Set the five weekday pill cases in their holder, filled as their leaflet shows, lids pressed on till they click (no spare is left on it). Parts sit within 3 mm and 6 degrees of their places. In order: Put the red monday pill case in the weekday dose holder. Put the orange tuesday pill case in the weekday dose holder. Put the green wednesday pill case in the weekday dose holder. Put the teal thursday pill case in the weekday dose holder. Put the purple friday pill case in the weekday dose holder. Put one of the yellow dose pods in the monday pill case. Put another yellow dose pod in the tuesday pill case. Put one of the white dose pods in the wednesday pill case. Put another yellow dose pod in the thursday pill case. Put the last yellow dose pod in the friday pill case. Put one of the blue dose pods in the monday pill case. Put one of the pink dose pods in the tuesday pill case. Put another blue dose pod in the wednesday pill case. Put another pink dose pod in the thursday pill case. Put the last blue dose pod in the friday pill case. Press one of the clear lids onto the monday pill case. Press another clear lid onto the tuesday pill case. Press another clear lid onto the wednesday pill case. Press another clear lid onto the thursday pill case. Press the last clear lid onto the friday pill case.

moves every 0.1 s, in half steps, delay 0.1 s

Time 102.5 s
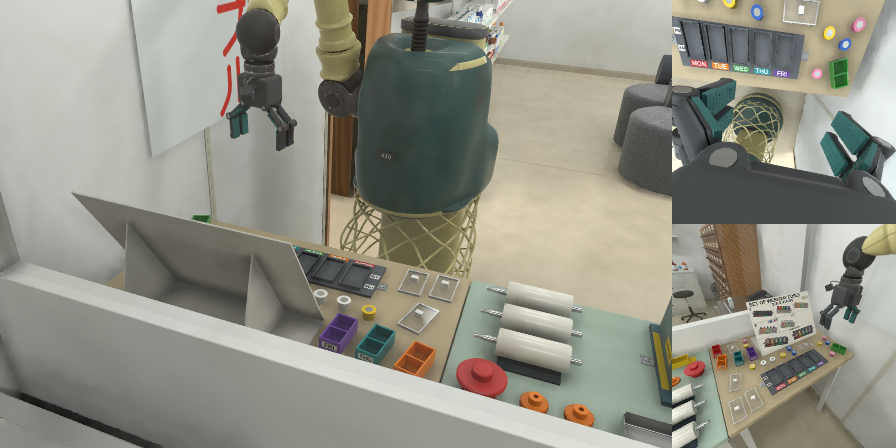C530 R462618542500600501414500552112e486503645

hold
B500500504
B500500513
B500500525
R502500498 B500500538
R504500497 B500500549
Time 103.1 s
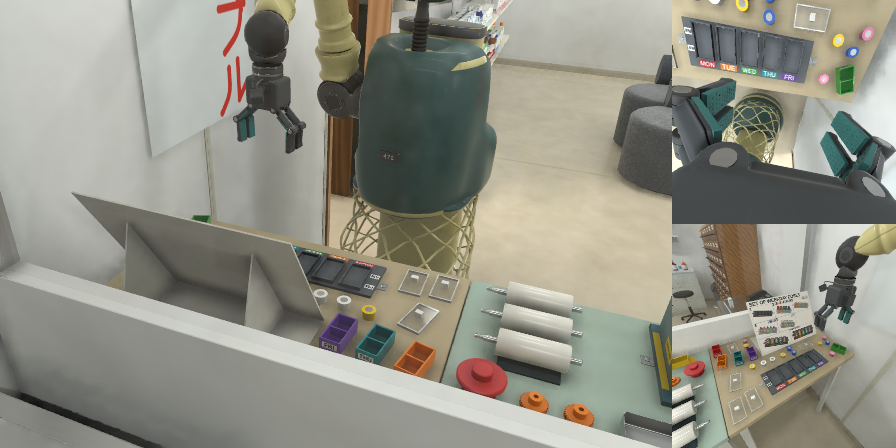C530 R469618537500600500412500547112e487503642

B500500557
B500500565
B500500571
B500500575
B500500575
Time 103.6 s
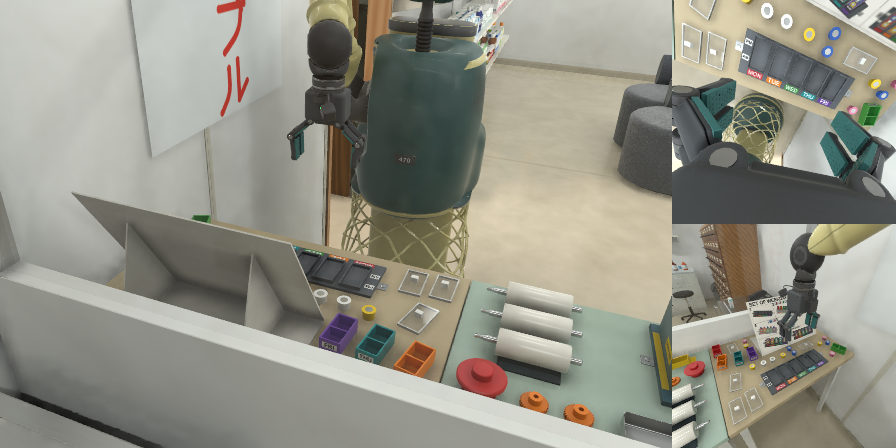C530 R502618517500600501403500524112e494503624

B500500574
B500500570
B500500564
B500500556
B500500547
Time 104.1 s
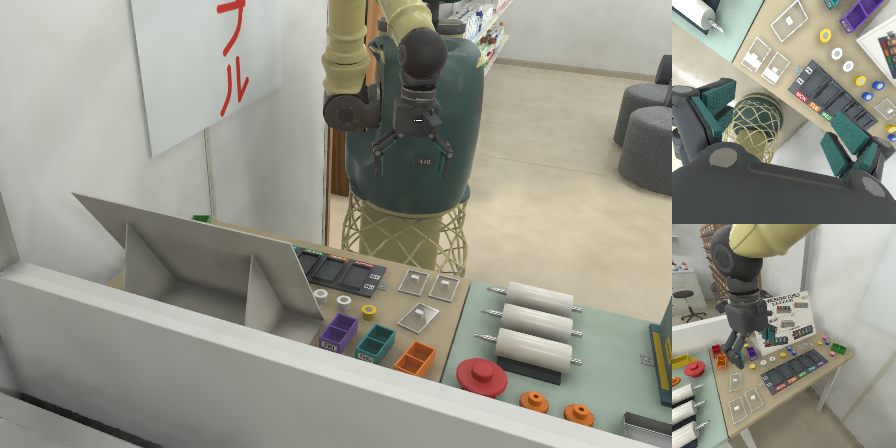C530 R546618505500600501400500496112e509503604

B500500536
B500500524
R498500502 B500500511
R496500501
hold
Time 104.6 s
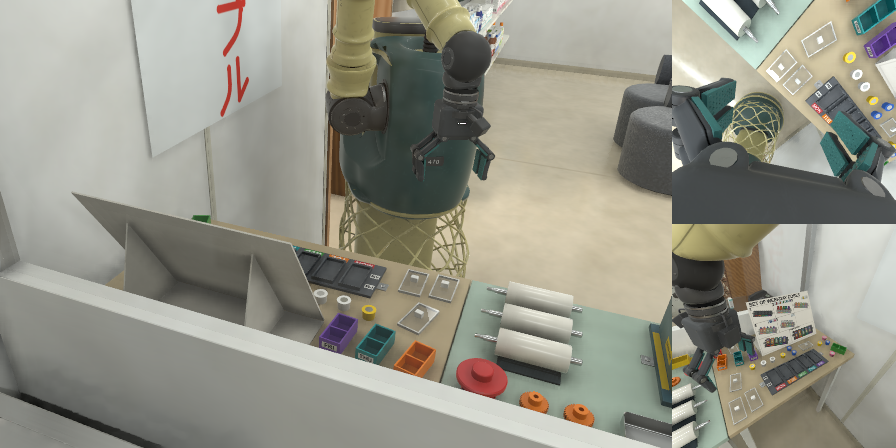C530 R558618504499600501401500488112e514503599

hold
hold
R476500495500508500460
R447502489498518500460
R421504484498528500460
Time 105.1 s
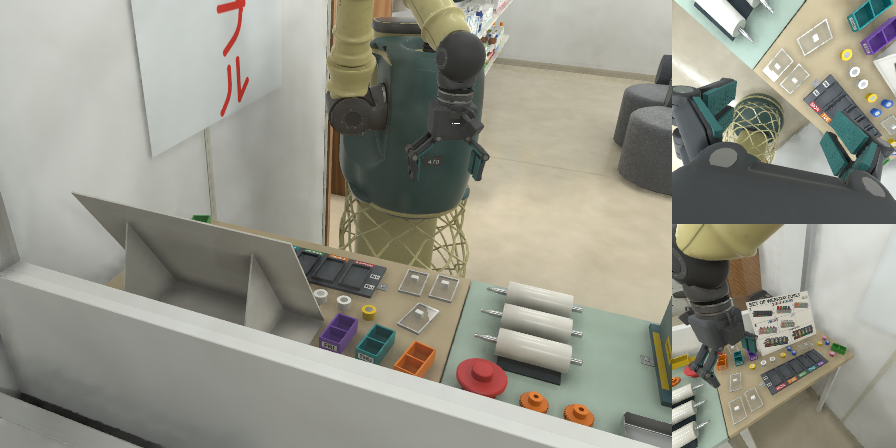C530 R554618503500600500400500493106e513503600

R403504482500534500460
R400504481500538500482
R398506479500538500500
R396506479500536502500
R396506479500536502500
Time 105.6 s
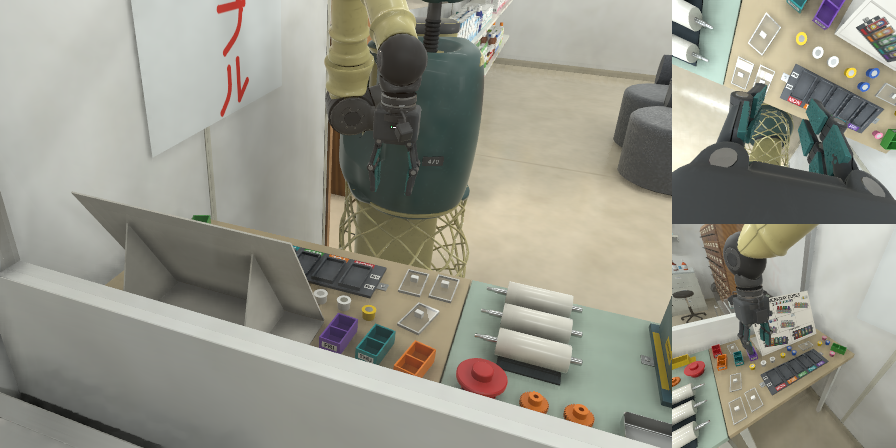C530 R528620498501600500403501526054e508503601

R398504479500538502500
R398504479500538502500e482506486
R396504479500538502500
R396506479500536502500
R400506479500536502500
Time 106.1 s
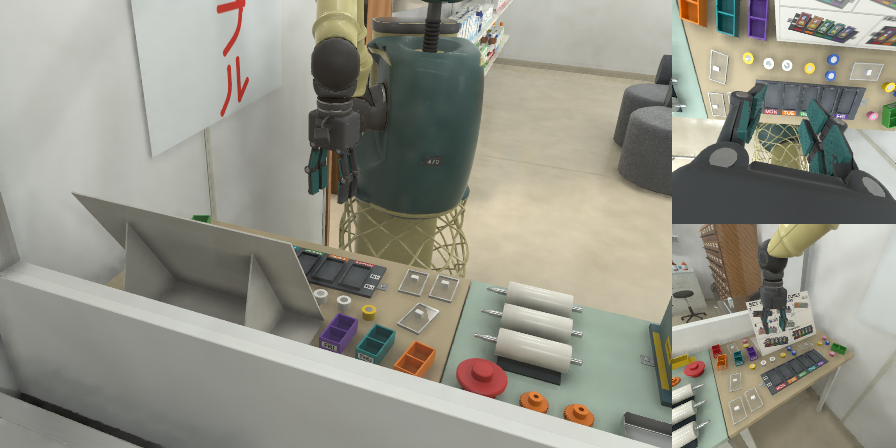C530 R499621492501600500419501558054e502504598

R406510480500534502500
R425514485500528502500
R451516490500520502500
R478510495500510502500
hold
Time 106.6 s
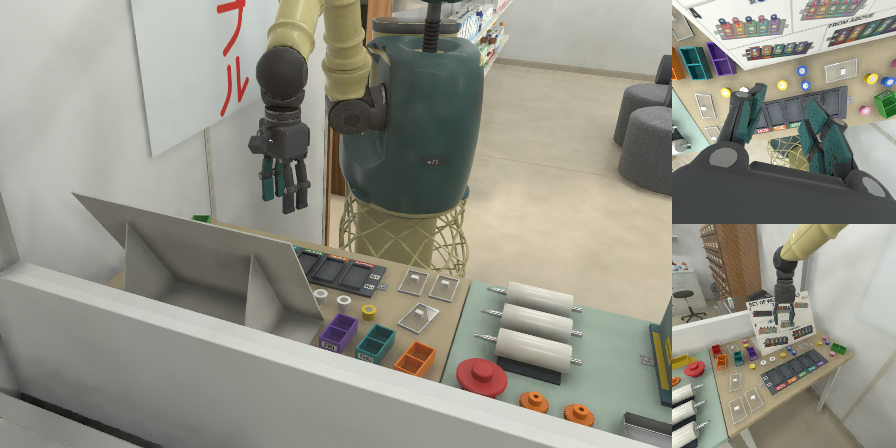C530 R479625488500600500437500577054e498507591

hold
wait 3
R502498500
hold
hold
R516508484500498500500
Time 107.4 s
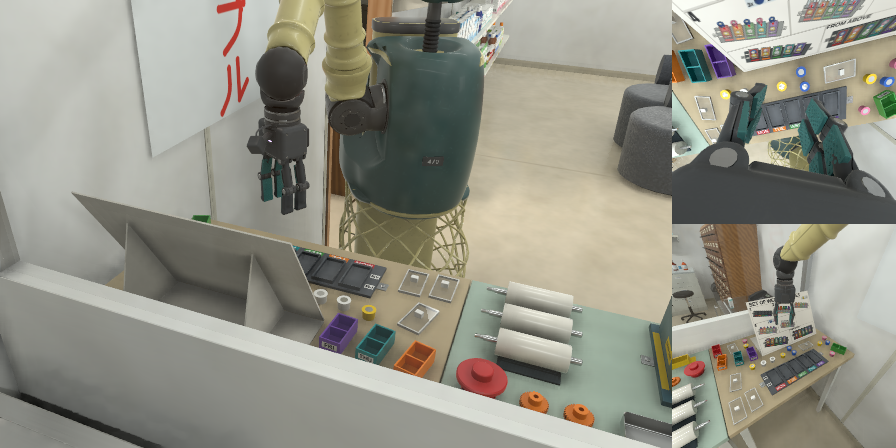C530 R479625488500600500437500577054e499507591

R534518468500494500500
R553530450500490500500
R562536439500488500500
R565536433500486500500
R565536430500486500500e514534433
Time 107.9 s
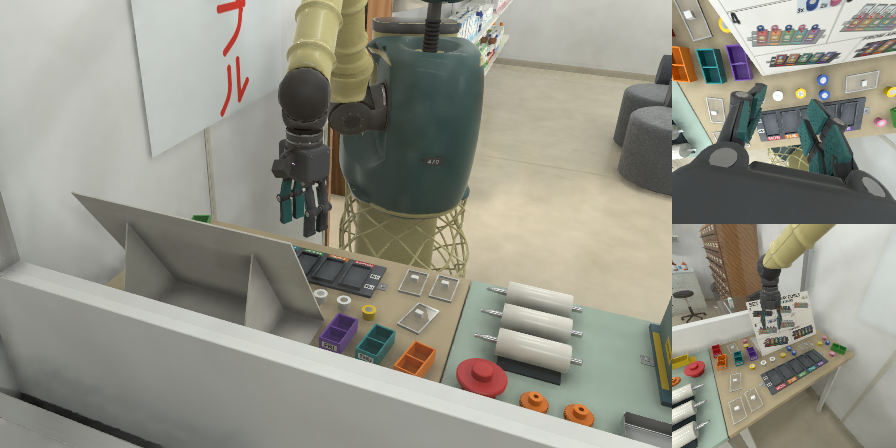C530 R491631476500600501431499572054e502511580

R563536427498486500500
R562534425498486498500
R560532423498488498500
R559530419498488500500
R555528416498486500500
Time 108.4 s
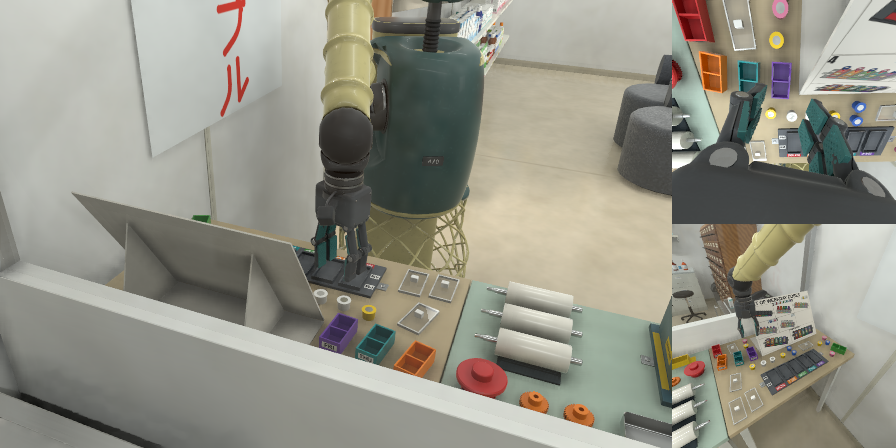C530 R507641455500600501422499562054e508522561

R553526416498486500500
R553524416498486500500
R551526416498486500500
R551532416498486498500
R548540419498488498500
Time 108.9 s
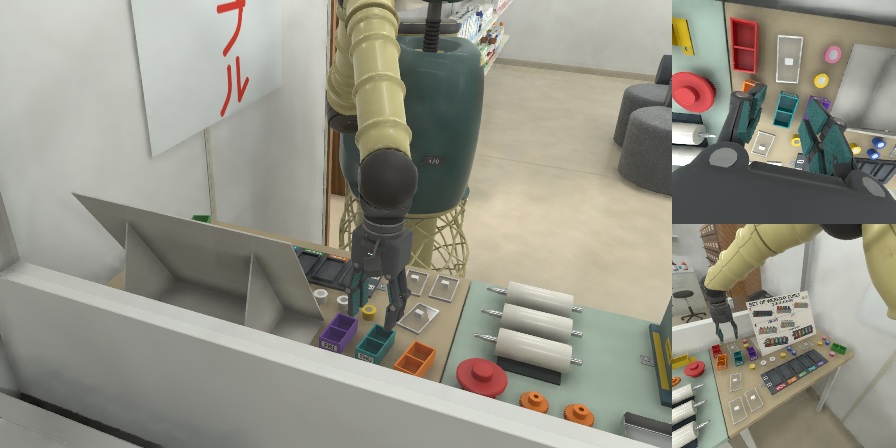C530 R522648432500600501414499551054e515538543

R543552429498488500500
R536560440498488500500
R523556463498490500500
R508544485498492500500
R502522496
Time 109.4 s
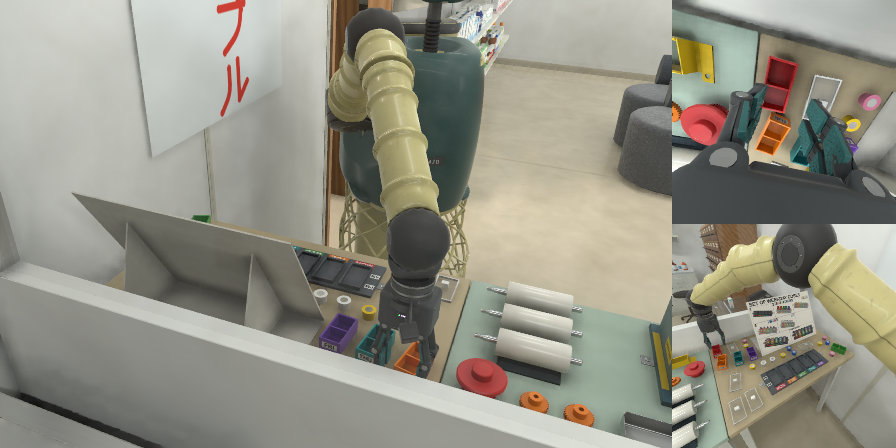C530 R531664416500600501409500541054e520560527

hold
hold
hold
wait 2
R498500502
hold
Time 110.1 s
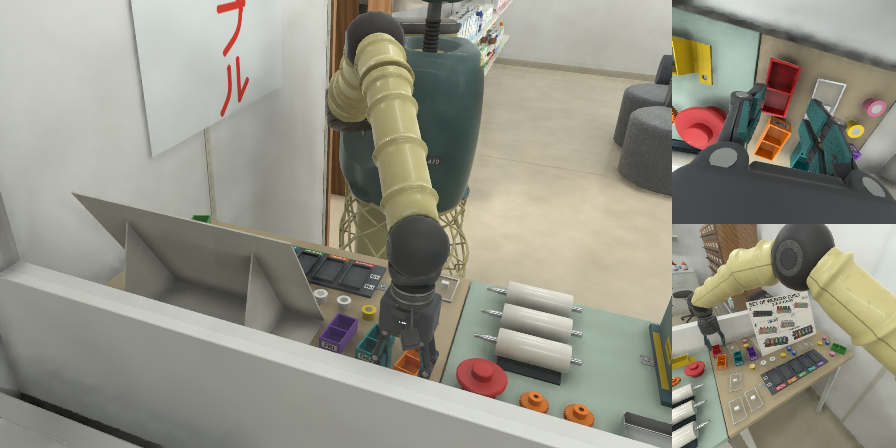C530 R531664416500600500409500541054e520560527

hold
hold
R513504496
R521510491
R517520494500498500500
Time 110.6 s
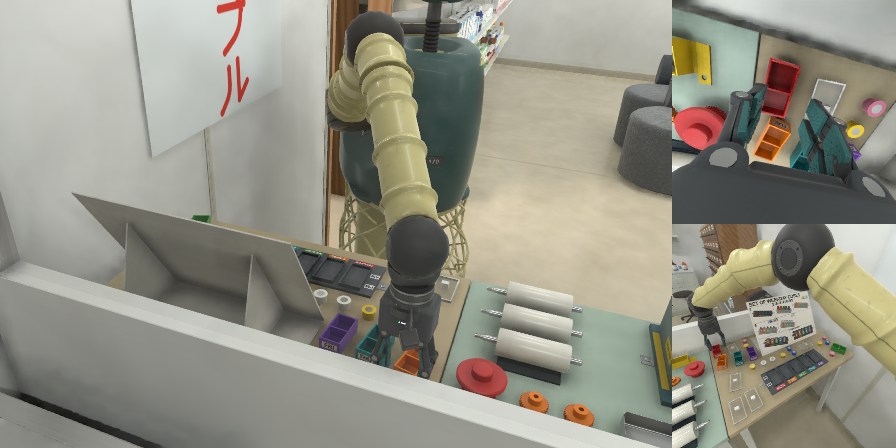C530 R532665416500600500409500541054e520561526

R506524499
R500522500
R500520500
R500520500
R500518500
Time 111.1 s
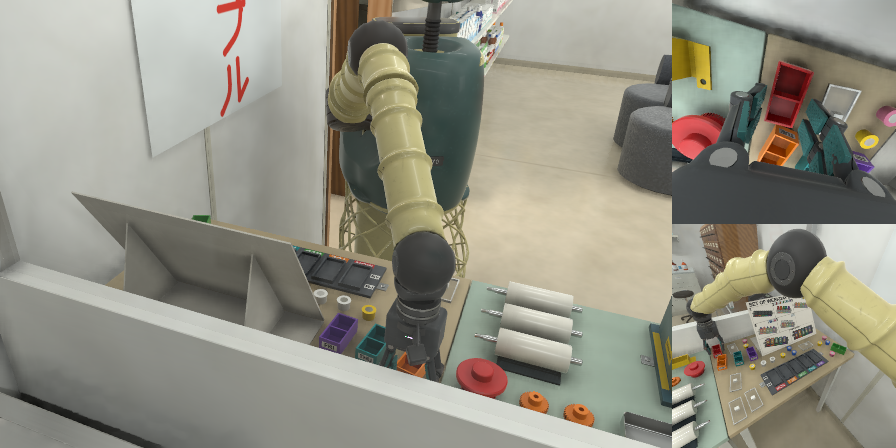C530 R534671415500600500408500540054e522565524

R500514500
R502508500
hold
hold
R500498502500500500480
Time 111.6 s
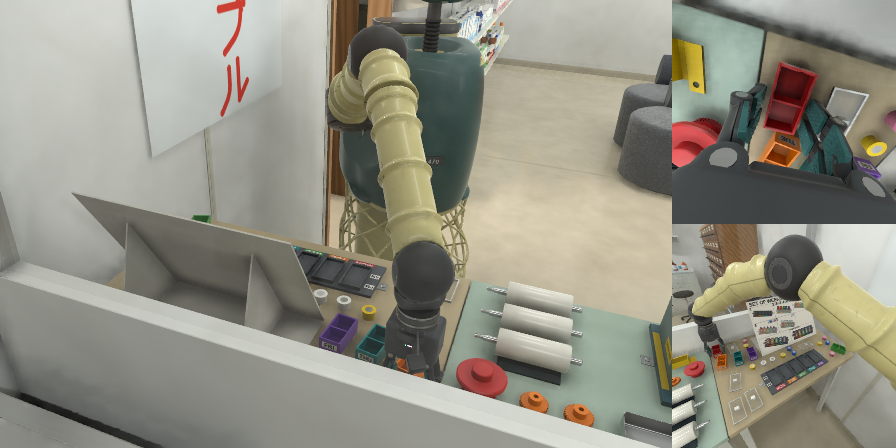C530 R534674415500600500408500540054e522566524

hold
hold
R500500500
hold
R500500500500500500491
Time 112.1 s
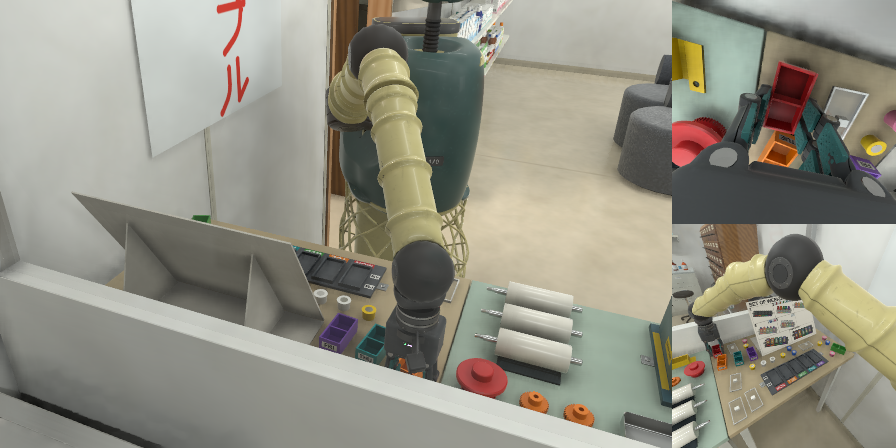C530 R534674415500600500408500540041e522566524

hold
hold
R500474500
R499450506
R494440533
R490448563500498500500
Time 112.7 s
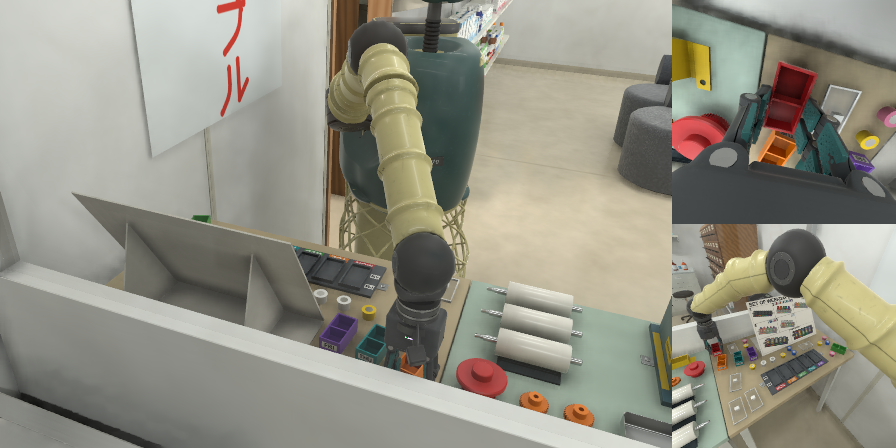C530 R534669415500600500408500540041e521563525

R485466587
R482488598e478420560
R481498604502498500500e478428560
R481498604e482432560
R483498607e484436561
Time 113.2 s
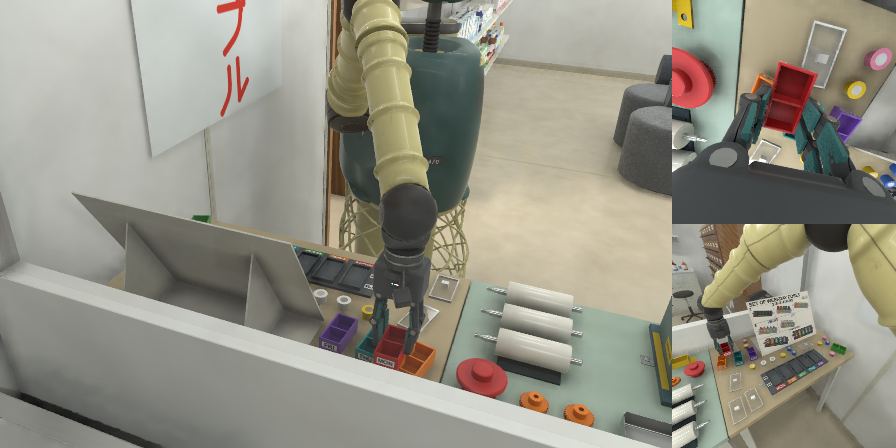C530 R530662438500600499408501539041e517541541

R483498607e486442561
R481498604502498500500e486446561
R481498604e486450561
R481498606e486454561
R481500604502498502500e486456561
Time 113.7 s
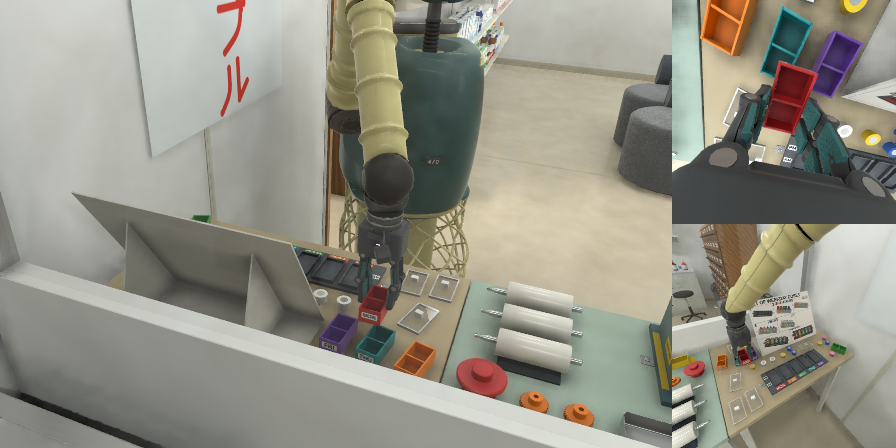C530 R524661471501600499407501538041e512522562

R481500604
R481498604
R481500602502498500500
R482504595
R487516569
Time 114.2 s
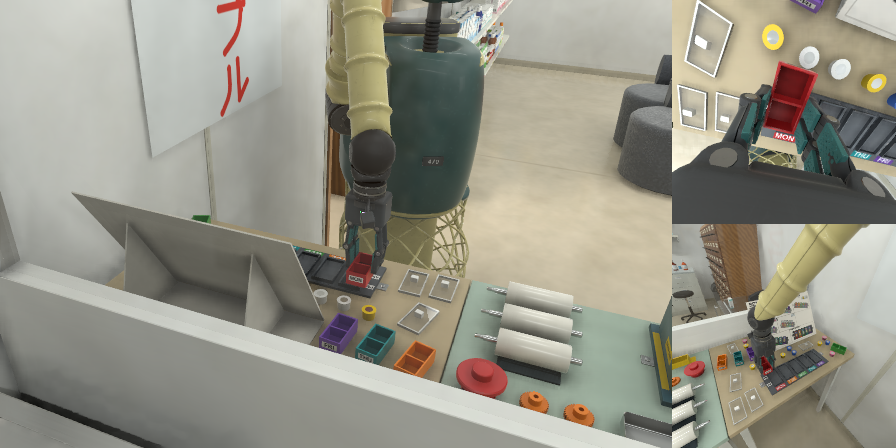C530 R519661497500600499407500536041e509513576

R493526537
R498520514
hold
R500498502
hold
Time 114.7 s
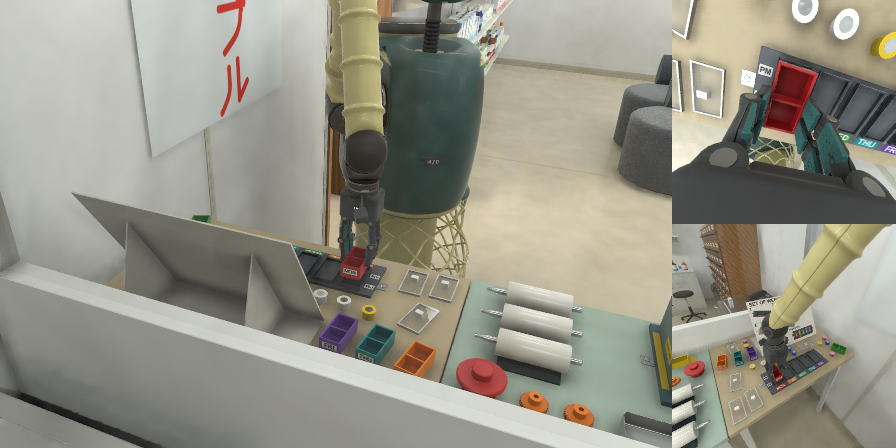C530 R517665507500600500407500536041e509511579

R500502500
R502510500
R502520500
R502522500
R500518500
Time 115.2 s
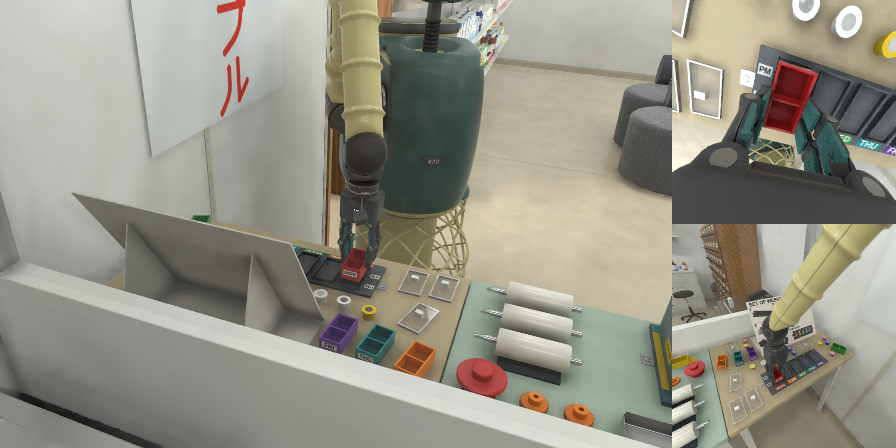C530 R517667507500600500407500536041e509512577

R500514500
R500516502
R502512500
R502504500500500500515
R502504502500500500508
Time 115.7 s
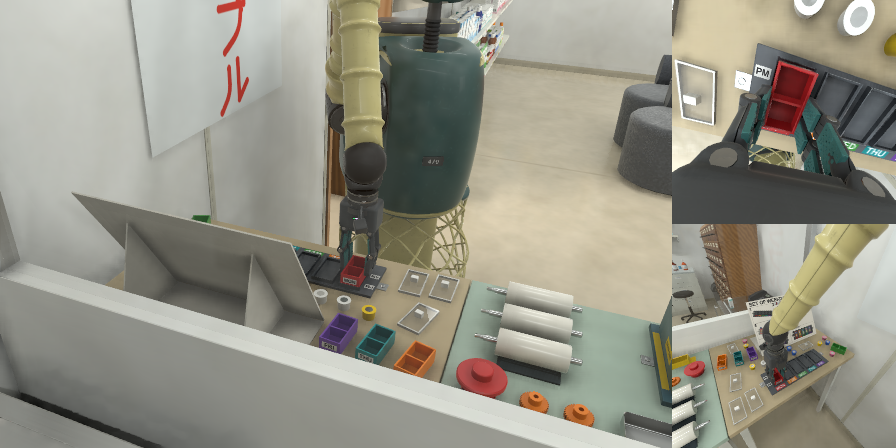C530 R517671507500600500407500536041e509514574

hold
hold
hold
hold
R500500498
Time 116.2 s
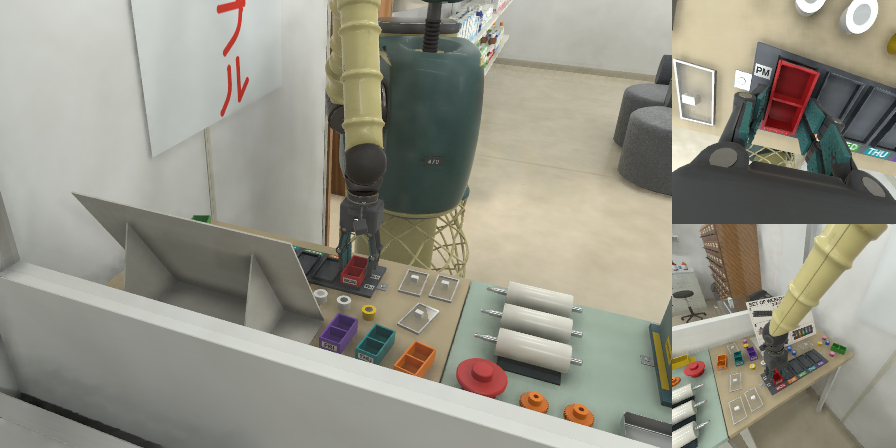C530 R517672507500600500407500536050e509514574

hold
hold
R500476500
R503456492
R511454461500504500500
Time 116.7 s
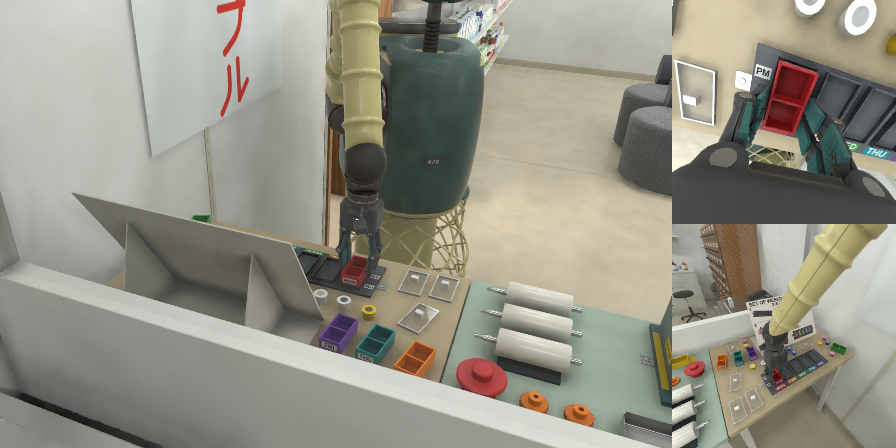C530 R517670507500600500407500536050e509513575

R521468426500508500466
R526488406502510500500
R526498403500510500500
R526498403498510500500e517538442
R528498403498510500500
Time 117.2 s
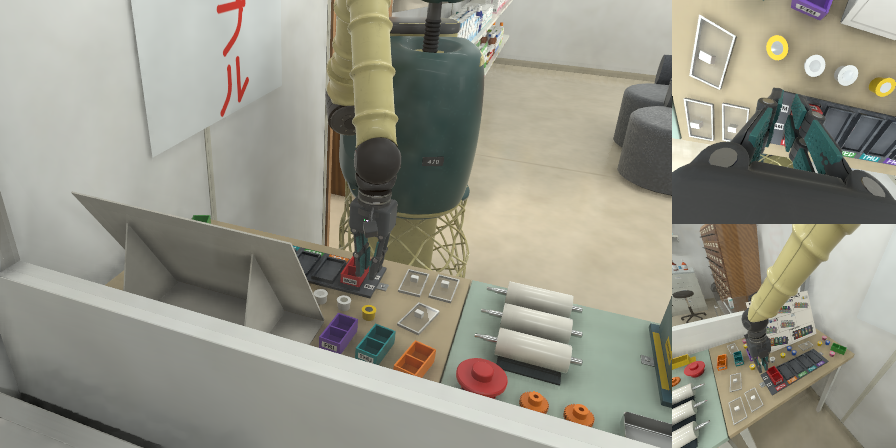C530 R523663485500600500410500543016e515519566

R528500401498508500500
R528502401500508500500
R528500401500510500500
R526500403498510500500
R526502404496508500500
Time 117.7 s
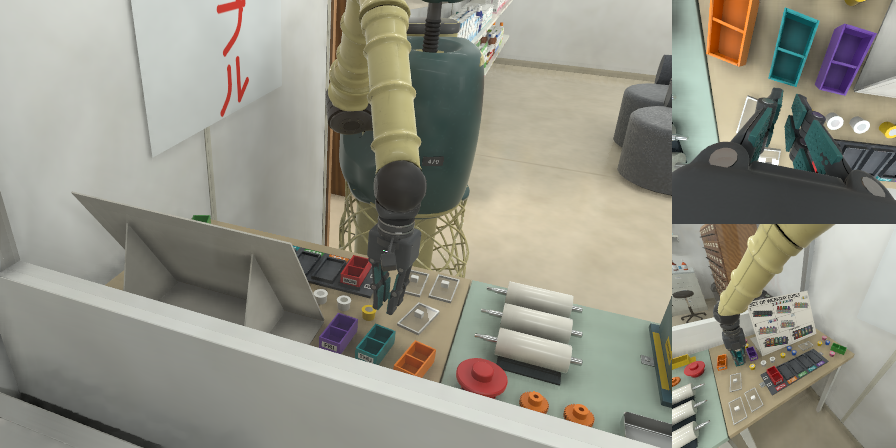C530 R531663457500600501414499551016e522532549

R523504410498508500500
R519512432498508500500
R511516457
R506510481498502500500
hold
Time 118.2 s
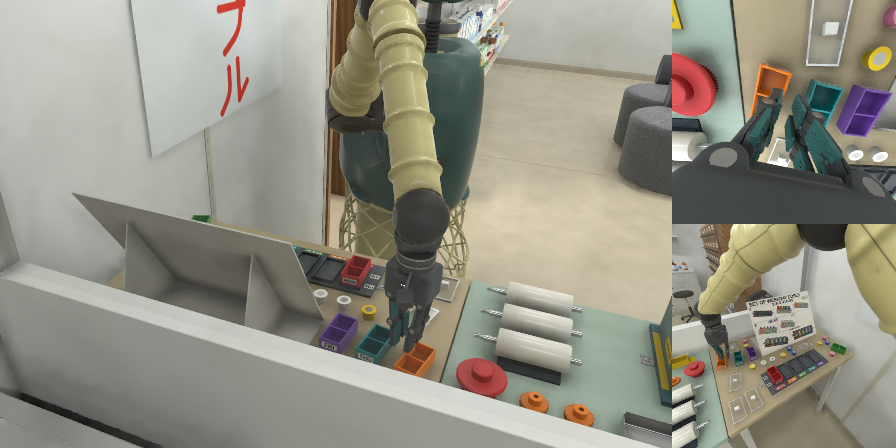C530 R536666439500600501417499556016e526544539

hold
R500498502
R500500502
R500508502
R500518502
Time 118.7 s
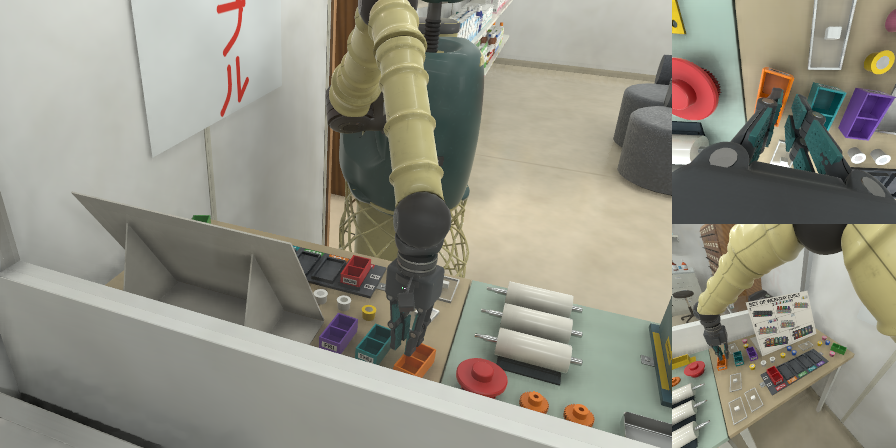C530 R536666439500600500418500557016e526543539

R500528502
R500532500
R500528500
R500522500
R500512500
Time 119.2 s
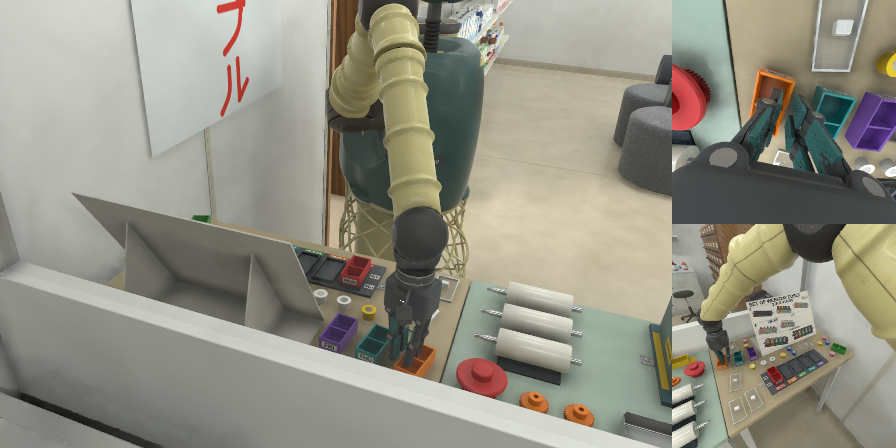C530 R536673439500600500418500557016e526546537

R502506500
hold
hold
R500500502500500500485
hold
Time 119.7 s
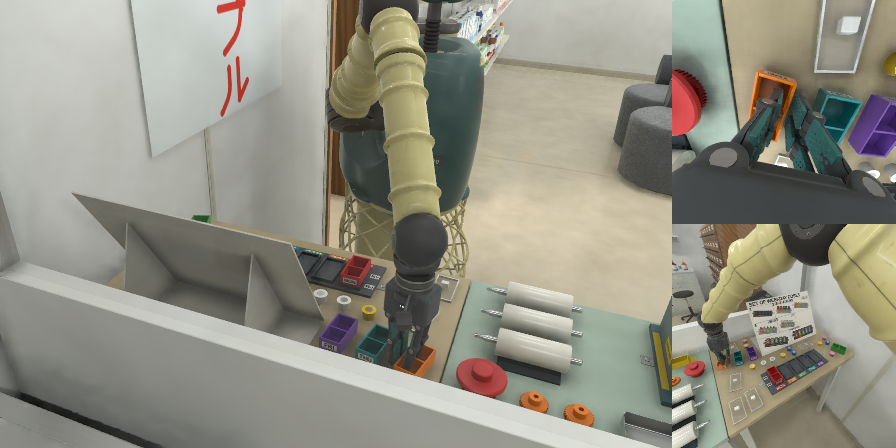C530 R536675439500600500418500557015e526547536

hold
R500498500
hold
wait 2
R500474500
R497450506
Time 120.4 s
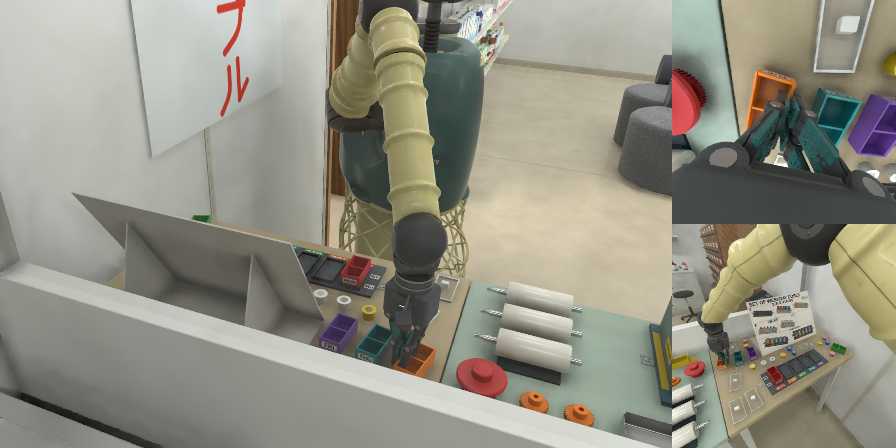C530 R536675439500600500418500557002e526547536

R484440532500496500500
R468448561500492500500
R458468579500492500500
R453490589500492500500
R450500593502492500500e453450553
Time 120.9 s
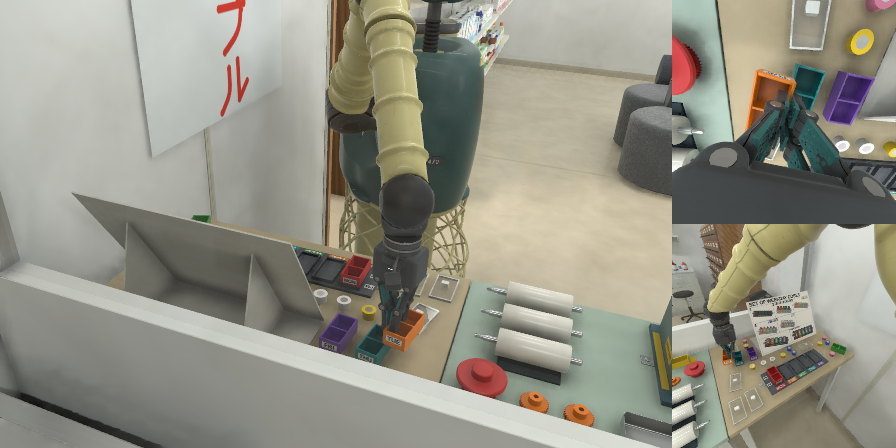C530 R529663450500600499415500553002e521534548

R448498592502492500500
R448498592502492500500
R450498595502492500500
R450500593502492500500
R450500593502492500500
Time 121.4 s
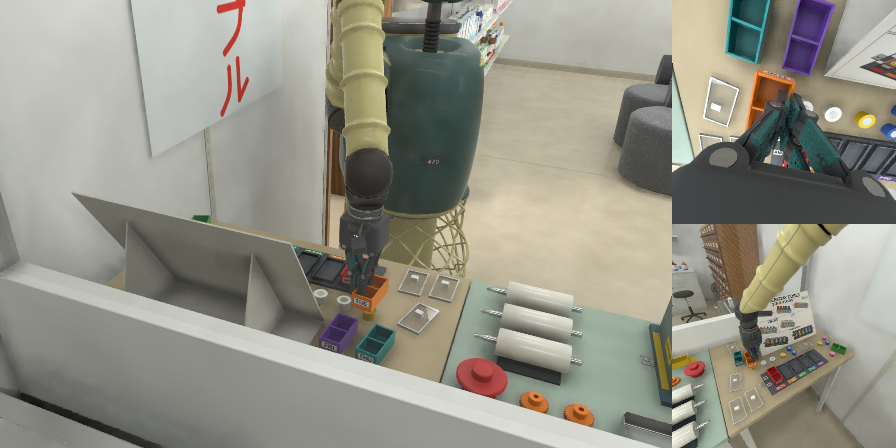C530 R514662478500600499411501545002e507519566

R448500592502492502500
R450498593502492502500
R450500591502492500500
R455506585502492500500
R466518562
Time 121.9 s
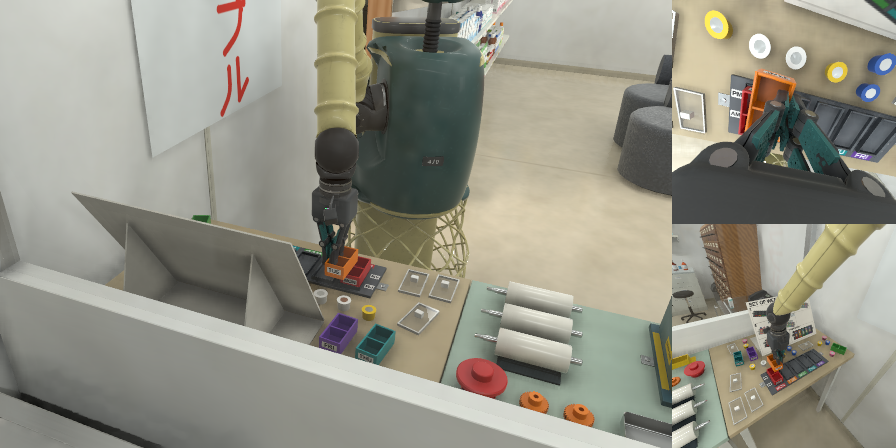C530 R502662501500600499408501539002e499512579

R482524534502496502500
R492518513
R498506504500500500500
hold
hold
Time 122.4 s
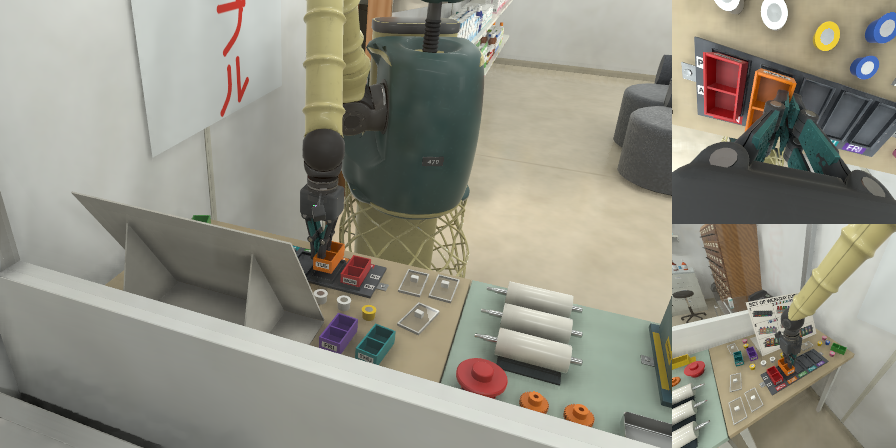C530 R497667511500600500407500536002e496511581

hold
hold
hold
R502500498
hold
hold
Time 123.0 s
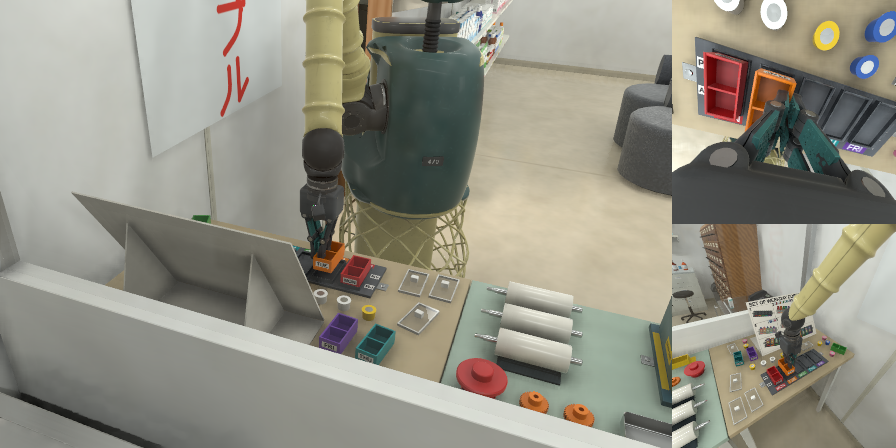C530 R497667511500600500407500536002e496511581

hold
R502514502
R502526500
R502526498
R502518500
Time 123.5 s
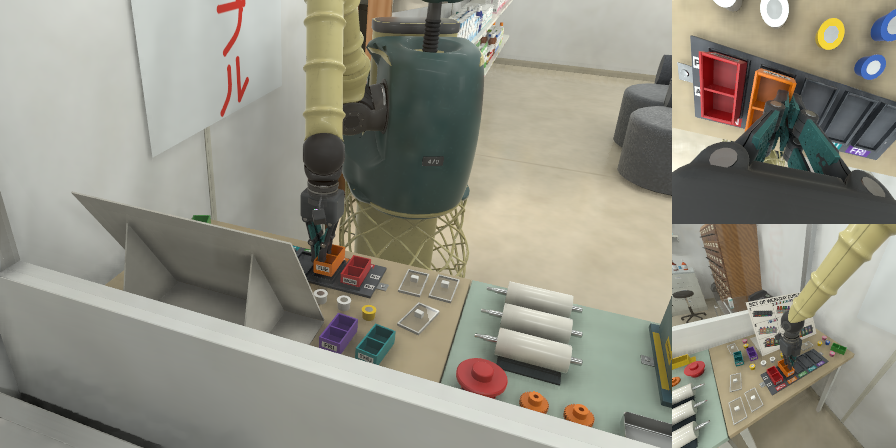C530 R497670511500600500407500536002e496513579

R502516502
R500522500
R500514498
R502512498500498500514
R502512498500498500507
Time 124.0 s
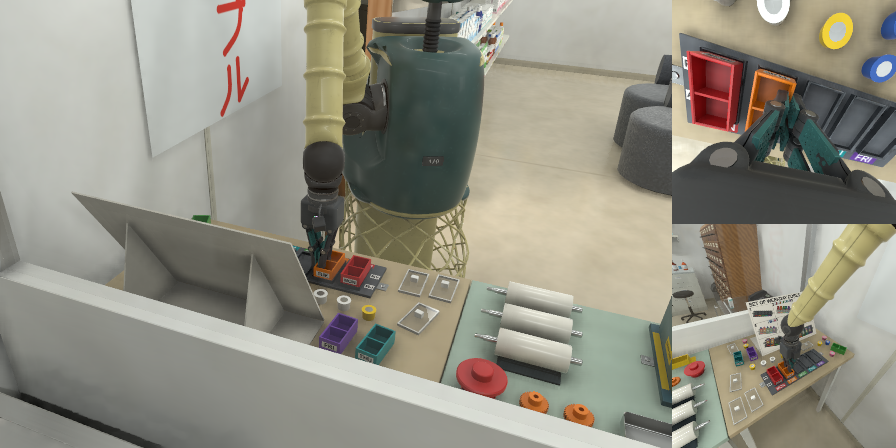C530 R497673511500600500407500536002e496514576

R500508500500500500500
hold
hold
hold
R498476502
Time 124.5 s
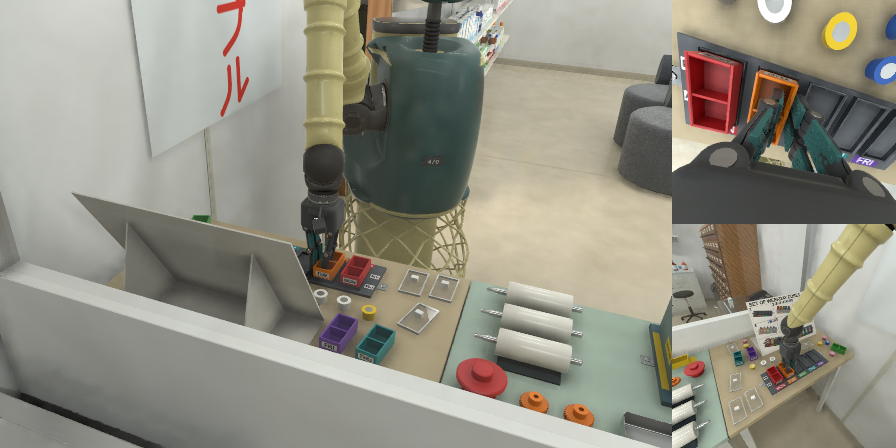C530 R497674511500600500407500536013e496515575

R491452505e489478543
R463446520498494500500
R431458534500490500540
R412478541500488500540
R406492545500486502540
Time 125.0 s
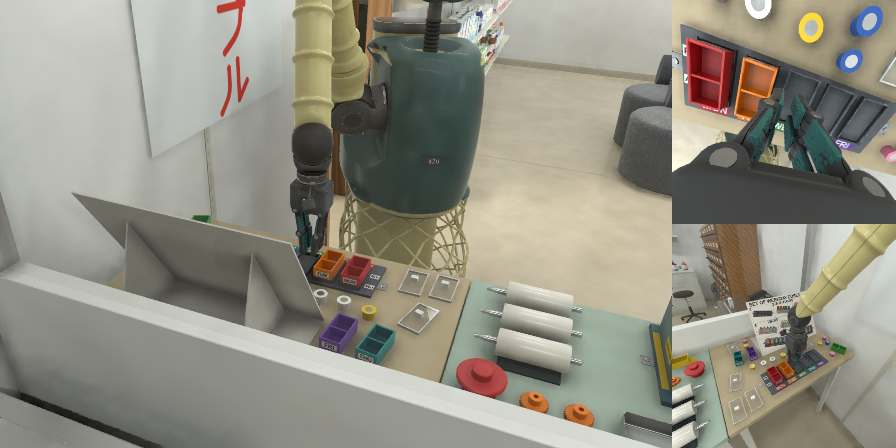C530 R489664515500600500405501532013e488510587

R403498548502486502527
R403500550502488502500
R401500548500488502500
R401498548500488502500e467500540
R403500548502488502500e504494519
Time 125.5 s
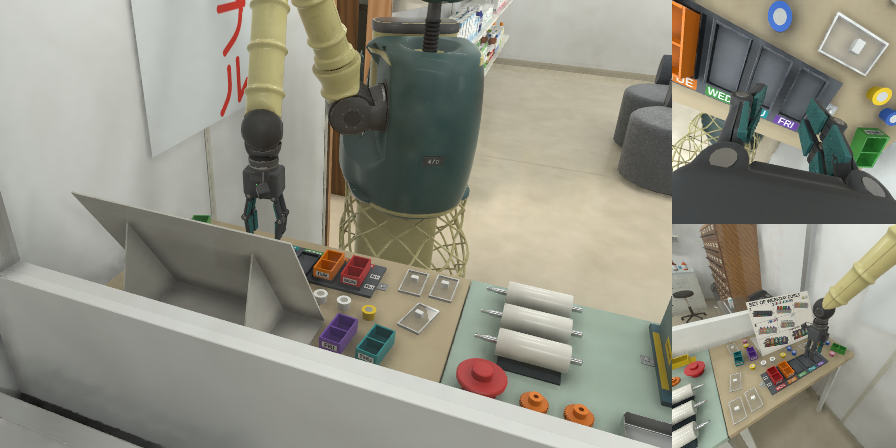C530 R463663528501600499402501520054e470510601

R403500548502488502500e520492504
R403498548502486502500e516494500
R401498548500486502500e506496499
R402500546500488502500e498500498
R408502545502488502500e493504495
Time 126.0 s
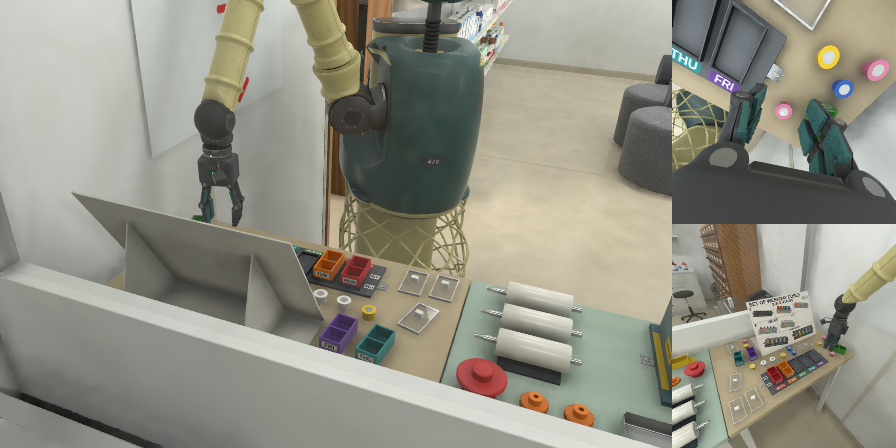C530 R436663541501600499400501507054e469509605

R431508534502490502500e494508487
R455514521e497508477
R479510509501498504500e502504480
R494502503e505500491
R500498502e505500495
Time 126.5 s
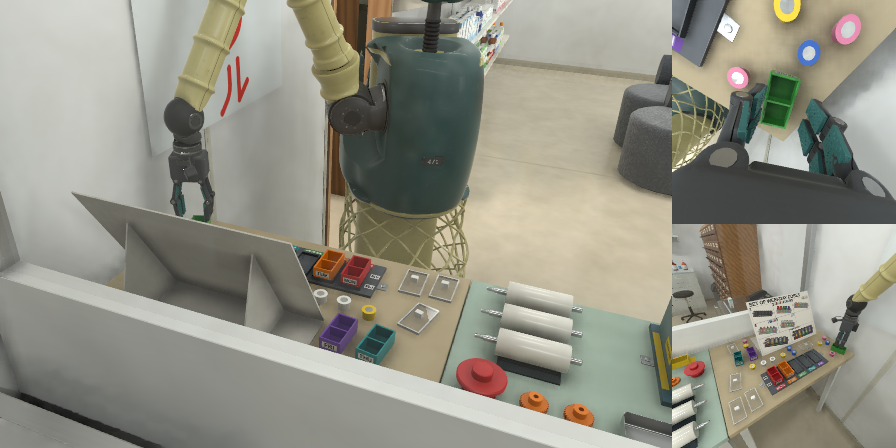C530 R420666549500600500400500500054e466511603

Re504500497
hold
R502500500
R510502499500498500500e507500493
R516506498500496500500e512500485
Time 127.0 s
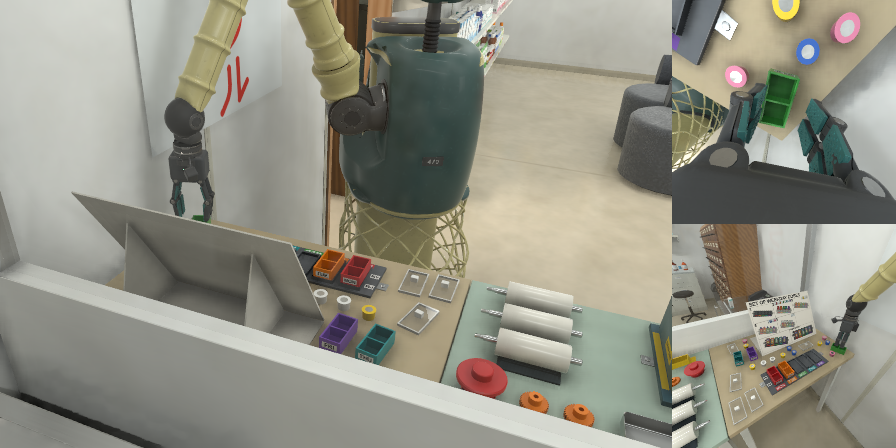C530 R420666549500600500400500500054e467511602

R512512499500494500500e508502483
R504516500e502506482
R500520502e494508483
R500522500e488510484
R502520500e488508486
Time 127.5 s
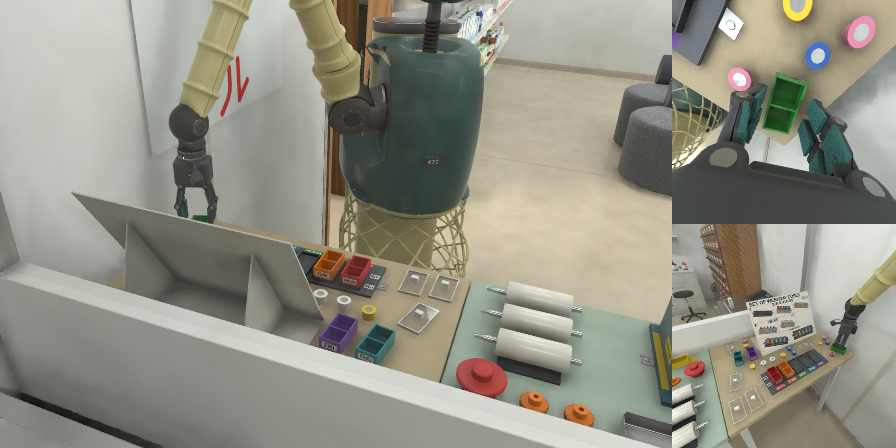C530 R422670549500600500400500497054e468512598

R500516500e489508491
R500510500e493506495
R502506500e496502498
Re498500498
hold
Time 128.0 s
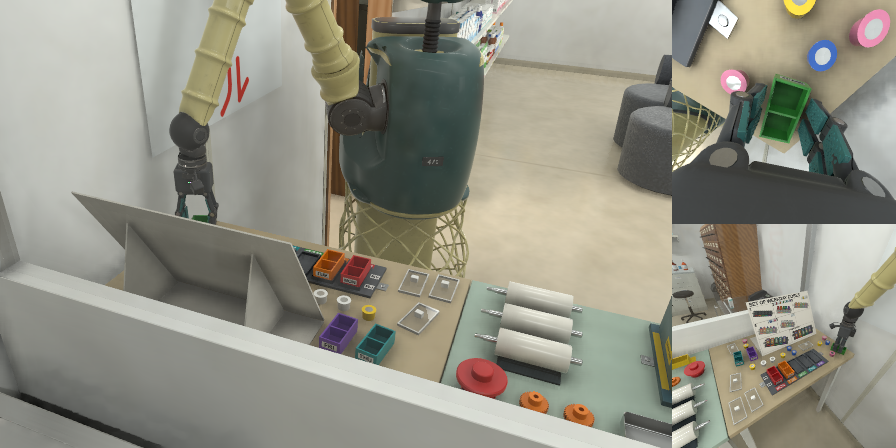C530 R422674549500600500400500497054e465514595

hold
R500500500500498500480
hold
hold
hold
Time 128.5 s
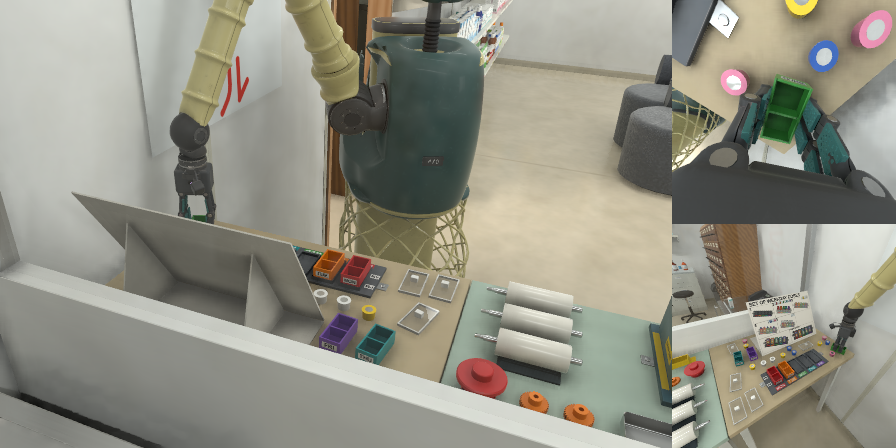C530 R422674549500600500400500496041e465514595

hold
R500498502500500500491
hold
hold
hold
R509478495500504500500
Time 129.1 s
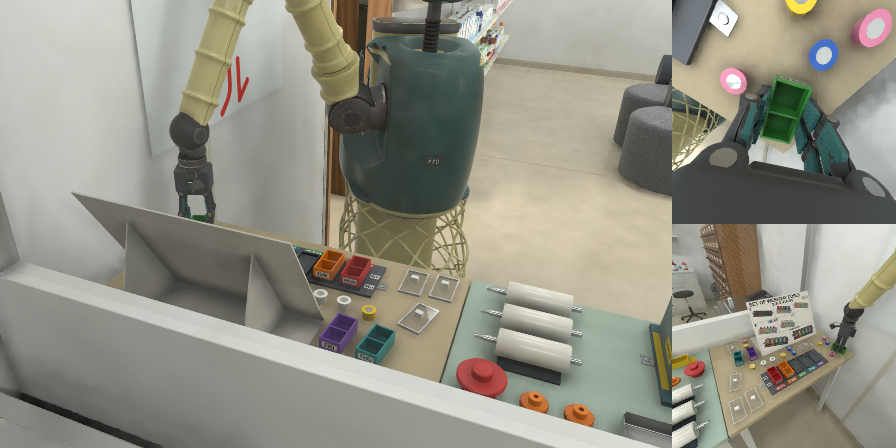C530 R422674549500600500400500496041e465514595

R519456490500506500500
R547450478500508500500
R573460463500512500500
R587478452500516500500
R593490451500516498500e577494467
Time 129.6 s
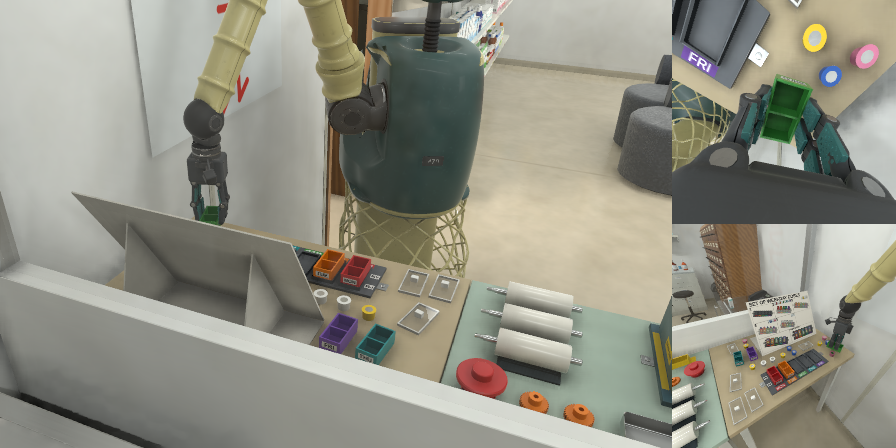C530 R434664542499600500400499505041e478509596

R593496453498516498500
R595500451498516498500
R595500451498516498500
R593500451500514498500
R593498451500514498500
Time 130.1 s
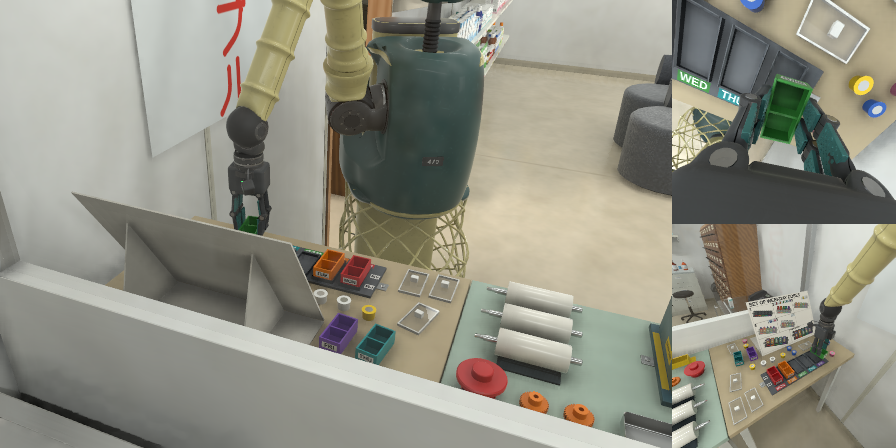C530 R461663528500600500402500521041e503509586

R595500451498516500500
R593502451498516500500
R586506454500514498500
R565510464500512498500
R543514477498508498500
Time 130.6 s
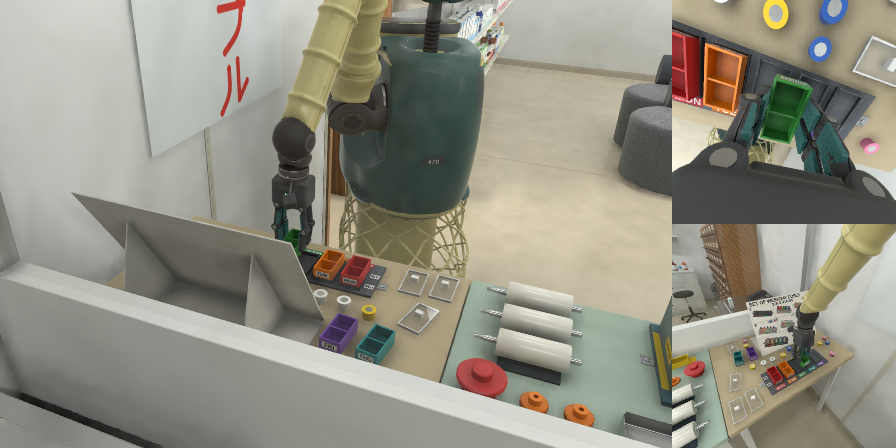C530 R483664516499600501406499533041e520511580

R522508489
R506502497
hold
hold
R500510500500502500500
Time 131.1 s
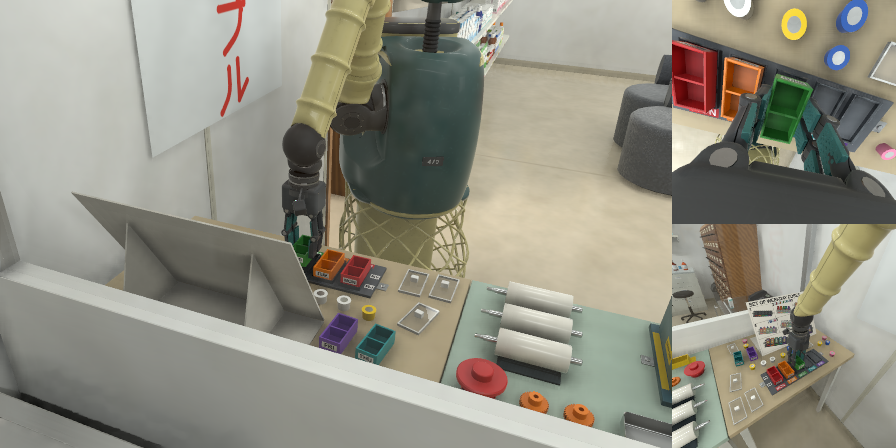C530 R487666514500600500407500536041e523512578

R500520502
R500522500
R500516500
R502514500
R502516500
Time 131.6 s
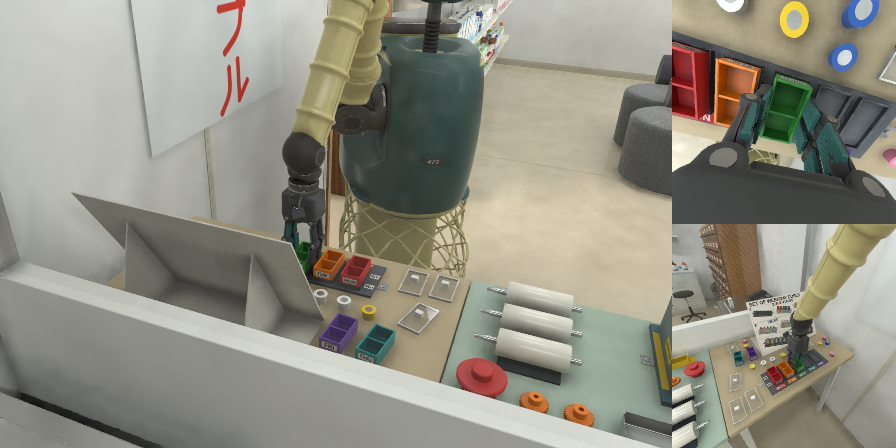C530 R487671514500600500407500536041e521514574

R500512500
R500506500500500500514
R500506500500500500508
hold
hold
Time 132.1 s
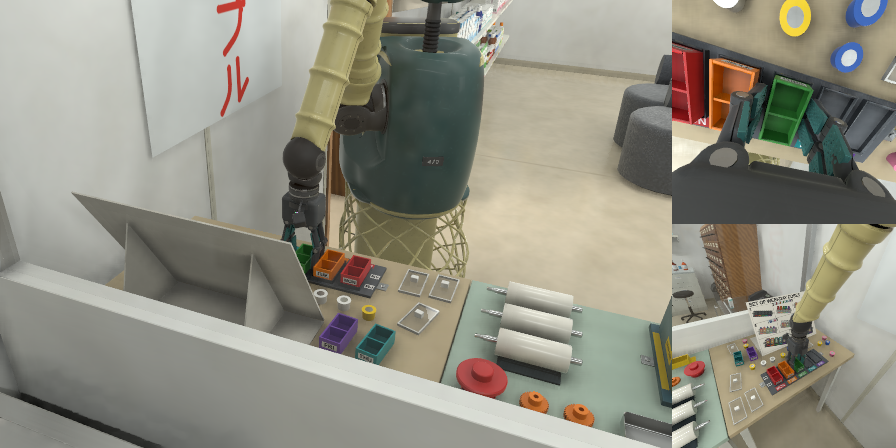C530 R487673514500600500407500536049e521515572

R502498502
hold
hold
hold
R502474498e516492516
R505450489e529486530
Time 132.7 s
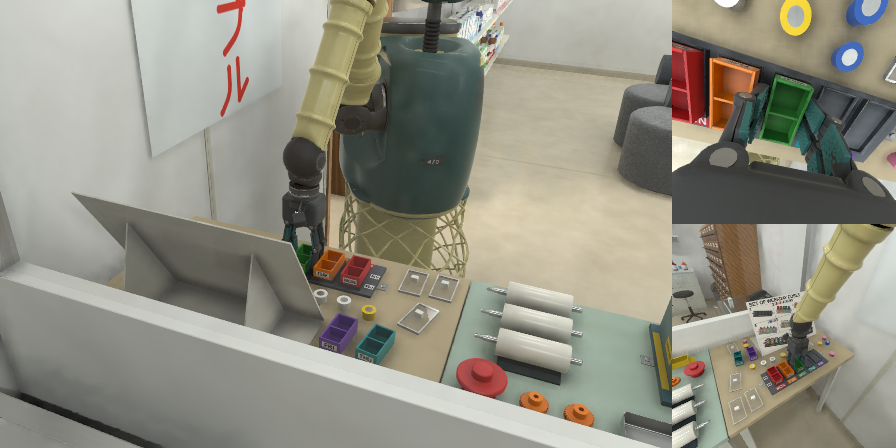C530 R487673514500600500407500536049e521515573

R523452459500502500500e539496511
R541470427500506500505e546514484
R550490407500506500500e549528464
R552498406500506500500e544536455
R552498406500506500500e540538453
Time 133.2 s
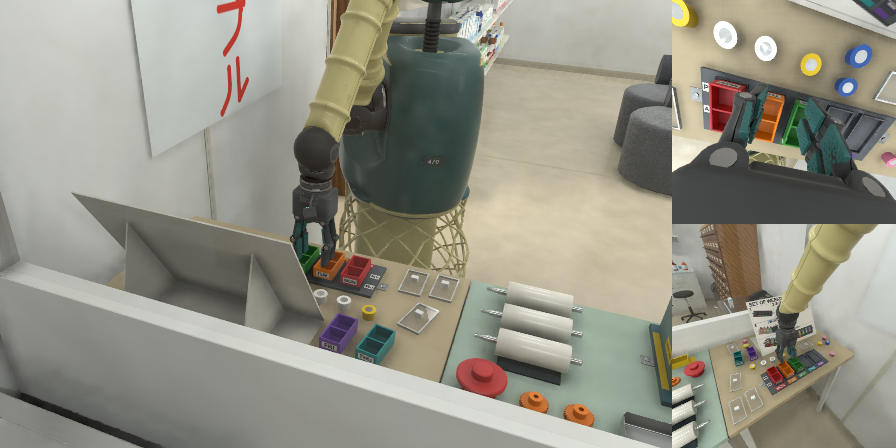C530 R495664500500600500408500539049e532517572

R552500404498506498500e536540454
R552502404498504498500e532540454
R552500406498504500500
R552500406498506500500
R552500406498506500500
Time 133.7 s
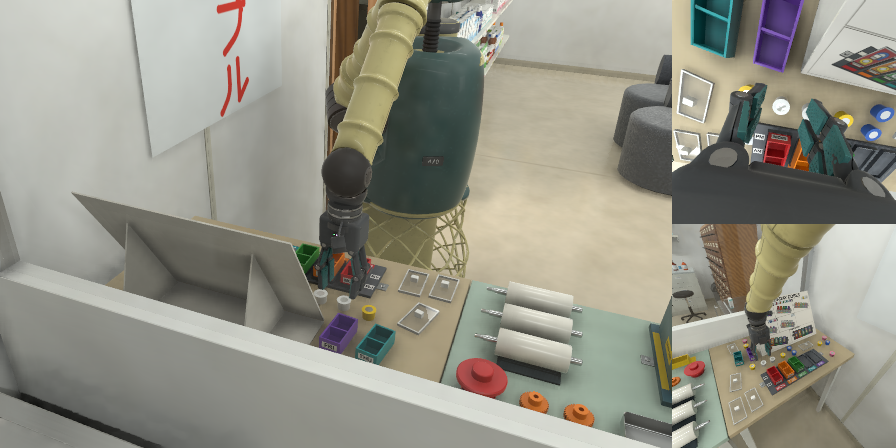C530 R509663474500600500410500544054e543528559

R550502405498506500500
R548504409498506500500
R537510432
R524516457498502498500
R510510481
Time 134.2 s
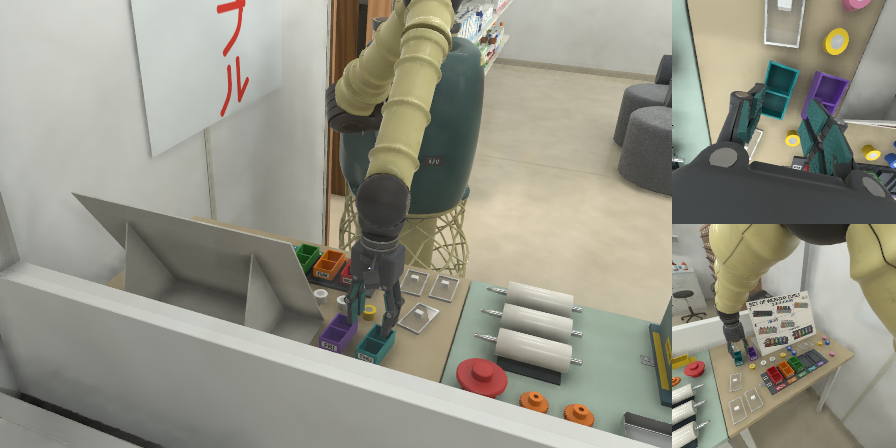C530 R523665449500600501413499549054e549543546

hold
R500498500
hold
R498504500
R498516502500502500500
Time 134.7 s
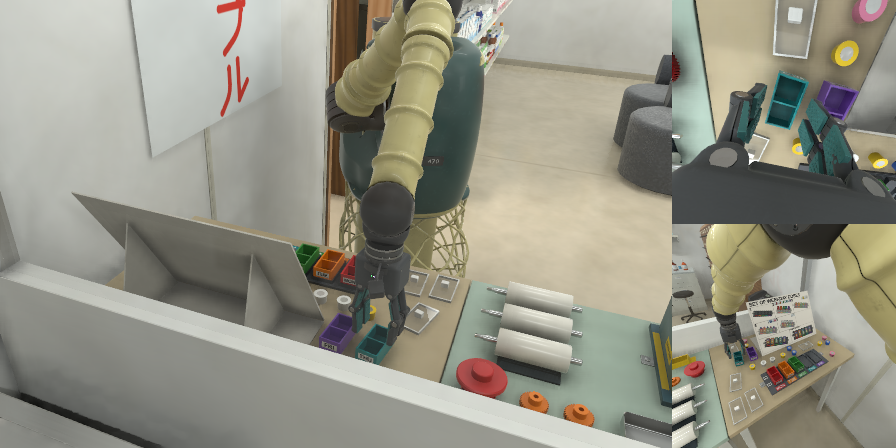C530 R523666447500600500413500549054e548543545

R500526502e509516491
R500532500e509518489
R500530500e501514488
R498518500e499508492
R500508500e500504496
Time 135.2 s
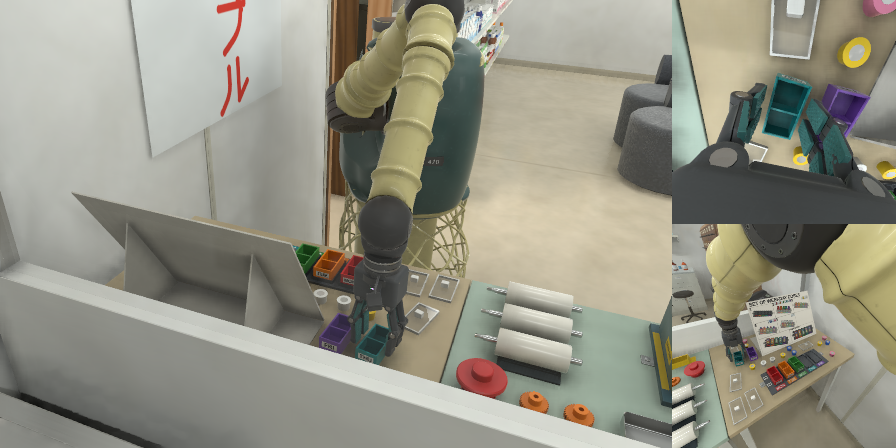C530 R523673447500600500413500550054e549546543

R502502500e500502500
hold
hold
R500498500500500500480
hold
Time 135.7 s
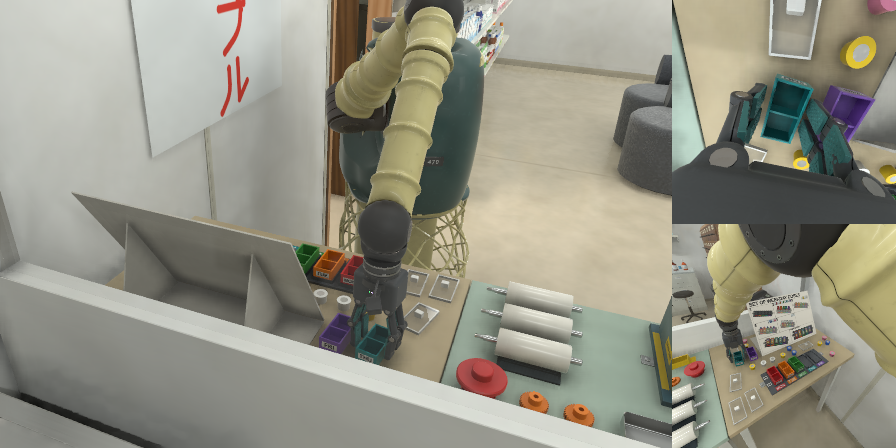C530 R523674447500600500413500550054e549547542

hold
hold
hold
R500500502500500500491
hold
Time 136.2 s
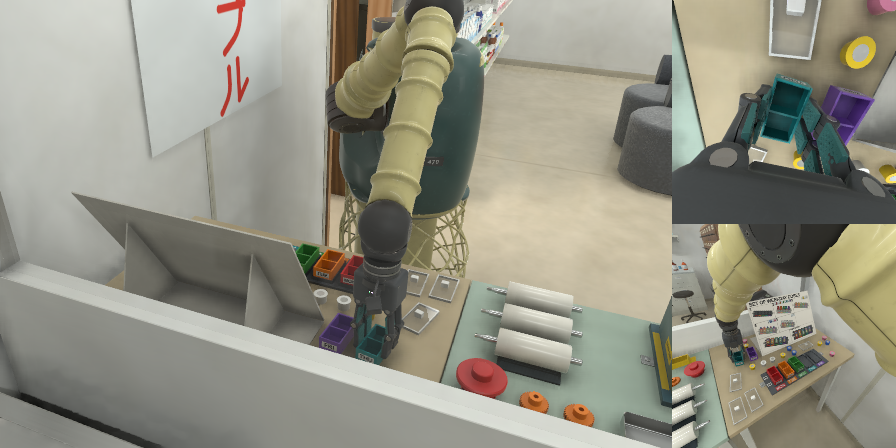C530 R523674447500600500413500550041e549547542

hold
hold
R500476502
R497450508
R489430527500498502500
R480428548500496502500
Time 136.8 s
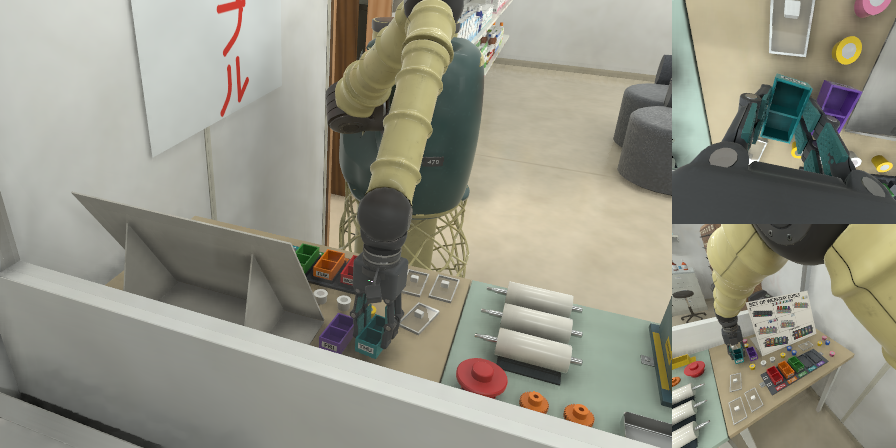C530 R522667448500600500413500550041e549544545

R469450571500494500500
R459478588
R450494591502496500500
R447498588502494500500e475458541
R443500586502494500500e471462539
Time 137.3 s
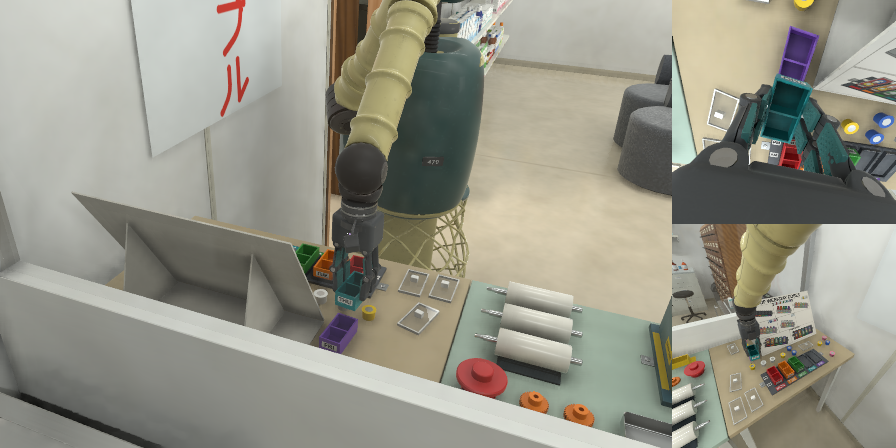C530 R512658470500600499411500545041e545529559

R439500585502496500500e465464538
R435500583502496500500e461466535
R433500582502496500500
R433498582502496500500
R434498580502496502500
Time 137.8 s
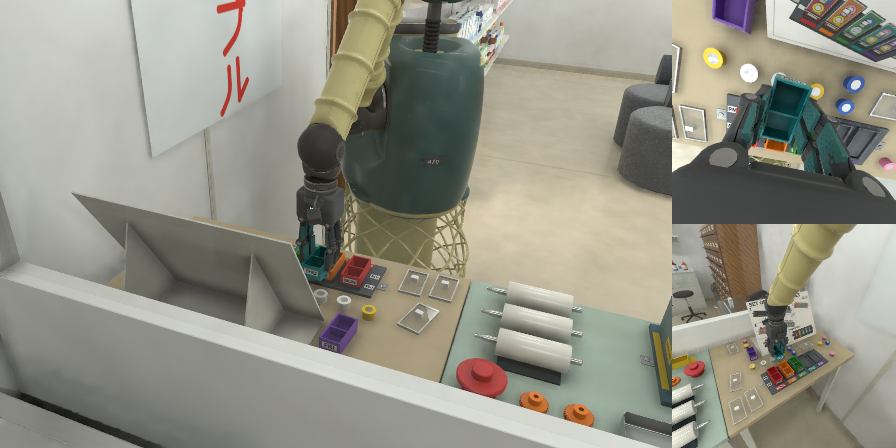C530 R492658495501600500409501541041e531516573

R434500580500496502500
R434504580500496502500
R436514579502494500500
R443524569
R462534546502496502500e468502494
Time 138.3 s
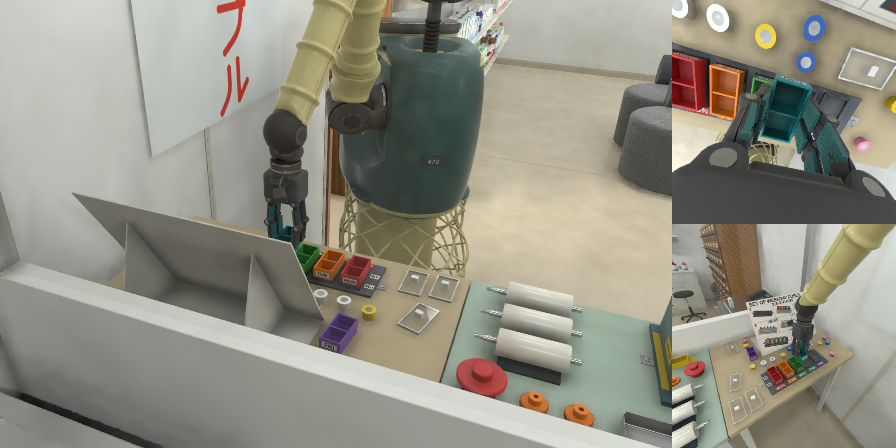C530 R476660515501600500407501537041e519511581

R481534524e482508482
R493520507e492508485
R498506502e497504494
Re500502498
hold
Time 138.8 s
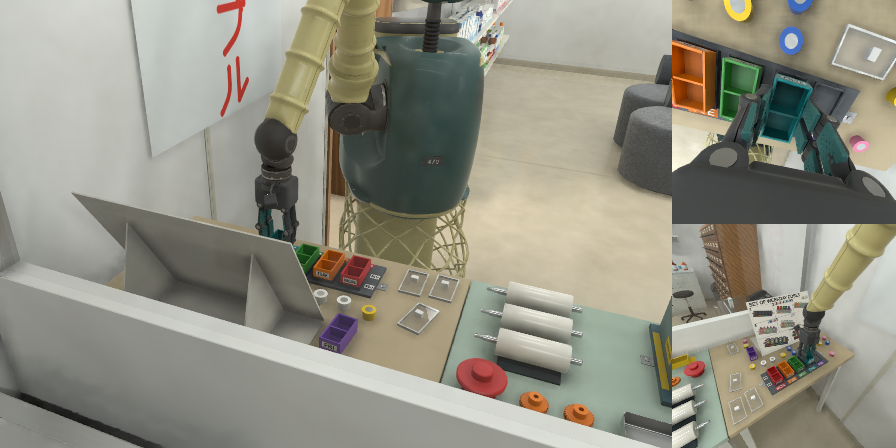C530 R472666520500600500407500536041e513511579

R502502500
R502510500
R502516502
R502518502
R502516500
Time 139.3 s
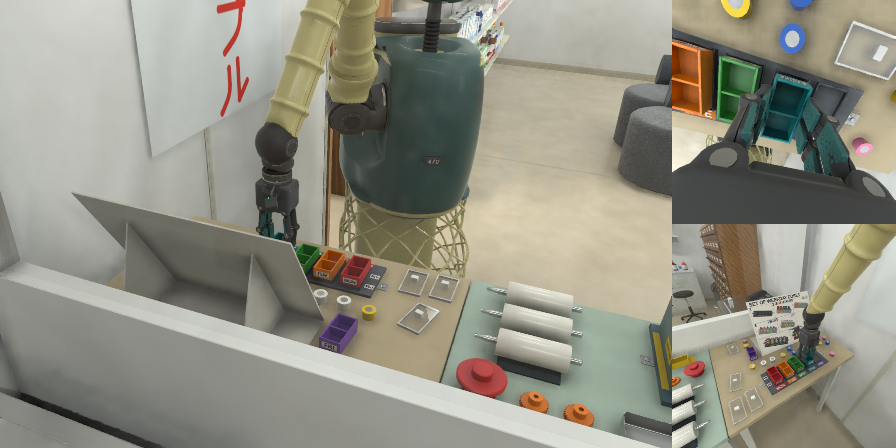C530 R473668520500600500407500536041e512512577

R502516500
R500516500
R500512500
R500506500500500500514
R500506500500500500508
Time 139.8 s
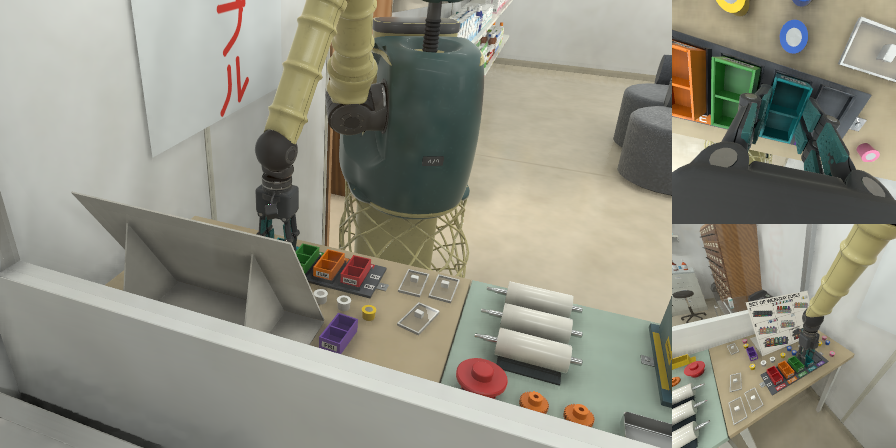C530 R473672520500600500407500536042e510513575

hold
hold
hold
hold
hold
R502476500
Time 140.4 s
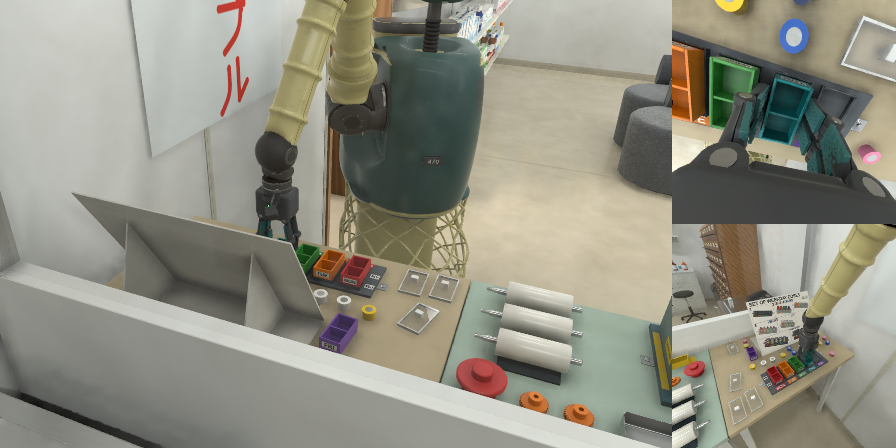C530 R473673520500600500407500536049e510514574

R504452499
R512432485500502500500
R523424465500502500466e557486531
R537444442500502500500
R550470426500502500500
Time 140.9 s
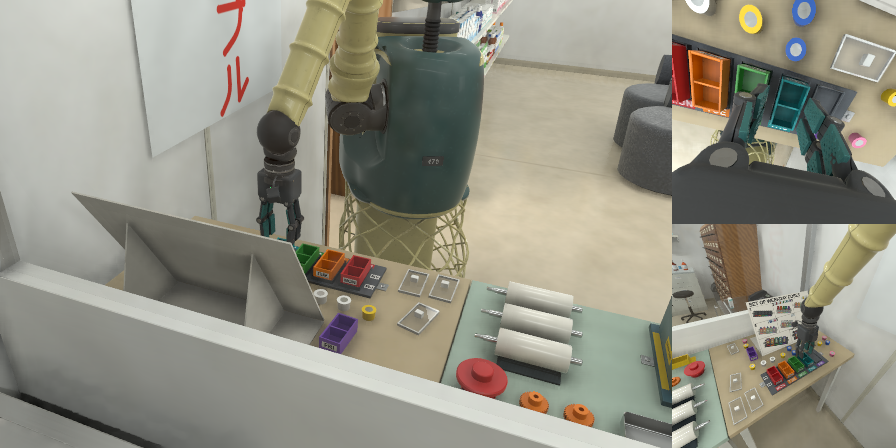C530 R475659516500600500407500537049e518510582

R553490418
R555498416500502500500
R557500416
R557500414500502498500
R555502416500504498500e536534456
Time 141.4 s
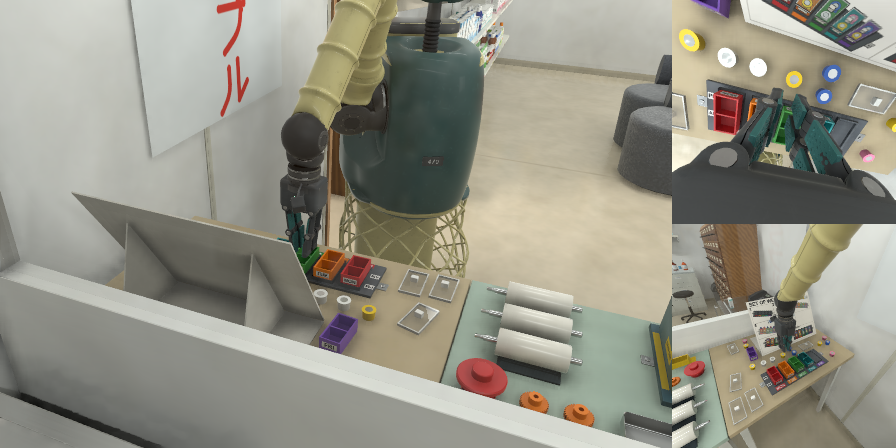C530 R489655494499600500408499539015e530516573

R553502416
R555500416498502500500
R553498416
R549500413498502500500
R543506413
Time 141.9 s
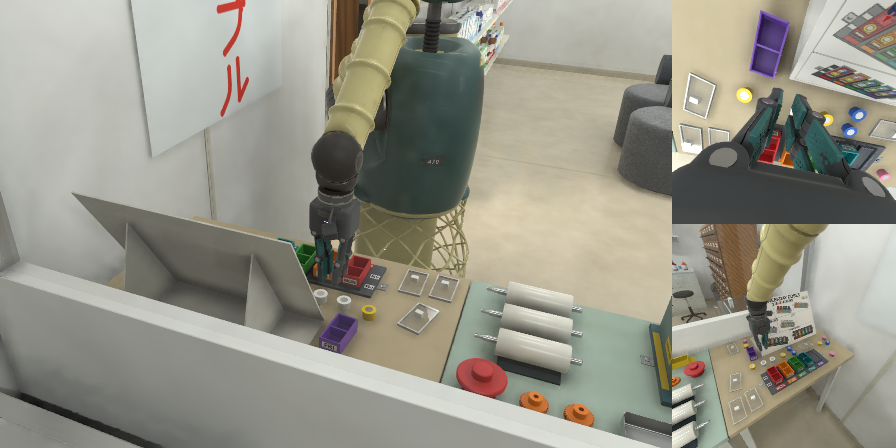C530 R504655471500600501409499541015e539526561

R530524423498502500500e510548449
R514542439e502548448
R502548464498502498500e495536461
R498542488e495522477
R498522500498502500500e497508492
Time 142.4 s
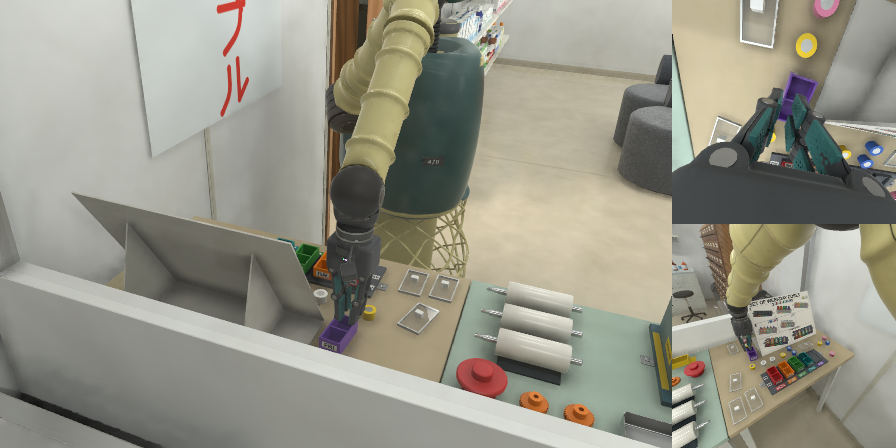C530 R511663452500600501409500542015e542538547

R502506502
hold
hold
hold
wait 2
R498498502
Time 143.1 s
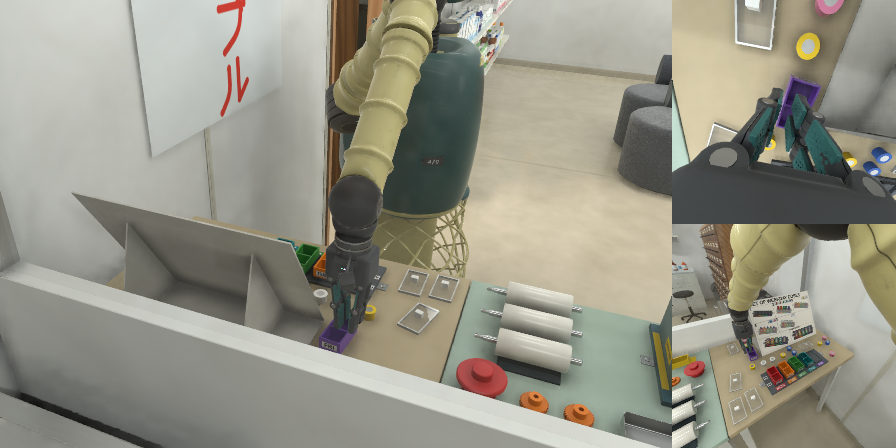C530 R511666452500600500410500543015e541539546

hold
hold
R502500500
hold
R502506500
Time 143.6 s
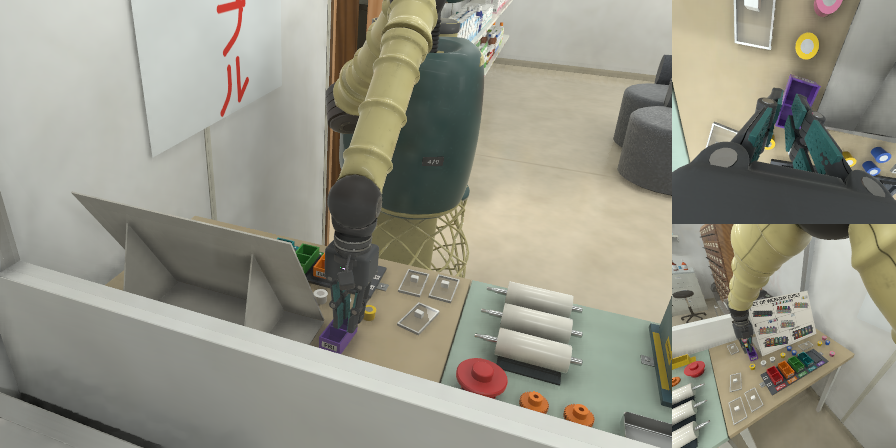C530 R511666452500600500410500543015e541539546

R500514500
R500524500
R500530500
R500530500
R500524500
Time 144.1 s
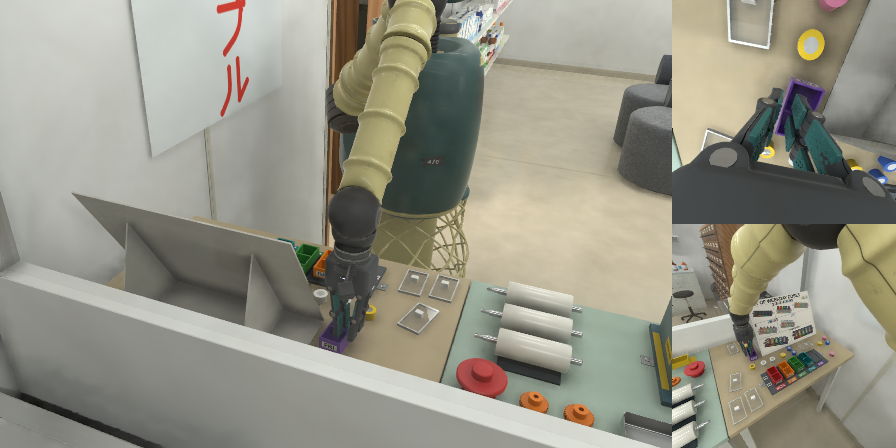C530 R511671452500600500410500543015e541541544

R500516500
R500508500
R502504502
hold
hold
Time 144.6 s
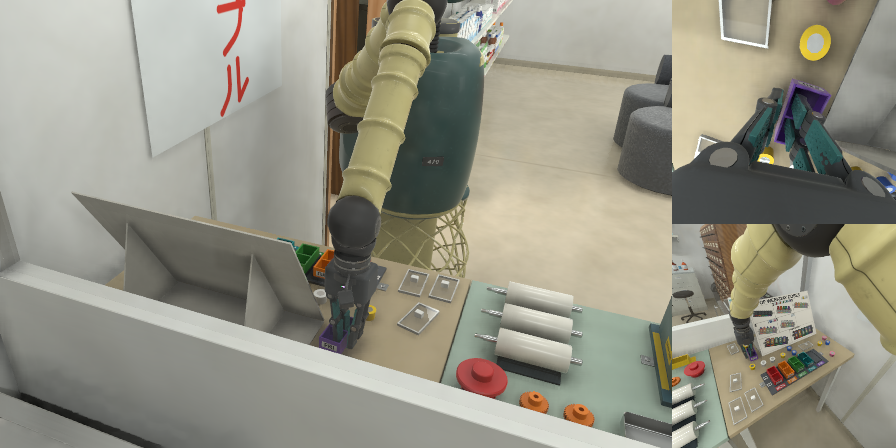C530 R511675452500600500410500543015e540543543

R500498500500500500485
hold
hold
hold
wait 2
R500476500
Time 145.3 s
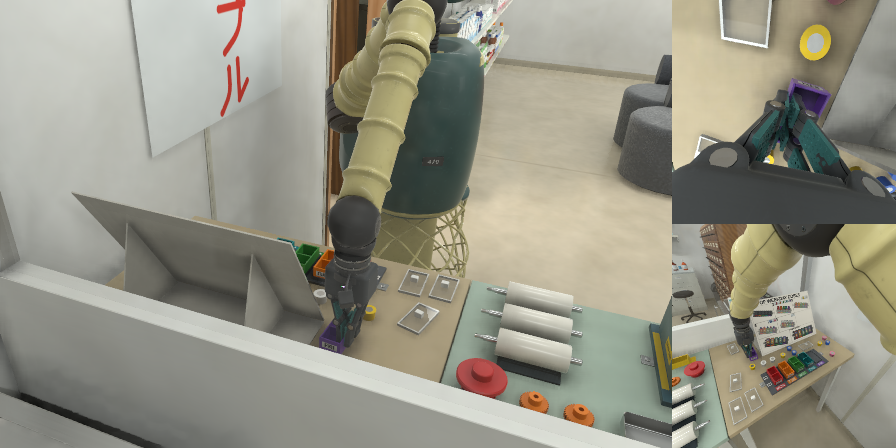C530 R511675452500600500410500543002e540543543

R502452502
R516436518
R527436540500498500500
R531458562e533456557
R520486581502498500500
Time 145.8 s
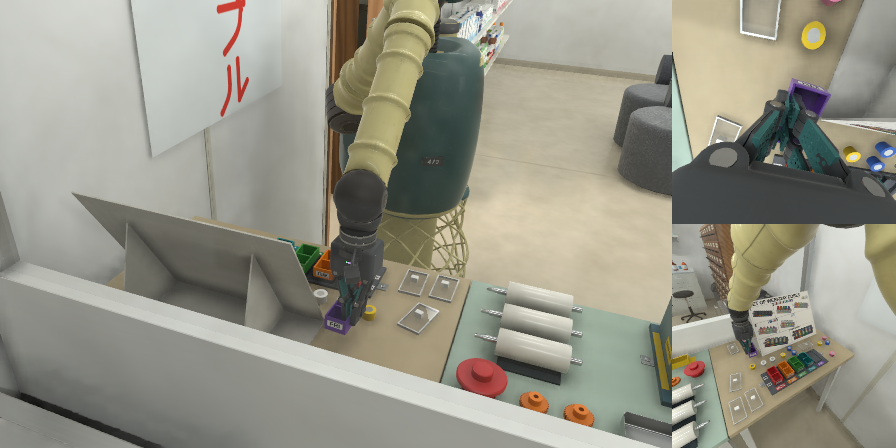C530 R515661458500600499409500543002e545533554

R491500588502498500500
R457500585
R438498579500498500500
R432500574502496500500
R431500572
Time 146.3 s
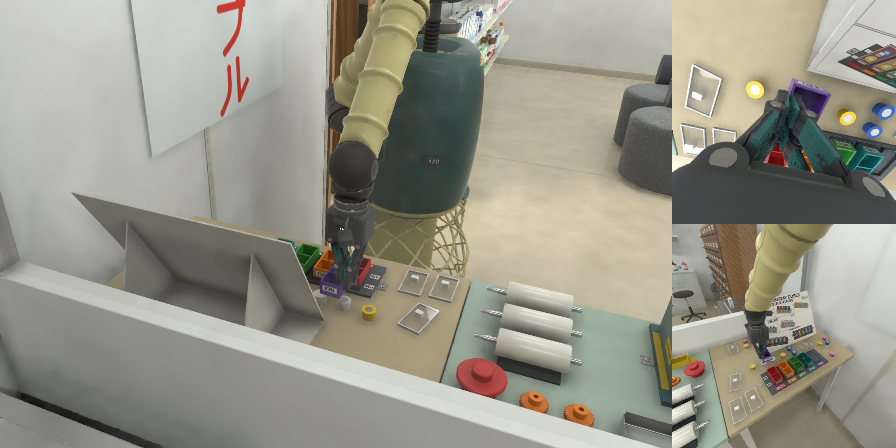C530 R508661479500600499409500541002e541524564

R427500569502498500500e458474527
R425498571500498500500
R427498571
R427498569502498502500
R427500567502496502500
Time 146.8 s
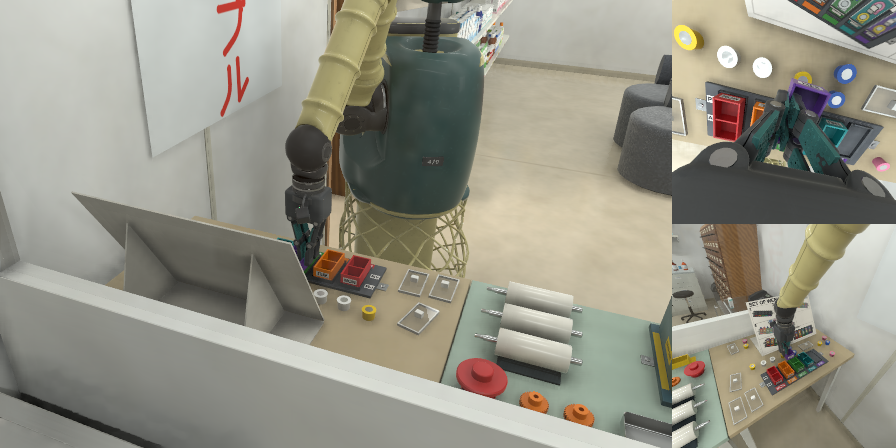C530 R488661499501600499408501539002e527516572

R429500570
R427500571
R429504568502498502500
R436512561
R459524539e466502498
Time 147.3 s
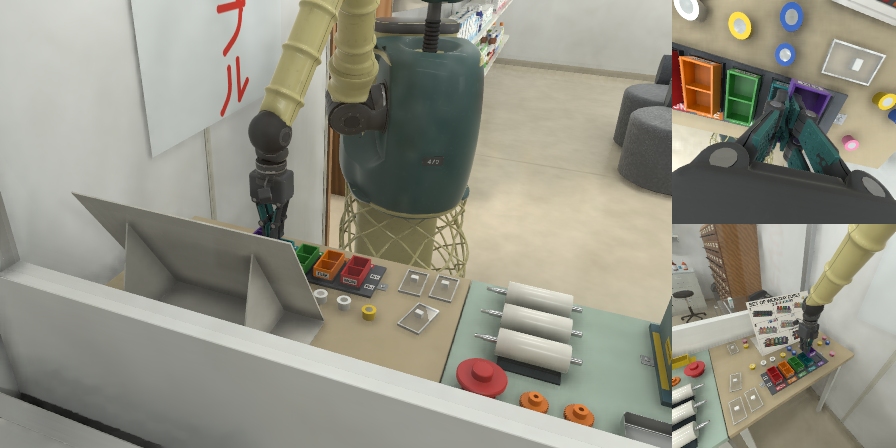C530 R468661518500600500407501537002e512510581

R482532518500498500500e478510483
R493522505e492508483
Re499502494
hold
hold
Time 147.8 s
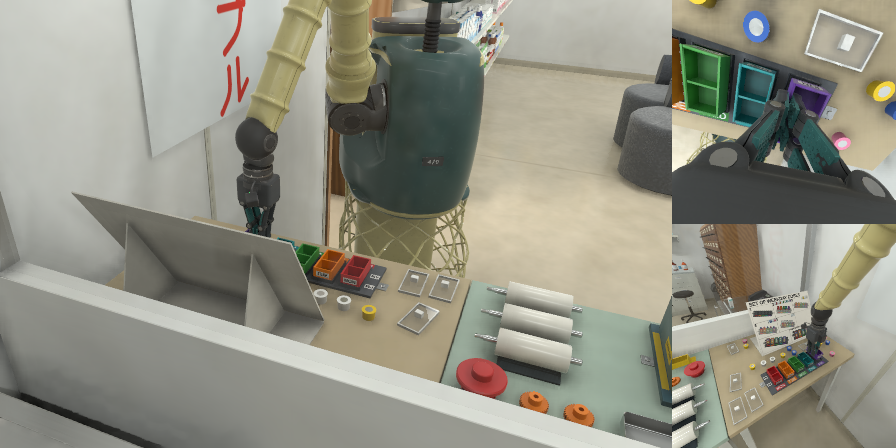C530 R462667524500600500407500536002e506511579

hold
hold
R502510500
R502522500
R502524500
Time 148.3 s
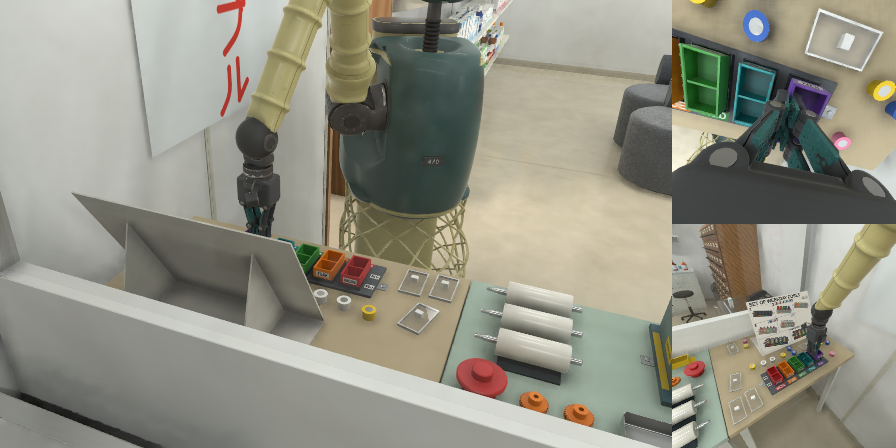C530 R463668524500600500407500536002e505512579

R502518500
R502514502
R500514500
R500512500
R500508500500500502514
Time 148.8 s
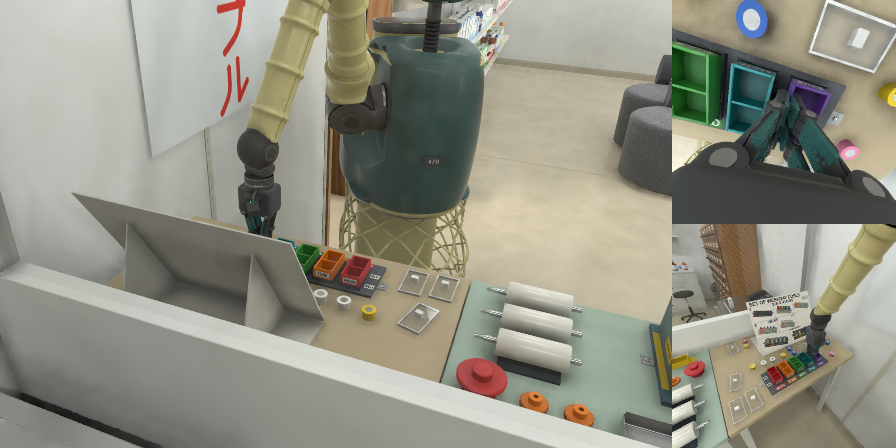C530 R463673524500600500407500536002e503514575

R502508500500500500507
hold
R500502500
hold
hold
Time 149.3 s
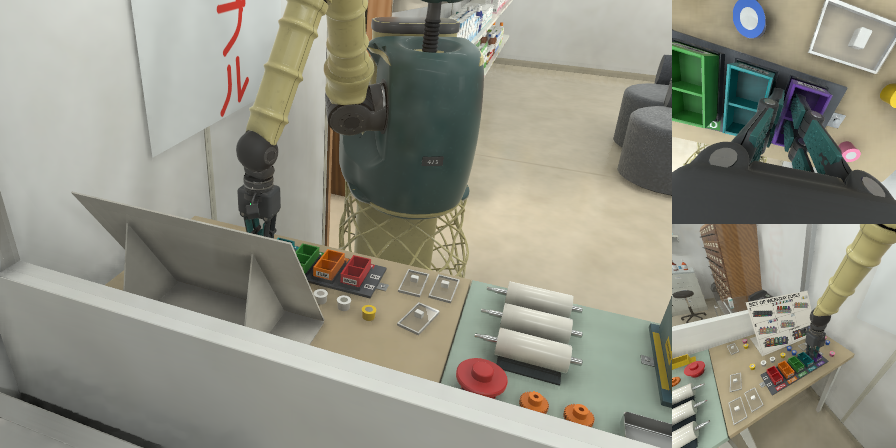C530 R463674524500600500407500536013e502514574

R502476500
R504454497
R515440476
R524442451500500500528
R533466428
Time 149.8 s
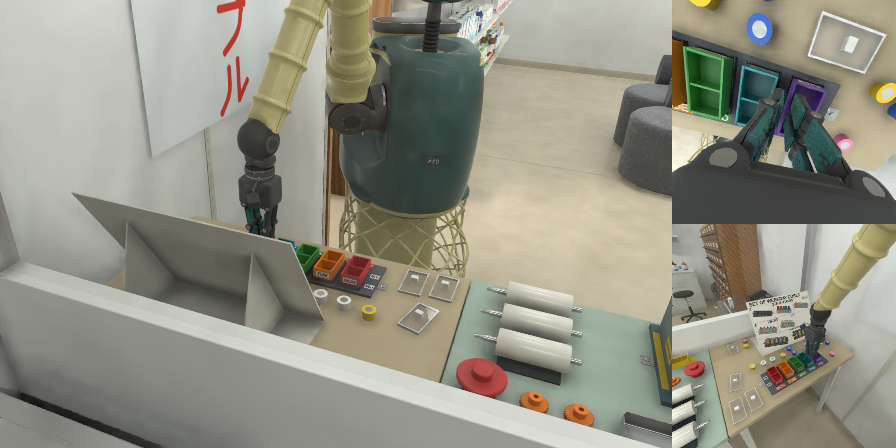C530 R464666522500600500407500536013e507511579

R540490418
R543500413
R545500411
R545506413
R540516422
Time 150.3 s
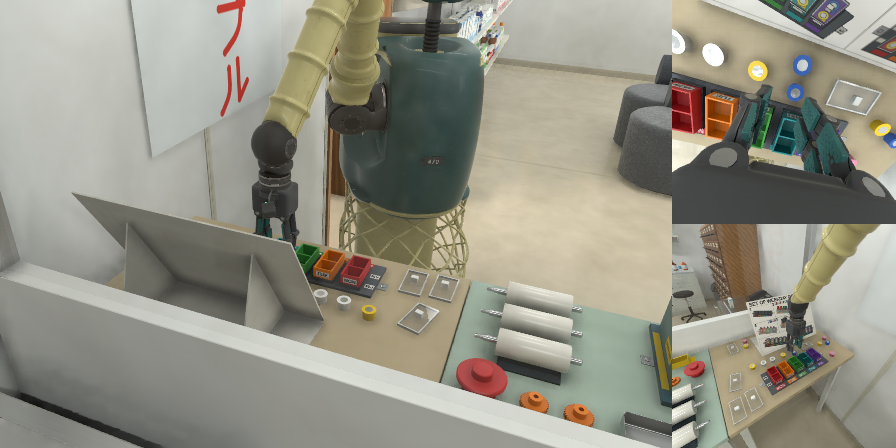C530 R475661499500600501407500536041e518516570

R527528447
R513532473
R505520493
hold
hold
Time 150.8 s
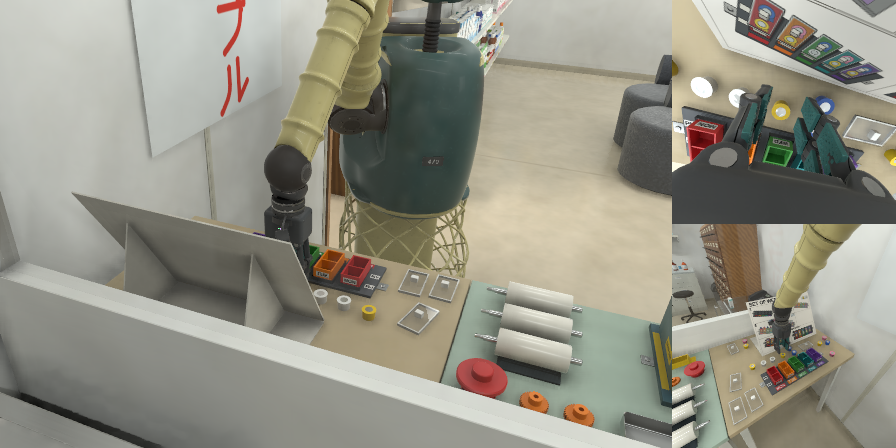C530 R481667487500600501407500536041e520523561

R500512500
R500526500e502512484
R500530502e502514482
R500524502e498512486
R500516502e495506491
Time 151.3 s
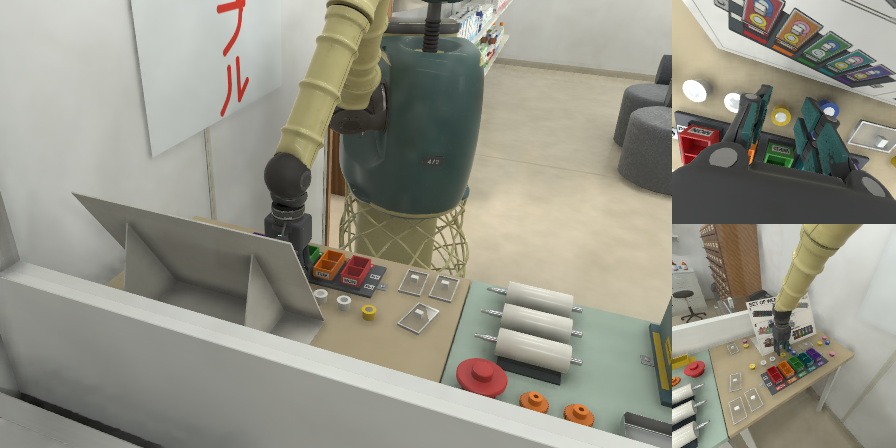C530 R481672487500600500407500536041e520525558

R500508500e497502496
Re500500498
hold
hold
R500500500500500500485
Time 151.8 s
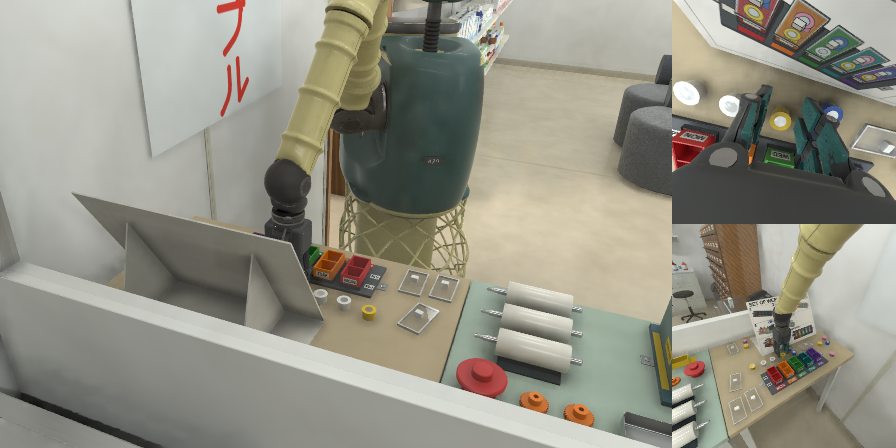C530 R481674487500600500407500536041e520526557

hold
hold
hold
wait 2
R506474503
R513448508
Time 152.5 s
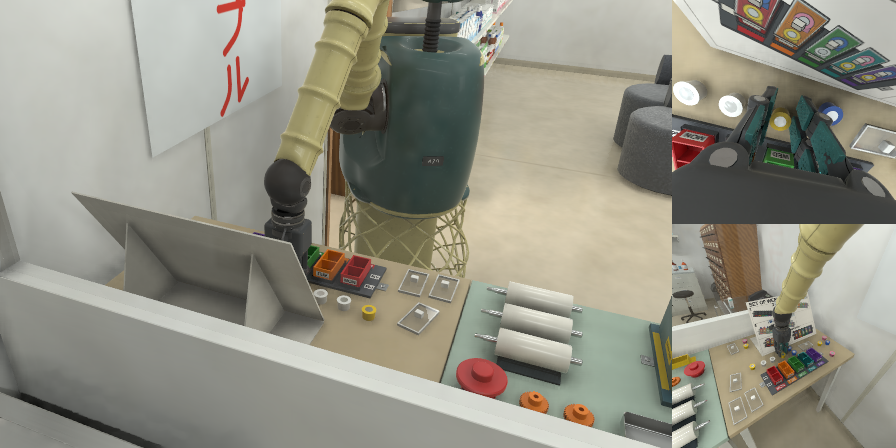C530 R481674487500600500407500536028e519526557

R538434521
R566440532
R586460541
R595482546
R597498548
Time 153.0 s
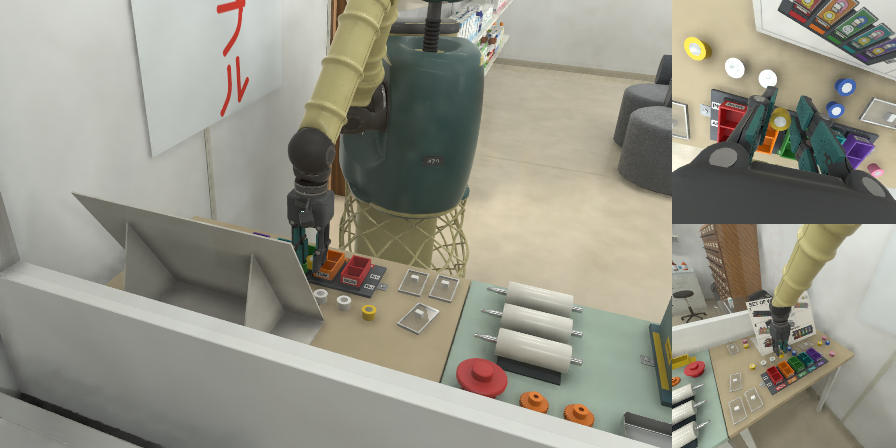C530 R494660494500600499407500536028e531517571

R593506546
R572512535
R547514524e533502514
R523510511e518504504
R508504503e502502500
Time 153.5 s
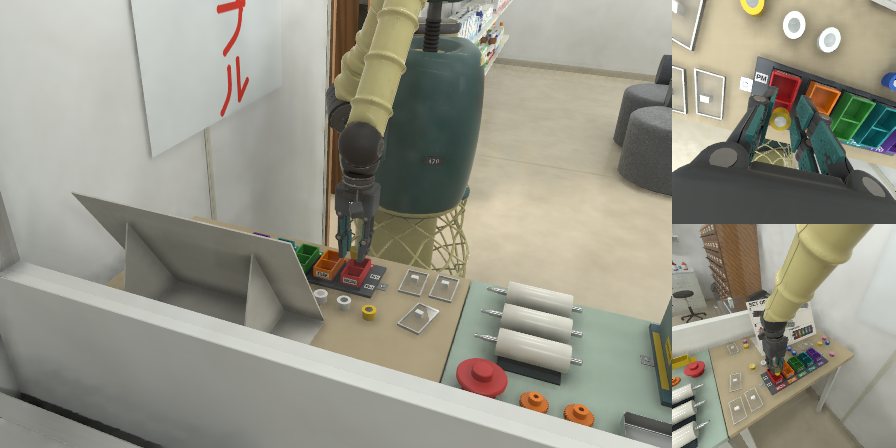C530 R516662504500600500407500536028e546516580

Re496500500
hold
R500502500
R500510500
R500520500
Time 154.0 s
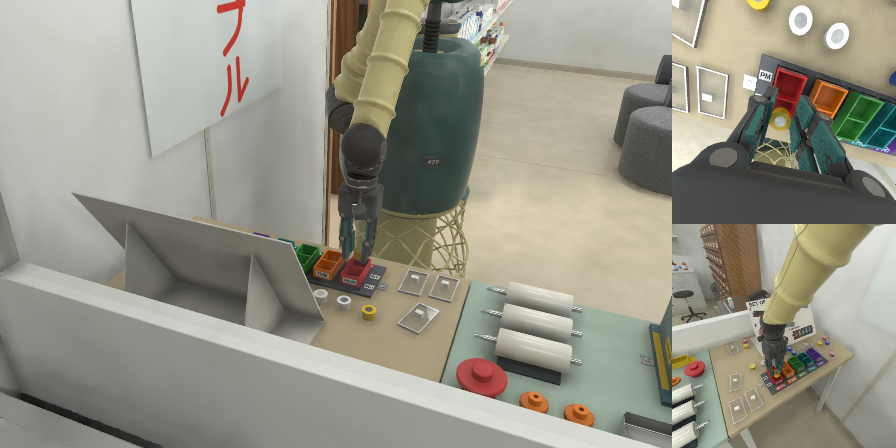C530 R516662504500600500407500536028e546516580

R500526500
R500526500
R500518500
R500508500500500500506
R502502500
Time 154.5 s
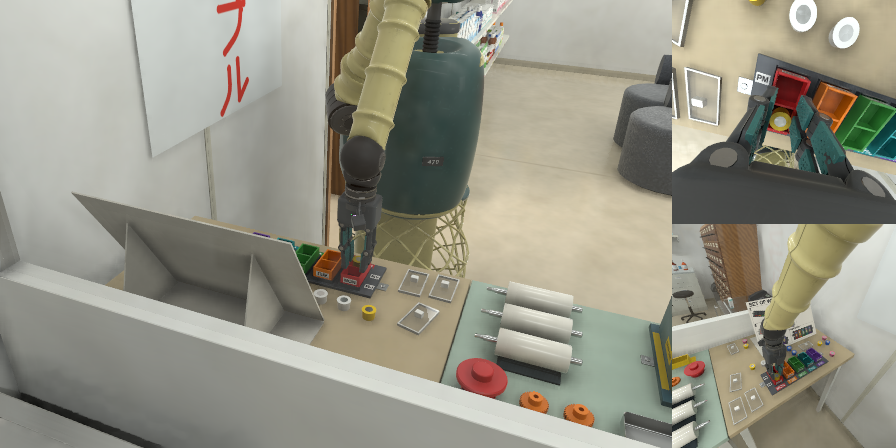C530 R516668504500600500407500536028e544518575

hold
hold
hold
hold
R501490488
R504480470
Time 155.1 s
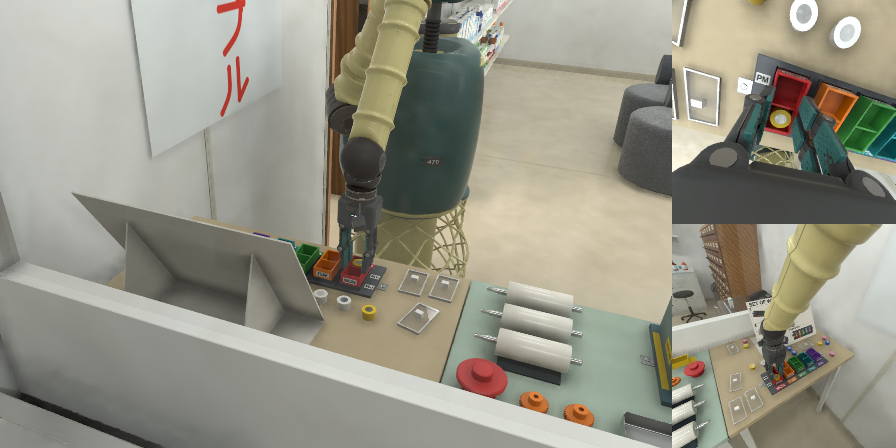C530 R516668504500600500407500536035e544518575

R507480444
R510488423
R509496410
R509500410500500500507
R511502413
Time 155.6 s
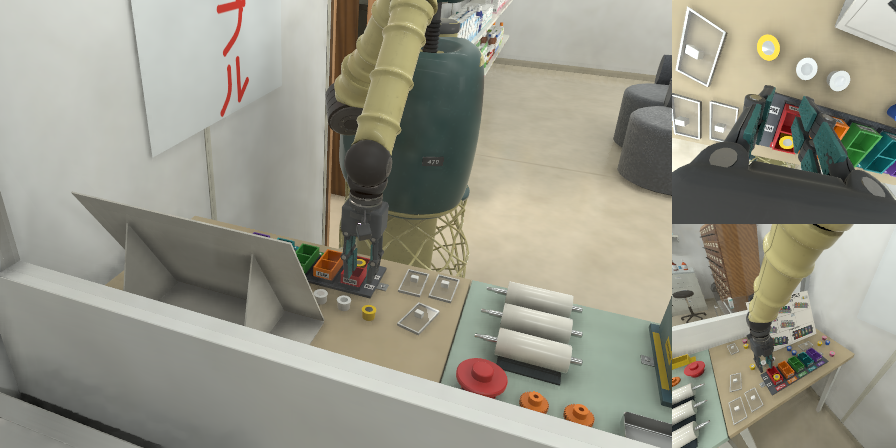C530 R518665488500600501407500536034e546522568

R510506421e508538453
R507512440e509530463
R505512462e501520474
R502506484e497508490
hold
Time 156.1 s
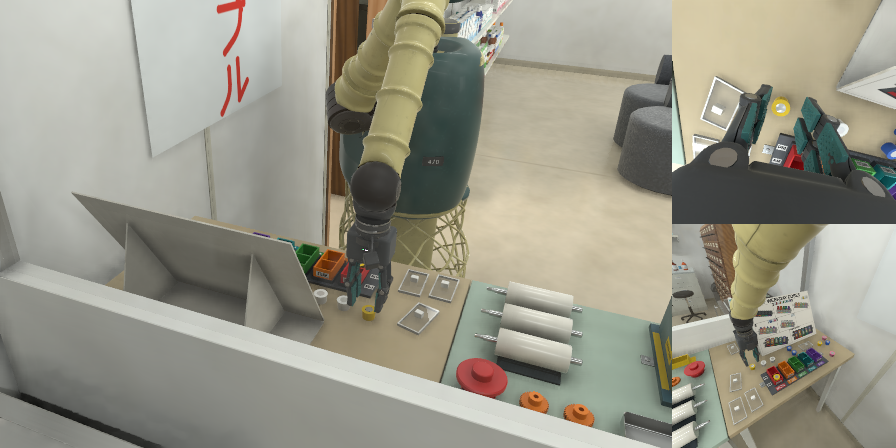C530 R520667469500600501407500536041e547531557

hold
hold
R500512498
R500526498
R500530498
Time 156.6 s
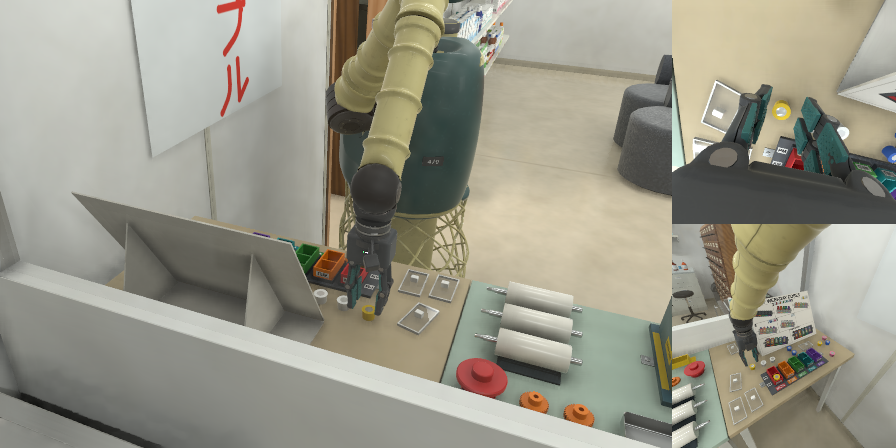C530 R520668469500600500407500536041e547532556

R500526500
R500516502
R500508502
hold
hold
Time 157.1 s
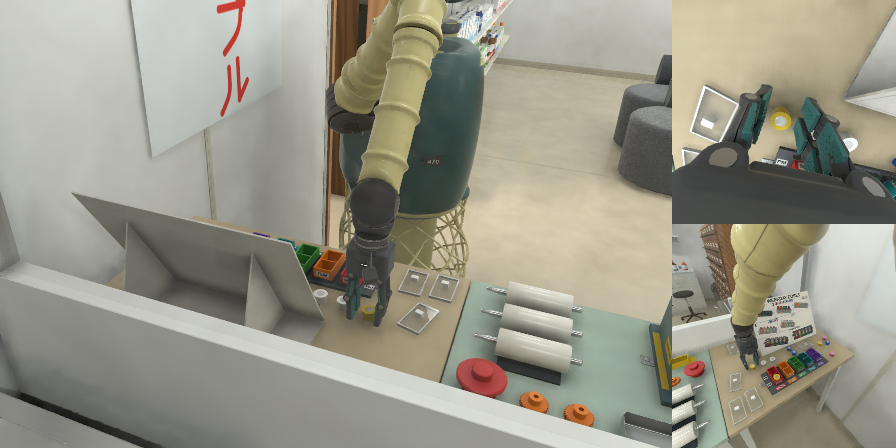C530 R520674468500600500407500536042e546535553

R500500500500500500485
hold
hold
hold
hold
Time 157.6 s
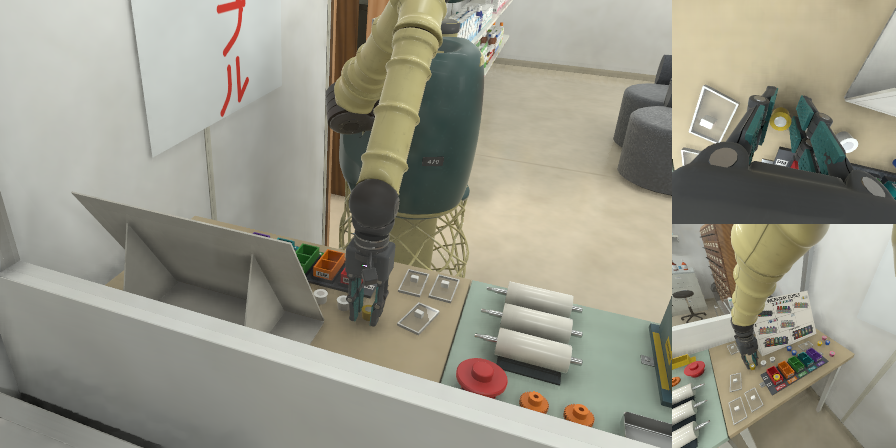C530 R520674468500600500407500536028e546535553

hold
R500476504
R497454510
R488440533
R477440558
R467456574
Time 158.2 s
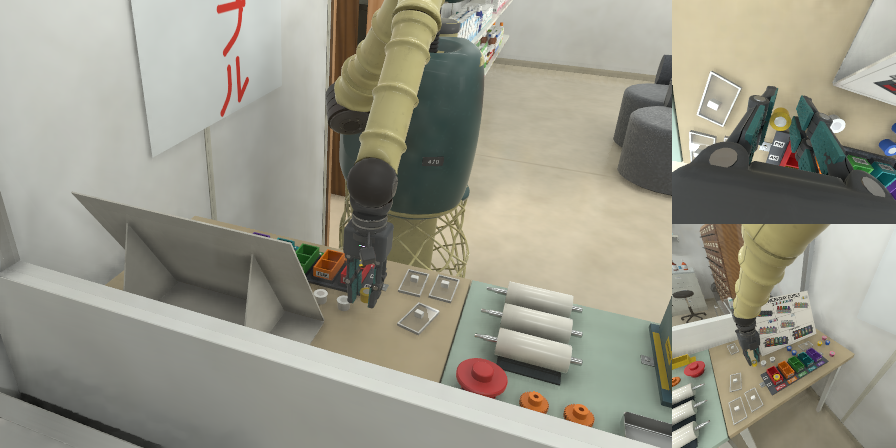C530 R518664473500600500407500536028e546529559

R461476586e489456557
R459490590
R461498590500500502500
R461502590
R463506584
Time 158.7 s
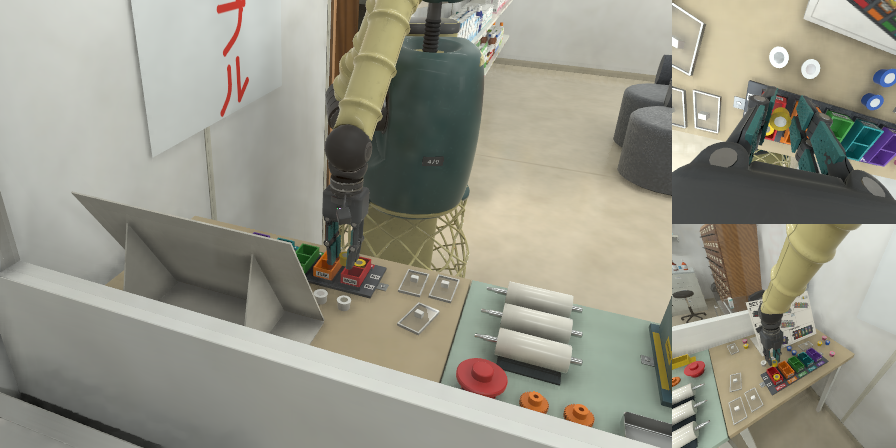C530 R506660500500600499407500536028e539515577

R472510563
R481512540
R492508519
hold
hold
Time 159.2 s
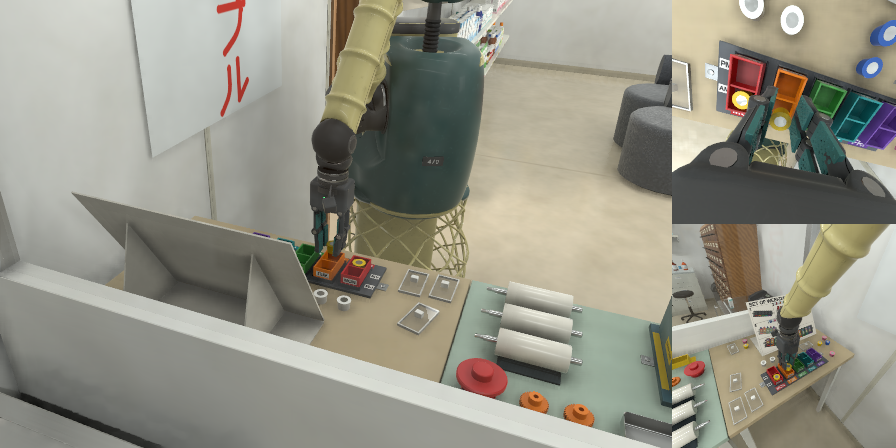C530 R502662510500600499407500536028e535512581

R500500500
R500502500
R500510500
R502520502
R502526502
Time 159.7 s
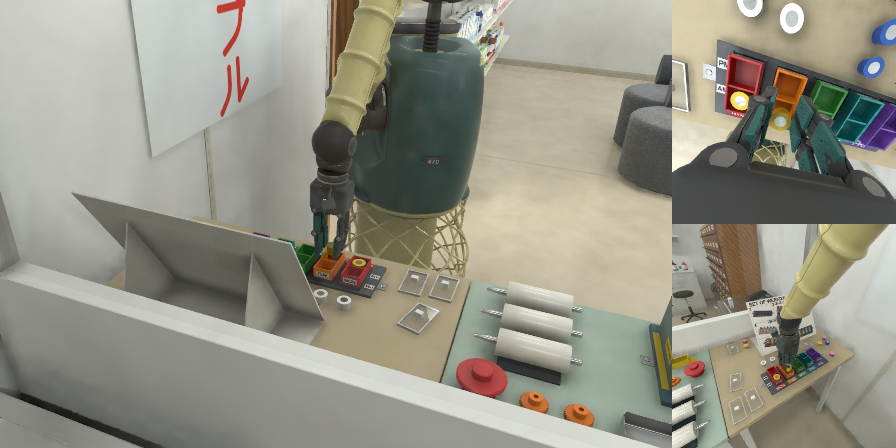C530 R502664510500600500407500536028e535513580

R500526500
R500518500
R500508500500500500506
hold
hold
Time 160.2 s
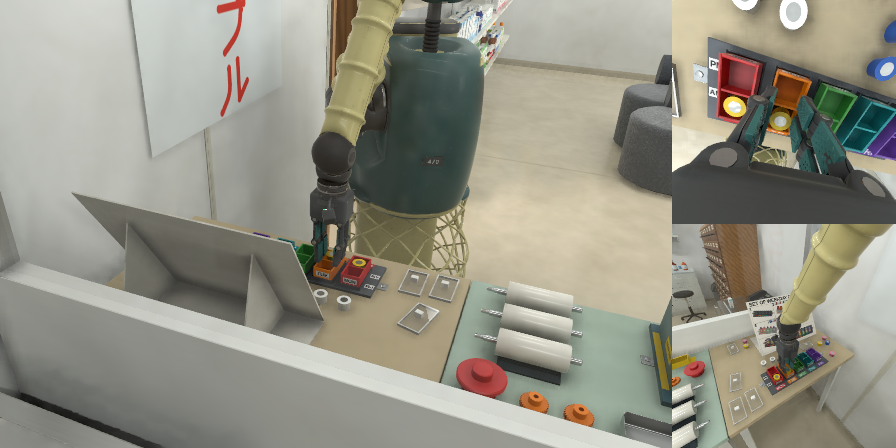C530 R502668510500600500407500536034e533515576

R502502500
hold
hold
R498488486
R492478465e509506493
R488480436
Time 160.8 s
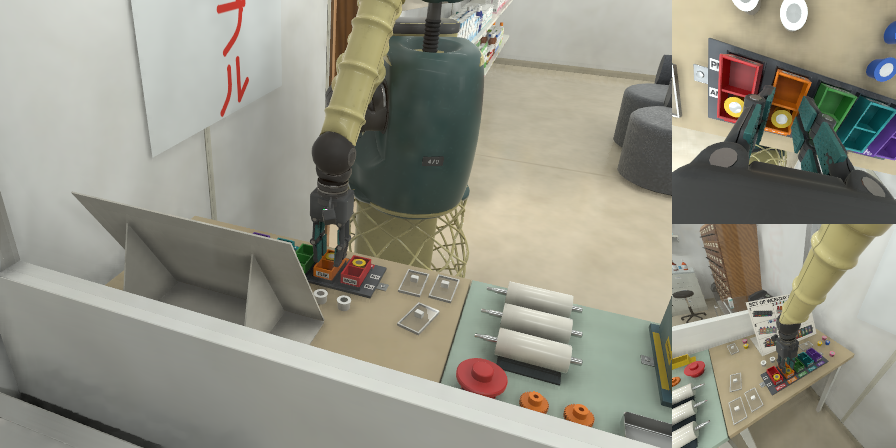C530 R501667509500600500407500536034e534515576

R483490413
R480500405
R481504409
R486508432
R491514457
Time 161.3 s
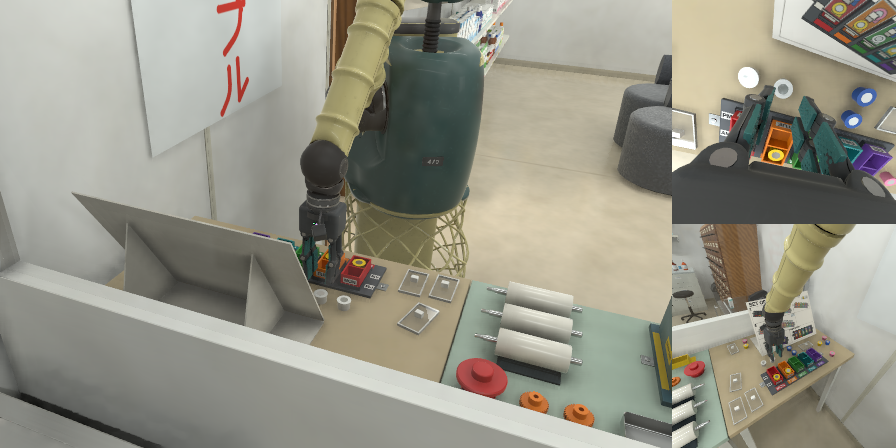C530 R497665487500600500407500536034e532522564

R497510479
hold
hold
hold
R502512500
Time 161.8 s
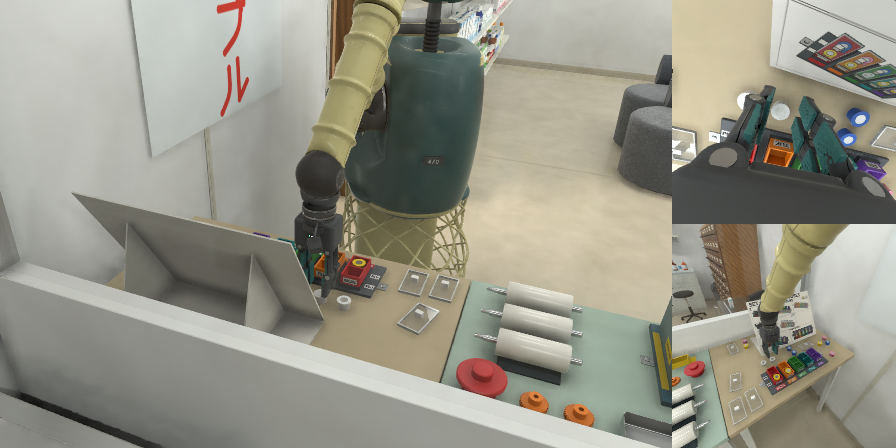C530 R496667481500600500407500536034e531525559

R502526500
R502530500
R500526500e500512484
R500516502e501510488
R500508502
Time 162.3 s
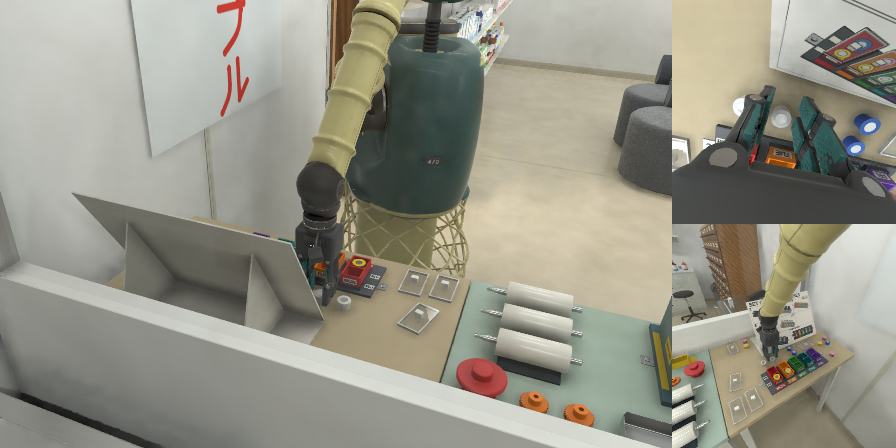C530 R496673481500600500407500536034e530528556

hold
hold
R502498500500500500492
hold
hold
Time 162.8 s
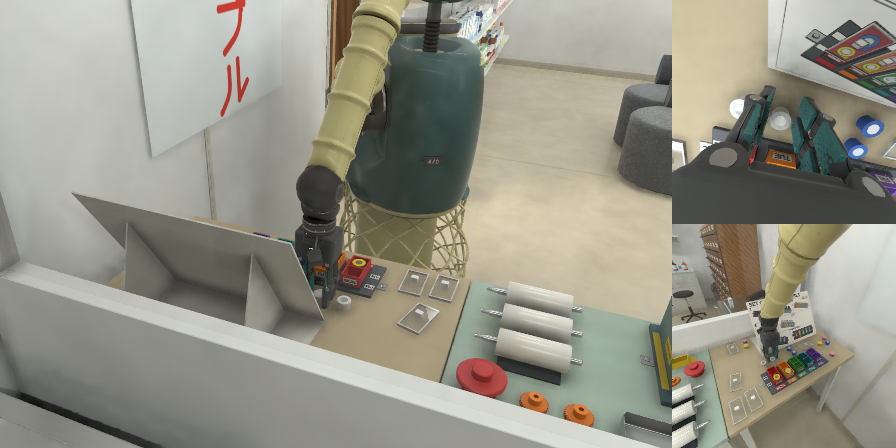C530 R496674481500600500407500536030e531528556

R500500500
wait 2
R500476504
R497452512
R491438537
R486440563
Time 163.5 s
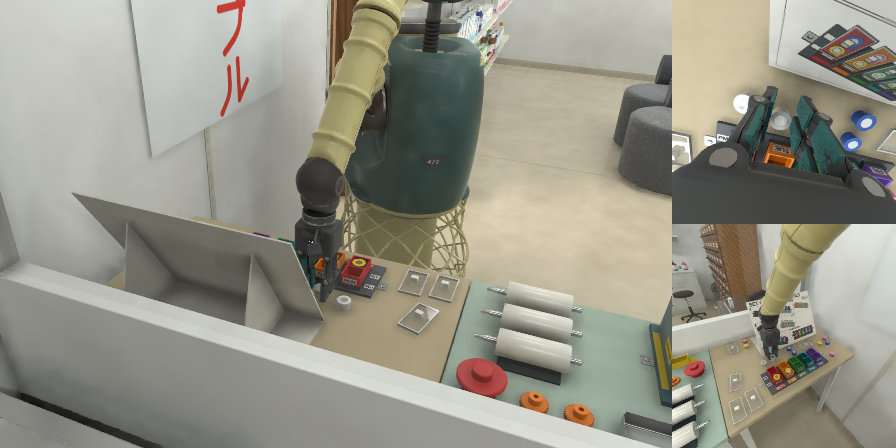C530 R495669482500600500407500536028e531525559

R480458582
R476480594e492462562
R476496598e489468555
R478504594e486472547
R483510572
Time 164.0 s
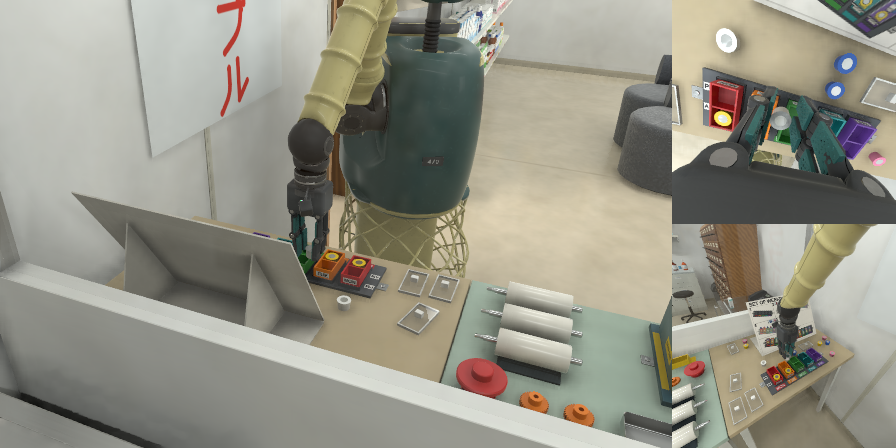C530 R490660504500600499407500536028e529514577

R488512545
R495510522
hold
hold
hold
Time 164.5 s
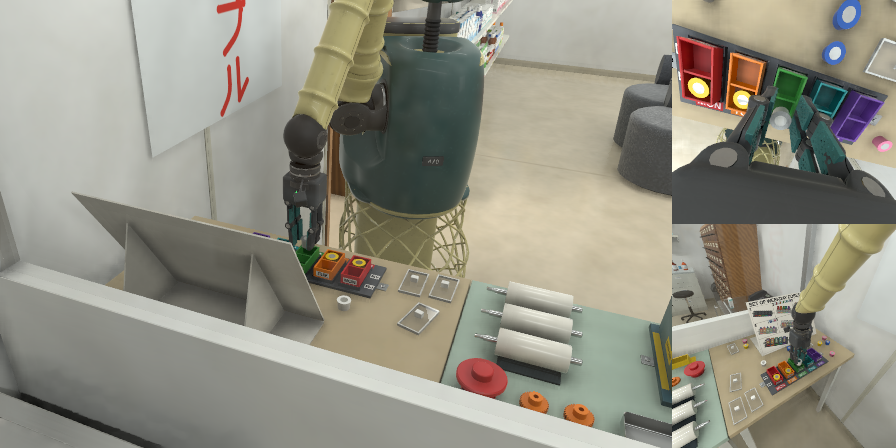C530 R487662516500600499407500536028e526511581

hold
hold
R500512500
R500522500
R500528500
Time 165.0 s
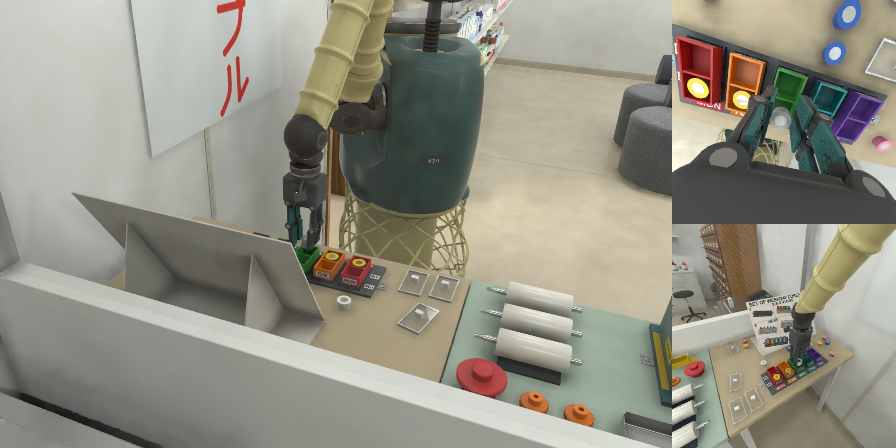C530 R487663516500600500407500536028e526511580

R500524502
R502516502
R502508500500500500506
hold
hold
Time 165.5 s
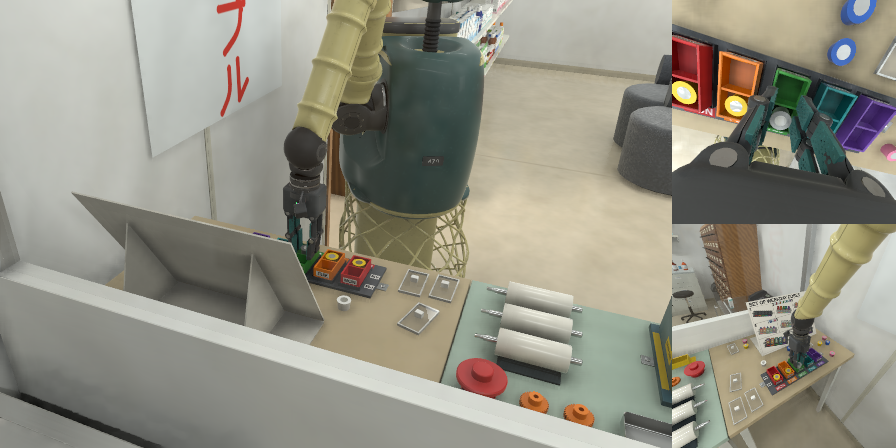C530 R487668516500600500407500536029e523513576

hold
hold
hold
R507488489500504500500
R515476474500510500500
R526478455500522500500
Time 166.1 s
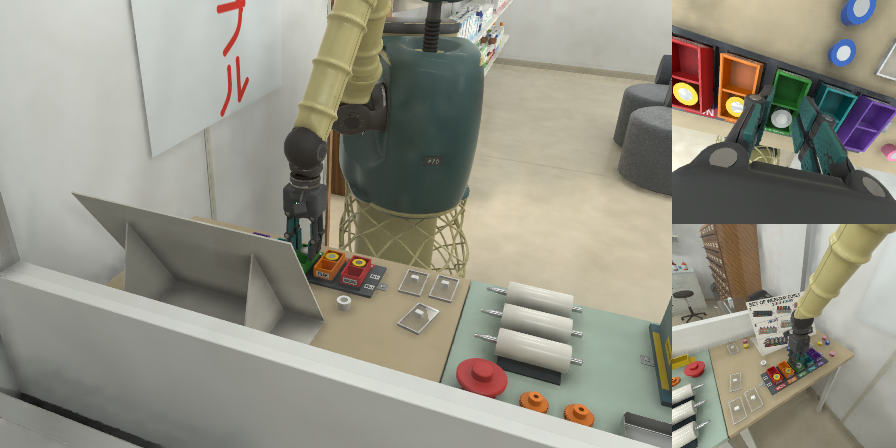C530 R488667515500600500407500537034e525513576

R535490442500532500500
R538498434500536500500
R536500434500538500500
R536500434498538498500e559538465
R538500434498536498500e552538468
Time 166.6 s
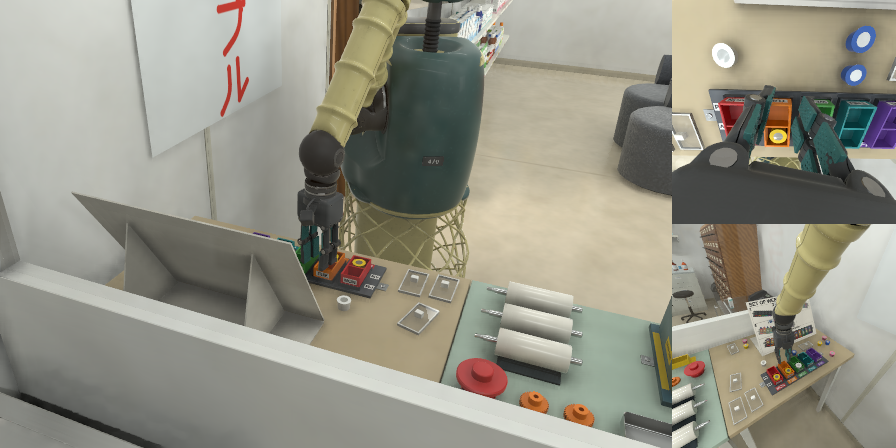C530 R497665499499600501422499562034e540520570

R538500436500536500500e528528473
R536500436500538500500e503518476
R534498434498538500500e501518476
R536500434498536500500e503522474
R536500434498536500500e495520473
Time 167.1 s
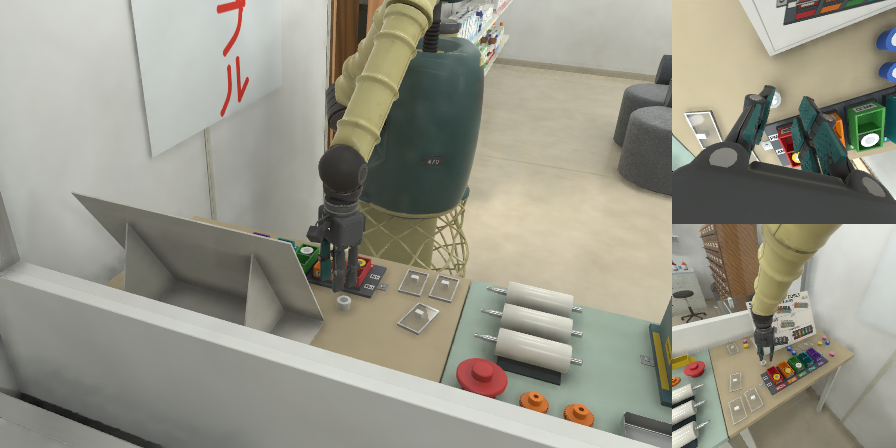C530 R507665481500600501449499586034e548528562

R532500434498538500500e490520470
R527498431498538498500e502528466
R521500430500536498500e502534464
R511500429500536500500e491534461
R499500427498536500500e493538459
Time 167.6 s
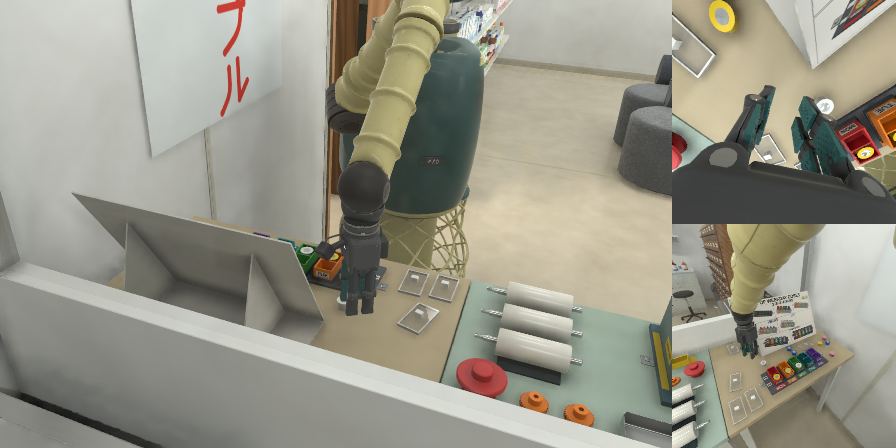C530 R515664462500600501482499598034e548536553

R485500428498538500500
R472502432498538500500
R464502435498536500500
R459504438498536500500
R466510451498530500500
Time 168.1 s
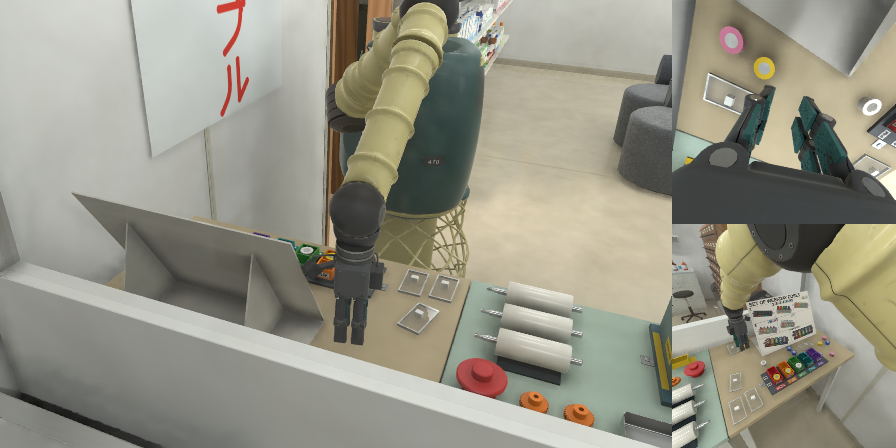C530 R510665442500600501518499598034e546548540

R476514465498524500500
R488508482498514500500
R495502495
hold
hold
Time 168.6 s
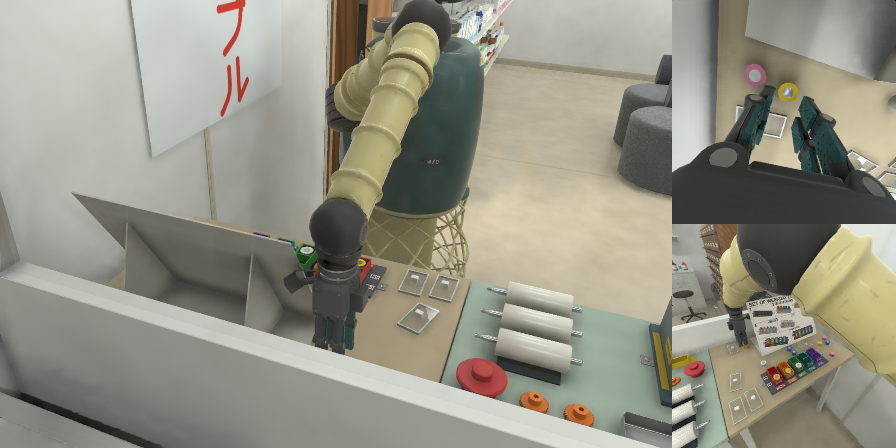C530 R504667434500600500536500593034e543555534

R498512502
R496526503
R498530504
R500524502
R502516500
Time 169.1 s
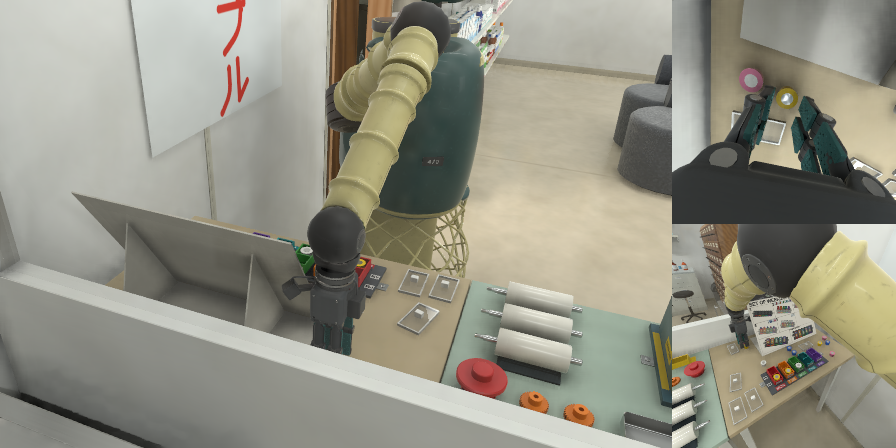C530 R503672434500600500536500593035e542556533

R502508500
hold
R500500502500500500492
hold
hold
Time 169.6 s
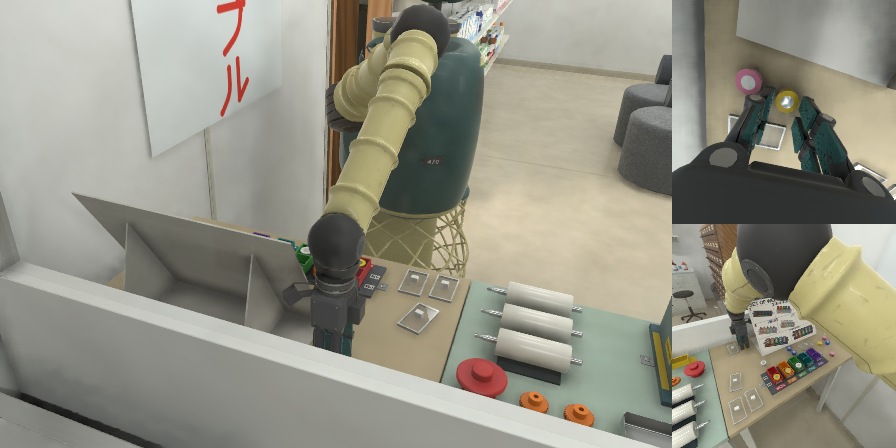C530 R503674434500600500536500593032e542557532

hold
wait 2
R504474502500494500500
R507448509500486500500
R521434527500476500500
R534438547500468502500
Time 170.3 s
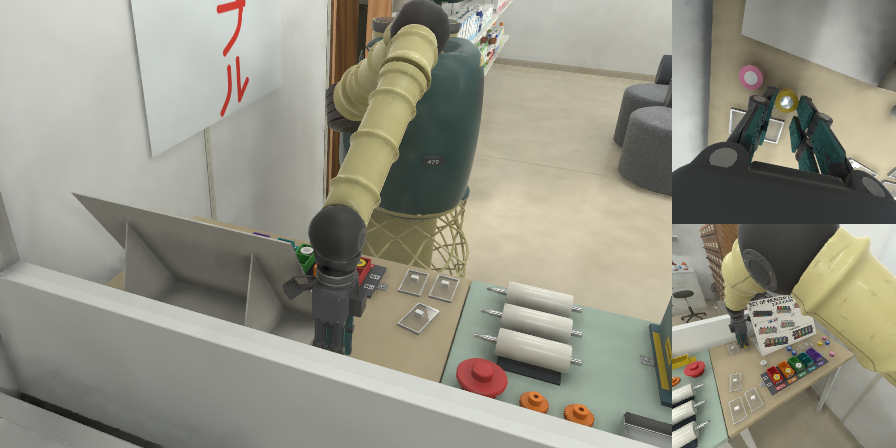C530 R504669435500600500531500595028e542554535

R544458564500464502500
R545480576502462500500
R532494587502462500500
R513498592502462500500
R495498592502462500500e485446553
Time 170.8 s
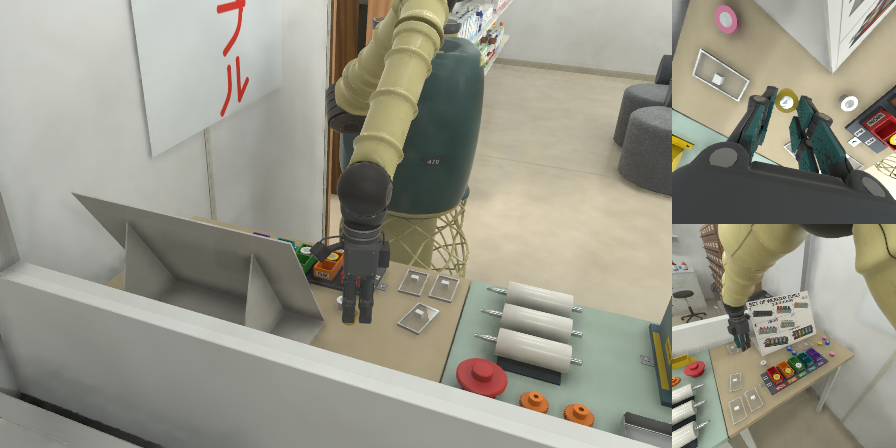C530 R514659453499600499498501600028e547537550

R477500590502462500500e472448549
R461500586502464498500e454450545
R453500583502464498500
R449500582502462500500
R450498580502462500500
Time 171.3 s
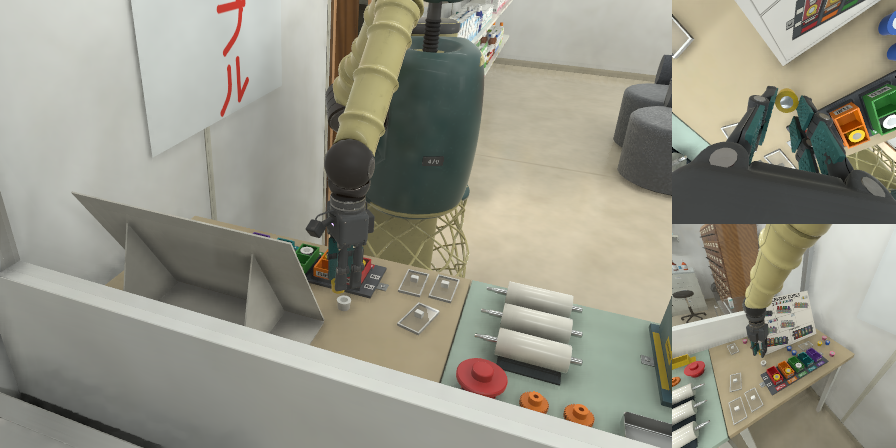C530 R507659478500600500462501593028e537523564

R448498580500464500500
R448500580500464502500
R448500580502464502500
R450498580502464500500
R448500580502462500500
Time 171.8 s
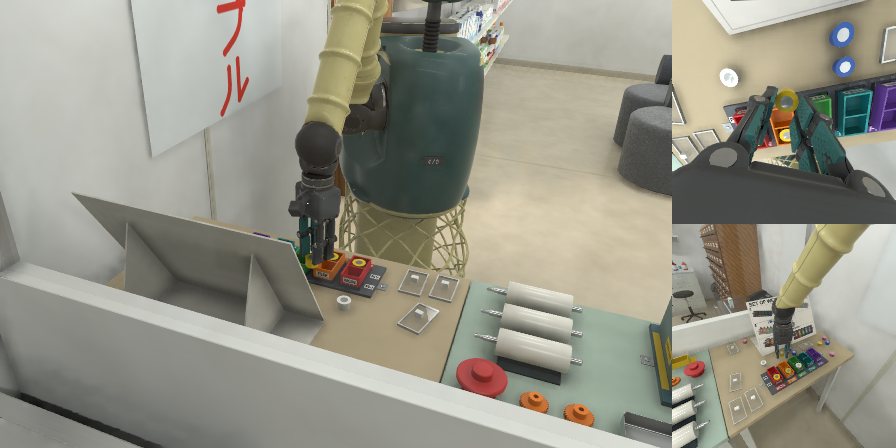C530 R493660500500600499432501574028e519512577

R448500580502462502500
R450502580502464502500
R452504577500466502500
R460508560500472500500
R473512541502478500500
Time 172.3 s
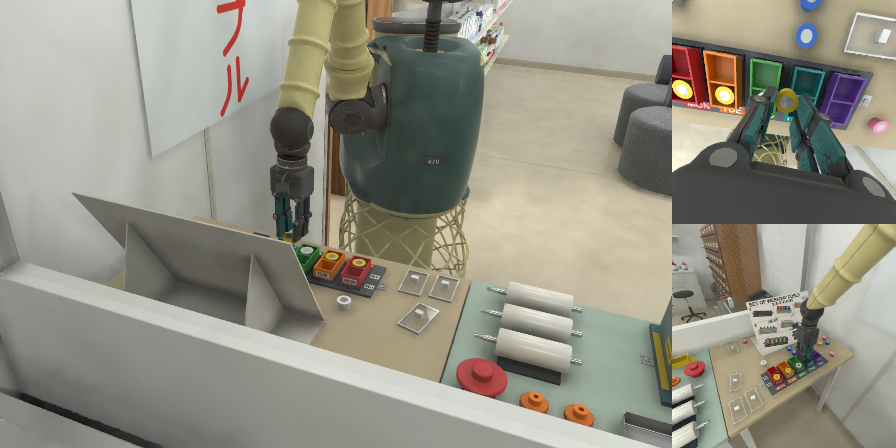C530 R479660522500600499411500545028e501506592

R488510519
hold
hold
R500498502
R500500500
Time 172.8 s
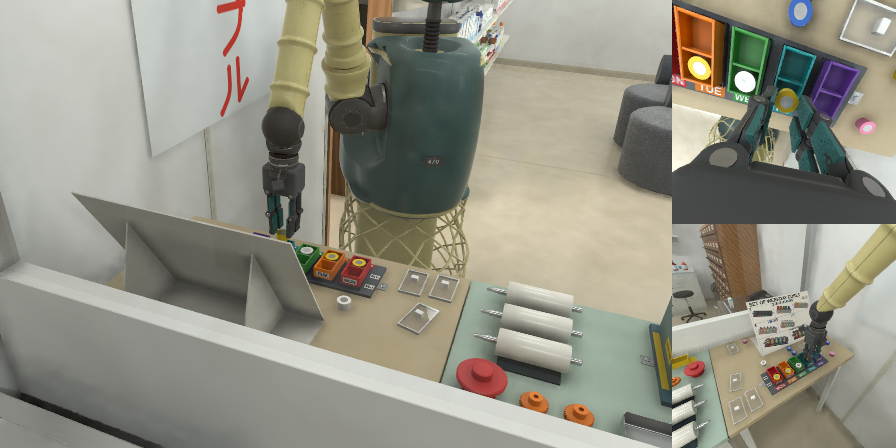C530 R476662528500600500407500536028e496506594

R500506500
R500516500
R500524500
R500526500
R500522500
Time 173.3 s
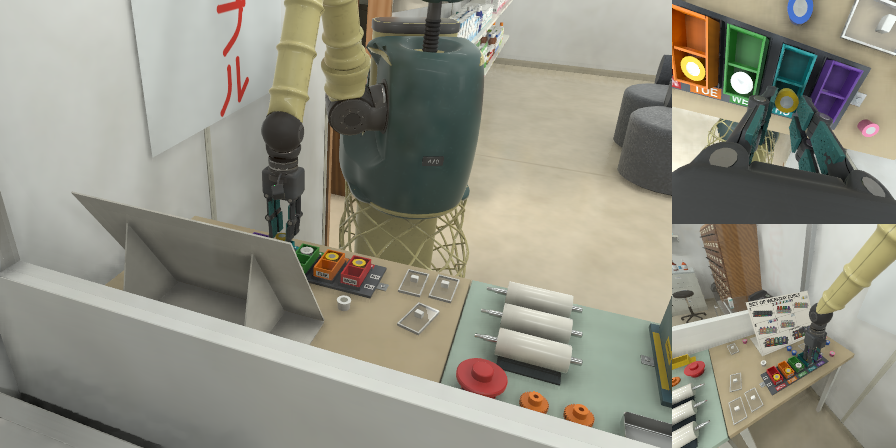C530 R475665528500600500407500536028e495507591

R502512500
R502504500500498500506
hold
R500500500
hold
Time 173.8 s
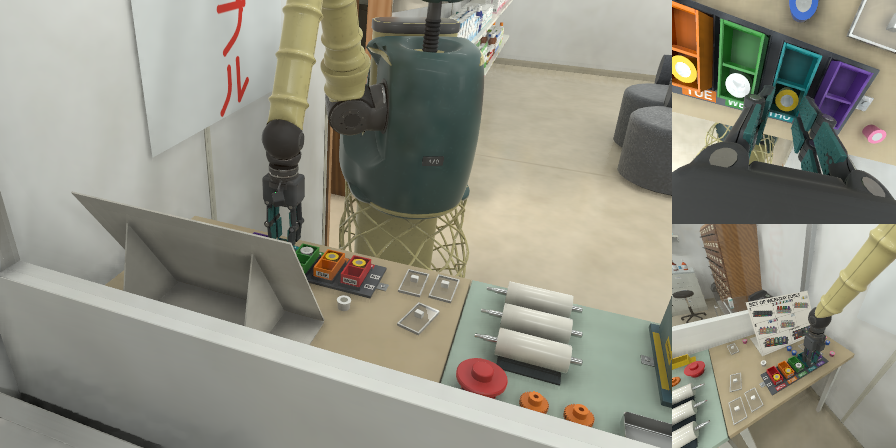C530 R476668528500600500407500536035e494508588

hold
hold
R484488498
R465478494
R437482488
R415490483
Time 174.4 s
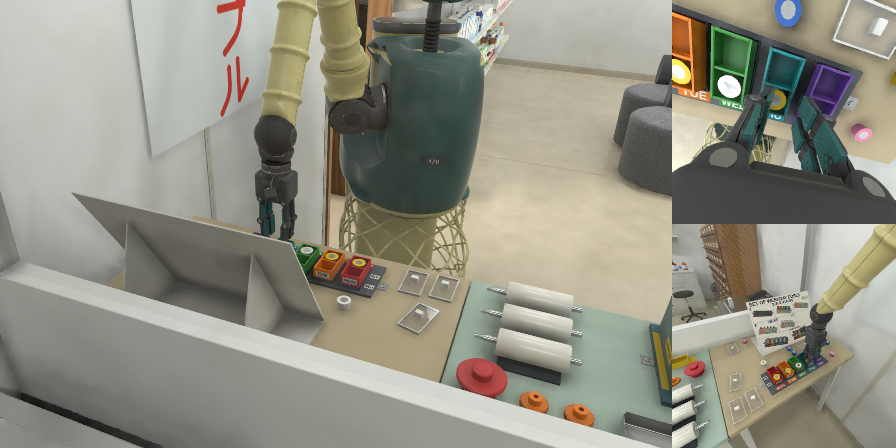C530 R470666527500600500406500535035e492508590

R406496480
R403496482500502502507
R405498482
R405500482
R405504482
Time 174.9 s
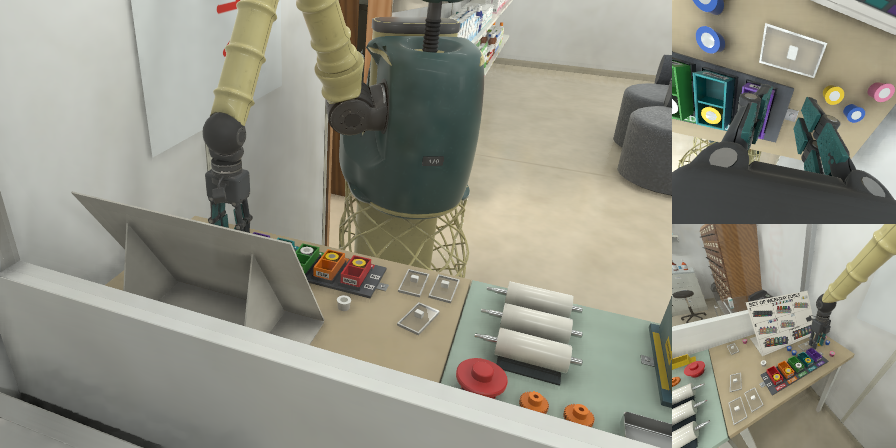C530 R444665522500600500407500536042e477512590

R411506483
R433508488
R461512491
R482508496
hold
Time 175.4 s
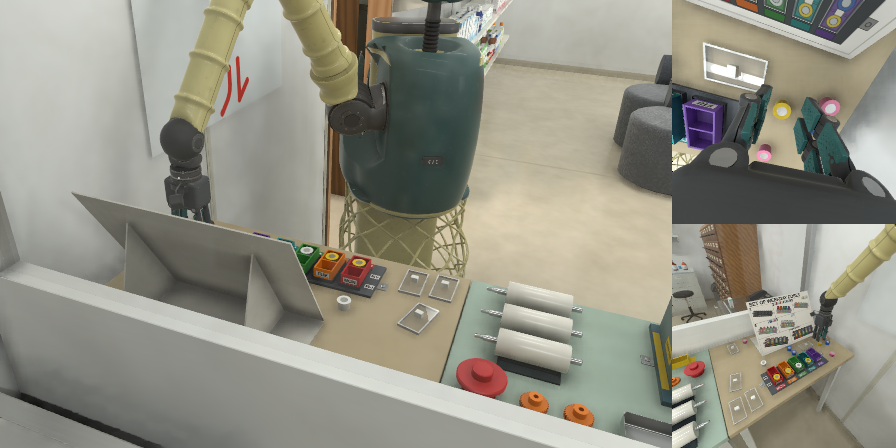C530 R425667518500600500407500536042e464518587

hold
hold
hold
hold
R502512500
R502524498
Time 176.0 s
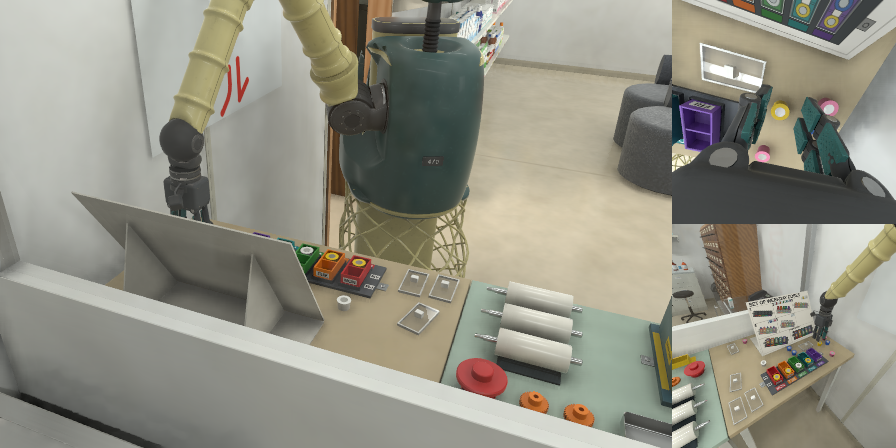C530 R425667518500600500407500536042e464518587

R502530498
R502526500
R502516502
R500506502
R500502500
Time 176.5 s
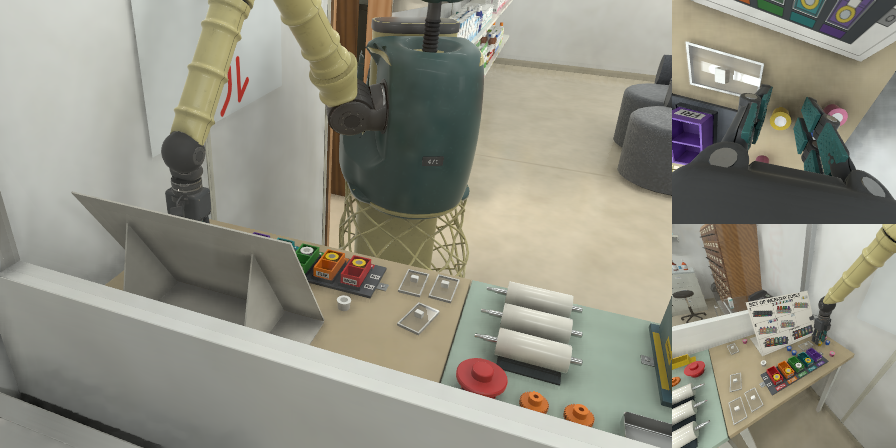C530 R426674518500600500407500536042e462521583

hold
R502500500500498500485
hold
R502498502500500500500
hold
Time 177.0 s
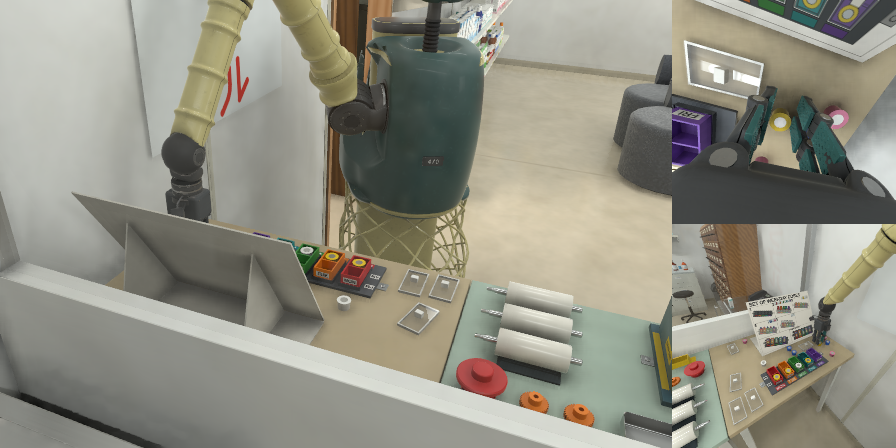C530 R426674518500600500407500535028e462521582

hold
hold
R502476500
R510452503
R535438510e533466542
R561438516
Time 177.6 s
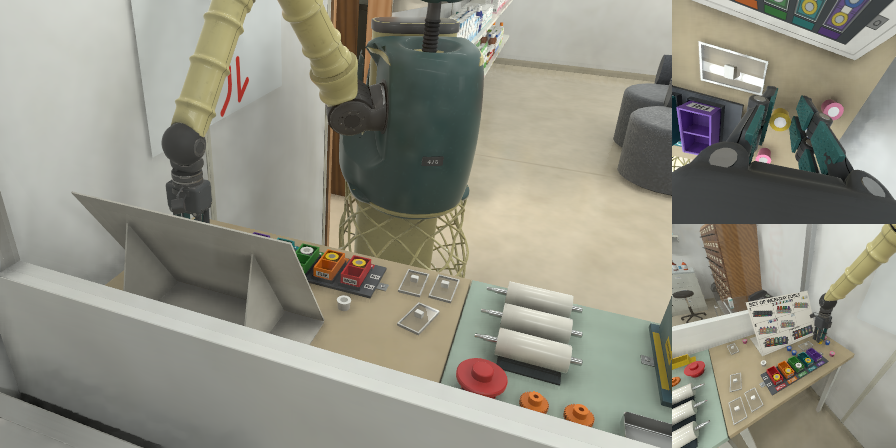C530 R427668518500600500407500536028e464519586

R580454520
R592478524
R596496524
R590504523
R570510519
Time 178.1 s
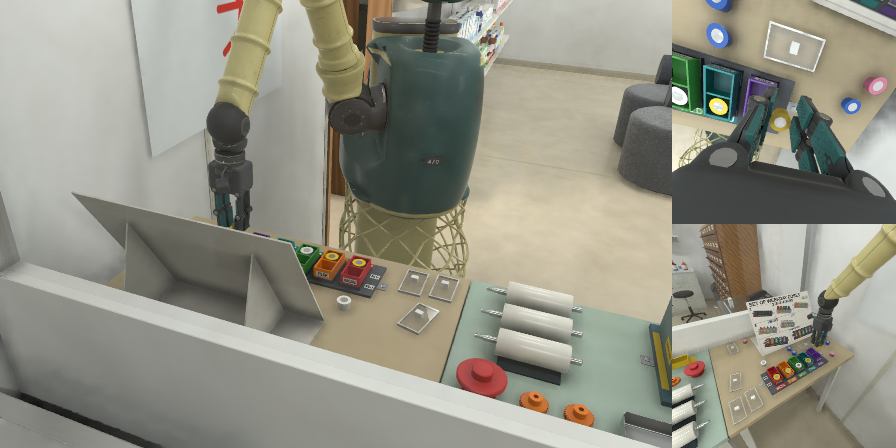C530 R452660525499600500407499536028e483508594

R545512512
R522510505
hold
hold
hold
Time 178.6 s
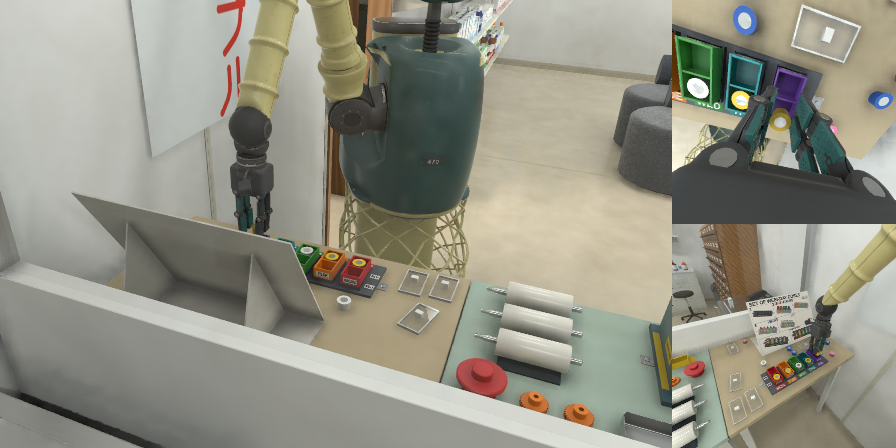C530 R459662527500600500407500536028e486508594

R500510500
R502522500
R502528500
R500526500
R500516500
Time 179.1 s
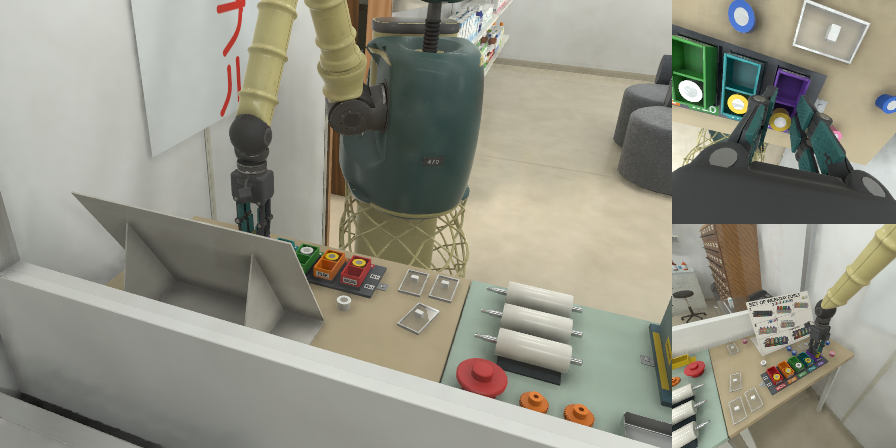C530 R459667526500600500407500536028e484510590

R502508500500500500506
hold
hold
hold
hold
hold
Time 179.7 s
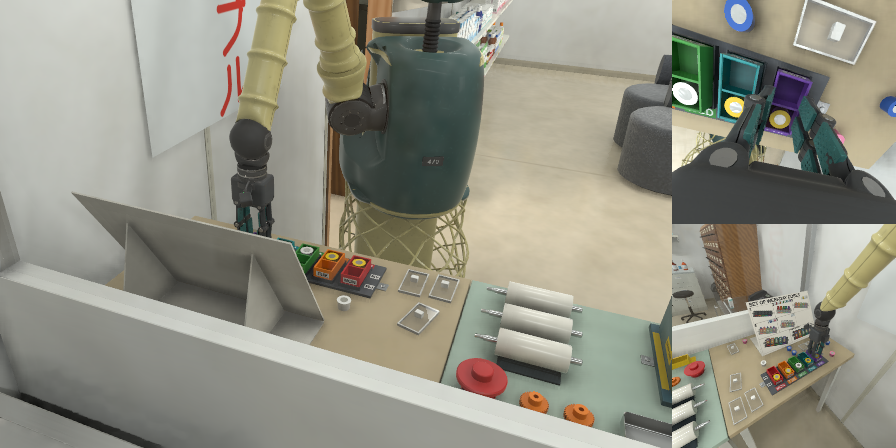C530 R459668526500600500407500536035e484511588

R500488500
R500474500500500500507
R500470502
R500476500
R500488500
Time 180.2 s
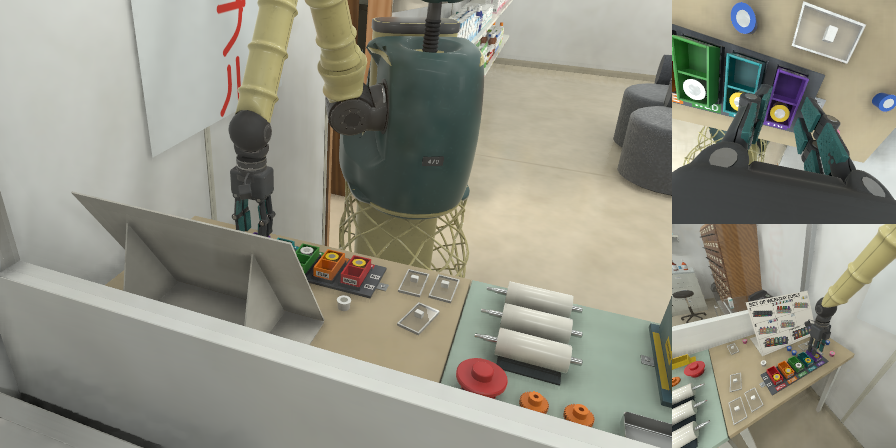C530 R459664527500600500407500536041e485509592

R500496500
hold
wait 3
R507500477500496500500
R513502447500492500500
R518506422500490500500
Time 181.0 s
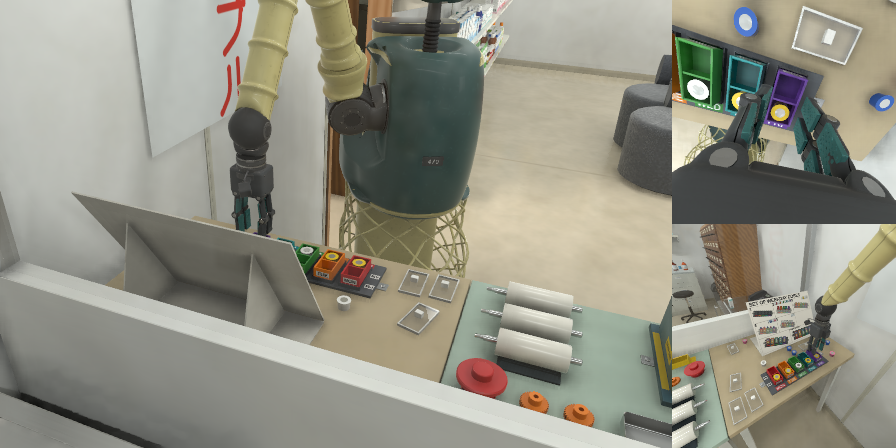C530 R459663523500600500406500534042e485510589

R524508404500486500500
R525508400498486500500
R522510404498486500500
R517514428498488500500
R512516451498492500500
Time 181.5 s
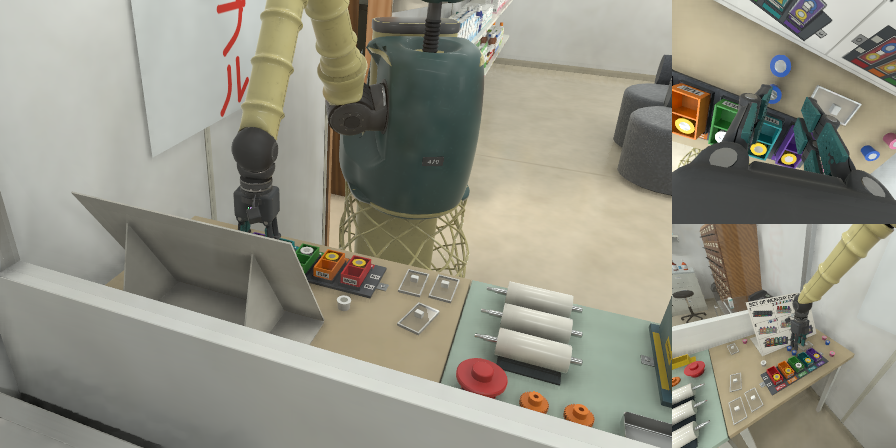C530 R465665498500600500402500522042e486518573

R507508477
hold
hold
R500500502500500500500
R500504500
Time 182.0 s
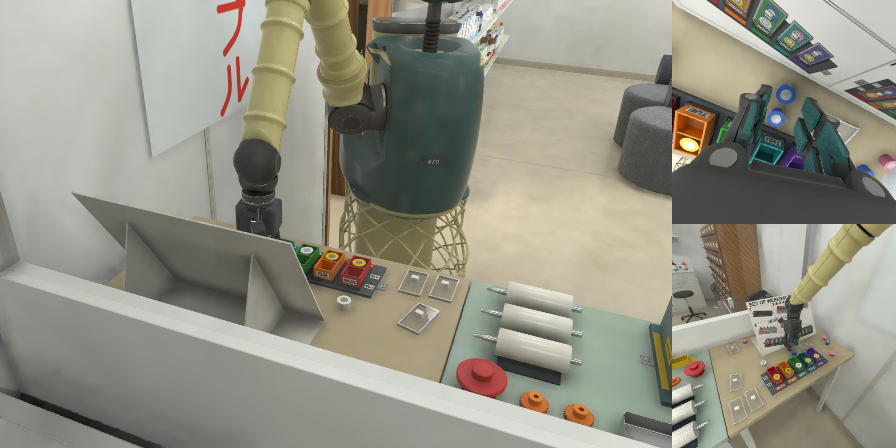C530 R466667493500600500402500519042e486519571

R502512500
R502522502
R502528502
R500526500
R500516500
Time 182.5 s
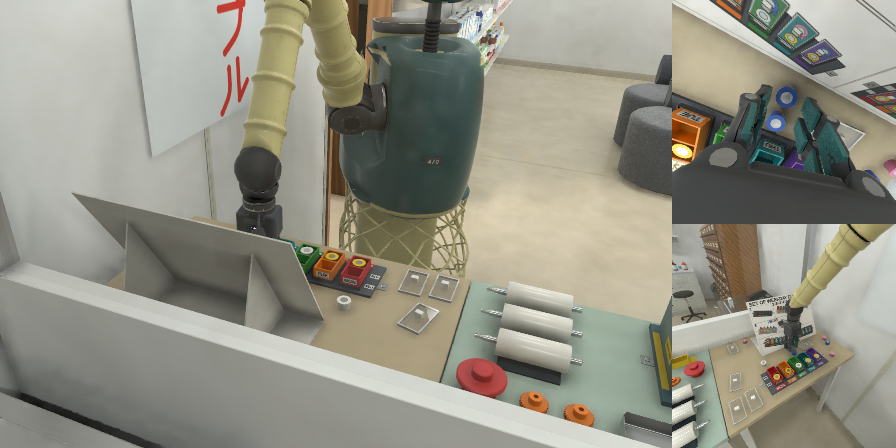C530 R466672493500600500402500519042e485522567

R502508502
hold
R502500500
R500500500500500500485
R500500500
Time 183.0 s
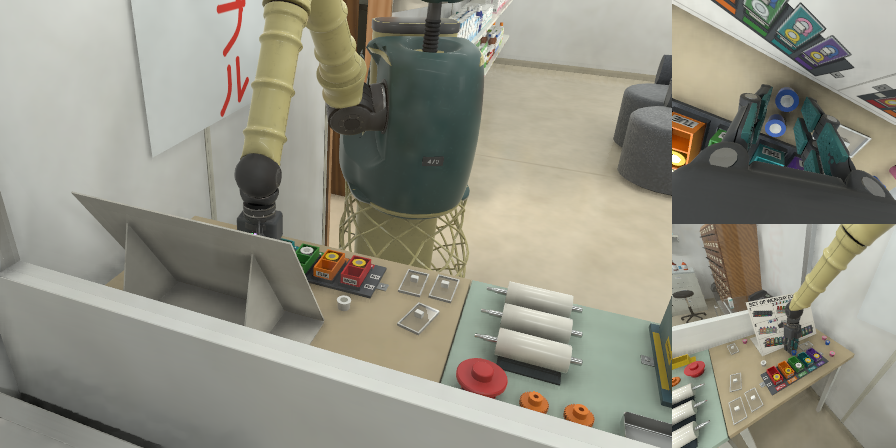C530 R466674493500600500402500519041e485522566

hold
hold
hold
hold
R506474501
R514448502500502500500
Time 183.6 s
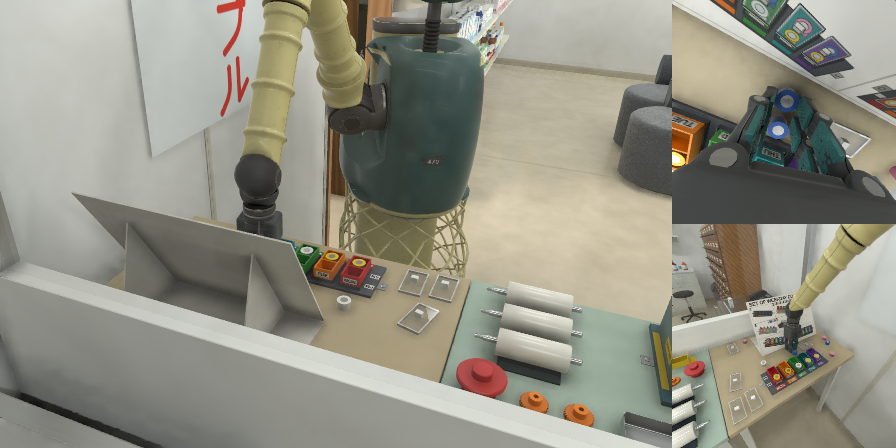C530 R466674493500600500402500519028e485522566

R541436509500506500500
R571440515500508500500
R591460517500510500500
R601480517500510500500
R604494519500510500500
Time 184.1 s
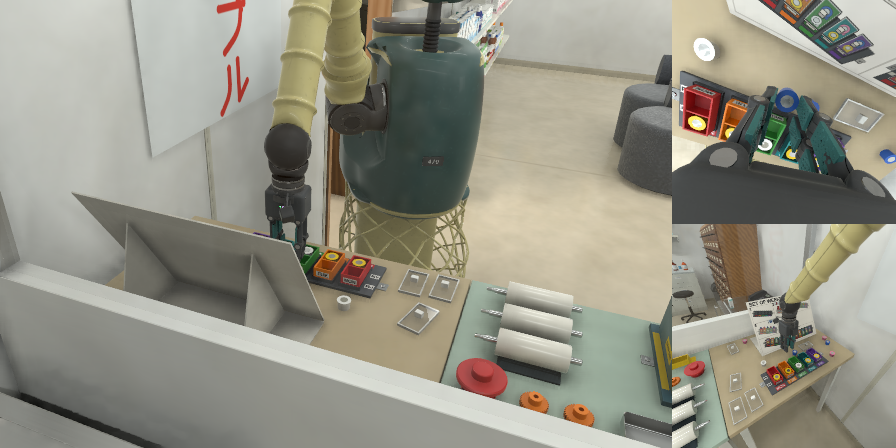C530 R486660497500600499404500527028e502513577

R604498519500510498500
R604502519502510498500
R598506518502508498500
R579512514500506498500
R551514508500504498500
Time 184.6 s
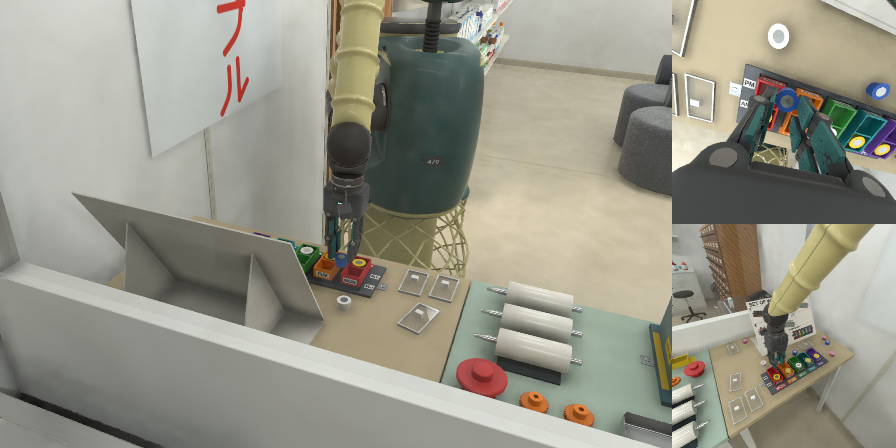C530 R512661502499600500406499535028e520511579

R524510505
hold
hold
hold
R500510500
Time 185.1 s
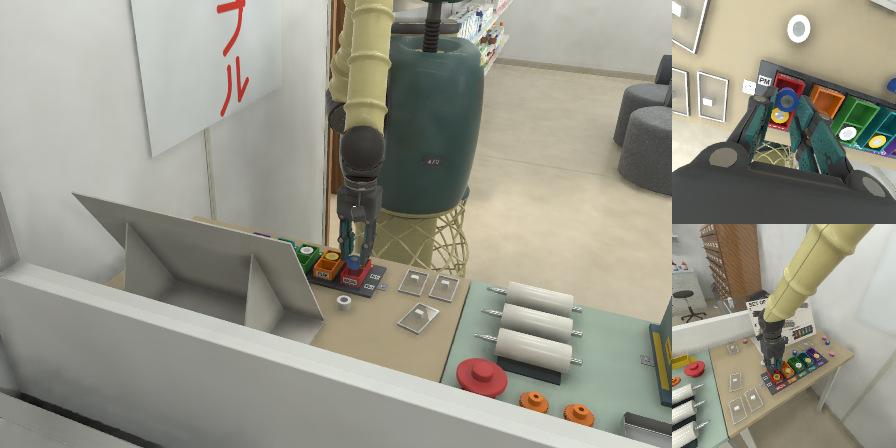C530 R515662502500600500407500536028e522512579

R500522500500502500500
R498526500
R498524500
R500518502
R502508500500500500506
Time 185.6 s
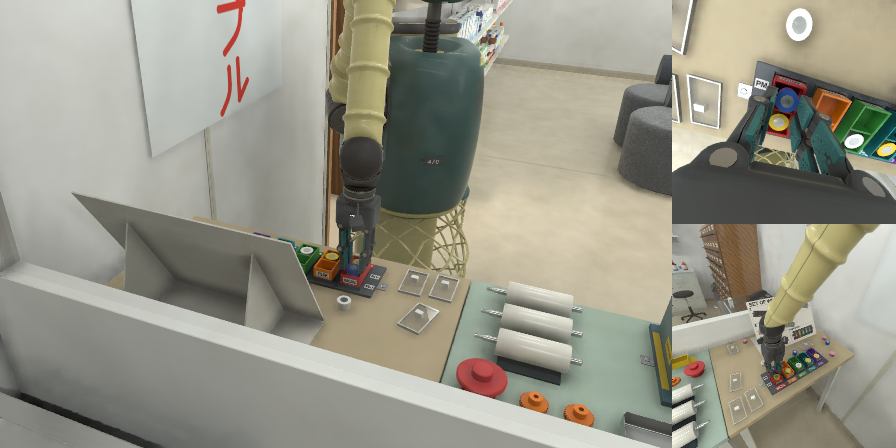C530 R515668502500600500407500536028e522514575

R502502500
R500500500
hold
hold
hold
R489486507
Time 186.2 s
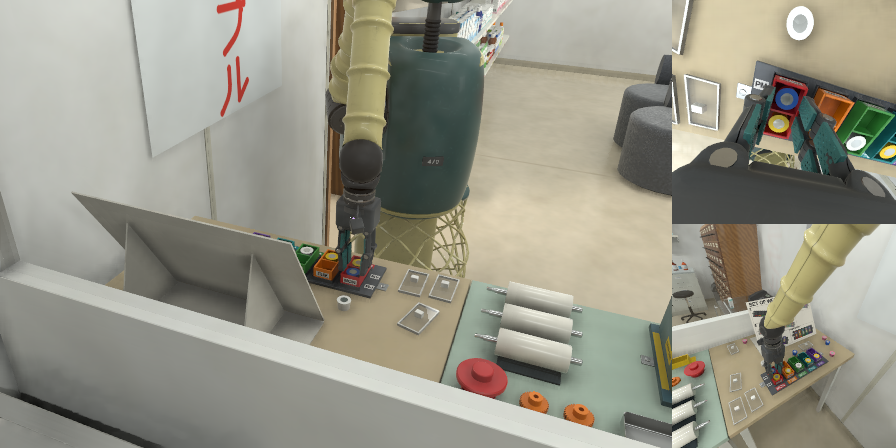C530 R515668502500600500407500536035e522514574

R472474515
R444478529
R420492540
R408500545
R406500547500500502507
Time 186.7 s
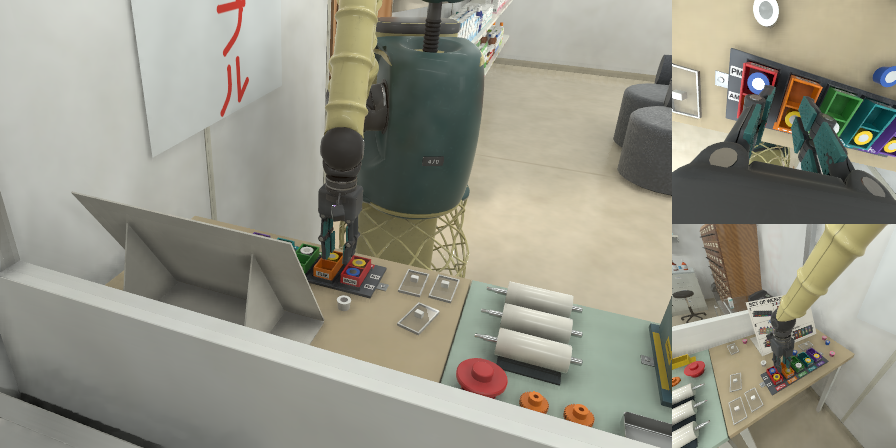C530 R504665508501600500407500536035e514511580

R406498547
R407500547
R406500547
R406500547
R406498547
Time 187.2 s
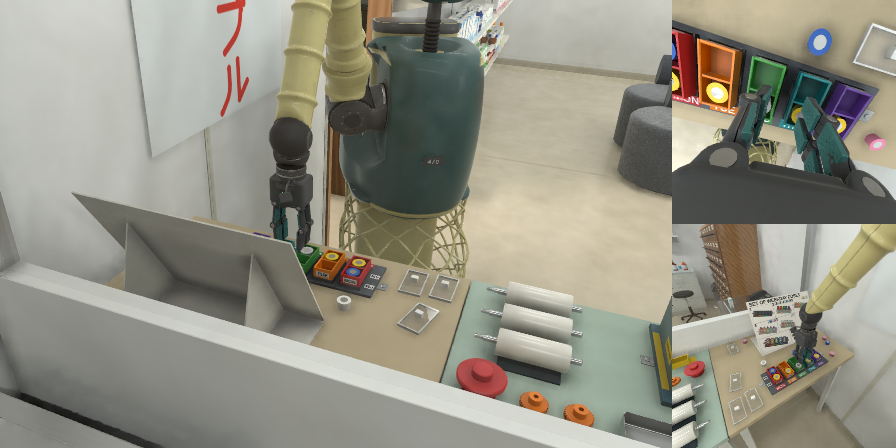C530 R478665521501600500407501536042e496508588

R406500547
R406500547
R407500547e443502533
R408500545
R412504543
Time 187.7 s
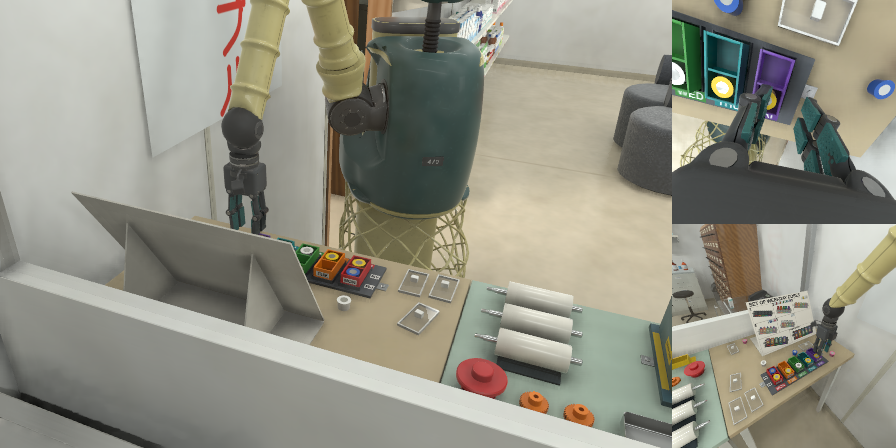C530 R452665534501600500407501536042e479508597

R434510532
R457514521
R479508509
hold
hold
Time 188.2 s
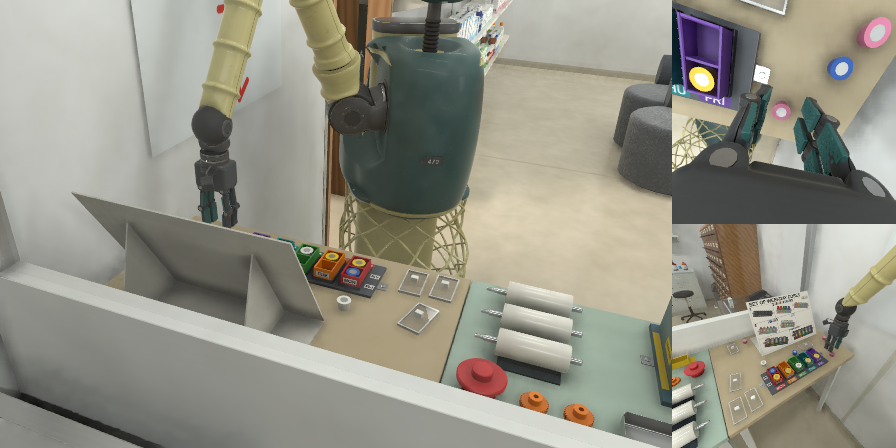C530 R436667541501600500407501536042e469510601

hold
R502512498
R502526498
R502530498
R500526500
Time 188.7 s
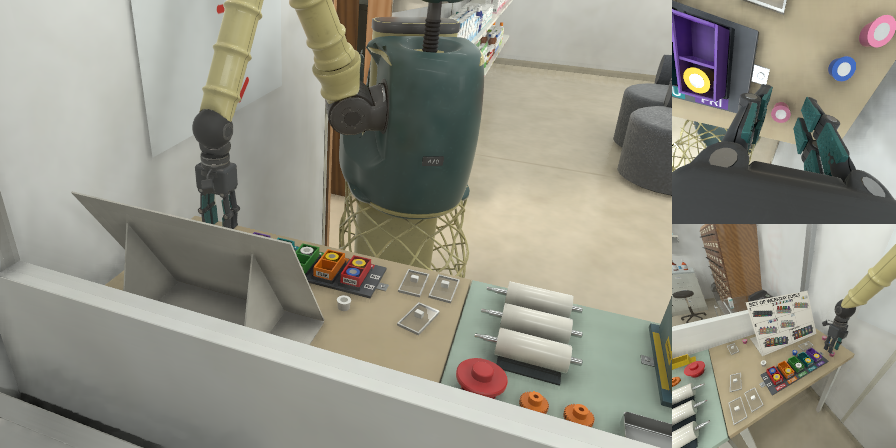C530 R436670541500600500407500536042e468511599

R502516500
R502508500
hold
hold
R500498500500498500485
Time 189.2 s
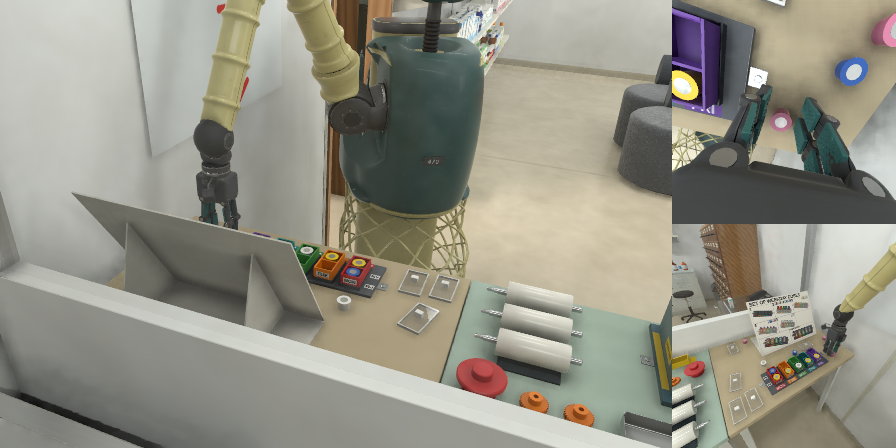C530 R437674541500600500407500536042e467513595

hold
R500500500500500500500
hold
hold
hold
R504474499
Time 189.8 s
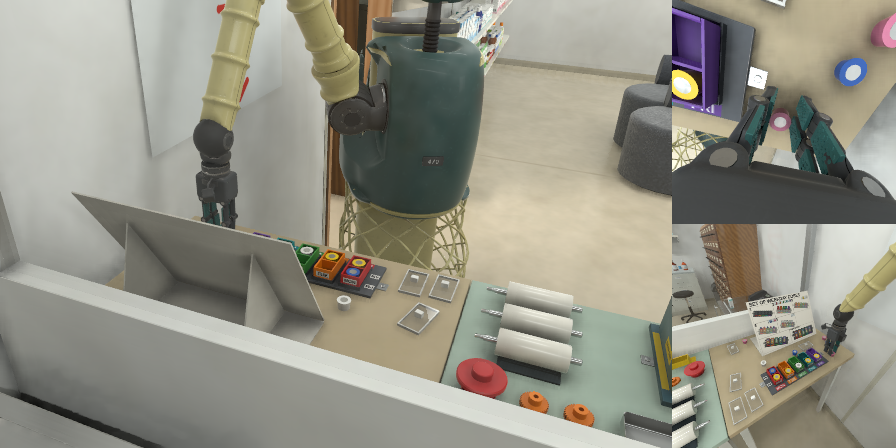C530 R436674541500600500407500536028e467513595

R513448494
R537436478
R561440461
R577460449
R586482444
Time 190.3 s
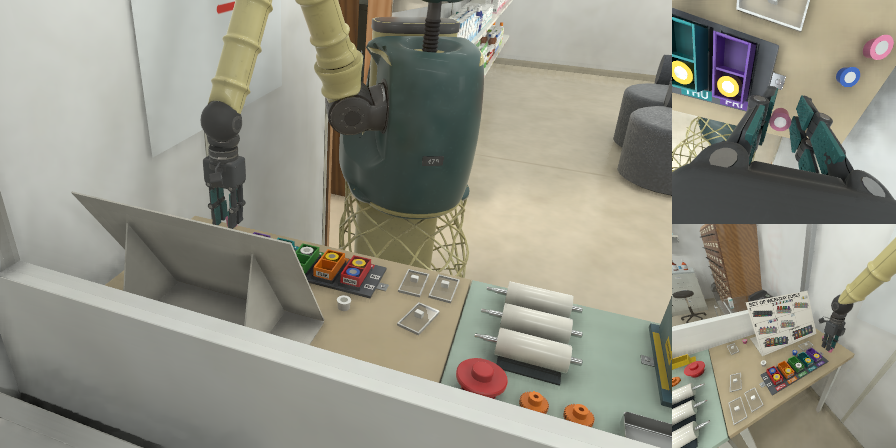C530 R444662536500600500407500536028e477508601

R590494443
R592498443
R592500443
R592500441
R592500441
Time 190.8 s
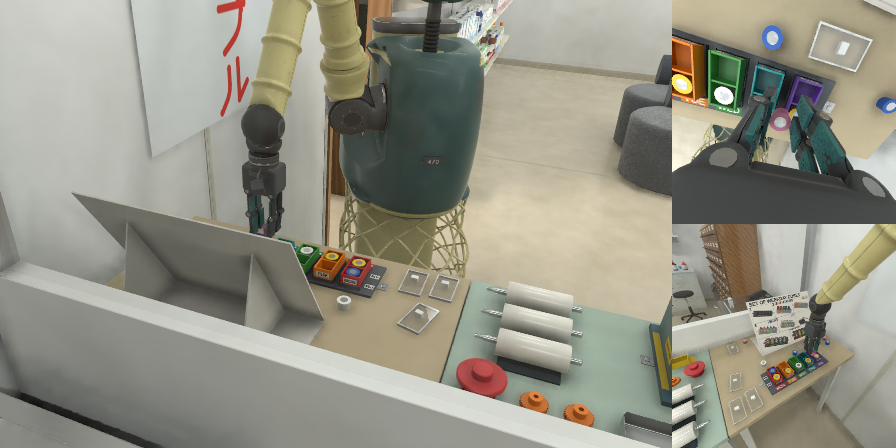C530 R470659519499600501407499536028e496508589

R592500441
R592502441
R585506446
R566512458
R542514473
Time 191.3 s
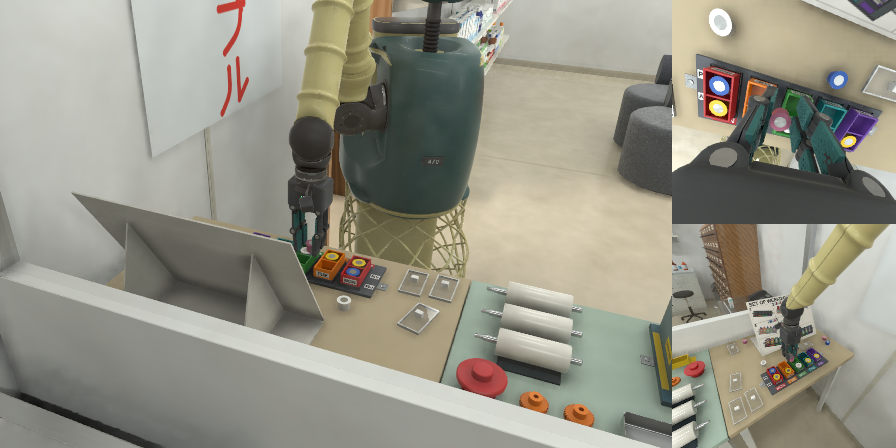C530 R493660505499600501407499536028e509510581

R520510486
hold
hold
R500498500
R500500500
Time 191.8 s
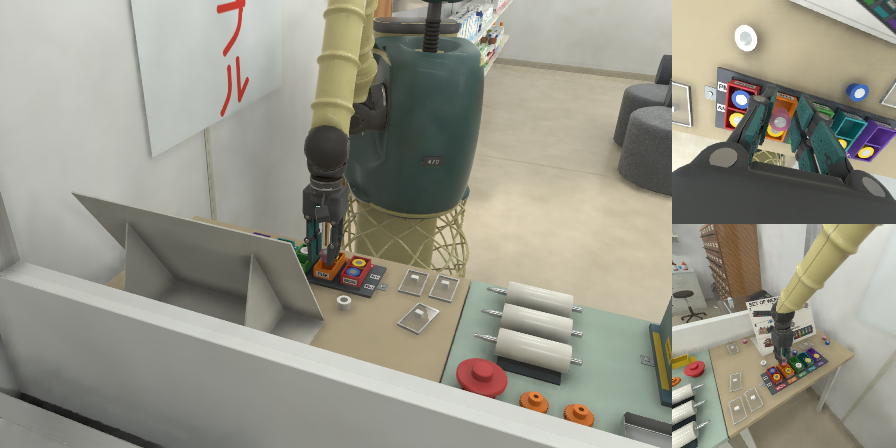C530 R498662501500600500407499536028e512512577

R500510500
R500520500
R500526500
R500526500
R500518500
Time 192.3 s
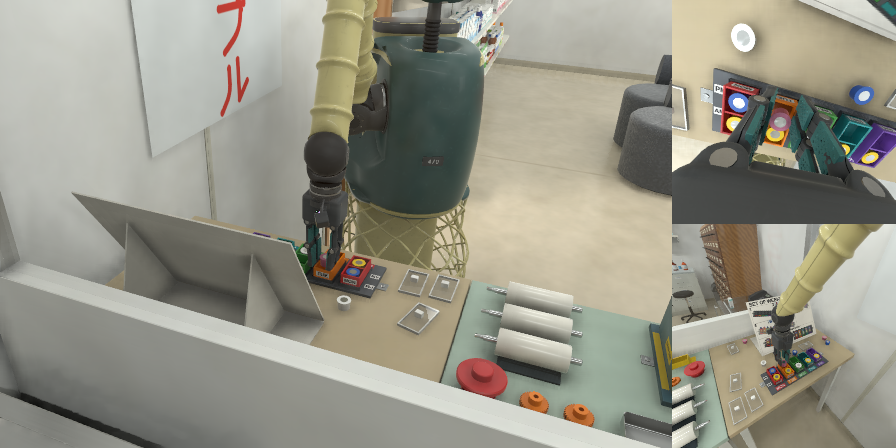C530 R498667501500600500407500536028e511514573

R500508500500500500506
hold
hold
hold
hold
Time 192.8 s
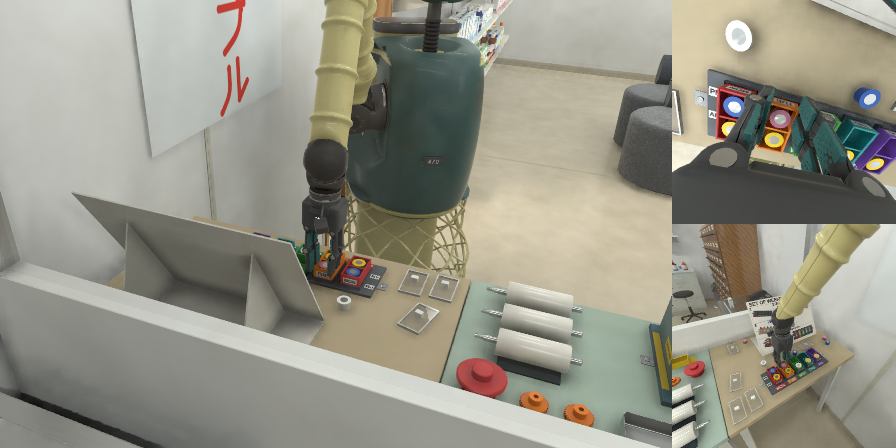C530 R498668501500600500407500536034e511515572

hold
R486486498
R466474496
R436480492
R409492489
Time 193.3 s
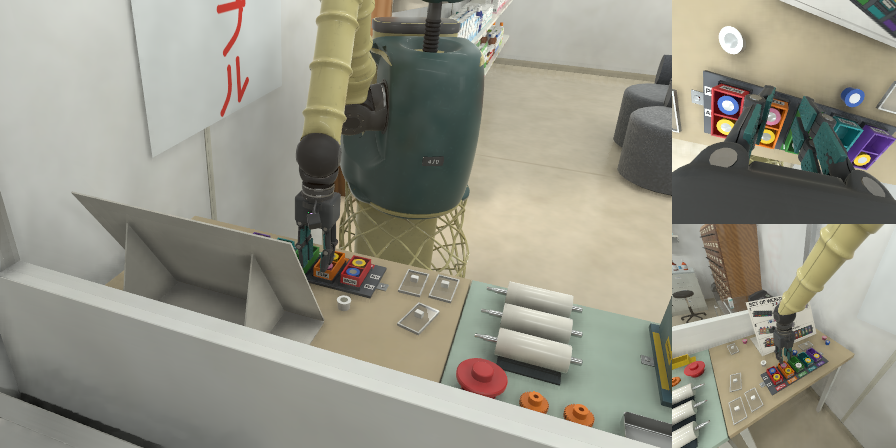C530 R493665500500600500407500536034e509514574

R397502485
R401504486500500500507
R427510491
R454514494
R478510497
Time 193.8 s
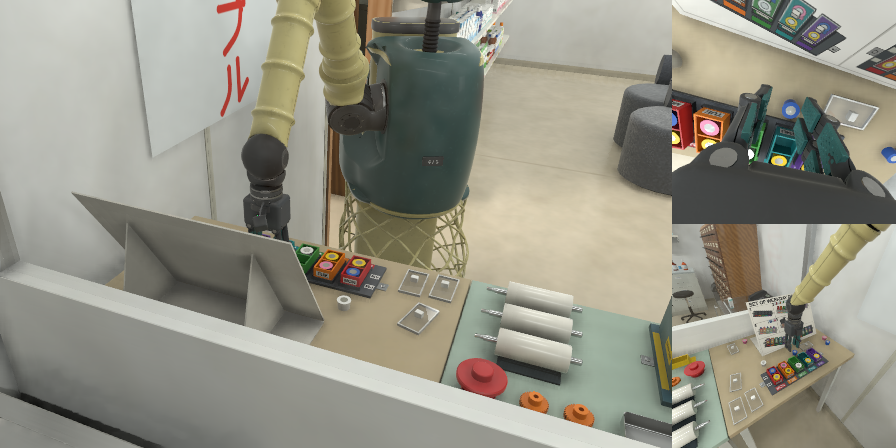C530 R468667497501600500407501536041e490518572

R492502499
hold
hold
R502500500
hold
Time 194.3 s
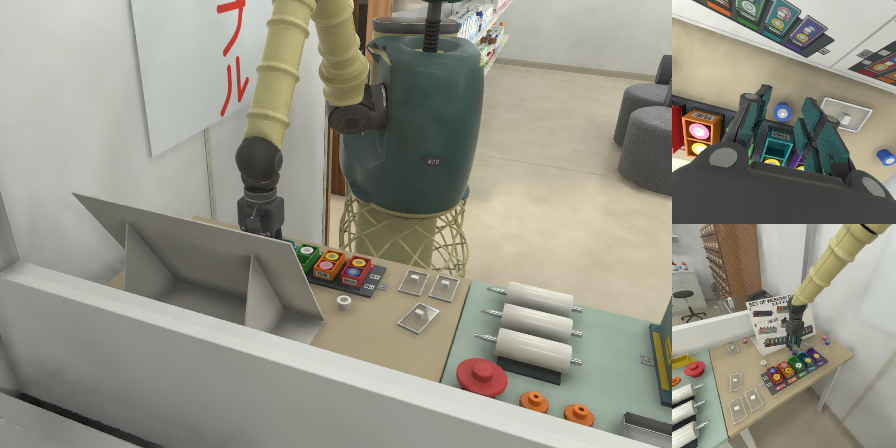C530 R467667497500600500407500536041e490518571

R502498500
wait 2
R498512502
R496526503
R498530502
R500526502
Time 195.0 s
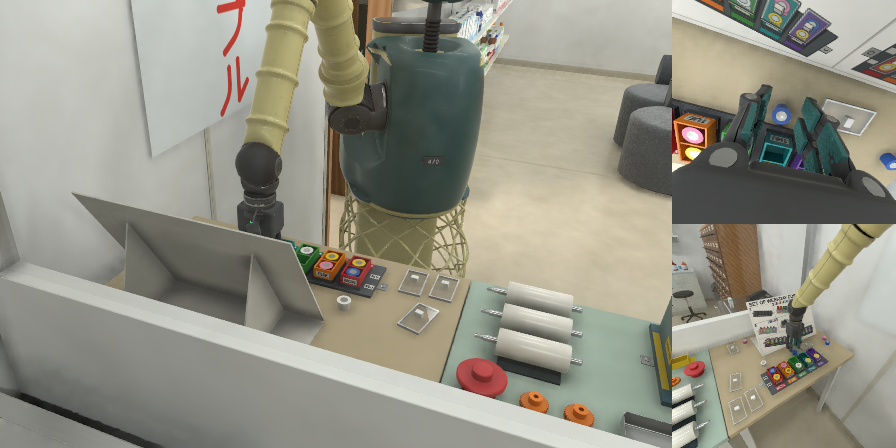C530 R466671497500600500407500536041e489519570

R502516502
R502508502
hold
R500500500
R500498500500500500485
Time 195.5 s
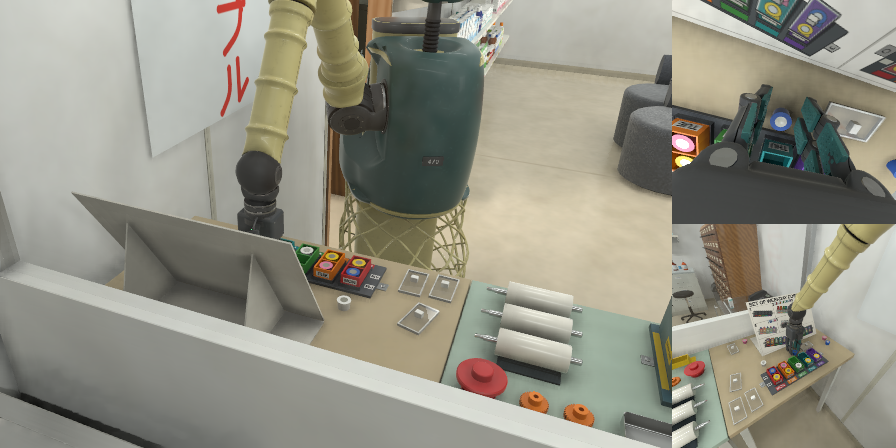C530 R466674497500600500407500536041e489521567

hold
hold
hold
R502500500
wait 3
R502478500
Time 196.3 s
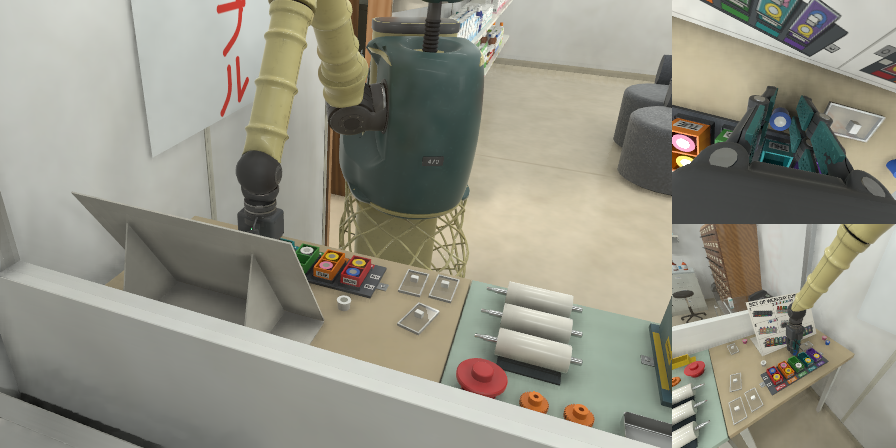C530 R466674497500600500407500536028e489521567

R506454503
R523436513
R541432523
R561456532
R572486537
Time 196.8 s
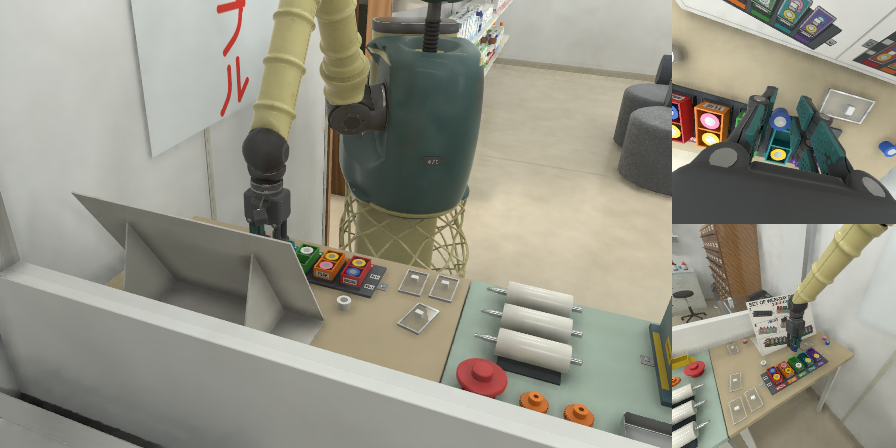C530 R471662500500600500407500536028e494514577

R559508531
R536514519
R517510508
hold
hold
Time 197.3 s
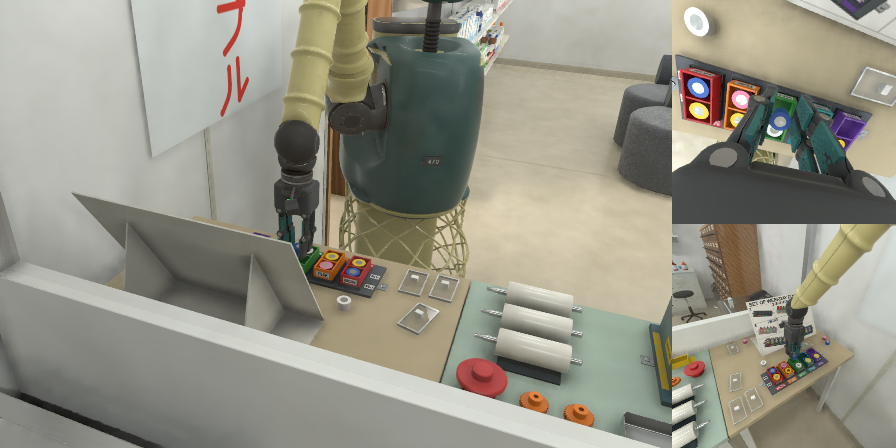C530 R484662506500600500407500536028e502511580

hold
R500512500
R500522500
R500526500
R500524500
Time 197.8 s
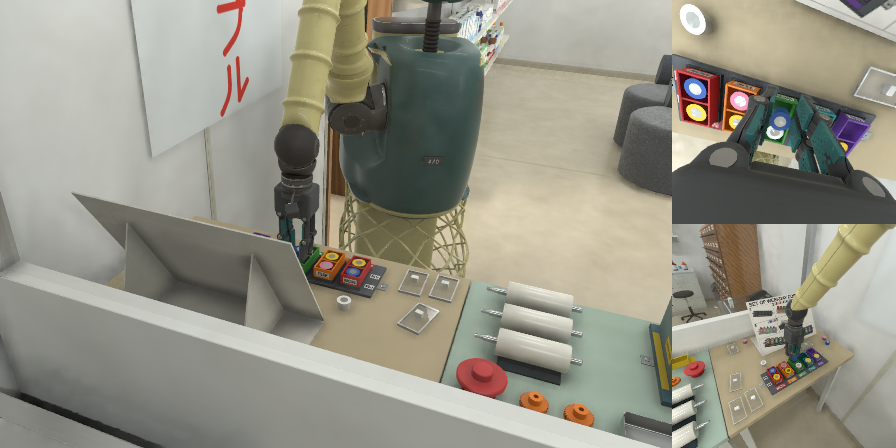C530 R484665506500600500407500536028e501513577

R500518500
R500508500500500500506
R502502500
hold
hold
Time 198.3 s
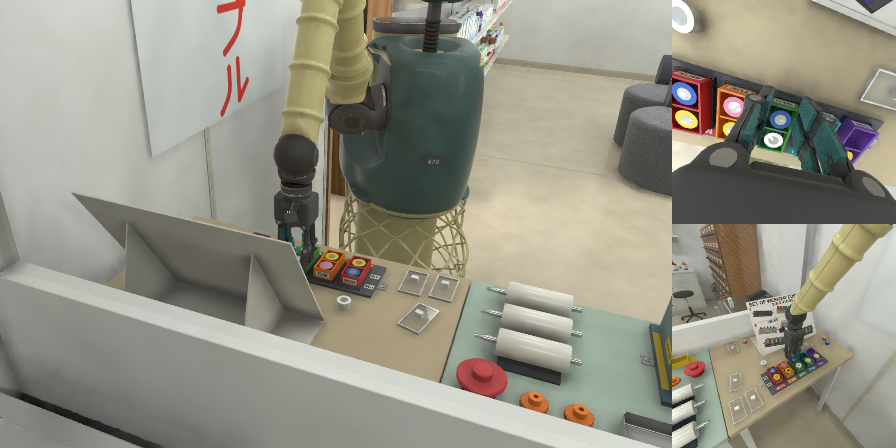C530 R484668506500600500407500536035e501514575

hold
hold
R485486504
R467474506
R436478510
R410492513
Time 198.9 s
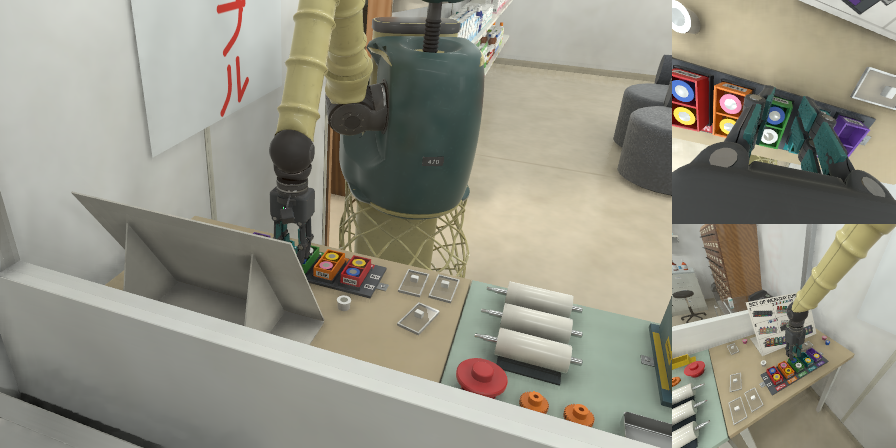C530 R480666507500600500407500536035e499513578

R395500515
R395500515500500502507
R397498517e434510516
R397498517e432512516
R393500517e438512514
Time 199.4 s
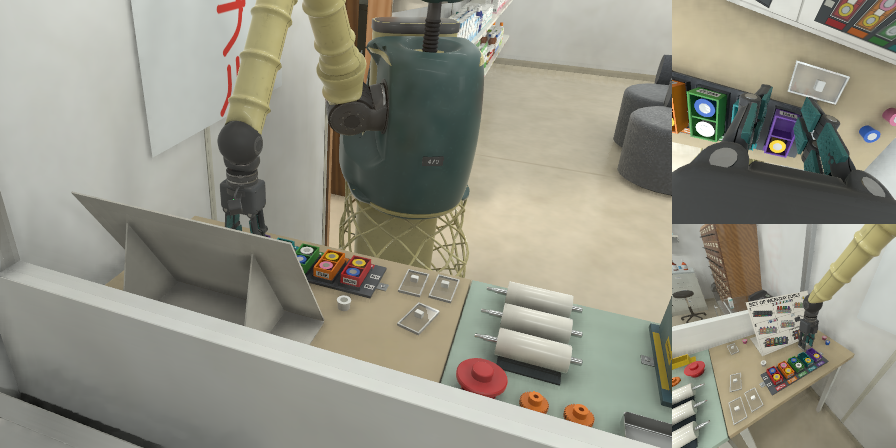C530 R453664511500600500407500536042e481514583

R393500515e442514513
R397500515
R397500517
R397502517
R404504514
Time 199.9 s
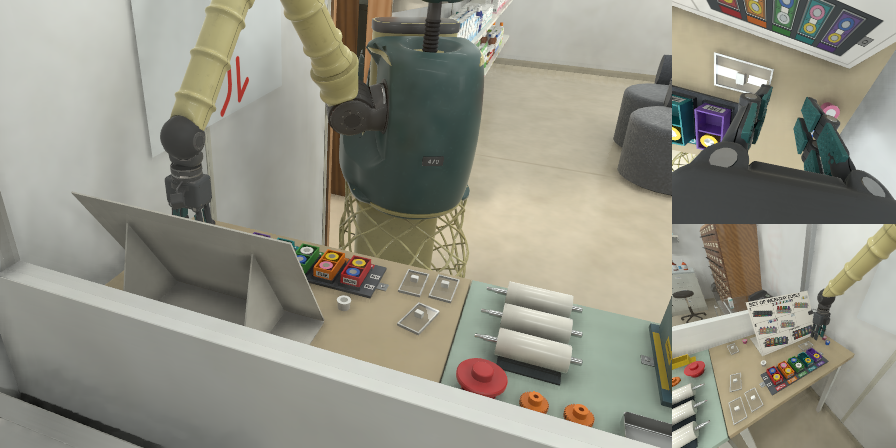C530 R424665516500600500407500536042e463518587

R428510511
R455512506
R479508503
R496502501
hold
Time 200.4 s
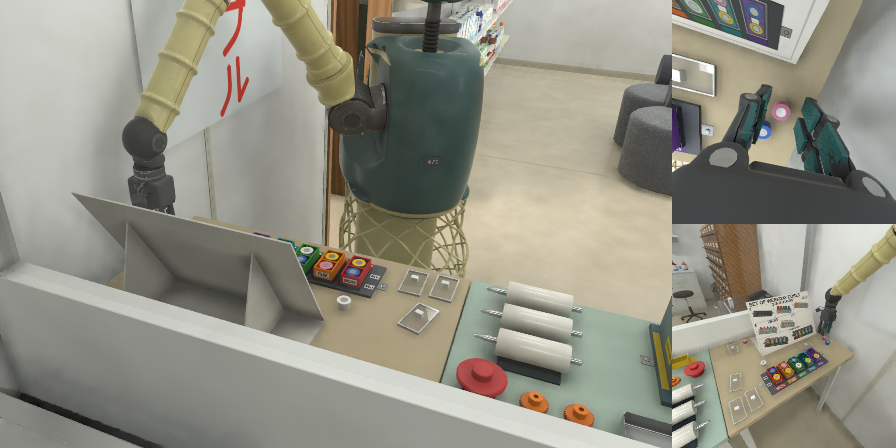C530 R407667518500600500407500536042e453523588

hold
hold
hold
R502498498
hold
hold
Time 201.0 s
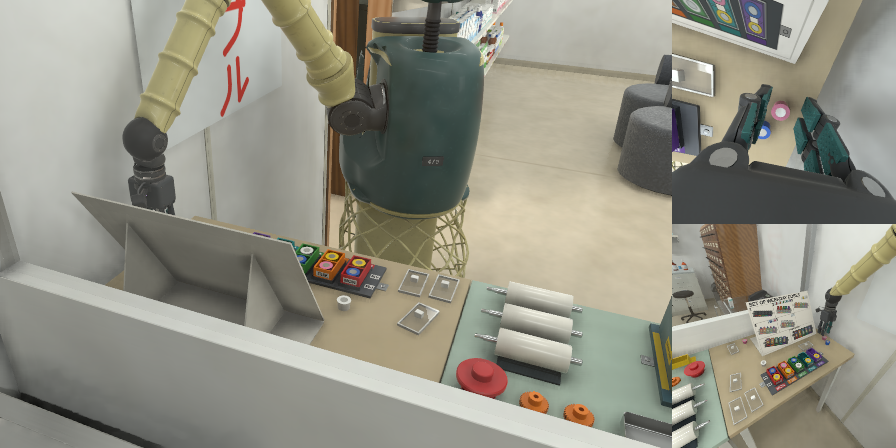C530 R407667518500600500407500536042e453523588

hold
R502512500
R502526500
R502530500
R500526502
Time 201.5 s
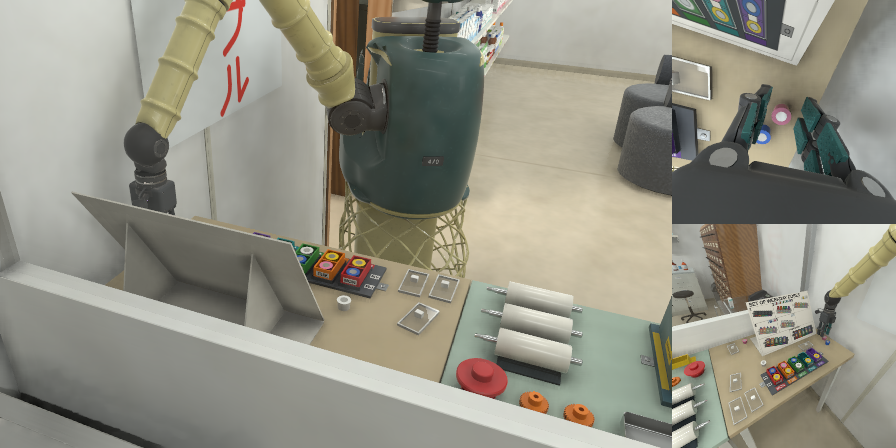C530 R407671518500600500407500536042e452524587

R500516502
R502506500
hold
hold
R500500502500500500485
hold
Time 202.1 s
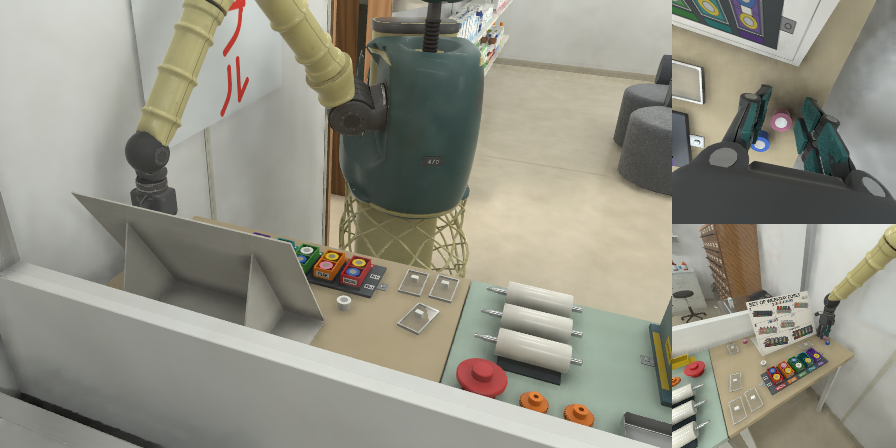C530 R407674518500600500407500536042e451526585

hold
R502498500
hold
hold
R506472499
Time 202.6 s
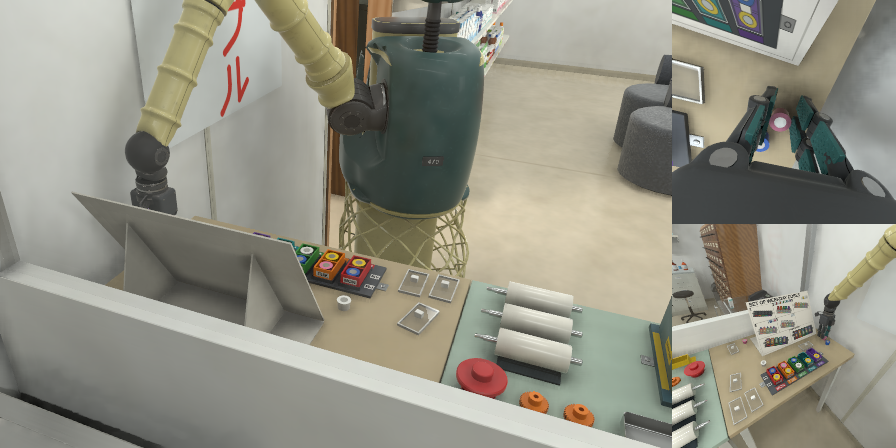C530 R407674518500600500407500536028e451526585

R514446498
R543434497
R575440495
R596458490
R604480489
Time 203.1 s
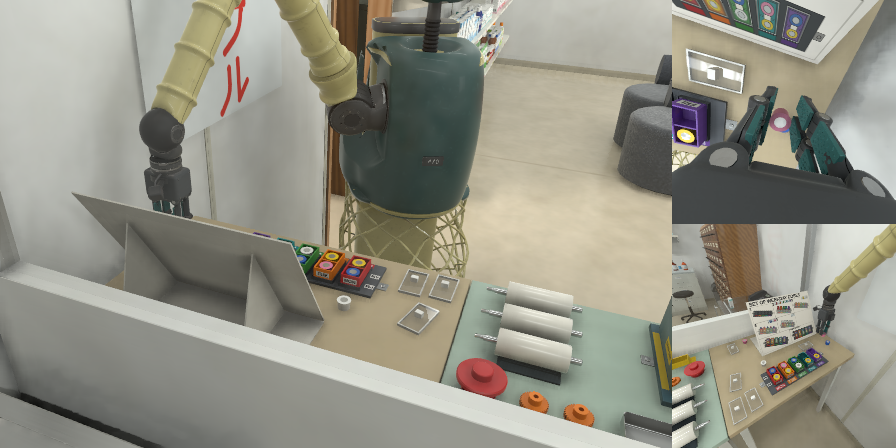C530 R419661517500600500407500536028e460519589

R606496489
R608500491
R610498490
R610498490
R608502489e553490495
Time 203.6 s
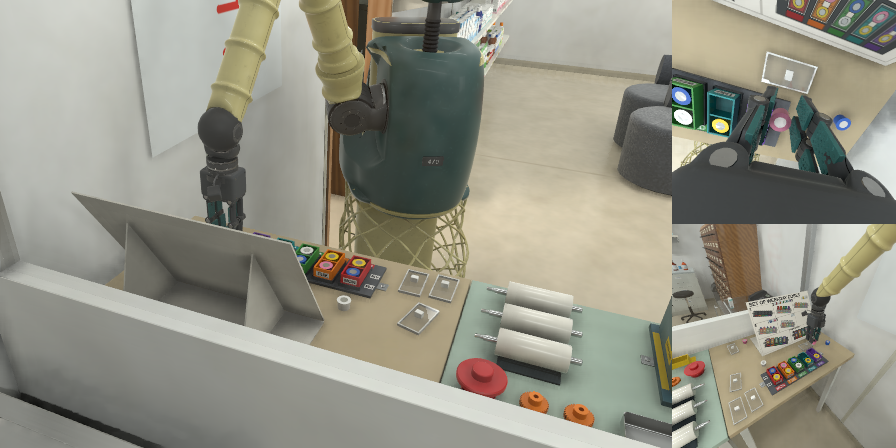C530 R448659514499600500407499536028e480512587

R604506489
R580510492
R553512495
R527508497
hold
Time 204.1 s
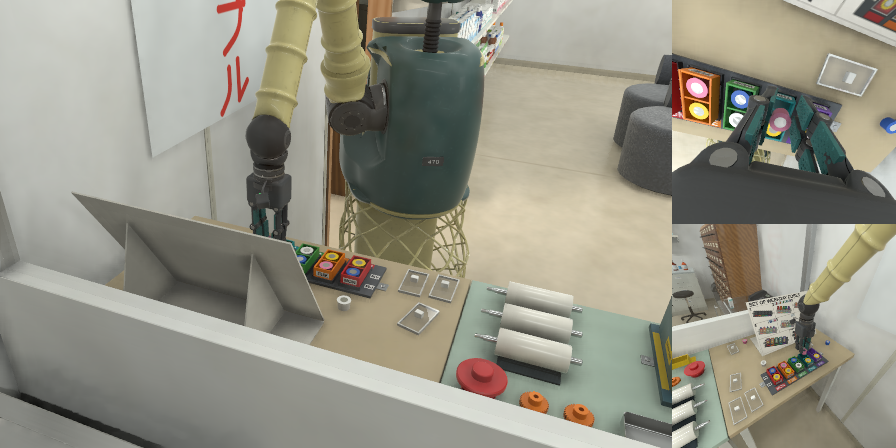C530 R470662512499600500407499536028e493511584

R500500500
hold
hold
hold
R500510502
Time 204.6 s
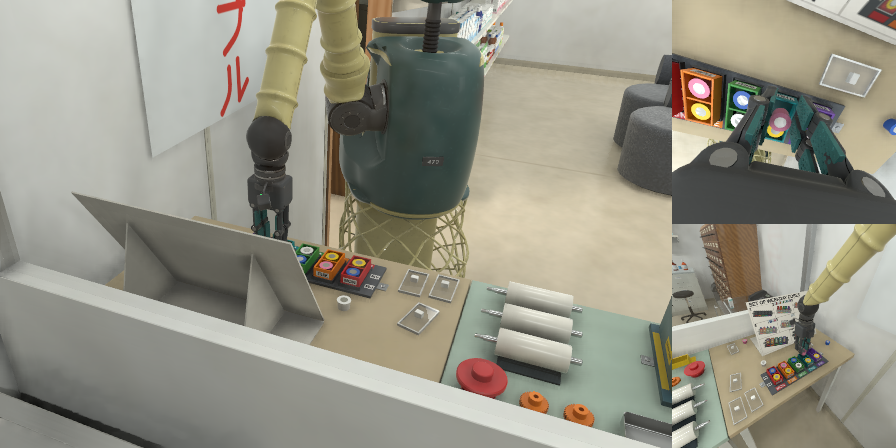C530 R470662512500600500407500536028e493511584

R500522502
R500528500
R500526500
R500516500
R500508500500502500506
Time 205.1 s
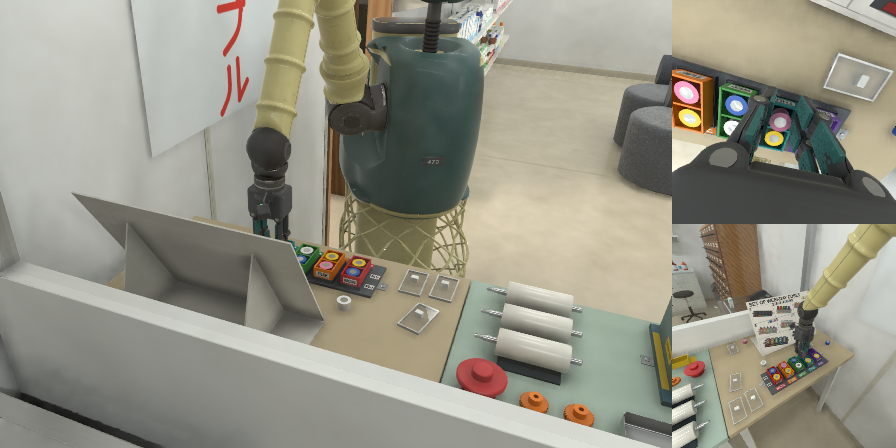C530 R470668512500600500407500536028e491513579

hold
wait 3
R502500500
hold
hold
hold
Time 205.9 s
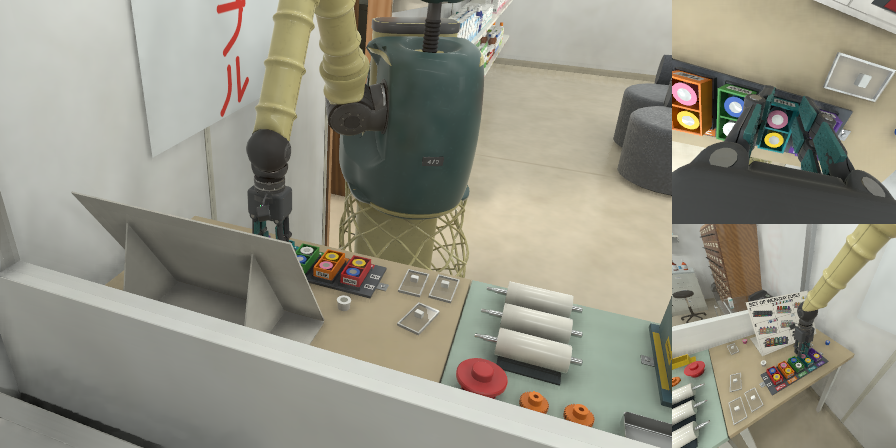C530 R470668512500600500407500537034e491513579

R485486504
R467476510
R435480520
R410492527
R396498527500498500500
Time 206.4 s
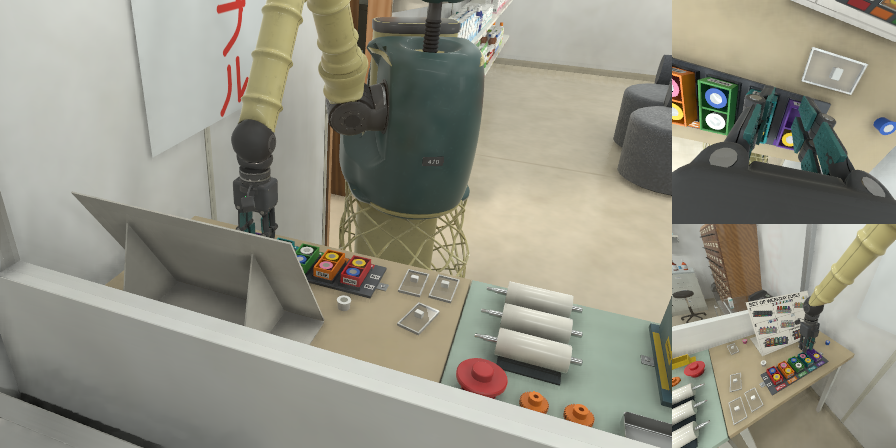C530 R459665515500600500407500536034e487512583

R396500527500498500507
R396498529
R398500530
R398502530
R404504528
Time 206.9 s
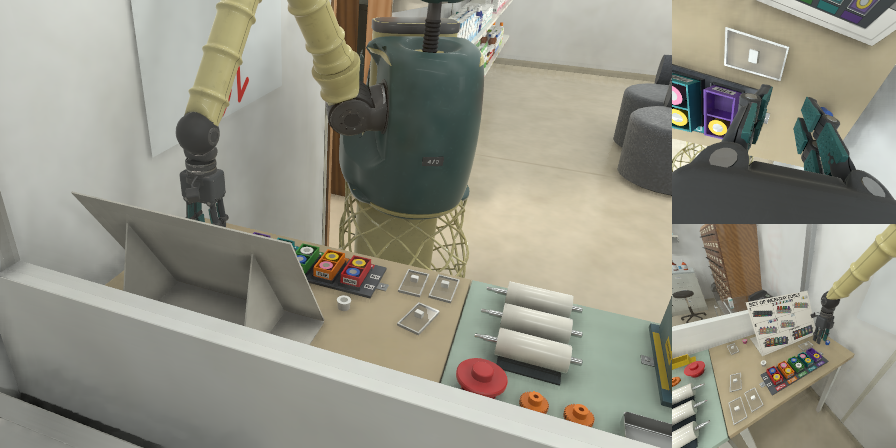C530 R431665523501600500407501536041e468515591

R425508521
R452514514
R477510505
hold
R500498502
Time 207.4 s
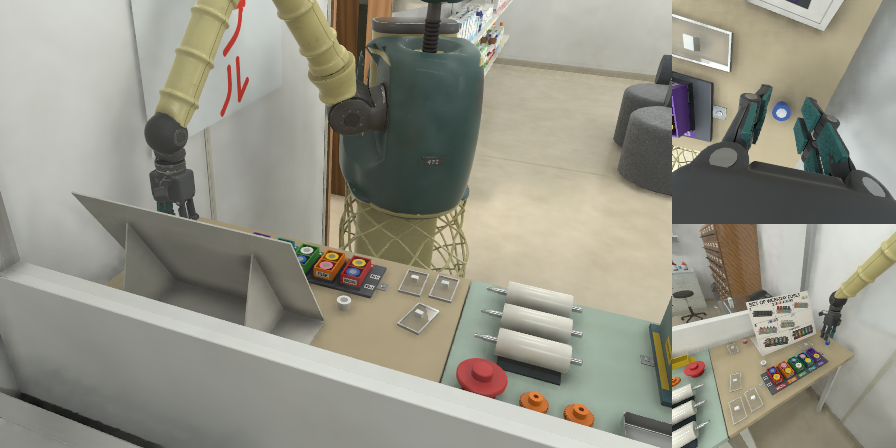C530 R416668527501600500407501536041e457518593

R502498500
R502500498
R502512498
R502524500
R500528502
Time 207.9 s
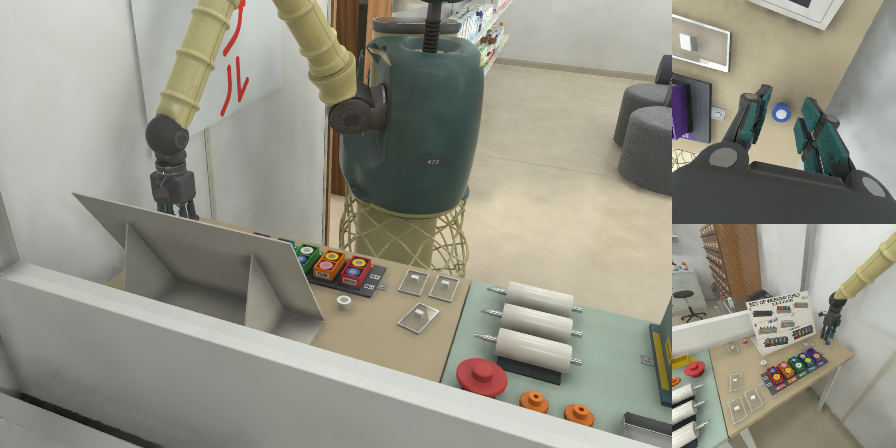C530 R416670527500600500407500536041e457520591

R500524500
R502516500
R502508500
hold
hold
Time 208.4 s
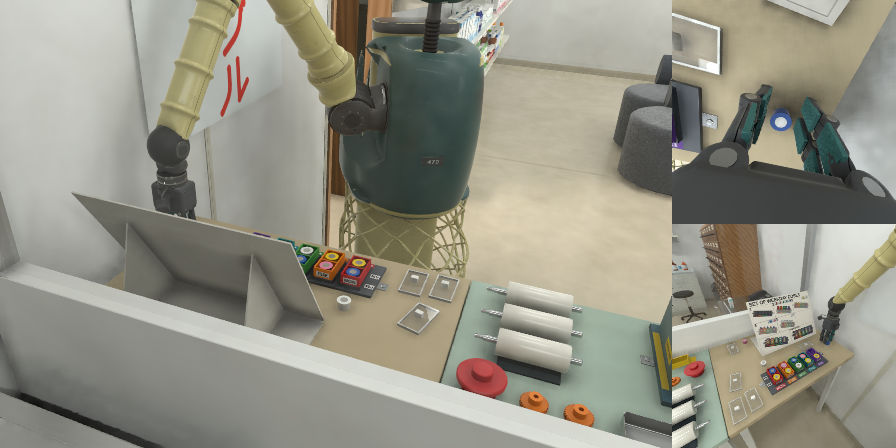C530 R416674527500600500407500536041e456521589

R502498500500500500485
hold
hold
R500500502
hold
hold
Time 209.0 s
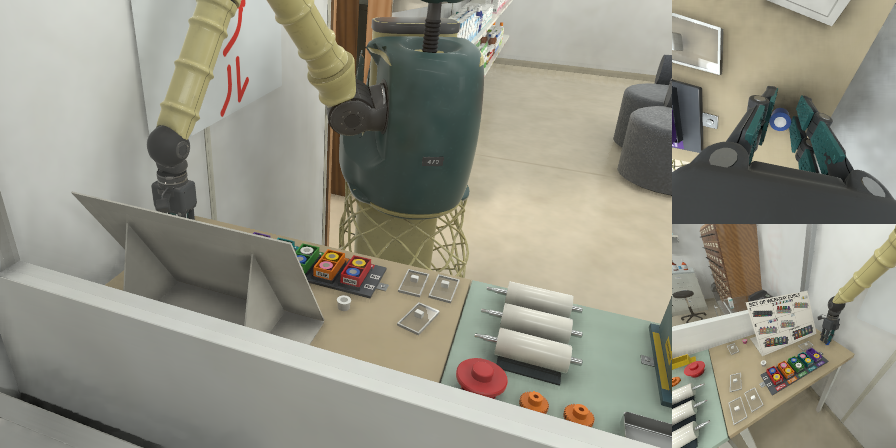C530 R416674527500600500407500536028e456521589

hold
R504480500
R510458497
R529442494
R552438488
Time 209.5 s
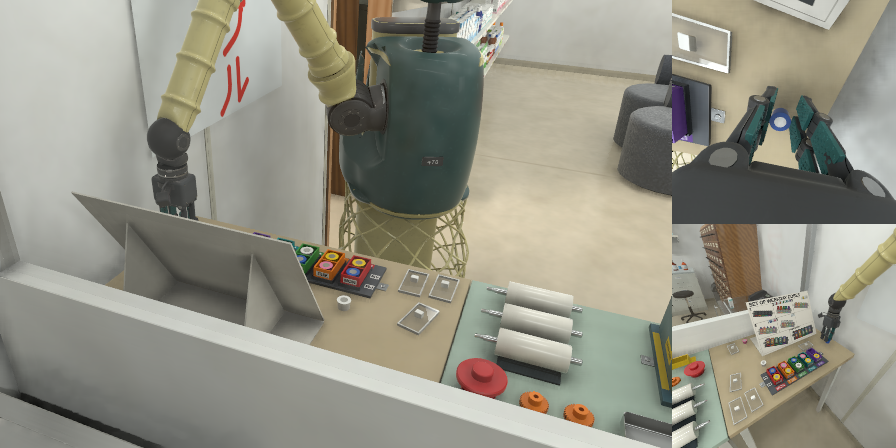C530 R417668527500600500407500536028e458519591

R571454483
R583474480e554478501
R589488479e551482492
R592496477e550486486
R589502479e549492482
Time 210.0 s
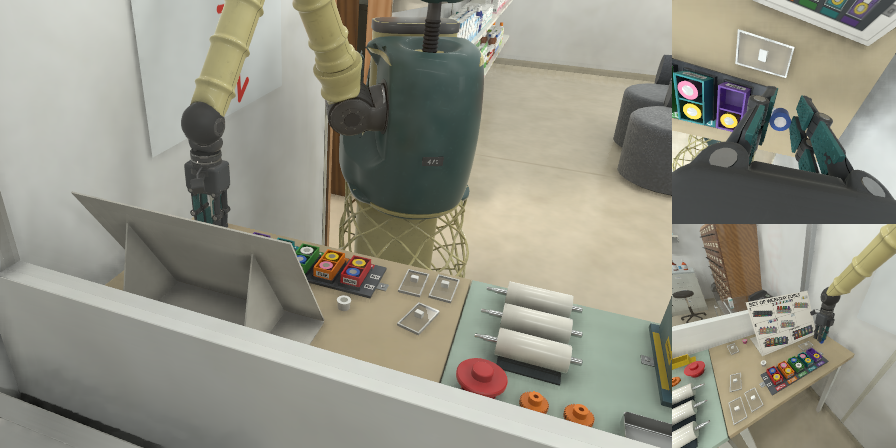C530 R438660522500600500407500536028e473512593

R583506480e542494483
R562510486
R537512491
R519508496
hold
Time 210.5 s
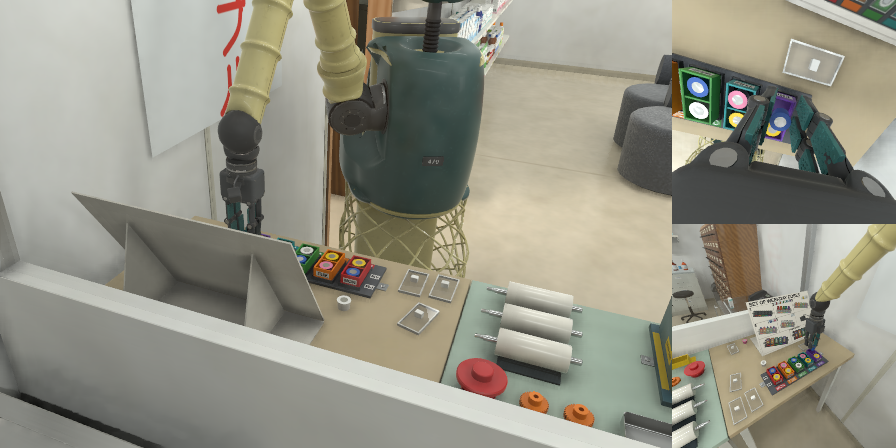C530 R455662518500600500407500536028e484511588

hold
R500500500
hold
R500500500
hold
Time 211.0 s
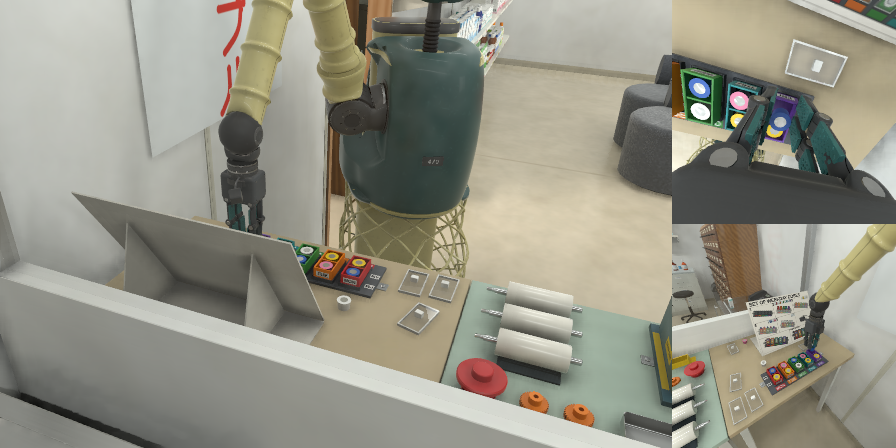C530 R455662517500600500407500536028e483511588

R498500502
hold
hold
hold
R502508500
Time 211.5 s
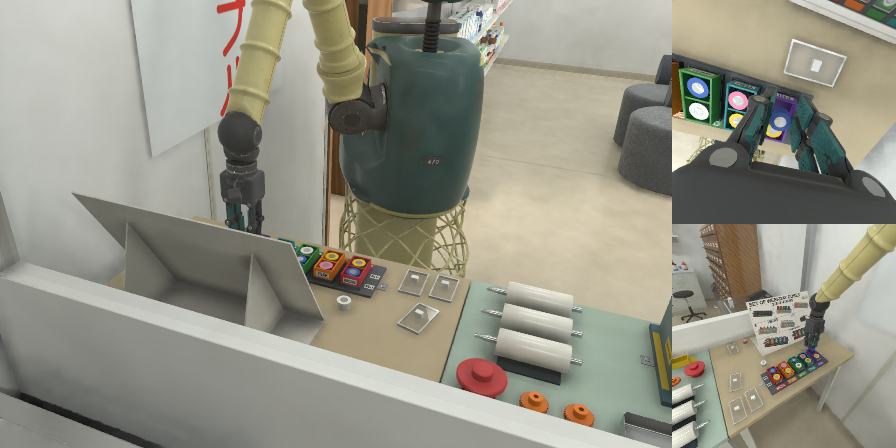C530 R455662518500600500407500536028e483511588

R500520500
R500528500
R500526500
R502516500
R502506500500500500506
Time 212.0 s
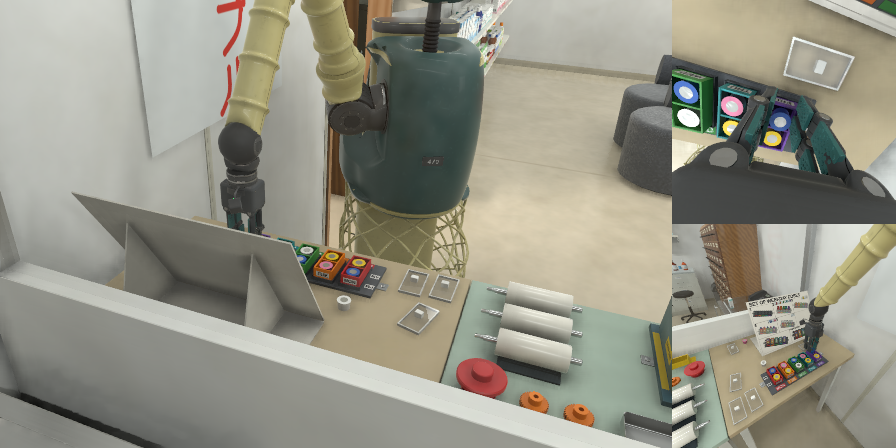C530 R455668517500600500407500536028e482513584

hold
R500500500
hold
hold
hold
R500488500
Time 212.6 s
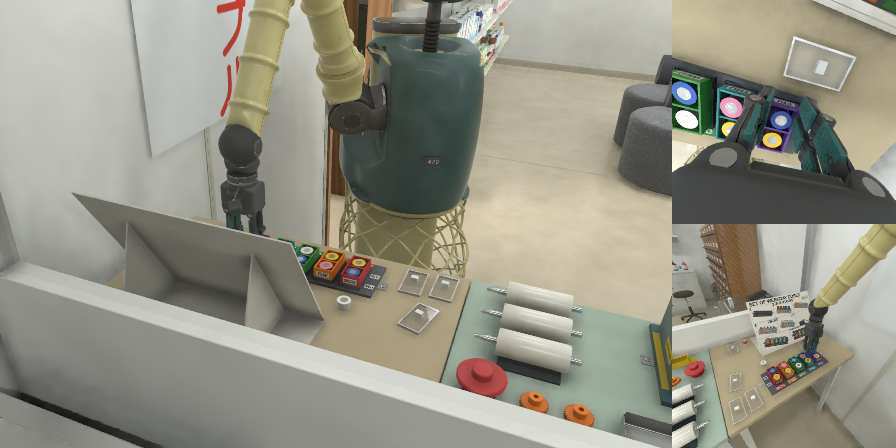C530 R455668517500600500407500536035e481514583

R500474500500500500507
R502470500
R502476502
R500488500
hold
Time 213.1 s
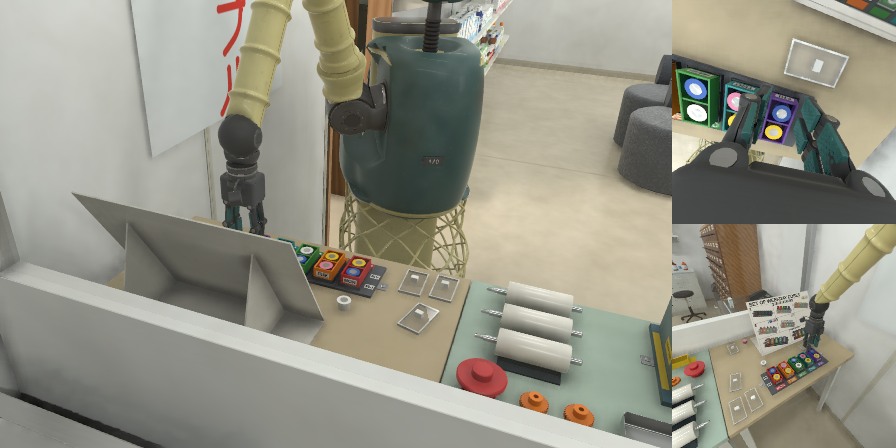C530 R455663518500600500407500536042e483511587

hold
hold
hold
hold
R500514496500500502460
R499526494
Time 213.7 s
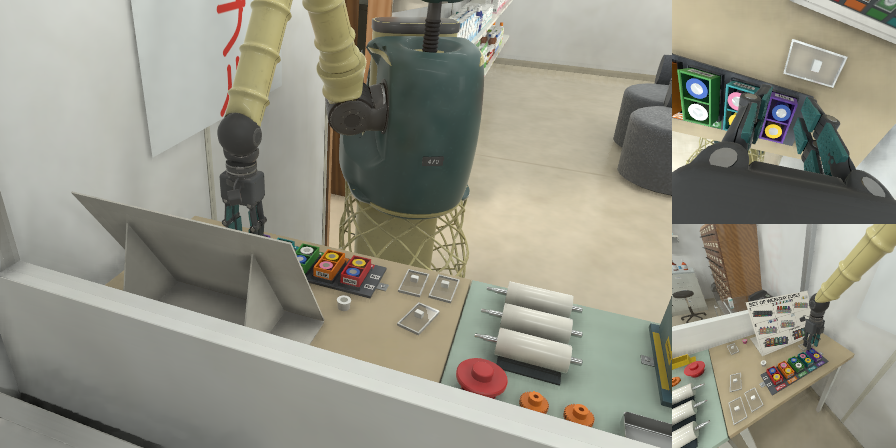C530 R455663517500600500407500536041e483511587

R499528496
R498524500
R500516500
R502510500
R502506500
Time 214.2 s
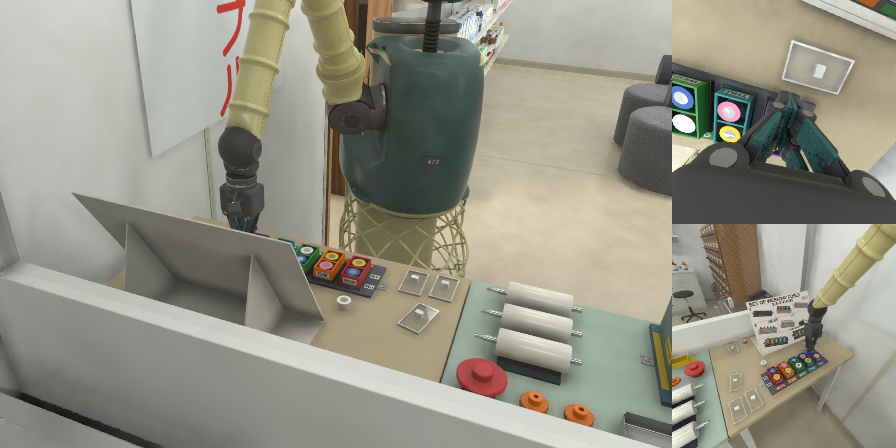C530 R454670516500600500407499536000e482514582

R502504500
R504504499
hold
R502498498
R502494498
R502494500
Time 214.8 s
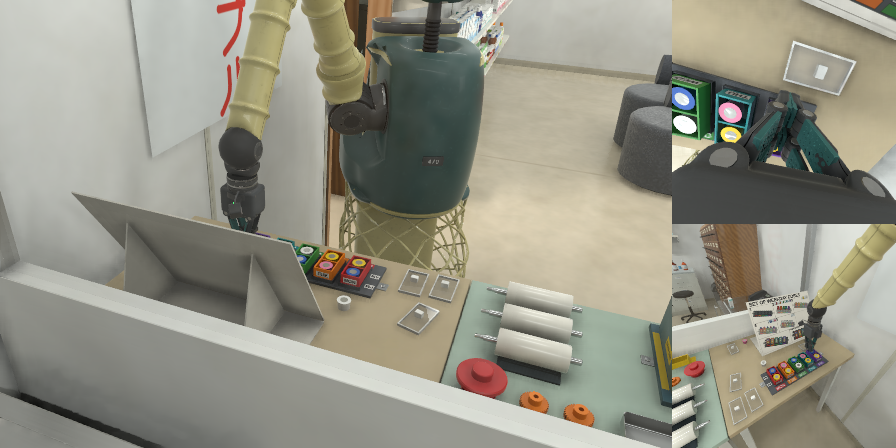C530 R455669516499600500407499536000e482514581

hold
hold
hold
R510484497
R525472493
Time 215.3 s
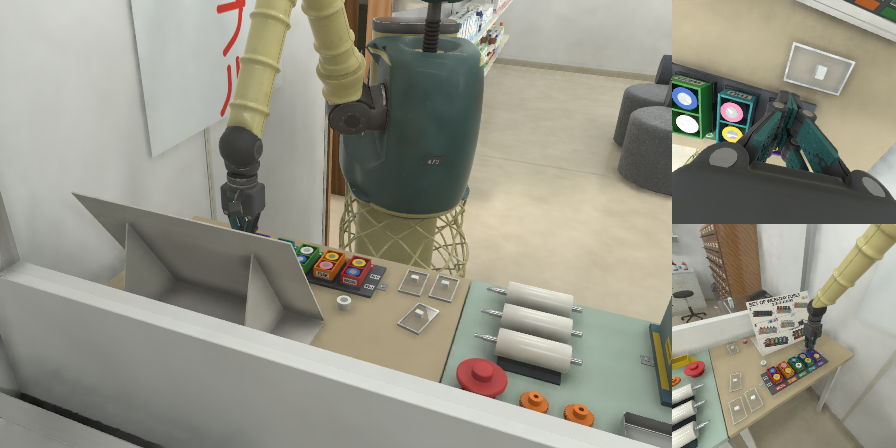C530 R455669516500600500407499536000e482514582

R550476484
R567490476
R557506479
R538514489
R517518496498500498500
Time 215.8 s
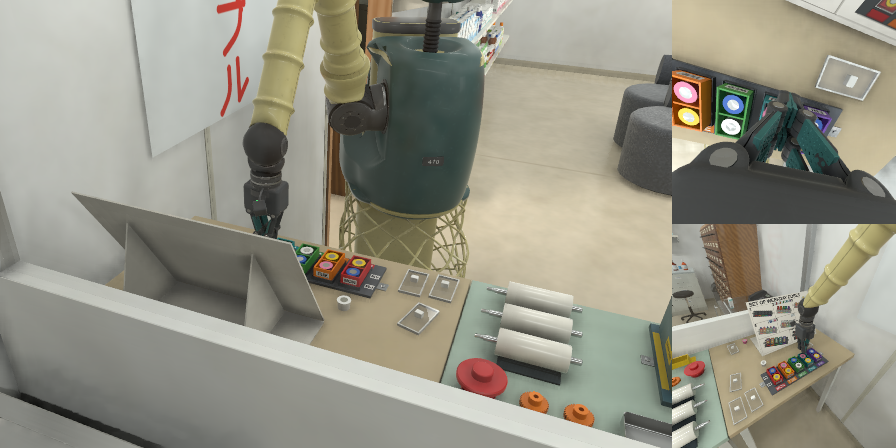C530 R468666511499600501407499536000e492512581

R504520499
R500518500
R502512500
R500506500
R496504500
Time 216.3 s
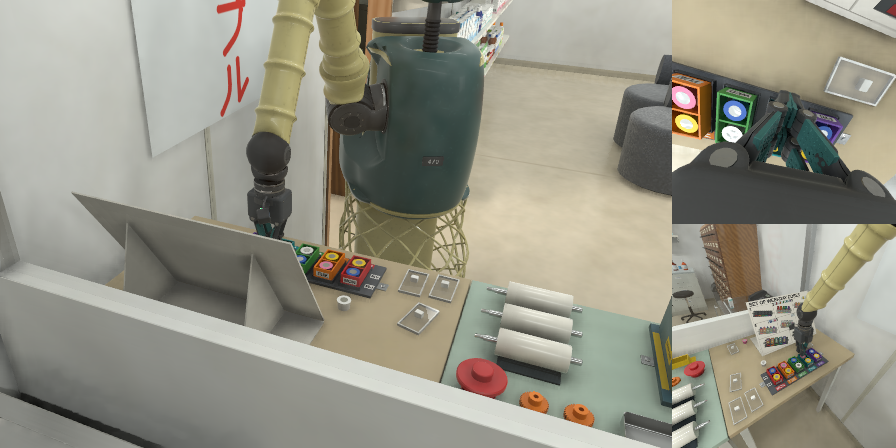C530 R470669511500600500407500536000e491514578

R494504499
R494504501
R496498501
R498494502
R500494500
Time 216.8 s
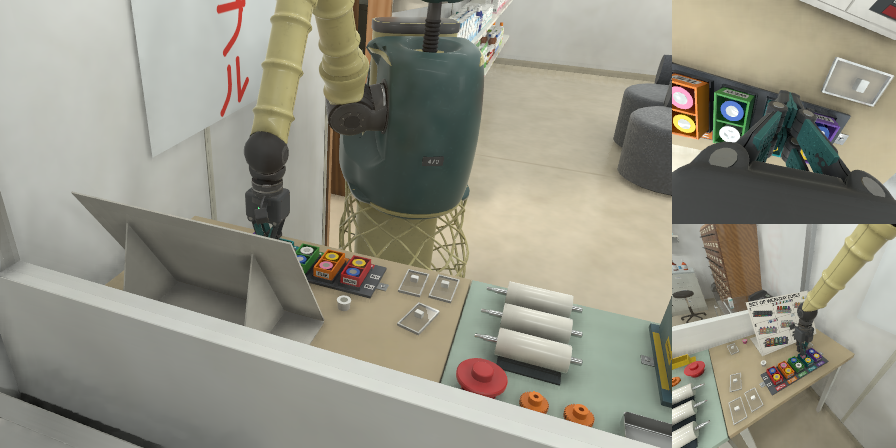C530 R468669511500600500407500536000e490514578

R500496500
hold
hold
R514486504
R532474506
R557474511
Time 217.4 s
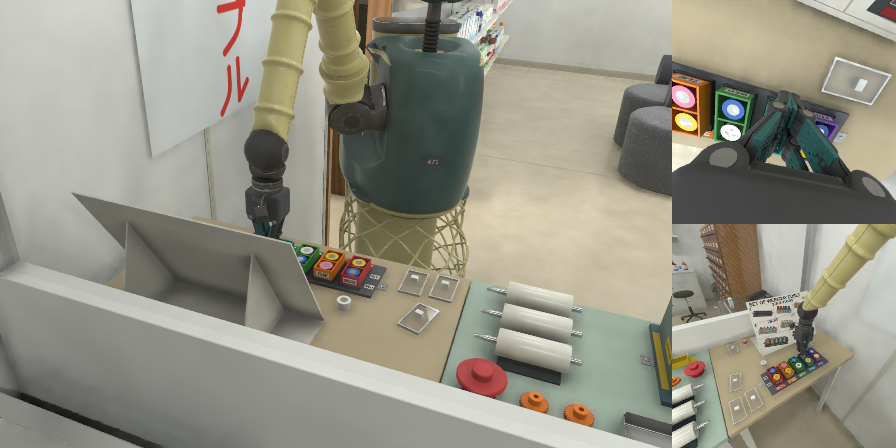C530 R469668511500600500407500536000e491513579

R579484514
R589494517
R593498518
R591500517
R585504515
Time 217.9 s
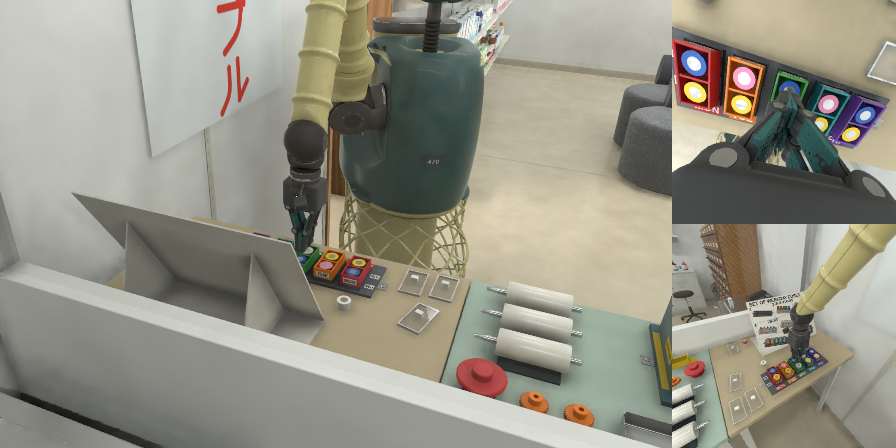C530 R490664515499600500407499536000e506509584

R563512512
R539516507
R518518504
R506520501
R502516500
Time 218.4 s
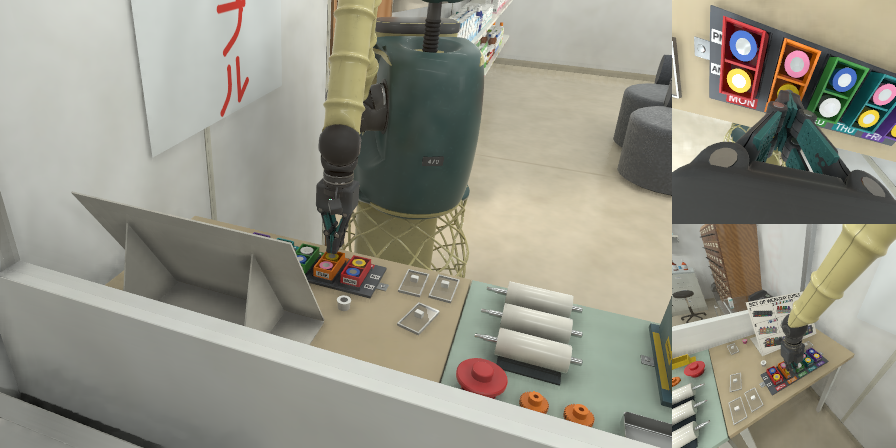C530 R505667518499600500407499536000e516509583

R500512500
R500506500
R502504500
hold
hold
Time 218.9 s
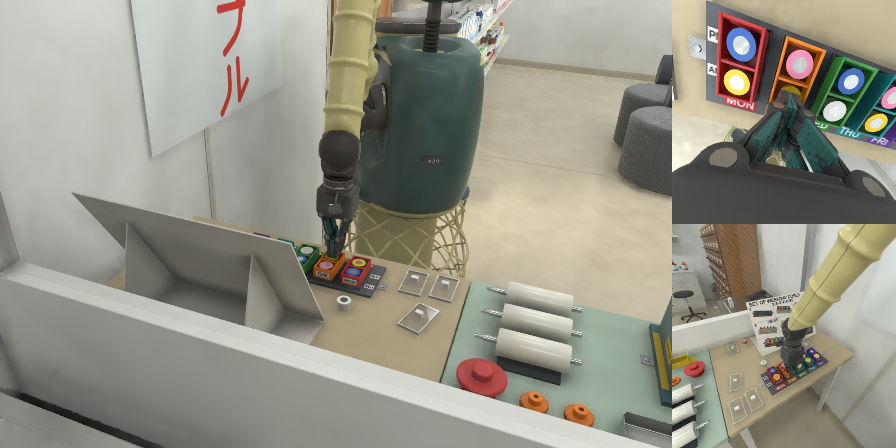C530 R505670518500600500407500536000e515510581

R502498500
R502494500
R502494500
R500496500
hold
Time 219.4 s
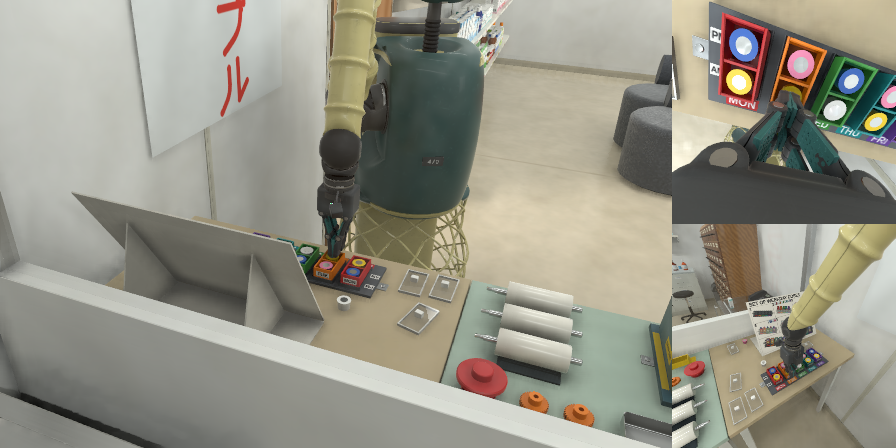C530 R505669518500600500407500536000e515510582

hold
R500484498
R499468494
R491464479
R484474464500500500540
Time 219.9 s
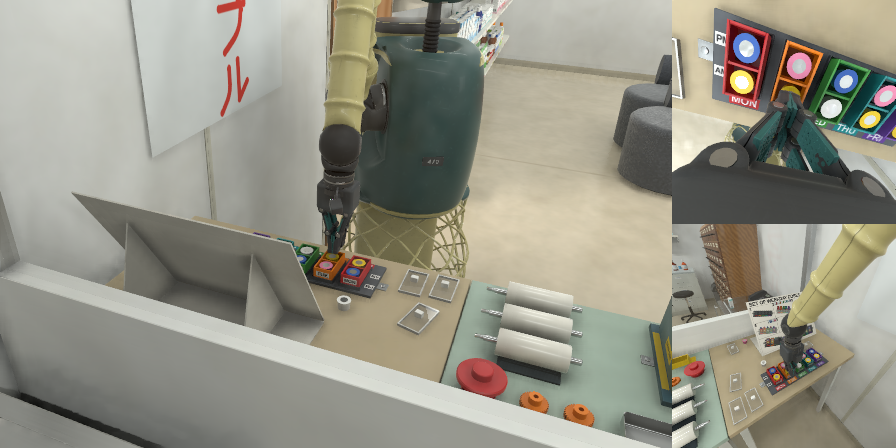C530 R505664516500600500407500536000e515508585

R485490462500500500540
R489504474500500500540
R496504487500500500527
hold
R500500500
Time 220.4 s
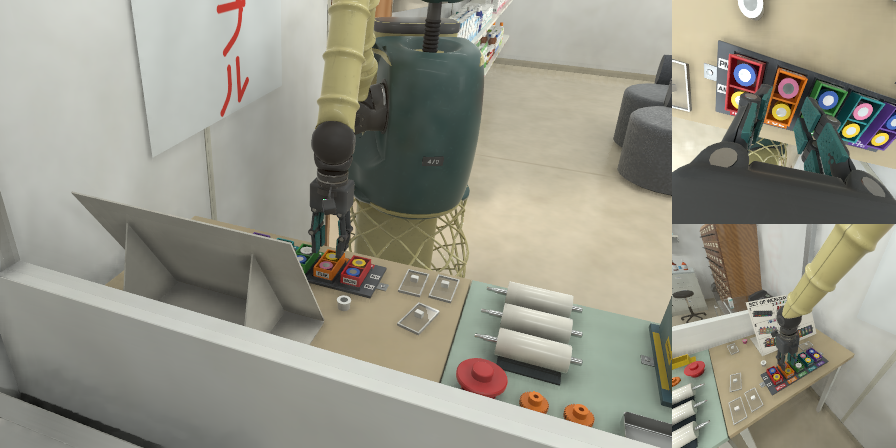C530 R502663509500600500407500536042e513510582

hold
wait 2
R525500493500500500488
R552502486
R579504482
R595506478
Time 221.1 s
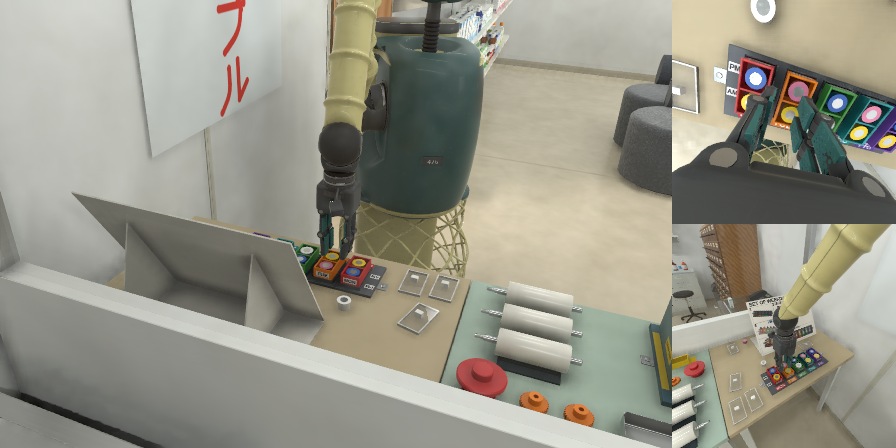C530 R507663508500600500407500536029e517510581

R604506477
R604506475
R604508477
R598510476
R575514481
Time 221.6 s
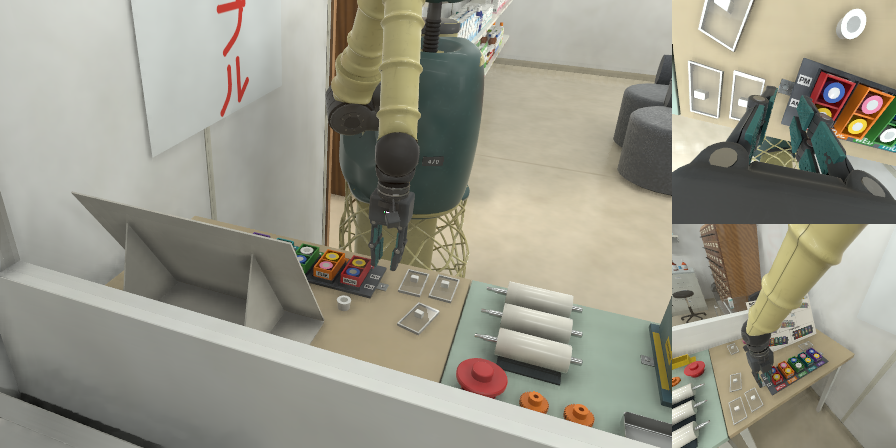C530 R537665501499600500407499536030e539515577

R550516488
R523510495
hold
hold
hold
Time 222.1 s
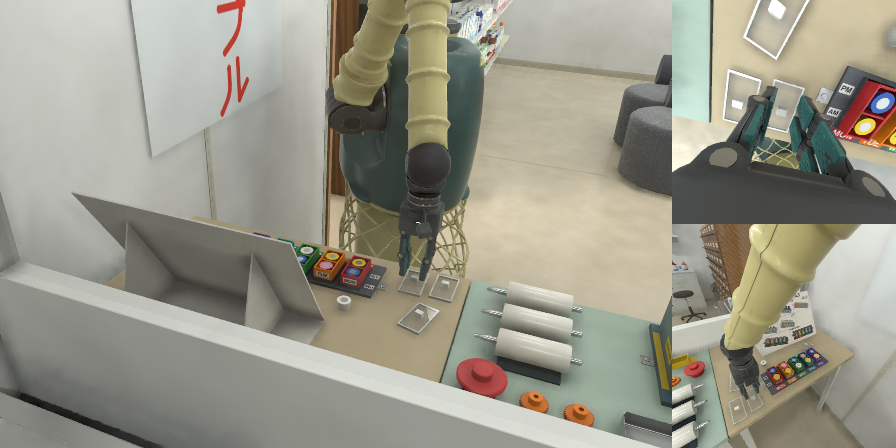C530 R546668498499600500407500536030e543517575

R500514500
R498530500
R498534498
R500530498
R500520502
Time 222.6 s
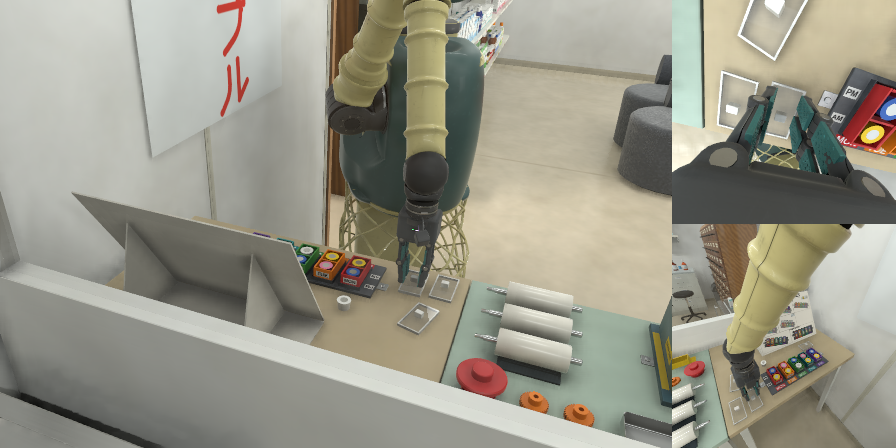C530 R546673498500600500407500536030e543519571

R500508500
R500502500
hold
R502500500500502500480
hold
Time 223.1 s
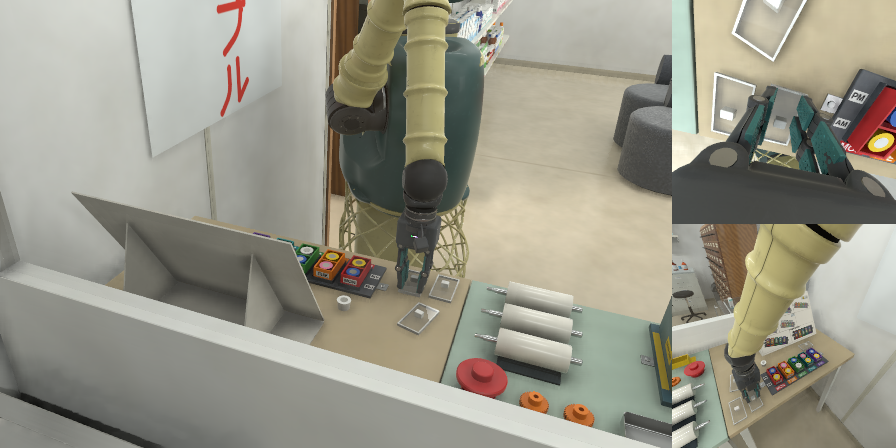C530 R546676498500600500407500536029e543521569

R500500500500500500500
hold
hold
R500500502500500500493
hold
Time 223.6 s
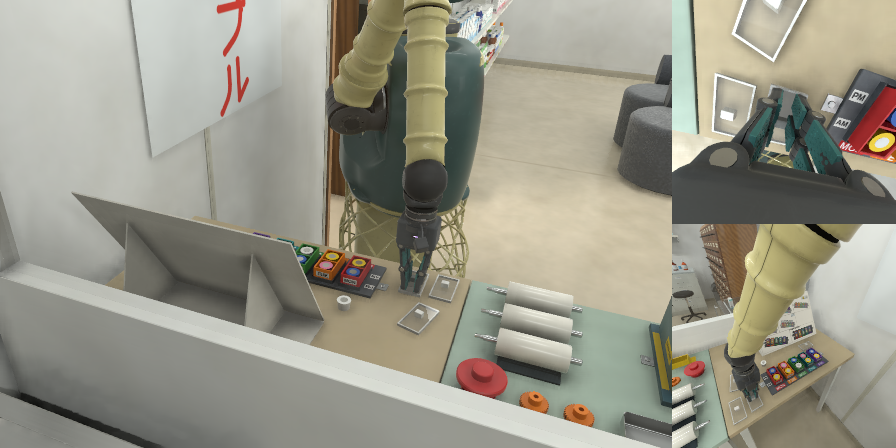C530 R546676498500600500407500536015e543521569

hold
hold
R498478500
R492454501
R471436502
R449436504
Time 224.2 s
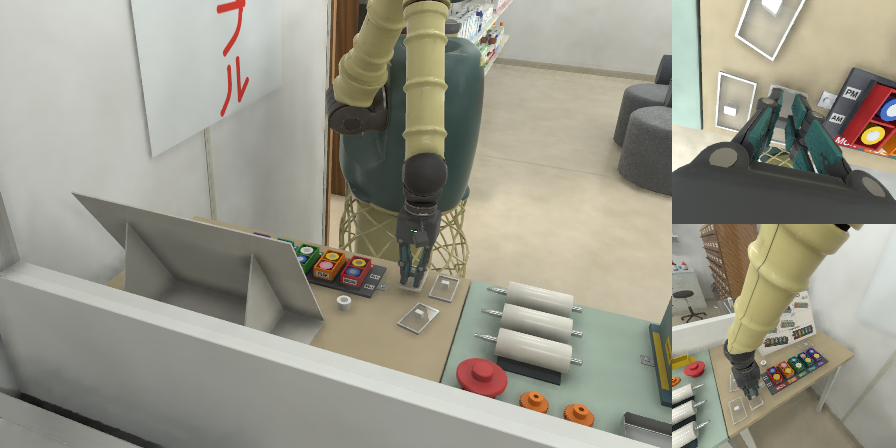C530 R545671498500600500407500536015e542518573

R427454503
R411478503
R407496504
R411504505
R433508504
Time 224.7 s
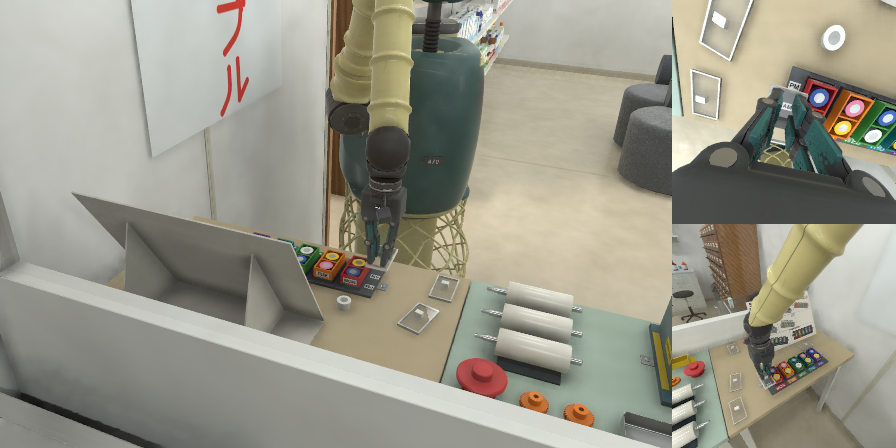C530 R525661499501600500407501536015e528512578

R458512501
R482510500
hold
R500498502
hold
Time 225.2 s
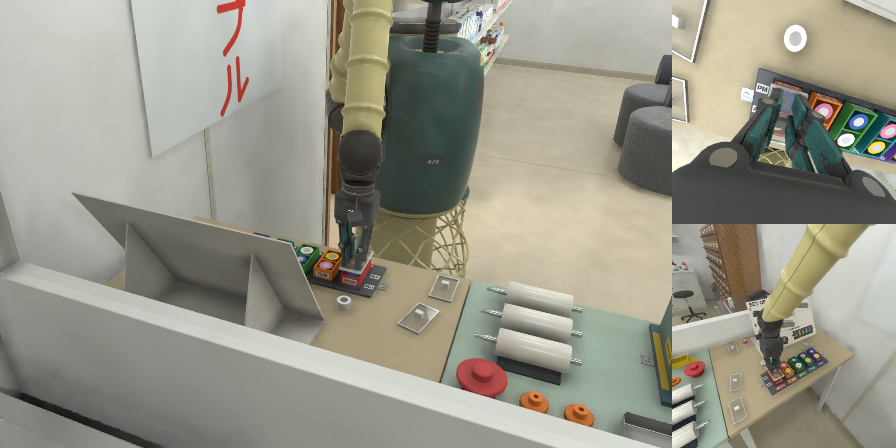C530 R514663500500600500407500536015e521513576

R502500500
hold
hold
R504500500
hold
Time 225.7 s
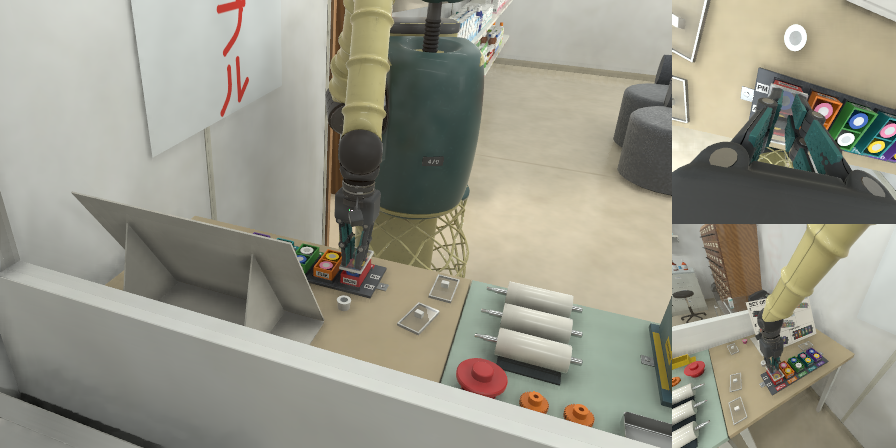C530 R514663500500600500407500536015e522513577

hold
hold
R498508500
R498518500
R500520500
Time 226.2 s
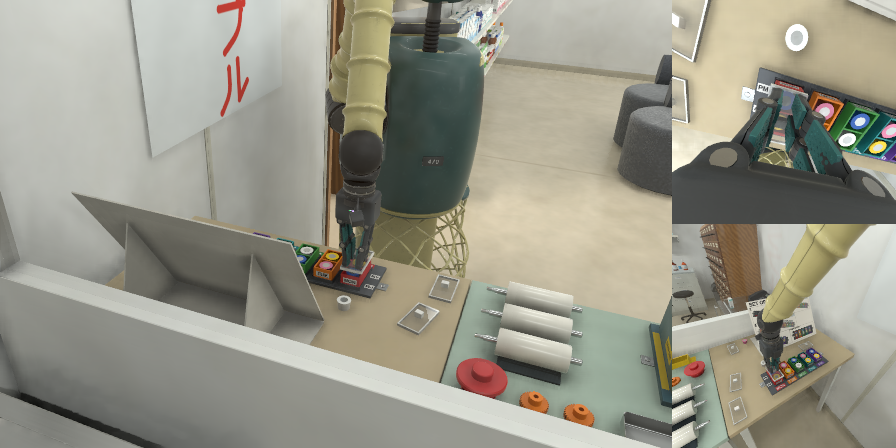C530 R515664500500600500407500536015e522513576

R500516500
R500514500
R500516500
hold
hold
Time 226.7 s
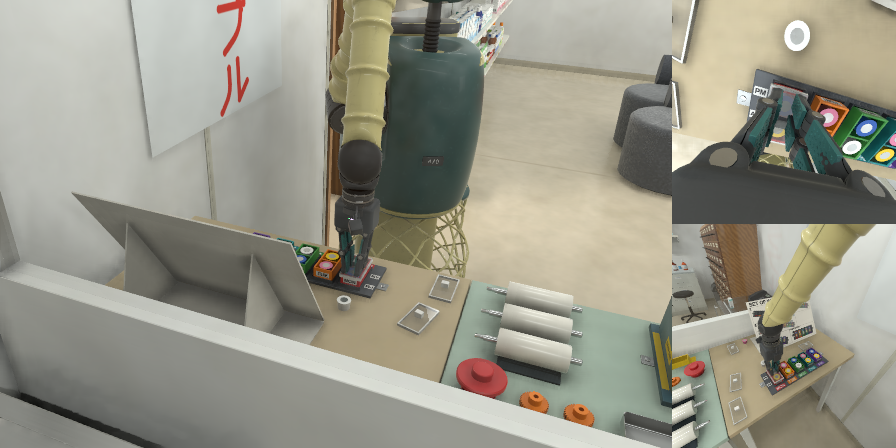C530 R514668500500600500407500536015e521515573

R502504500
R502496500
hold
hold
hold
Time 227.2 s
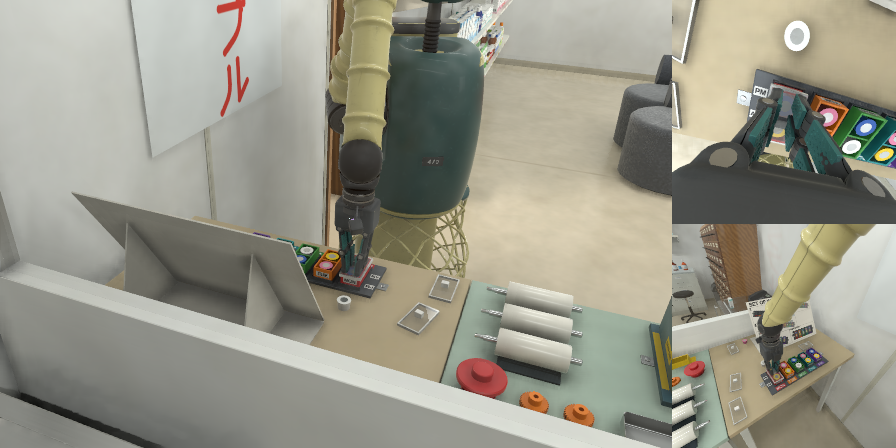C530 R514668500500600500407500536015e522515573

R500482500
R500468500
R502476502
hold
R500500498
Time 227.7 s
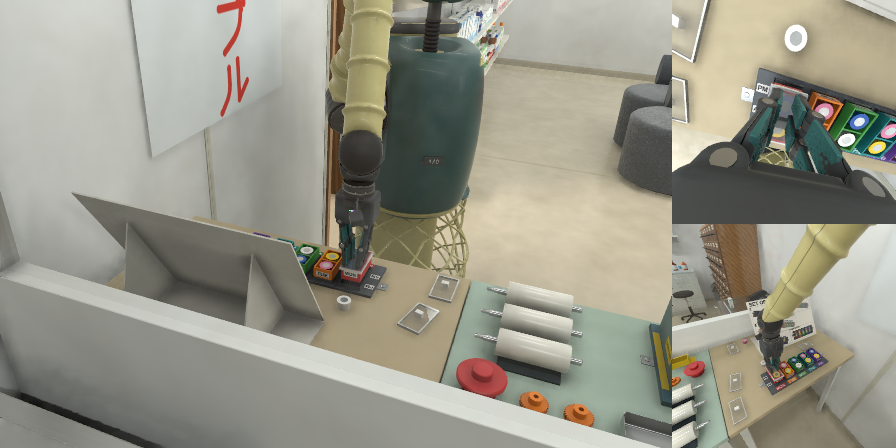C530 R515663500500600500407500536015e522513576

hold
hold
hold
R500500500
R498498502
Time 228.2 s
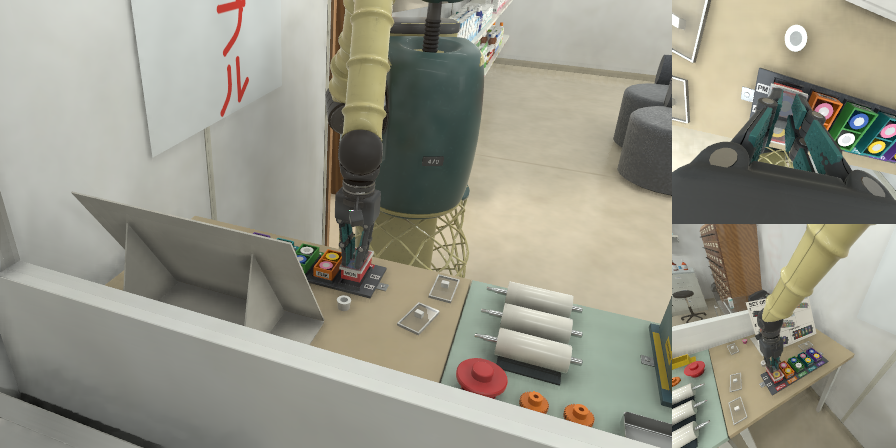C530 R514663500500600500407500536015e522513576

hold
hold
R502500500
hold
R502504500
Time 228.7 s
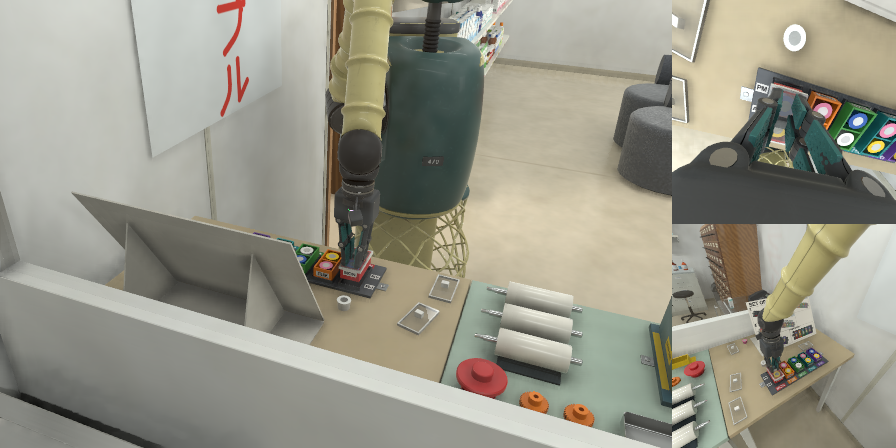C530 R514663500500600500407500536015e521513577

R502514500
R500520500
R500518500500502500500
R500516500
R502518500
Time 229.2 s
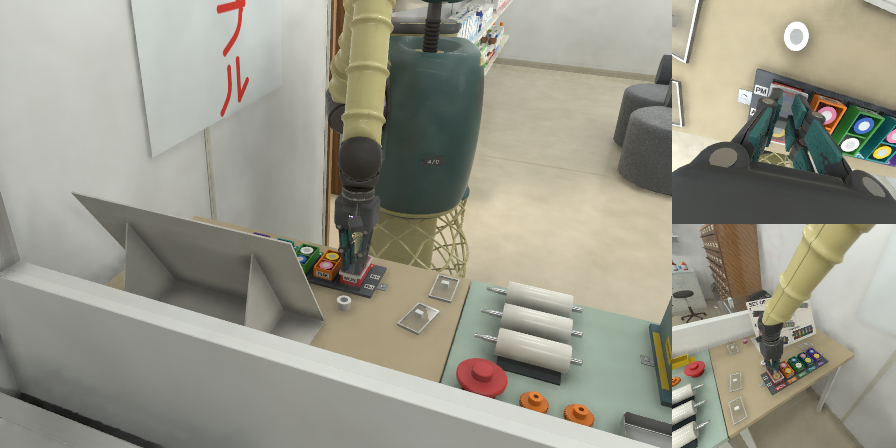C530 R514667500500600500407500537015e522514574

R502516500
hold
hold
R500504500
R500496500
R502494500
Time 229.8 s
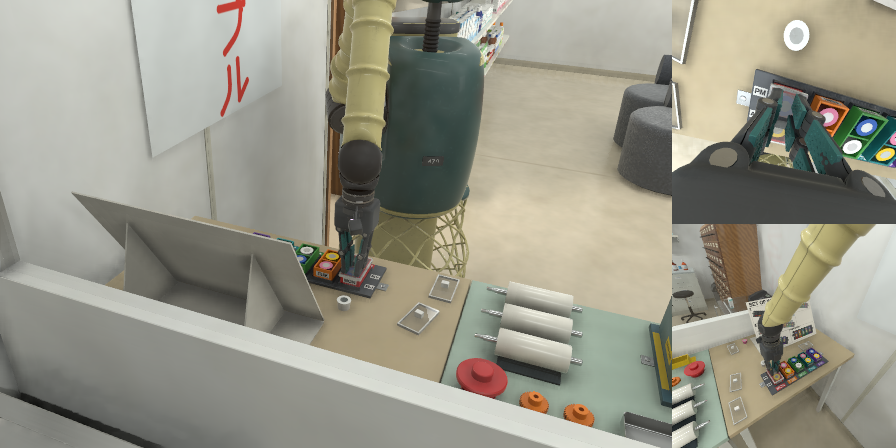C530 R514668500500600500407500537015e522515573

hold
hold
R500498500
hold
R500502500
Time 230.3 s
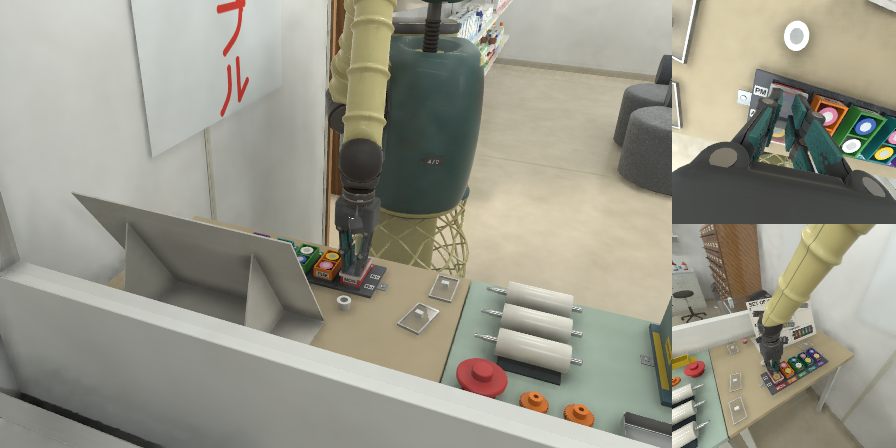C530 R514667500500600500407500537015e522515573

R502506500500500500514
hold
hold
hold
hold
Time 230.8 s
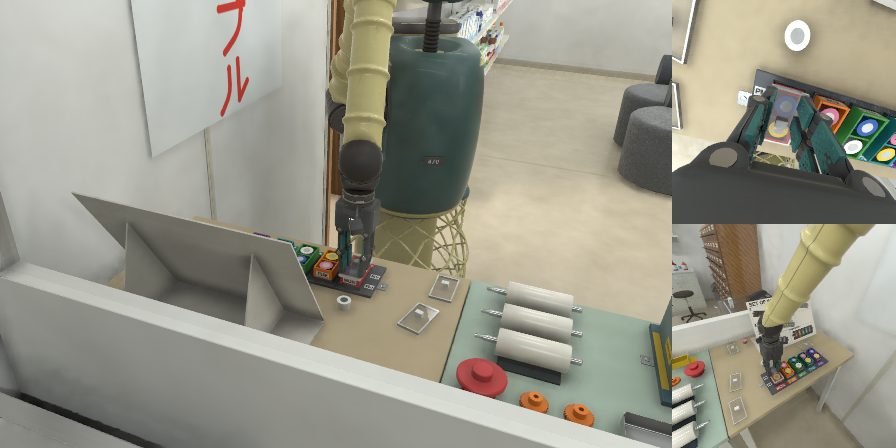C530 R515668500500600500407500537029e522515573

hold
R500478500
R508456499
R545464496
R586486491
R607500485
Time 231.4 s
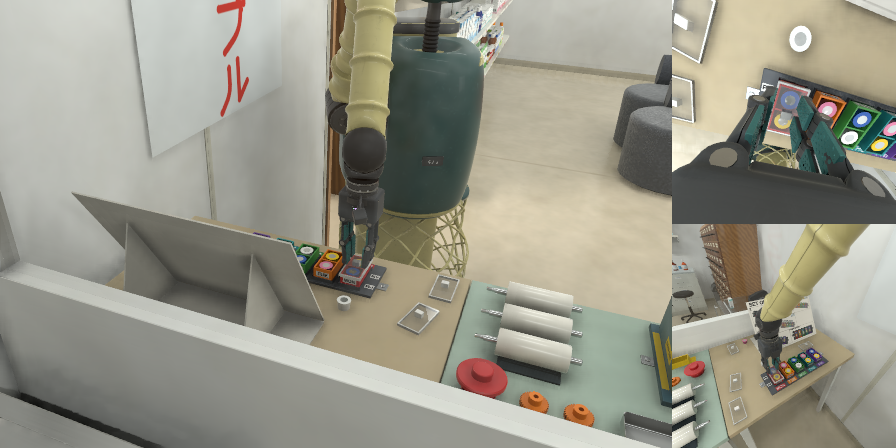C530 R518662500500600500407500537029e525513577

R606500487500502500500
R604500491
R604500489500502498500
R604506487
R596512488e540518489
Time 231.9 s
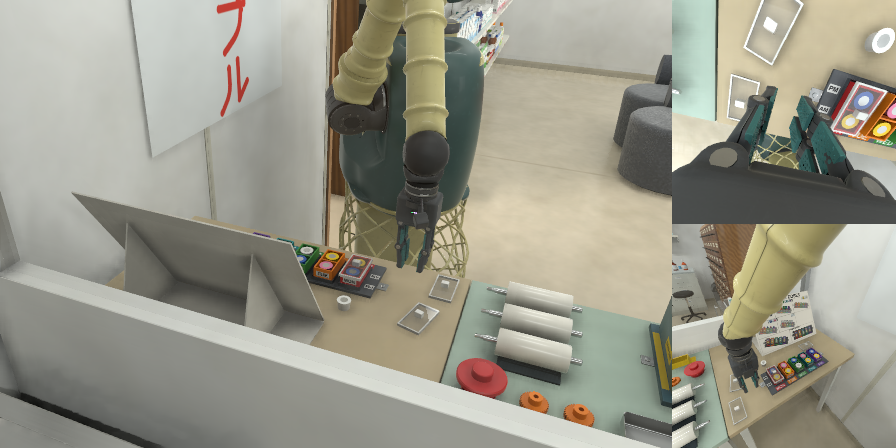C530 R547662496499600500408499538029e544516578

R564524492e507516477
R529534498500502498500e494514471
R508524499
hold
R502500500
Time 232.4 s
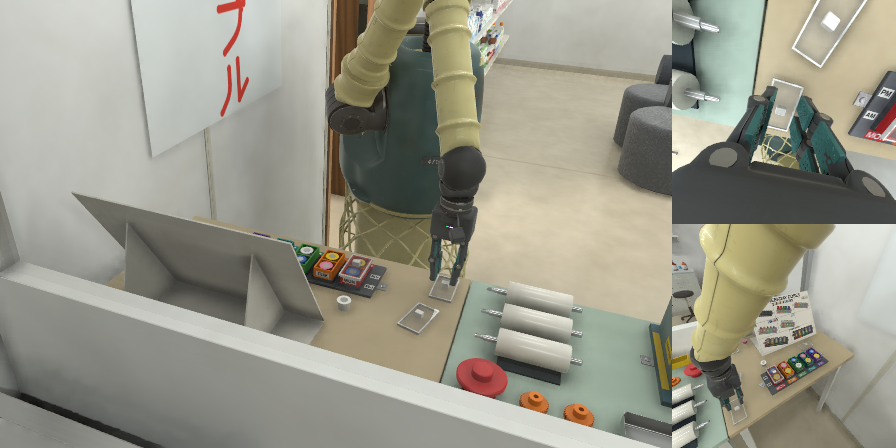C530 R562668494500600501408499539029e549520573

R500500500
hold
hold
R498514500
R498530500
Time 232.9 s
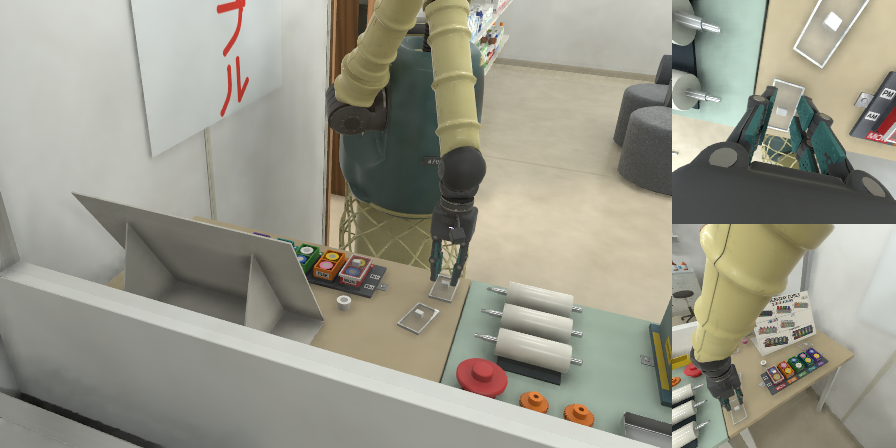C530 R562668494500600500408500539029e549520573

R498538498
R500532498
R500520502
R500508502
hold
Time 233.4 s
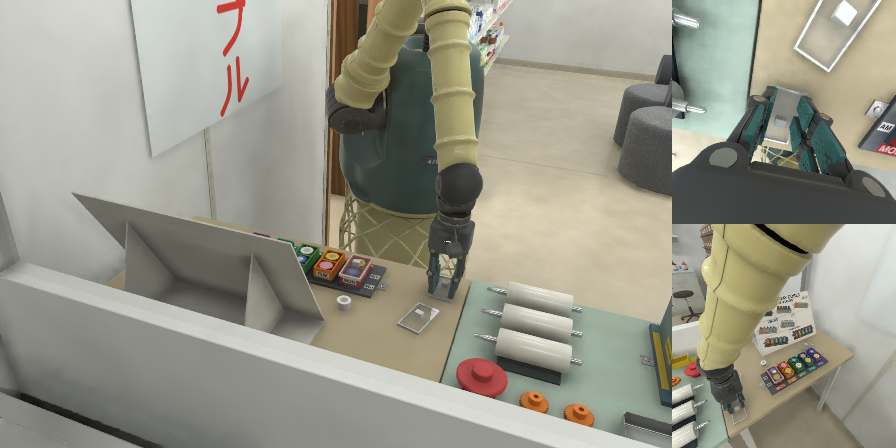C530 R562676494500600501408500539029e549524568

hold
R500500500500500500480
hold
hold
hold
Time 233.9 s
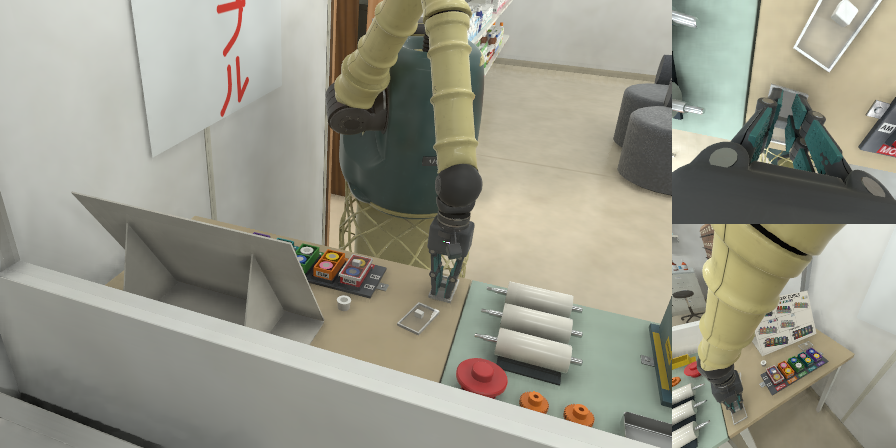C530 R562676494500600500408500539015e549524568

hold
R502500500500500500493
hold
hold
hold
R500478500
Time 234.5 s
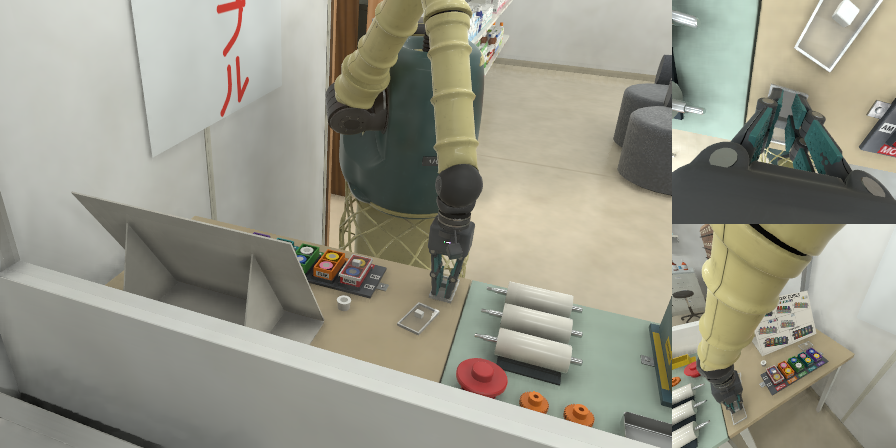C530 R562676494500600500408500539015e550524568

R496452501
R479434505
R459432509500498500500
R432452512
R411480515
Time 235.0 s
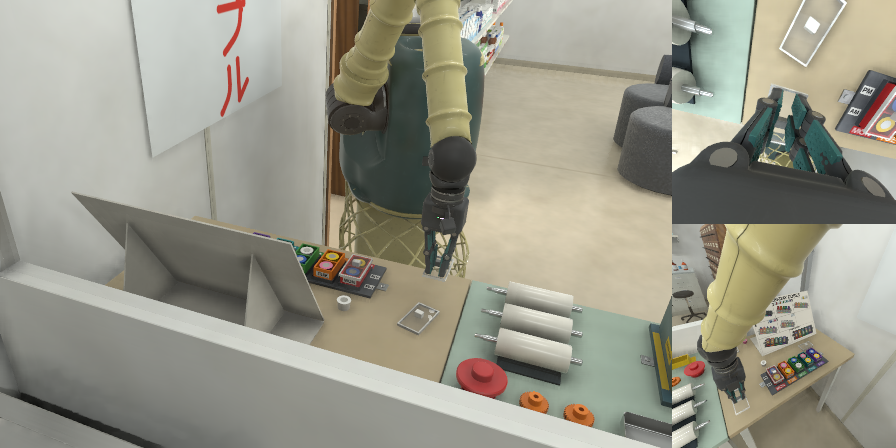C530 R553661495500600500408500538015e542516577

R405496518500498500500
R403500518500498502500
R403500518
R403498518
R403498518500498502500
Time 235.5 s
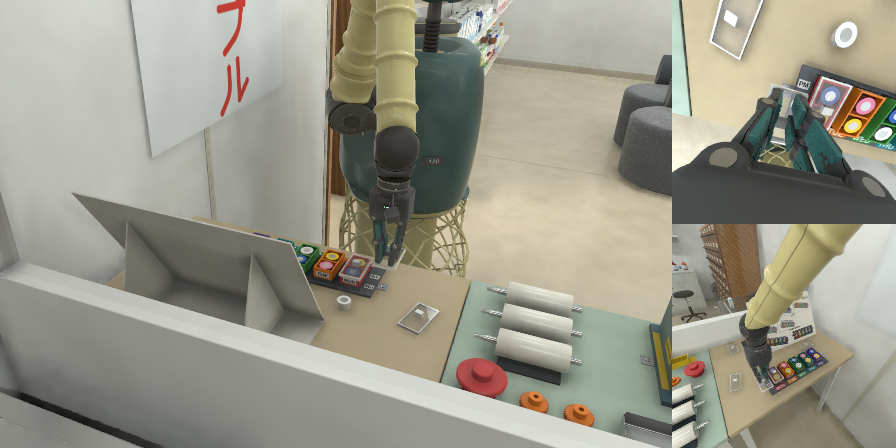C530 R526661500501600500407501537015e524512579

R403500518
R405502518
R413502515
R436508512
R459514507
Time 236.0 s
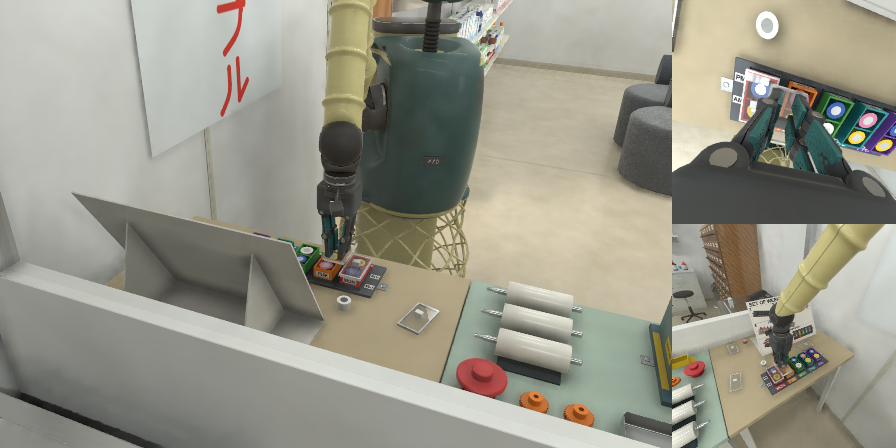C530 R504661505501600500407501537015e511510581

R481510504
R496504501
R502498500500498500500
R502498500
R500500500
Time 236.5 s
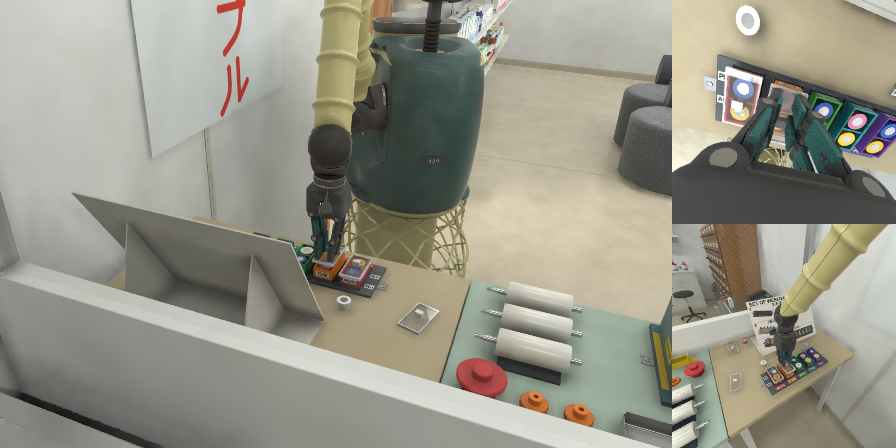C530 R500663505500600500407500536015e508511580

hold
hold
R502508500
R500518500500502500500
R500520500
R500516500
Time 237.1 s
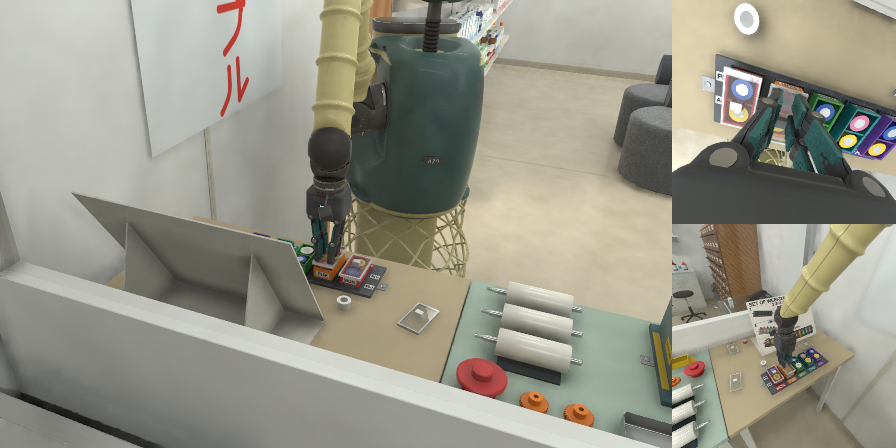C530 R500666505500600500407500537015e507512577

R500516500
R502516500
R502510500
hold
hold
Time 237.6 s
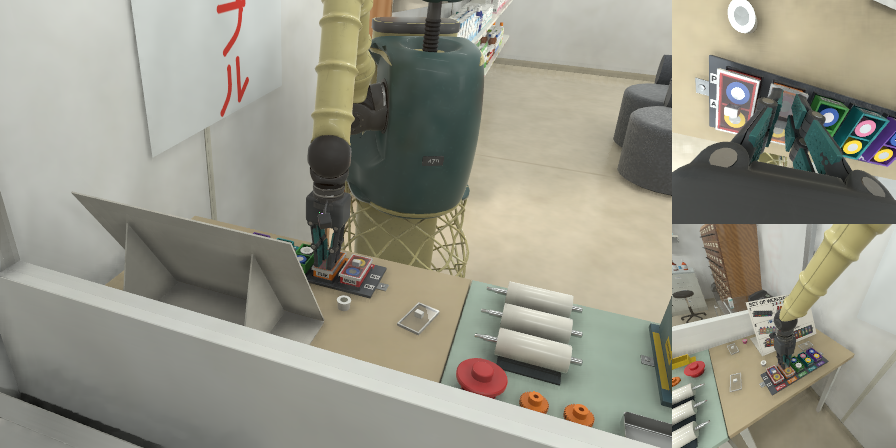C530 R500668505500600500407500537015e507513576

R500502500
R500496500
R500494500
hold
hold
hold
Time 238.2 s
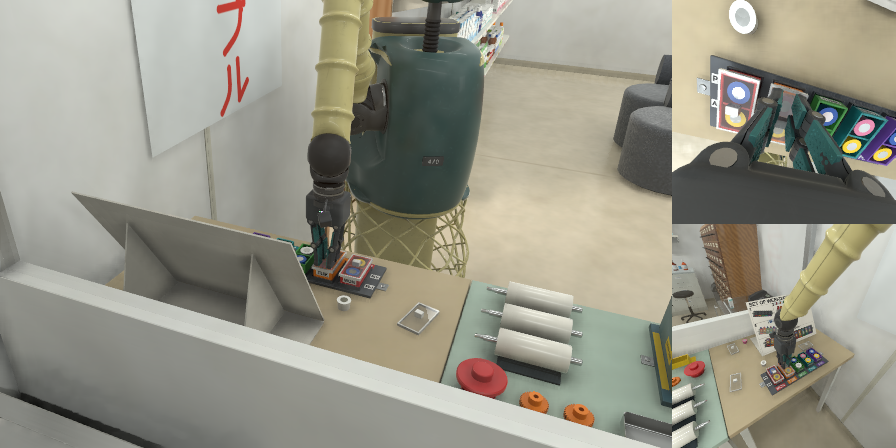C530 R500667505500600500407500537015e507513576

R500502500
R502506500500500500514
hold
R500502500
hold
hold
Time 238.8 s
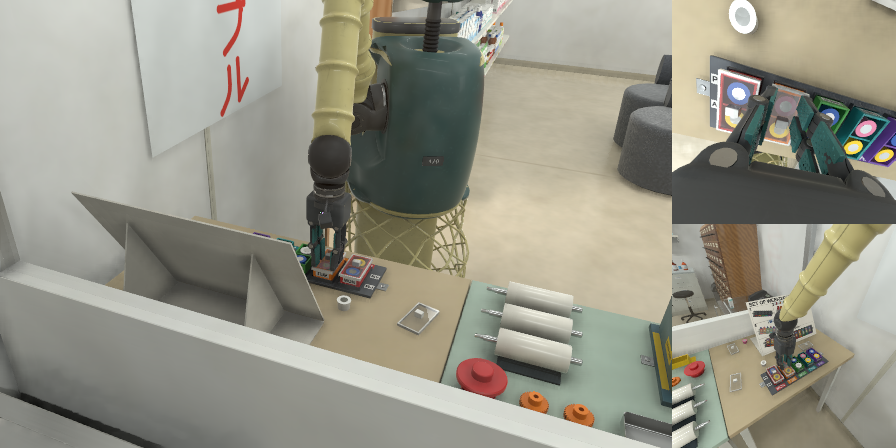C530 R500668505500600500407500537029e507513576

hold
R500478502
R504458497
R533464474500504502500
R563484449500508500500
R579498433500512500500
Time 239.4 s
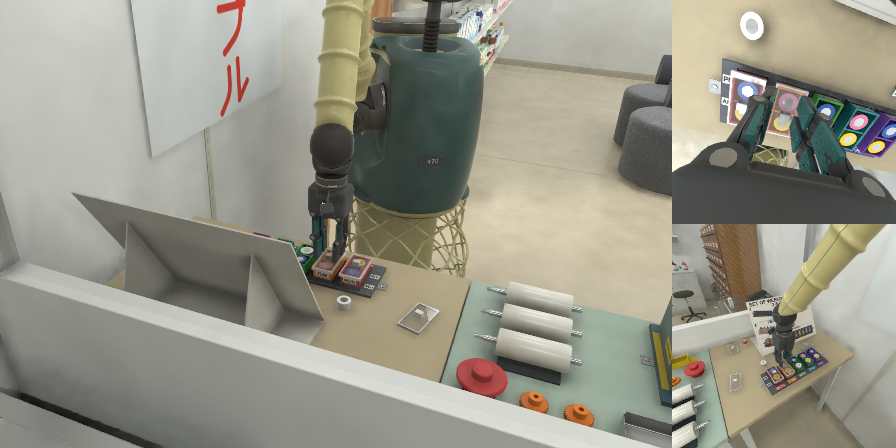C530 R503662503500600500407500538029e511511579

R579502433500514500500
R581500435500514500500
R581500435500512498500
R581500433500512498500
R579502435498514500500
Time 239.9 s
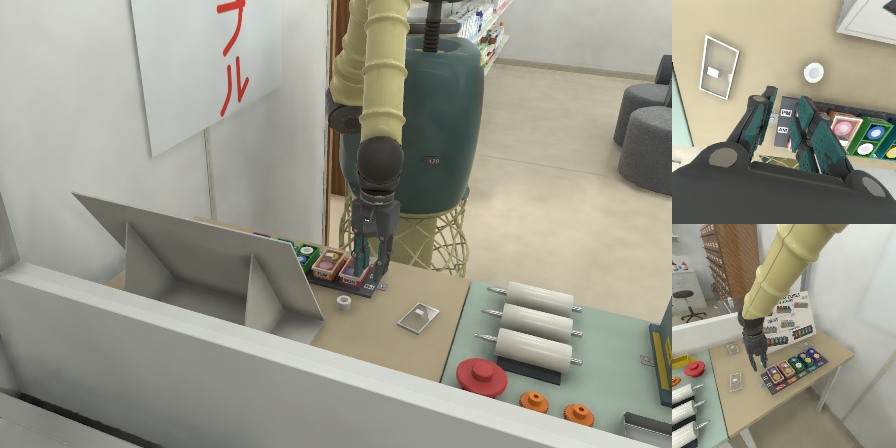C530 R525661485500600501413499549029e528518569

R578506437498512500500
R570512442498512498500
R543526461498510498500
R520534482500506500500
R507522495498504500500
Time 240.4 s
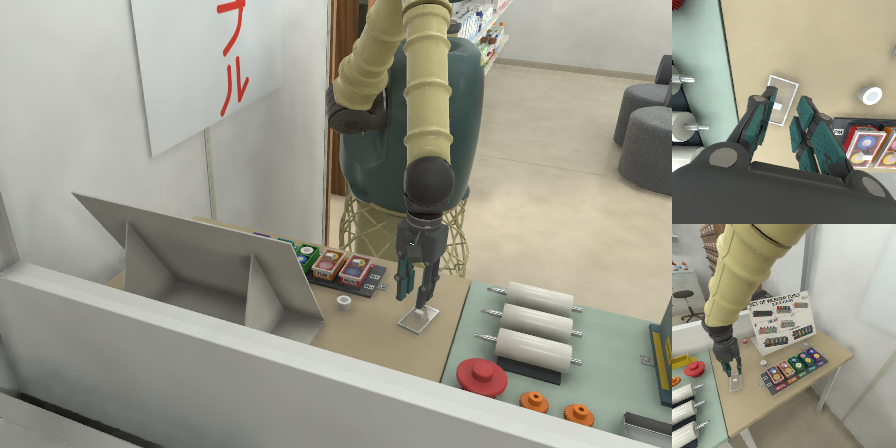C530 R543665469500600500419500558029e542528559

hold
hold
hold
hold
R500516500
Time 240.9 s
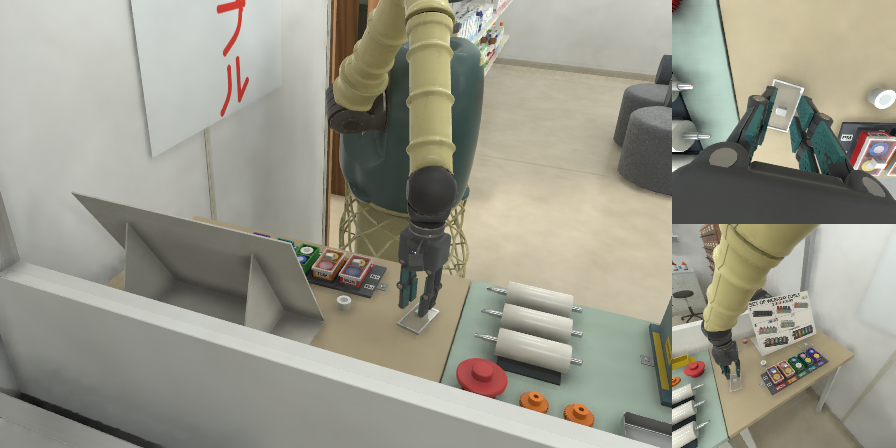C530 R544668468500600500420500560029e543529558

R498530500
R500536500
R500532500
R500520502
R500508502
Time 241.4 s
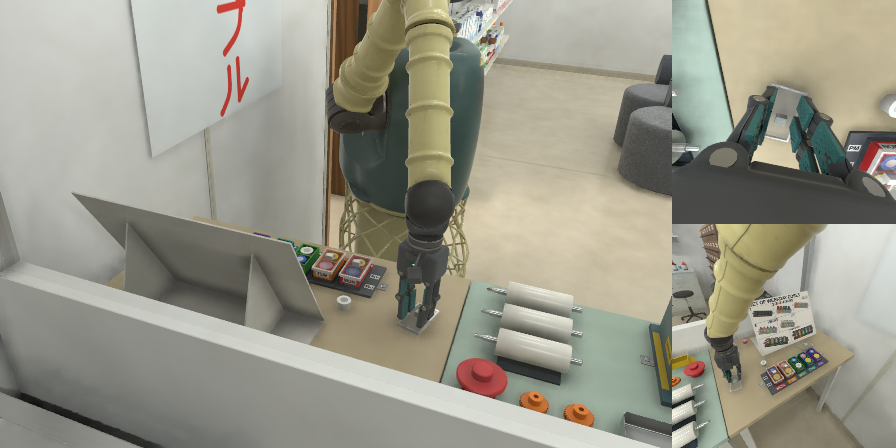C530 R544675468500600500420500560029e543532554

hold
hold
R502500500500500500480
hold
hold
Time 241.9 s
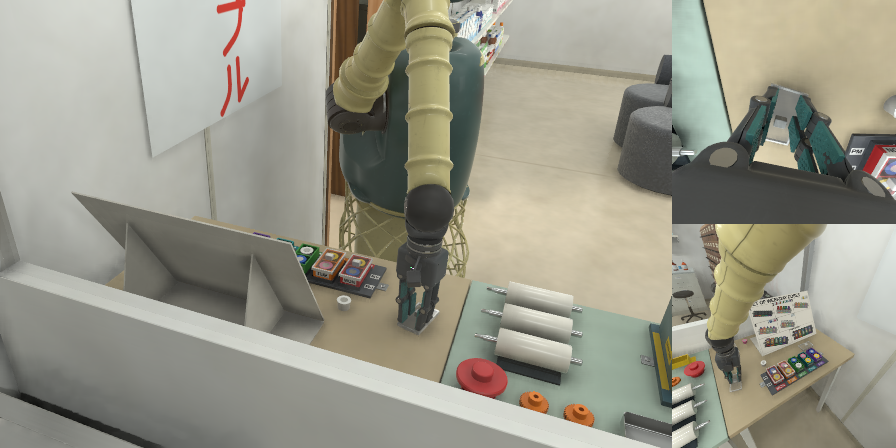C530 R544676468500600500420500560017e543533554

hold
hold
R500498500500500500493
hold
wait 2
R500474500
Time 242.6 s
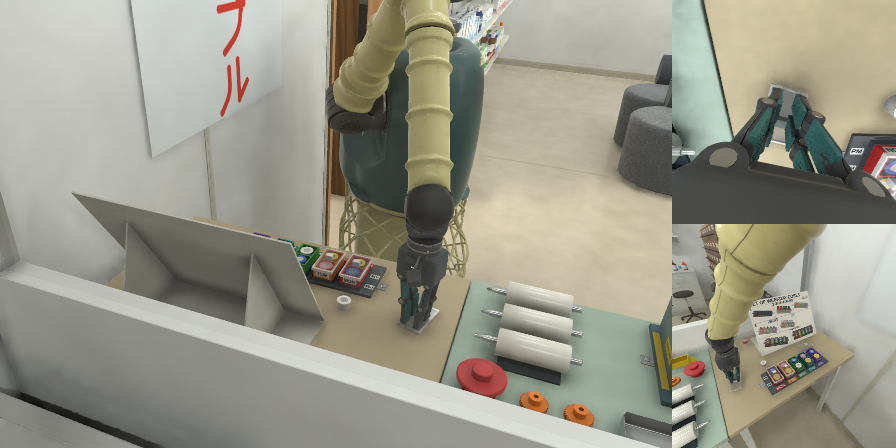C530 R544676468500600500420500560015e543533554

R496448503500498500500
R477430519500494500500
R453432536502492500500
R431456550502490500500
R416486560500488500500
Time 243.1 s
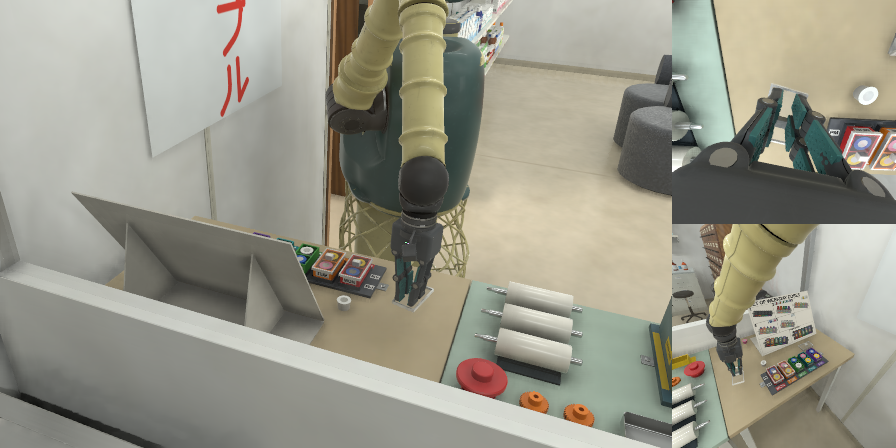C530 R539662472500600500418500557015e539524562

R411500564500488500500
R413498564502490500500
R411498564502490502500
R411500564502490502500
R411500564502490502500
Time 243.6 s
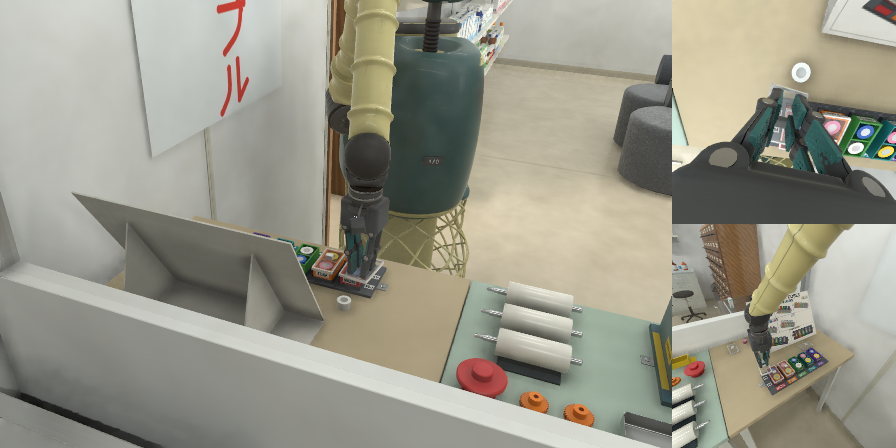C530 R513661491500600500412501547015e517514574

R411498564500490500500
R413500564500488500500
R416502560502490502500
R436510546502492502500
R462514530
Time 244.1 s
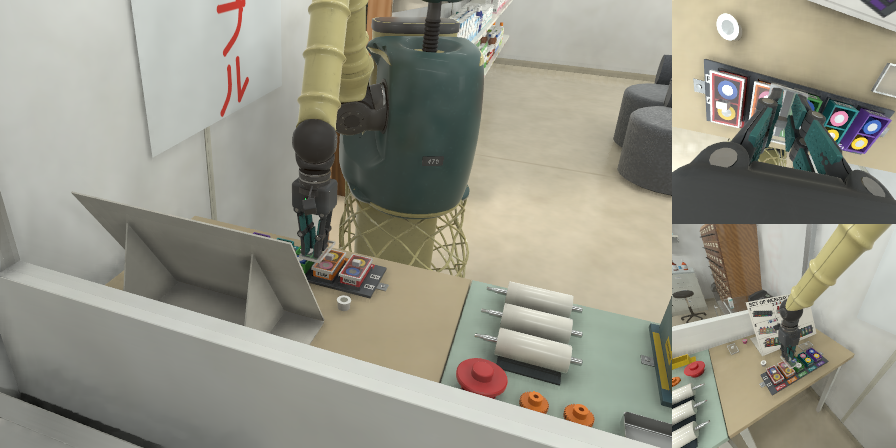C530 R491661507501600500408501538015e502510582

R482510512500498502500
R496504503
R500500502
hold
R500500500
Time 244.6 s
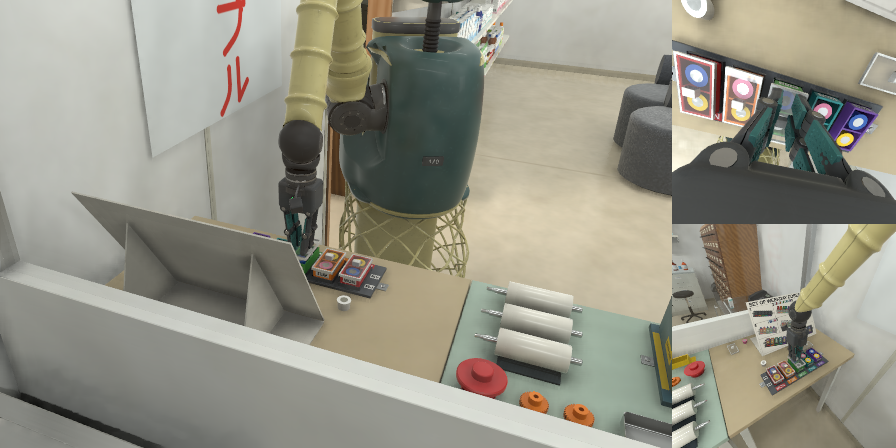C530 R486663511500600500407500536015e499510583

R502508498
R502518500
R500520500
R500516500
R502514500
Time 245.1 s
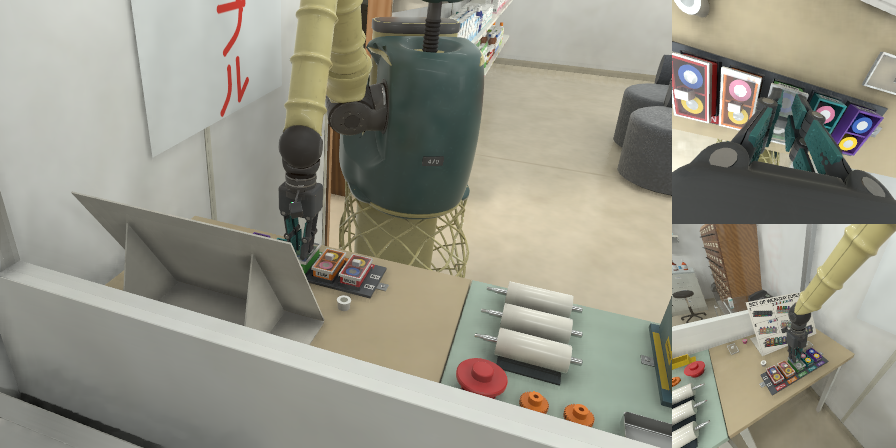C530 R486666511500600500407500536015e498511581

R502514500
R500512500
hold
hold
R500502500
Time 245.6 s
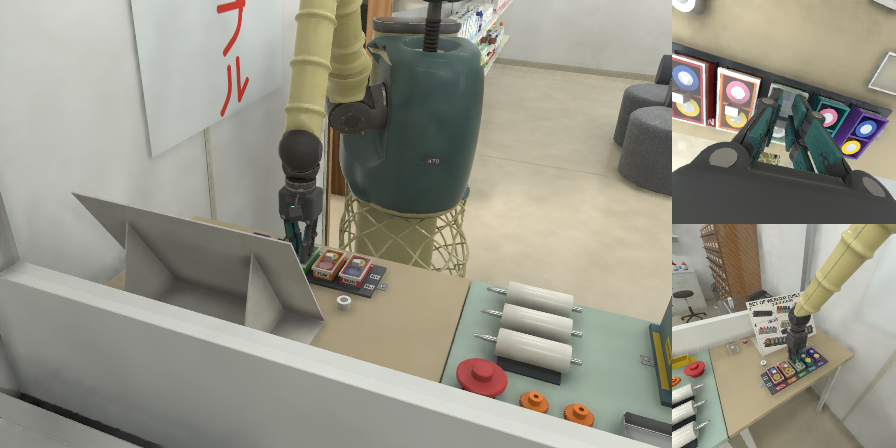C530 R486668511500600500407500536015e498512579

R500496500
R500494500
hold
hold
hold
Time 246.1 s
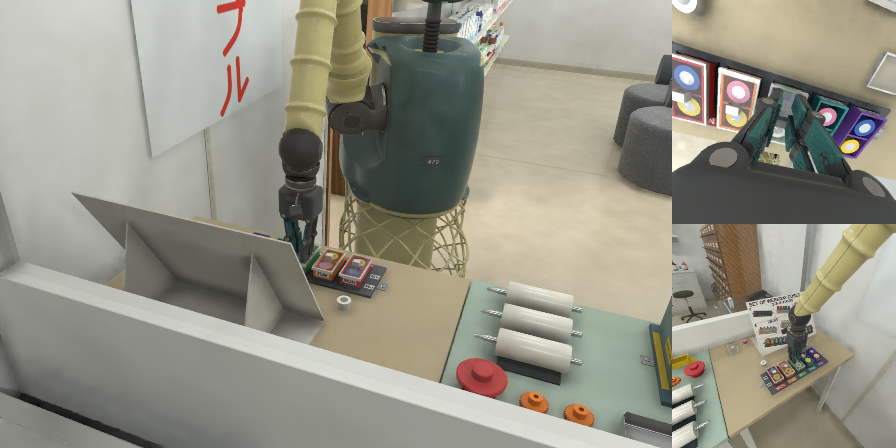C530 R486667511500600500407500536015e498512580

R500502500
R502506502500500500514
hold
R500502500
hold
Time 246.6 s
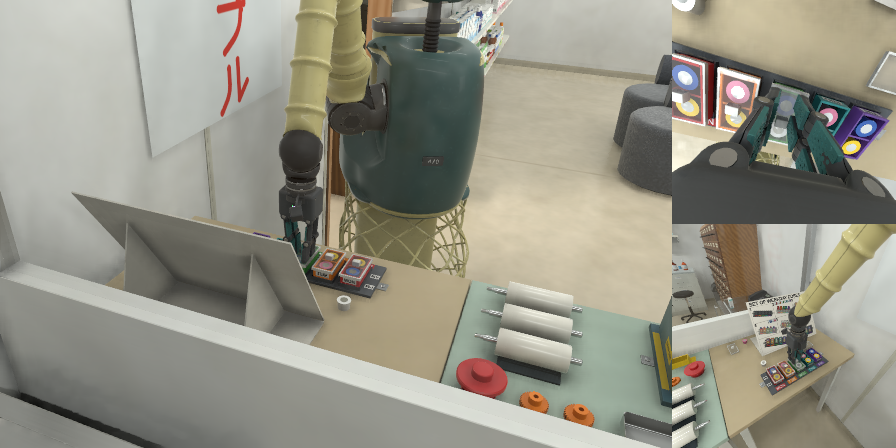C530 R486668511500600500407500536029e498512580

hold
hold
R500478500
R505456495
R527462465
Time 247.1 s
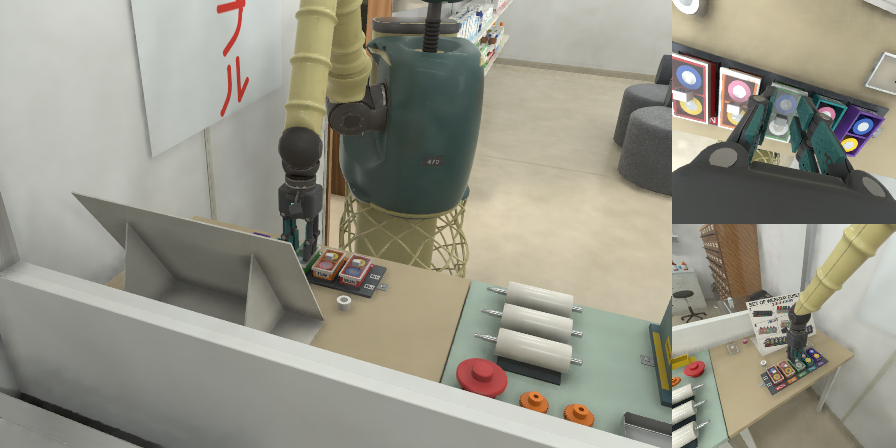C530 R486663511500600500407500536029e499510583

R549486432
R559502413502498500500
R561502413
R561498417
R559498415498498500500
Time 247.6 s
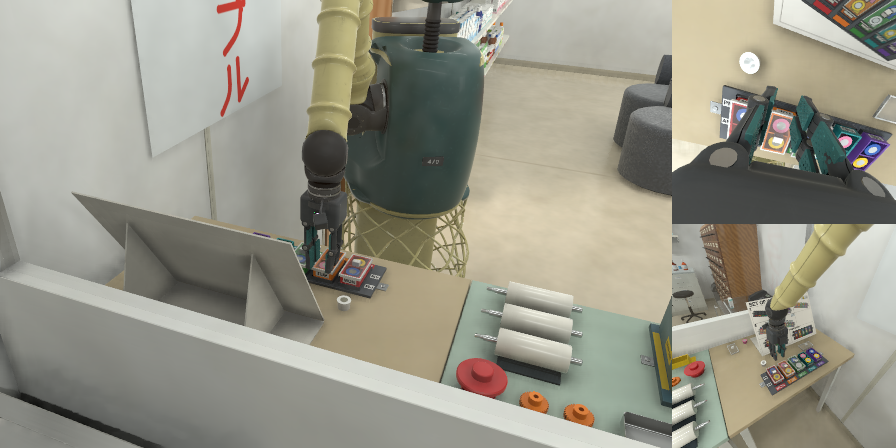C530 R501661489500600500407500535029e509516571

R554500408
R550502407
R542500404498498500500
R534500402
R523500400
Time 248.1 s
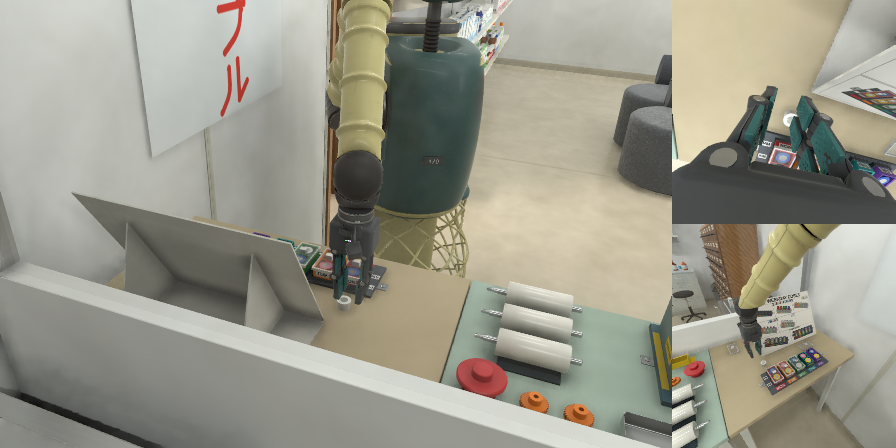C530 R513661465499600500406499534029e516524558

R515500399500498498500
R509500396
R503502396498498500500
R501506397
R499512407
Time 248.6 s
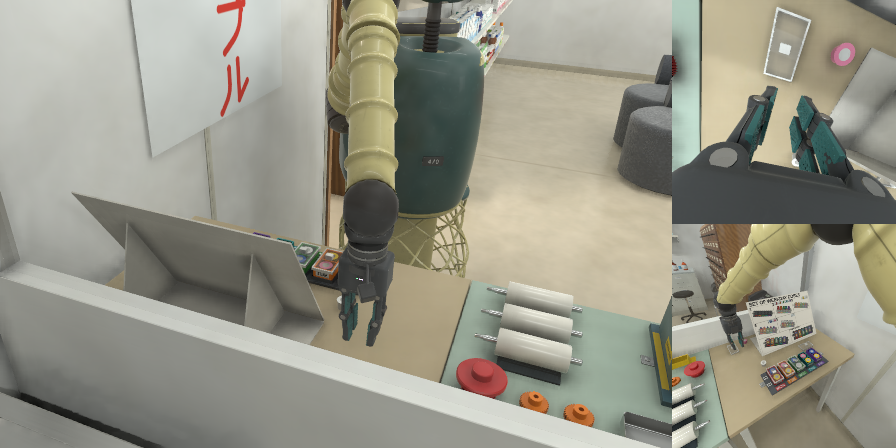C530 R516662437500600501405500532029e518540541

R500526437
R500534470498498500500
R499522492
hold
hold
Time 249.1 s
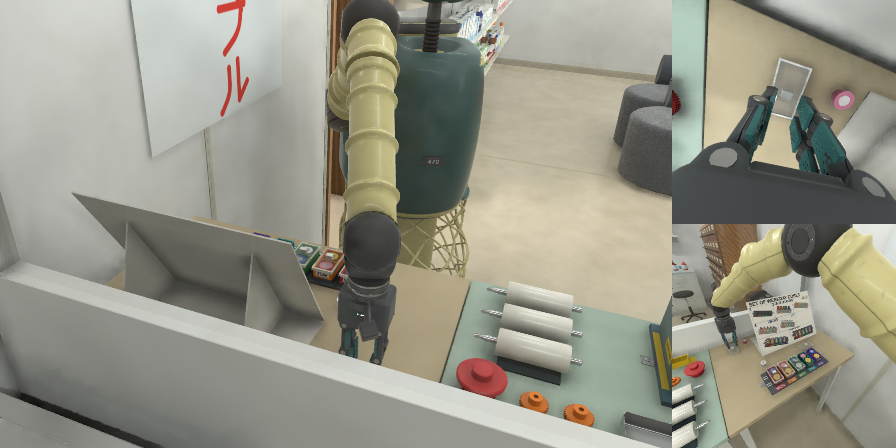C530 R516668425500600501405500531029e517553531

hold
R500514500
R500530502
R500536502
R500532500
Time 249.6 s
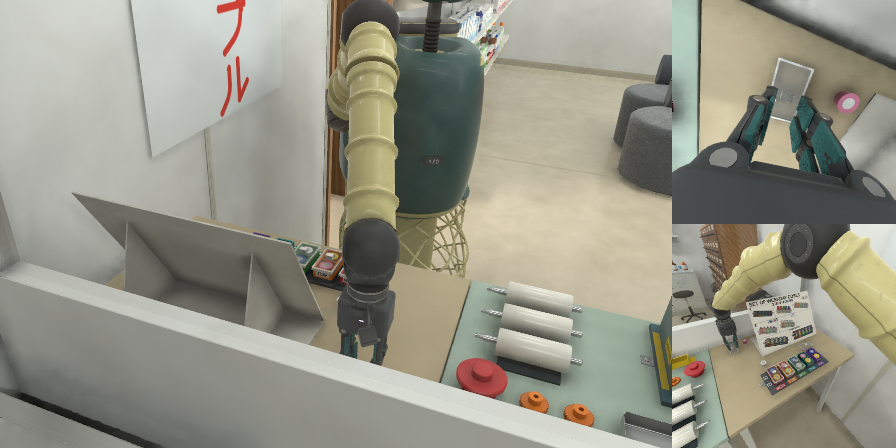C530 R516672425500600501405500531029e517554530

R500520500498502500500
R500508500
R502500502500500500500
hold
R500500500500500500480
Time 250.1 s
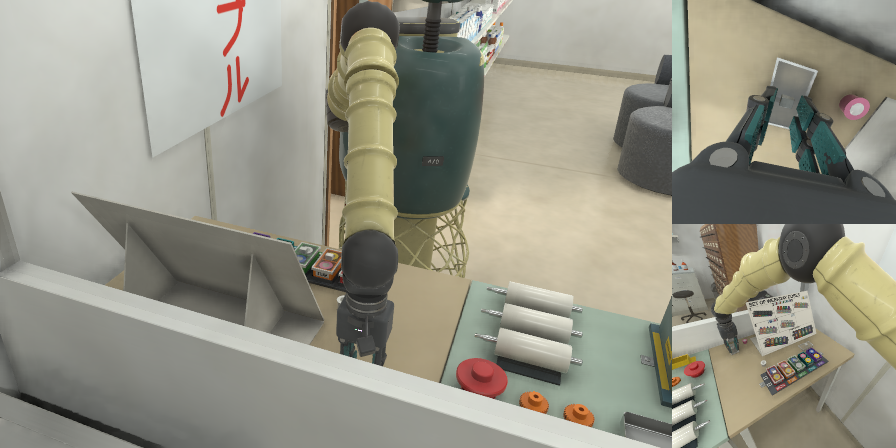C530 R516676425500600500405500532029e517556529

hold
hold
hold
hold
R502498500500500500493
hold
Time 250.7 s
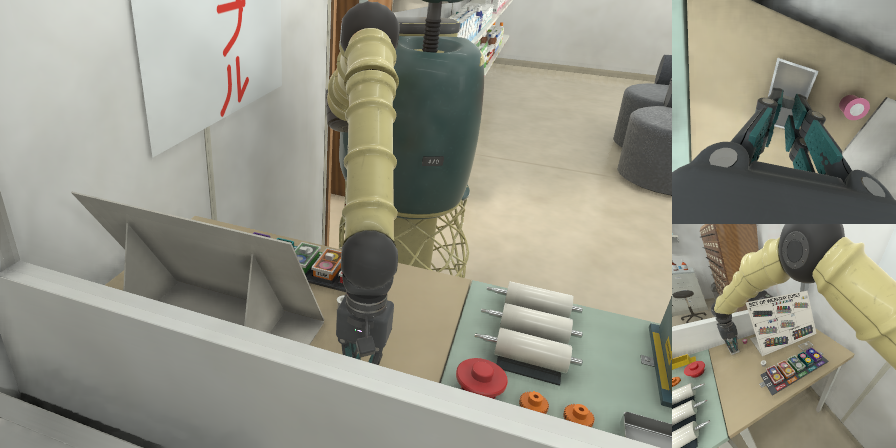C530 R516676425500600500405500532015e517557529

hold
hold
R500476502
R501452508
R502434531
R503432555
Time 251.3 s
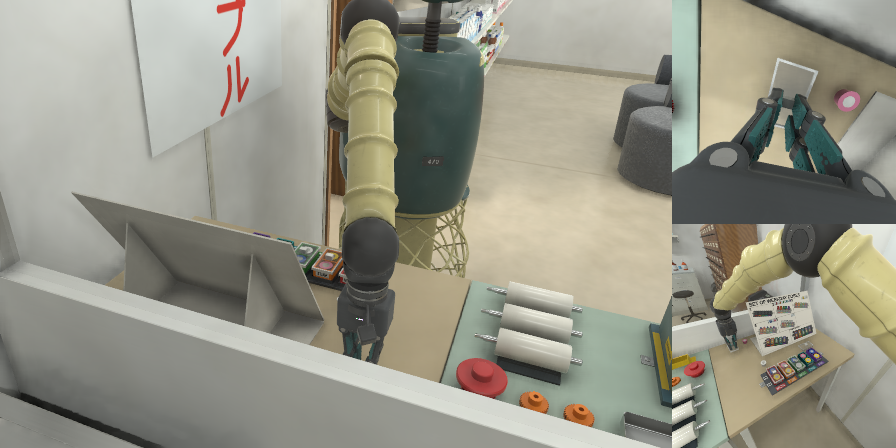C530 R516667428500600500405500532015e518550533

R504452577
R506478596502502500500
R505494603
R503498603
R499500603
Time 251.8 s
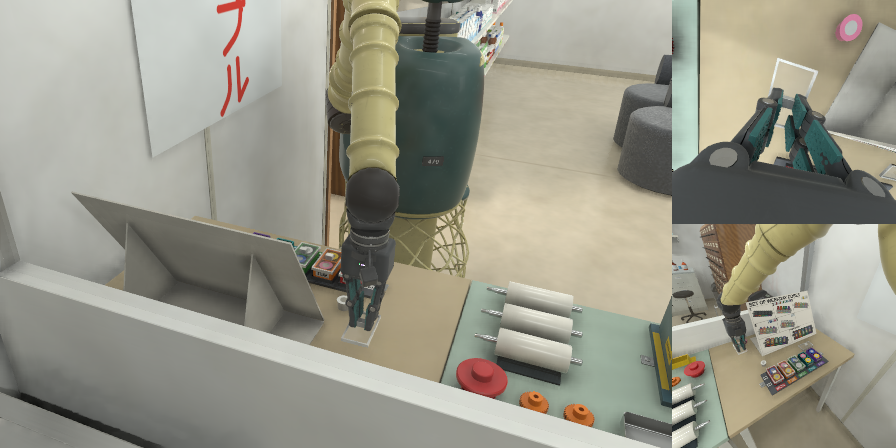C530 R517661451500600499406500533015e519534547

R495500602502502500500e493450560
R483500601
R472500599
R460500596
R451498589
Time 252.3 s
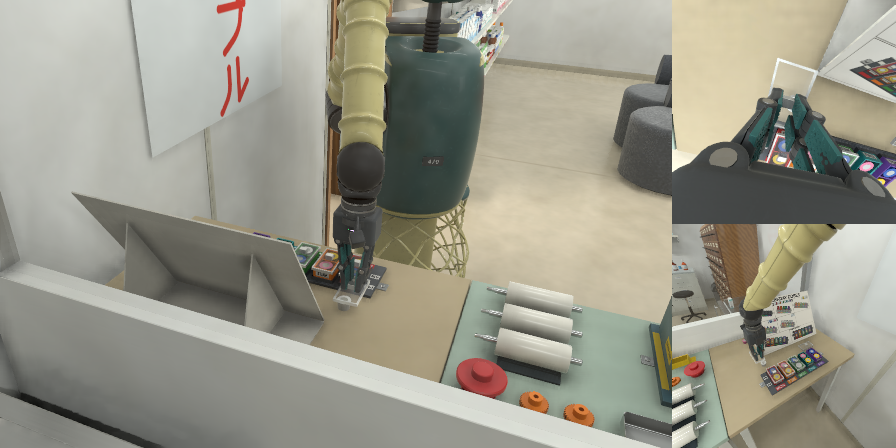C530 R511661481500600499406500534015e514518567

R441498583502502500500
R434500578
R430500576
R430500574
R429500572500502502500
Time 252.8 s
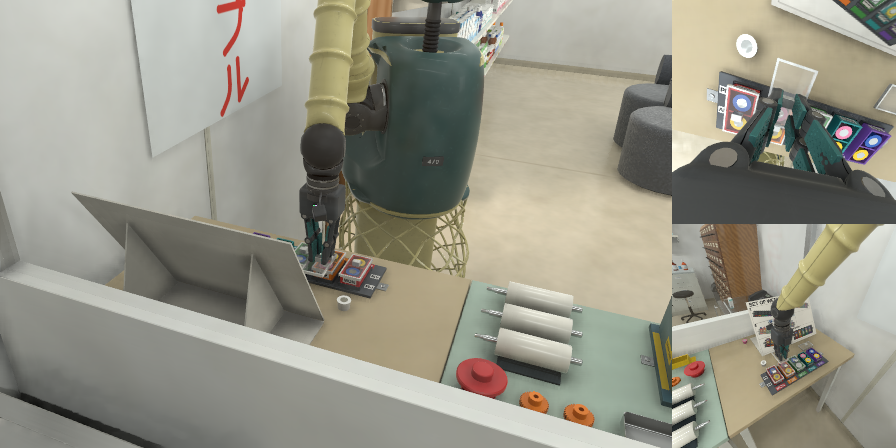C530 R493661503501600500406501535015e502511580

R429500572
R431500572
R433504568
R449510552502502502500
R468512532
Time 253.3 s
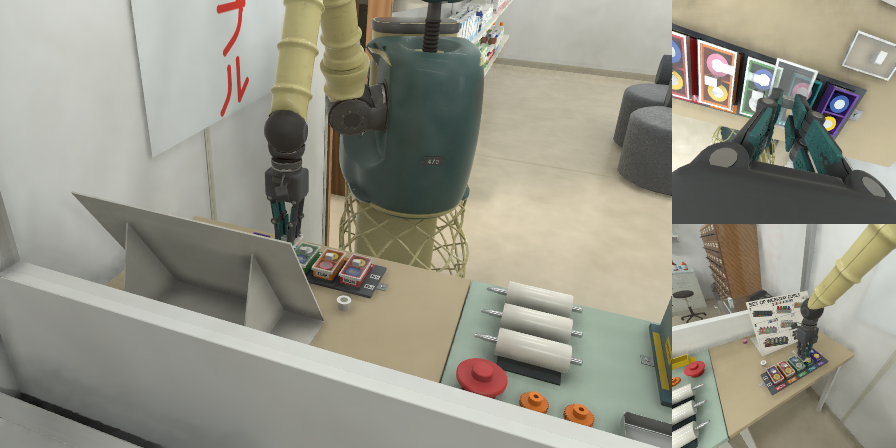C530 R477661520501600499406501535015e493508591

R486508514
hold
R500500500
R500500500
R500502500
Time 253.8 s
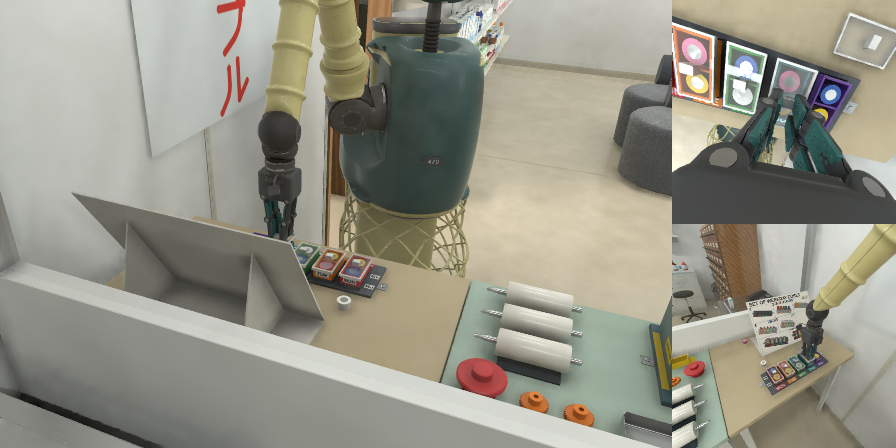C530 R474663523500600500407500536015e492508592

R502510500
R502518500500498500500
R500520500
R500516500
R502514500
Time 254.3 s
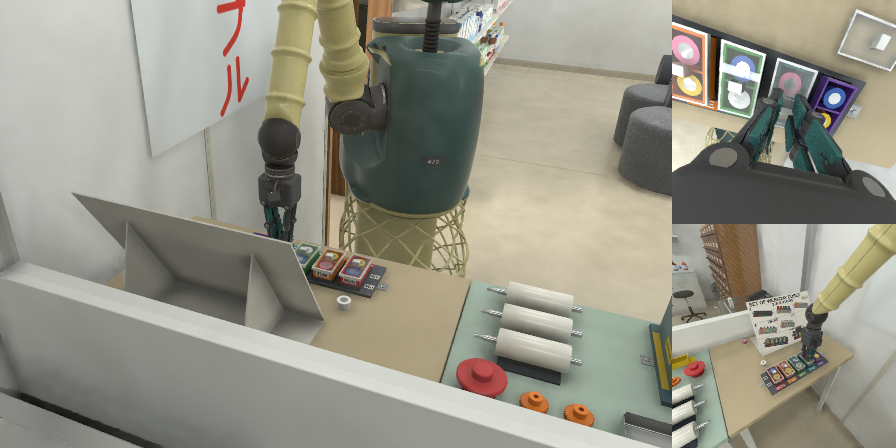C530 R474667523500600500406500535015e491509589

R502516500
hold
hold
R500502500
R500496500
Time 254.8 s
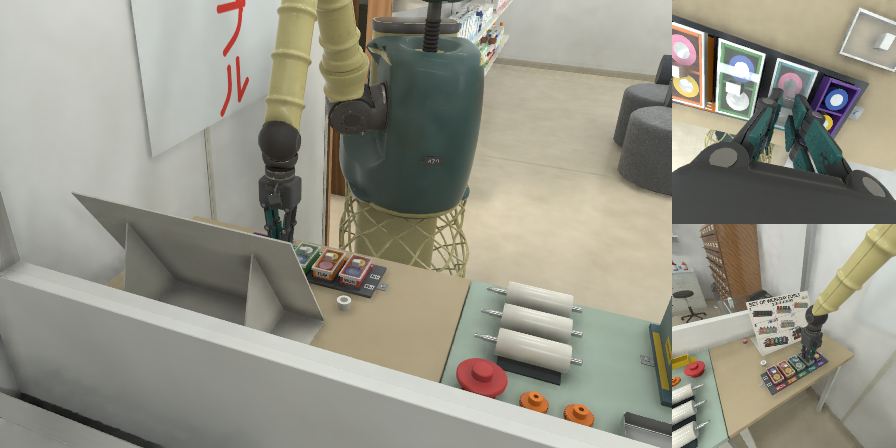C530 R474668523500600500406500535015e490509587

hold
R502496500
hold
hold
R500502500
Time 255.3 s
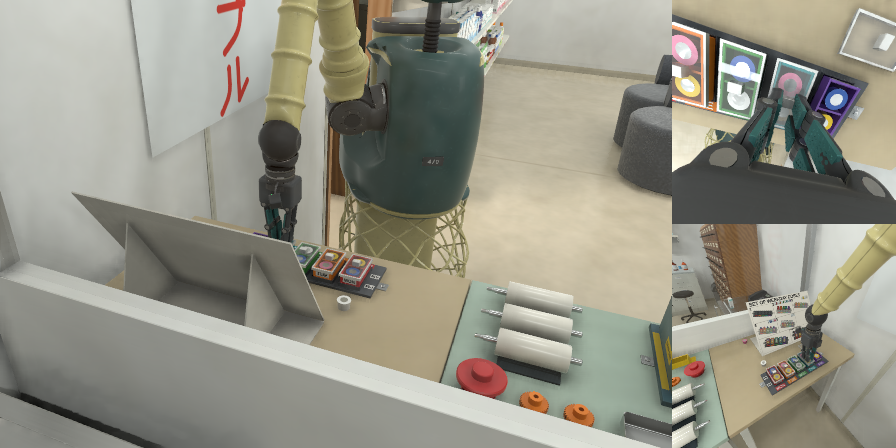C530 R474667523500600500406500535015e491509588

R500506500500500500514
hold
hold
hold
hold
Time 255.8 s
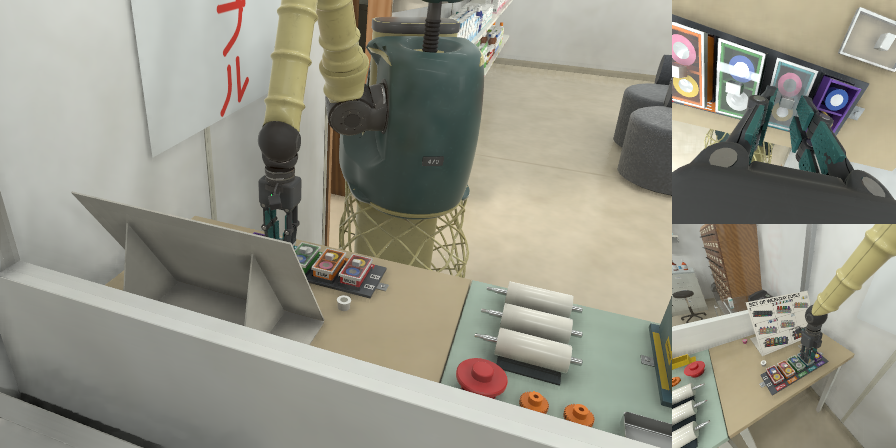C530 R474668523500600500406500535029e490510587

hold
R498482500
R494464497500502500500
R485466494500514500500
R473482489500528500500
R468494484500534500500
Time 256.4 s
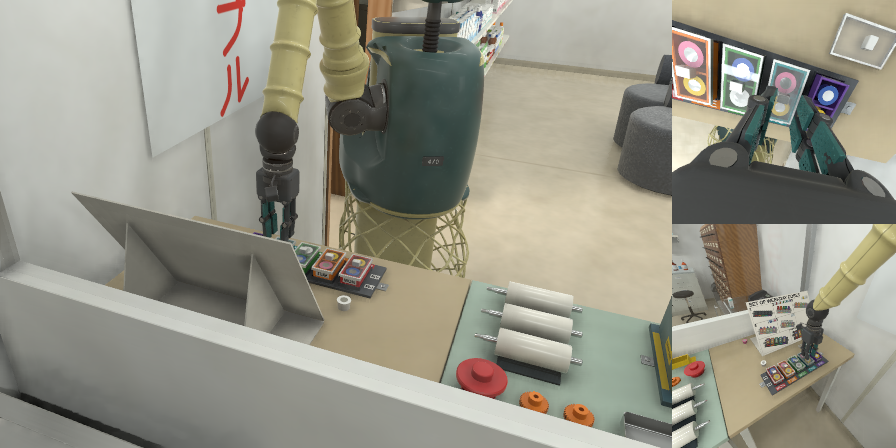C530 R472662523500600500408500539029e491508591

R469498486500536500500
R469496488500536500500
R471498486500538500500
R469500486500538500500
R469500486500536500500
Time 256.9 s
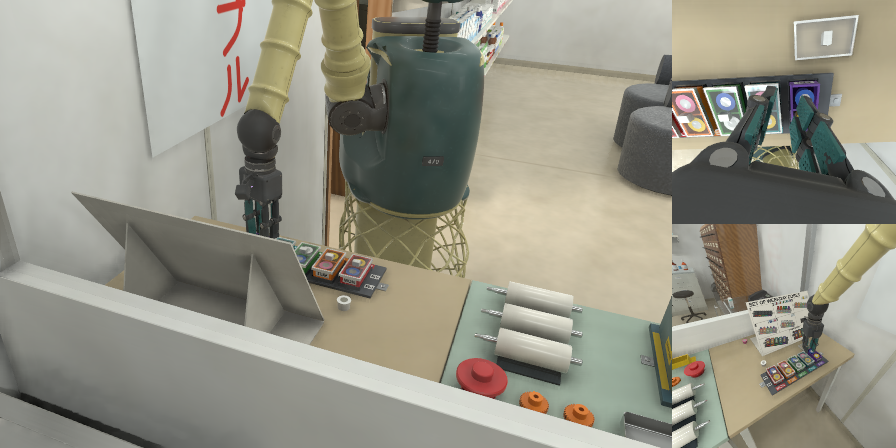C530 R462662518500600500430500571029e495510585

R469500486500536500500
R470498484500536500500
R469500486500538502500
R469500486500538502500
R471498486500536500500e502510480
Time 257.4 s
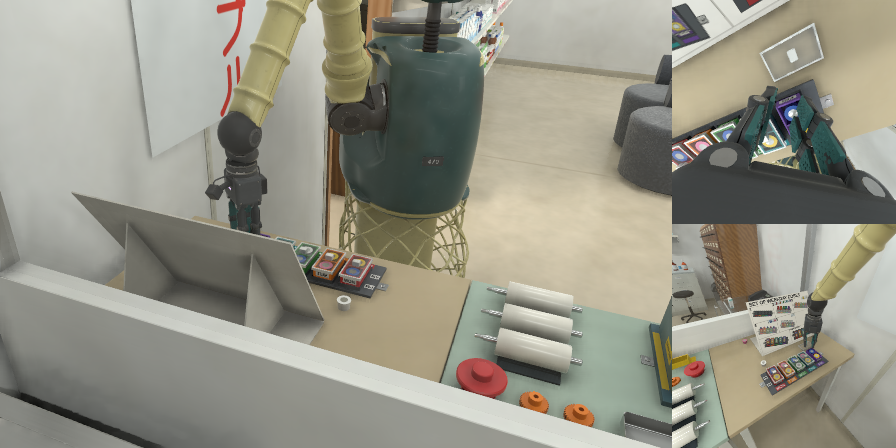C530 R455662515500600500456500590029e498512580

R469500486500536500500
R469500488498536500500
R471500486500536500500
R471502486500538502500
R469506486500538502500
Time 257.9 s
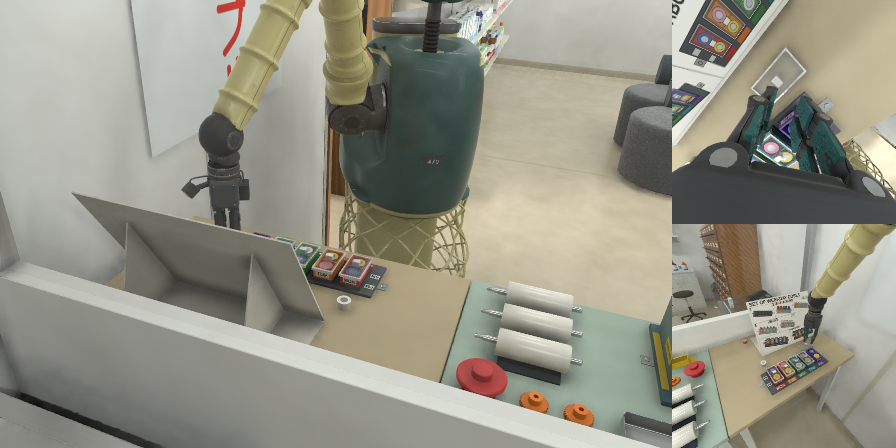C530 R446661511501600500490500599029e499515573

R471512488500536500500
R475516491500536500500
R483522492500536500500
R491524495500532500500
R496516500498518502500
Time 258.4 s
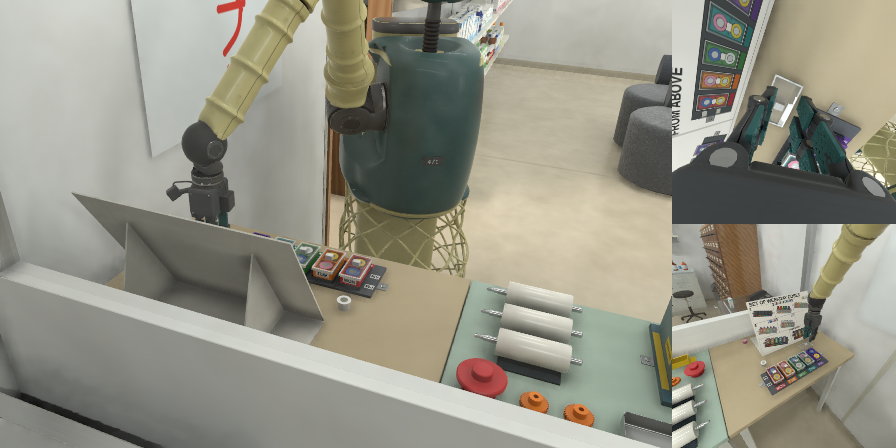C530 R439665508500600500525499597029e501521564

hold
R502498502500500500500
hold
hold
R502514500
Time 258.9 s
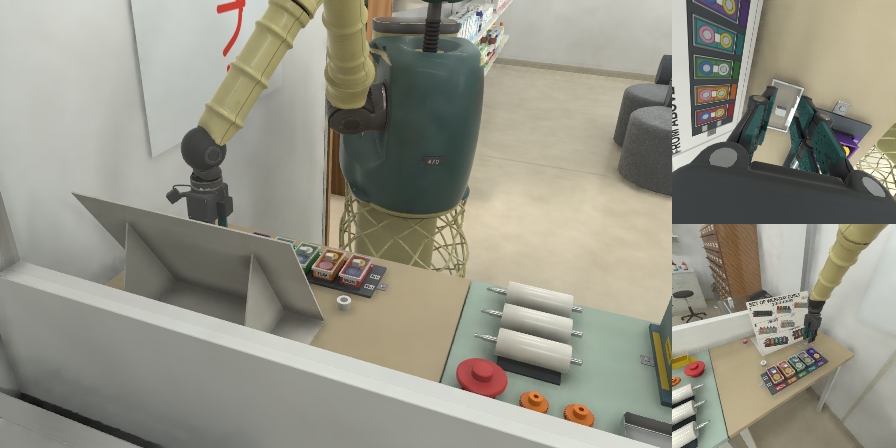C530 R438667507500600500533500594029e502523562

R502528500500502500500
R502534498
R500532498
R500520500
R502508502
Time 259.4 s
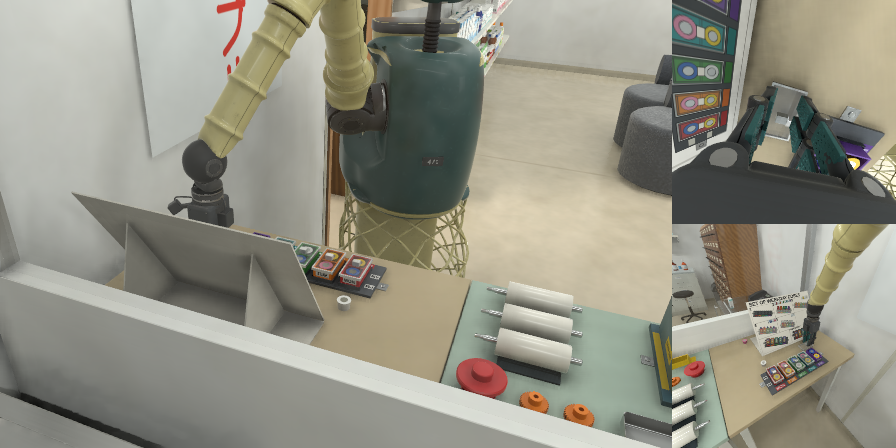C530 R439674507500600500534500594029e499526558

hold
hold
R500498500500500500480
hold
hold
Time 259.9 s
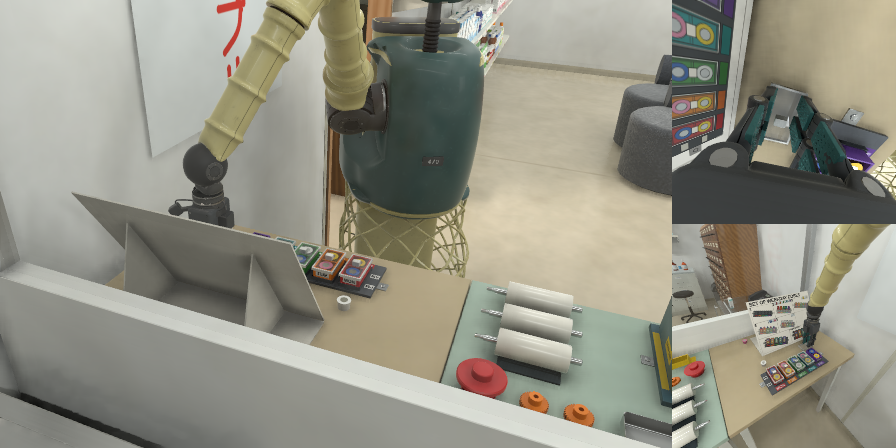C530 R439675507500600500534500594029e498526558

hold
hold
R500500500500500500493
hold
hold
R502482500500498500500
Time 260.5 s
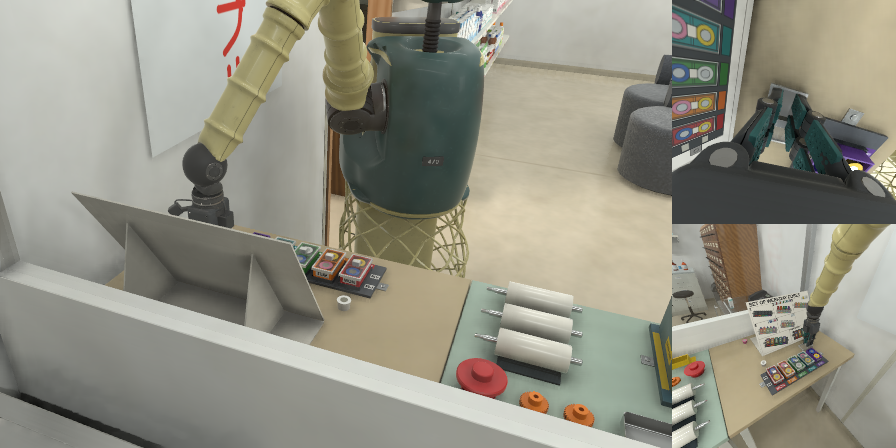C530 R438675507500600500534500594015e498526557

R502466500500494500500
R504464502500482500500
R504470502500470500500
R504476502500466500500
R507478505500464500500
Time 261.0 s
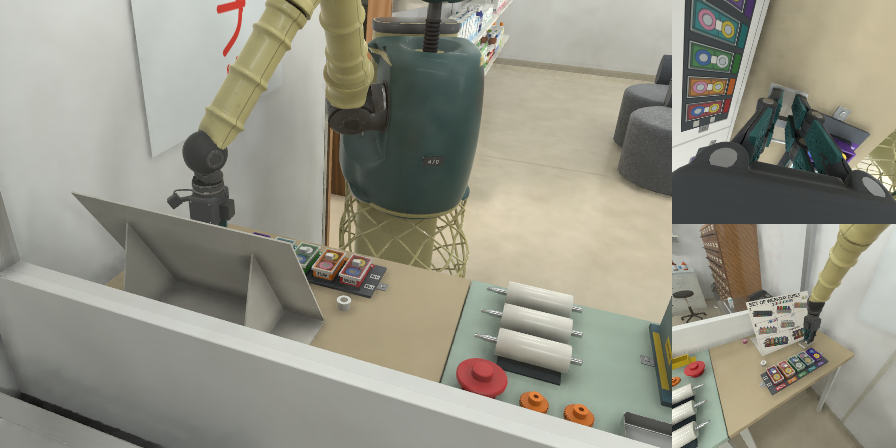C530 R439669507500600500521500598015e499522563

R511476507500464500500
R513478510500464500500
R513482512500464500500
R515484512500464500500
R518486514500464500500
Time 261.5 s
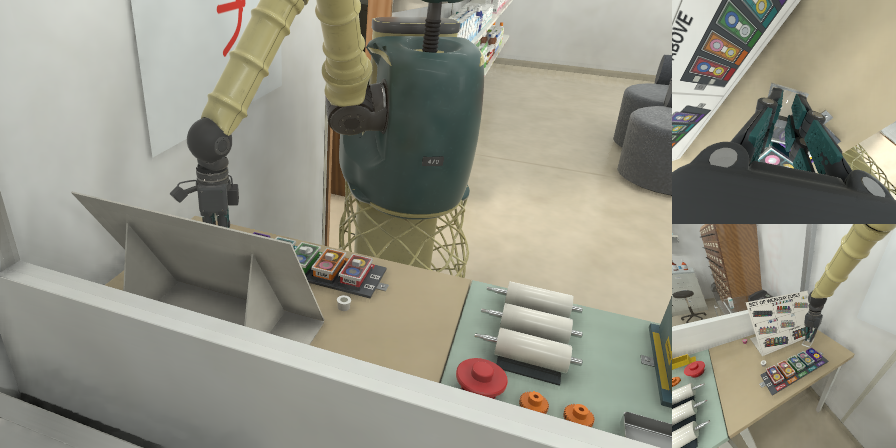C530 R442663510500600500486500599015e495517572

R518490514500464500500
R518494514500464500500
R520496515500464500500
R520496517500464500500
R520496517502464500500
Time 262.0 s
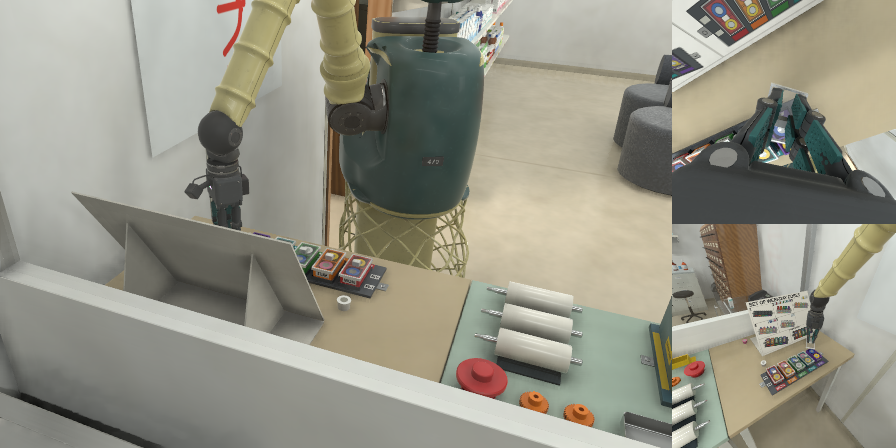C530 R447661514500600500450500587015e490512582

R520500517502464500500
R518502514500464500500
R518500516500464500500
R520500517500464500500
R522502515500464500500
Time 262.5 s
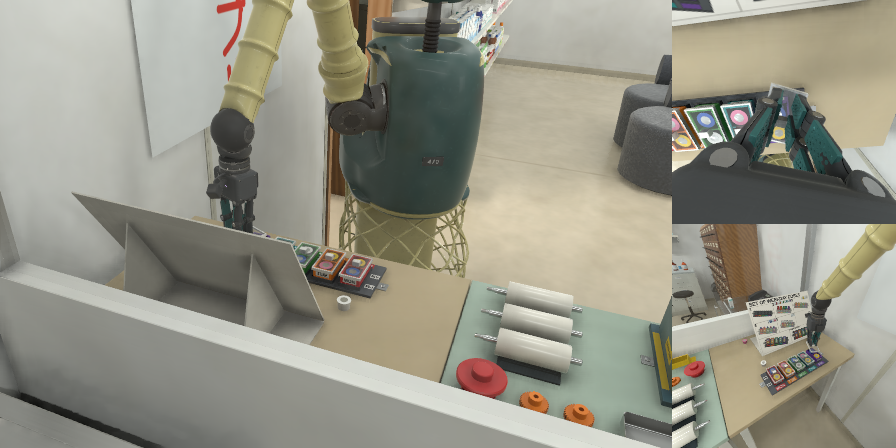C530 R452661518500600500425500567015e487511587

R520506515500466500500
R516510514500466500500
R513510512500468500500
R507506507500480500500
hold
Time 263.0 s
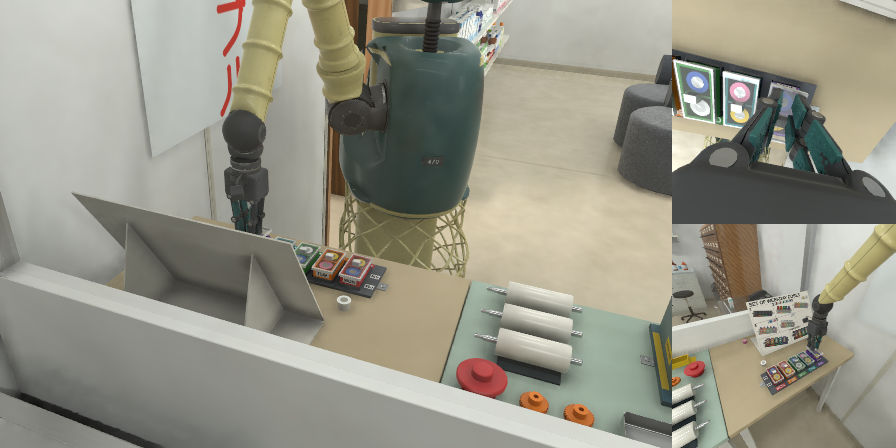C530 R457663522500600500407500537015e481510592

hold
R502510500
R502518500
R502518500
R500516500
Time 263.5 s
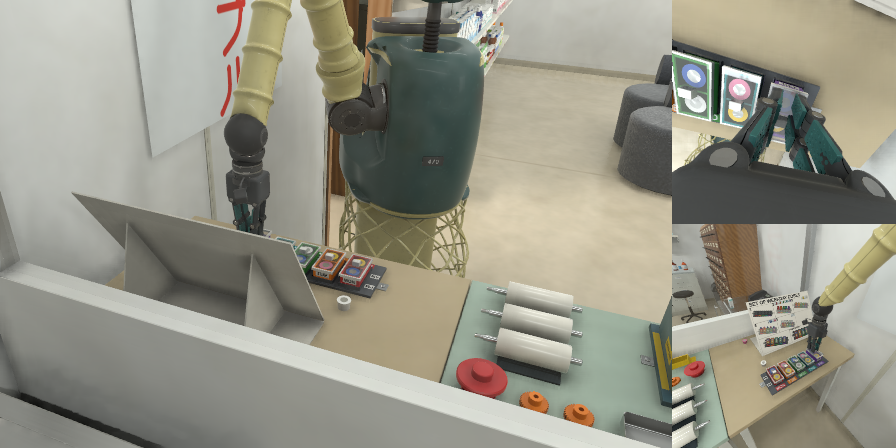C530 R457665522500600500407500536015e481511590

R500516502
R502516500
R502512500
hold
hold
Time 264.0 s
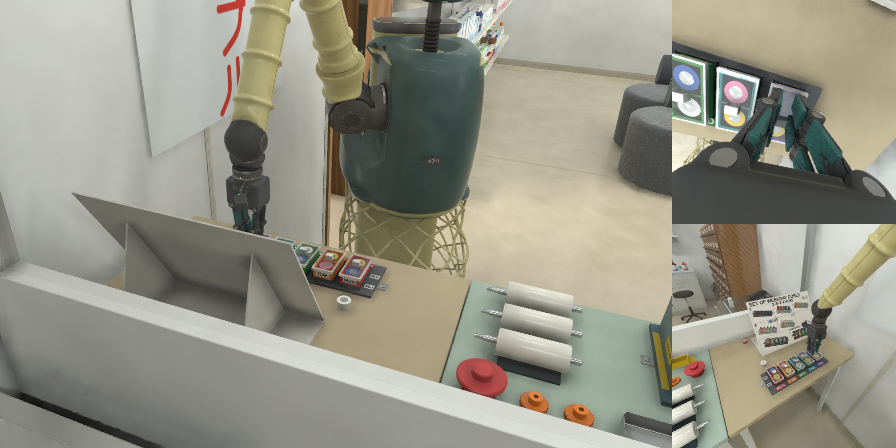C530 R457668522500600500407500536015e480512588

R502504500
R502496500
hold
R502496500
hold
R500498500
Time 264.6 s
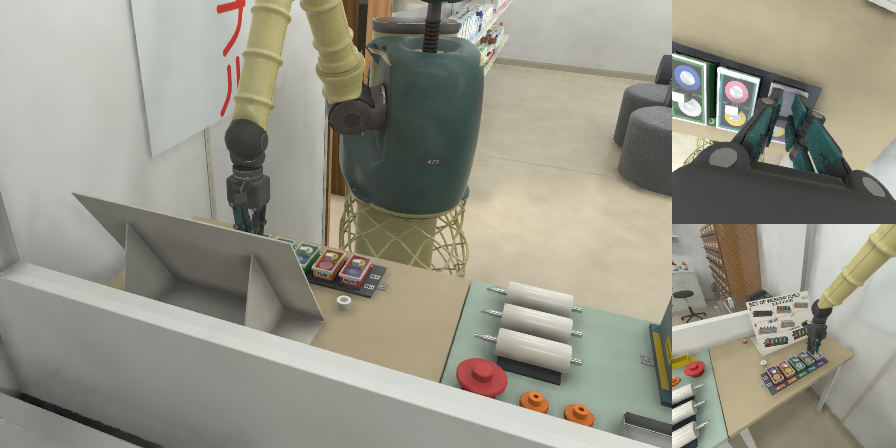C530 R457667522500600500407500536015e481512588

hold
R500502500
R502506500500500500514
hold
hold
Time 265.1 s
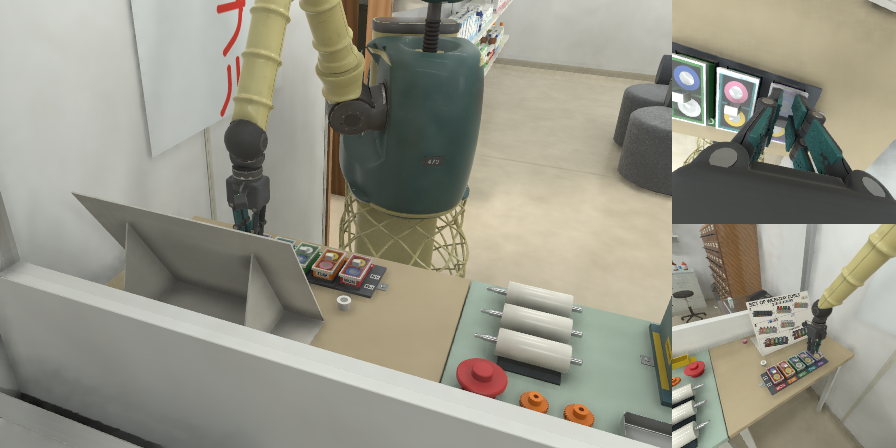C530 R457668522500600500407500536020e480512588

hold
hold
hold
R500478500
R502452500
R506426503
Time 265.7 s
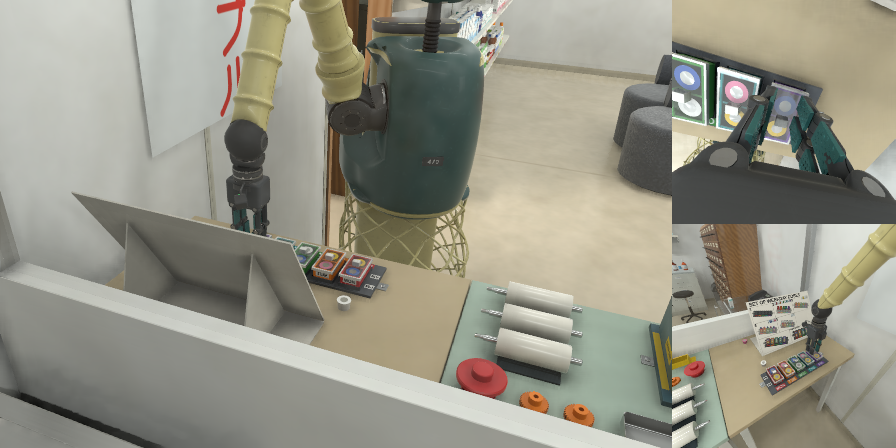C530 R457665522500600500407500536029e481510592

R514410504500500500540
R528408503500500500540
R546418506500500500540e585470545
R568450506502500500527e609478518
R584482508e594488506
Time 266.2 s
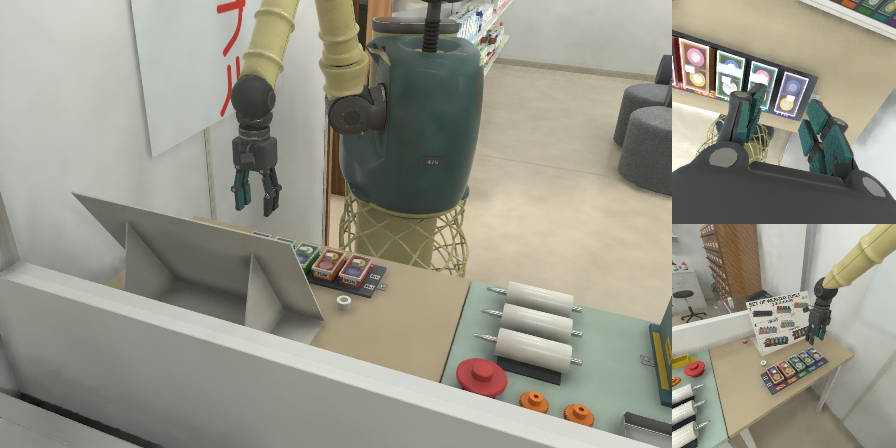C530 R465642523500600499407500536071e499502605

R566506506e559496499
R539516507500500498500e527500495
R520512502
hold
R502500500
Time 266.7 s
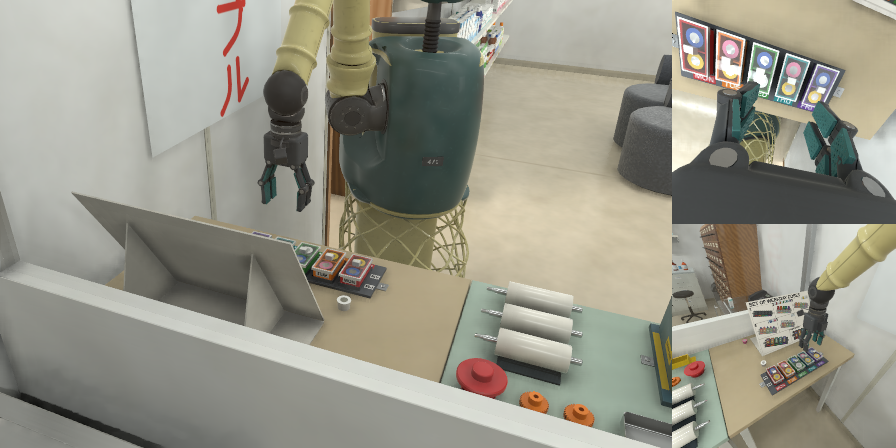C530 R477643524500600500407500536070e508502605

hold
hold
hold
hold
hold
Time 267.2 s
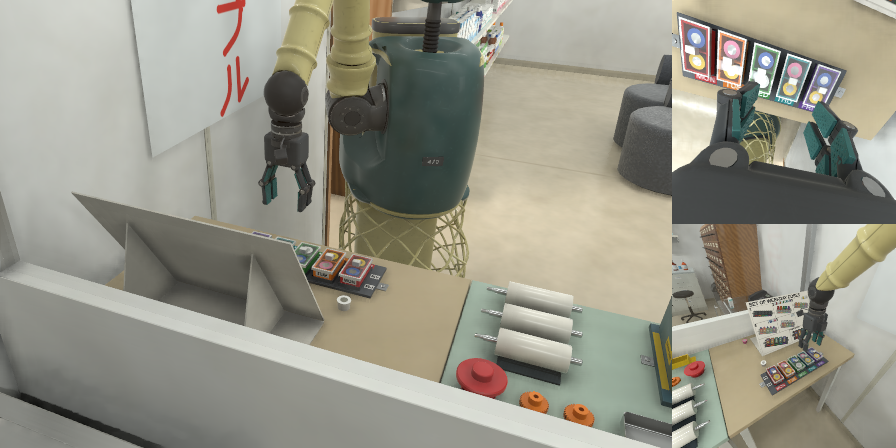C530 R477643524500600500407500536070e508502605

hold
hold
hold
hold
hold
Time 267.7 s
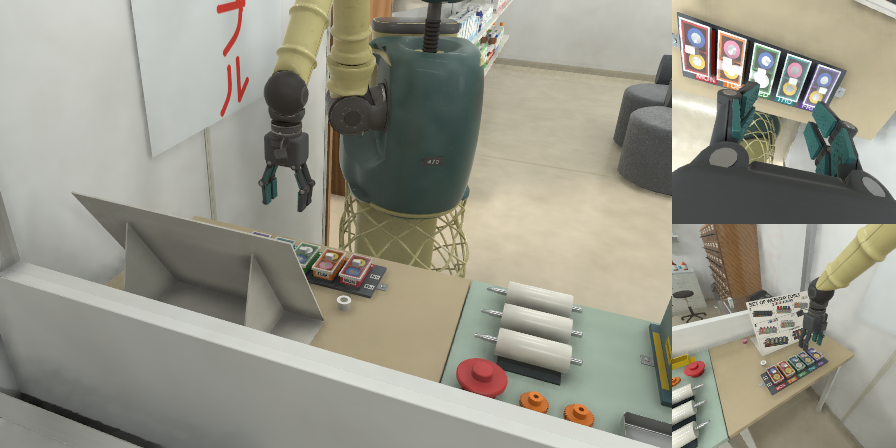C530 R477643524500600500407500536070e508502605

done
